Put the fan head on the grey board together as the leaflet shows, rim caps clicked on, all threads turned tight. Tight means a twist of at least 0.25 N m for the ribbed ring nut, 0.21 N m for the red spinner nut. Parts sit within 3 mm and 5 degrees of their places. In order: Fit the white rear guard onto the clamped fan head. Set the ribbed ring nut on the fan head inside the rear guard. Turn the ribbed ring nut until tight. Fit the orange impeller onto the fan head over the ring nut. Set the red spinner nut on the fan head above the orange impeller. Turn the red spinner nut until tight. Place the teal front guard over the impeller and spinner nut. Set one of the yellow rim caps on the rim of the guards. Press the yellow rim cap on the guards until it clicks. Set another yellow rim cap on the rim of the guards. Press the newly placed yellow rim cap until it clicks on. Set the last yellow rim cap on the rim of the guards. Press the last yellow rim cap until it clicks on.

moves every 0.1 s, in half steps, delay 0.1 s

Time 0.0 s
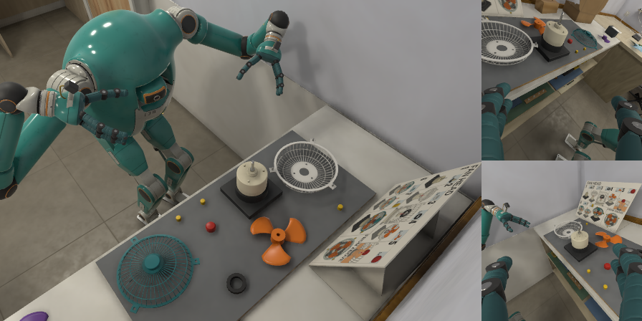C551 R427650410591537518515511402126t500425646i512574647m488574647e337693388 L519691493472552419407465510126t500575645i512426647m488426647e507715583

hold
B500499494
B499495480
B499491462
B498488447
B498486441
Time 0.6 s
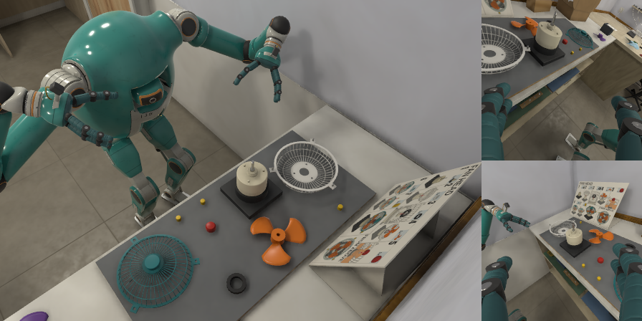C551 R417650406592537511507511401126t500425646i512574647m488574647e329693391 L515691481466552421408465517126t500575645i512426647m488426647e510715575

B498487445
B498490457
B499494474
hold
hold
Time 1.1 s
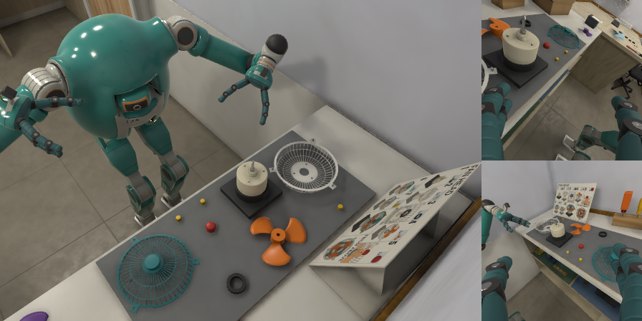C551 R395650401593537497492511401126t500425646i512574647m488574647e304694400 L504691459454552428412465531126t500575645i512426647m488426647e514715550

hold
hold
hold
hold
hold
hold
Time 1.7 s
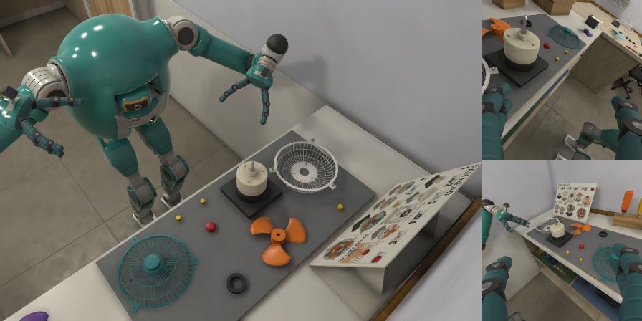C551 R396650401593537497492511401126t500425646i512574647m488574647e304694400 L505691460455552427411465531126t500575645i512426647m488426647e514715550

R499490502e509496495 L500488500e502482510
R497472503498500499500e515484491 L499470502498500499500e504456521
R497454503e517470492 L499452502e504434526
R497444503499500497500e513456495 L497442501499500497500e503424523
R498444504e510454498 L499442502499500497500e500426520
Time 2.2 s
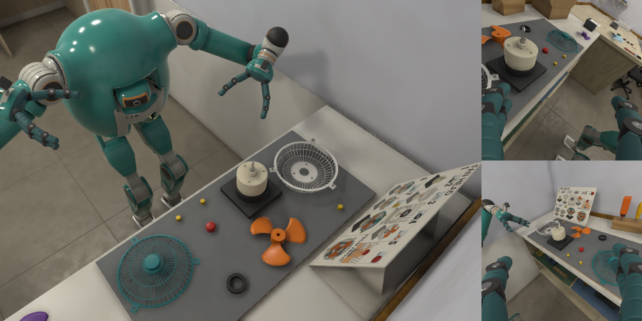C551 R396643401593537497492510401126t500425646i512574647m488574647e306690398 L505683460455551427411466531126t500575645i512426647m488426647e515707553

R499454502498500499500e505458504 L499454502e493438517
R499456502e503460508 L500456500e491440516
R497458501e500460511 L500458500e489438515
R500462500e499460513 L500462500e489438517
R504474495502500501500e497468518 L501478498502500501500e484446517
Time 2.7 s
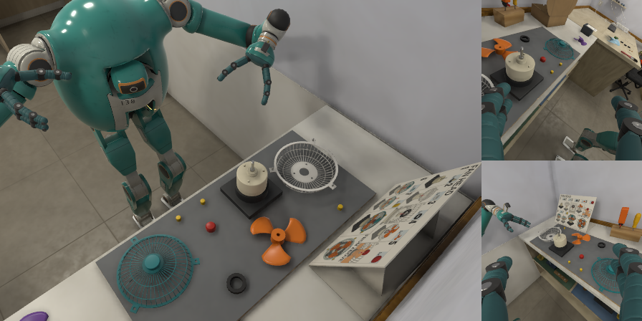C551 R395629402593536496493509401126t500425646i512574647m488574647e308678399 L504669460455551427411467532126t500575645i512426647m488426647e514688558

R508492492503500503500e496482520 L502498496503500503500e484460517
R505506493503500503500 L503510497e491480511
L503512499
R501502498
hold
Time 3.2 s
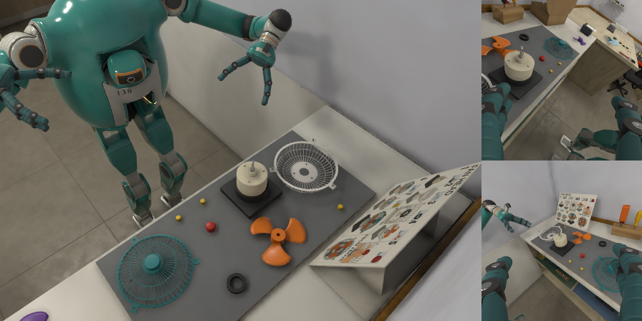C551 R396629400593538497493512401126t500425646i512574647m488574647e307674403 L505670460454552428412465531126t500575645i512426647m488426647e511680561

hold
R499498502 B503500500
B513500500
L501498498 B527501500
R505502493502500501500 L505502493502500501500 B540501499
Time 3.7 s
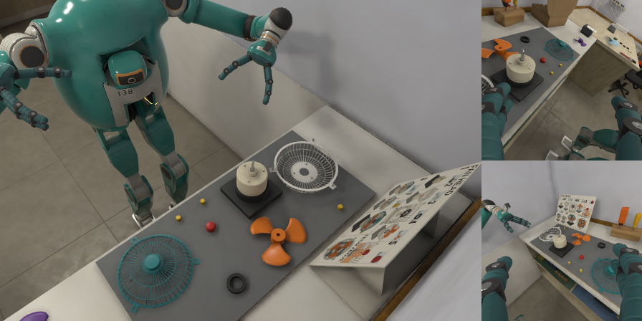C551 R398628399593537497492510401126t500425646i512574647m488574647e309674401 L506668458455551427411466531126t500575645i512426647m488426647e513680560

B550501499
R504500495 B558501499
L500498500 B562501499
B561501499
B557501499
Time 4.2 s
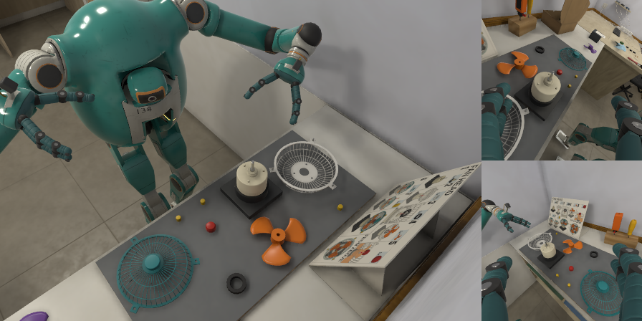C551 R418628376593537497492511401126t500425646i512574647m488574647e327673381 L527669435454552428412465531126t500575645i512426647m488426647e531679539

B550501499
B540501499
B528500500
B514500500
hold
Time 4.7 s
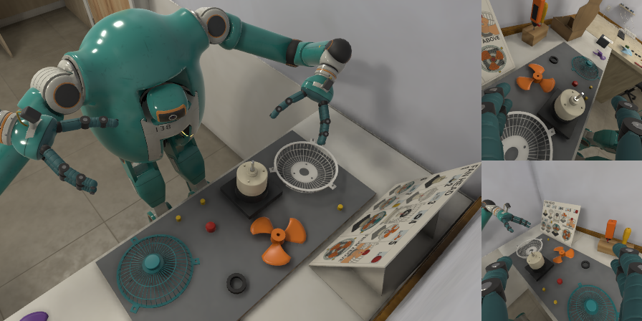C551 R433628359593538497492512401126t500425646i512574647m488574647e343673363 L542669418454552428412465531126t500575645i512426647m488426647e548679520

hold
hold
hold
hold
hold
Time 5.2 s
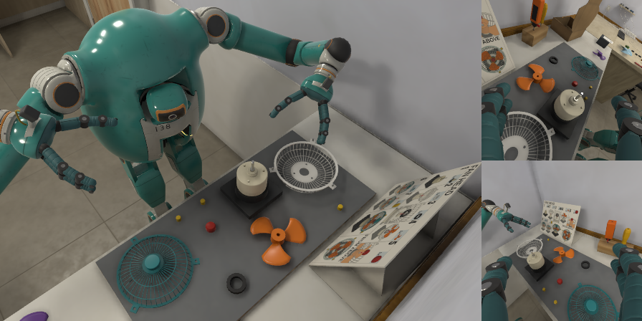C551 R432628360593537497492511401126t500425646i512574647m488574647e343673363 L541669419454552428412465531126t500575645i512426647m488426647e549679520

hold
hold
hold
hold
E510504
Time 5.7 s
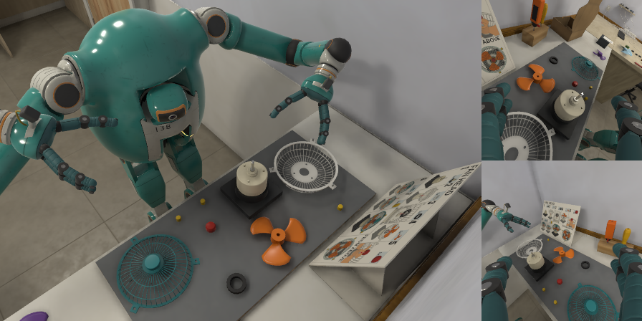C551 R433628360593537497492511401126t500425646i512574647m488574647e344673362 L541669418454552428412465531126t500575645i512426647m488426647e549679520

E535513
E568525
E596536
E609541
E603538
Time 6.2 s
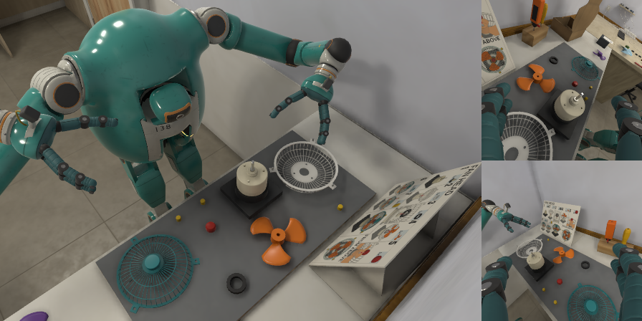C551 R433628360593537497492511401126t500425646i512574647m488574647e344673362 L541669418454552428412465531126t500575645i512426647m488426647e549679520

E578529
hold
hold
hold
hold
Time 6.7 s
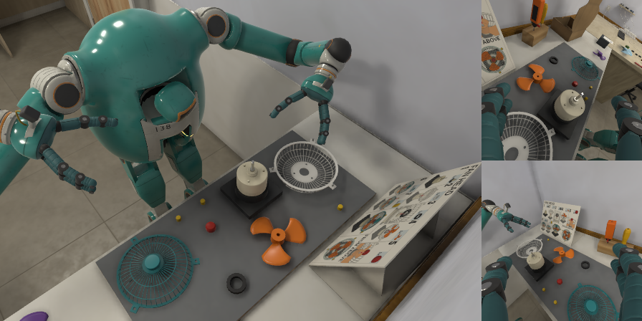C551 R432628360593537497492511401126t500425646i512574647m488574647e344673362 L541669419454552428412465531126t500575645i512426647m488426647e549679520

hold
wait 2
L511512510502492496500t500492500i500508500m500508500
L523526519506482491500t500488500i500512500m500512500
L536540527509472488500t500489500i500511500m500511500
L544550534510464487500t500491500i500511500m500511500
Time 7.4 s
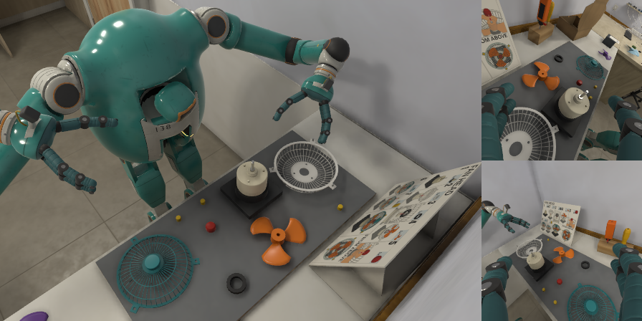C551 R433628360593537497492511401126t500425646i512574647m488574647e344673362 L544671420460555426409467525118t500568646i512433647m488433647e548679523

L548556536509460485500t500493500i500511500m500511500
L549556538508460483500t500494500i500511500m500511500
L551556537508460483500t500494500i500511500m500511500
L550556535508458483500t500494500i500511500m500511500e471512544
L550556535507458484500t500493500i500511500m500511500
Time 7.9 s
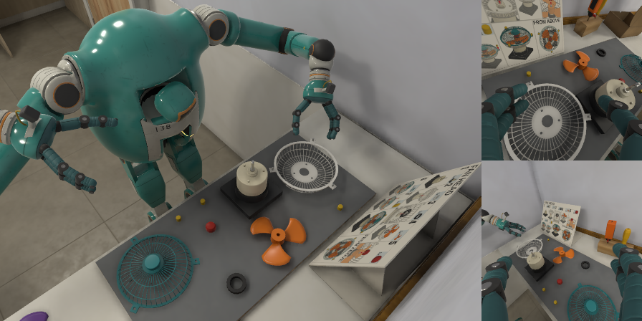C551 R432628360593537497492511401126t500425646i512574647m488574647e344673362 L558686430496565424403480489090t500557646i512449647m488449647e542679540

L547556534506458482500t500492500i500511500m500511500
L546554533504460483500t500491500i500512500m500512500
L545550531502464485500t500491500i500512500m500512500
L536540525503472486500t500491500i500512500m500512500
L524528516501480490500t500491500i500506500m500506500
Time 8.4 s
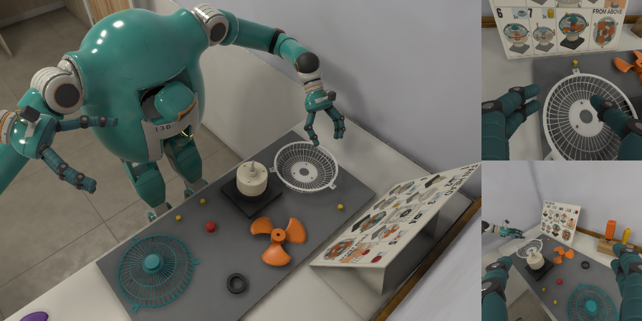C551 R432628360593537497492511401126t500425646i512574647m488574647e344673362 L572701439533566432412496453062t500545646i512466647m488466647e533686547

L511516507501488494500t500489500i500505500m500505500
Lt500488500
L500498500t500497499i500504499m500504499
Lt500490497i500509498m500509498
L500504500t500496499i500502499m500502499
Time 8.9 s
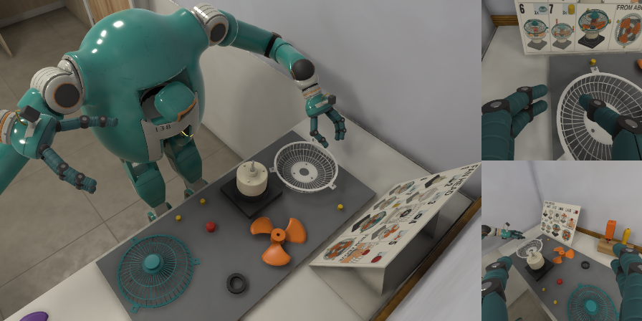C551 R432628360593537497492511401126t500425646i512574647m488574647e344673362 L575705441543564436417500445039t500531646i512474647m488474647e531689547

L500522500t500490498i500505499m500505499
L499542503t500500501i500495501m500495501
L499560503i500496501m500496501
L499570503
L499558503e472528501
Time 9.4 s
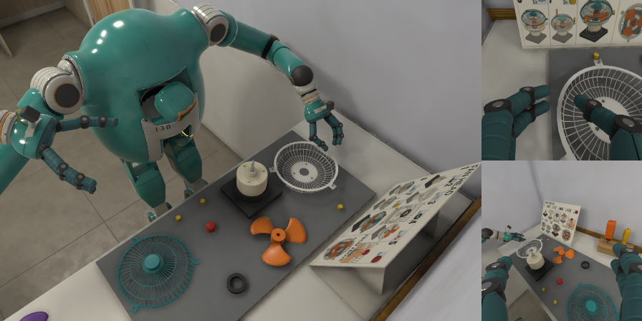C551 R432628360593537497492511401126t500425646i512574647m488574647e344673362 L575713442542565437417500445032t500525645i512476646m488476646e528692548

L501542502
L500528500
L500520500
hold
hold
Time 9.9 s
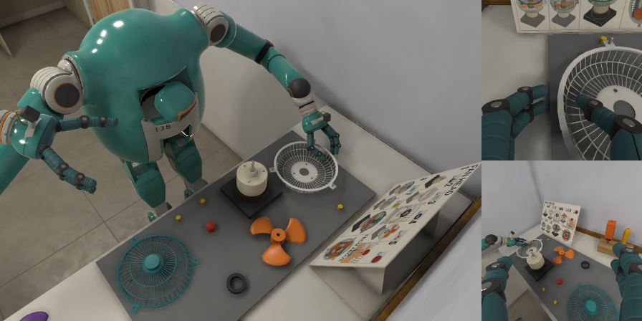C551 R432628360593537497492511401126t500425646i512574647m488574647e344673362 L575724442543565437417500445035t500526645i512475647m488475647e523697548

L500500500
hold
Lt500496500i500504500m500504500
L500502500i500505500m500505500
Lt500496500i500505500m500505500
Lt500496500i500505500m500505500
L500498500t500496500i500505500m500505500
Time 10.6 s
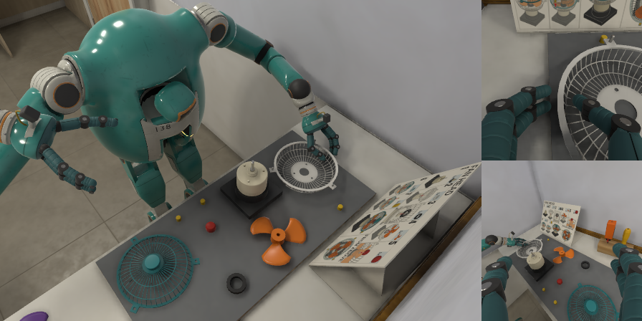C551 R432628360593537497492511401126t500425646i512574647m488574647e344673362 L575725442543565437417500445026t500522645i512479647m488479647e523697548

Lt500496500i500505500m500505500
Lt500496500i500505500m500505500
Lt500496500i500505500m500505500
Lt500496500i500505500m500505500
Lt500496500i500505500m500505500
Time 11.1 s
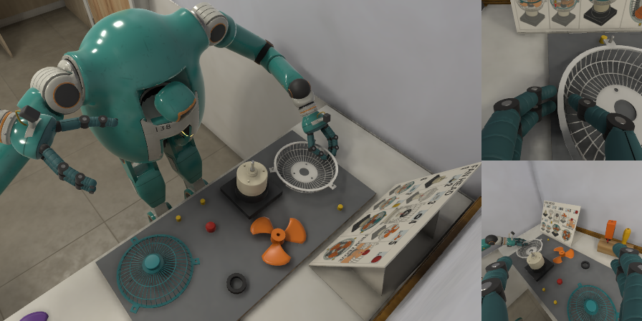C551 R432628360593537497492511401126t500425646i512574647m488574647e344673362 L575724442543565437417500445013t500516645i512486647m488486647e523697548

Lt500496500i500505500m500505500
Lt500501500i500505500m500505500
Lt500501500i500505500m500505500
Lt500499500i500501500m500501500
Lt500489496i500507497m500506497
Lt500480491i500514493m500512493
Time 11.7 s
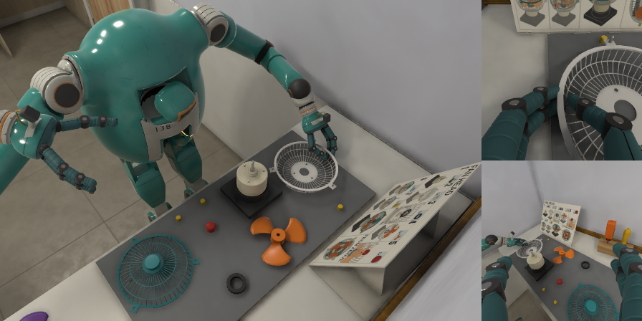C551 R433628360593537497492511401126t500425646i512574647m488574647e344673362 L575724442543565437417500445005t500515645i512492647m488493647e523697548

L500500500498500501500t500478489i500517491m500515492
L501494502495504508500t500480489i500519489m500513493
L501486502491508515500t500480489i500520489m500515492
L504476502487512525500
L504472502484516531500i500517491
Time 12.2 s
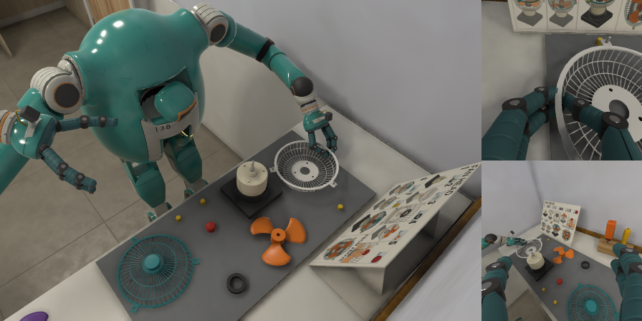C551 R432628360593537497492511401126t500425646i512574647m488574647e344673362 L575723442537565433415493447000t500509643i512494645m488496644e524695549

L504468502483516537500e524462509
L507464503484516538500e521476499
L506456501484518536500i500513493m500518491
L503450501487516532500
L500442500492510521500
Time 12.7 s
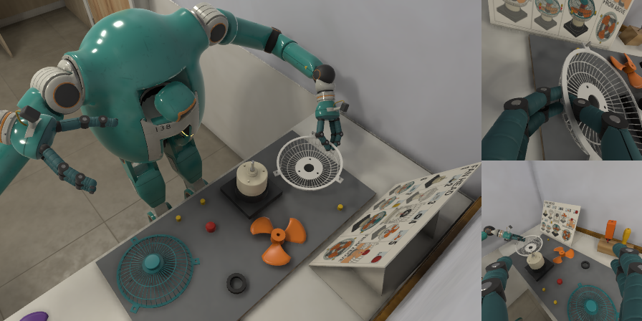C551 R433628360593537497492511401126t500425646i512574647m488574647e344674362 L576714442506561421416460463000t500510644i512497644m488495645e531686550

L500444500496504509500
L497466499
hold
L500500500i500512494
hold
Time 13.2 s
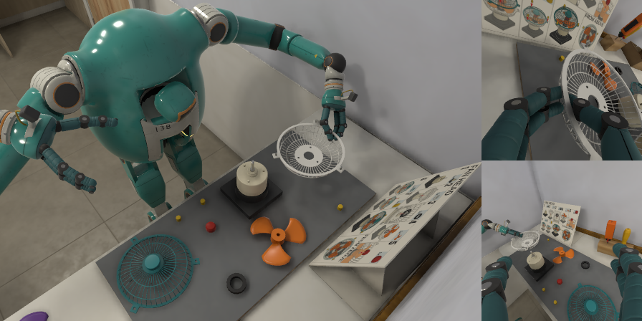C551 R432628360593537497492511401126t500425646i512574647m488574647e344673362 L575703442496558419419451468000t500510644i512497644m488495645e534682549

L500496500
L499476498500506500500
L493456493501514502500
L477442474503524501500
L460438454506534501500
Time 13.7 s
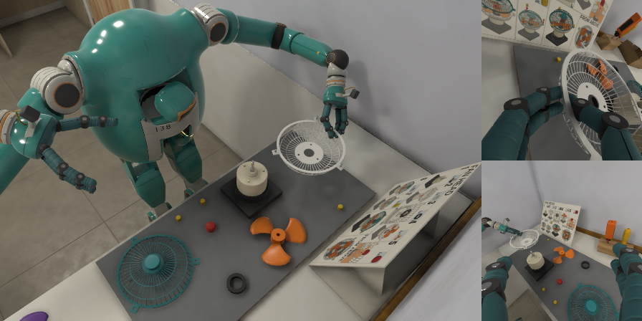C551 R432628360593537497492511401126t500425646i512574647m488574647e344673362 L575698442493558419418451472000t500510644i512497644m488495645e537680548

L451438443506538501500t500478487i500511494m500518490
L448442438503538501500
L444444436501538502500
L442446437501540502500
L441450435499540503500
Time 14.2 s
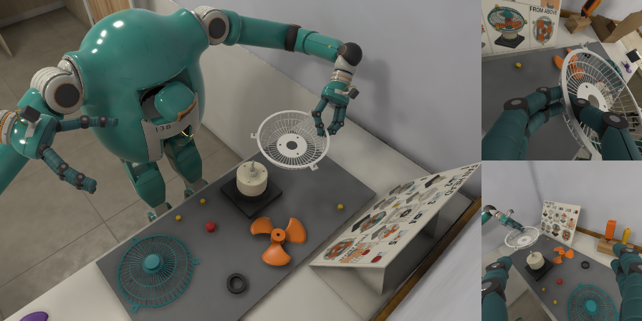C551 R433628360593537497492511401126t500425646i512574647m488574647e344673362 L561682427467561428413451499000t500510644i512497645m488496644e549672531

L441456431498540504500
L437472428496542505500
L436490427496542505500i500511495
L439514432495540508500
L446532439495536508500
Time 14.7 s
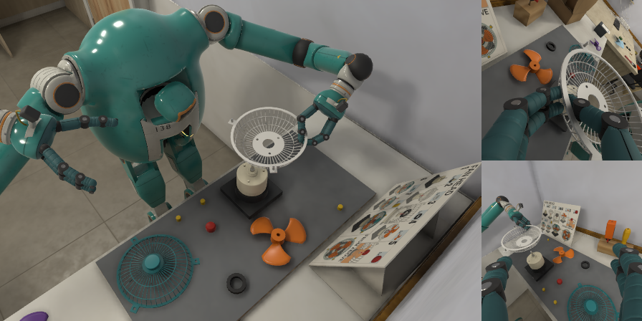C551 R433628360593537497492511401126t500425646i512574647m488574647e344673362 L544674409440559446420449533000t500510644i512497645m488496644e554671503

L460534454496526505500
L474524469497516502500
L486512485498508501500
hold
hold
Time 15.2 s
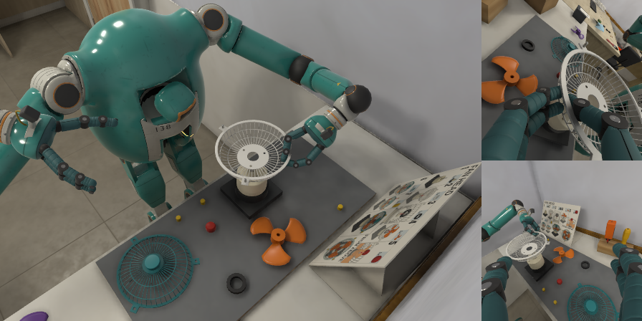C551 R432628360593537497492511401126t500425646i512574647m488574647e344673362 L533680398427555459432448551000t500510644i512497645m488496644e551674487

hold
Li500510495m500518490
L500502500499500503500
L501516502498502504500
L501532502495502503500
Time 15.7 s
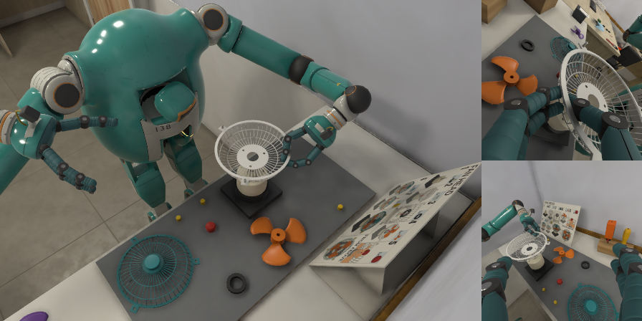C551 R432628360593537497492511401126t500425646i512574647m488574647e344673362 L533680398427554458432448551000t500510644i512496645m488496644e551674488

L501544502495502503500
L501548502
L500540500
L500528500
L500516500
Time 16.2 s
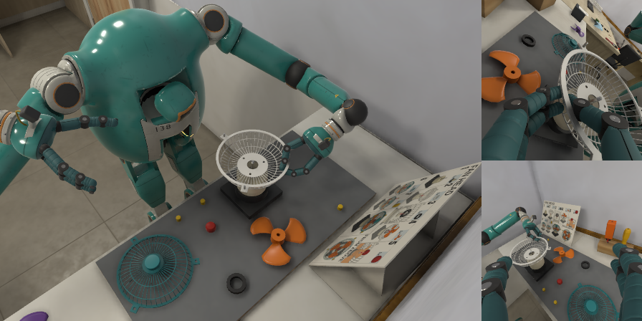C551 R433628360593537497492511401126t500425646i512574647m488574647e344673362 L534691398426552458434448554000t500510644i512496645m488496644e549680489

Li500509496
hold
hold
L506508499503498505500
L510518496505498511500
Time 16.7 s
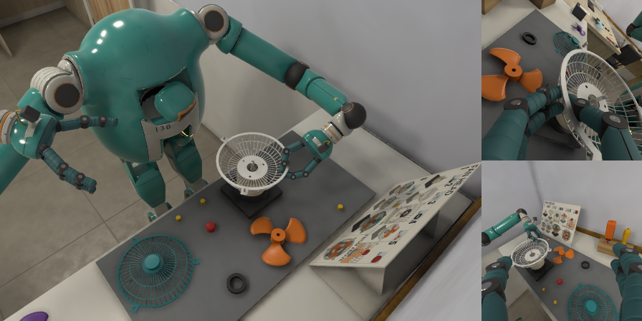C551 R433628360593537497492511401126t500425646i512574647m488574647e344673362 L534693398426552458433448554000t500510644i512496645m488496644e548681489

L510522496505498516500
L505520497504500514500
L503516498504500510500
L500510500502500503500
L497504502
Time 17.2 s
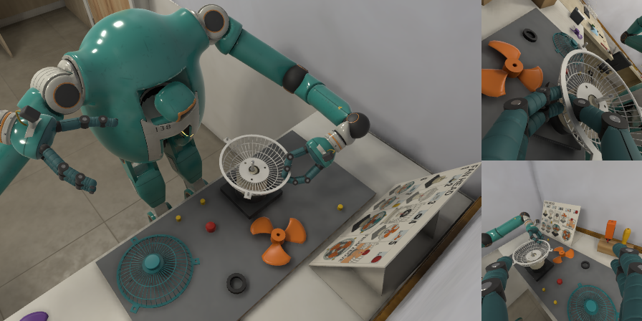C551 R433628360593537497492511401126t500425646i512574647m488574647e344673362 L535698398421546459439440551000t500510644i512496645m488496644e547683487

L494502501
L492502502
L492500502500500500500
L495496503499500494500
L497492502495500489500i500508497m500519489
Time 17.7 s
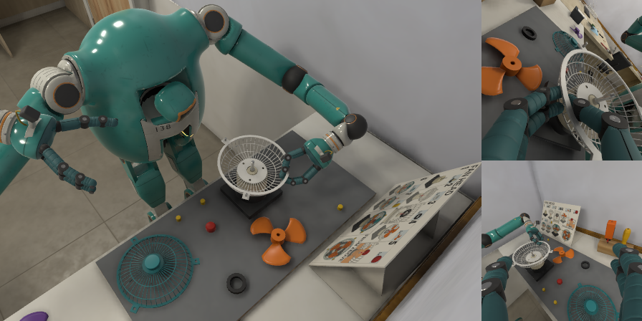C551 R433628360593537497492511401126t500425646i512574647m488574647e344673362 L534699398421546459438440551000t500510644i512496645m488496644e546684488

L497492502494498487500
L499492503495498489500
L500496504496498490500
L502498503499498494500
L500500500500500496500
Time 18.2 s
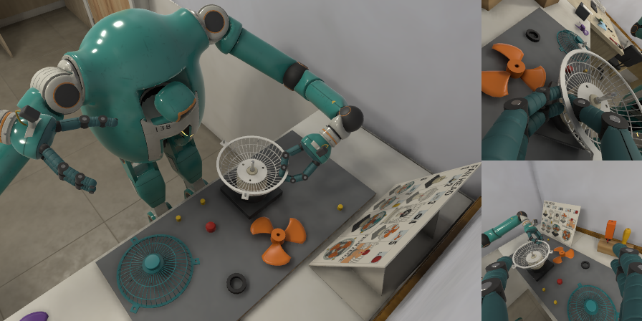C551 R432628360593537497492511401126t500425646i512574647m488574647e344673362 L534698399427553456431450552000t500510644i512496645m488496644e548683491

L500500496499504498500
L499502494500506500500
L499502494500506500500
L498502501500502500500
L500502504500498500500
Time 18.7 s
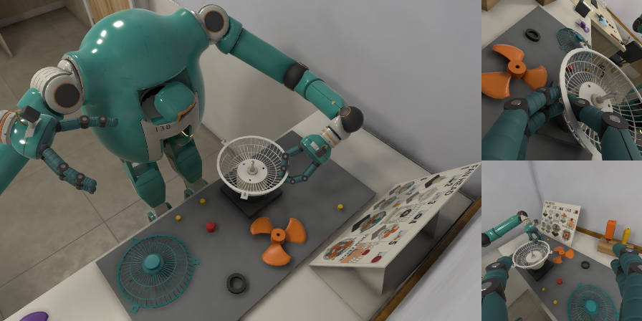C551 R433628360593537497492511401126t500425646i512574647m488574647e344673362 L534698398427554457432451555000t500510644i512496645m488496644e548682490

L500502504500496500500
hold
hold
hold
L499498498500504500500
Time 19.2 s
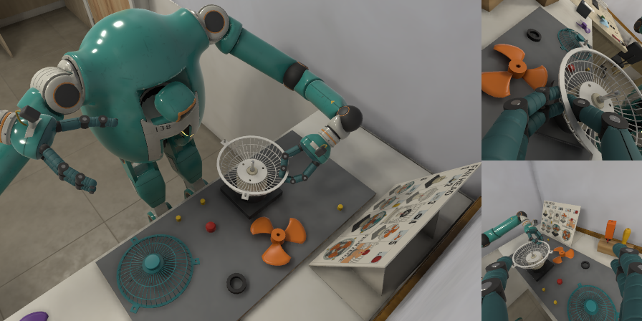C551 R433628360593537497492511401126t500425646i512574647m488574647e344673362 L534698398428554456431452554000t500510644i512495645m488496644e548683491

L498496497500506500500
L497498495500506500500
hold
L500498500
L500498504500496500500
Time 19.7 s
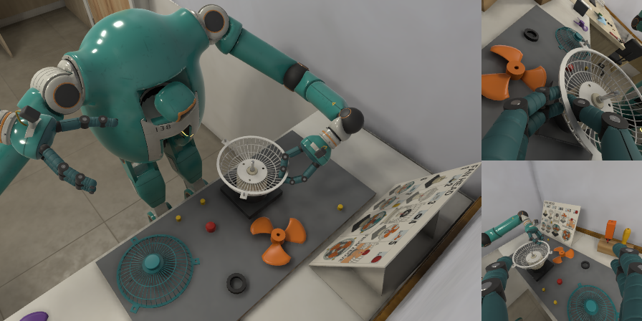C551 R433628360593537497492511401126t500425646i512574647m488574647e344673362 L533698398427554458433452556000t500510644i512495645m488496644e548682489

L501498506500494500500
L501500506501492502500
L501500506503492501500
L501500506502494499500
L499500503500500500500
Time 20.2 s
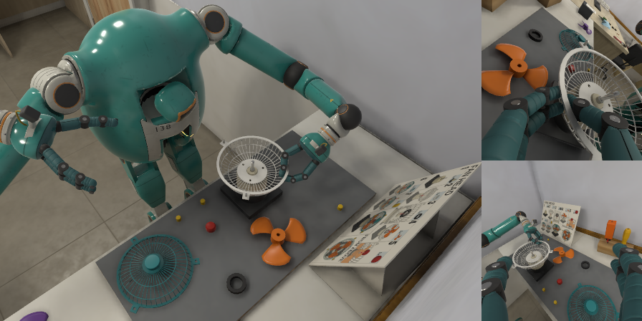C551 R433628360593537497492511401126t500425646i512574647m488574647e344673362 L534698399430554454429452552000t500510644i512495645m488496644e548683492

L499502498
L500502496501506502500
L498502497
L498502497500504500500
hold
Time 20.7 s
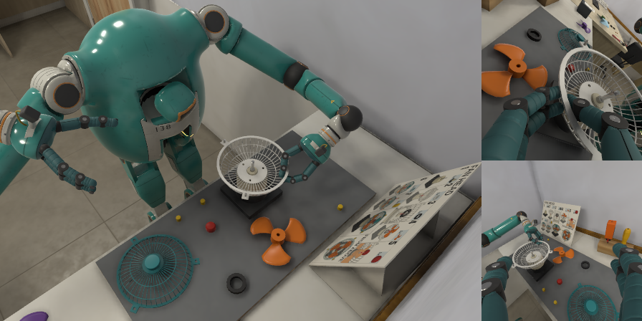C551 R433628360593537497492511401126t500425646i512574647m488574647e344673362 L534698398428554456431451553000t500510644i512495645m488496644e548683491

hold
hold
L500498504500496500500
L501496509500492500500
L502496511500490500500
L501498509500492500500
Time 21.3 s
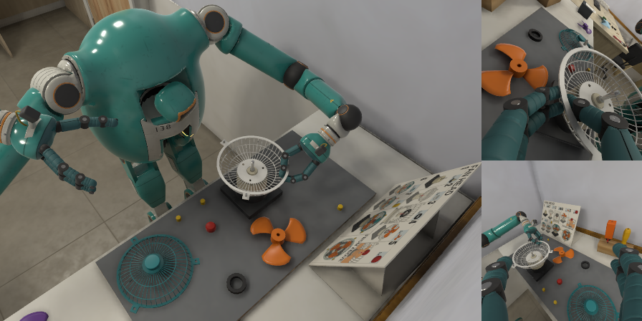C551 R433628360593537497492511401126t500425646i512574647m488574647e344673362 L534698399429554454429452552000t500510644i512495645m488496644e548683493

L500500500501500502500
L498498492501508502500
L495498489500514500500
L495500489500514500500
L495500489500514500500
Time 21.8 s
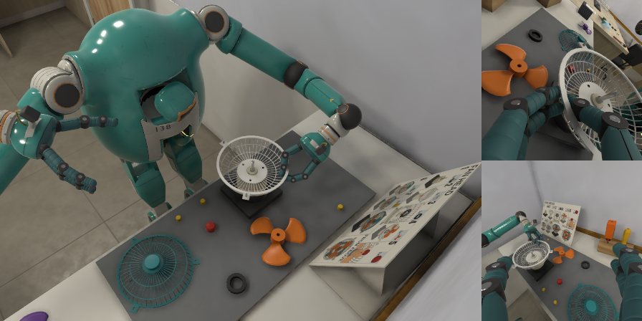C551 R433628360593537497492511401126t500425646i512574647m488574647e344673362 L534698399428554456430452553000t500510644i512495645m488496644e548683492

L496500490500512500500
L499500498500504500500
L501502506501494502500
L504502510501490502500
L502502508500490500500
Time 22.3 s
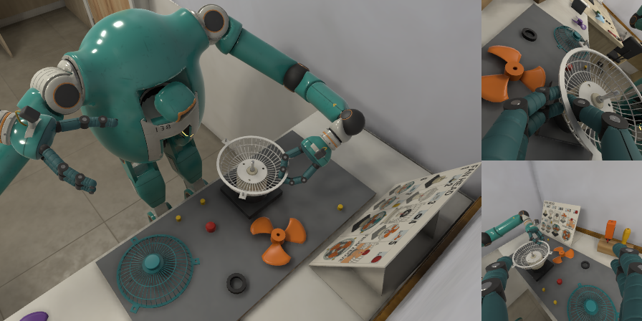C551 R432628360593537497492511401126t500425646i512574647m488574647e344673362 L533698397426554459434452557000t500510644i512495645m488496644e548682488

L500500504
hold
hold
hold
L500492500
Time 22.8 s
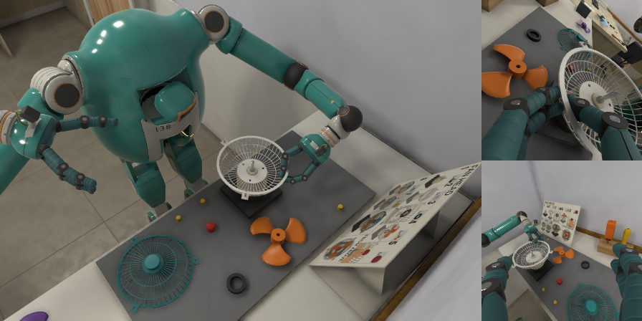C551 R433628360593537497492511401126t500425646i512574647m488574647e344673362 L534698398428554456431452554000t500510644i512495645m488496644e548683491

L500482500
L500478500
L500478500
L500480500
L500482500
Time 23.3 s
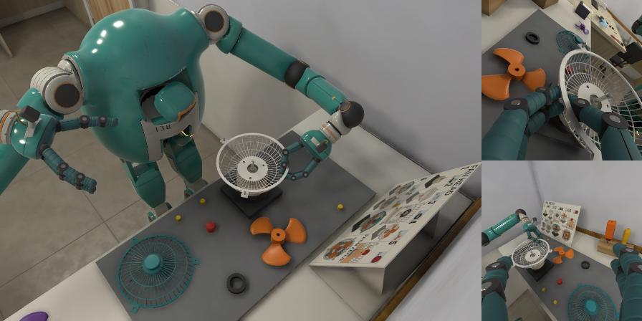C551 R432628360593537497492511401126t500425646i512574647m488574647e344673362 L534694398428554456431452554000t500510644i512495645m488496644e549681491

hold
hold
L500500500501500502500
hold
L499502498501502502500
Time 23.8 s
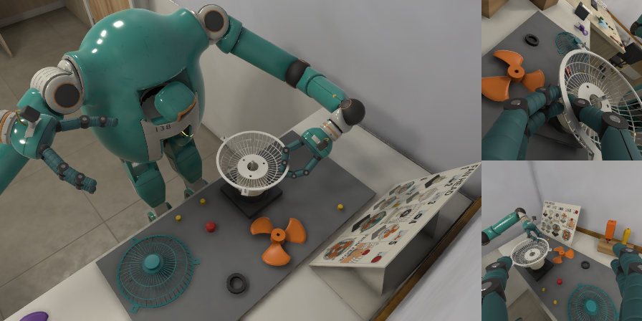C551 R433628360593537497492511401126t500425646i512574647m488574647e344673362 L534692398428554456431452554000t500510644i512495645m488496644e549680491

L500512488498514508500
L501524476495524515500
L504528479498520515500
L504522491502508515500
L503516501
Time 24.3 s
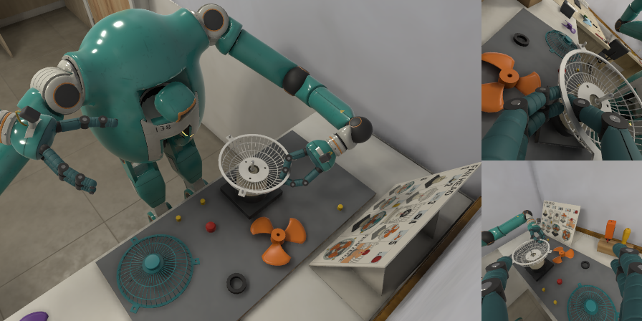C551 R433628360593537497492511401126t500425646i512574647m488574647e344673362 L534697395418546465444447563000t500510644i512495645m488496644e547680481

L501508502
L498506501
L494504501
L492502502
L493498504
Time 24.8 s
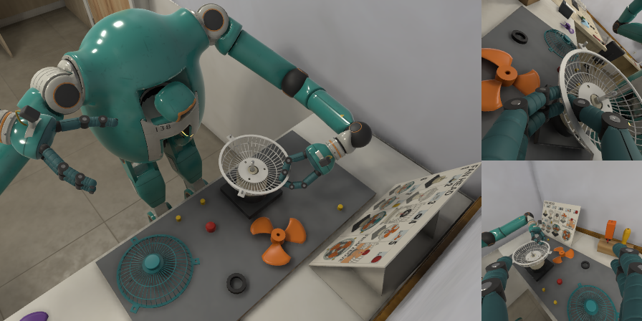C551 R433628360593537497492511401126t500425646i512574647m488574647e344673362 L533699395417544466445445562000t500510644i512495645m488496644e546681480

L495496503500500496500
L497494502495500489500
L497494502494498487500
L498494504495496489500
L500494504496498490500
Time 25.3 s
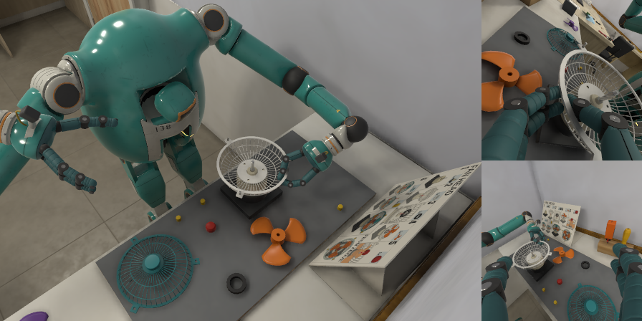C551 R432628360593537497492511401126t500425646i512574647m488574647e344673362 L532698396421550463440452563000t500510644i512495645m488496644e547681483

L502496503499498494500
L500498500500502496500
L500500496501504497500
L499502494500506500500
L498502497500506500500
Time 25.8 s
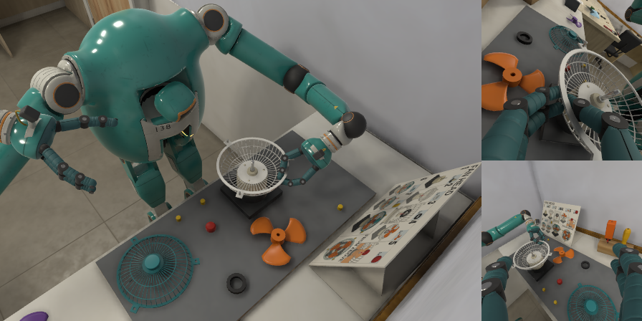C551 R432628360593537497492511401126t500425646i512574647m488574647e344673362 L532698396424553463438456565000t500510644i512495646m488496644e547680484

L500502500500502500500t500478487
L501502502500496500500
L500502504
hold
L500500500
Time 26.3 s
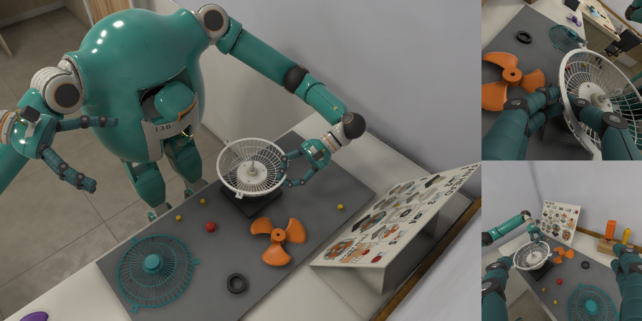C551 R433628360593537497492511401126t500425646i512574647m488574647e344673362 L532698396424553463438456565000t500510644i512495646m488496644e547681484

hold
R502504499501500502500t500504500i500496500m500496500 Lt500483491i500507498m500514493
R516520495502502508500t500512500i500488500m500488500 Lt500494497i500502499m500505498
R535540488506502517500 L500498500t500501500i500499500m500499500
R552560482509504525500t500510499i500489499m500489499 Lt500502500i500498500m500498500
R564574477510506531500t500507499i500490499m500490499 L500498500t500503500i500497500m500497500
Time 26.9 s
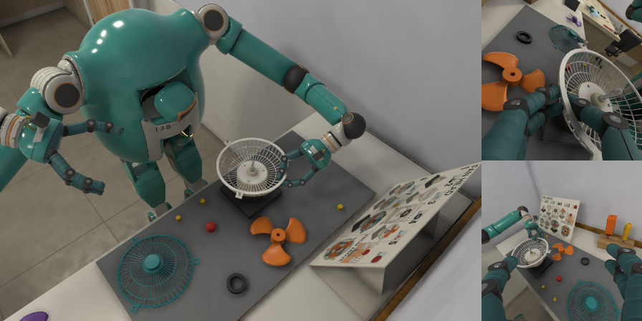C551 R436633359590543497490513401111t500435646i512564647m488564647e343671362 L532698396424553463438456565000t500511644i512495646m488495644e547681484

R570582476511506533500t500506500i500489500m500489500 Lt500504500i500496500m500496500
R571584475512508535500t500506500i500488500m500488500 Lt500513500i500483500m500484501
R571584475510508536500t500506500i500487500m500487500e556456461 Lt500517501i500482500m500479502
R571582475509510534500t500508500i500489500m500489500e578478459 Lt500513501i500481501
R574584475509510534500t500508500i500495500m500495500e595496463 Li500489501
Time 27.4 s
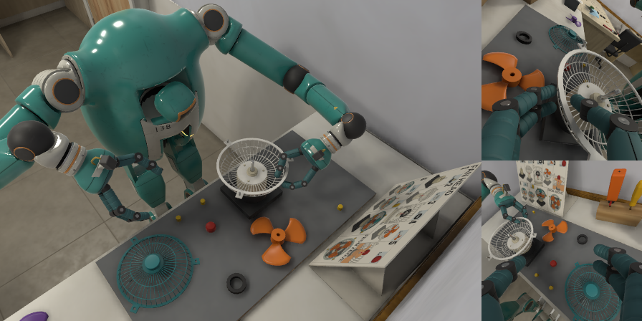C551 R454655352572570498479519404085t500445645i512547647m488547647e350658354 L532698396424553463438456565024t500523645i512482646m488482645e547681484

R574584475508510535500t500509500i500496500m500496500e607506467 Le496506498
R574582475505510535500t500509500i500498500m500498500 L500498500
R575586477508512535500t500500501i500496500m500496500 L498500501
R574582475505512535500t500508500i500490499m500490499 L500476500
R572584477503512536500t500502500i500499500m500499500 L504456502499498498500
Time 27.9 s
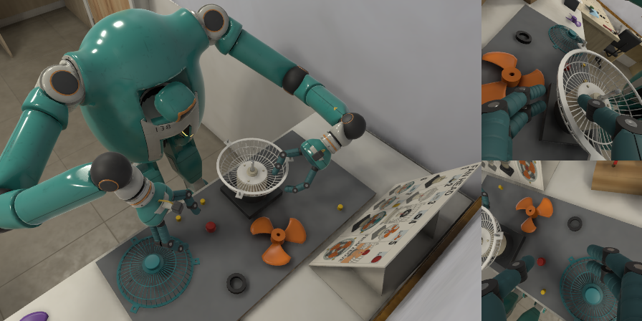C551 R473679344546589499463518409067t500456646i512540647m488540647e378660346 L532698396424553463438456565041t500530646i512471647m488472646e547681484

R574586475503512536500t500512498i500494499m500494499 L515440509505488492500
R575586477502512534500t500500499i500505501m500505501 L527434517510476487500
R574582478501512532500t500499500 L537444522515466482500
R569578479501512532500 L542458526516460481500
R555564483501510525500i500502500m500502500 L545464527515456479500
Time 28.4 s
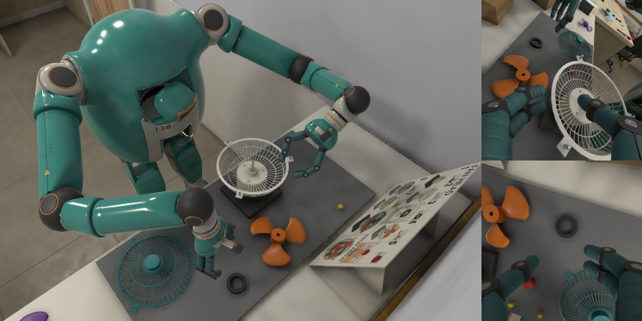C551 R491702337514599500449507414059t500461645i512538647m488538647e411661349 L538684398436563456425459551041t500530646i512471647m488472646e552673490

R539546488499506517500 L545466527512454478500
R520524495498504508500 L545464527511454479500
L544466525509454480500
R502500499 L544466525507452481500
L544466525505452481500
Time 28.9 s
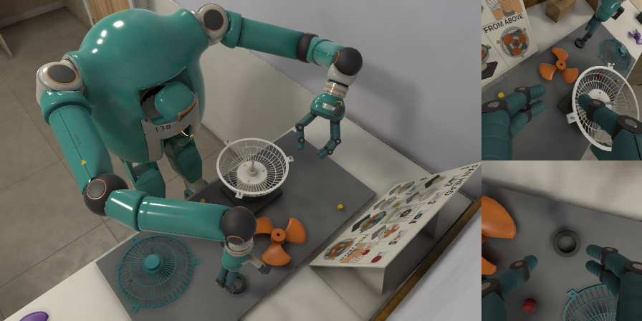C551 R499712334500600500444500417063t500459645i512540647m488540647e428659356 L551674405471578444404472510041t500530646i512471647m488472646e557662503

L545466527502452480500
L545466527500452481500
L544468525496452482500
L545468524496452482500
L545468524493452481500e500482512
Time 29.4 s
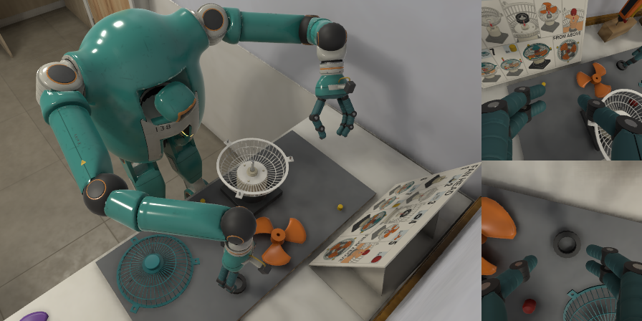C551 R499712334500600500444500417063t500459645i512540647m488540647e428659356 L564665412512580441407489466041t500530646i512471647m488472646e558652513

L545468524490452480500
L542470523490454480500
L541470521488458481500
L534478517490468483500
L523484511493476488500
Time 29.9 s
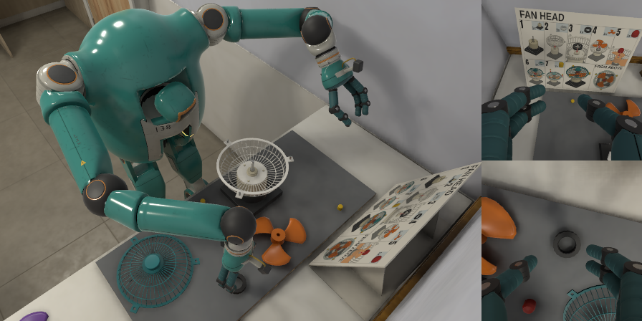C551 R499712334500600500444500417063t500459645i512540647m488540647e428660356 L577656418550569448429499430041t500530646i512471647m488472646e558648515

L511492507496488493500
L504498502499496498500
hold
hold
R498524492
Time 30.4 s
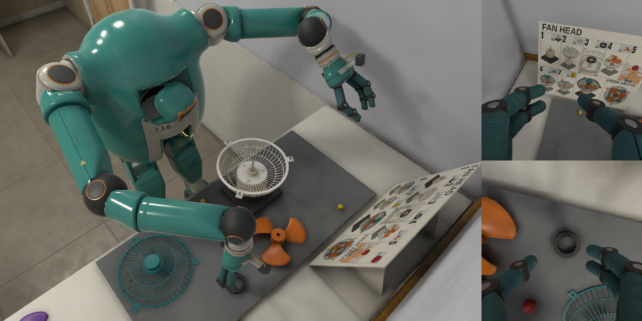C551 R499712334500600500444500417063t500459645i512540647m488540647e428660356 L580654420559564452437500422041t500530646i512471647m488472646e558647515

R494548487
R494556490
R499548494
R501536497
R500524500
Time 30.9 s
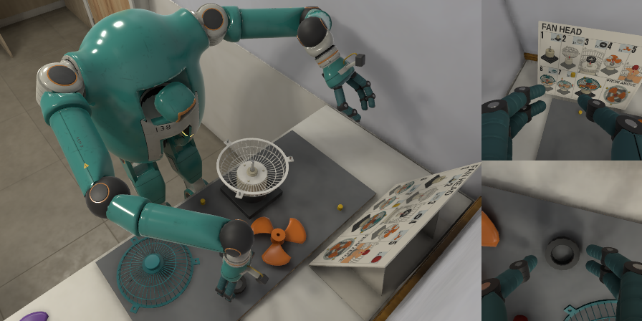C551 R499723332500600500444500417063t500459645i512540647m488540647e428664357 L580654420559565452437500422041t500530646i512471647m488472646e558647515

R500512500
hold
hold
R498502501t500504500i500496500m500496500
Rt500505500i500495500m500495500
R500500500t500505500i500495500m500495500
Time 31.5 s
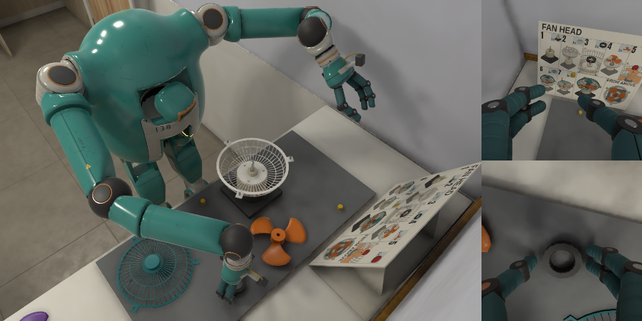C551 R499726332500600500444500417062t500460646i512539647m488539647e428665358 L580654420559564452437500422041t500530646i512471647m488472646e558647515

Rt500505500i500495500m500495500
Rt500505500i500495500m500495500
Rt500505500i500495500m500495500
Rt500505500i500495500m500495500
Rt500500499i500494500m500499500
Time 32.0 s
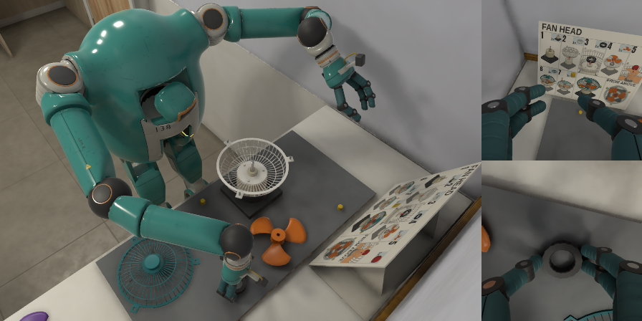C551 R499726332500600500444500417048t500467646i512532647m488532647e428665358 L580654420559564452437500422041t500530646i512471647m488472646e558647515

Rt500501500i500499500
R500496500t500508498i500495498m500493498
R500476500t500517496i500490497m500488497
R500452500t500522494i500485496m500484496
R500436500e499476494
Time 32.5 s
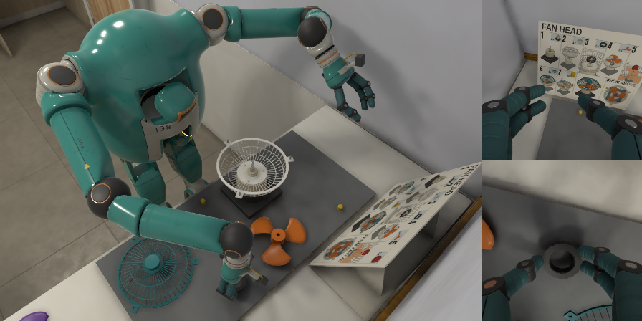C551 R499722332500600500444500417044t500469645i512529646m488531646e428664357 L580654420559565452437500422041t500530646i512471647m488472646e558647515

R499438498m500484496
R499460498i500485496
R500488500
hold
hold
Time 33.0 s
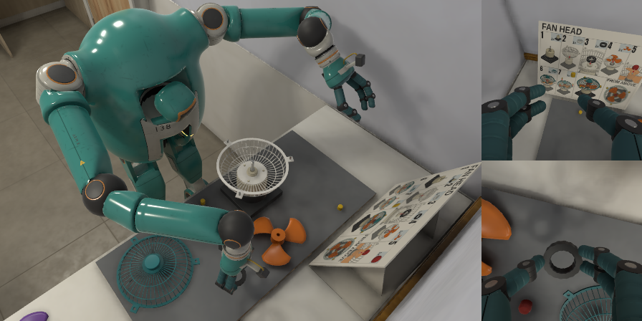C551 R498712332500600500444500417043t500469645i512529646m488531646e428660356 L580654420559565452437500422041t500530646i512471647m488472646e558647515

R503484520500482500500
R505468539500462500500
R508450559500444500500
R510442574500430500500
R510436581500424500500
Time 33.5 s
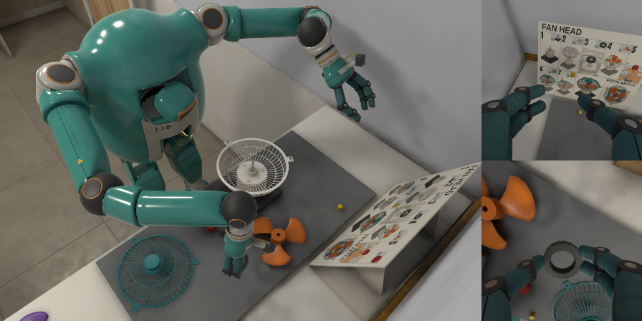C551 R500704341500600500473500404043t500469645i512529646m488531646e427657355 L580654420559564452437500422041t500530646i512471647m488472646e558647515

R511436583500422500500e512462500
R511436583502422499500e514442501
R511436583503424501500e517436504
R511434583501422502500e521432511
R511438583501422502500e527442517
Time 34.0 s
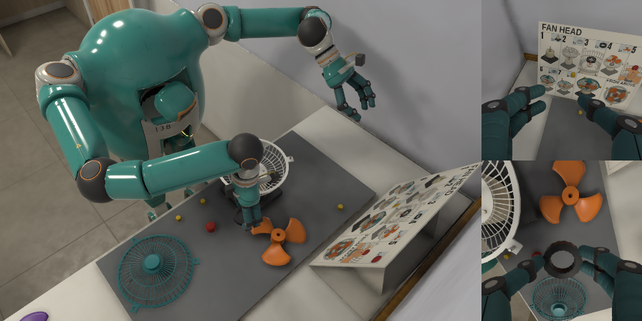C551 R504687364500600500544500410043t500469645i512529646m488531646e430645355 L580654420559564452437500422041t500530646i512471647m488472646e558647515

R513440586502418499500e527440521
R513454590502416499500e530456526
R512472596500412500500
R512494600500408500500
R514518595503414501500
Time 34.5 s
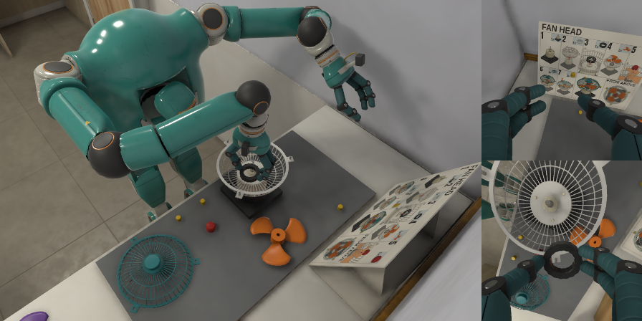C551 R508675388500600499595500468043t500469645i512529646m488531646e438632361 L580654420559564452437500422041t500530646i512471647m488472646e558647515

R513532586502422499500
R508532566502440499500
R504522545502460499500
R502510522500480500500
R501502506500494500500
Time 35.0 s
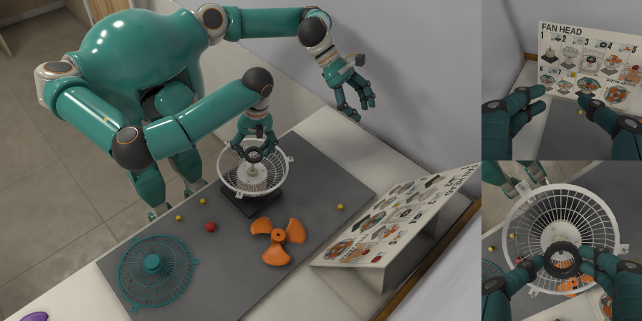C551 R511682406500600500597500524043t500469645i512529646m488531646e447636369 L580654420559565452437500422041t500530646i512471647m488472646e558647515

hold
hold
R497522495
R493546493
R494560494
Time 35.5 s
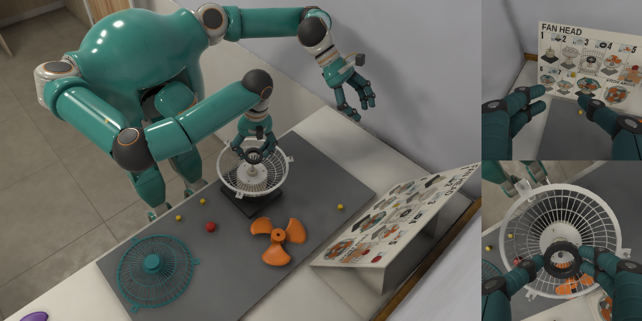C551 R510685406500600500597500525043t500469645i512529646m488531646e447637369 L580654420559564452437500422041t500530646i512471647m488472646e558647515

R498558497
R500546500
R501532502
R501520502
R500516500
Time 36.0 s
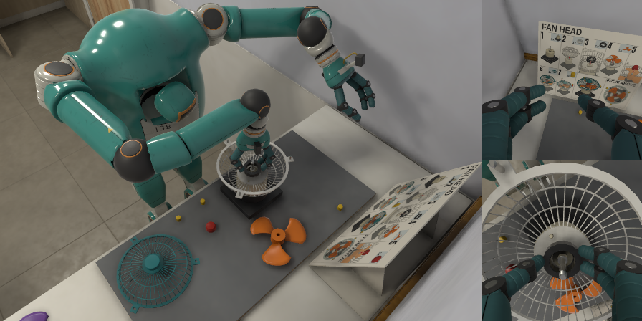C551 R510697405500600500597500525043t500469645i512529646m488531646e446644367 L580654420559564452437500422041t500530646i512471647m488472646e558647515

R500510500
hold
hold
R502506499500544500500t500518495i500488498m500485497
R504506500501588502500t500517495i500489498m500486497
R504504500501606502500t500516496i500490498m500487497
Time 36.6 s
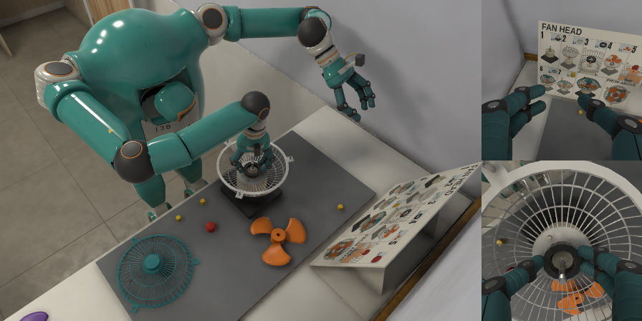C551 R510698405500600500599500513043t500469645i512528646m488531646e446645368 L580654420559565452437500422041t500530646i512471647m488472646e558647515

R503504498498608501500t500515496
R503506498498610501500i500491498m500488497
R503504498501610502500
R502504496501608502500m500489498e501514502
R502504496499608503500t500514497
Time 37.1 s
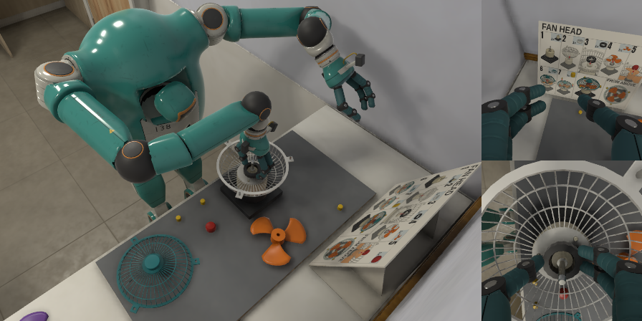C551 R511698405500600500565500424043t500469645i512528646m488531646e446646368 L580654420559565452437500422041t500530646i512471647m488472646e558647515

R502504496499610503500i500492499
R502504496498610501500
R501504494500610500500
R501504494500608500500
R500504496501610502500
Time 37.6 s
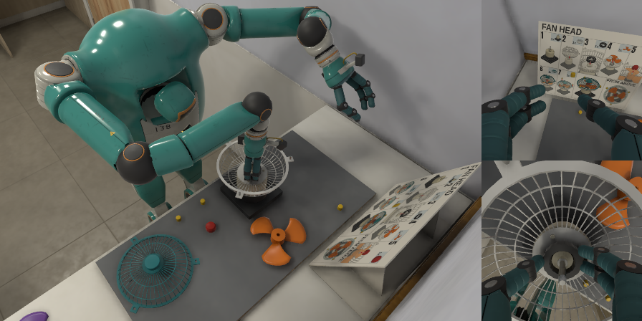C551 R511698404500600500472500404043t500469645i512529646m488531646e446647368 L580654420559564452437500422041t500530646i512471647m488472646e558647515

R500504496501602502500
R500504496501566502500
R501504497
hold
hold
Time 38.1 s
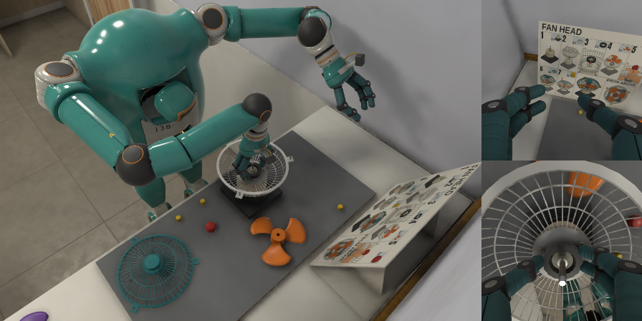C551 R511698404500600500418500443043t500469645i512529646m488531646e446648368 L580654420559564452437500422041t500530646i512471647m488472646e558647515

R501504497500544500500
R499504498498586501500e498514501
R498504497498602501500
R498504497501602502500
R499504498501604502500
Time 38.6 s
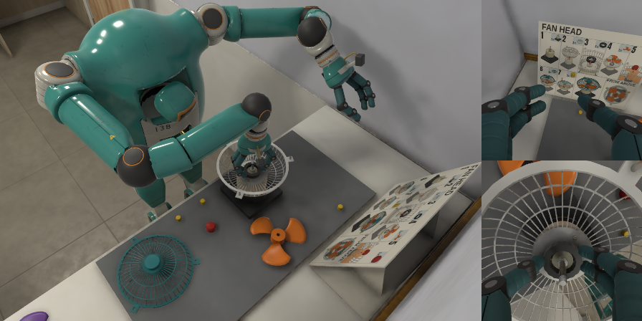C551 R511698404500600500401500488043t500469645i512529646m488531646e446650368 L580654420559564452437500422041t500530646i512471647m488472646e558647515

R499504498501604502500
R499504498500604500500
R499504498498604501500
R500504500499604503500
R498504501501604502500e500496500
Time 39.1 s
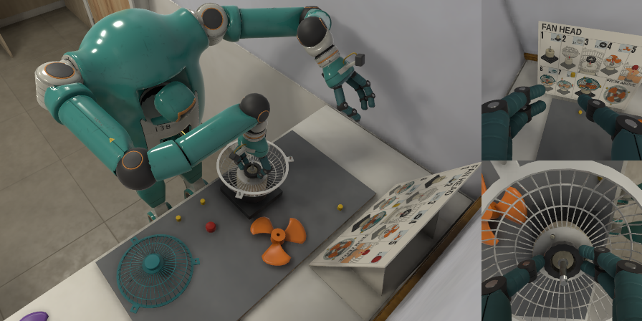C551 R510699404500600500432500574043t500470645i512529647m488532647e445652368 L580654420559564452437500422041t500530646i512471647m488472646e558647515

R498504501501602502500
R501504502501596502500
R501504502500562500500
hold
R502504499
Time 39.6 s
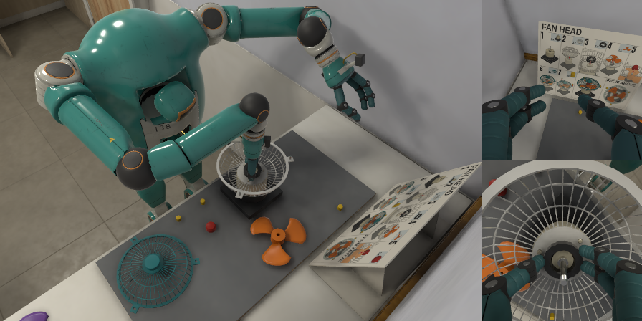C551 R509699404500600500508500600043t500470645i512529647m488532647e445652368 L580654420559564452437500422041t500530646i512471647m488472646e558647515

hold
Rt500510497i500492498m500490498
R502502499t500503500i500497500m500497500
Rt500499500i500501500m500501500
Rt500498500i500502500m500502500
Rt500497500i500504500m500503500
R502500499t500496500i500504500m500504500
R500500500500494500500t500492500i500509500m500508500
R500498500500458500500i500507500m500505500
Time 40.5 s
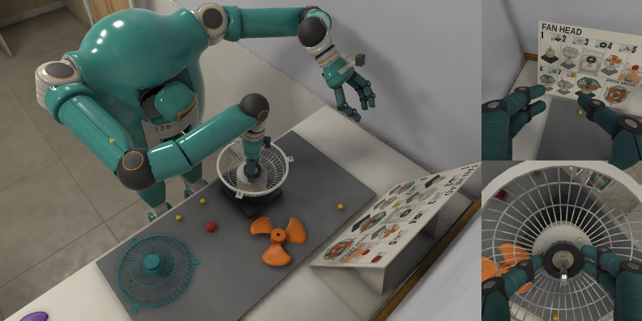C551 R510699404500600500509500600050t500466645i512533647m488535647e445652368 L580654420559564452437500422041t500530646i512471647m488472646e558647515

R502498499500418500500
R502498499500398500500
R501498502500394500500
R503496501499394498500
R503496501501394497500
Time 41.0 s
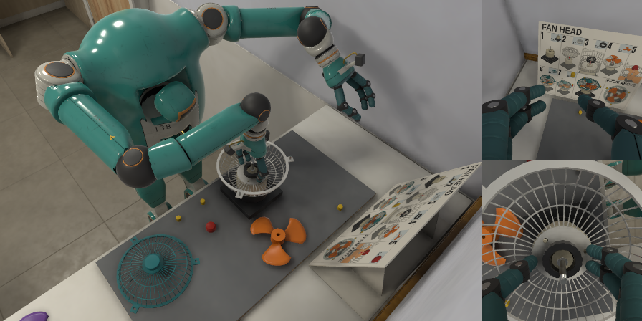C551 R510698404500600500443500582063t500459645i512540647m488539647e446650368 L580654420559564452437500422041t500530646i512471647m488472646e558647515

R500498500502394499500
R500498500500394500500
R503498501499396498500
R503500501501394497500
R500502500502394499500
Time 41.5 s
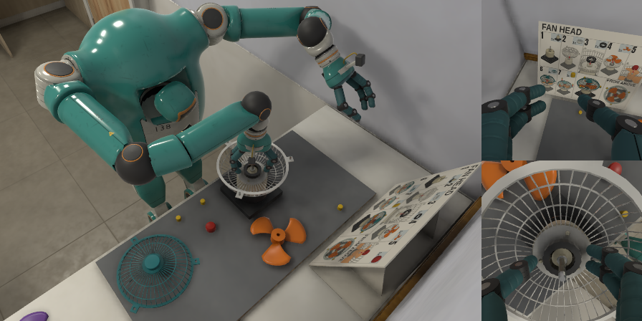C551 R511697404500600500400500498063t500459645i512540647m488539647e446647368 L580654420559564452437500422041t500530646i512471647m488472646e558647515

R499500498500394500500
R500500500499394498500
R500500500501394497500
R498500501502394499500
R500500500500394500500
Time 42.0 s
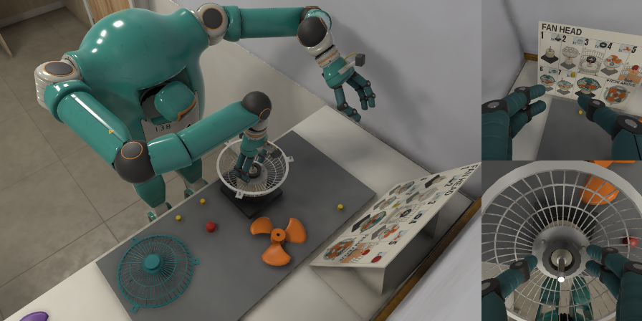C551 R511698404500600500446500416063t500459645i512540647m488539647e446645368 L580654420559564452437500422041t500530646i512471647m488472646e558647515

R500500500499394498500
R501500502501394497500 L500500500
R500502500502396499500e500506500
R499502498500394500500
R500500500500394500500
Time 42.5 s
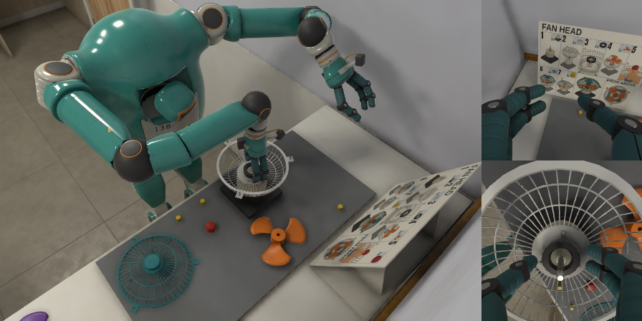C551 R511697404500600500540500408063t500459645i512540647m488539647e446645368 L580654420559564452437500422041t500530646i512471647m488472646e558647515

R500498500501394497500
R500500500501396497500
R500502500500402500500
R500500500500438500500
R500500500500478500500
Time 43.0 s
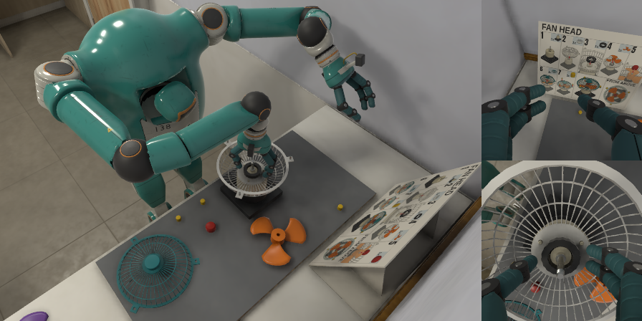C551 R511698404500600500598500481063t500459645i512540647m488539647e446644368 L580654420559564452437500422041t500530646i512471647m488472646e558647515

R500500500
hold
Rt500504500i500496500m500496500
Rt500505500i500495500m500495500
R500502500t500505500i500495500m500495500
Rt500505500i500495500m500495500
Rt500505500i500495500m500495500
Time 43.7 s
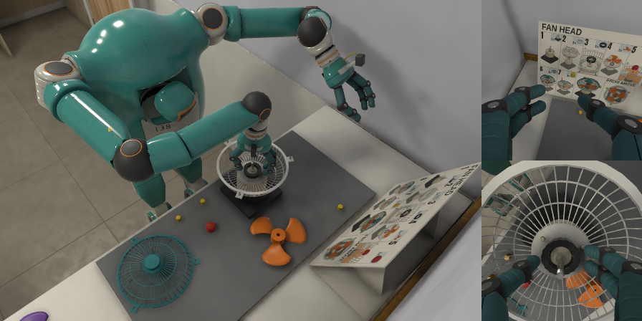C551 R511698404500600500600500491055t500463645i512536647m488536647e446644368 L580654420559564452437500422041t500530646i512471647m488472646e558647515

Rt500505500i500495500m500495500
Rt500499500i500495500m500494500
Rt500499500i500495500m500494500
R500500500500506500500i500498500m500498500
R500500500500544500500t500507499i500497499m500497499
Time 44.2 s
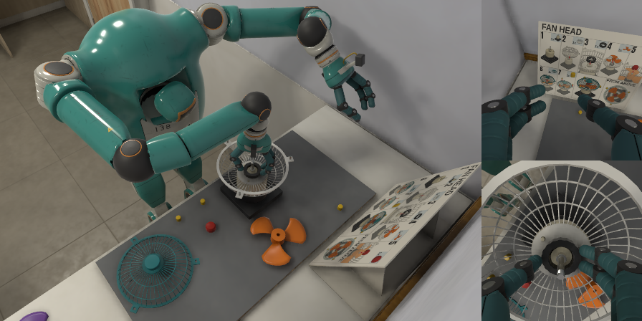C551 R511698404500600500600500491047t500465646i512530647m488529647e446644368 L580654420559564452437500422041t500530646i512471647m488472646e558647515

R500500500500586500500t500513497i500494498m500494498
R500500500501604502500t500516496i500491497m500491497
R500500500501608502500t500514497i500491498
R500500500498608501500t500514497i500491498m500490498
R500500500498608501500e501508502
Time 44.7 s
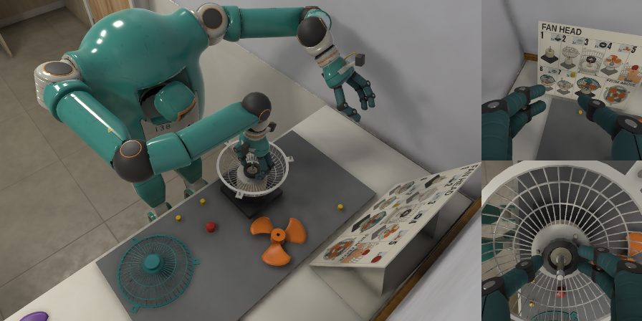C551 R510698404500600501569500427043t500468645i512529646m488528646e446644367 L580654420559564452437500422041t500530646i512471647m488472646e558647515

R502500499498610501500
R502500499500610500500
R503500501500608500500
R502500499501608502500
R502500499499608503500
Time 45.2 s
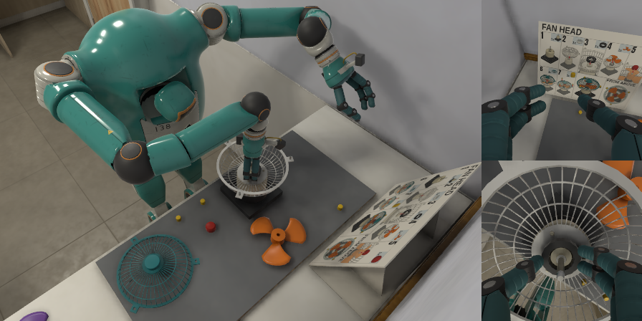C551 R510698404500600500475500403043t500468645i512529646m488528647e446646368 L580654420559564452437500422041t500530646i512471647m488472646e558647515

R503500498498608501500
R503500498498608501500
R503500498500610500500
R503500498500610500500
R502500496498610501500e501512502
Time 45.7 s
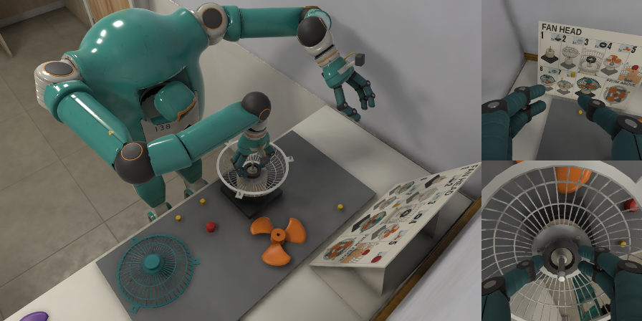C551 R510698405500600500405500469043t500469645i512529646m488529647e446647368 L580654420559564452437500422041t500530646i512471647m488472646e558647515

R501500497499608503500
R501500497499608503500
R501500497498610501500
R501500497500610500500
R501500497501610502500
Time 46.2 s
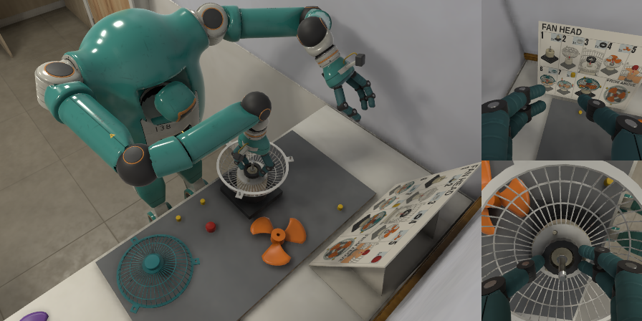C551 R510698405500600500423500564043t500469645i512530646m488529647e446649368 L580654420559564452437500422041t500530646i512471647m488472646e558647515

R501500497501608502500
R501500497499608503500
R501500497499608503500i500489498m500488497
R502500499501608502500
R502500499500602500500
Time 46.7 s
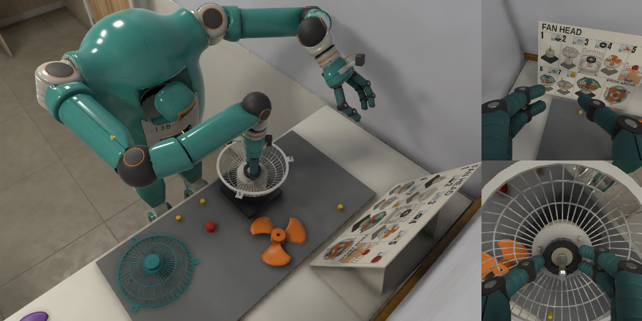C551 R510698404500600500513500599043t500469645i512530647m488529647e446650368 L580654420559564452437500422041t500530646i512471647m488472646e558647515

R502500499500564500500
R502500499500524500500
hold
hold
R502498499t500509498i500492498m500491498
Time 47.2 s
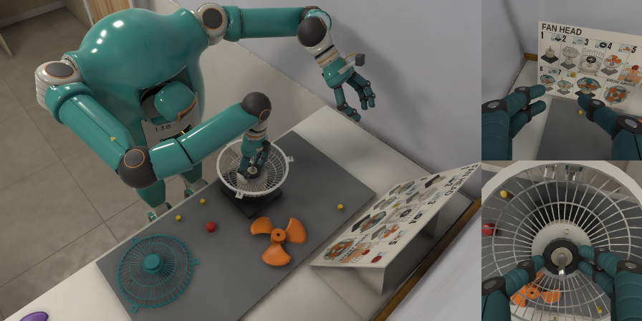C551 R510698404500600500559500581044t500468645i512530647m488529647e446651369 L580654420559565452437500422041t500530646i512471647m488472646e558647515

Rt500503499i500497499m500497499
Rt500499500i500501500m500501500
Rt500498500i500502500m500502500
Rt500497500i500503500m500503500
R500498500500492500500t500496500i500504500m500504500
R500500500500454500500t500492500i500509500m500510500
R498500501500414500500t500494500i500507500m500508500
R498500501499396498500e499498498
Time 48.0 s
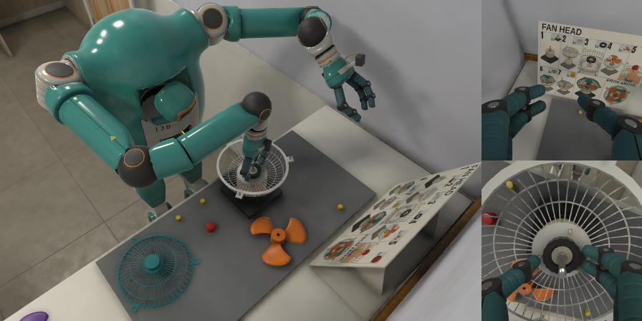C551 R511698404500600500539500592057t500462645i512537647m488536647e446651368 L580654420559565452437500422041t500530646i512471647m488472646e558647515

R498498501501392497500
R500500500502392499500
R500498500500392500500
R500500500499392498500
R500500500499392498500
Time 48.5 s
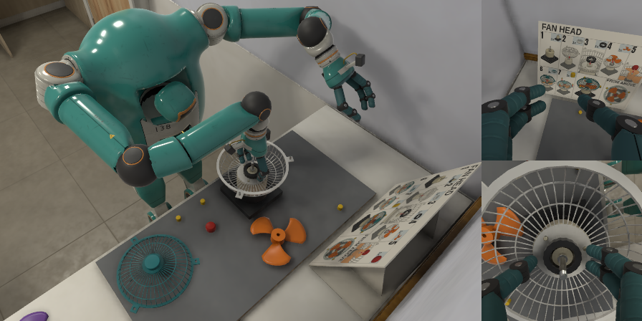C551 R510698404500600500443500582063t500459645i512539647m488540647e446649368 L580654420559565452437500422041t500530646i512471647m488472646e558647515

R500500500500392500500
R500498500500390500500
R500500500501390497500
R500500500501392497500
R500500500500392500500
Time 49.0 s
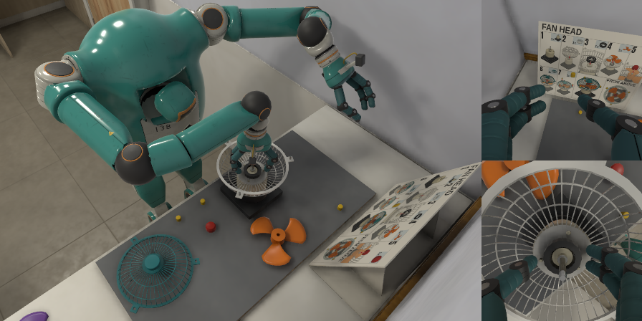C551 R511698404500600500400500496063t500459645i512539647m488540647e446647368 L580654420559564452437500422041t500530646i512471647m488472646e558647515

R500500500500392500500
R500500500502392499500
R500500500501392497500e499504498
R500500500501392497500
R500500500500390500500
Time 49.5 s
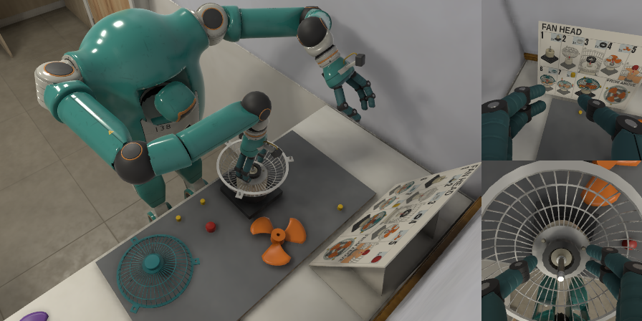C551 R511698404500600500450500413063t500459645i512539647m488540647e446646368 L580654420559565452437500422041t500530646i512471647m488472646e558647515

R500498500499392498500
R501500502501392497500
R500500500502392499500
R500500500500392500500
R500500500499392498500
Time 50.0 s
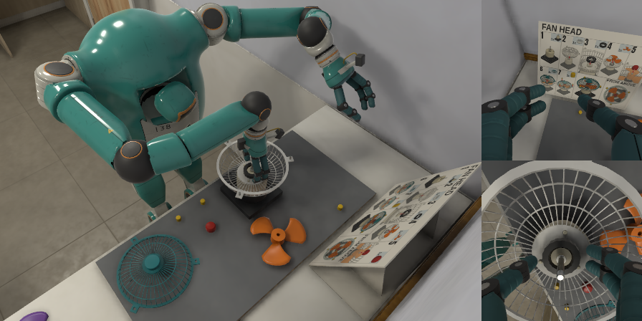C551 R511697404500600500547500411063t500459645i512539647m488540647e446645367 L580654420559564452437500422041t500530646i512471647m488472646e558647515

R500502500501390497500
R500500500502390499500
R498500501500400500500
R500500500500438500500
R500500500500476500500
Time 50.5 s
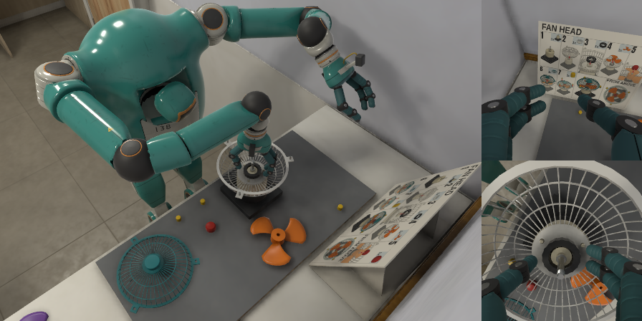C551 R510698404500600500599500486063t500459645i512539647m488540647e446644367 L580654420559564452437500422041t500530646i512471647m488472646e558647515

hold
hold
Rt500504501i500496500m500496500
R500502500t500505501i500495500m500495500
Rt500505500i500495500
Rt500505500i500495500m500495500
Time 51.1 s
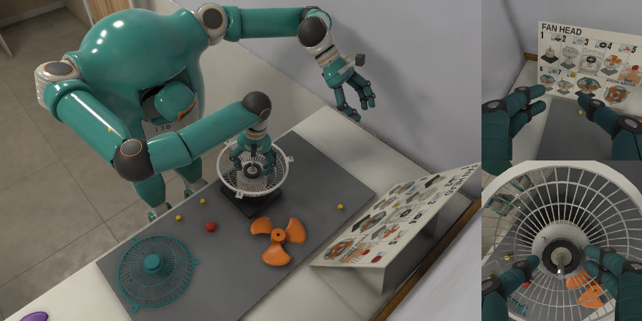C551 R510698404500600500600500491056t500463646i512536647m488536647e446644367 L580654420559564452437500422041t500530646i512471647m488472646e558647515

Rt500505500i500495500m500495500
Rt500505500i500495500m500495500
Rt500501500i500495500m500494500
R500500500500508500500i500495500m500494500
R502500499500544500500t500499500i500499500m500499500
R500500500500584500500t500507499i500497499m500497499
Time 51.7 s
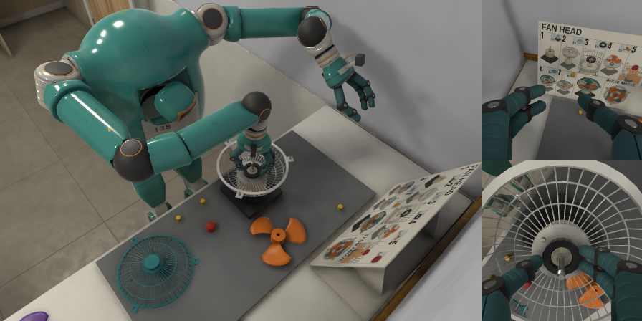C551 R510698404500600500599500488046t500467646i512530647m488530647e446644367 L580654420559564452437500422041t500530646i512471647m488472646e558647515

R500502500498604501500t500512497i500494498m500494498e500510500
R500502500499608503500t500516496i500491498m500490497
R500502500501610502500t500511498i500494499m500493499
R502502499500610500500t500505499i500497499m500497499
R502504499498608501500
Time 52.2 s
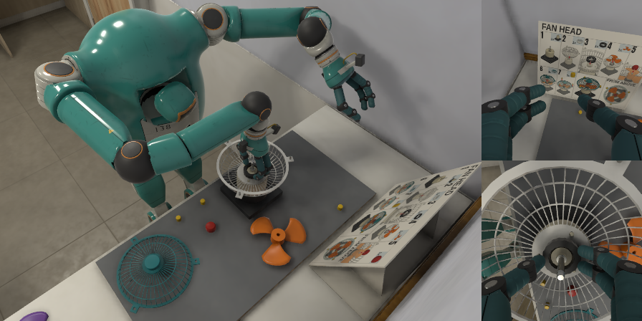C551 R510697404500600500553500415039t500472645i512528646m488528646e446645367 L580654420559564452437500422041t500530646i512471647m488472646e558647515

R500506500499608503500t500502500i500496499m500495499
R500506500498608501500i500496500
R500504500498610501500
R500506500498608501500i500497500
R500506500500608500500i500497500
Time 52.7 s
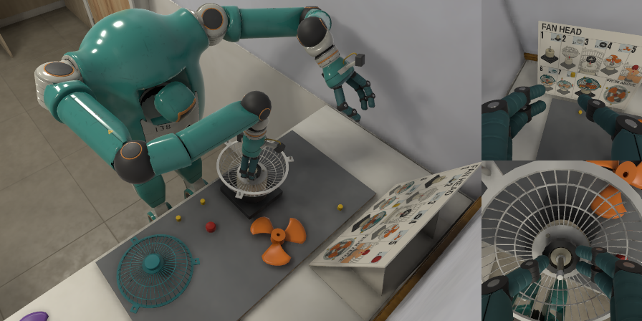C551 R510697404500600500456500410033t500475644i512526646m488526646e446645367 L580654420559565452437500422041t500530646i512471647m488472646e558647515

R501506502501610502500t500503500i500496500m500495500e499514503
R503506501499610503500
R503506501499608503500t500505499i500494499m500494499
R502506499498608501500
R502508499500608500500t500506498i500493498m500493498
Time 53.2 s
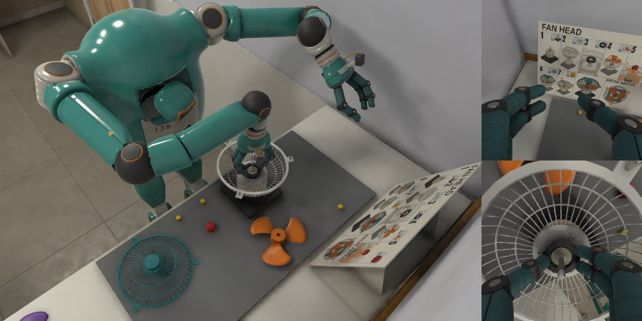C551 R510697404500600500401500489032t500476644i512526646m488525646e446647368 L580654420559564452437500422041t500530646i512471647m488472646e558647515

R502506499500608500500t500507498m500492498
R502506499500610500500i500492498
R502506499499610503500t500508498m500491498
R502506499499608503500
R502506499500608500500e501516502
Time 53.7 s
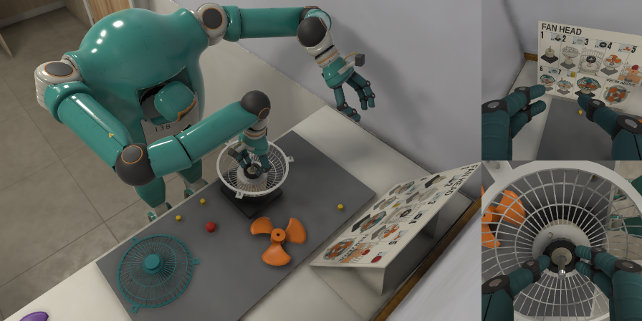C551 R510697404500600500438500578032t500476644i512525646m488525646e446648368 L580654420559564452437500422041t500530646i512471647m488472646e558647515

R502506499500608500500
R502506499501610502500
R502506499501610502500
R502506499501602502500
R503506498500564500500
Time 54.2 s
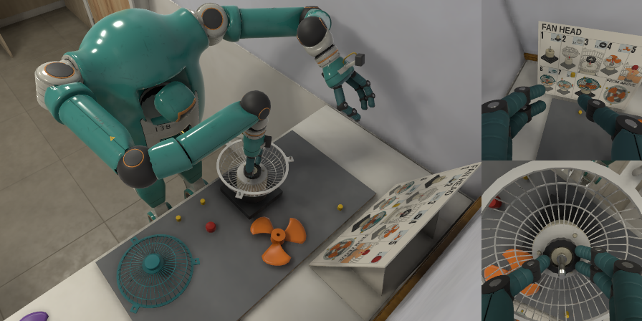C551 R510697405500600500533500594031t500476644i512525646m488525646e446651368 L580654420559564452437500422041t500530646i512471647m488472646e558647515

R503506498500524500500
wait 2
Ri500492498
R501504497t500503499i500497499m500497499
Rt500492501i500507500m500507500
Rt500484501i500514500m500514500
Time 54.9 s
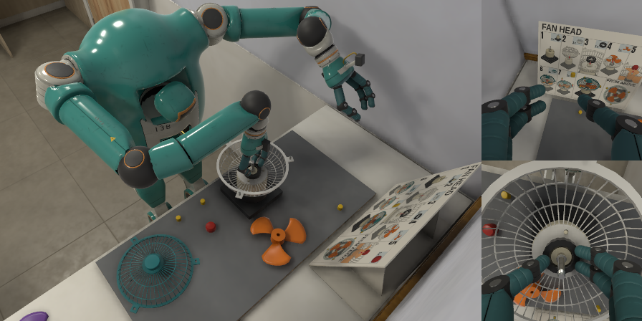C551 R510697405500600500559500581031t500476644i512525646m488525646e446651369 L580654420559564452437500422041t500530646i512471647m488472646e558647515

Rt500482502i500516501m500516501
R501504497500492500500t500482501i500511500m500511500
R500500500500454500500t500493500i500505500m500505500
R500500500500414500500t500499500m500501500
R500500500499394498500t500502500
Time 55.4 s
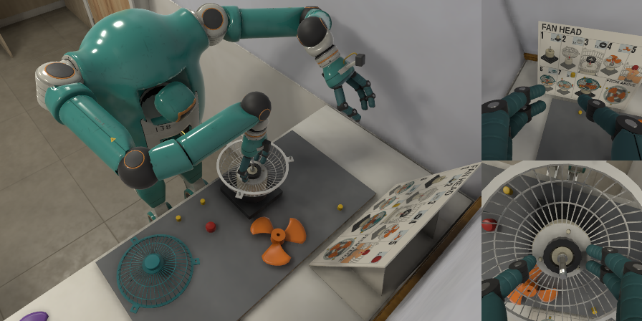C551 R510698404500600500547500588066t500457646i512540646m488540647e446651368 L580654420559564452437500422041t500530646i512471647m488472646e558647515

R500500500501392497500
R500500500502392499500
R500500500500392500500
R500500500499392498500
R500500500499392498500
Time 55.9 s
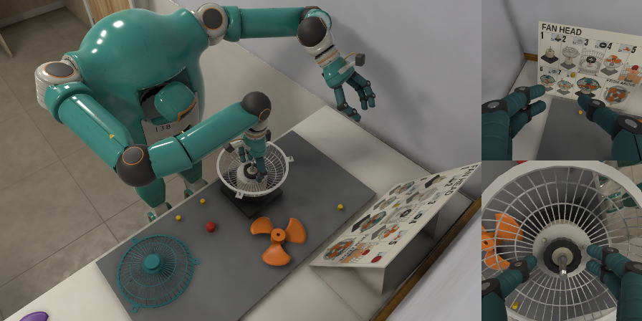C551 R510698404500600500452500588064t500458646i512540646m488540647e446649368 L580654420559564452437500422041t500530646i512471647m488472646e558647515

R500500500500392500500e500500500
R500500500502390499500
R500502500502390499500
R500500500499392498500
R500500500499392498500
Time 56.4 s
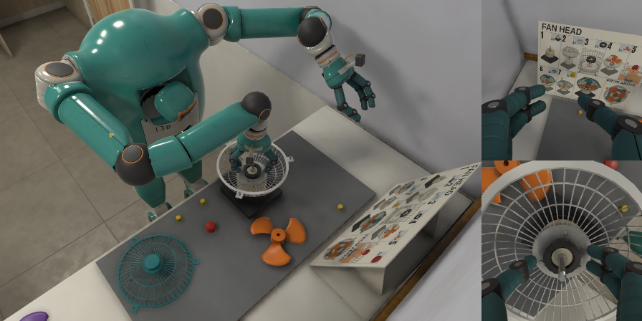C551 R510698404500600500400500505064t500458646i512540646m488540647e446648368 L580654420559565452437500422041t500530646i512471647m488472646e558647515

R500500500502392499500
R500500500502392499500
R500500500499392498500
R500500500499392498500
R500500500502390499500
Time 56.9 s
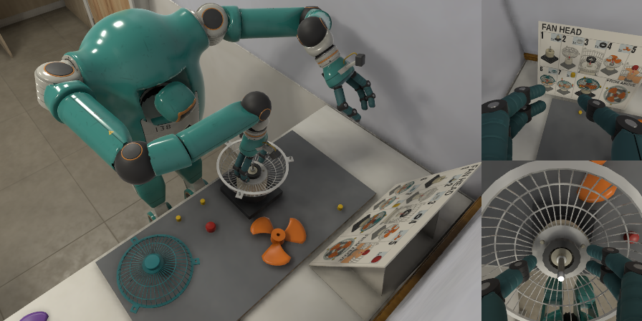C551 R510698404500600500442500419064t500458646i512540646m488540647e446646367 L580654420559564452437500422041t500530646i512471647m488472646e558647515

R500500500502390499500
R500502500501392497500
R501500502499392498500
R500500500500392500500
R500500500500392500500
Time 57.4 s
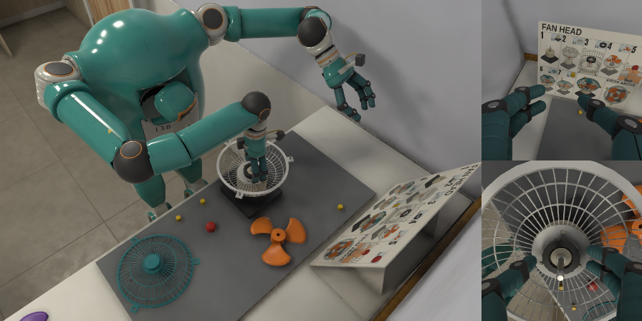C551 R511698404500600500538500408064t500458646i512540646m488540647e446644367 L580654420559564452437500422041t500530646i512471647m488472646e558647515

R500502500502392499500
R500500500501392497500
R500500500501398497500e500504500
R500500500500436500500
R500500500500476500500
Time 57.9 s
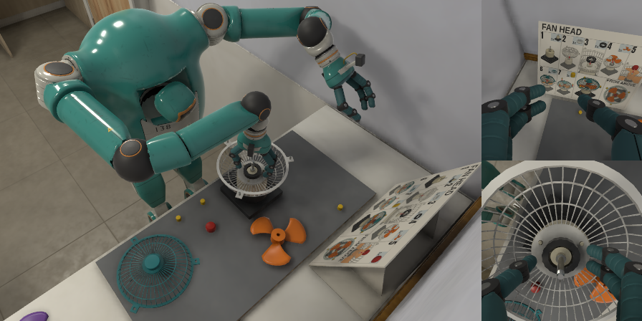C551 R511697404500600500598500481064t500458646i512540646m488540647e446644367 L580654420559564452437500422041t500530646i512471647m488472646e558647515

hold
hold
R500502500t500504500i500496500m500496500
Rt500505500i500495500m500495500
Rt500505500m500495500
Rt500505500i500495500m500495500
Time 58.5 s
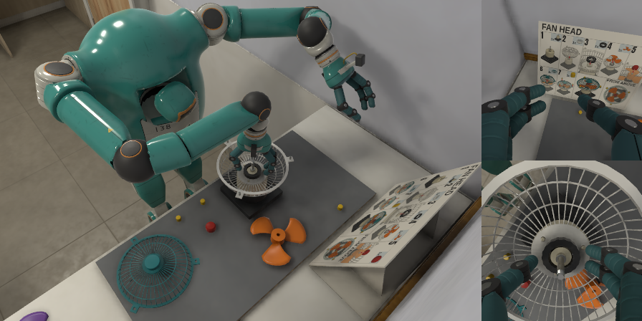C551 R511698404500600500600500492059t500461646i512538646m488538647e446644367 L580654420559564452437500422041t500530646i512471647m488472646e558647515

Rt500505500i500495500m500495500
Rt500505500i500495500m500495500
Rt500505500i500495500m500495500
R500502500500508500500t500502500i500495500m500495500
R500502500500542500500t500500499i500495500m500495500
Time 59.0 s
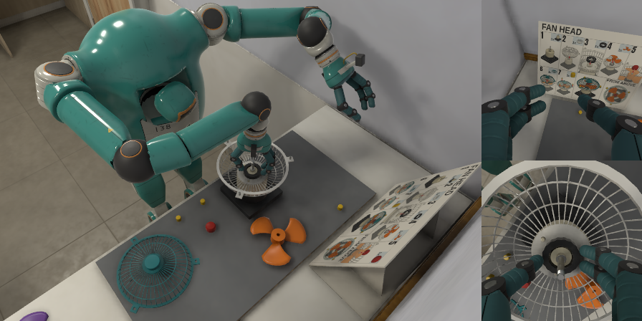C551 R511698404500600500600500491045t500468646i512530647m488530647e446644367 L580654420559564452437500422041t500530646i512471647m488472646e558647515

R500500500499578503500i500495500m500495500
R500500500499594503500t500505499i500498499m500497499
R500502500500598500500t500508499i500497499m500496499
R497502499500600500500
R499502498501600502500
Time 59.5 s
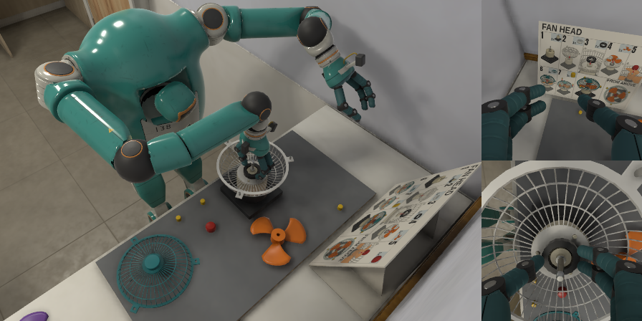C551 R511698404500600500567500426041t500469645i512528646m488528647e446644367 L580654420559564452437500422041t500530646i512471647m488472646e558647515

R500502500499598503500i500497500m500495499
R500502500498598501500t500505499i500496499
R500502500498600501500e500510500
R500504500500600500500
R500504500500598500500t500503500i500497500m500496499
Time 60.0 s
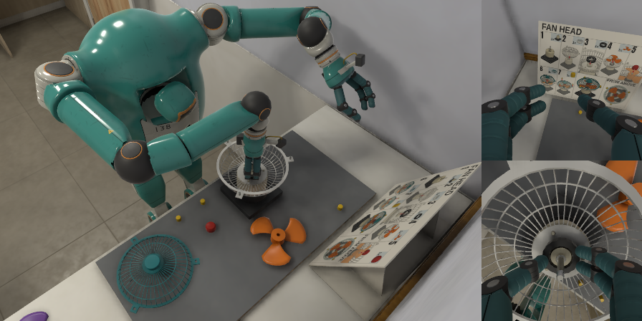C551 R510697404500600500481500402034t500474644i512525645m488526646e446645367 L580654420559565452437500422041t500530646i512471647m488472646e558647515

R500504500501598502500t500503500i500497500m500495499
R501504502501600502500t500504500i500496500m500494499
R501504502499600503500t500505499
R501504502498600501500t500506499i500495499m500494499
R501506502500592500500i500494499m500493499
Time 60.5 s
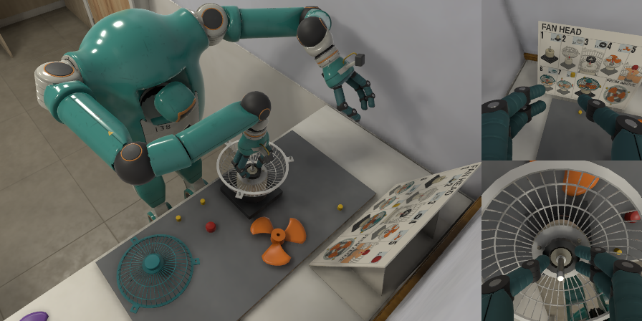C551 R510697404500600500410500456031t500476644i512525646m488525646e446646367 L580654420559564452437500422041t500530646i512471647m488472646e558647515

R500506500500558500500t500507498m500492498
Rt500508498i500492498m500491498
hold
R503506501500500500500t500510497i500491498m500490498
hold
R502506499500504500500t500511496i500490497m500489497
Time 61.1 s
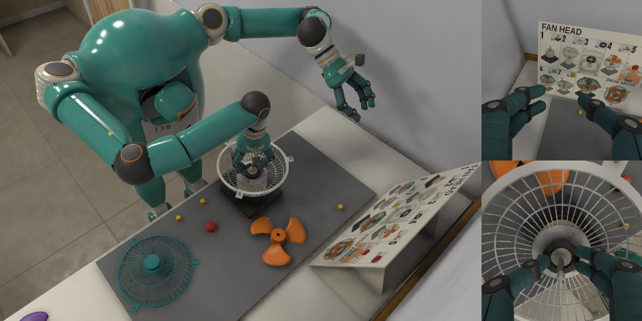C551 R510697404500600500401500490031t500476645i512525646m488525646e446647367 L580654420559564452437500422041t500530646i512471647m488472646e558647515

R503506498501530502500
R503506498501560502500t500513496i500489497m500487497
R503504498500574500500e499512503
R502504496500576500500t500514495i500487496m500485496
R502504496498578501500
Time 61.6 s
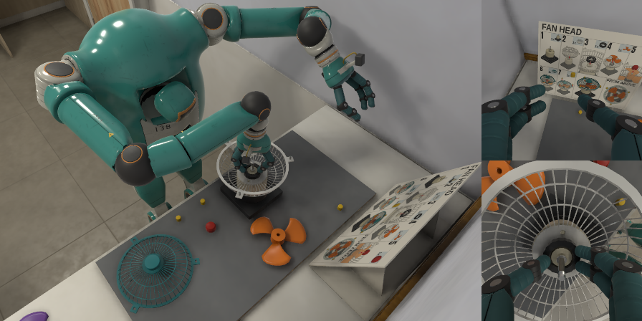C551 R510697404500600500405500532031t500477644i512525646m488526647e446648368 L580654420559564452437500422041t500530646i512471647m488472646e558647515

R501504497498578501500
R501504497498578501500
R501504497500576500500
R501504497500576500500
R501504497500572500500
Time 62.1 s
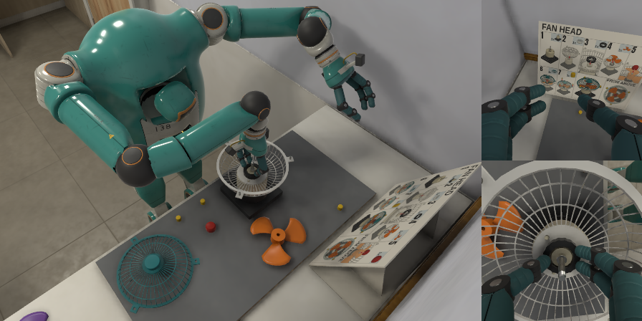C551 R510698404500600500450500586031t500477644i512525646m488526647e446649368 L580654420559564452437500422041t500530646i512471647m488472646e558647515

R502504496501546502500
R502504496501518502500
hold
hold
R501504497500532500500
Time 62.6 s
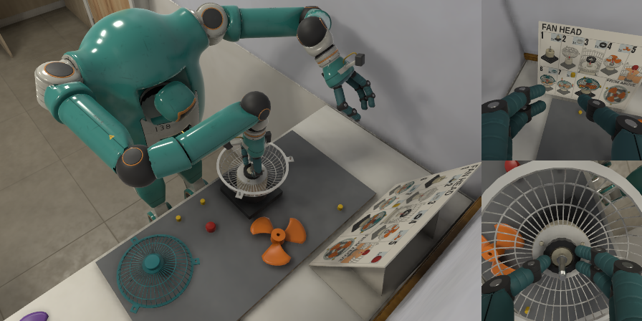C551 R510698404500600500475500597031t500477644i512525646m488526647e446650368 L580654420559564452437500422041t500530646i512471647m488472646e558647515

R501504497498560501500
R501504497498546501500
R501504497500518500500
hold
hold
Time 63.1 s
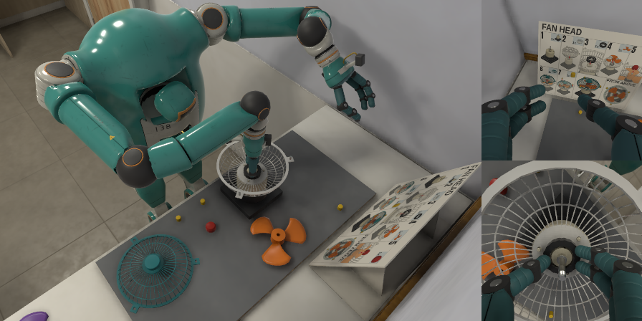C551 R510698404500600500504500600031t500477644i512525646m488526647e446650368 L580654420559564452437500422041t500530646i512471647m488472646e558647515

R501504497500534500500
R501504497501562502500
R501504497499548503500
hold
hold
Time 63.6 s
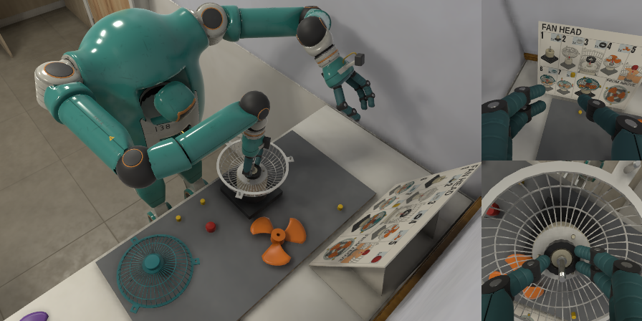C551 R509697405500600500533500595031t500476644i512524646m488526646e446651368 L580654420559564452437500422041t500530646i512471647m488472646e558647515

hold
R504504495500540500500e500512500
R504504495500570500500
R502504496498554501500
hold
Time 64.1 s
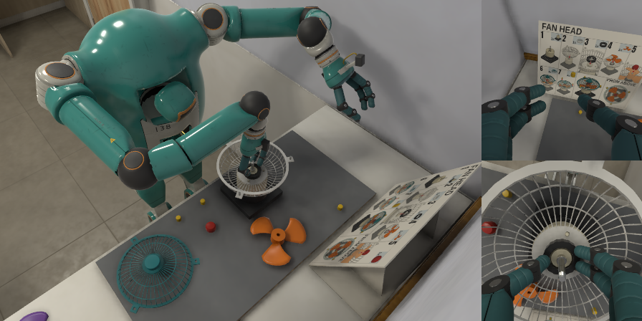C551 R510698405500600501559499581031t500476644i512524646m488525646e446652368 L580654420559565452437500422041t500530646i512471647m488472646e558647515

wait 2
Rt500515495
Rt500509497i500493498m500491497
R501502494t500497500i500503500m500502499
Rt500488501i500511500m500509500
Rt500486501i500512500m500511500
Rt500485501m500510500
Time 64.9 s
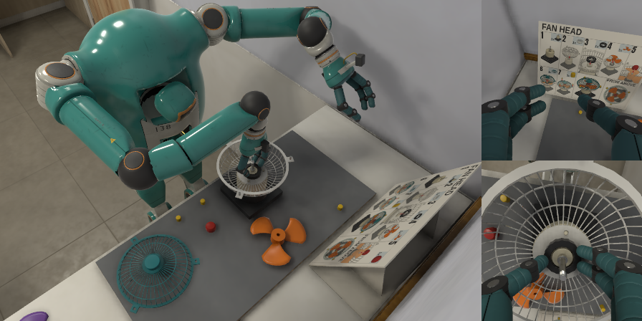C551 R510698404500600500563500578041t500471645i512530646m488530646e446652368 L580654420559565452437500422041t500530646i512471647m488472646e558647515

Rt500494500m500505500
Rt500499500
R501496502t500501500
R500478500
R500452500e502460496
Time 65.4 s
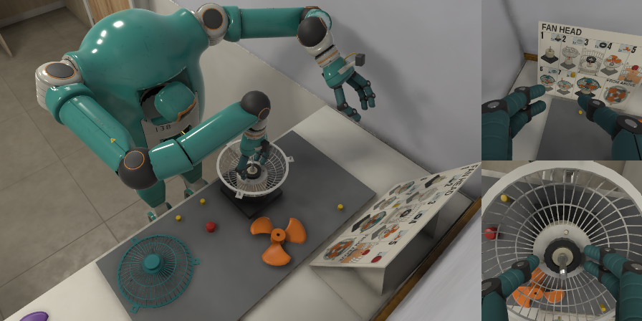C551 R510697404500600500563500578057t500462645i512536646m488537646e446652368 L580654420559564452437500422041t500530646i512471647m488472646e558647515

R501426497500494500500e501432494
R501412497501486497500e498414497
R504416491500462493500e491428494
R507432484500436488500e487454490
R510462478501418486500
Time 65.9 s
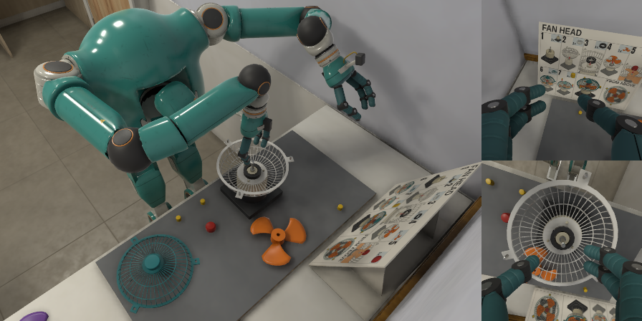C551 R511677403504600500545498589057t500462645i512536646m488537646e445635367 L580654420559564452437500422041t500530646i512471647m488472646e558647515

R514484473501408483500
R515500472498404482500
R514506470497402480500
R514508470496402479500
R513512468495404477500
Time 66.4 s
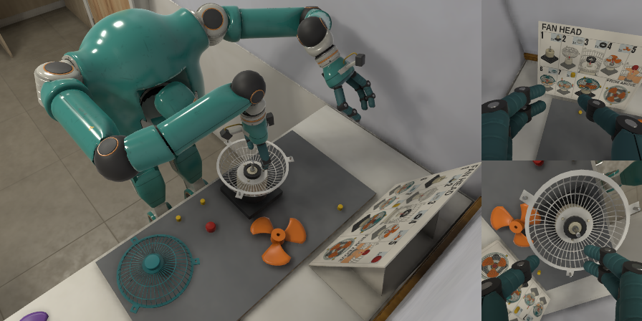C551 R514674396516598508461499592057t500462645i512536646m488537646e440636362 L580654420559564452437500422041t500530646i512471647m488472646e558647515

R514512470490404473500
R514512470487404471500
R515512472484406470500
R514514470481408469500
R514514470478410469500
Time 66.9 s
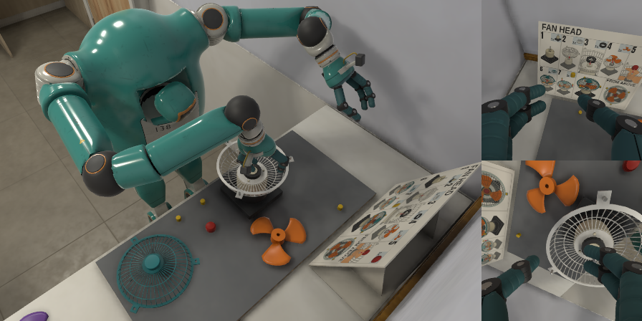C551 R518677388529594517407523527057t500462645i512536646m488537646e434642357 L580654420559564452437500422041t500530646i512471647m488472646e558647515

R514512470476410465500
R514512470475410464500
R514514470472412463500
R514514470470414462500
R514514470468416459500
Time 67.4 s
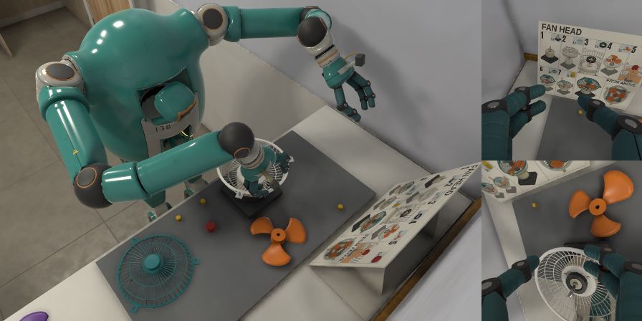C551 R522680380541588523431546445057t500462645i512536646m488537646e428648354 L580654420559564452437500422041t500530646i512471647m488472646e558647515

R513514471464418457500
R513514471459420457500
R514518470457422456500
R514524470456422455500
R514532473457424456500
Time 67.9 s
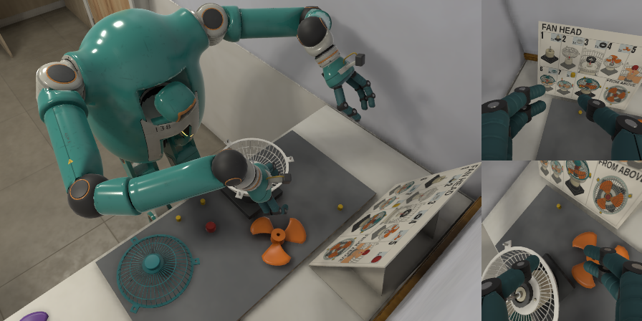C551 R526685372553580528507528404057t500462645i512536646m488537646e423655352 L580654420559564452437500422041t500530646i512471647m488472646e558647515

R514544473459426457500
R510568482465440463500
R505584490473458472500
R502574496482474483500
R502550499490486492500
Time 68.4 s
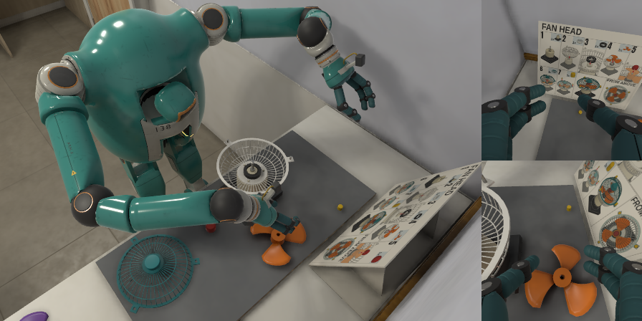C551 R529701367560572534559488420057t500462645i512536646m488537646e420667354 L580654420559565452437500422041t500530646i512471647m488472646e558647515

R500526500
hold
hold
hold
R498518497
R495538491500502500500
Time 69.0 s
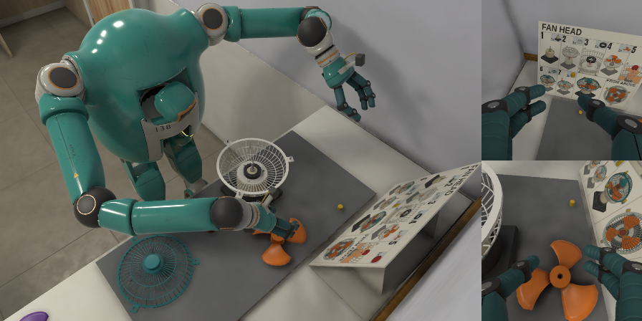C551 R529706367560572534562485423057t500462645i512536646m488537646e420671355 L580654420559564452437500422041t500530646i512471647m488472646e558647515

R493556493
R493560493500502500500
R497550495
R499536498
R500522500
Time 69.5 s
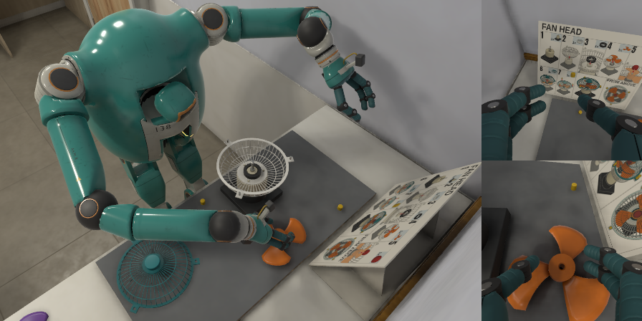C551 R527719365560572534561485422057t500462645i512536646m488537646e418677357 L580654420559565452437500422041t500530646i512471647m488472646e558647515

R500516500
R500508500
R500504500
hold
hold
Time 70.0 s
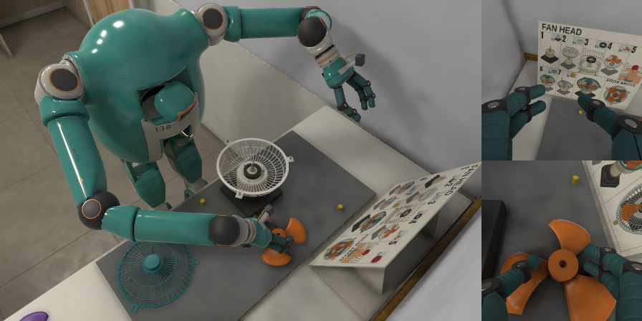C551 R527723365560572534561485422057t500462645i512536646m488537646e418678358 L580654420559564452437500422041t500530646i512471647m488472646e558647515

Rt500509500m500491500
Rt500513503i500501501m500492503
Rt500515501m500490501
Rt500515500m500489500
Rt500518498m500486499
Rt500519497m500486499
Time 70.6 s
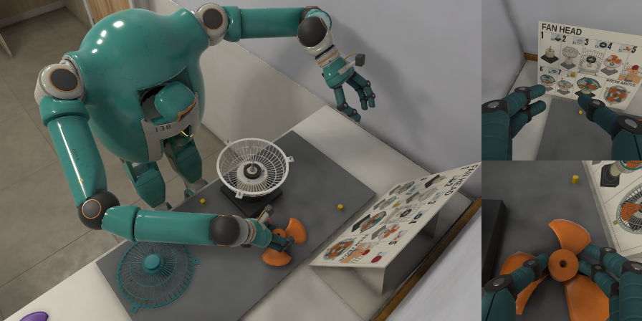C551 R527723365560572534561485422039t500476647i512538647m488528648e418678358 L580654420559564452437500422041t500530646i512471647m488472646e558647515

Rt500520495m500486498
Rt500519494m500483497
Rt500516494m500480495
Rt500514495m500478495
hold
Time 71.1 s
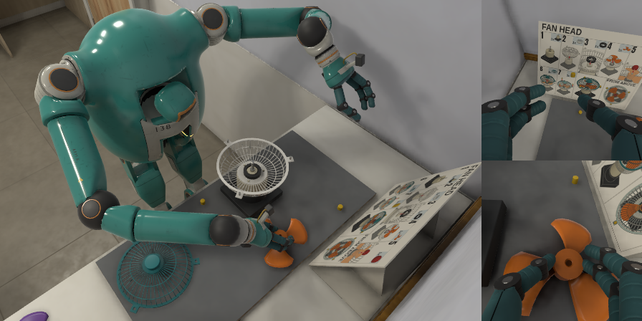C551 R527723365560572534561485422033t500484647i512537647m488533650e418678358 L580654420559564452437500422041t500530646i512471647m488472646e558647515

hold
R500486500
R500468500
R503450501
R500444500
R500446500
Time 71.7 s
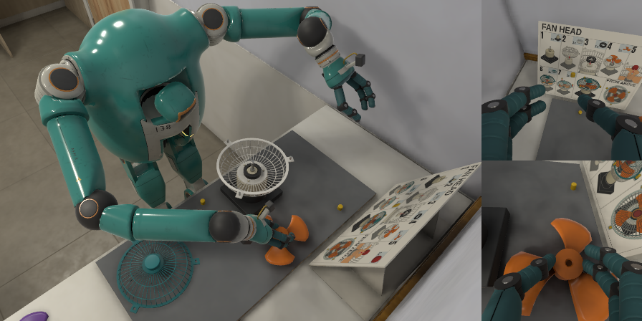C551 R527717365560572534561485422033t500484647i512537647m488533650e418676357 L580654420559564452437500422041t500530646i512471647m488472646e558647515

R500454500
R500474500
hold
hold
hold
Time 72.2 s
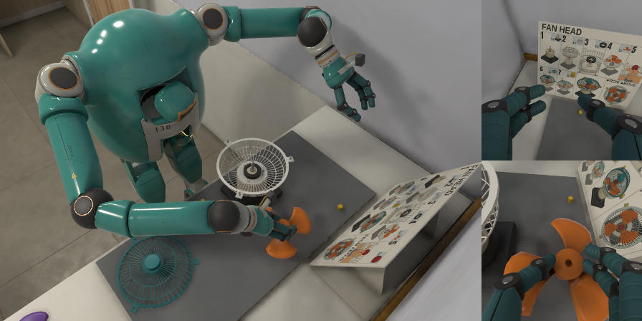C551 R527707365560572534561485422033t500484647i512537647m488533650e418671355 L580654420559565452437500422041t500530646i512471647m488472646e558647515

R510494478
R518480461500502500500
R514442470500508500500
R505408490498512501500
R496390505498514501500e495452484
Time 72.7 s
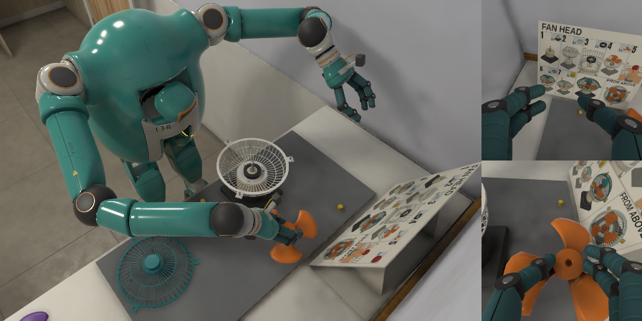C551 R530699359562572531558485420033t500484647i512537647m488533650e421667354 L580654420559565452437500422041t500530646i512471647m488472646e558647515

R490394518498516501500e491454485
R480414543499520503500
R469436571501522502500
R460466591500522500500
R454490601500522500500
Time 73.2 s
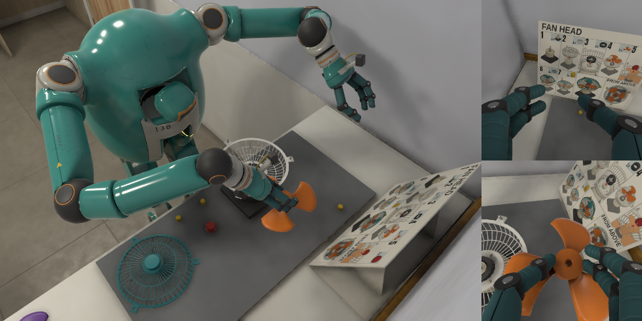C551 R525676370566573519543485411033t500484647i512537647m488533650e416656350 L580654420559565452437500422041t500530646i512471647m488472646e558647515

R451506603503522501500
R452508605503522501500
R454508601502522499500
R458508596502520499500
R466508575502516499500
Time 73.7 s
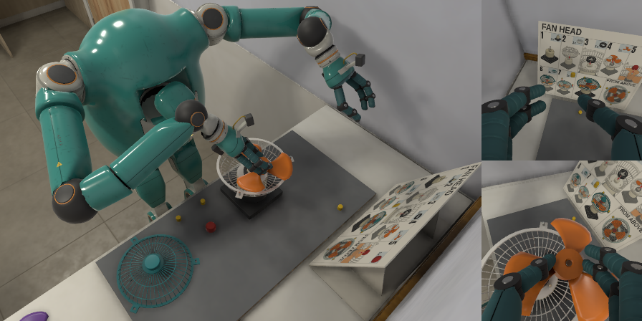C551 R513677398569572505524484404033t500484647i512537647m488533650e416655349 L580654420559565452437500422041t500530646i512471647m488472646e558647515

R478504551502510499500
R488502526501506502500
hold
hold
hold
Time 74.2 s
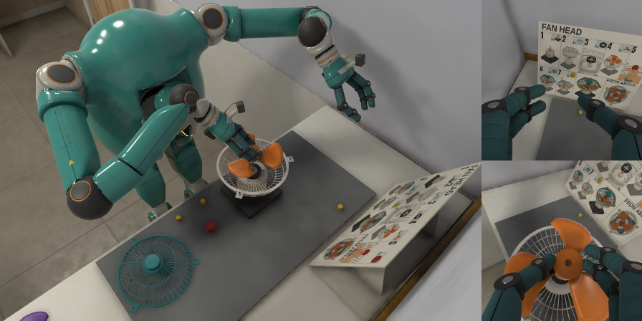C551 R509678407569572501517485403033t500484647i512537647m488533650e422657352 L580654420559564452437500422041t500530646i512471647m488472646e558647515

R501510502494504501500
R504520502489508502500
R505522504491508501500
R502522503493506500500
R501524502496504500500
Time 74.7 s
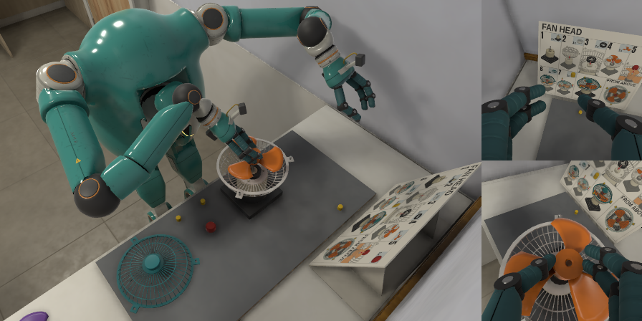C551 R510682407568573493512479403033t500484647i512537647m488533650e425657354 L580654420559565452437500422041t500530646i512471647m488472646e558647515

R500528500
R500530500
R498534501
R500528500
R500520500
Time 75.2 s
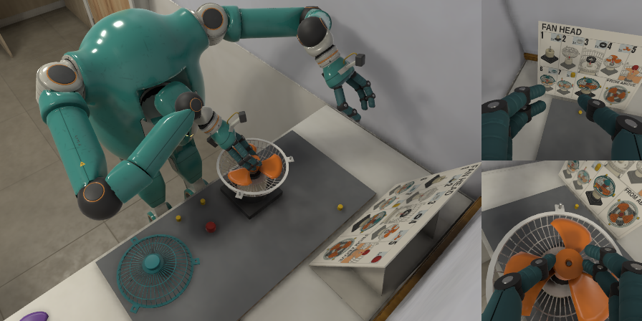C551 R510690407568573491511478403033t500484647i512537647m488533650e425661355 L580654420559565452437500422041t500530646i512471647m488472646e558647515

R501510502
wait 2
Rt500510497m500483497
R500498500t500503499m500494499
Rt500499500i500501500m500501500
Rt500498500i500503500m500502500
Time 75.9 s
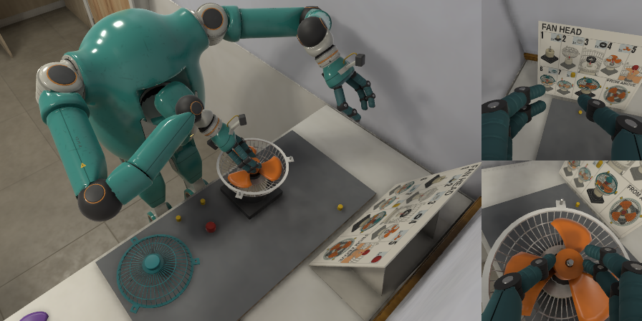C551 R510692407568573491511478403034t500484647i512537647m488534650e424663355 L580654420559565452437500422041t500530646i512471647m488472646e558647515

Rt500497500i500504500m500503500
Rt500496499i500505500m500504499
Rt500482498i500512500m500506497
Rt500477498i500515500m500507497
Rt500482499i500510500m500503498
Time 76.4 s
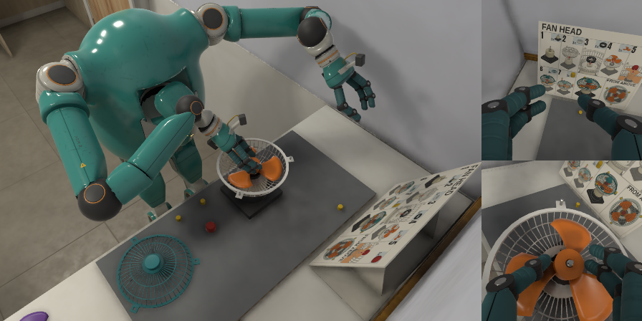C551 R510692407568573491511478403052t500473647i512546647m488539649e424663355 L580654420559564452437500422041t500530646i512471647m488472646e558647515

Rt500491499i500503499m500500498
R500496500t500505499i500497499m500496499
R500478500t500505500i500489500m500489500
R496458498501502502500t500505500i500488500m500489500
R483450480512512509500t500505500i500488500m500495500
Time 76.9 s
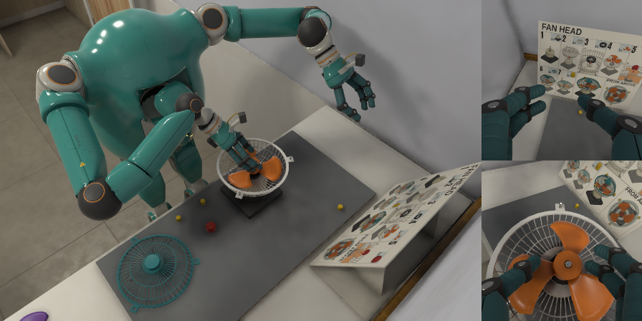C551 R510688407568573491511478403059t500465645i512547647m488536647e425662355 L580654420559565452437500422041t500530646i512471647m488472646e558647515

R467454457522526517500i500488500m500496500
R449472435532540525500i500488500
R438492423538550531500t500506499i500496500m500493499e450500477
R435504420537554534500t500501500i500498500m500499500
R435508420532558537500t500503499i500497499m500497499
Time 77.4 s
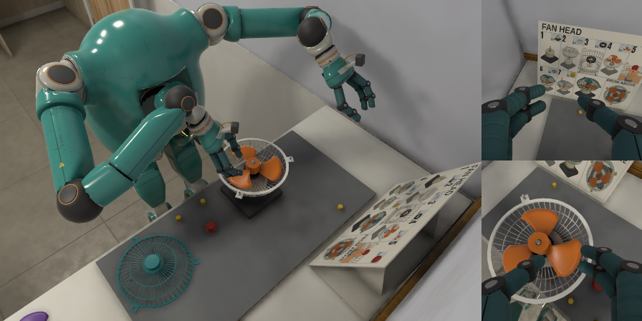C551 R497681393550586493480504402042t500471645i512533647m488528647e417656350 L580654420559565452437500423041t500530646i512471647m488472646e558647515

R438520423529564539500t500498501i500497500m500502500
R444540431526566538500i500497500e464482487
R459566448520564537500e477494493
R475584466515556533500
R489596486511546529500
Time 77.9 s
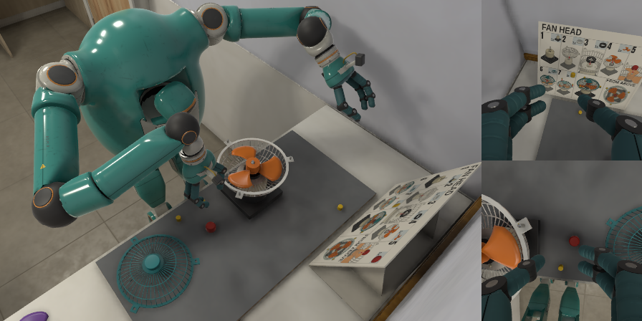C551 R481692376516599497427510433043t500469646i512530647m488529646e407655347 L580654420559564452437500422041t500530646i512471647m488472646e558647515

R498594497506538522500
R503574501502528515500
R501550502501518509500
R500524500500510504500
hold
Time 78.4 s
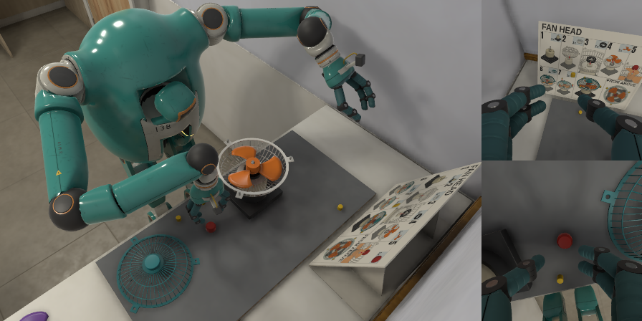C551 R480711375500600500410500456043t500469646i512530647m488529646e410664350 L580654420559564452437500422041t500530646i512471647m488472646e558647515

hold
hold
R502502499500480500500
R500506496500460500500
R500510493499442498500
R499518491499432498500
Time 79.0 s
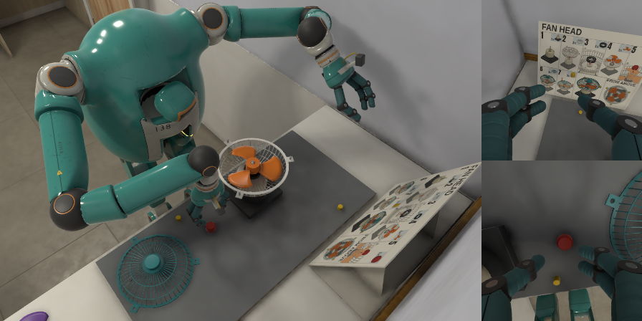C551 R480712375500600500417500444043t500469646i512530647m488529646e411664350 L580654420559564452437500422041t500530646i512471647m488472646e558647515

R500536493500448500500
R500552496500472500500
R500550500500488500500
R501538502
R501526502
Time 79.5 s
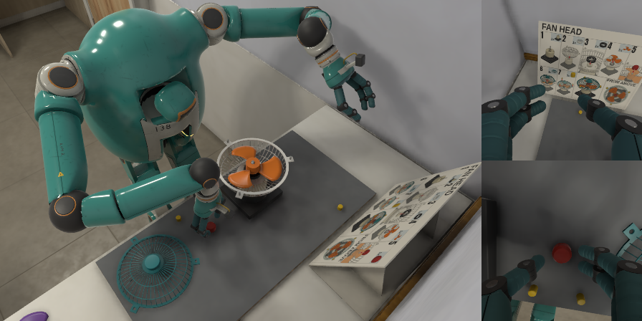C551 R480722373500600500444500417043t500469646i512530647m488529646e409667350 L580654420559565452437500422041t500530646i512471647m488472646e558647515

R498520501
hold
hold
hold
R500500500t500506499i500495500m500495500
R500502500
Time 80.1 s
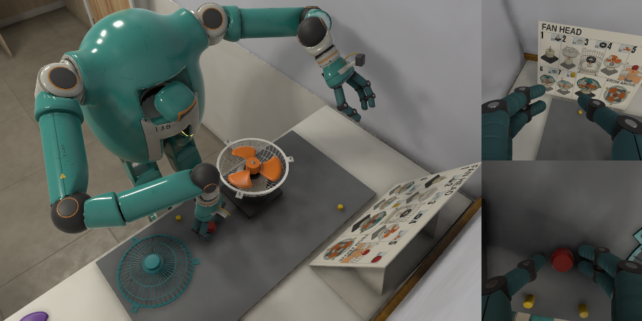C551 R480727373500600500444500417043t500469646i512530647m488529646e409669351 L580654420559564452437500422041t500530646i512471647m488472646e558647515

Rt500506500i500495500
R500500500t500505500i500495500m500495500
Rt500504500i500495500m500496500
Rt500505500i500495500m500496500
Rt500505500i500495500m500496500
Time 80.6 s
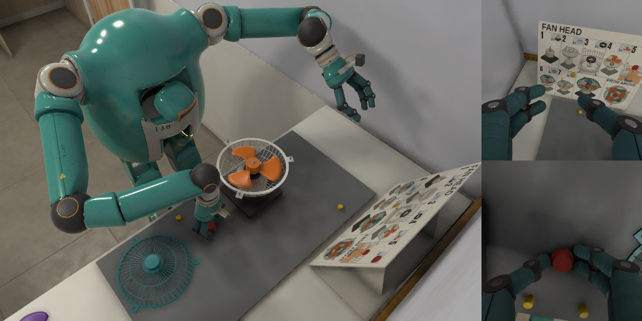C551 R480727373500600500444500417028t500477645i512523647m488522646e409669351 L580654420559565452437500422041t500530646i512471647m488472646e558647515

Ri500495500m500496500
Rt500499500i500495500m500501500
R500496500t500502500i500499500m500499500
R500476500t500512496i500493498m500492498
R502452499t500522491i500487495m500484495
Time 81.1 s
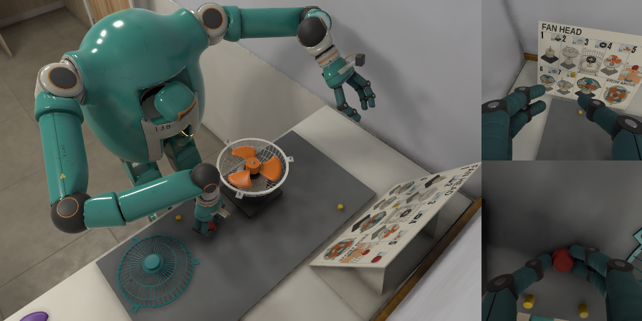C551 R480727373500600500444500417024t500479646i512518647m488521647e409669351 L580654420559565452437500422041t500530646i512471647m488472646e558647515

R502438499t500520492
R499438498i500485494m500483494
R499460498
R500486500t500518492i500485494
Rt500519492i500485494m500482494
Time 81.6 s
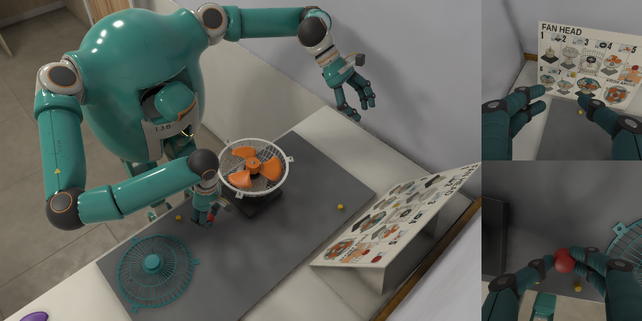C551 R480713373500600500444500417018t500483645i512517646m488520647e410662349 L580654420559564452437500422041t500530646i512471647m488472646e558647515

hold
R498498497t500520491i500484494m500481493
R484492482500494500500
R474480469500486500500t500521491i500483494
R483446480500460500500t500521490i500483493m500480492
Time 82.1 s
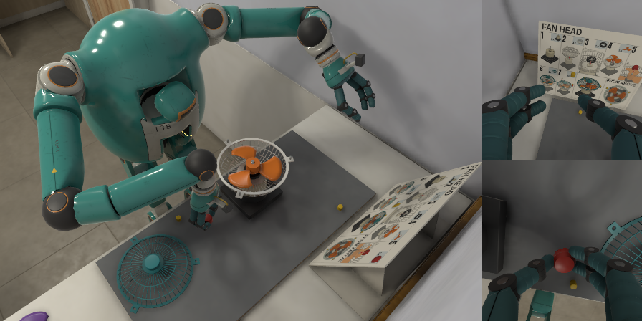C551 R478712371500600500446500416018t500483645i512517646m488520647e408661348 L580654420559565452437500422041t500530646i512471647m488472646e558647515

R503412501500430500500t500522490
R525404525499410498500i500482493e537430499
R542416545500402500500t500524489m500479492e557432509
R551426556500398500500t500524488i500481492m500478491e568428519
R556432560500398500500e572434529
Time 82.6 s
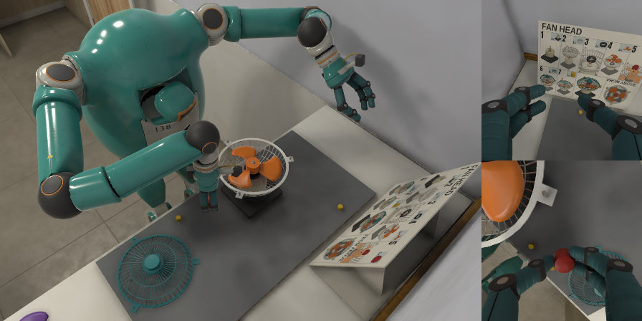C551 R483690376500600500516500401018t500483645i512517646m488520646e413647347 L580654420559565452437500422041t500530646i512471647m488472646e558647515

R557440561500398500500e573448535
R558446563502396499500e569446540
R558460563502398499500e567458543
R558476563501398497500
R555508562500400500500
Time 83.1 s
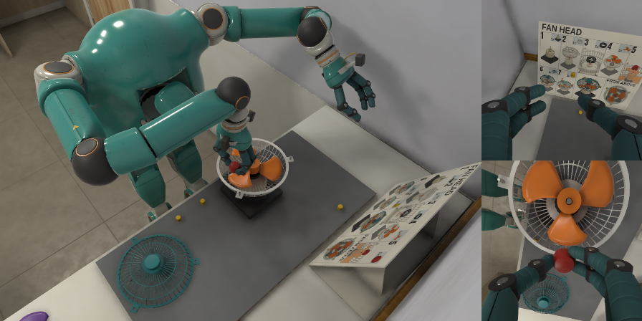C551 R499676392500600500590500456018t500483645i512517646m488520646e432632357 L580654420559564452437500422041t500530646i512471647m488472646e558647515

R553528559501406497500
R543534547501424497500
R529528532502448499500
R514516515500472500500
hold
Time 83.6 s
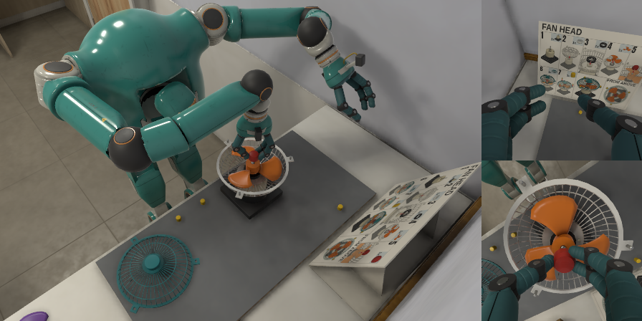C551 R510682404499600500597500523018t500483645i512517646m488520646e446635367 L580654420559565452437500422041t500530646i512471647m488472646e558647515

R500500500
hold
R500502500
R498508504
R494514506
R496516505
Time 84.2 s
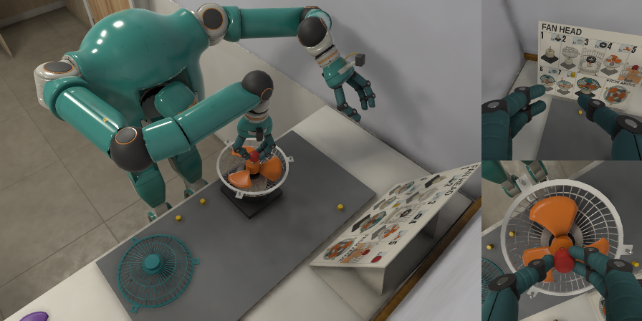C551 R510683405500600500597500524018t500483645i512517646m488520646e446636368 L580654420559564452437500422041t500530646i512471647m488472646e558647515

R498514501
R498512501
R498512501
R500508500
hold
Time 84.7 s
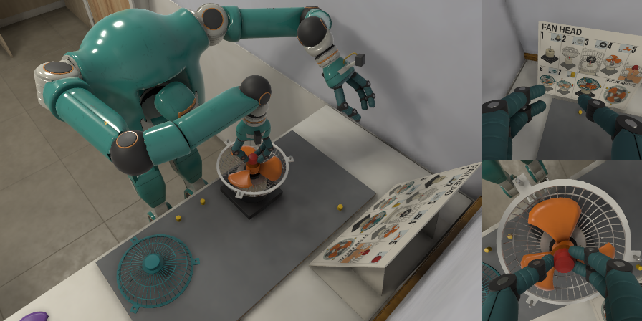C551 R510687405500600500597500524017t500483645i512516646m488520646e446638367 L580654420559564452437500422041t500530646i512471647m488472646e558647515

hold
R501500502500544500500t500522490i500484494m500480493
R503500501500588500500t500519492i500486495m500483494
R503500501501606502500t500517493i500488496m500484495
R503502501501608502500t500516494i500489496m500486495
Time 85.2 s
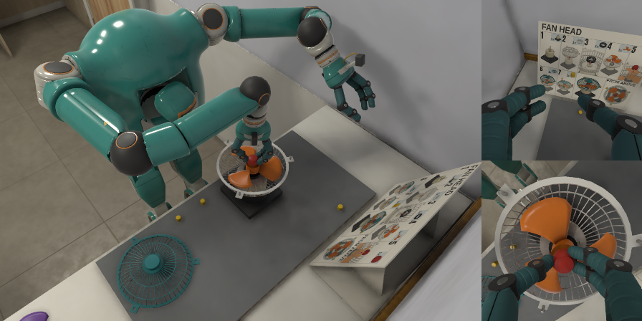C551 R510687405501600500600499493017t500483645i512516646m488519646e446638367 L580654420559564452437500422041t500530646i512471647m488472646e558647515

R504502500499608503500t500515494i500490496
R504502500499608503500t500514495i500491497m500487496
R503502498501608502500
R503502498500608500500t500513495i500492497m500488496
R502502496498610501500
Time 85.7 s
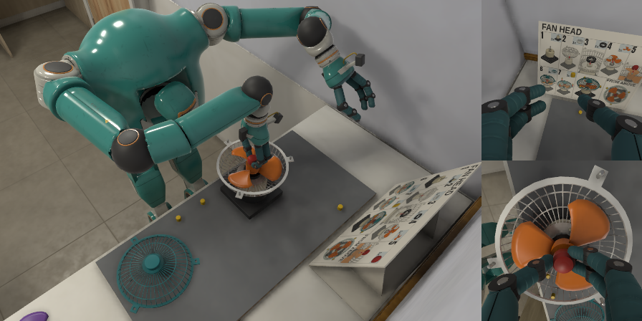C551 R511687405500600500548500412018t500482645i512516646m488519646e447637368 L580654420559564452437500422041t500530646i512471647m488472646e558647515

R502502496499610503500
R502502496501608502500i500493497
R502502496500608500500
R501502494500608500500
R501502494498608501500
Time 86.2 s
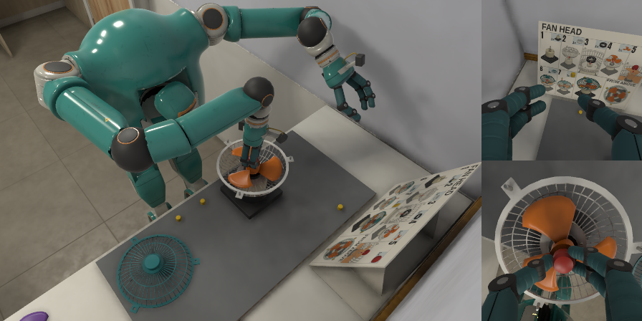C551 R511687405500600500451500413018t500482645i512516646m488519646e447636368 L580654420559565452437500422041t500530646i512471647m488472646e558647515

R500502496499608503500
R500502496500608500500
R500502496500608500500
R498502497499608503500e499504498
R498502497499608503500
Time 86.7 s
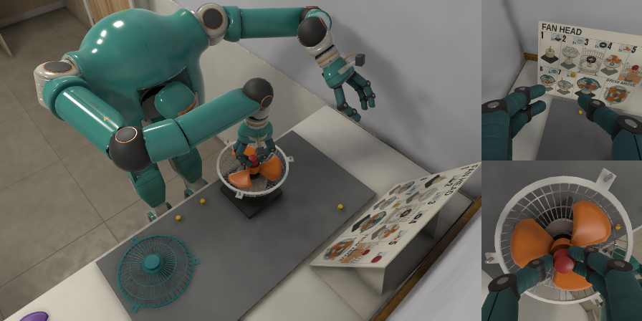C551 R511687404500600500400500494018t500482645i512516646m488520646e446635368 L580654420559564452437500422041t500530646i512471647m488472646e558647515

R498502497498608501500
R496502498498608501500
R496502498499608503500
R496502498499608503500
R496502500498608501500
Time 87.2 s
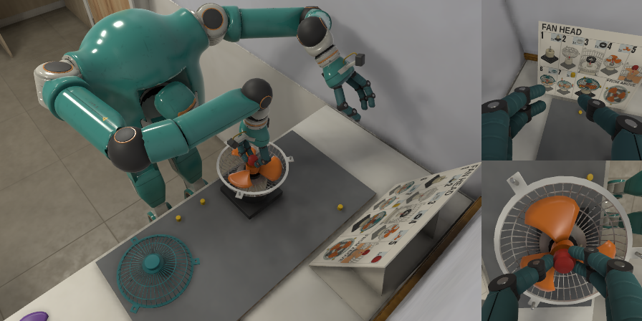C551 R510688404500600500441500581018t500482645i512516646m488520646e446635367 L580654420559564452437500422041t500530646i512471647m488472646e558647515

R496502500498608501500
R497502502500602500500
R498502501500564500500t500512496i500492498
R499502498501524502500
hold
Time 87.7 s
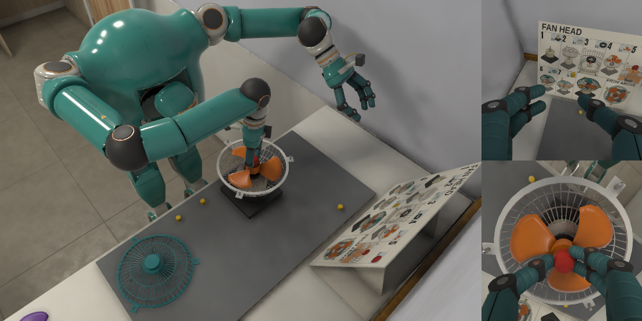C551 R510688404501600500524500597018t500482645i512517646m488520646e445633367 L580654420559564452437500422041t500530646i512471647m488472646e558647515

hold
R500502500t500506498i500496499m500493499
R500500500t500500499i500499500m500499500
Rt500498500i500502500m500501500
Rt500497500i500503500m500503500
Rt500497500i500504500m500504500
R500500500500492500500t500491500i500509500m500508500
R500500500499454498500t500489500i500513499m500511499
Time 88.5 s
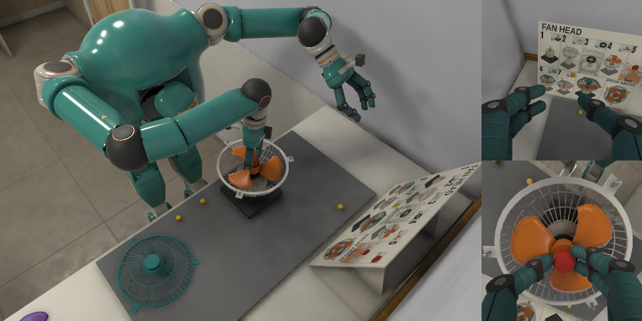C551 R510688404500600500526500596025t500479645i512520647m488524647e445633367 L580654420559565452437500422041t500530646i512471647m488472646e558647515

R501498502499416498500i500509500m500507500
R501498502502398499500m500502500
R503498501502394499500
R503498501500392500500
R503498501499392498500m500499500
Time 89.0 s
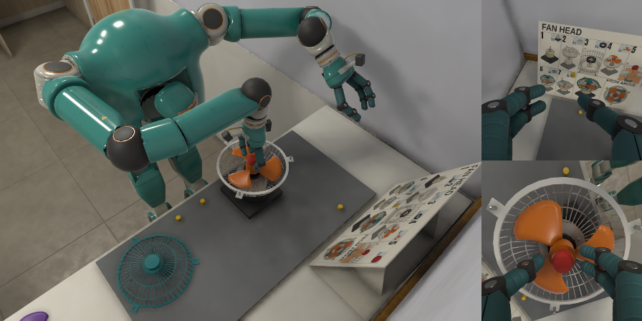C551 R510687404500600500457500590045t500469645i512531647m488532647e445634367 L580654420559564452437500422041t500530646i512471647m488472646e558647515

R503498501501392497500
R502498499502392499500
R500498500500394500500
R501500502499394498500
R501500502501394497500
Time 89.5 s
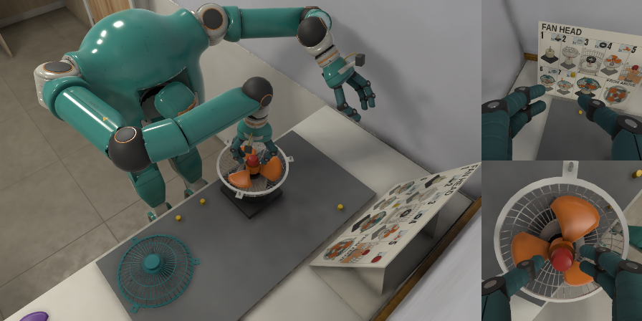C551 R510687404500600500401500512045t500468645i512531647m488531647e446635367 L580654420559564452437500422041t500530646i512471647m488472646e558647515

R501500502502394499500
R500500500500392500500
R500500500499392498500
R500500500501394497500
R500500500502394499500
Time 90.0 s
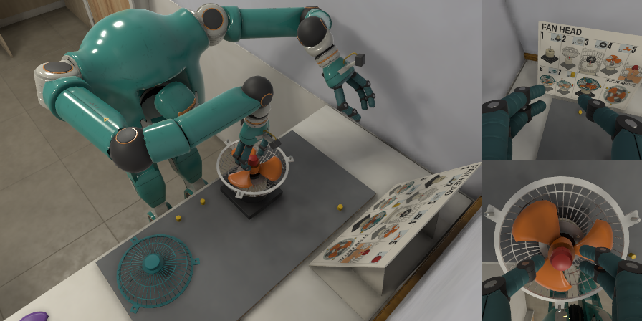C551 R511687404500600500436500423045t500468645i512531647m488531647e446636368 L580654420559564452437500422041t500530646i512471647m488472646e558647515

R500502500500392500500
R500502500500392500500
R500500500501392497500
R500498500501394497500
R500500500500394500500
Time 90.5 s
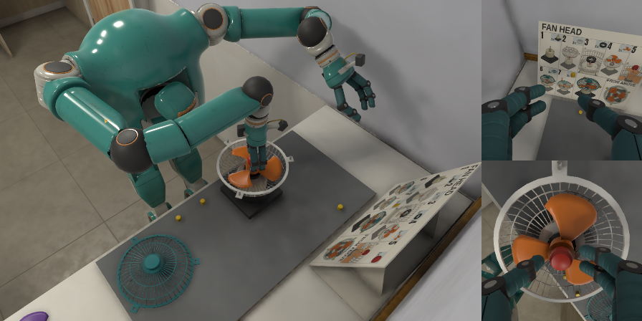C551 R511687404500600500530500405045t500468645i512531647m488531647e446637368 L580654420559564452437500422041t500530646i512471647m488472646e558647515

R500500500500392500500
R500500500502392499500
R500500500501394497500
R500500500499394498500
R500500500500400500500
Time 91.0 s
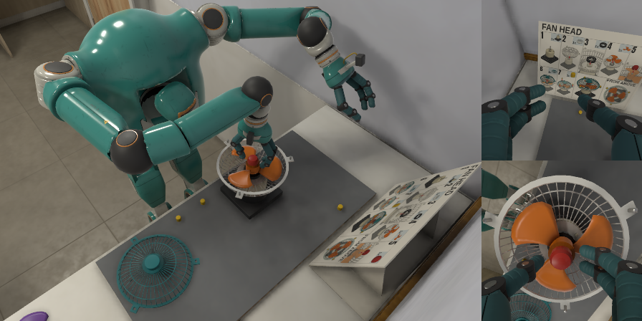C551 R510687404500600500596500473045t500468645i512531647m488531647e446637367 L580654420559564452437500422041t500530646i512471647m488472646e558647515

R500500500500436500500
hold
hold
hold
R500502500t500505500i500495500m500495500
hold
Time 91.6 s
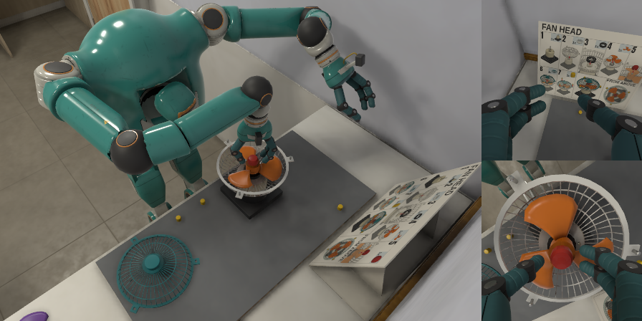C551 R510687404500600500598500520045t500468645i512531647m488531647e446637368 L580654420559564452437500422041t500530646i512471647m488472646e558647515

Rt500505500i500495500m500495500
Rt500505500i500495500m500495500
Rt500505500i500495500m500495500
Rt500505500i500495500m500495500
Rt500505500i500495500m500495500
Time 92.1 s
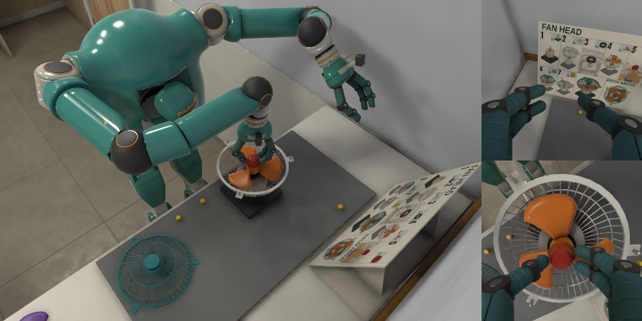C551 R510687404500600500598500520030t500476645i512524647m488524647e446637368 L580654420559564452437500422041t500530646i512471647m488472646e558647515

R500500500500506500500t500499500i500495500m500495500
R500500500500544500500t500499500i500495500m500495500
R501500502500584500500i500499500m500495500
R500500500501602502500i500501500m500498500
R500500500501606502500t500506499i500497499m500497499
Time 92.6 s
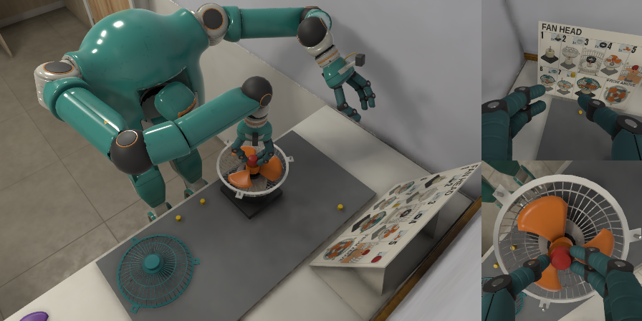C551 R511687404500600500599500489024t500476646i512518647m488518647e446637368 L580654420559565452437500422041t500530646i512471647m488472646e558647515

R500500500498606501500t500511496i500492497m500494497e501504502
R500500500498606501500t500514495i500489496m500491496
R501500502500606500500
R502500499500606500500t500513496m500491497
R502500499501606502500i500491497
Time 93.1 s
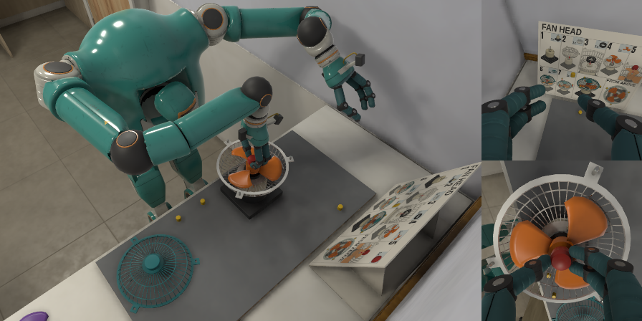C551 R510687404500600500546500411021t500478645i512517646m488516646e446638368 L580654420559564452437500422041t500530646i512471647m488472646e558647515

R502498499501606502500
R502498499498608501500
R502500499498608501500
R502500499498606501500
R503500498498608501500
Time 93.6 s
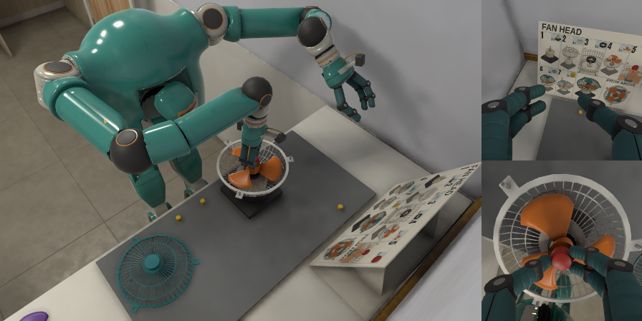C551 R510687405500600500451500413021t500479645i512517646m488517646e446637368 L580654420559564452437500422041t500530646i512471647m488472646e558647515

R503500498498608501500
R501500497500606500500
R501500497500606500500
R501500497499608503500
R501500497499608503500
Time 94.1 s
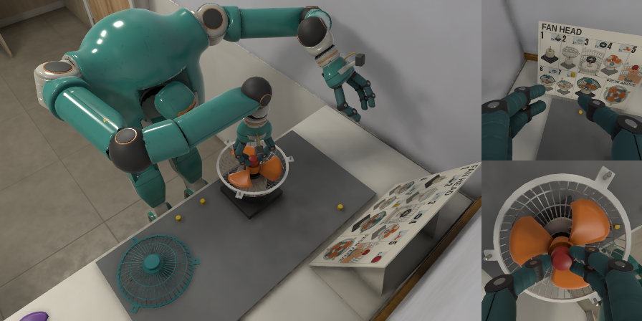C551 R510687405501600500400501493020t500479645i512517646m488517646e446636367 L580654420559564452437500422041t500530646i512471647m488472646e558647515

R501500497499606503500
R501500497498606501500
R499500498498606501500
R498500497501606502500
R499500498501608502500e499504498
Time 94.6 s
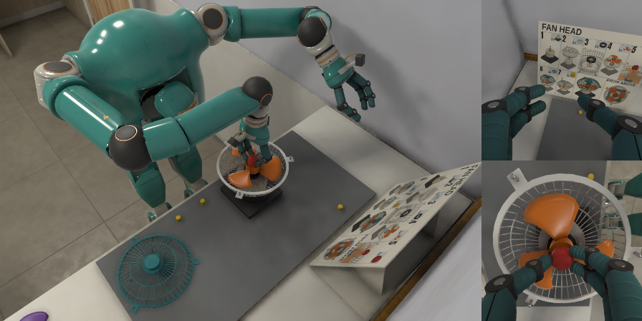C551 R511687405500600499439501580020t500479645i512518646m488517646e446634368 L580654420559564452437500422041t500530646i512471647m488472646e558647515

R499500498499608503500
R499500498499606503500
R499500498500606500500
R497500499500600500500
R498500501500562500500
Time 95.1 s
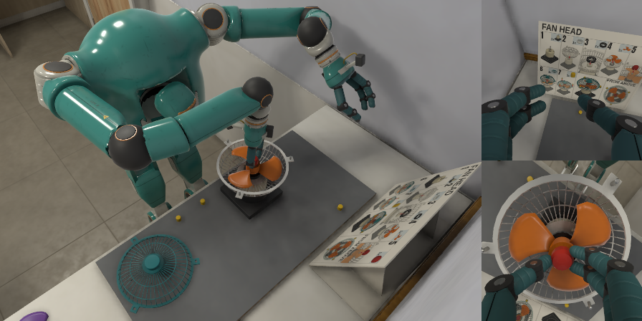C551 R511687404500600500533500594020t500479645i512518646m488517646e446634368 L580654420559564452437500422041t500530646i512471647m488472646e558647515

R500500500501522502500
Rt500509497i500491497m500491497
R500500500500500500500t500507498i500492498m500493498
hold
hold
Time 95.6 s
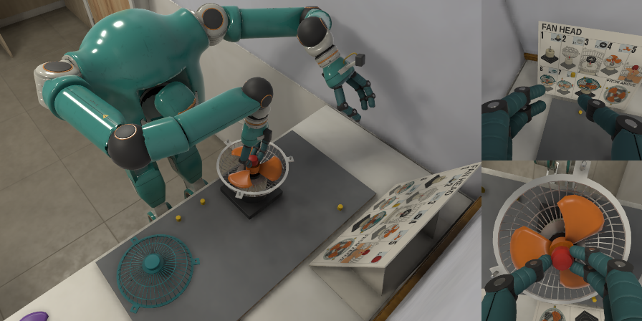C551 R511687404500600500558500581021t500479645i512518646m488517646e446634368 L580654420559564452437500422041t500530646i512471647m488472646e558647515

Rt500506498i500494498m500494498
R500498500t500502499i500498499m500498499
Rt500499500i500501500m500501500
Rt500498500i500502500m500502500
Rt500497500i500503500m500503500
R500500500500494500500t500496500i500504500m500504500
R500500500500456500500t500491500i500511500m500512500
R500500500502416499500t500493500i500509500m500510500
R500500500502398499500
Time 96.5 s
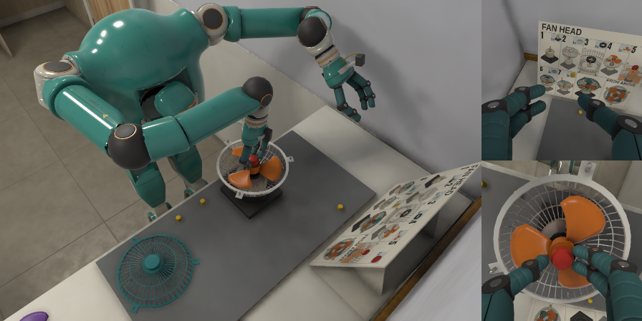C551 R510687404500600500546500589033t500473645i512524647m488523647e446633368 L580654420559564452437500422041t500530646i512471647m488472646e558647515

R499500498499396498500
R500500500499394498500
R500500500502394499500
R500500500502394499500
R500500500499394498500
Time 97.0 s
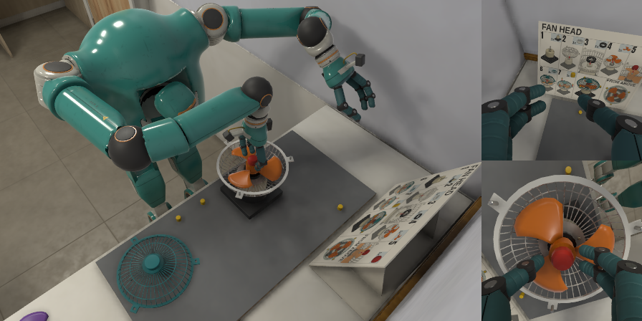C551 R510687404500600500454500589044t500468645i512530647m488530647e446635368 L580654420559564452437500422041t500530646i512471647m488472646e558647515

R500500500499394498500
R501500502500394500500
R501500502502394499500
R500500500502394499500
R500500500501394497500
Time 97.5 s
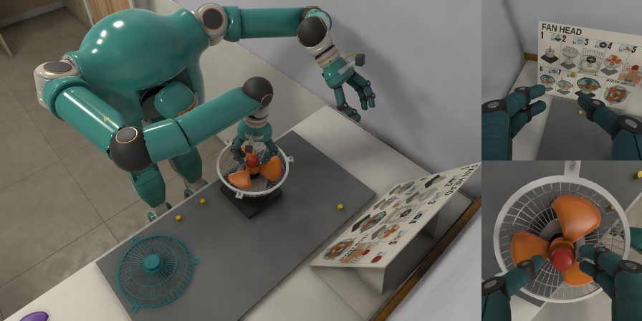C551 R511687404500600500401500510044t500468645i512530647m488530647e446636368 L580654420559564452437500422041t500530646i512471647m488472646e558647515

R500500500499394498500
R500500500499394498500
R500500500500394500500
R500500500502394499500
R500500500502394499500
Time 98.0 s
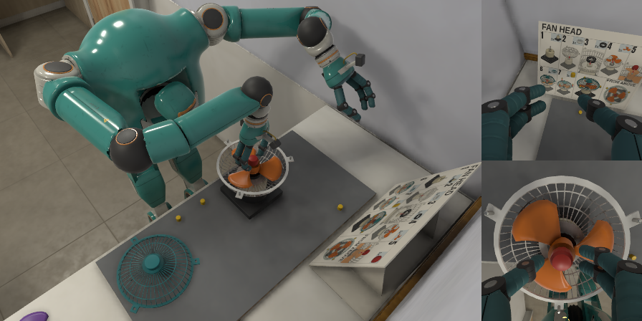C551 R511687404500600500437500422044t500468645i512530647m488530647e446636368 L580654420559564452437500422041t500530646i512471647m488472646e558647515

R500500500499394498500
R501500502499394498500
R500500500502394499500
R500500500502394499500
R500500500499394498500
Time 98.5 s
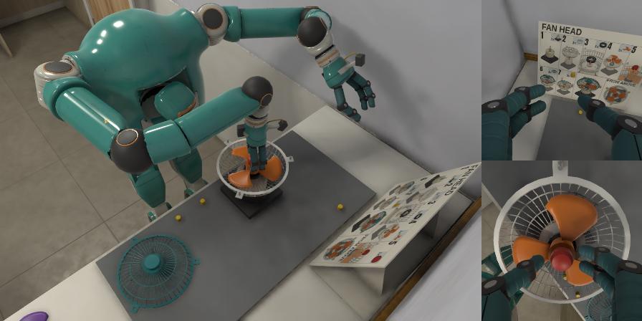C551 R511687405500600500530500405044t500468645i512530647m488530647e446637368 L580654420559564452437500422041t500530646i512471647m488472646e558647515

R498500501499394498500
R498500501500394500500
R500500500502394499500
R500500500502394499500
R499500498500402500500
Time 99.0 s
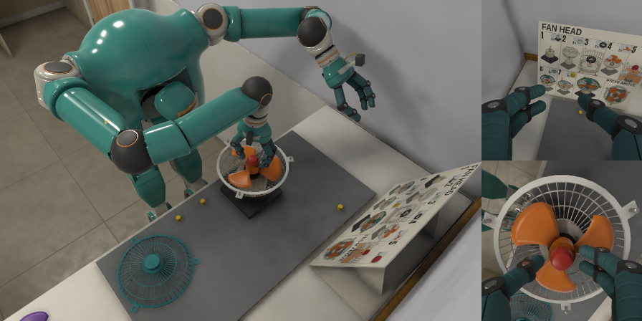C551 R510687405500600500596500472044t500468645i512530647m488530647e446637368 L580654420559564452437500422041t500530646i512471647m488472646e558647515

R500500500500438500500
hold
R500500500500496500500
hold
hold
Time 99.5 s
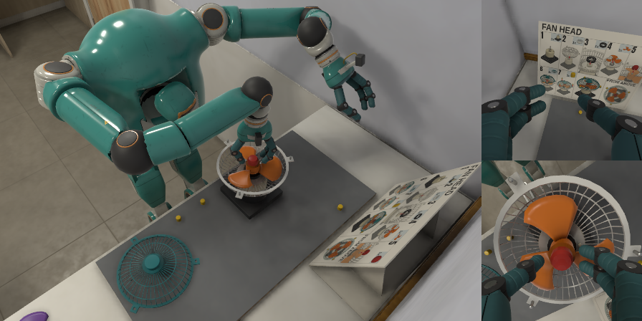C551 R510687405500600500598500520044t500468645i512530647m488530647e446638368 L580654420559564452437500422041t500530646i512471647m488472646e558647515

Rt500504500i500495500m500495500
Rt500505500
R500502500t500505500i500494500m500495500
Rt500505500i500494500m500495500
Rt500505500i500494500m500495500
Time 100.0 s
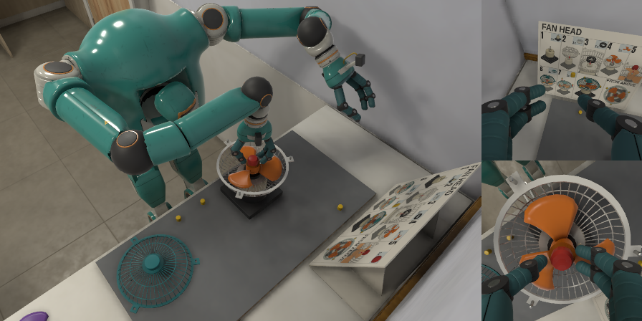C551 R510687404500600500598500520035t500473645i512525647m488526647e446638368 L580654420559564452437500422041t500530646i512471647m488472646e558647515

Rt500505500i500494500m500495500
Rt500505500i500494500m500495500
R500500500500508500500t500505500i500494500m500495500
R502500499500544500500t500499500i500494500m500495500
R502500499500584500500i500499500m500494500
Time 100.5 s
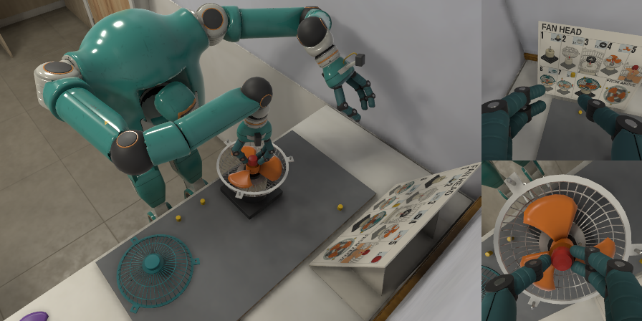C551 R510687404500600500599500513023t500478646i512518647m488519647e446638368 L580654420559564452437500422041t500530646i512471647m488472646e558647515

R500500500500602500500t500505498i500497498m500498499
R500500500498606501500t500512497i500494498m500496498
R500500500499606503500t500516495i500491497m500492497e501504502
R500498500500606500500t500511497i500493498m500494498
R502498499500606500500
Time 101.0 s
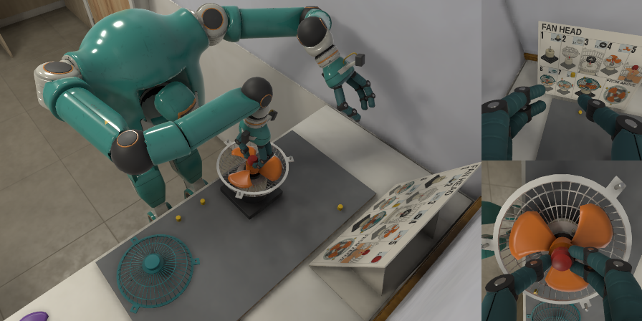C551 R510688405500600500569500428020t500479646i512517647m488517647e446638368 L580654420559564452437500422041t500530646i512471647m488472646e558647515

R502498499500606500500
R502498499499608503500t500511496i500492497
R502498499499608503500t500512496i500491497m500493497
R502500499500606500500t500514495m500492497
R501498497500606500500t500512496
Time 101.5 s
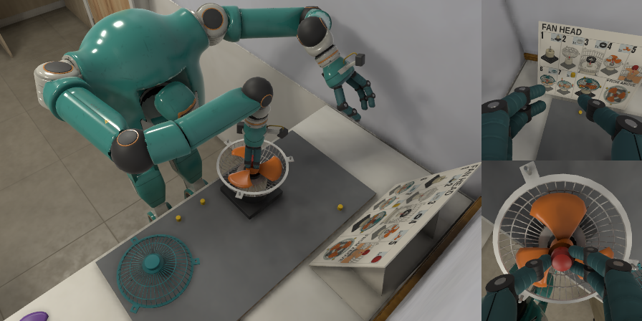C551 R510688405500600500477500403020t500479646i512517647m488517647e446637368 L580654420559564452437500422041t500530646i512471647m488472646e558647515

R499498498500606500500t500513495i500490497
R501500497498606501500t500514495m500491497
R499498498499606503500
R499498498501606502500
R499500498500608500500
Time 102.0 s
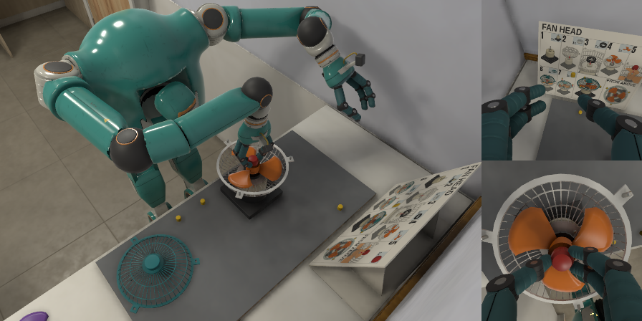C551 R510688405500600500406500465020t500479646i512516647m488517646e446636368 L580654420559564452437500422041t500530646i512471647m488472646e558647515

R499498498498606501500
R499498498499606503500e501504502
R499500498501606502500
R499500498500608500500
R498498501498608501500t500509497i500493497m500494498
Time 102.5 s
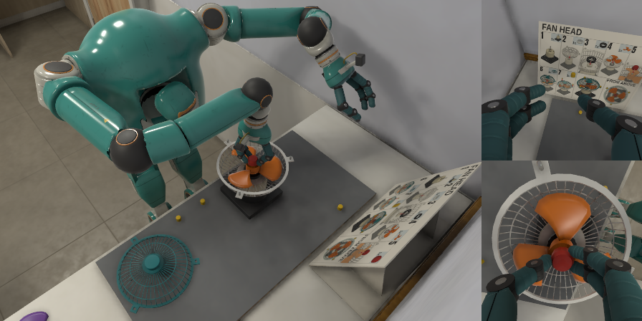C551 R511688404500600500419500559019t500480646i512517647m488517647e446636368 L580654420559564452437500422041t500530646i512471647m488472646e558647515

R498498501499606503500t500511496i500492497m500493497
R500500500501606502500t500512495i500491496m500492497
R500500500500606500500t500511496i500492497m500493497
R498498501500606500500t500509497m500494498
R498498501500606500500
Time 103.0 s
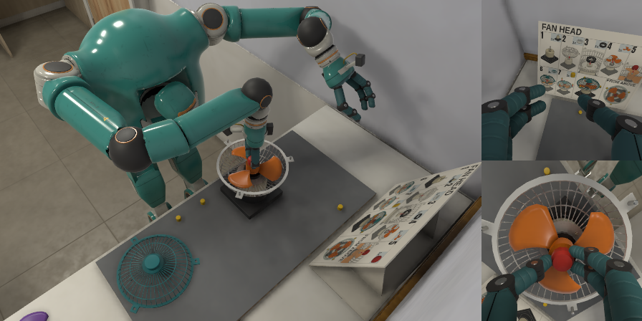C551 R510688404500600500505500600020t500480645i512517647m488518646e446635368 L580654420559564452437500422041t500530646i512471647m488472646e558647515

R500498500501598502500t500510496i500491497m500492497
R500498500501564502500t500509497i500492498m500493498
hold
hold
hold
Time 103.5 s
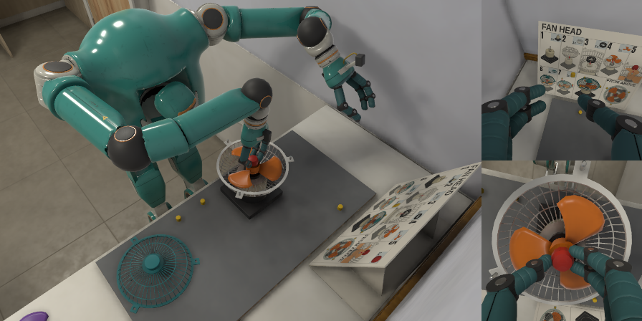C551 R510688404500600501558500581020t500480645i512517647m488518646e446634367 L580654420559565452437500422041t500530646i512471647m488472646e558647515

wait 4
R501496502t500505499i500496499m500497499
Rt500499500i500499500m500499500
Rt500499500i500501500m500502500
Rt500498500i500503500m500503500
Rt500497500i500504500m500504500
R500498500500494500500t500493499i500510499m500508500
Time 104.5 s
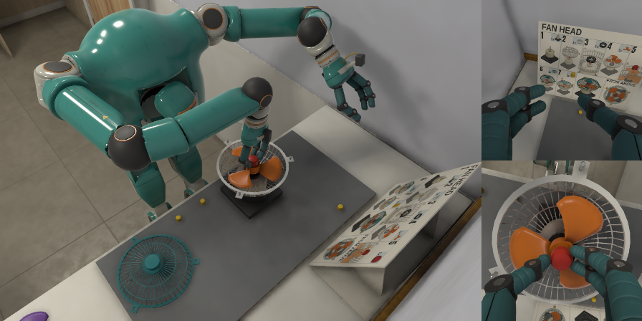C551 R510687405500600500558500581025t500477646i512519647m488520647e446634368 L580654420559564452437500422041t500530646i512471647m488472646e558647515

R500500500500456500500t500490499i500511499m500510500
R499500498499416498500t500493500
R499500498499398498500t500497500
R500500500500396500500
R500500500500394500500
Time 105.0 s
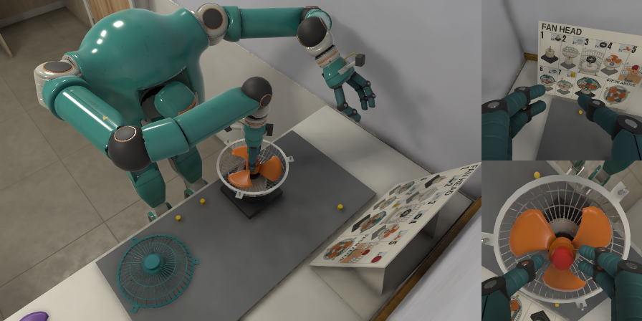C551 R510687404500600500501500600045t500468646i512530647m488530647e446635367 L580654420559565452437500422041t500530646i512471647m488472646e558647515

R500500500501394497500
R500500500501394497500
R500500500500394500500
R500500500500394500500
R501500502502394499500
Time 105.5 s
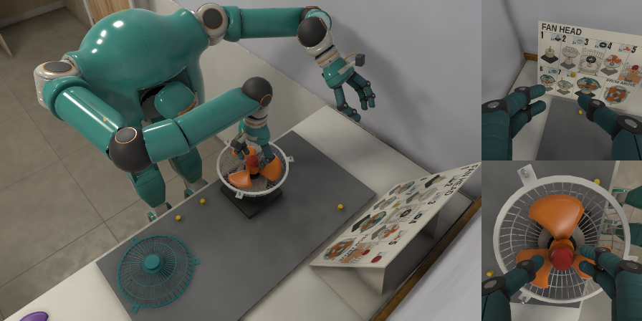C551 R510687404500600500417500556045t500468646i512531647m488530647e446636368 L580654420559565452437500422041t500530646i512471647m488472646e558647515

R501500502501394497500
R500500500499394498500
R500500500499394498500
R500500500500394500500
R500500500502394499500
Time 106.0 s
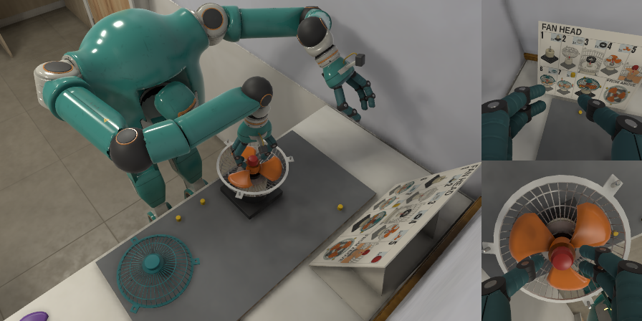C551 R511687405500600500407500462045t500468646i512531647m488530647e446636368 L580654420559564452437500422041t500530646i512471647m488472646e558647515

R500500500502394499500
R500500500499394498500
R500500500499394498500
R500500500501394497500
R500500500502394499500
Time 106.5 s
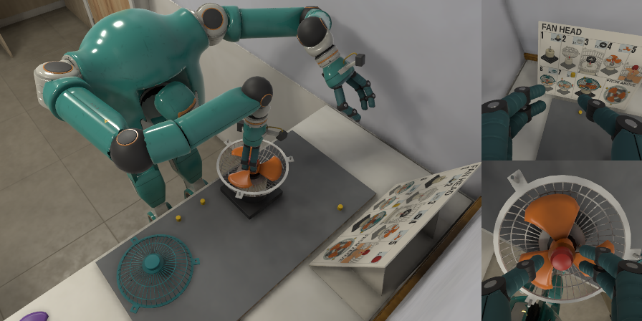C551 R511687405500600500481500402045t500468646i512531647m488530647e446637368 L580654420559564452437500422041t500530646i512471647m488472646e558647515

R500500500500394500500
R500500500500394500500
R500498500501394497500
R500498500501394497500
R499500498500394500500
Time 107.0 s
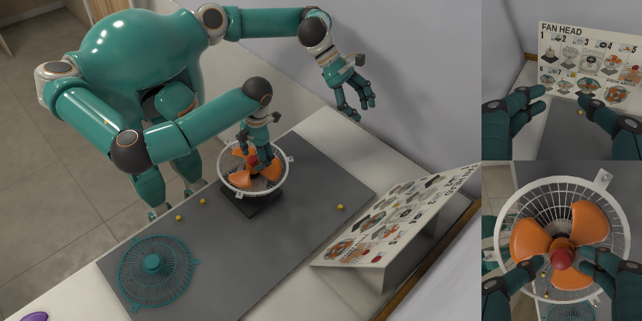C551 R511687405500600500571500430045t500468646i512531647m488530647e446637368 L580654420559565452437500422041t500530646i512471647m488472646e558647515

R500502500500392500500
R500500500500392500500
R500500500501402497500
R500500500502438499500
hold
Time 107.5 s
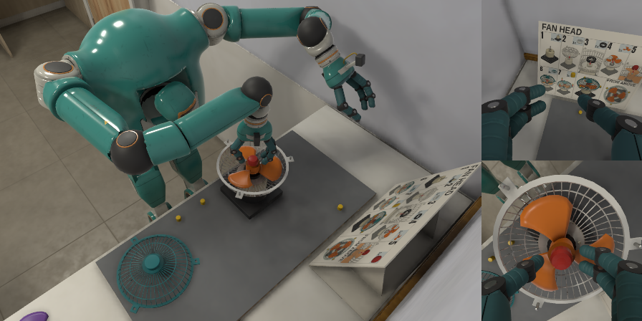C551 R510687404500600500599500515045t500468646i512531647m488530647e446638368 L580654420559564452437500422041t500530646i512471647m488472646e558647515

hold
hold
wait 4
R500502500t500505500i500495500m500495500
hold
Rt500505500i500495500m500495500
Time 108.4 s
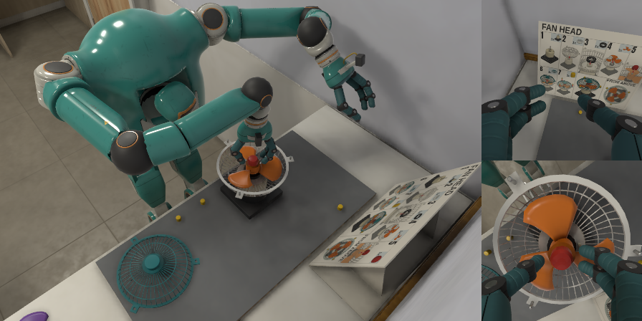C551 R510687404500600500598500519041t500470646i512529647m488528647e446638368 L580654420559564452437500422041t500530646i512471647m488472646e558647515

R500502500t500505500i500495500m500495500
Rt500505500i500495500m500495500
Rt500505500i500495500m500495500
Rt500505500i500495500m500495500
R500500500500506500500t500501500i500495500m500495500
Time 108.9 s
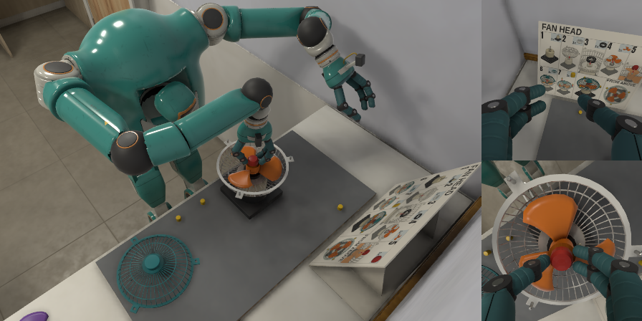C551 R510688404500600500598500519027t500477646i512522646m488521647e446638368 L580654420559564452437500422041t500530646i512471647m488472646e558647515

R500500500500544500500i500495500m500495500
R500500500498584501500t500499500i500495500m500495500
R500500500498602501500i500501500m500497500
R500500500498606501500t500507498i500497499m500497499e500506500
R498500501500606500500t500512496i500494498m500493497
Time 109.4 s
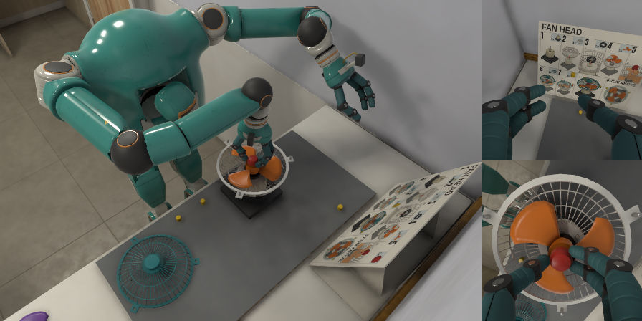C551 R511688404500600500591500460024t500476646i512518647m488517647e446638368 L580654420559565452437500422041t500530646i512471647m488472646e558647515

R498500501501606502500t500515495i500490497m500490496
R500498500501606502500t500511496i500492497m500491496
R500498500498606501500t500508497i500494497m500493497
R500498500498606501500i500494498
R500498500500606500500t500509497m500494498
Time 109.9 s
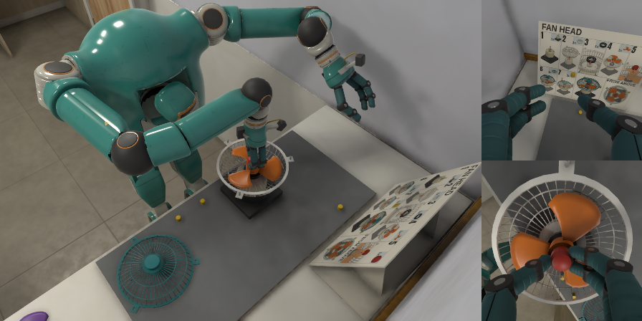C551 R510688405500600500517500401020t500479645i512517646m488516646e446638368 L580654420559564452437500422041t500530646i512471647m488472646e558647515

R500498500500606500500
R502498499501608502500
R502498499501606502500
R500498500498606501500
R500498500498606501500t500510497i500493498m500492498
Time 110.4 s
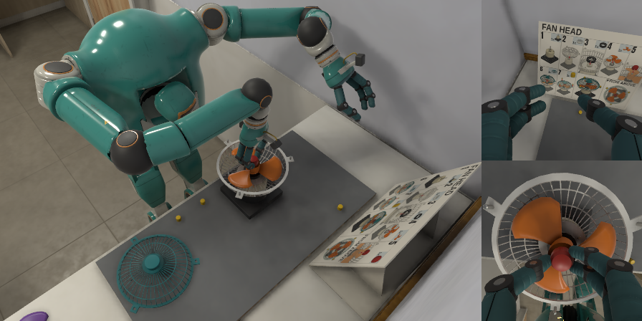C551 R510688405500600500427500431020t500479645i512517646m488517647e446638368 L580654420559564452437500422041t500530646i512471647m488472646e558647515

R502498499500606500500t500509497i500494498m500493498
R502498499500606500500
R499498498501608502500m500493497
R499500498501608502500t500510497i500493498m500492497
R499500498499606503500t500508497i500494498m500493497
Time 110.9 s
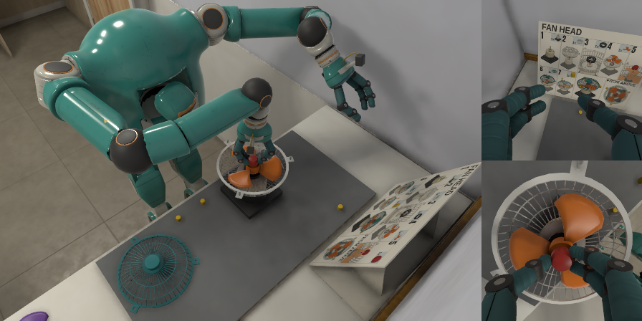C551 R510688405500600500403500523020t500479645i512517646m488517647e446637368 L580654420559564452437500422041t500530646i512471647m488472646e558647515

R500498500498606501500t500509497i500493498m500492497
R500498500498606501500t500511496i500492497m500491496
R499498498500606500500t500509497i500493498m500492497e500504500
R499498498501606502500t500508498i500494498m500493498
R500498500501606502500
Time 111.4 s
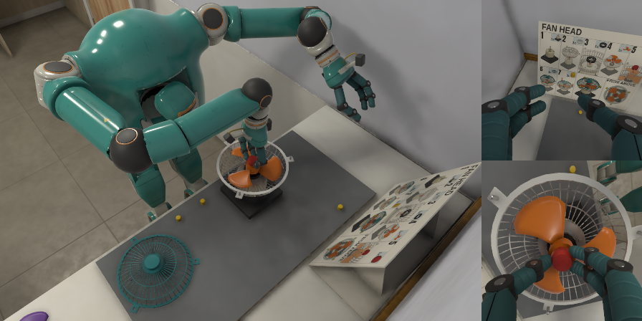C551 R511688404500600500466500594020t500479645i512517646m488517646e446636368 L580654420559564452437500422041t500530646i512471647m488472646e558647515

R500498500498606501500t500509497i500492497m500492497
R498500501498606501500t500508497i500493498m500493497
R498500501500600500500
R500498500501564502500
Ri500494498
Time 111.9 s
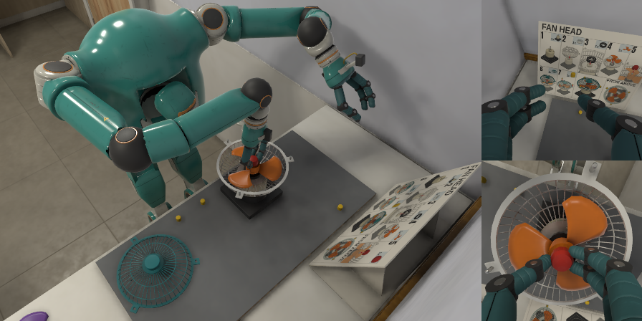C551 R510688404500600500555500584020t500479645i512517646m488517646e446635368 L580654420559565452437500422041t500530646i512471647m488472646e558647515

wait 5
R498496501
hold
hold
Rt500504499i500497499m500496499
Rt500501500i500499500m500499500
R500496500t500498500i500502500m500502500
R500496500t500497500i500503500m500503500
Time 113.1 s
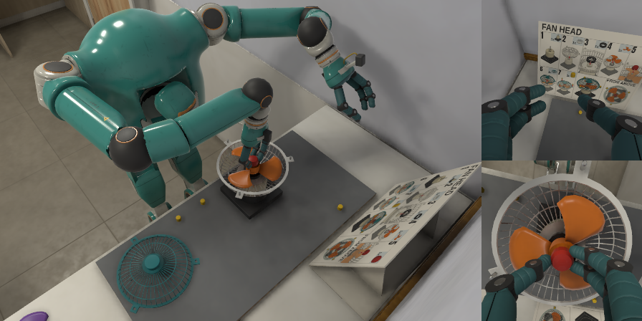C551 R510688404500600500558500582022t500478646i512518647m488518647e446635368 L580654420559564452437500422041t500530646i512471647m488472646e558647515

Rt500496500i500504500m500504500
R500500500500494500500t500492500i500509500m500509500
R500500500499458498500t500492500i500510500m500511500
R500500500501418497500
R500500500502398499500t500498500
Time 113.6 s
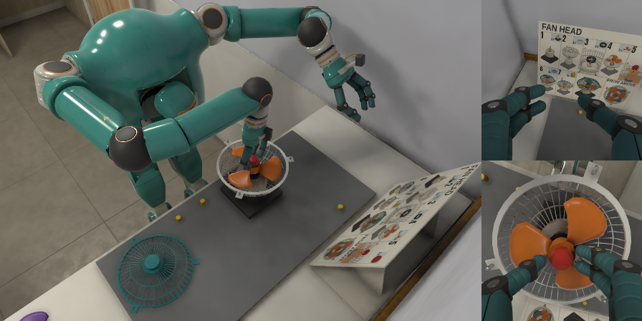C551 R510687405500600500539500592040t500470646i512528647m488527647e446635368 L580654420559565452437500422041t500530646i512471647m488472646e558647515

R500500500500394500500
R500500500500394500500
R500500500501394497500
R500500500501394497500
R500500500500392500500
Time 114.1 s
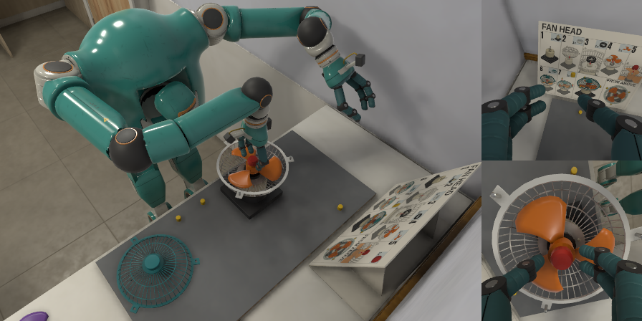C551 R510687405500600500445500584044t500469646i512530647m488531647e446636368 L580654420559565452437500422041t500530646i512471647m488472646e558647515

R500500500500394500500
R501500502501394497500
R500500500501394497500
R500500500499394498500
R500500500499394498500
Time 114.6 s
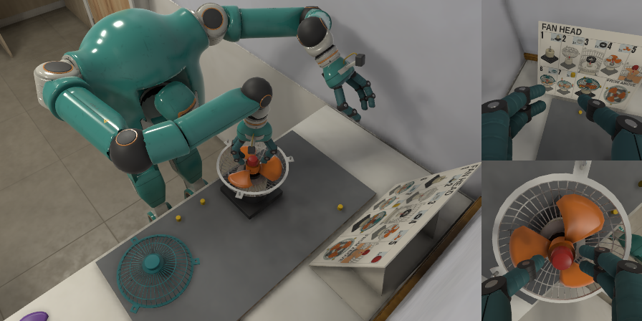C551 R510687405500600500400500500044t500469646i512530647m488531647e446637368 L580654420559565452437500422041t500530646i512471647m488472646e558647515

R500500500500394500500
R500500500500394500500
R500500500502394499500
R500500500501394497500
R500498500501394497500
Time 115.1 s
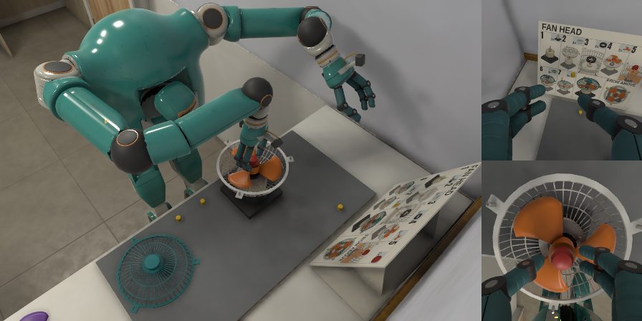C551 R510688405500600500445500417044t500469646i512530647m488531647e446637368 L580654420559565452437500422041t500530646i512471647m488472646e558647515

R500498500499394498500
R500500500500394500500
R500500500500394500500
R500500500502394499500
R500500500501394497500
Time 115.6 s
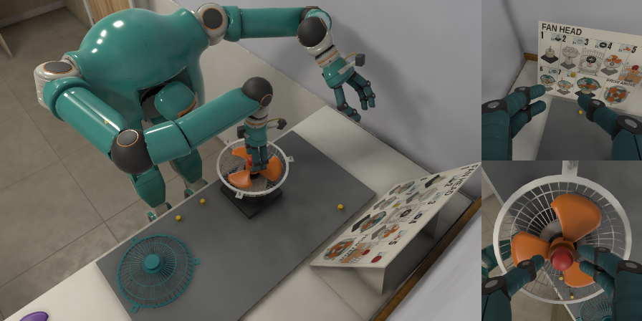C551 R510687405500600500539500408044t500469646i512530647m488531647e446637368 L580654420559565452437500422041t500530646i512471647m488472646e558647515

R500500500499394498500
R500500500500394500500
R500500500500394500500
R500500500502394499500
R499500498502400499500
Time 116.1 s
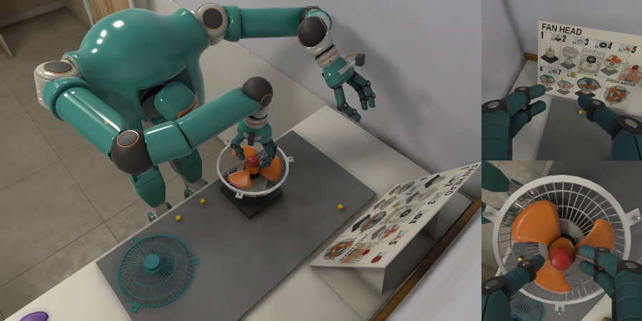C551 R510687405500600500598500482044t500469646i512530647m488531647e446638368 L580654420559565452437500422041t500530646i512471647m488472646e558647515

R499500498500436500500
hold
hold
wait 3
R500502500
hold
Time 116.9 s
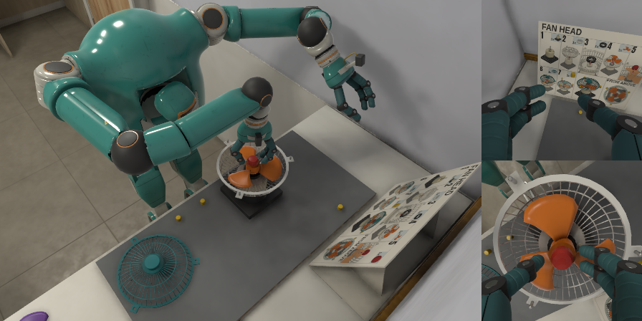C551 R510687404500600500598500520044t500469646i512530647m488531647e446638368 L580654420559565452437500422041t500530646i512471647m488472646e558647515

hold
hold
Rt500506500i500495500m500494500
R500502500
Rt500506500i500495500
Rt500506500i500495500m500494500
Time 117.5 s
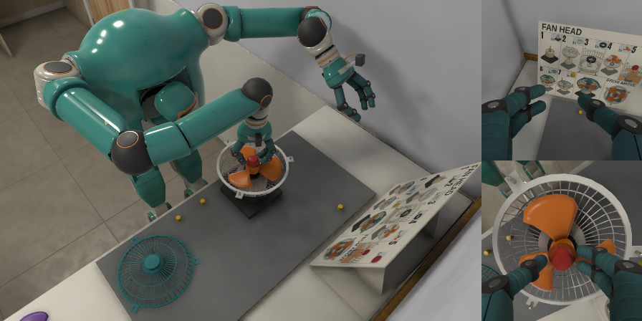C551 R510688404500600500598500519035t500473646i512526647m488526647e446638368 L580654420559564452437500422041t500530646i512471647m488472646e558647515

Rt500506500i500495500m500494500
Rt500506500i500495500m500494500
Rt500501500i500495500m500494500
R500500500500506500500i500495500m500494500
R501500502500544500500i500495500m500497500
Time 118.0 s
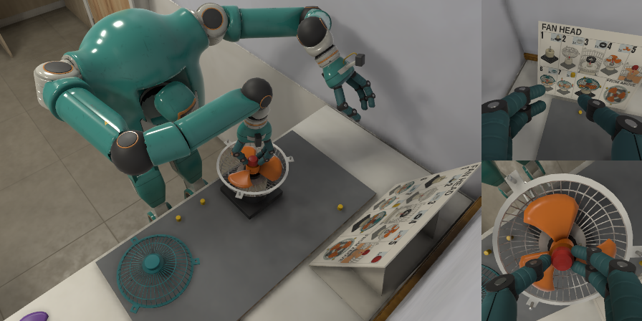C551 R510688404500600500598500519024t500478646i512520647m488519647e446638368 L580654420559564452437500422041t500530646i512471647m488472646e558647515

R501500502500586500500i500498499m500500499
R500500500500604500500t500512496i500494498m500492497e500506500
R499500498498608501500t500521492i500489496m500486495
R500500500499610503500t500519492
R502500499500608500500t500520492i500486495m500485495
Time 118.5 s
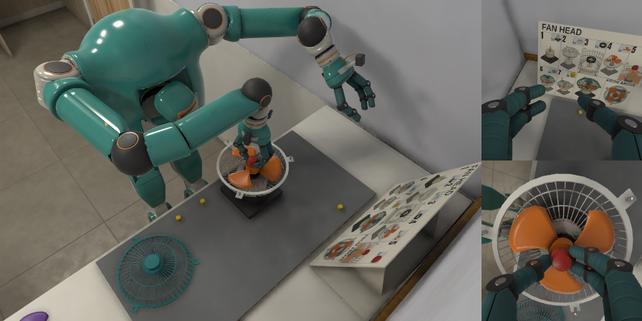C551 R510688405500600500581500441020t500480646i512517646m488517646e446639368 L580654420559564452437500422041t500530646i512471647m488472646e558647515

R502500499500608500500
R502500499500610500500t500521491i500485494m500484494
R502500499499610503500t500523489i500484493m500483493
R502500499499608503500t500526488i500482493m500481492
R502500499500608500500t500527487i500481492m500480491
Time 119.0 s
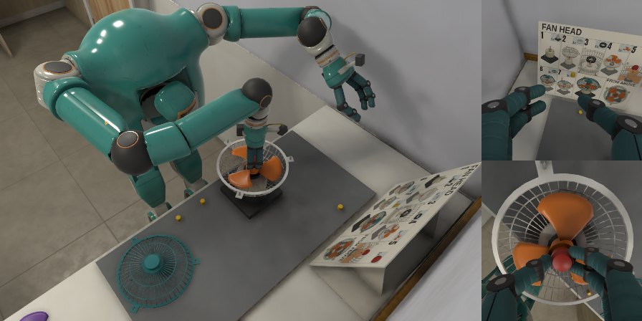C551 R510688405500600500494500400019t500480645i512517646m488516646e446638368 L580654420559564452437500422041t500530646i512471647m488472646e558647515

R501498497500610500500
R501500497501610502500
R502500499499608503500
R499498498498608501500
R499498498500602500500
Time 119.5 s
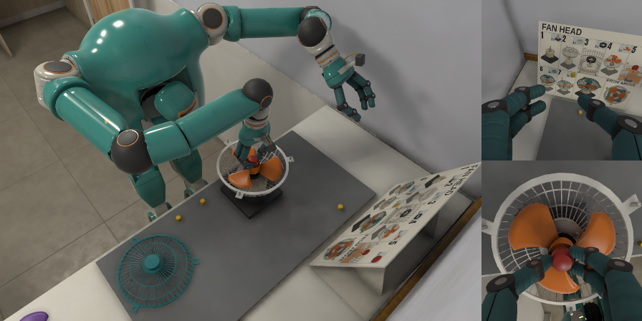C551 R511688405500600500412500452019t500480645i512517646m488516646e446638368 L580654420559564452437500422041t500530646i512471647m488472646e558647515

R499500498500564500500
hold
R500498500500504500500
hold
hold
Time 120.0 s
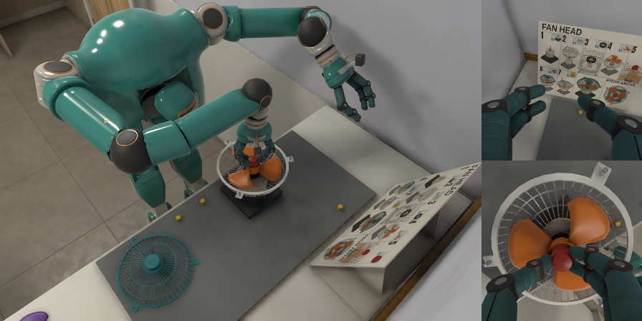C551 R511688405500600500401500490019t500480645i512517646m488516646e446637368 L580654420559564452437500422041t500530646i512471647m488472646e558647515

R500498500500530500500
R500498500501562502500e503506501
R500498500501576502500
R500498500500578500500
R500498500498578501500
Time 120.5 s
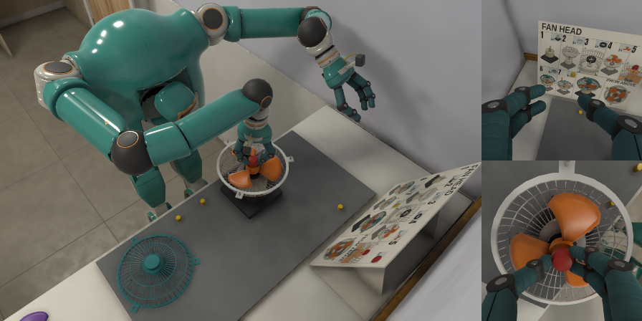C551 R511688405500600500406500533019t500480645i512517646m488516646e446638368 L580654420559565452437500422041t500530646i512471647m488472646e558647515

R500498500499576503500
R500498500501576502500
R500498500500576500500
R500498500500576500500
R500498500500572500500
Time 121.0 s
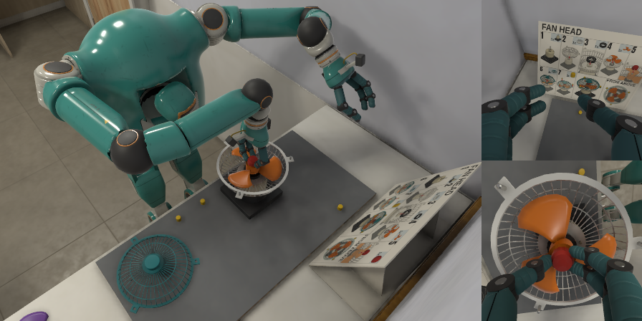C551 R511688404500600500450500587019t500480645i512517646m488516646e446637368 L580654420559564452437500422041t500530646i512471647m488472646e558647515

R500498500500546500500
hold
R500498500500502500500
hold
R500498500500506500500
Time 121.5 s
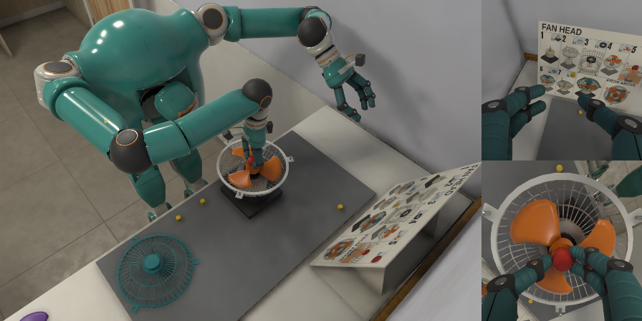C551 R511688404500600500475500597019t500480645i512517646m488516646e446637368 L580654420559564452437500422041t500530646i512471647m488472646e558647515

R500498500500534500500
R500498500500556500500
R500498500500544500500
hold
hold
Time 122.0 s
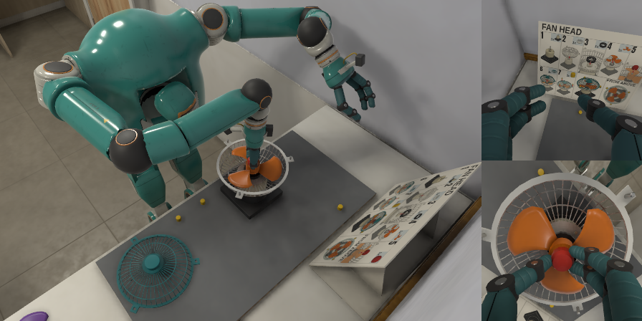C551 R510688404500600500505500600019t500480645i512517646m488516646e446636367 L580654420559564452437500422041t500530646i512471647m488472646e558647515

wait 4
R502496499
hold
hold
R500496500500534500500
R500496500500562500500
R500496500500546500500
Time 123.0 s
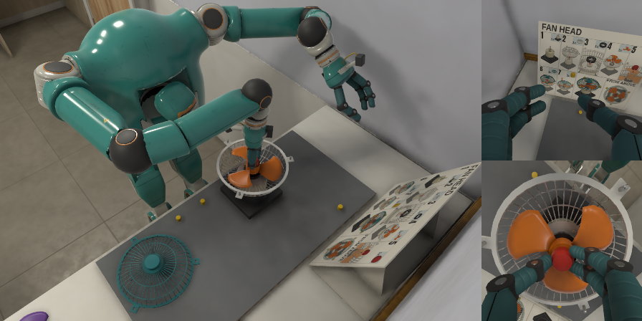C551 R510688404500600500521500598019t500480645i512517646m488516646e446636367 L580654420559564452437500422041t500530646i512471647m488472646e558647515

hold
hold
hold
R502496499500534500500
R502496499501562502500
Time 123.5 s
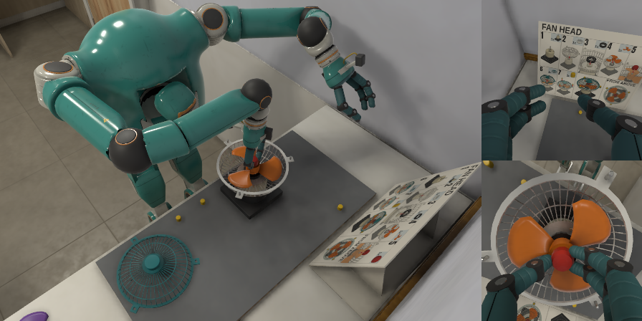C551 R510688404500600500536500593019t500480645i512517646m488516646e446636367 L580654420559564452437500422041t500530646i512471647m488472646e558647515

R502496499500546500500
hold
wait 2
Rt500514495i500490497m500490497
Rt500501500i500499500m500499500
R502494499t500498500i500501500m500501500
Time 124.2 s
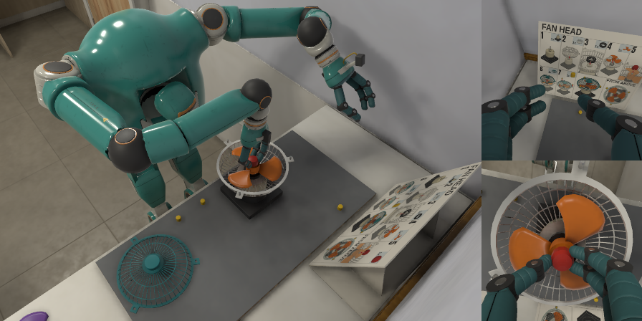C551 R510688404501600500560500580020t500480645i512518646m488517647e446636367 L580654420559564452437500422041t500530646i512471647m488472646e558647515

Rt500498500i500503500m500503500
Rt500497499i500503499m500503499
Rt500493499i500508499m500510499
Rt500490500i500512500m500511500
Rt500493500i500509500
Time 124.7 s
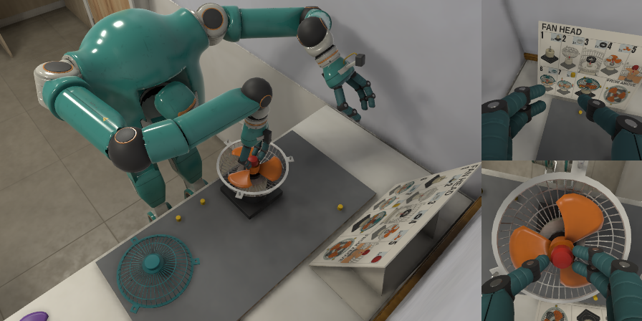C551 R511687404501600500560500580032t500473645i512524646m488523646e446635367 L580654420559565452437500422041t500530646i512471647m488472646e558647515

hold
Ri500501500
hold
Rm500501500
R498502501
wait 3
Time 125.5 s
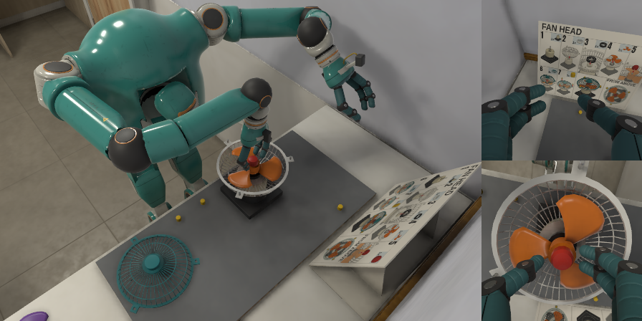C551 R510688404501600500560500580045t500468645i512531646m488530647e446636367 L580654420559565452437500422041t500530646i512471647m488472646e558647515

R500500500500458500500
R498500501500414500500
R498500501500398500500
R500500500500396500500
R502500499500396500500
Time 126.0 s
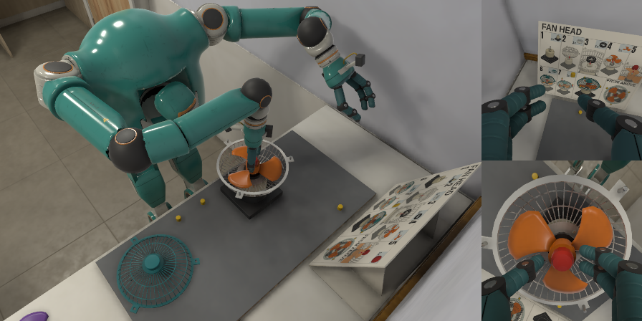C551 R510688404500600500505500600045t500468645i512531646m488530647e446636367 L580654420559565452437500422041t500530646i512471647m488472646e558647515

R500500500501396497500
R500500500501396497500
R500500500500396500500
R502500499500396500500
R502500499501396497500
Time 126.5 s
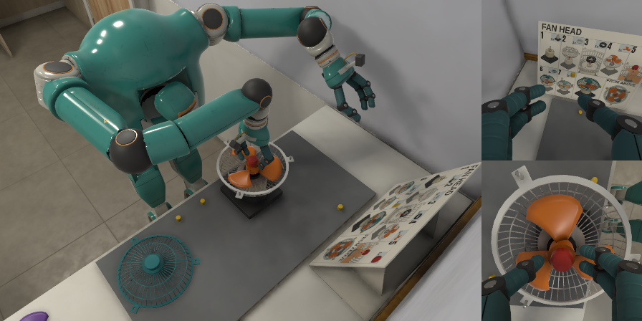C551 R510688404500600500420500560045t500468645i512531646m488530647e446637367 L580654420559565452437500422041t500530646i512471647m488472646e558647515

R500500500501396497500
R500498500499396498500
R501498502500394500500
R501500502500396500500
R500500500501396497500
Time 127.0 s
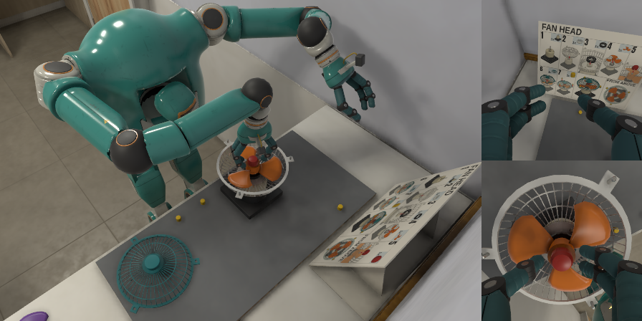C551 R510688404500600500405500468045t500468645i512531646m488530647e446637368 L580654420559564452437500422041t500530646i512471647m488472646e558647515

R500500500501396497500
R500500500500396500500
R500500500500402500500
R500500500500438500500
hold
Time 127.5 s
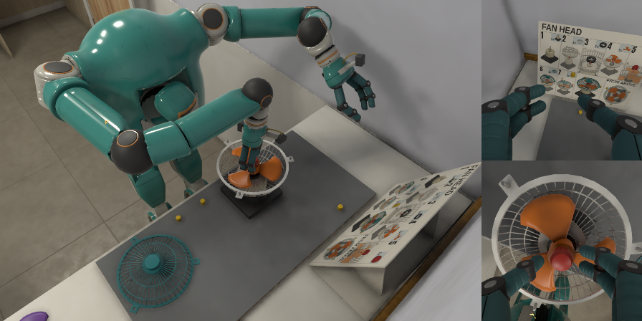C551 R511688404500600500467500405045t500468645i512531646m488530647e446637368 L580654420559565452437500422041t500530646i512471647m488472646e558647515

hold
hold
Rt500505500i500495500m500495500
hold
R500502500m500495500
Rt500505500i500495500m500495500
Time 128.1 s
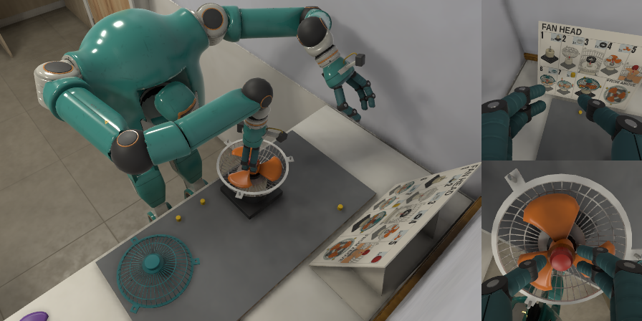C551 R510688404500600500471500404037t500472645i512527646m488527647e446637368 L580654420559565452437500422041t500530646i512471647m488472646e558647515

Rt500505500i500496500m500495500
Ri500496500m500495500
Rt500505500i500496500m500495500
R500500500500506500500t500499500i500496500m500495500
R500500500500538500500t500499500i500496500m500495500
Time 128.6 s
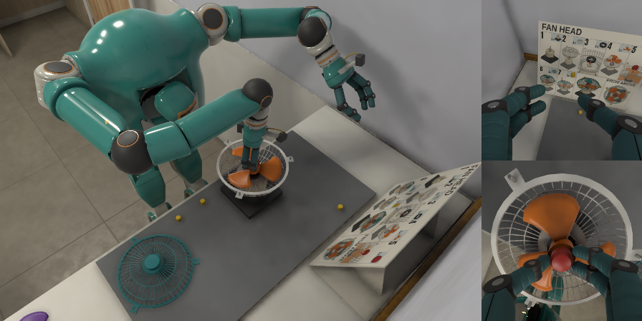C551 R511688405500600500470500405026t500477646i512521646m488520647e446638368 L580654420559564452437500422041t500530646i512471647m488472646e558647515

R501500497500574500500i500496500m500498500e499506498
R500500500500590500500i500496500m500500499
R500500500500592500500i500496500m500500499
R500500500500594500500i500496500
R500500500501594502500t500510497i500494498m500492498
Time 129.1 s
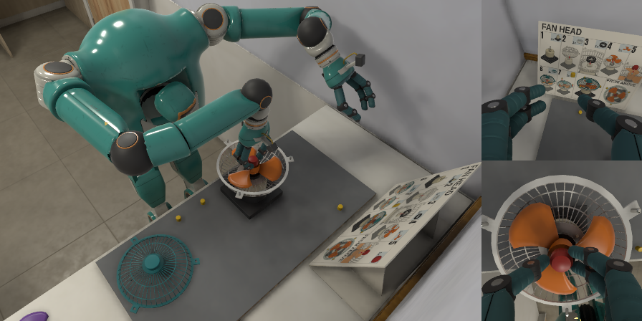C551 R511688404500600500415500447025t500476646i512516646m488519646e446638367 L580654420559565452437500422041t500530646i512471647m488472646e558647515

R499500503499594503500t500519493i500488495m500484495
R499500503499588503500t500526489i500483492m500478492
R499498503500554500500t500521491i500485493m500481493
R499498503500520500500t500523489i500483492m500480492
hold
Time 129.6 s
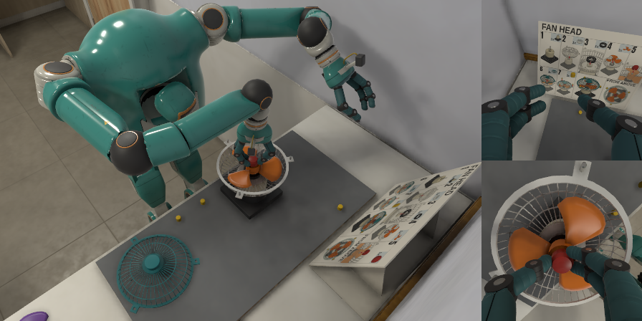C551 R510688404500600500401500512018t500480645i512513646m488518646e446638367 L580654420559565452437500422041t500530646i512471647m488472646e558647515

hold
R499498503500538500500
R499498503500576500500
R499498503500592500500
R500498504500588500500
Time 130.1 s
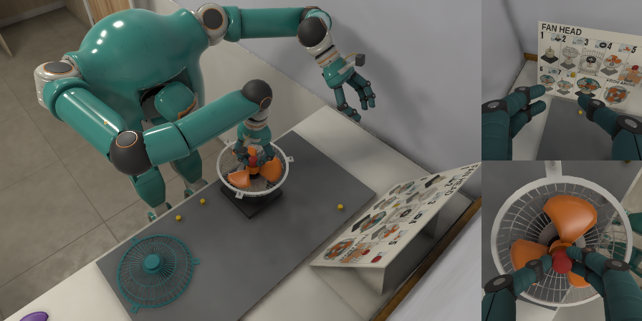C551 R510688404500600500411500546018t500480644i512513645m488518646e446637367 L580654420559564452437500422041t500530646i512471647m488472646e558647515

R503498505500556500500t500523490m500477491
Ri500488495m500478492
R509496506499504498500
hold
Rt500517493i500493497m500483495
R507496507t500506498i500497499m500494499
R507494507t500499500i500501500m500501500
Rt500498500i500502500m500502500
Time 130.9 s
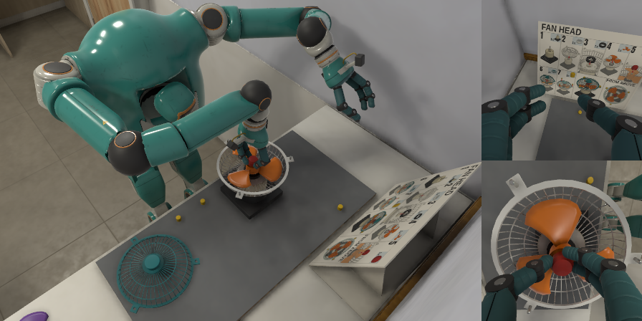C551 R509689403499600500431499573016t500480645i512509645m488519646e445637367 L580654420559564452437500422041t500530646i512471647m488472646e558647515

Rt500497500i500503499m500503500
Rt500496500i500504499m500503500
Rt500493500i500515500m500506499
Rt500495501i500517501m500505500
Ri500516500m500503500
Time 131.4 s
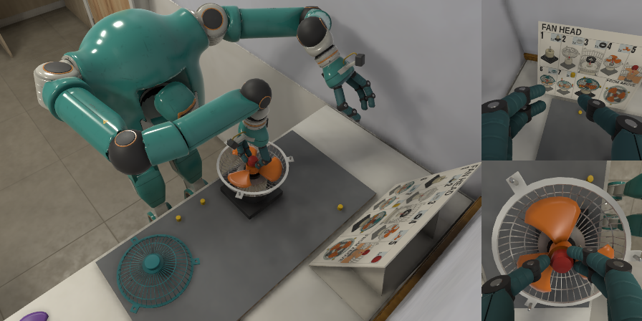C551 R510688404500600500432500573028t500475645i512517645m488524646e446637367 L580654420559564452437500422041t500530646i512471647m488472646e558647515

Ri500506501
Ri500500501
R499500498
hold
hold
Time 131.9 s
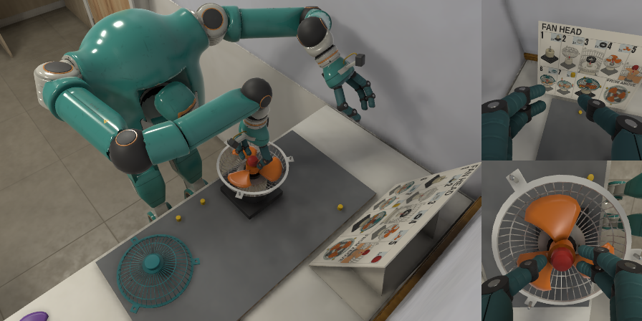C551 R510688404500600500432500573038t500472646i512528647m488527646e446637367 L580654420559565452437500422041t500530646i512471647m488472646e558647515

Ri500499500
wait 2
R502476499t500494500i500506500m500507500
R497456495500496500500
R477454479500474493500t500494500
R456470459501448486500
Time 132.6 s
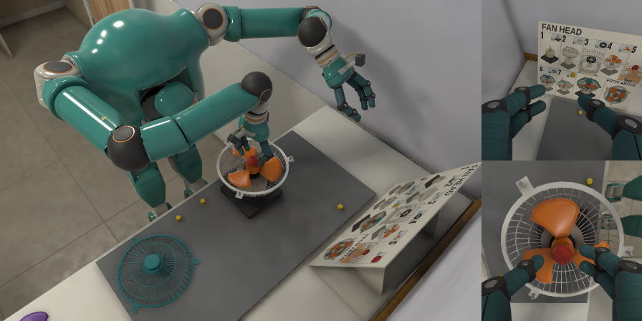C551 R510682403501600500429500570047t500467646i512532647m488532646e446634367 L580654420559564452437500422041t500530646i512471647m488472646e558647515

R437494440500426481500
R426518430498412478500
R424528427493408474500
R424528427489408474500
R424528430484408474500
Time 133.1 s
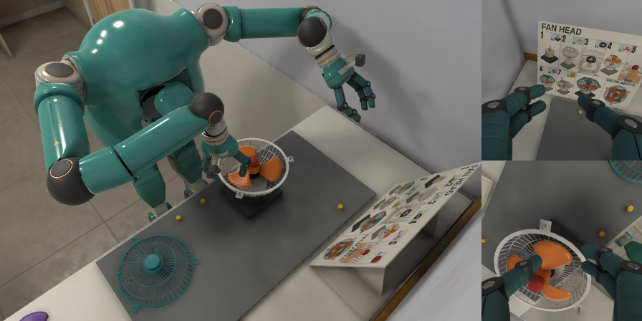C551 R492684387520598503402520504050t500465646i512533647m488533646e420638350 L580654420559565452437500423041t500530646i512471647m488472646e558647515

R424530430480410472500
R425530431478412471500
R428528432475416471500
R430526433472420473500
R432526436470424474500
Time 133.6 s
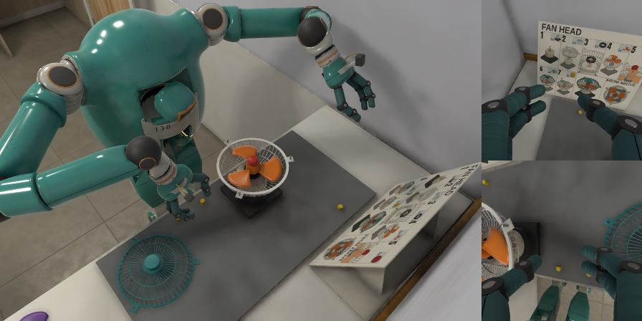C551 R471691368540592507438532428050t500465646i512533647m488533646e381645344 L580654420559564452437500423041t500530646i512471647m488472646e558647515

R437526440469428472500
R439526443469434472500
R443524446468438475500
R444522447465440474500
R446522446465444474500
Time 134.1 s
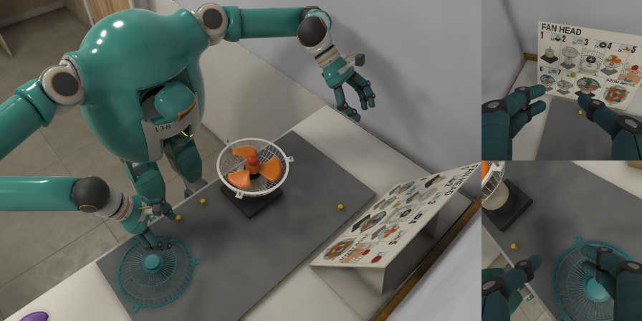C551 R455698353554583511500513401050t500465646i512533647m488533646e351642352 L580654420559564452437500423041t500530646i512471647m488472646e558647515

R451520450466450476500e449490531
R460516461471460480500
R473512475480472487500
R487506487490486495500
hold
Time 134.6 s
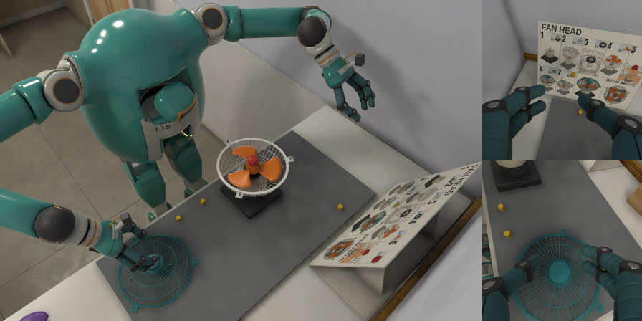C551 R444702343563576512535486408050t500465646i512533647m488533646e339639360 L580654420559564452437500422041t500530646i512471647m488472646e558647515

hold
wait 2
R501500502
R502500503
hold
hold
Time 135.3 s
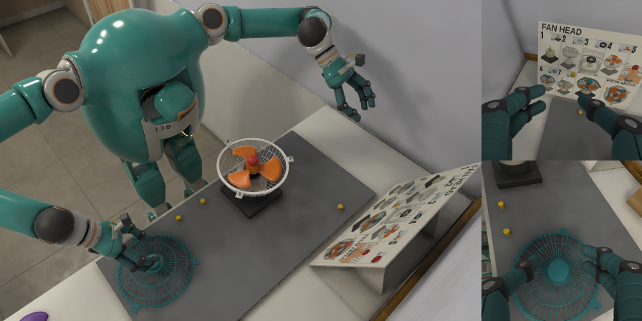C551 R444702343563577512536485408050t500465646i512533647m488533646e339639360 L580654420559565452437500422041t500530646i512471647m488472646e558647515

hold
R500504500501512497500
R498508501500526496500
R494512501500536493500
R494514501501540490500
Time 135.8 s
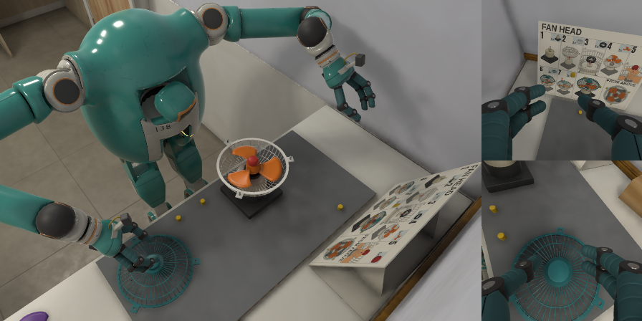C551 R444703343566575504524484404050t500465646i512533647m488533646e338637361 L580654420559564452437500422041t500530646i512471647m488472646e558647515

R498528504501534490500
R499544503502522492500
R498548501501512494500
R499540498
R500528500
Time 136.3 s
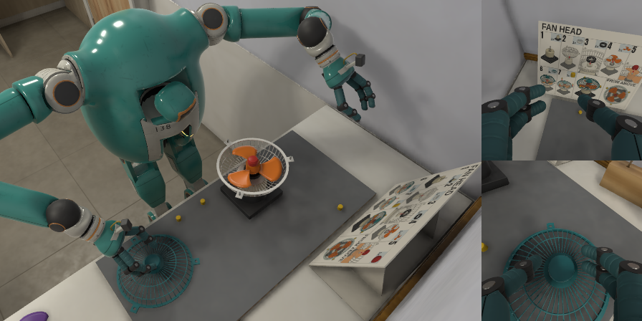C551 R443713343570570489501484401050t500465646i512533647m488533646e336639362 L580654420559565452437500422041t500530646i512471647m488472646e558647515

R500522500
R500512500
hold
R500500500
hold
Rt500504500m500496500
Rt500514501m500492502
Rt500515501m500490501
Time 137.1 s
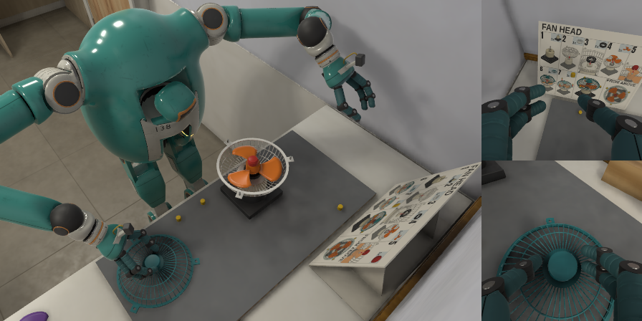C551 R443716343570570489501484401050t500466646i512533647m488533646e336643362 L580654420559564452437500422041t500530646i512471647m488472646e558647515

Rt500516500m500489501
Rt500517498m500487499
Rt500519496m500486498
Rt500519495m500485497
Rt500516495m500482496
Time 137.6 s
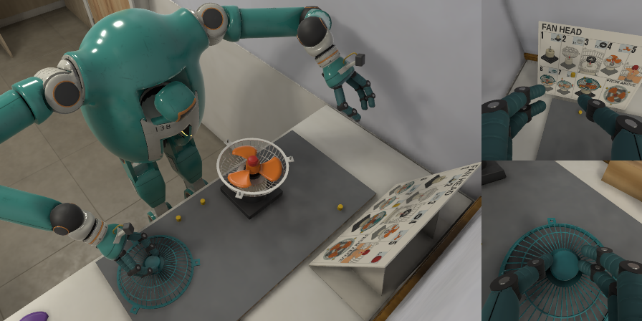C551 R443716343570570489501484401033t500480648i512533647m488529649e336643362 L580654420559564452437500422041t500530646i512471647m488472646e558647515

hold
hold
R500498500
R500492500
R500474500
R500454500
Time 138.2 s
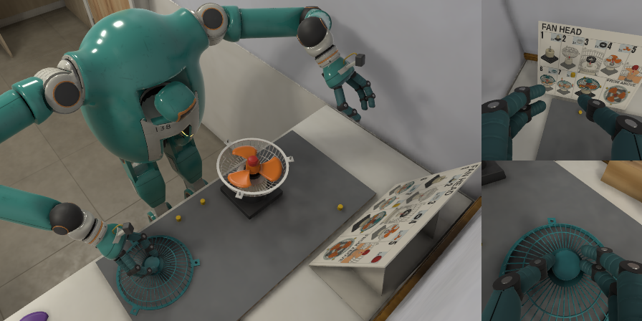C551 R443715343570571489501484401032t500482648i512533647m488531650e336643362 L580654420559565452437500422041t500530646i512471647m488472646e558647515

R502440499
R501440502
R500460500
hold
hold
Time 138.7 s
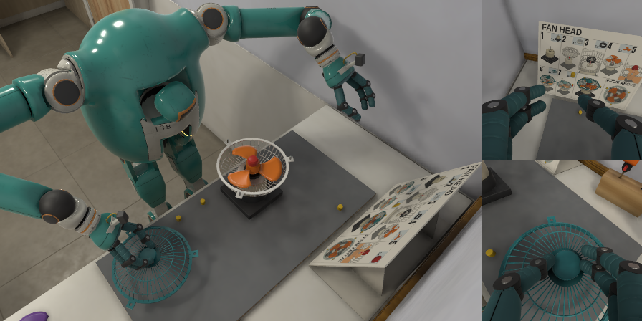C551 R443703343570570489501484401032t500483648i512533647m488531650e335632364 L580654420559564452437500422041t500530646i512471647m488472646e558647515

hold
R504476502
R510454505
R536440516
R562440525
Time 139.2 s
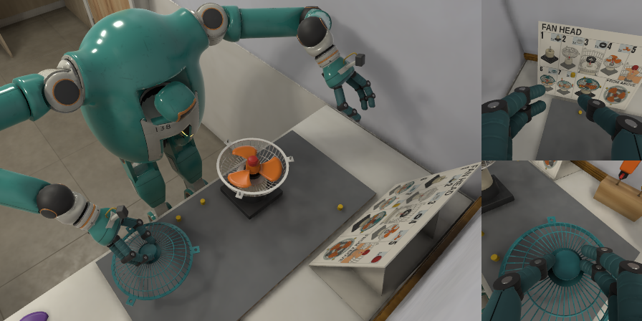C551 R445696343570570489501484401032t500483648i512533647m488531650e335630364 L580654420559564452437500422041t500530646i512471647m488472646e558647515

R580442531498498501500
R584444533
R583446536500500500500e580550451
R581446540e589538454
R576448547e595528460
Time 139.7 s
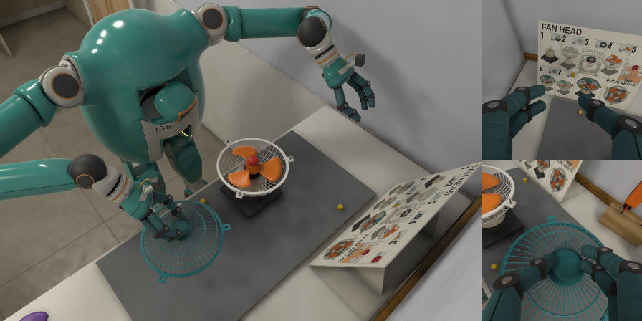C551 R467681352570571489501484401032t500483648i512533647m488531650e349642353 L580654420559565452437500422041t500530646i512471647m488472646e558647515

R571448555
R563448564
R553450575
R540452584499498498500
R532458591
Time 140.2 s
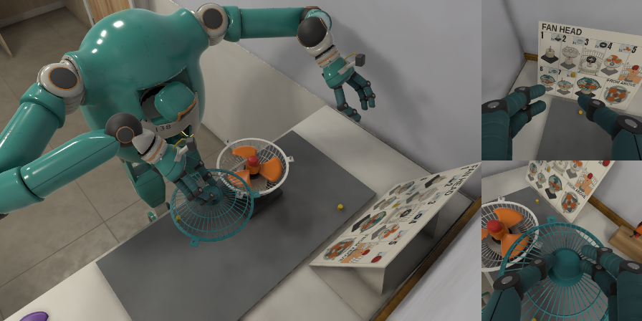C551 R484667369570571489501484401032t500483648i512533647m488531650e376646344 L580654420559565452437500422041t500530646i512471647m488472646e558647515

R533470592
R540484592
R553500590
R560514583
R562526574
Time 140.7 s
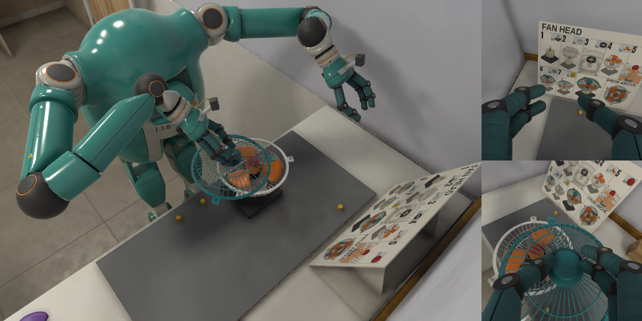C551 R497663394570570489502483401032t500483648i512533647m488531650e405644345 L580654420559565452437500422041t500530646i512471647m488472646e558647515

R559532565
R545526550502498499500
R531518535
R515508517
R505502504500500500500
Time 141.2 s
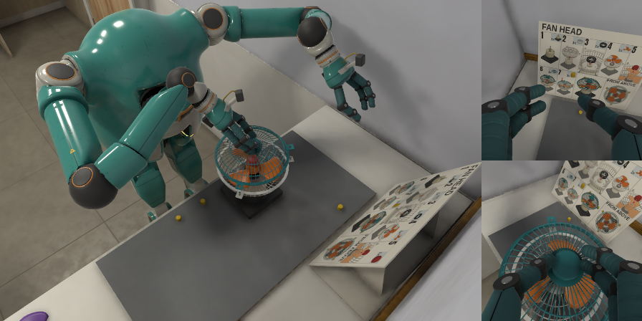C551 R509670407571570490502484401032t500483648i512533647m488531650e426647353 L580654420559564452437500422041t500530646i512471647m488472646e558647515

hold
hold
hold
hold
R501514502497504502500
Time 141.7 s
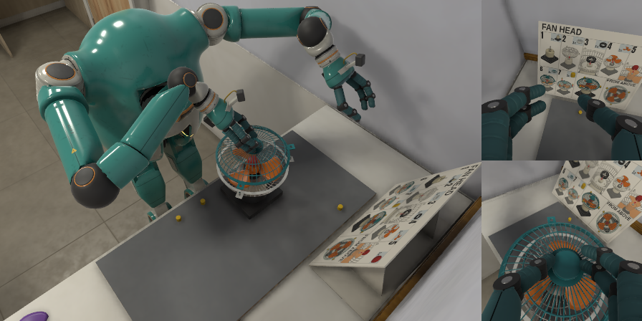C551 R510670407570570490502484401032t500483648i512533647m488531650e427647353 L580654420559564452437500422041t500530646i512471647m488472646e558647515

R504530502493506504500
R504532502493504504500
R503526501497502502500
R500522500
R498518501
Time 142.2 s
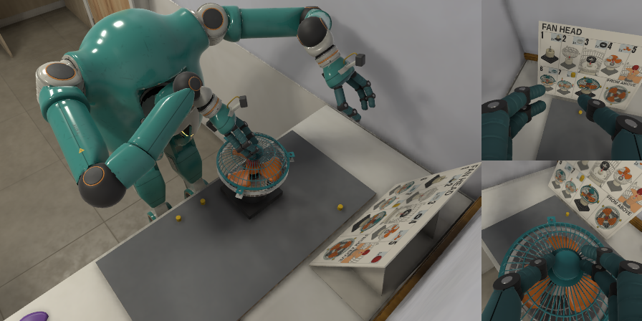C551 R510677407568572485499480402032t500483648i512533647m488531650e430649355 L580654420559565452437500422041t500530646i512471647m488472646e558647515

R498516501
R501516502
hold
R500502500
hold
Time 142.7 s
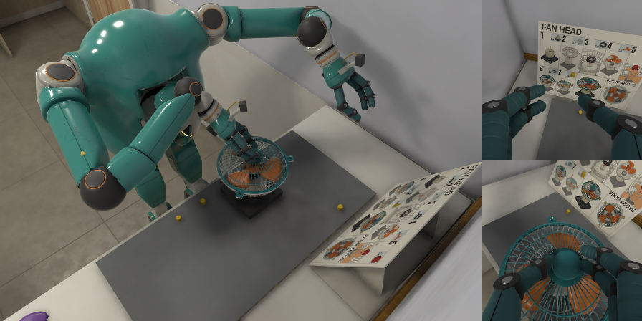C551 R510680407568571485499480402031t500483648i512533647m488531650e429652355 L580654420559564452437500422041t500530646i512471647m488472646e558647515

hold
Rt500507498m500490498
Rt500499500m500499500
R500498500t500498500i500502500m500501500
Rt500497500i500503500m500502500
Rt500497499i500505500m500503499
Rt500490499i500508500m500505498
Rt500481498i500515500m500508497
Ri500510500m500503498
Rt500490499i500504500m500500499
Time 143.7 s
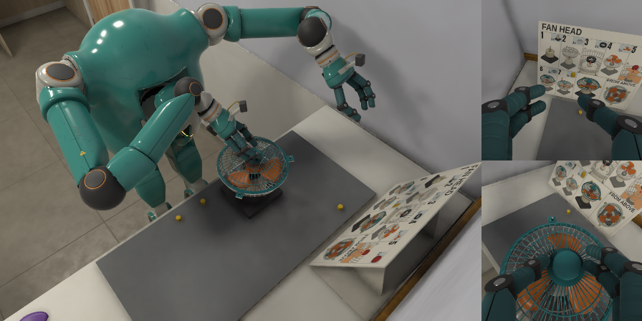C551 R510680407568571485500480402050t500472647i512541647m488537648e429652355 L580654420559565452437500422041t500530646i512471647m488472646e558647515

Rt500497499i500497499m500497499
Ri500495500
R500488500t500508500i500494500m500493500
R500466500t500512500i500488500m500488500
R486454492503504505500t500512500i500488500m500488500
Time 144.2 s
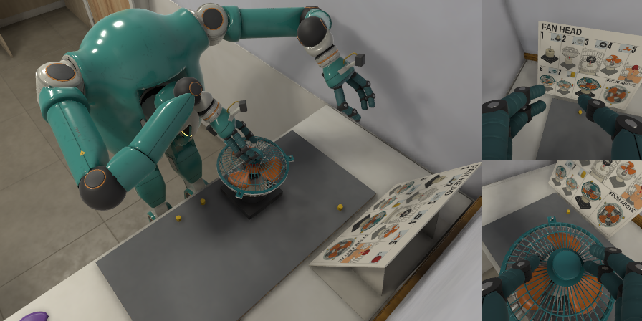C551 R510679407568571485500480402058t500463645i512543647m488536647e429651355 L580654420559565452437500422041t500530646i512471647m488472646e558647515

R459462479508508514500t500512500i500488500m500487500
R433480464511512521500t500505500i500488500m500494500
R416504455514514527500t500505500i500488500m500494500
R409520451515516528500t500502499i500498499m500498499
R405528448516518530500t500511496i500495498m500491497
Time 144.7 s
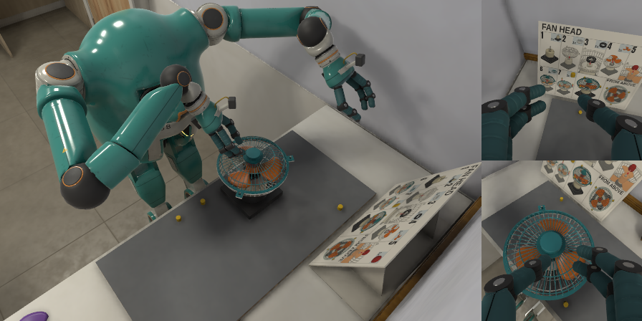C551 R497672401557581487494488401028t500478646i512525647m488521647e421645351 L580654420559564452437500423041t500530646i512471647m488472646e558647515

R406528450514518531500t500502500i500495500m500498500
R406528450513518532500t500506498i500493499m500495499
R407532452513520532500t500496502i500500501m500502501
R411544454511520533500t500500501i500499500m500499500
R426560461510520531500t500496502i500499501m500502501
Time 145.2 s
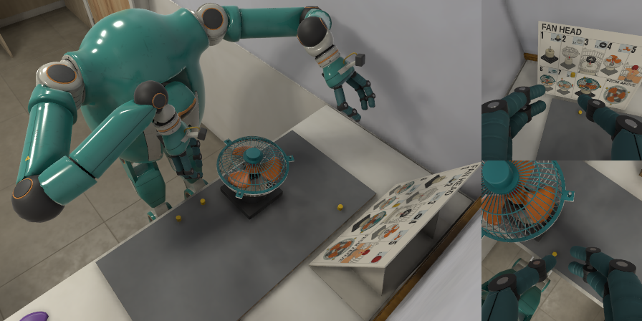C551 R470680388531595492478498402015t500484644i512519646m488516646e400646344 L580654420559564452437500423041t500530646i512471647m488472646e558647515

R446582470507520531500t500498501
R468598482508518528500
R487604494506514522500
R499592498503510517500
R503570501500508512500
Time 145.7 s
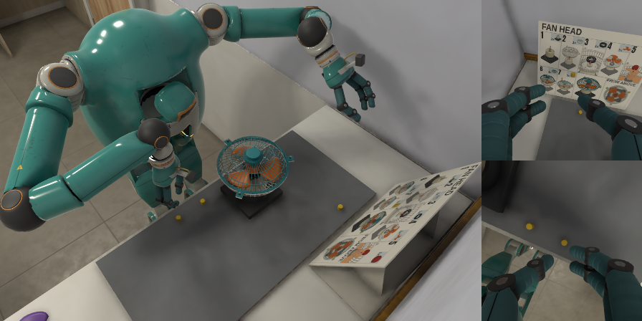C551 R457703382505600497462499407019t500481646i512518647m488517647e391656345 L580654420559565452437500422041t500530646i512471647m488472646e558647515

R501544502500506507500
hold
R500504500500500500500
hold
hold
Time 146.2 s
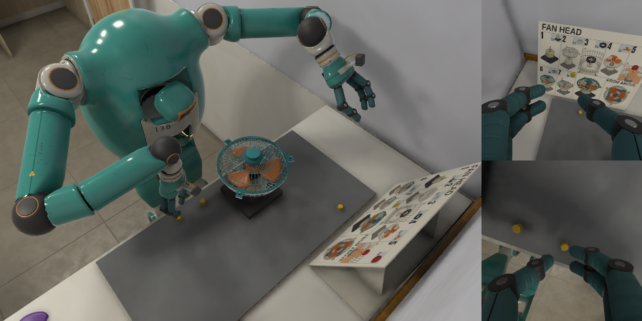C551 R457713382498600498459497409019t500481646i512518647m488517647e394662346 L580654420559564452437500422041t500530646i512471647m488472646e558647515

R502522492
R502544487
R501554490
R502548496
R500536500
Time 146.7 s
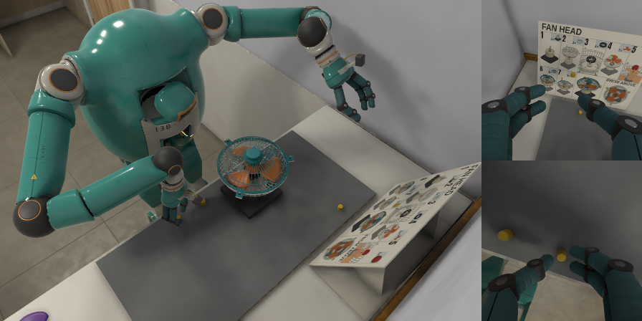C551 R457722380498600498459497409019t500481646i512518647m488517647e392666347 L580654420559565452437500422041t500530646i512471647m488472646e558647515

R500522500
R500510500
hold
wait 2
Rt500507500m500494500
hold
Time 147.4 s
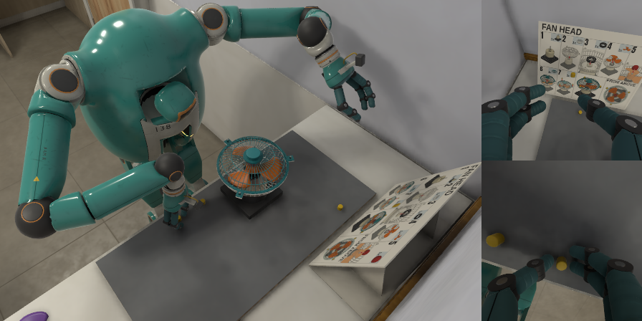C551 R457726379498600497459497409019t500481646i512518647m488517647e392668348 L580654420559564452437500422041t500530646i512471647m488472646e558647515

hold
Rt500502500
Rt500502499m500496499
Rt500503499m500494499
Rt500504498m500492498
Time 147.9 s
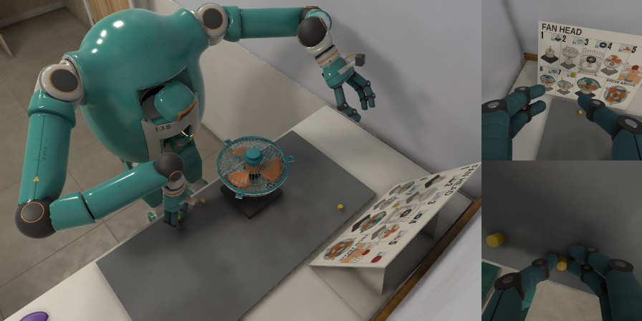C551 R457726380498600497459497409011t500487646i512518647m488513647e392668348 L580654420559564452437500422041t500530646i512471647m488472646e558647515

Rm500491498
Rt500505498m500491497
Rt500506498
hold
hold
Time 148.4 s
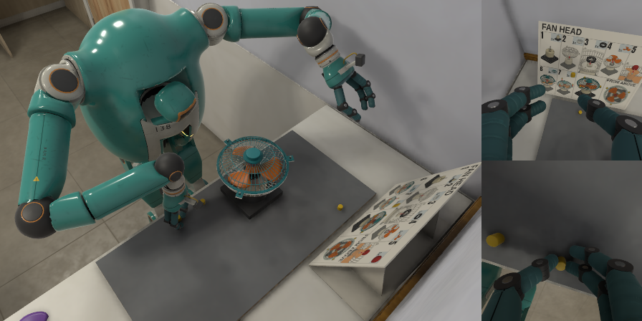C551 R457726379498600497459497409010t500487646i512518647m488511647e392668348 L580654420559564452437500422041t500530646i512471647m488472646e558647515

R500478500
R500456500
R500442500
R499444498
R499464498
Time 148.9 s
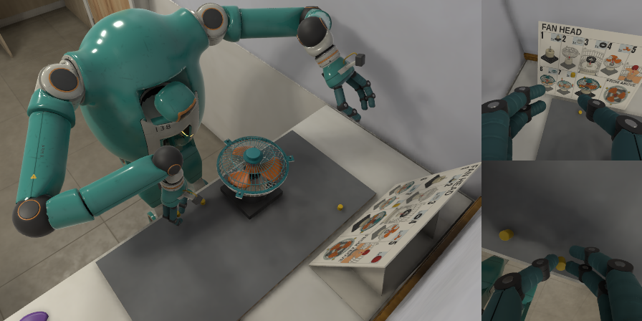C551 R457719380499600497459497409010t500487646i512518647m488511647e392664346 L580654420559564452437500422041t500530646i512471647m488472646e558647515

hold
hold
R502500499
R504496500500502500500
R516480499500512500500
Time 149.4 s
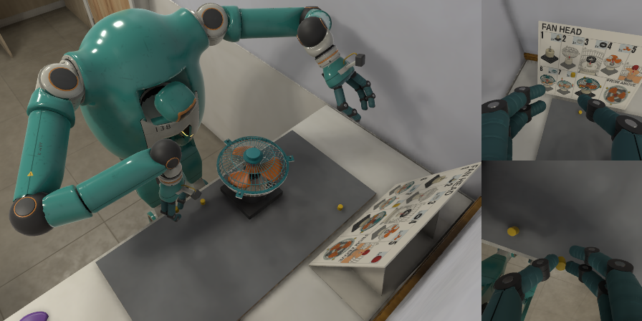C551 R457714379498600498459497409010t500487646i512518647m488511647e393662346 L580654420559565452437500422041t500530646i512471647m488472646e558647515

R532460499500524500500
R550438497500536500500e551454499
R562422497501544502500e563434499
R566416497501550502500e566422504
R569418498500552500500e565424510
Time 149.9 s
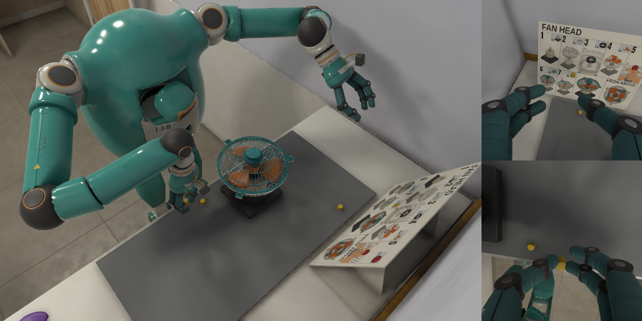C551 R467701379498600498437497422010t500487646i512518647m488511647e403653346 L580654420559564452437500422041t500530646i512471647m488472646e558647515

R576420498500554500500e567432517
R582432499500558500500e571434527
R592460497498560501500e575450534
R595486498498558501500
R577508499500548500500
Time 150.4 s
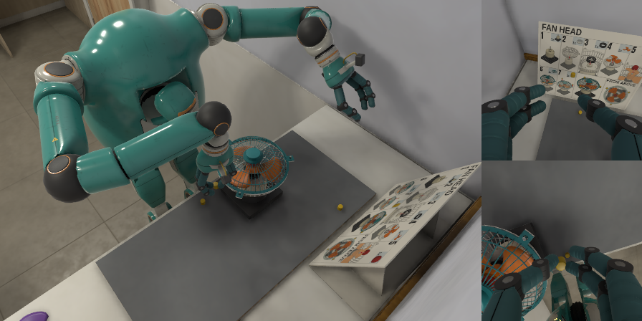C551 R489682378497600499407497464010t500487646i512518647m488511647e422635351 L580654420559564452437500422041t500530646i512471647m488472646e558647515

R553510498499534498500
R524508497499516498500
R506504499
R500502500
hold
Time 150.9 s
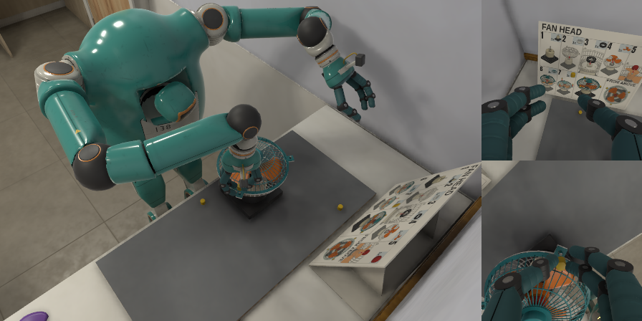C551 R501683377497600500401497490010t500487646i512518647m488511647e432635356 L580654420559564452437500422041t500530646i512471647m488472646e558647515

hold
R501508497
R500514496
R500516496
R499516498
R500514500
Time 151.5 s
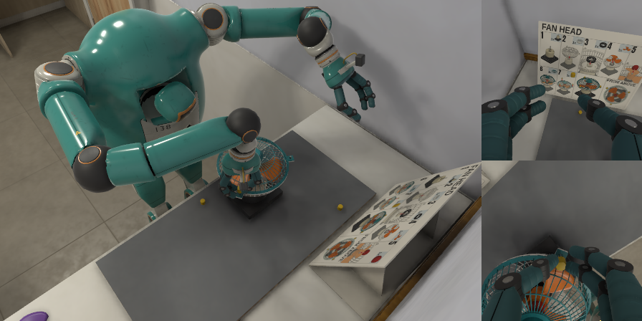C551 R501686377497600500401497490010t500487646i512518647m488511647e431637356 L580654420559565452437500422041t500530646i512471647m488472646e558647515

R501512502
hold
hold
hold
Rt500501500m500500499
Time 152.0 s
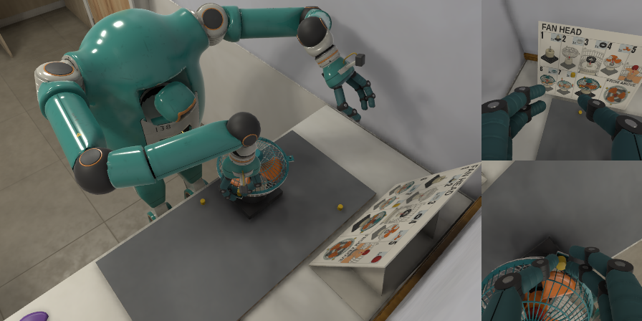C551 R501688377497600500401497490010t500487646i512518647m488511647e431638356 L580654420559564452437500422041t500530646i512471647m488472646e558647515

Rt500499500m500499500
R500498500t500498500i500502500m500501500
Rt500497500i500503500m500502500
R500492500t500496500i500505500m500503500
R501488502499500503500t500497500i500501500
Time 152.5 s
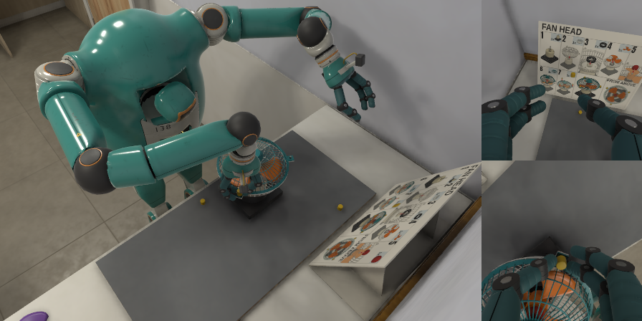C551 R501688377497600500401497490015t500485646i512520647m488514648e431638356 L580654420559565452437500422041t500530646i512471647m488472646e558647515

R502484503t500497500i500498500m500505500
R502486508499500503500i500496500m500503499
R501492506
Rm500500499
hold
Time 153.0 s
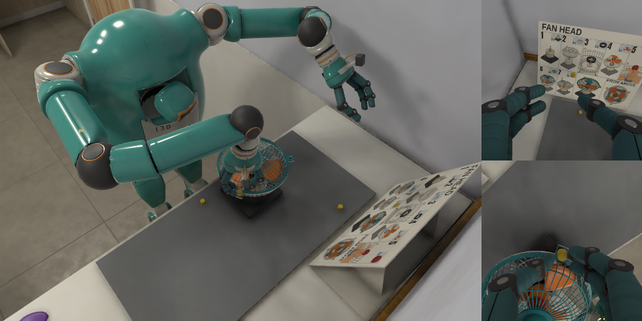C551 R501685378496600500401496490019t500481646i512518647m488518646e433636357 L580654420559564452437500422041t500530646i512471647m488472646e558647515

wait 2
R501500502t500505500i500496500m500496500
R502500503t500506500i500495500m500495500
R502500503498500501500t500506500i500495500
R501502502t500506500i500495500m500495500
R501504502t500506500i500495500m500495500
R500506500t500506500i500495500m500495500
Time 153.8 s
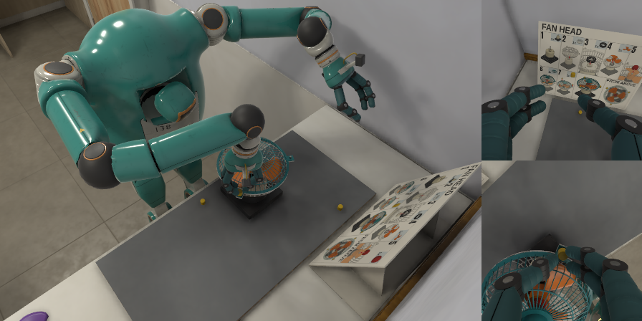C551 R502685378495600499401495490007t500488646i512512647m488513647e434636357 L580654420559564452437500422041t500530646i512471647m488472646e558647515

R500508500t500505500i500495500m500495500
R500510500i500495500m500495500
R500510500t500504498i500498499m500498499
R500512500t500512494i500491496m500491496
R500516500t500520489i500485492m500484492
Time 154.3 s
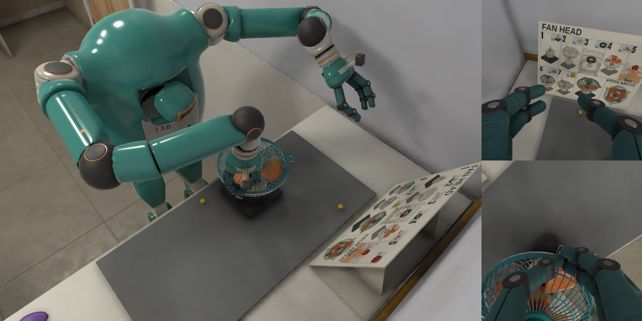C551 R502686379495600499401495490000t500494646i512506647m488508647e434636357 L580654420559564452437500422041t500530646i512471647m488472646e558647515

R500516500t500525484i500480489m500478489
R497516499501500502500t500523486
hold
hold
R497510499t500520488i500483491m500481490
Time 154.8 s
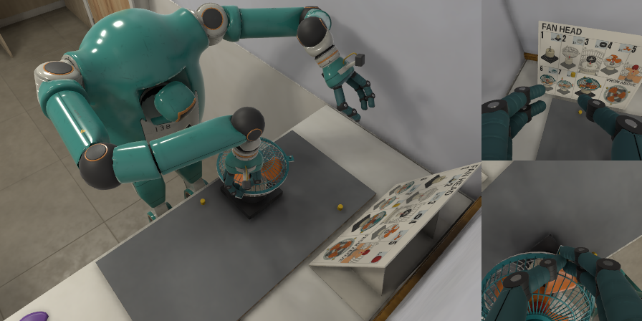C551 R502687379495600499401495490000t500497644i512506646m488508647e434637357 L580654420559565452437500422041t500530646i512471647m488472646e558647515

R497502499t500506495i500494496m500492495
R497498499t500490501i500507500m500504499
R497492499t500484502i500512501m500509500
Rt500482502i500514501m500511500
R500494500t500489502i500509501m500508501
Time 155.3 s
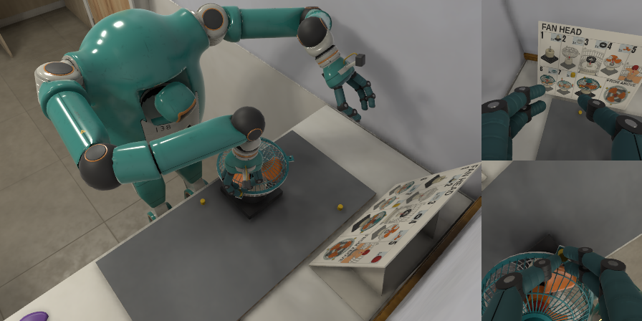C551 R501686379495600499401495490008t500487645i512513646m488513646e434636357 L580654420559564452437500422041t500530646i512471647m488472646e558647515

R499498494501500497500t500497500i500503500m500503500
R496500490501500494500
R498508492
R500512496
R500514500
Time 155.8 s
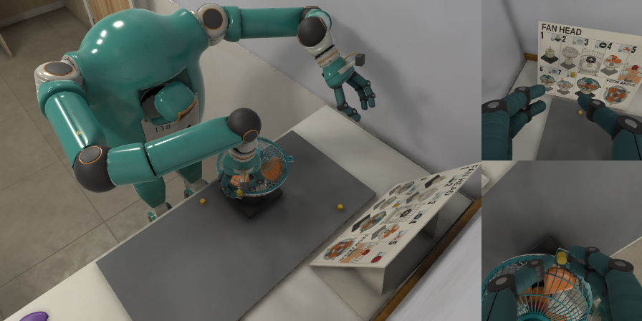C551 R501686377497600500401497490019t500481645i512518647m488518646e432637356 L580654420559564452437500422041t500530646i512471647m488472646e558647515

R501514502
hold
hold
hold
R499502498t500504500i500495500m500496500
hold
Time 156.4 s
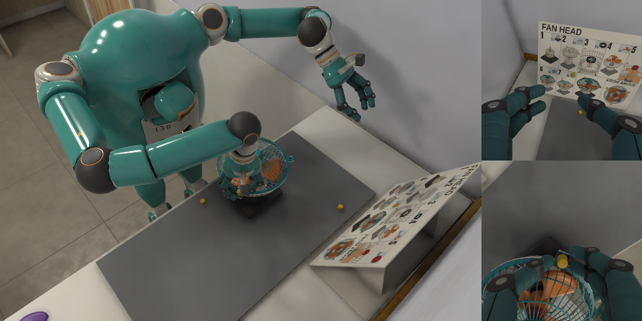C551 R501688377497600500401497490019t500481645i512518647m488518646e432638356 L580654420559564452437500422041t500530646i512471647m488472646e558647515

R500502500t500504500i500495500m500496500
Rt500504500i500495500m500495500
Rt500504500i500495500
Rt500504500i500495500m500500501
R500498500t500499500i500495500m500501500
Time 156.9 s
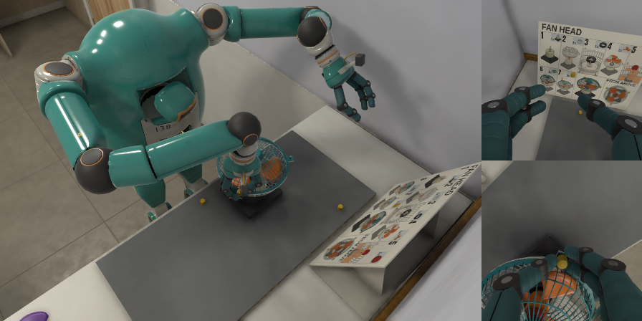C551 R501689377497600500401497490008t500486646i512510647m488513647e432638356 L580654420559564452437500422041t500530646i512471647m488472646e558647515

R500494500i500495500
R500492500t500505498i500497499m500495498
R500492500t500513495i500493496m500489496
Rt500518492i500490494m500485494
Rt500509496i500495497m500491497
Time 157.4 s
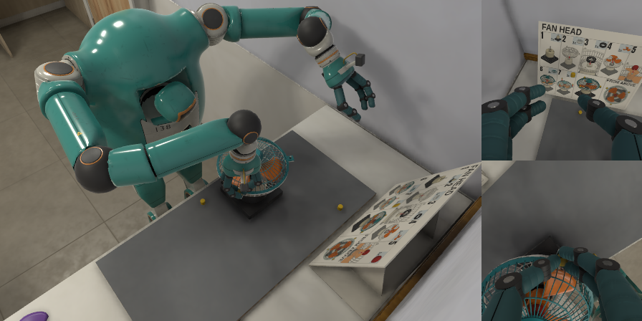C551 R501687377497600500401497490000t500492643i512503645m488510646e432637356 L580654420559564452437500422041t500530646i512471647m488472646e558647515

Rt500503499i500500499m500496499
Ri500501500
R500498500t500502499 L499504498502502499500t500495500i500505500m500503501
R499476498t500499500i500503501m500499499 L500520488515512498500t500490500i500511500m500510501
R500452496499498498500t500492501i500510502m500505500 L501542478531524497500t500493498i500506498m500504499
R494442478491488489500t500487502i500515502m500511501 L501564467546538498500t500497500i500503500m500502500
R485452460482474478500t500488503i500513502 L498582459557550500500t500497499i500502499m500503499
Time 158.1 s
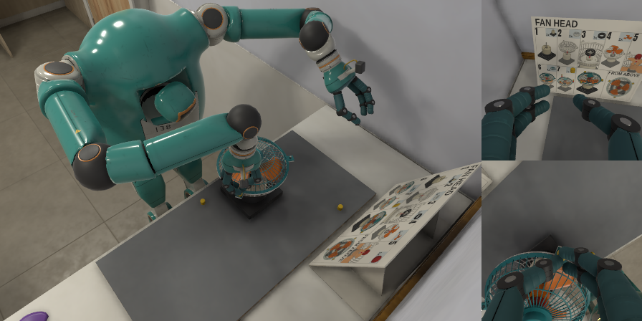C551 R501682377498600500401498489000t500492643i512506645m488509645e432634356 L580659418556569454430509429027t500522645i512478647m488478647e558648512

R479468447475464471500t500493502 L497588453559558501500t500488497i500509498m500510498
R478484441468462468500t500497501 L498590452558562502500t500498500i500502500m500502500
R478492438465462470500 L499592453553566505500t500497500i500503500m500503500
R478492438462462472500 L501590455550568509500t500490497i500508498m500508498
R478492438460462473500 L502590454547570511500t500499500i500501500m500501500
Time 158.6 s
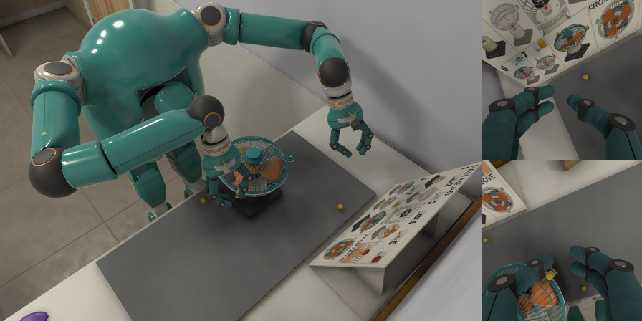C551 R496674363525594478410514458021t500480646i512519647m488519646e413630348 L579683406534590472406532487017t500517644i512482646m488482646e558650494

R477492439456464475500 L501590452542572514500t500504502i500498501m500499501
R478494441456468478500 L501586455536570516500
R481494446458472481500 L501580460529566517500m500497501
R485496457466478486500 L502564468522552517500
R490498469475484490500 L502544477515538512500t500501500
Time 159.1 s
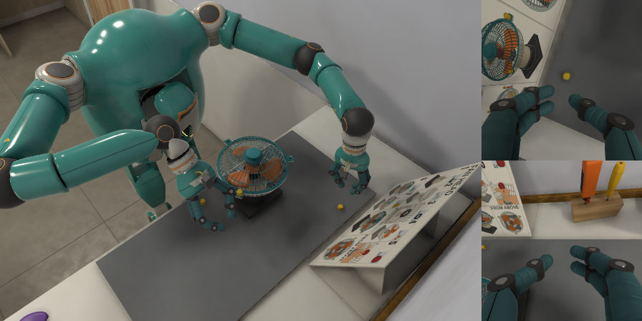C551 R491671346553573456431506428021t500480646i512519647m488519646e391632344 L578707394509599493417511555018t500518646i512482646m488483646e551654470

R494498483487492494500 L503524489508520505500
hold
hold
hold
R500502500500500500500 L500500500500500500500
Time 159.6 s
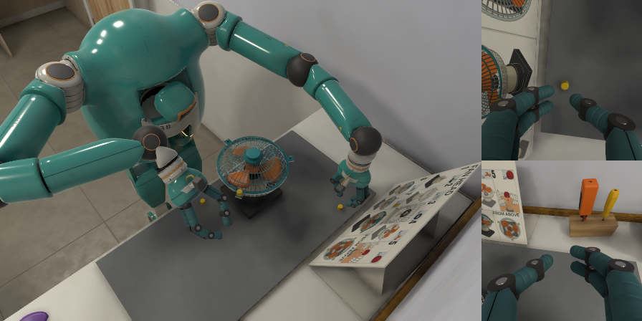C551 R489670342559564452437500422021t500480646i512519647m488519646e385634344 L578713392503600499428503569020t500519646i512482646m488482646e546654460

hold
L499512498
L493536497
L492554498
L494556499
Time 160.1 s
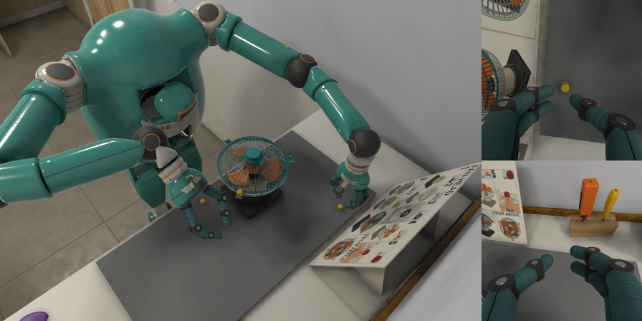C551 R489671342559564452437500422021t500480646i512519647m488519646e385634344 L578716391503600499428503569020t500519646i512482646m488482646e545656460

L497546499
L500532500
L500518500
L500508500
hold
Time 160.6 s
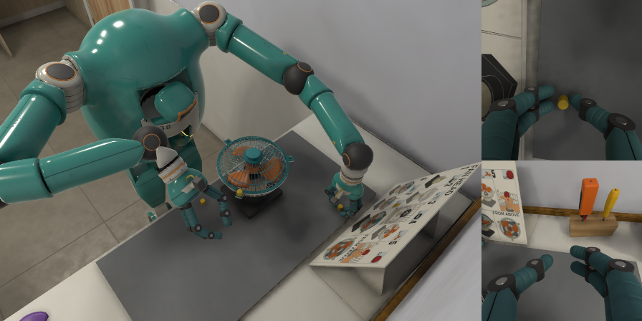C551 R489671342559564452437500422021t500480646i512519647m488519646e385634344 L577727391503600499428503569020t500519646i512482646m488482646e544661459

hold
R500500500 L501500502
L504500502
hold
hold
hold
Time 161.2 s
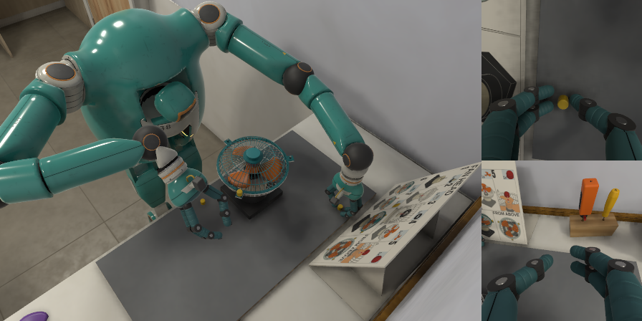C551 R489671342559564452437500422021t500480646i512519647m488519646e385634344 L577727392503600499428503569020t500519646i512482646m488482646e544661459

Lt500492500m500507500
Lt500487499
Lt500488500
Lt500490499
Lt500493499m500507499
L500502500t500496497m500511497
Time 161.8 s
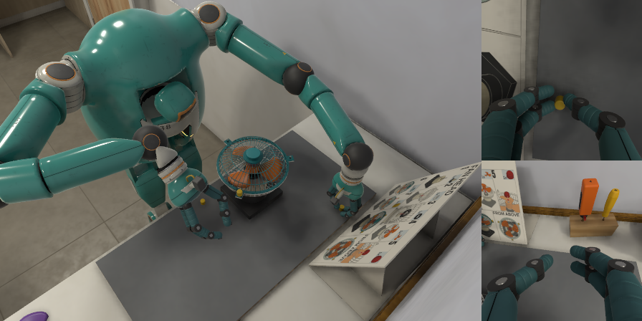C551 R489670342559564452437500422021t500480646i512519647m488519646e385634344 L577727392503600499428503569009t500510647i512482646m488485648e544661459

Lt500500496m500515495
Lt500504496m500517494
Lt500504495m500517492
Lm500515493
hold
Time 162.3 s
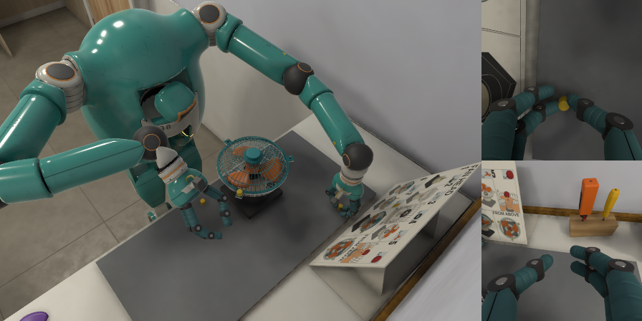C551 R489671342559564452437500422021t500480646i512519647m488519646e385634344 L577728392503600499428503569012t500517644i512482646m488492646e544661459

hold
L500478500
L500454500
L500440500
L498446501e506482506
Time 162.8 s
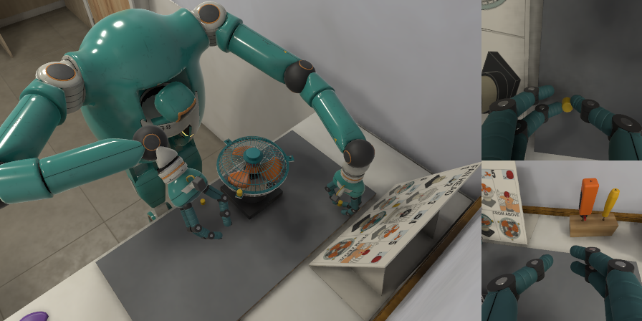C551 R489670342559564452437500422021t500480646i512519647m488519646e385634344 L577723391503600499428503569014t500520643i512482646m488495644e545658460

L500466500
L500488500
hold
hold
L483482510500478500500
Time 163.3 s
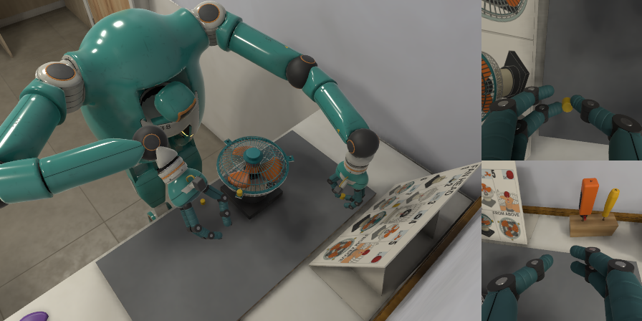C551 R489671342559565452437500422021t500480646i512519647m488519646e385634344 L577715392503600499428503569014t500520643i512482646m488495644e546656460

L463464520498452501500
L448450530498430501500
L438444533499416503500
L433438536499408503500
L430436539501404502500
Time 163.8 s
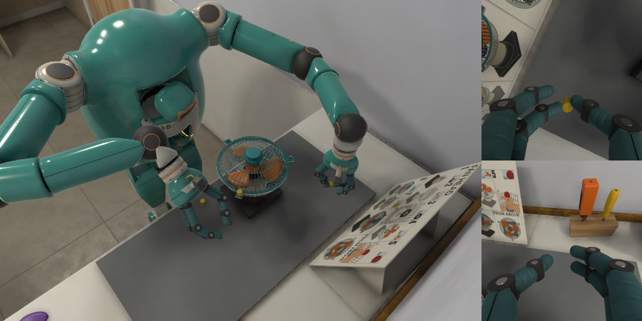C551 R489670342559564452437500422021t500480646i512519647m488519646e385634344 L567705397503600499404503528014t500520643i512482646m488495644e551655470

L430436539501404502500e509496523
L430436536501406502500e506494517
L433438536501406502500e510464520
L435442535501406502500e514426527
L445462529501416502500e511422526
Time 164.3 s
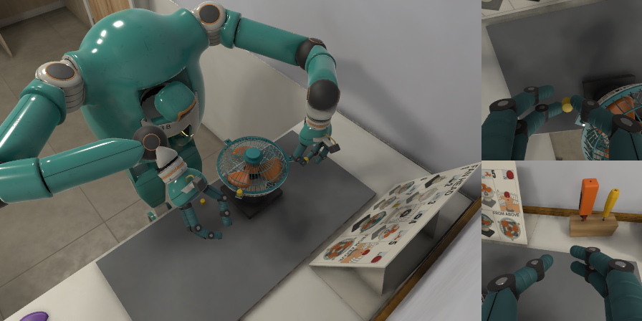C551 R489671342559564452437500422021t500480646i512519647m488519646e385634344 L549688408502600501417502445014t500520643i512482646m488495644e554651478

L467494518501440502500e506450517
L486510508501464502500e502476508
hold
hold
hold
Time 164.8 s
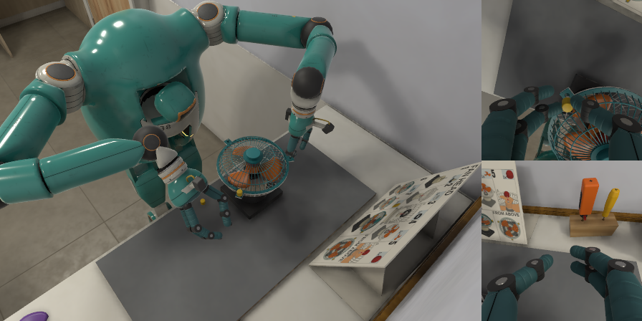C551 R489671342559565452437500422021t500480646i512519647m488519646e385634344 L541685412501600503452503412014t500520643i512482646m488495644e556639482

L499500498
hold
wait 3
L498510501
L497520502
L497522502
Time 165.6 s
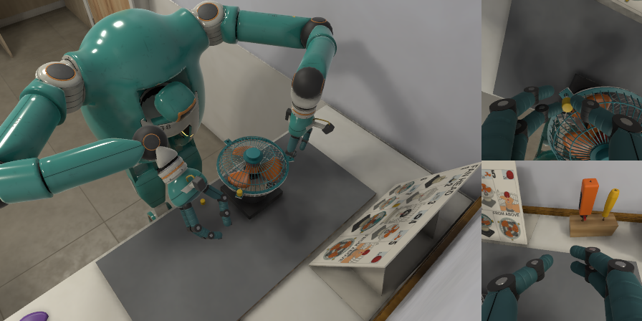C551 R489670342559564452437500422021t500480646i512519647m488519646e385634344 L541685412501600503451503413014t500520643i512482646m488495644e556639482

L498518501
L500516500
L500514500
L500508500
hold
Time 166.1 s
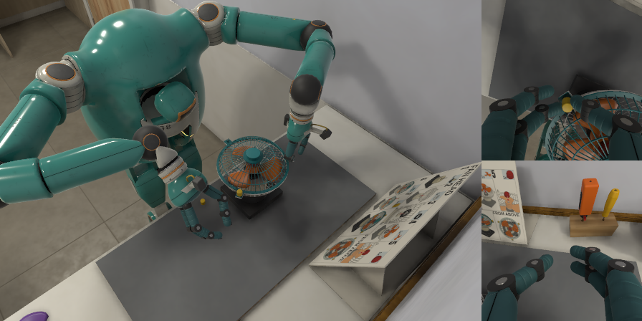C551 R489671342559564452437500422021t500480646i512519647m488519646e385634344 L540690412501600503451503413014t500520643i512482646m488495644e556642482

hold
hold
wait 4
Lt500503502i500501500m500497502
L500498500t500499501i500504499m500500501
L500496500t500494499i500508498m500503499
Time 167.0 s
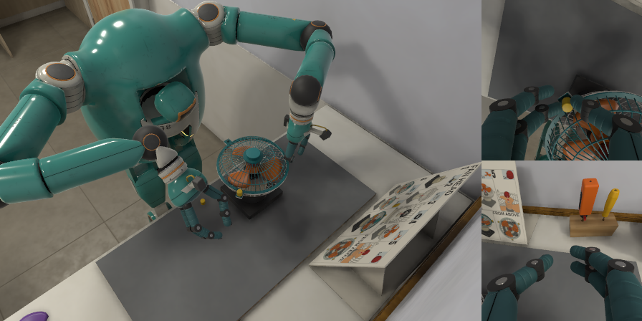C551 R489671342559564452437500422021t500480646i512519647m488519646e385634344 L540690412501600503451503413014t500520643i512482646m488495645e556642482

L500496500m500505498
L500490500t500495499m500506498
L500482500502500499500t500498500i500501500m500504499
L494480499t500500501i500498501m500503500
L488486496503500498500t500501500i500497501m500502499
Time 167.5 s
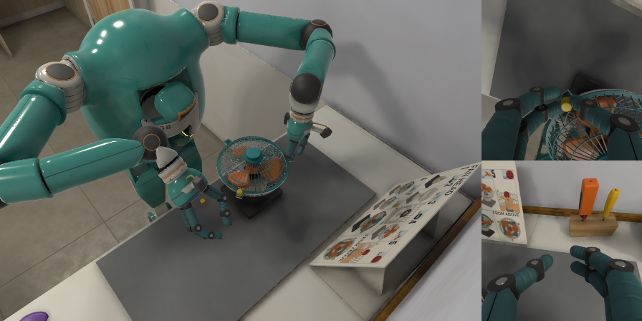C551 R489671342559564452437500422021t500480646i512519647m488519646e385634344 L540688412501600503451503413010t500519644i512489645m488493646e556641482

L489492497t500501500i500497501m500501499
Lm500502499
L500500500m500501500
Lt500499501
Lt500497500i500501500m500503499
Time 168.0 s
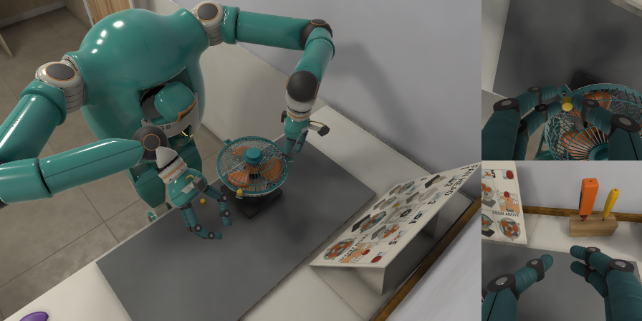C551 R489671342559564452437500422021t500480646i512519647m488519646e385634344 L538686412502600505451505413014t500521645i512487646m488494646e556640480

L496500498t500489497i500507498m500509497e499492498
L493500497t500481492i500513495m500515493e498486497
L494500499t500476488i500517492m500520489e499484498
Lt500479490m500522488e500488500
L500504500i500508497m500525487
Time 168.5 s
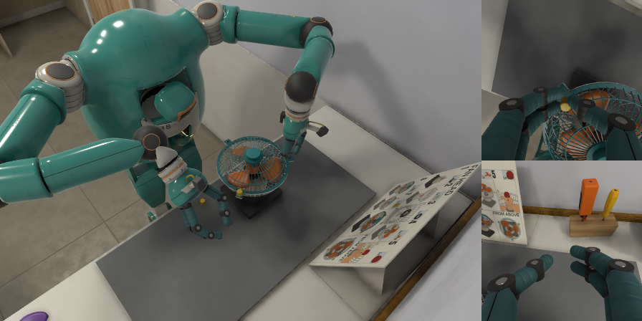C551 R489670342559564452437500422021t500480646i512519647m488519646e385634344 L537686411502600505451505413003t500515643i512497642m488492647e555637480

L500504500t500484493m500528485
L500508500t500484493
L500510500m500529484
L500512500
L500512500
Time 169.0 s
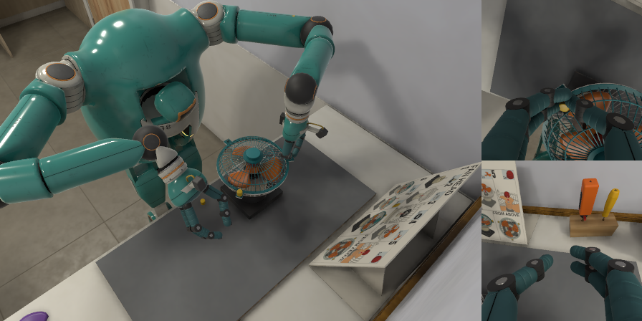C551 R489671342559564452437500422021t500480646i512519647m488519646e385634344 L537688411502600505451505413000t500513643i512504639m488492647e556637480

L500510500
L500512500
hold
Li500502499m500530483
hold
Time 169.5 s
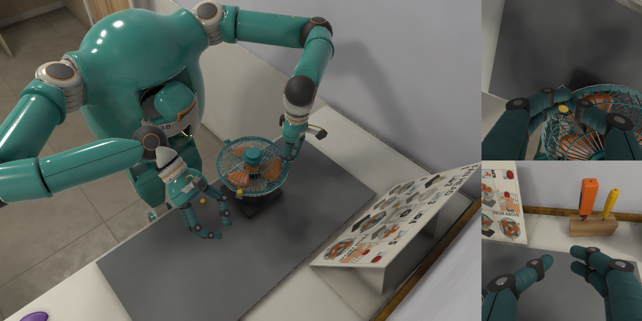C551 R489671342559564452437500422021t500480646i512519647m488519646e385634344 L537689411502600504451505413000t500513643i512504639m488492647e556638480

hold
L501502502t500492497i500501500m500516493
L501496502t500499500i500499500m500501500
L500492500t500501500i500498500m500499500
L500490500t500502500i500497500m500498500
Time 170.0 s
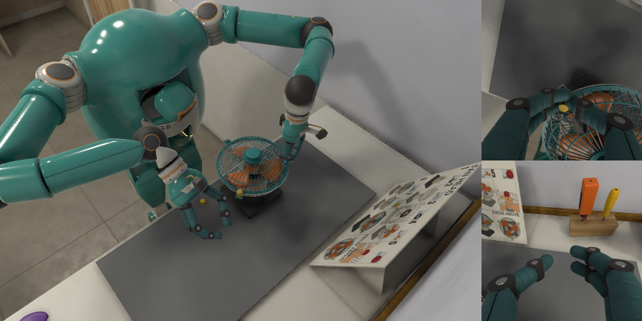C551 R489671342559565452437500422021t500480646i512519647m488519646e385634344 L537688411502600504451505413000t500513643i512503640m488491648e556638480

L500490500t500503500i500496501m500498499
L503492501
L507498500498500501500i500498500
L511502498497500502500t500501500i500495501m500497499
L507508500t500501501i500489504m500494499
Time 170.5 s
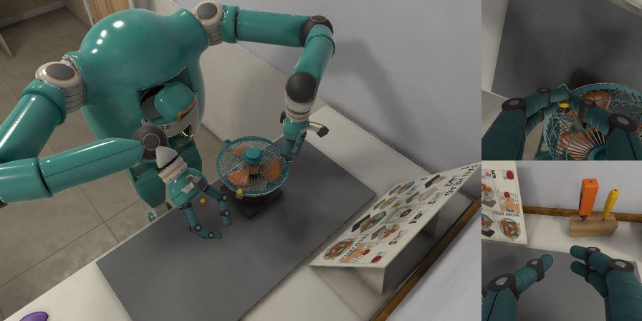C551 R489670342559564452437500422021t500480646i512519647m488519646e385634344 L538686411502600504451504413006t500517643i512499640m488488648e556637481

L503512501i500487505
L500514500t500500502i500489505m500497500
L499514498t500500501i500492503
Lt500501501
L500504500i500497501
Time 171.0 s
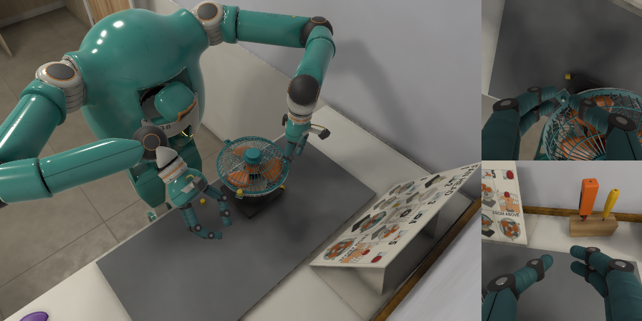C551 R489670342559564452437500422021t500480646i512519647m488519646e385634344 L539689411501600503451503413016t500518645i512486646m488482647e556638481

hold
hold
hold
L501476502498496501500t500502500i500498500m500498500
L505456504497488502500
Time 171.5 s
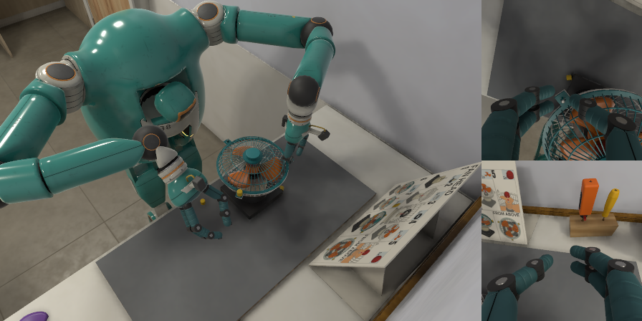C551 R489670342559564452437500422021t500480646i512519647m488519646e385634344 L539690411501600503451503413018t500518645i512483646m488482647e556639481

L513458513493458507500m500499500
L525474525487426513500
L531488531485410518500
L532496532488406522500
L531500531492406526500
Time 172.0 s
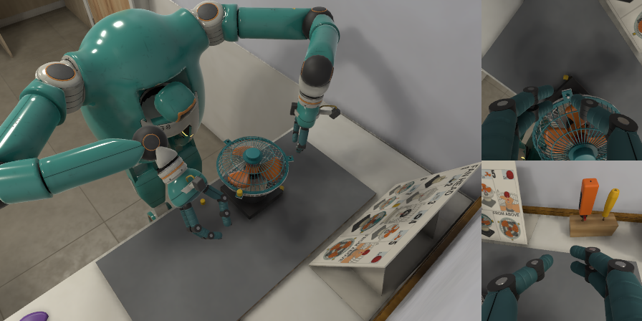C551 R489671342559564452437500422021t500480646i512519647m488519646e385634344 L543681416493600493497493400022t500520645i512481647m488481647e558636492

L528502530498406532500e499496567
L527506528500406535500e497496560
L524512528502408538500e496500559
L520522525505410542500
L515522521506412541500
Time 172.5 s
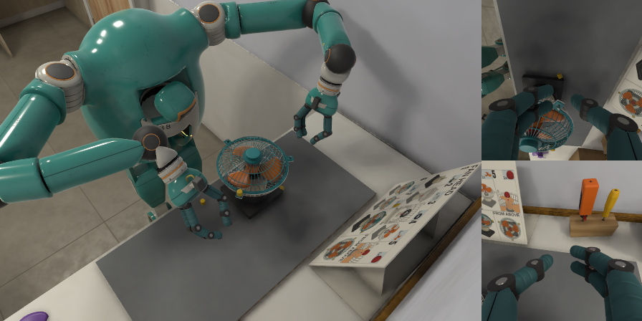C551 R489671342559565452437500422021t500480646i512519647m488519646e385634344 L551683423477595478576504435022t500520645i512481647m488481647e558636510

L512528519507412542500
L509534518509412546500
L505538516510414548500
L501542513512416549500
L497548511514418553500
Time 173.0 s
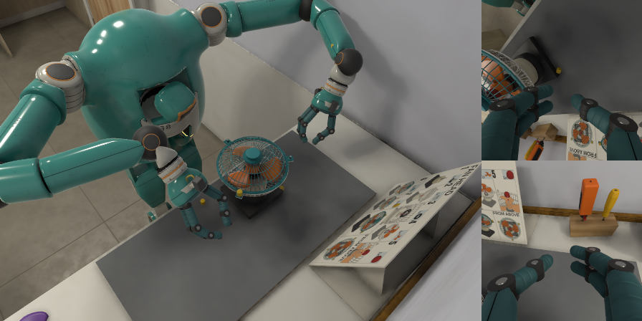C551 R489670342559564452437500422021t500480646i512519647m488519646e385634344 L554690428465585460590543511022t500520645i512481647m488481647e556637523

L496550509517422558500
L495552508520428563500
L497552507523432568500
L492552502524436570500
L488554496524436570500
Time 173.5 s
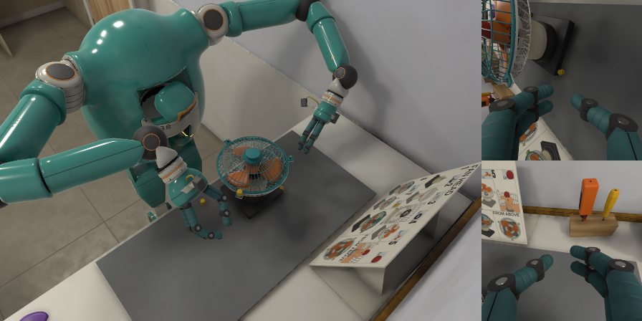C551 R489671342559564452437500422021t500480646i512519647m488519646e385634344 L553703430455571446527569567022t500520645i512481647m488481647e554642529

L481554488524440565500
L475550482523448561500
L469542472520460551500
L466536464515470540500
L468530468512478530500
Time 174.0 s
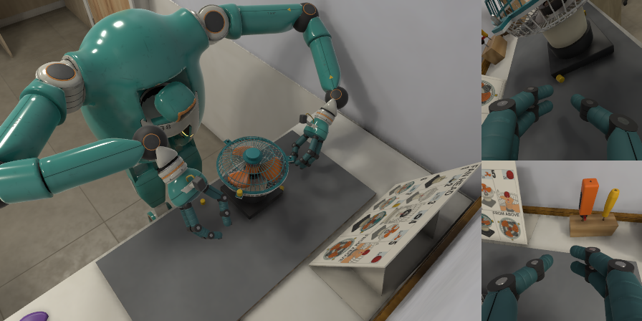C551 R489670342559564452437500422021t500480646i512519647m488519646e385634344 L547716425448555434453546575022t500520645i512481647m488481647e555652527

L474522474507484524500
L486512485504490514500
hold
L500500500
hold
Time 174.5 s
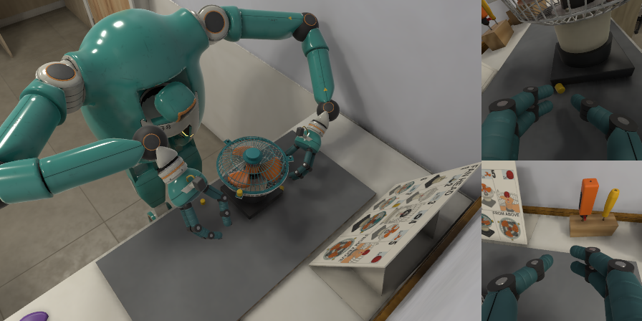C551 R489670342559564452437500422021t500480646i512519647m488519646e385634344 L542721420448550431436531571022t500520645i512481647m488481647e555657523

L498502497
L492510486
L486518473
L484518470
L483516473
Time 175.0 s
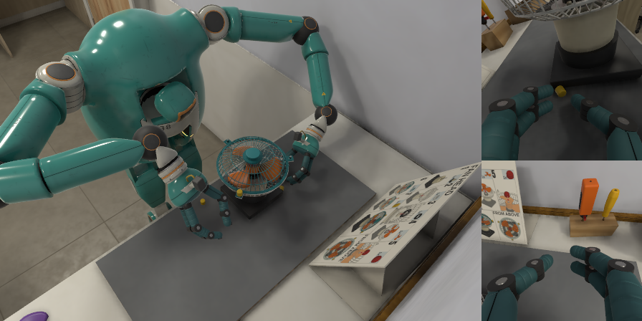C551 R489671342559564452437500422021t500480646i512519647m488519646e385634344 L539724416447550431436531571022t500520645i512481647m488481647e555659521

L486510478
L490506483
L493504485
L498502489
L504500491
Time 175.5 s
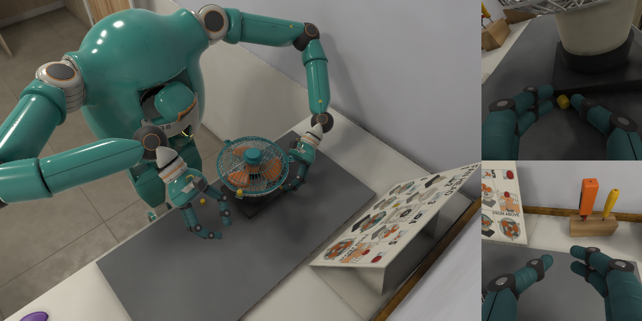C551 R489671342559564452437500422021t500480646i512519647m488519646e385634344 L536726411448550431436531571022t500520645i512481647m488481647e556662516

L505500492
L505500492
L506500491
hold
Lt500499500
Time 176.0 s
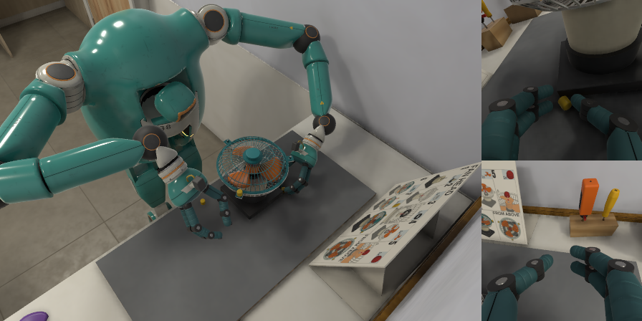C551 R489671342559564452437500422021t500480646i512519647m488519646e385634344 L538726409448550431436531571022t500521645i512481647m488481647e556662514

hold
hold
L503500498
L507500496
L510500494
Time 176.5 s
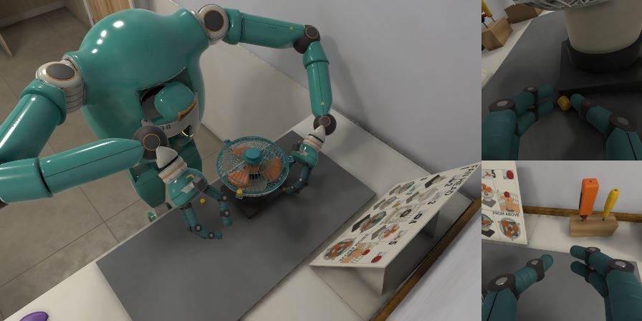C551 R489671342559564452437500422021t500480646i512519647m488519646e385634344 L538726408448550431436531571021t500520645i512481647m488481647e556663514

L510500494
L509500495
L509500495
L509500495
L509500495
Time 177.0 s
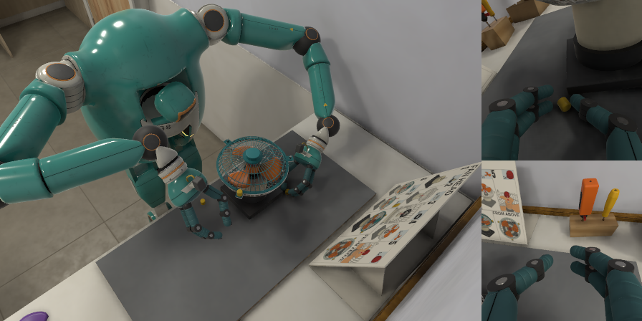C551 R489671342559564452437500422021t500480646i512519647m488519646e385634344 L541726407448550431436531571021t500520645i512481647m488481647e556663512

hold
hold
hold
hold
L500502500500494500500
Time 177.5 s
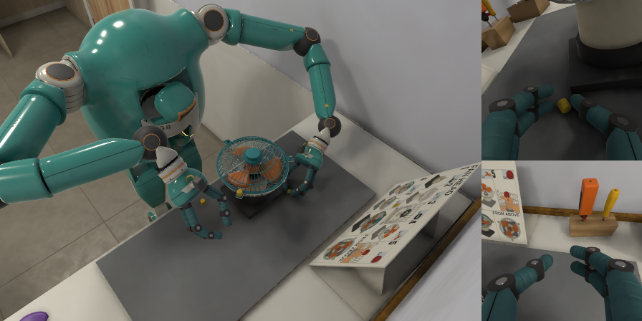C551 R489671342559564452437500422021t500480646i512519647m488519646e385634344 L542726406448550431436531571021t500520645i512481647m488481647e556663511

L498502501499486498500
L496502505497478499500
L497502507496472500500
L497500507494470501500
L496500505495472503500
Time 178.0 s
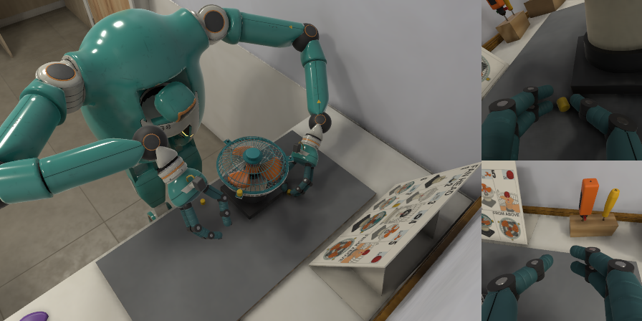C551 R489671342559564452437500422021t500480646i512519647m488519646e385634344 L542727407461548422425533557021t500520645i512481647m488481647e555663517

L497502502497478502500e495498519
L498502501497484499500
L500500500497492499500t500501500
hold
hold
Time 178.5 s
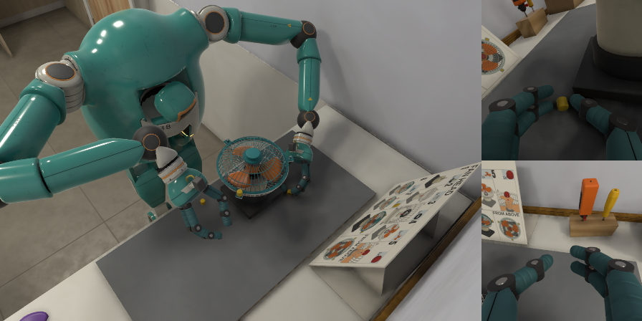C551 R489671342559564452437500422021t500480646i512519647m488519646e385634344 L541727407473545415417533544021t500520645i512481647m488481647e554663522

hold
hold
L500502500
hold
L500502500
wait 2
Lt500492500m500508500
Lt500488500
hold
Lt500493500
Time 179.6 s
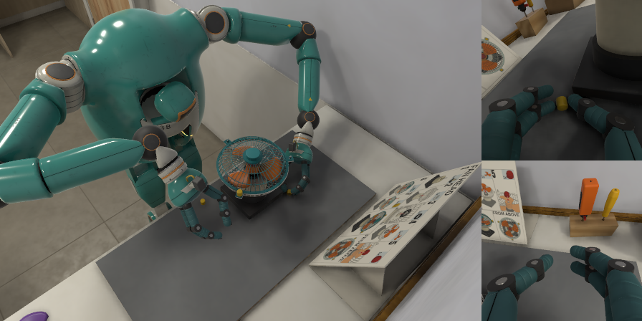C551 R489671342559564452437500422021t500480646i512519647m488519646e385634344 L541727408473545415417533545014t500514645i512481647m488486647e554664522

Lm500506498
Lm500509497
Lm500512495
Lm500514494
Lm500515493
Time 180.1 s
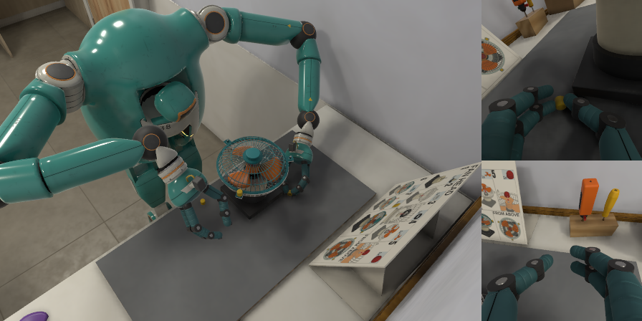C551 R489670342559564452437500422021t500480646i512519647m488519646e385634344 L541727407473545415417533545010t500511647i512481647m488486648e554664522

Lm500516493
hold
hold
L506490506
L515482509
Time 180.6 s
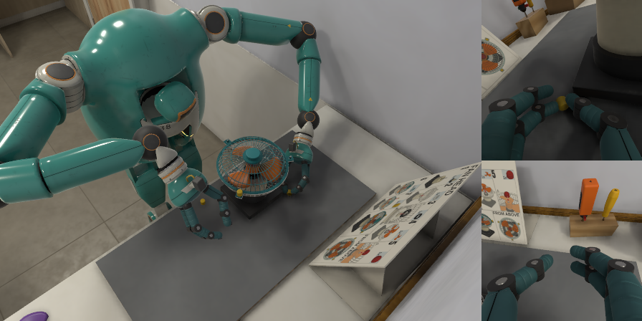C551 R489671342559564452437500422021t500480646i512519647m488519646e385634344 L541727407473545415417534545011t500514647i512481647m488490646e554664522

L529480517
L539484525
L540486527
L535488523
L522492512
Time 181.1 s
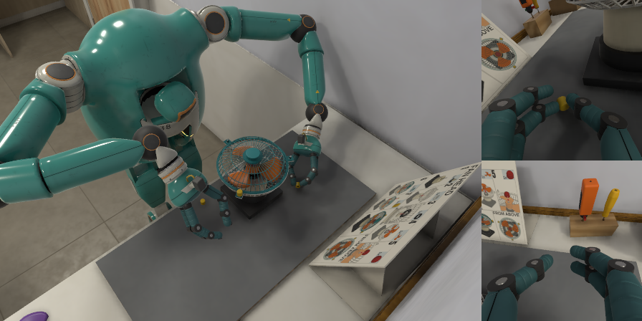C551 R489670342559564452437500422021t500480646i512519647m488519646e385634344 L549722412473545415417533545011t500514648i512481647m488491646e554660526

L508498505
hold
hold
L505488504498512482500
L510474508496526463500
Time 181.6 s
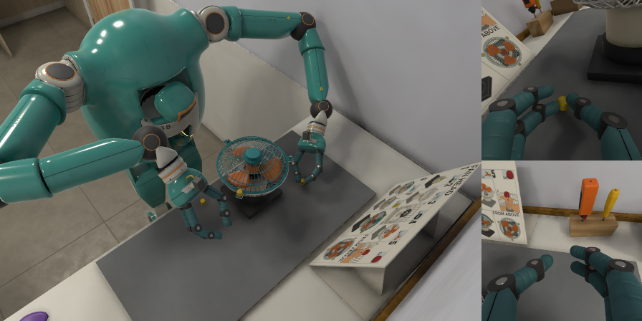C551 R489671342559564452437500422021t500480646i512519647m488519646e385634344 L552721414473546415418535545011t500514648i512481647m488491646e554659527

L516460511493538443500
L518454515491550433500
L517448516488558427500
L513448510485562430500
L509448506483564431500
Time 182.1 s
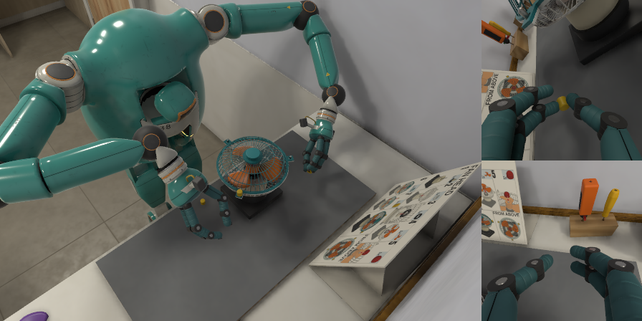C551 R489670342559564452437500422021t500480646i512519647m488519646e385634344 L556710418467556424475573564011t500514648i512481647m488491646e554649528

L505448504484566432500
L498448501484568432500
L496450498483568435500
L493450497485568437500
L492450495483570438500
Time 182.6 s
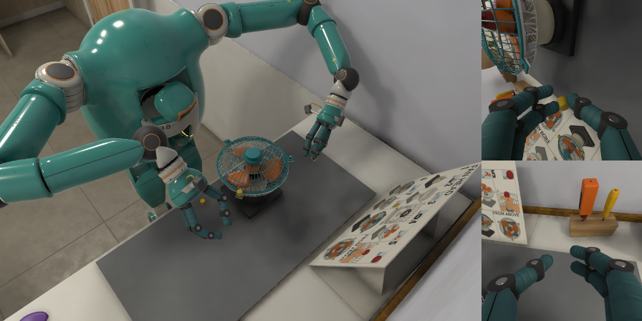C551 R489671342559564452437500422021t500480646i512519647m488519646e385634344 L556696419462567437558571540011t500514648i512481647m488491646e555644526

L491450496480574442500
L490454495480578449500
L489458493479580454500
L488466491479582454500
L483472492479582454500
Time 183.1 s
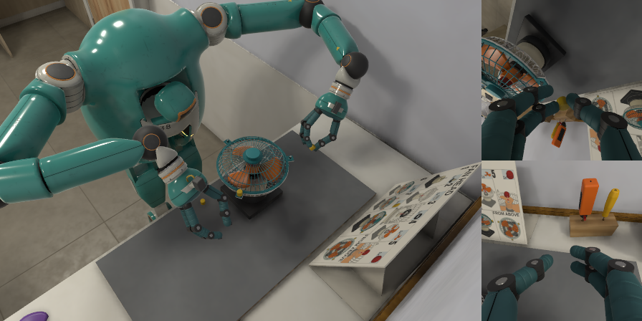C551 R489671342559564452437500422021t500480646i512519647m488519646e385634344 L553684418458577451591532473011t500514648i512481647m488491646e557642519

L479478489479584454500
L475492487478584457500
L473504486478584460500
L468516487479582466500
L467522485480578472500e501512460
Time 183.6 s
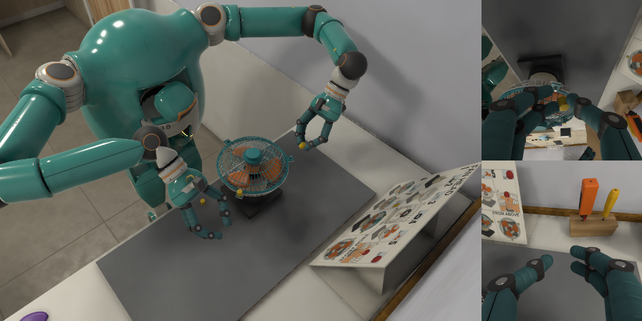C551 R489671342559564452437500422021t500480646i512519647m488519646e385634344 L547681415459585467547489412011t500514648i512481647m488491646e559643508

L473520486485564479500e501508467
L483512492490544487500
L491508496494522494500
hold
L501500502500500500500
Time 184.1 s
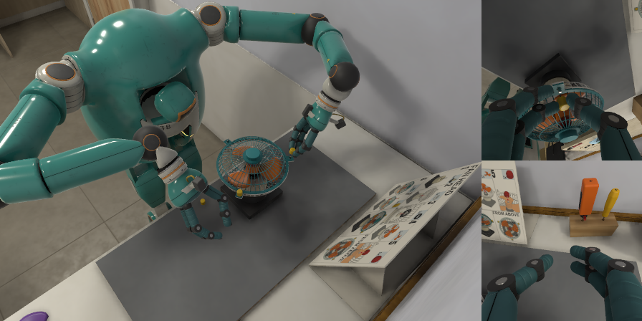C551 R489671342559564452437500422021t500480646i512519647m488519646e385634344 L541685413459588476505475403011t500514648i512481647m488491646e559646500

hold
L500502500500500500500
L496508498499500494500
L494516499496500490500
L494518499
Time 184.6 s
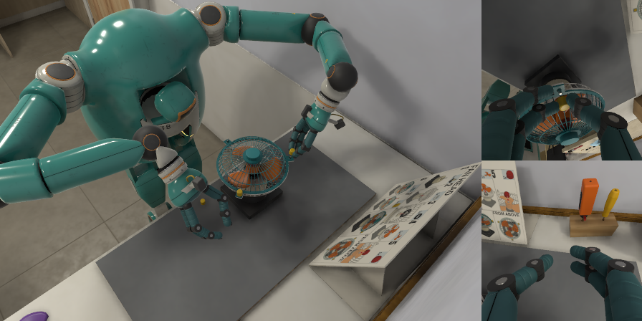C551 R489671342559564452437500422021t500480646i512519647m488519646e385634344 L541686413461589475504474403011t500514648i512481647m488491646e559646501

L498518501499500498500
L500516500
L500514500
hold
hold
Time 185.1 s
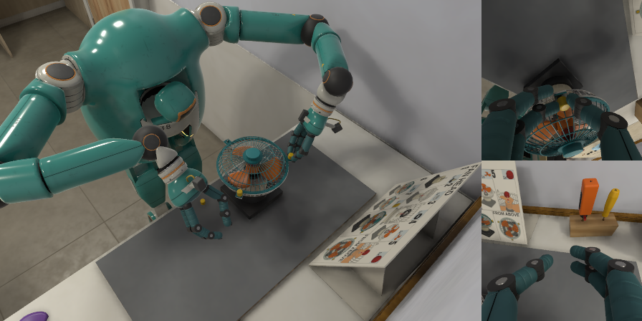C551 R489671342559564452437500422021t500480646i512519647m488519646e385634344 L541691413463589474503473404011t500515648i512481647m488491645e559647502

hold
Lt500496499m500499501
Lt500499500m500501500
Lt500502500i500498500m500499500
L500502500t500503500i500497500m500499499
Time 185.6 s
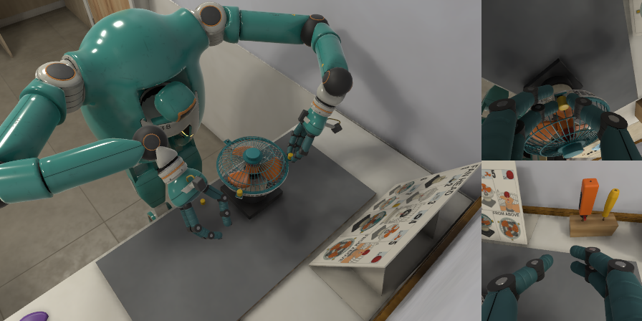C551 R489671342559564452437500422021t500480646i512519647m488519646e385634344 L541691413463589474503473404013t500515648i512481647m488489647e559647502

Lt500504499i500495500m500497499
Lt500510499i500492500m500491500
Lt500507498i500495500
Lt500504499i500499500m500493501
Lt500499499i500504500
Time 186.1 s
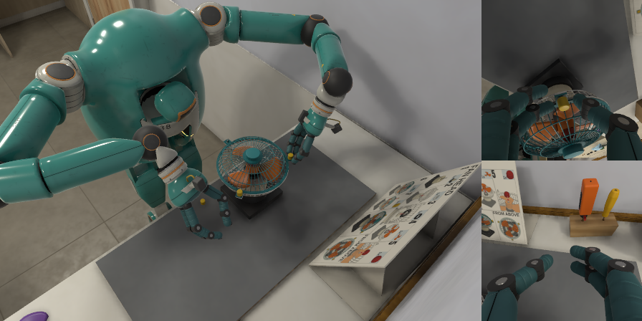C551 R489671342559564452437500422021t500480646i512519647m488519646e385634344 L541691413463589474503474404029t500524647i512474647m488482646e559648502

Li500505500
hold
hold
L500490500
L500474500502500499500
L497470499506502491500
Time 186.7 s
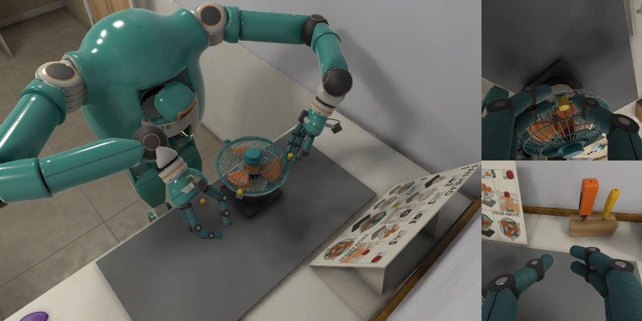C551 R489671342559564452437500422021t500480646i512519647m488519646e385634344 L541690413462589474503474404026t500523646i512479647m488480646e559647502

L495482496515502482500
L492492495521504473500
L491494494523506469500
L490494492525506468500
L489496493525504468500
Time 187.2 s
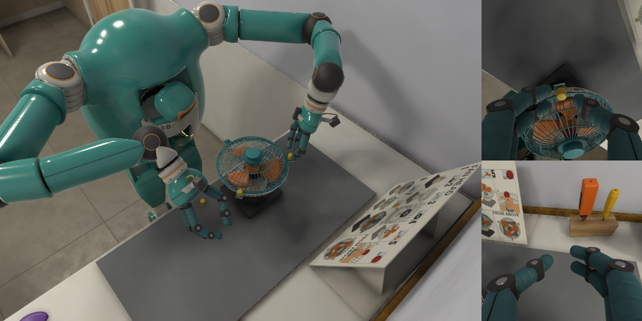C551 R489671342559564452437500422021t500480646i512519647m488519646e385634344 L540686412479597488497487401026t500523646i512479647m488480646e558641492

L492496495521504473500
L495498496516504481500
L496500498509502488500
hold
L500498500502500499500
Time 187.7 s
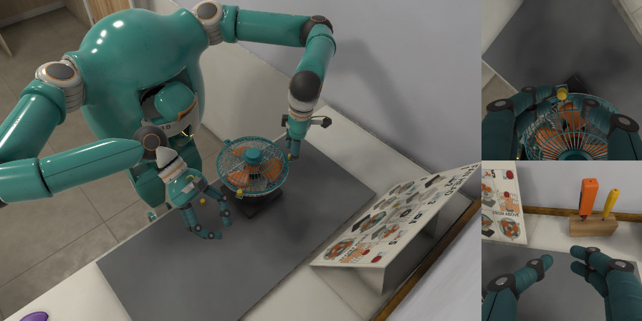C551 R489671342559564452437500422021t500480646i512519647m488519646e385634344 L538685411500600505493505400026t500523646i512479647m488480646e555637480

hold
L500500500
L500502500t500494499i500505500m500505500
L499502498
L499504498t500494500i500505500m500505500
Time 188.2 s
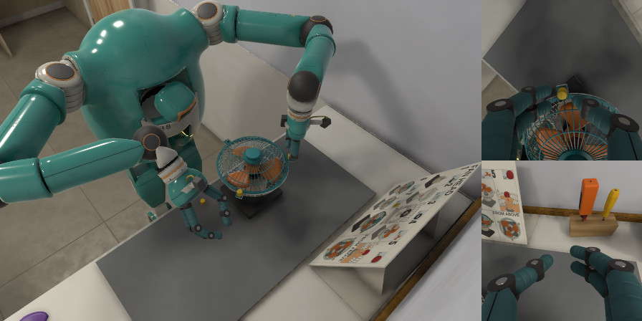C551 R489671342559564452437500422021t500480646i512519647m488519646e385634344 L538685411500600506493506400025t500522646i512480647m488480647e555637480

Lt500495500i500505500m500505500
L500504500t500496500i500505500m500505500
Lt500495500i500505500m500505500
L500504500t500495500i500505500m500505500
L500504500t500495500i500505500m500505500
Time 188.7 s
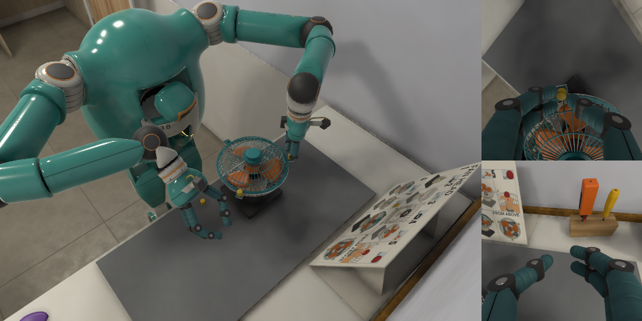C551 R489671342559564452437500422021t500480646i512519647m488519646e385634344 L538686411500600506493506400009t500514645i512487647m488488647e555637479

L500506500t500495500i500505500m500505500
L500508500t500495500i500505500m500505500
L500510500t500498499i500502499m500502499
L500512500t500491495i500507496m500508496
L498514501t500483490i500513493m500515492
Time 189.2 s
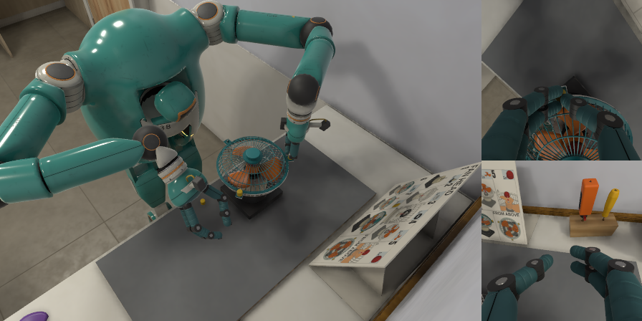C551 R489670342559564452437500422021t500480646i512519647m488519646e385633344 L538687411500600505493505400000t500507645i512494647m488493647e555638480

L501516502t500477486i500518491m500521489
L501516502i500516492
Lt500480488
hold
hold
L500506504t500484491i500511494m500518491
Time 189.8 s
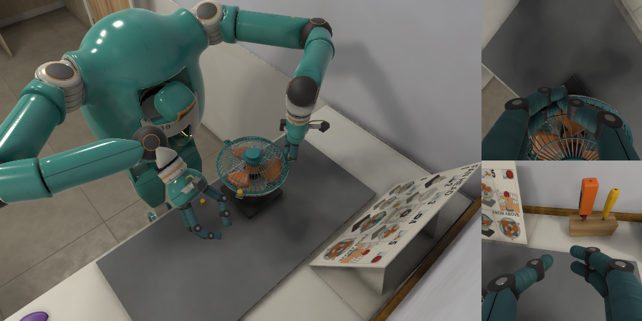C551 R489671342559565452437500422021t500480646i512519647m488519646e385634344 L538688411500600505493505400000t500503642i512498644m488492647e555638479

L500500504t500496497i500501498m500507495
L500494504t500510502i500489502m500495499
L500490504t500516503i500484503m500490500
L500488504t500516504i500484504m500489501
L501492502i500489502m500492501
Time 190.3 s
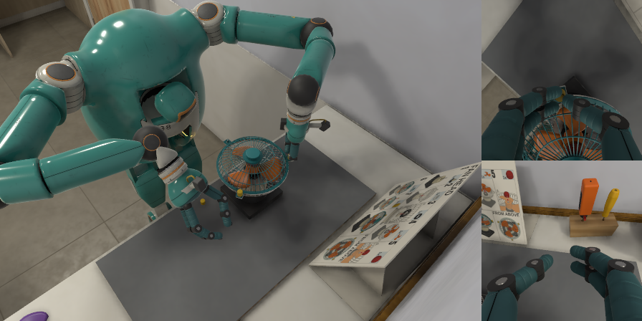C551 R489670342559564452437500422021t500480646i512519647m488519646e385634344 L538687411500600505493505400008t500513644i512489646m488487646e555638479

L506498501498500501500t500503500i500496500m500497500
L511502503494500501500
L509508504
L502512503
L498514501
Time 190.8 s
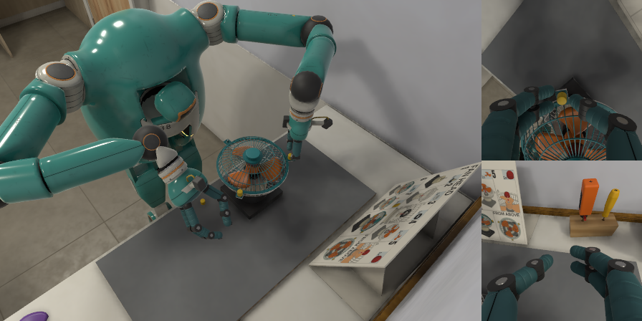C551 R489670342559564452437500422021t500480646i512519647m488519646e385634344 L539687412500600503493503400019t500518645i512482646m488482646e556638482

L499514498
Lt500500501
L500504500
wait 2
Lt500495500i500504500m500504500
L500502500t500494500m500505500
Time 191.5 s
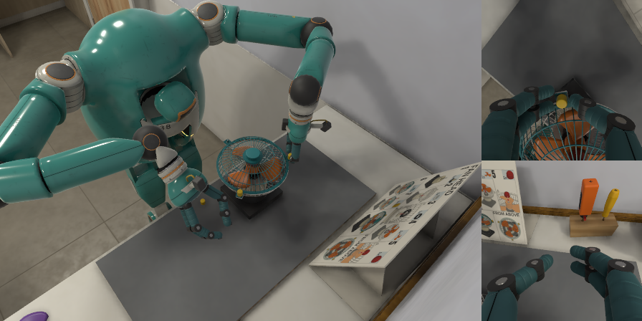C551 R489670342559564452437500422021t500480646i512519647m488519646e385634344 L539690412500600503493503400019t500518646i512482646m488482646e556639482

Lt500494500i500504500
Li500504500m500505500
Lt500500499i500504500m500505500
L500500500i500504500m500501500
L500498500i500505500m500500499
L500494500
L500492500i500505500
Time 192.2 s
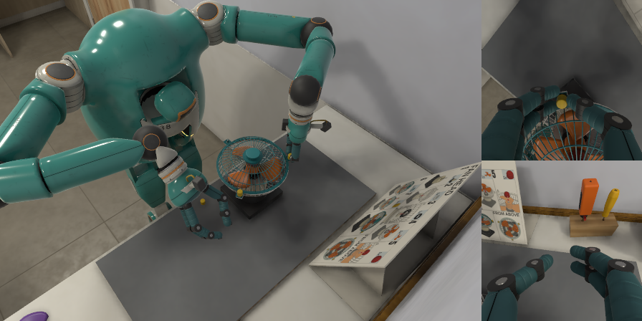C551 R489671342559564452437500422021t500480646i512519647m488519646e385634344 L539690412500600503493503400009t500515646i512490646m488487647e556639482

L500492500i500505500
Lt500493497i500504498m500505498
Lt500486494i500508495m500511496
Lt500498501i500501501m500502501
L500500500t500505502i500497502m500497502
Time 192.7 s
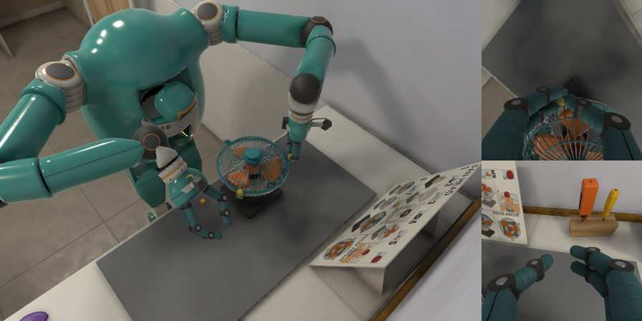C551 R489670342559564452437500422021t500480646i512519647m488519646e385634344 L539688412500600503493503400000t500509643i512497645m488491645e556638482

R499502503502502499500t500501500i500499500m500499500 L500498500t500503501i500498501m500499500
R493516519518514498500 L500480500t500504501i500496500m500497500
R486530539536526497500 L503458501t500505501i500490500m500495500
R479544562551542495500 L515440505496506493500t500508501i500486501m500492501
R474556577563554496500e532526499 L530434507489514486500t500507501m500493501
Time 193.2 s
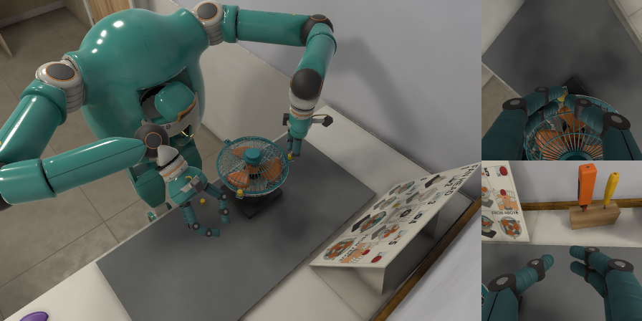C551 R488674346556569455430511430019t500481646i512518647m488518646e386635344 L539683412500600503493503400005t500513645i512493646m488488646e556636482

R471562583567562499500e535530500 L545444512483520476500
R471564583565568502500 L556458515478526469500t500502500
R471564583560570505500 L560466517479528466500
R471564583557572509500 L562466516481528465500
R473564582553576514500 L562466516482526464500
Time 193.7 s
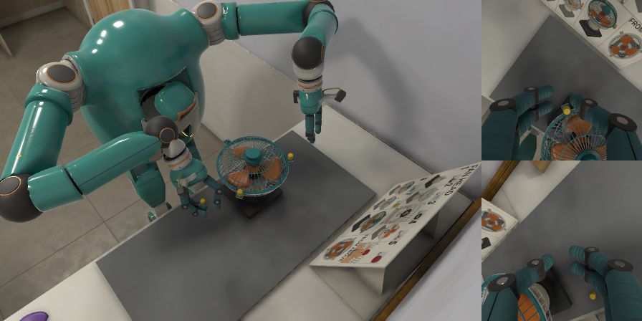C551 R481691368538589474407538495019t500481646i512518647m488518646e396645344 L552670414521596485473491404021t500520645i512482647m488481647e557629494

R473562582548578517500 L562466516484526463500
R474560580543576520500 L562466516485526460500
R476560576537574522500e533552520 L562468516485524460500
R481548561529560520500 L559470515488520461500
R486532542518542515500 L553472514489518462500
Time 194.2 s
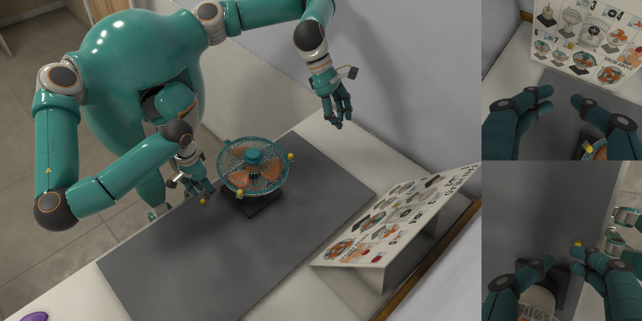C551 R473708391514599498427512568019t500481646i512518647m488518646e406661348 L570660418547580463447492416021t500520645i512481647m488481647e557627512

R491516520510520508500 L541480510492514472500
L528484507495510480500
R500500500 L515492502
R502500499500500500500 L506498501500502496500
hold
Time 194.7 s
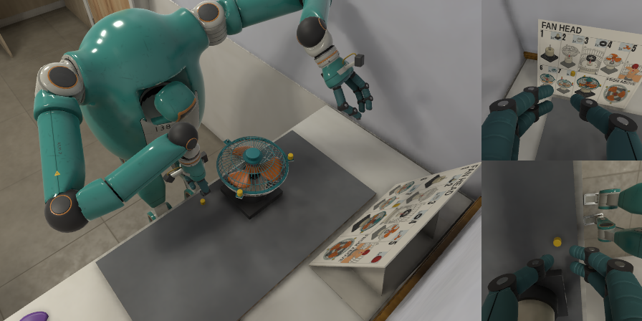C551 R471713397508600505441501581019t500481646i512518647m488518646e408665349 L580654420559565452437500423021t500520645i512481647m488481647e555626522

hold
R499502498499522503500
R500504496501548506500
R500506496504570510500
R499510494502584511500
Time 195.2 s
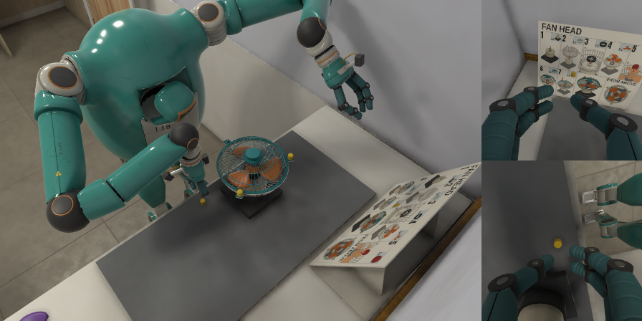C551 R471713396506600504456499590019t500481646i512518647m488518646e409666350 L580654420559564452437501423021t500520645i512481647m488481647e555626522

R500524496501580509500
R500540496501564509500
R501546497500536504500
R500546500
R500536500500502500500
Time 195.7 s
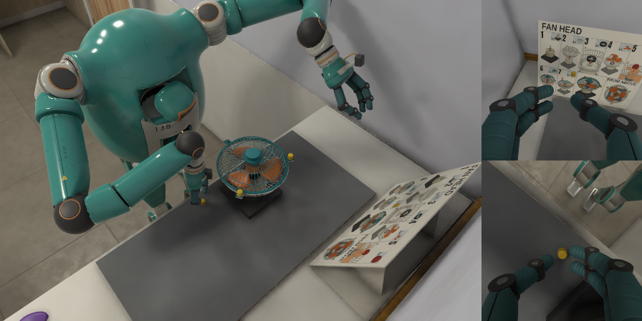C551 R471721395501600503515497599019t500481646i512518647m488518646e409672352 L580654420559564452437500423021t500520645i512481647m488481647e555626522

R500524500
hold
hold
R500500500
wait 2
R499500503
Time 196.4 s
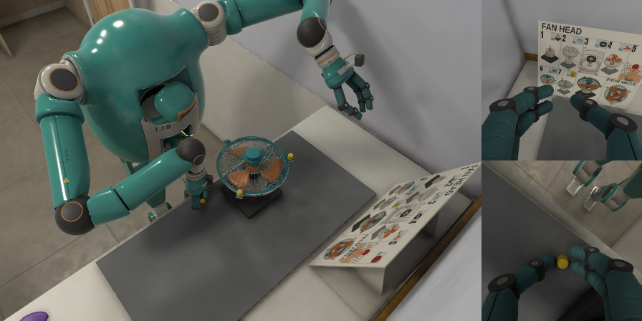C551 R471727395501600503516497599019t500481646i512518647m488518646e408675353 L580654420559564452437500423021t500520645i512481647m488481647e555626522

R498500504
hold
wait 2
Rt500506500m500493500
hold
hold
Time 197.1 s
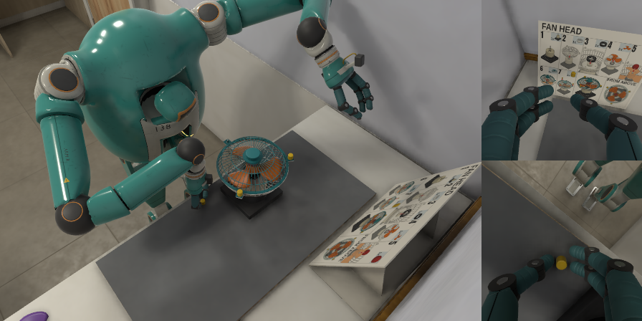C551 R471727395501600503516497599018t500482646i512518647m488517646e408675353 L580654420559564452437500423021t500520645i512481647m488481647e555626522

hold
Rt500504499m500496500
Rt500505498m500495499
Rt500506498m500494499
Rt500506498m500492498
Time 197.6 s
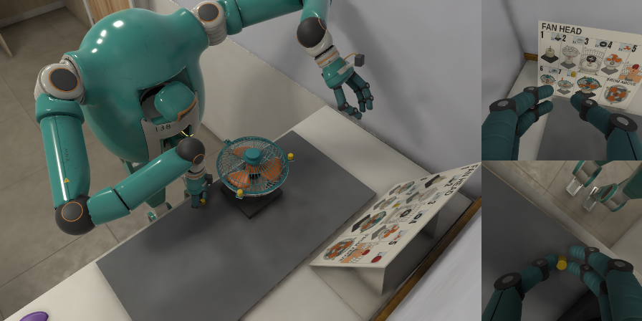C551 R471727395501600503516497599011t500487646i512518647m488513647e408675353 L580654420559564452437500423021t500520645i512481647m488481647e555626522

Rt500506498m500491497
Rm500490496
hold
hold
R500478500
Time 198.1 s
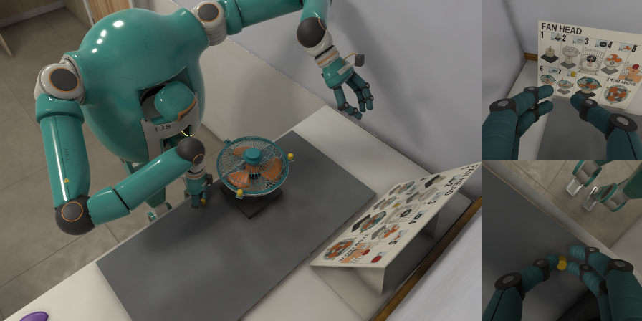C551 R471727395501600503516497599010t500488646i512518647m488512647e408675353 L580654420559564452437500423021t500520645i512481647m488481647e555626522

R500456500
R500444500
R499444498
R500464500
R500488500
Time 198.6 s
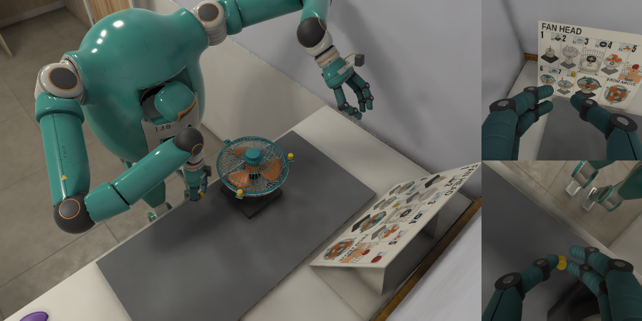C551 R471716395501600503516497599010t500488646i512518647m488512647e410670352 L580654420559564452437500423021t500520645i512481647m488481647e555626522

hold
hold
R502478499500498500500
R500454500500496500500e512454488
R500432500498494501500e515422482
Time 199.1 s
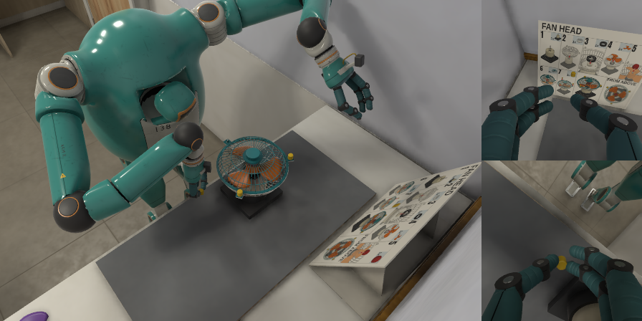C551 R471711395501600503515497599010t500488646i512518647m488512647e411669351 L580654420559564452437500423021t500520645i512481647m488481647e555626522

R501418502498492501500e517404485
R511410514500490500500e527414495
R520414528501488502500e539420506
R531428547501488502500e556426519
R542440561500488500500
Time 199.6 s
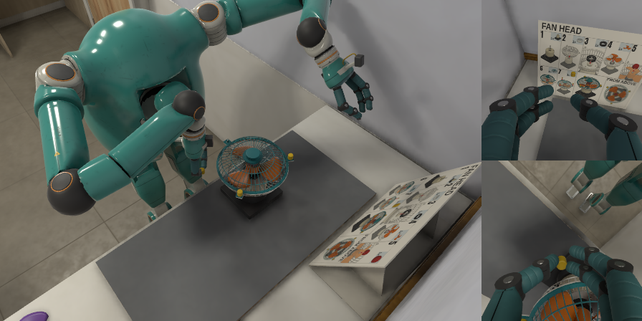C551 R474689400501600503507497600010t500488646i512518647m488512647e417647349 L580654420559564452437501423021t500520645i512481647m488481647e555626522

R547460572500486500500
R551472575500486500500
R551490575500486500500
R546506570502488499500
R534514555502490499500
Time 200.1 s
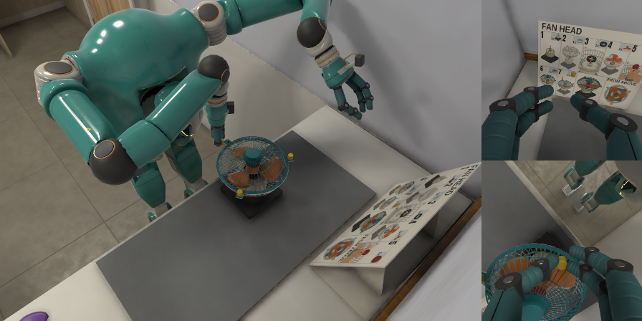C551 R487681419500600502494498600010t500488646i512518647m488512647e438637361 L580654420559564452437501423021t500520645i512481647m488481647e555626522

R524512535
R513506518
R503502505500498500500
hold
hold
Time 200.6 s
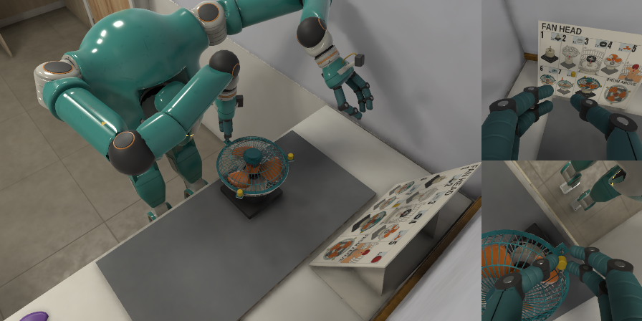C551 R492683426500600503490497599010t500488646i512518647m488512647e445637367 L580654420559564452437500423021t500520645i512481647m488481647e555626522

R497510502
R492518502
R492520502
R496518500
R500516500
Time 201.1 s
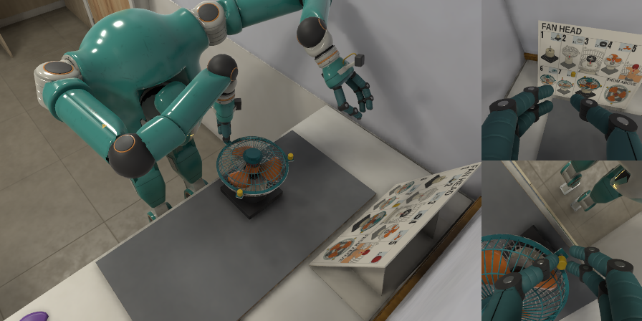C551 R491686426500600503490497599010t500488646i512518647m488512647e445639367 L580654420559564452437500423021t500520645i512481647m488481647e555626522

R501514502
R501508502
R500504500
hold
hold
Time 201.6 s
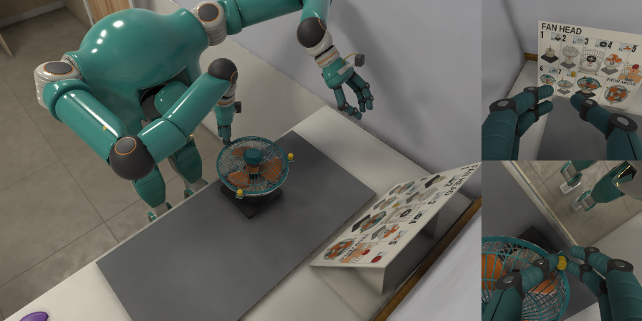C551 R491689426500600503490497599010t500488646i512518647m488512647e445641366 L580654420559564452437500423021t500520645i512481647m488481647e555626522

R500500500t500500499m500499500
R500498500t500500499m500499500
Rt500499500i500501500m500501500
R500496500t500499500i500503500m500502500
R500492500t500497500i500504500m500503499
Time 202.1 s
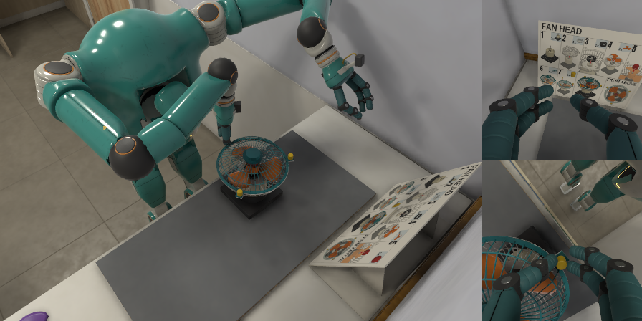C551 R491689426500600503490497599012t500486646i512518647m488513648e445641366 L580654420559564452437500423021t500520645i512481647m488481647e555626522

R502488499502500499500t500497500m500503499
R503488498t500496500i500499500m500504500
R508488498503500501500i500497500m500503500
R506492499
hold
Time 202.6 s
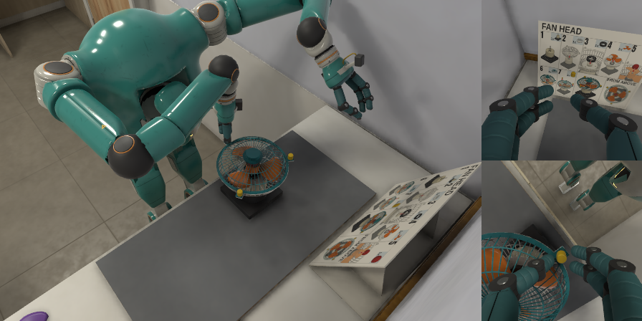C551 R492686426500600504490496599019t500482646i512519647m488518647e445639366 L580654420559564452437500423021t500520645i512481647m488481647e555626522

R500500500i500499500
Ri500499500
Rt500505500i500496500m500495500
R502500499i500495500m500494500
R503500498501500502500t500505500i500495500m500494500
Rt500506500i500495500m500494500
R502502499t500505500i500495500m500494500
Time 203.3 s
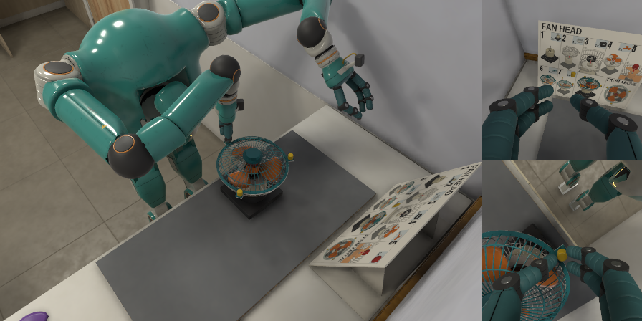C551 R492685425499600505490495599009t500486646i512513647m488513647e445639366 L580654420559564452437500423021t500520645i512481647m488481647e555626522

R500504500t500505500i500495500m500494500
R500506500t500505500i500495500m500494499
R500508500t500505500i500495500
R500510500t500503499i500498499m500497499
R500512500t500504497i500497498m500495498
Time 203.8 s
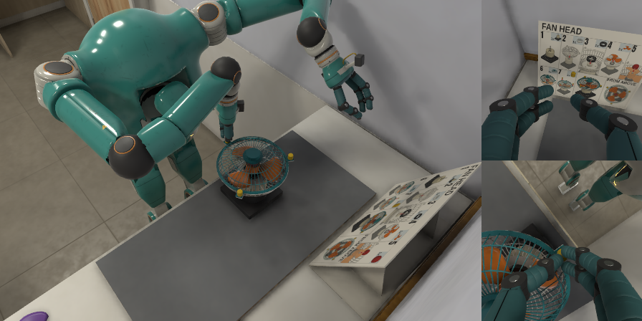C551 R492687425499600505490495599000t500494646i512507647m488506647e445640366 L580654420559564452437500423021t500520645i512481647m488481647e555626522

R498514501t500506497i500495498m500493497
R498516501t500507497m500492497
R498516501500500500500i500494498m500491497
Rt500508497
Rt500509496i500493497m500490496
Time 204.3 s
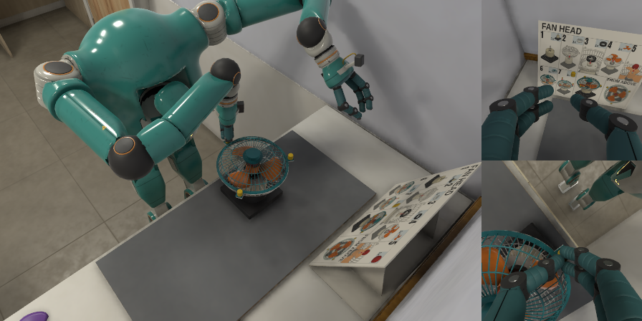C551 R493687425500600505490495599000t500495644i512506646m488506647e445640366 L580654420559564452437501423021t500520645i512481647m488481647e555626522

hold
Rt500510495i500492496m500489495
hold
R497510499t500505498i500497498m500494497
R497502499t500494501i500505500m500504499
R498498501t500487502i500511501m500511500
R498494501t500485502i500512501m500512500
R498492501t500486502
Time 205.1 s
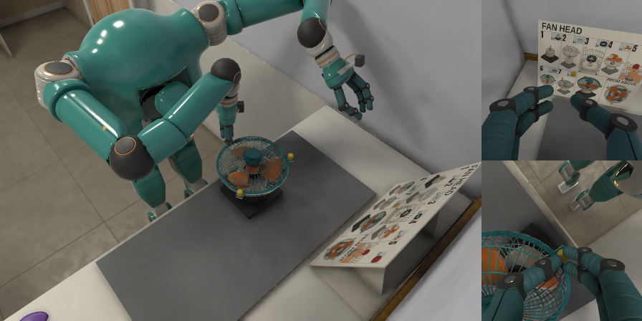C551 R492687425500600505490495599005t500488645i512512646m488511646e445640366 L580654420559564452437500423021t500520645i512481647m488481647e555626522

R499494498t500495500i500504500m500504500
R496498500497500499500
R490502504496500498500
R492506502t500501500
R498512501
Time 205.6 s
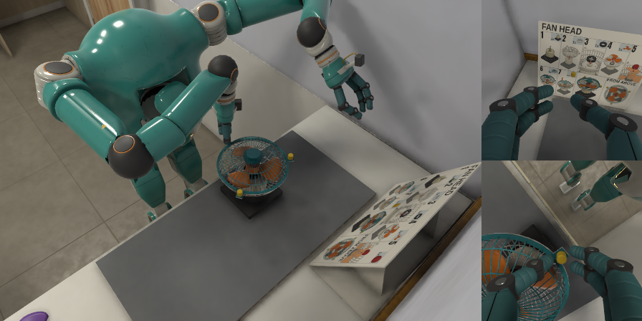C551 R491686426501600503490497599019t500481645i512518647m488517647e445639366 L580654420559564452437500423021t500520645i512481647m488481647e555626522

R500514500
R500514500
hold
hold
hold
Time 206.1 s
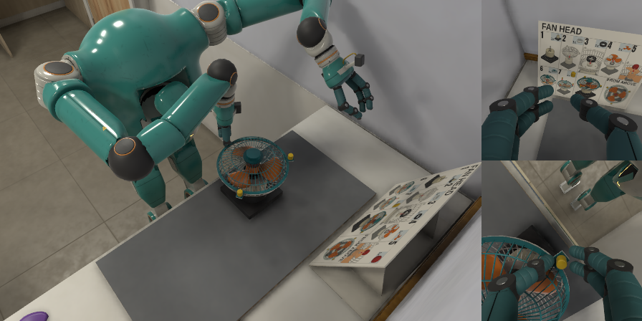C551 R491689426501600503490497599018t500481645i512518647m488517647e444641366 L580654420559564452437500423021t500520645i512481647m488481647e555626522

R500502500t500505500i500495500m500495500
R500504500
Rt500505500i500495500m500495500
Rt500505500i500495500m500495500
Rt500499500i500495500m500499500
R500498500t500499500i500495500
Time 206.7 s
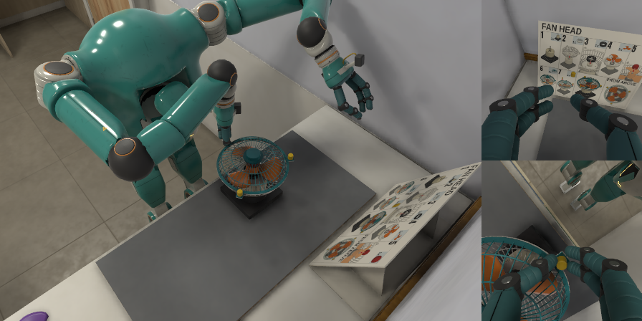C551 R491689426501600503490497599008t500486646i512512647m488513647e444641366 L580654420559564452437500423021t500520645i512481647m488481647e555626522

R500496500i500495500
R500494500i500495500
R500492500t500508497i500496498m500493498
R500494500t500516493i500491495m500487495
R500496500t500520490i500488493m500483493
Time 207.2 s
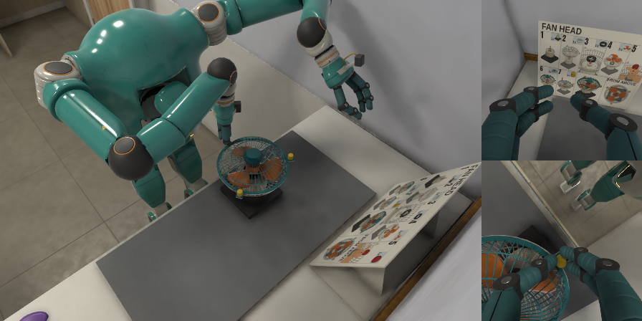C551 R491688426501600503490497599002t500488645i512504646m488511647e445640366 L580654420559564452437500423021t500520645i512481647m488481647e555626522

Rt500511495i500494497m500489495
Rt500508497i500497499m500492497
Ri500497499m500491497
R500498500t500509496m500491496
R500478500t500503498i500502500m500497498
R501454494497496499500t500492501i500513502m500507500
R502444468493476493500t500483503i500516502m500516502
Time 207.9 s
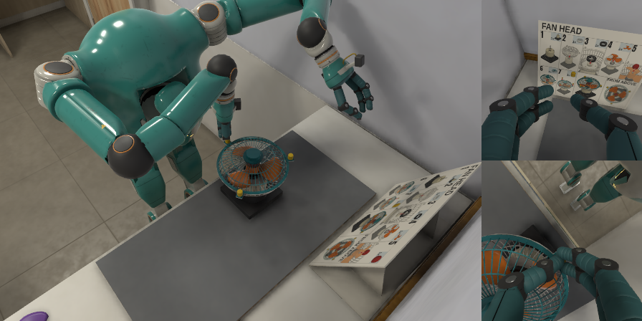C551 R491684426501600503490497599000t500494642i512503644m488505644e445639366 L580654420559564452437500423021t500520645i512481647m488481647e555626522

R498452440486452485500t500483503i500519502m500516502e463454471
R498470412479430480500e443454457
R498486398471418480500e432472450
R499492392466412483500m500502500
R499494392461412486500
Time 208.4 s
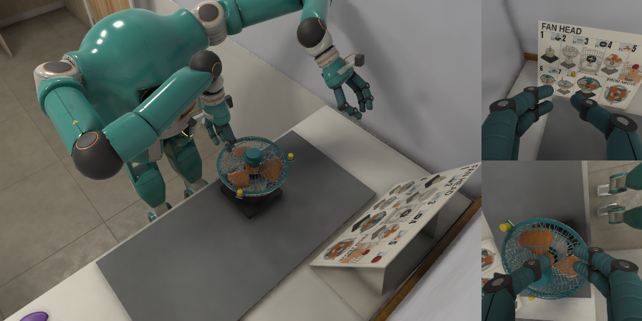C551 R490675405517598489439519577028t500477646i512522646m488522646e433629358 L580654420559564452437500423021t500520645i512481647m488481647e555626522

R499494392456414490500
R497494392451416493500
R498494393447418495500
R499494392445422499500
R499494392440424502500
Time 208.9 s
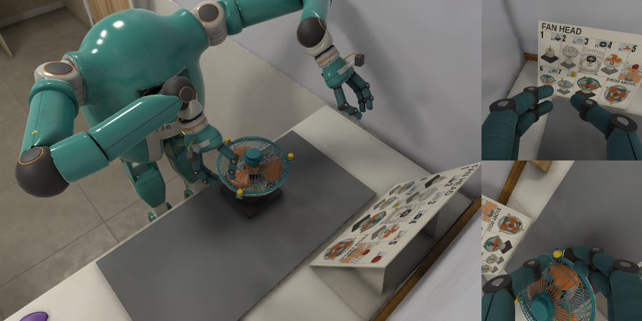C551 R490673375539587470409541499029t500476646i512523646m488523646e411628348 L580654420559564452436500423021t500520645i512481647m488481647e555626522

R499494392437426504500
R499496395434432508500
R500496401435440509500
R501496422447454509500
R500498446464468506500
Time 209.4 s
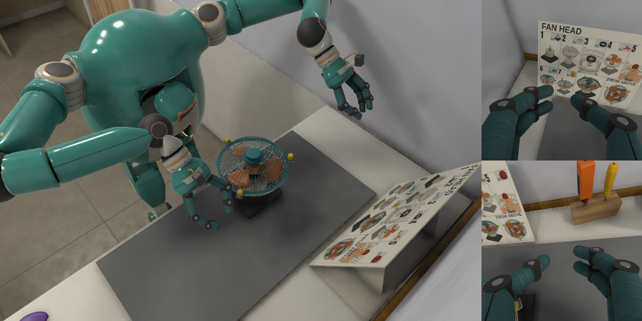C551 R489671347556568454429511430029t500476646i512523646m488523646e390628344 L580654420559564452436500423021t500520645i512481647m488481647e555626522

R500500474480484503500
R500500493
hold
hold
hold
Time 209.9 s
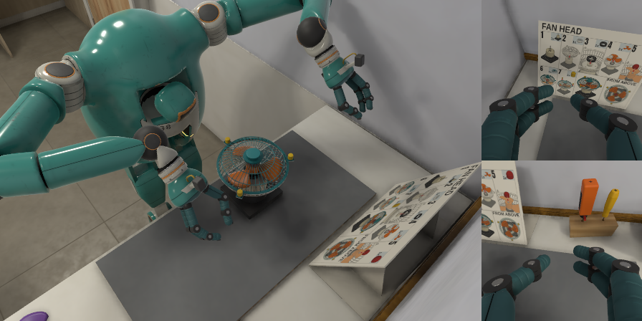C551 R489671342560564451437500423029t500476646i512523646m488523646e385629344 L580654420559564452437500423021t500520645i512481647m488481647e555626522

hold
hold
hold
hold
hold
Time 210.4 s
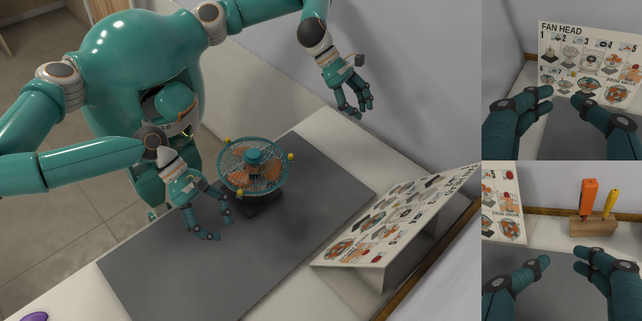C551 R489671342559564451437500423029t500476646i512523646m488523646e385629344 L580654420559564452437500423021t500520645i512481647m488481647e555626522

done
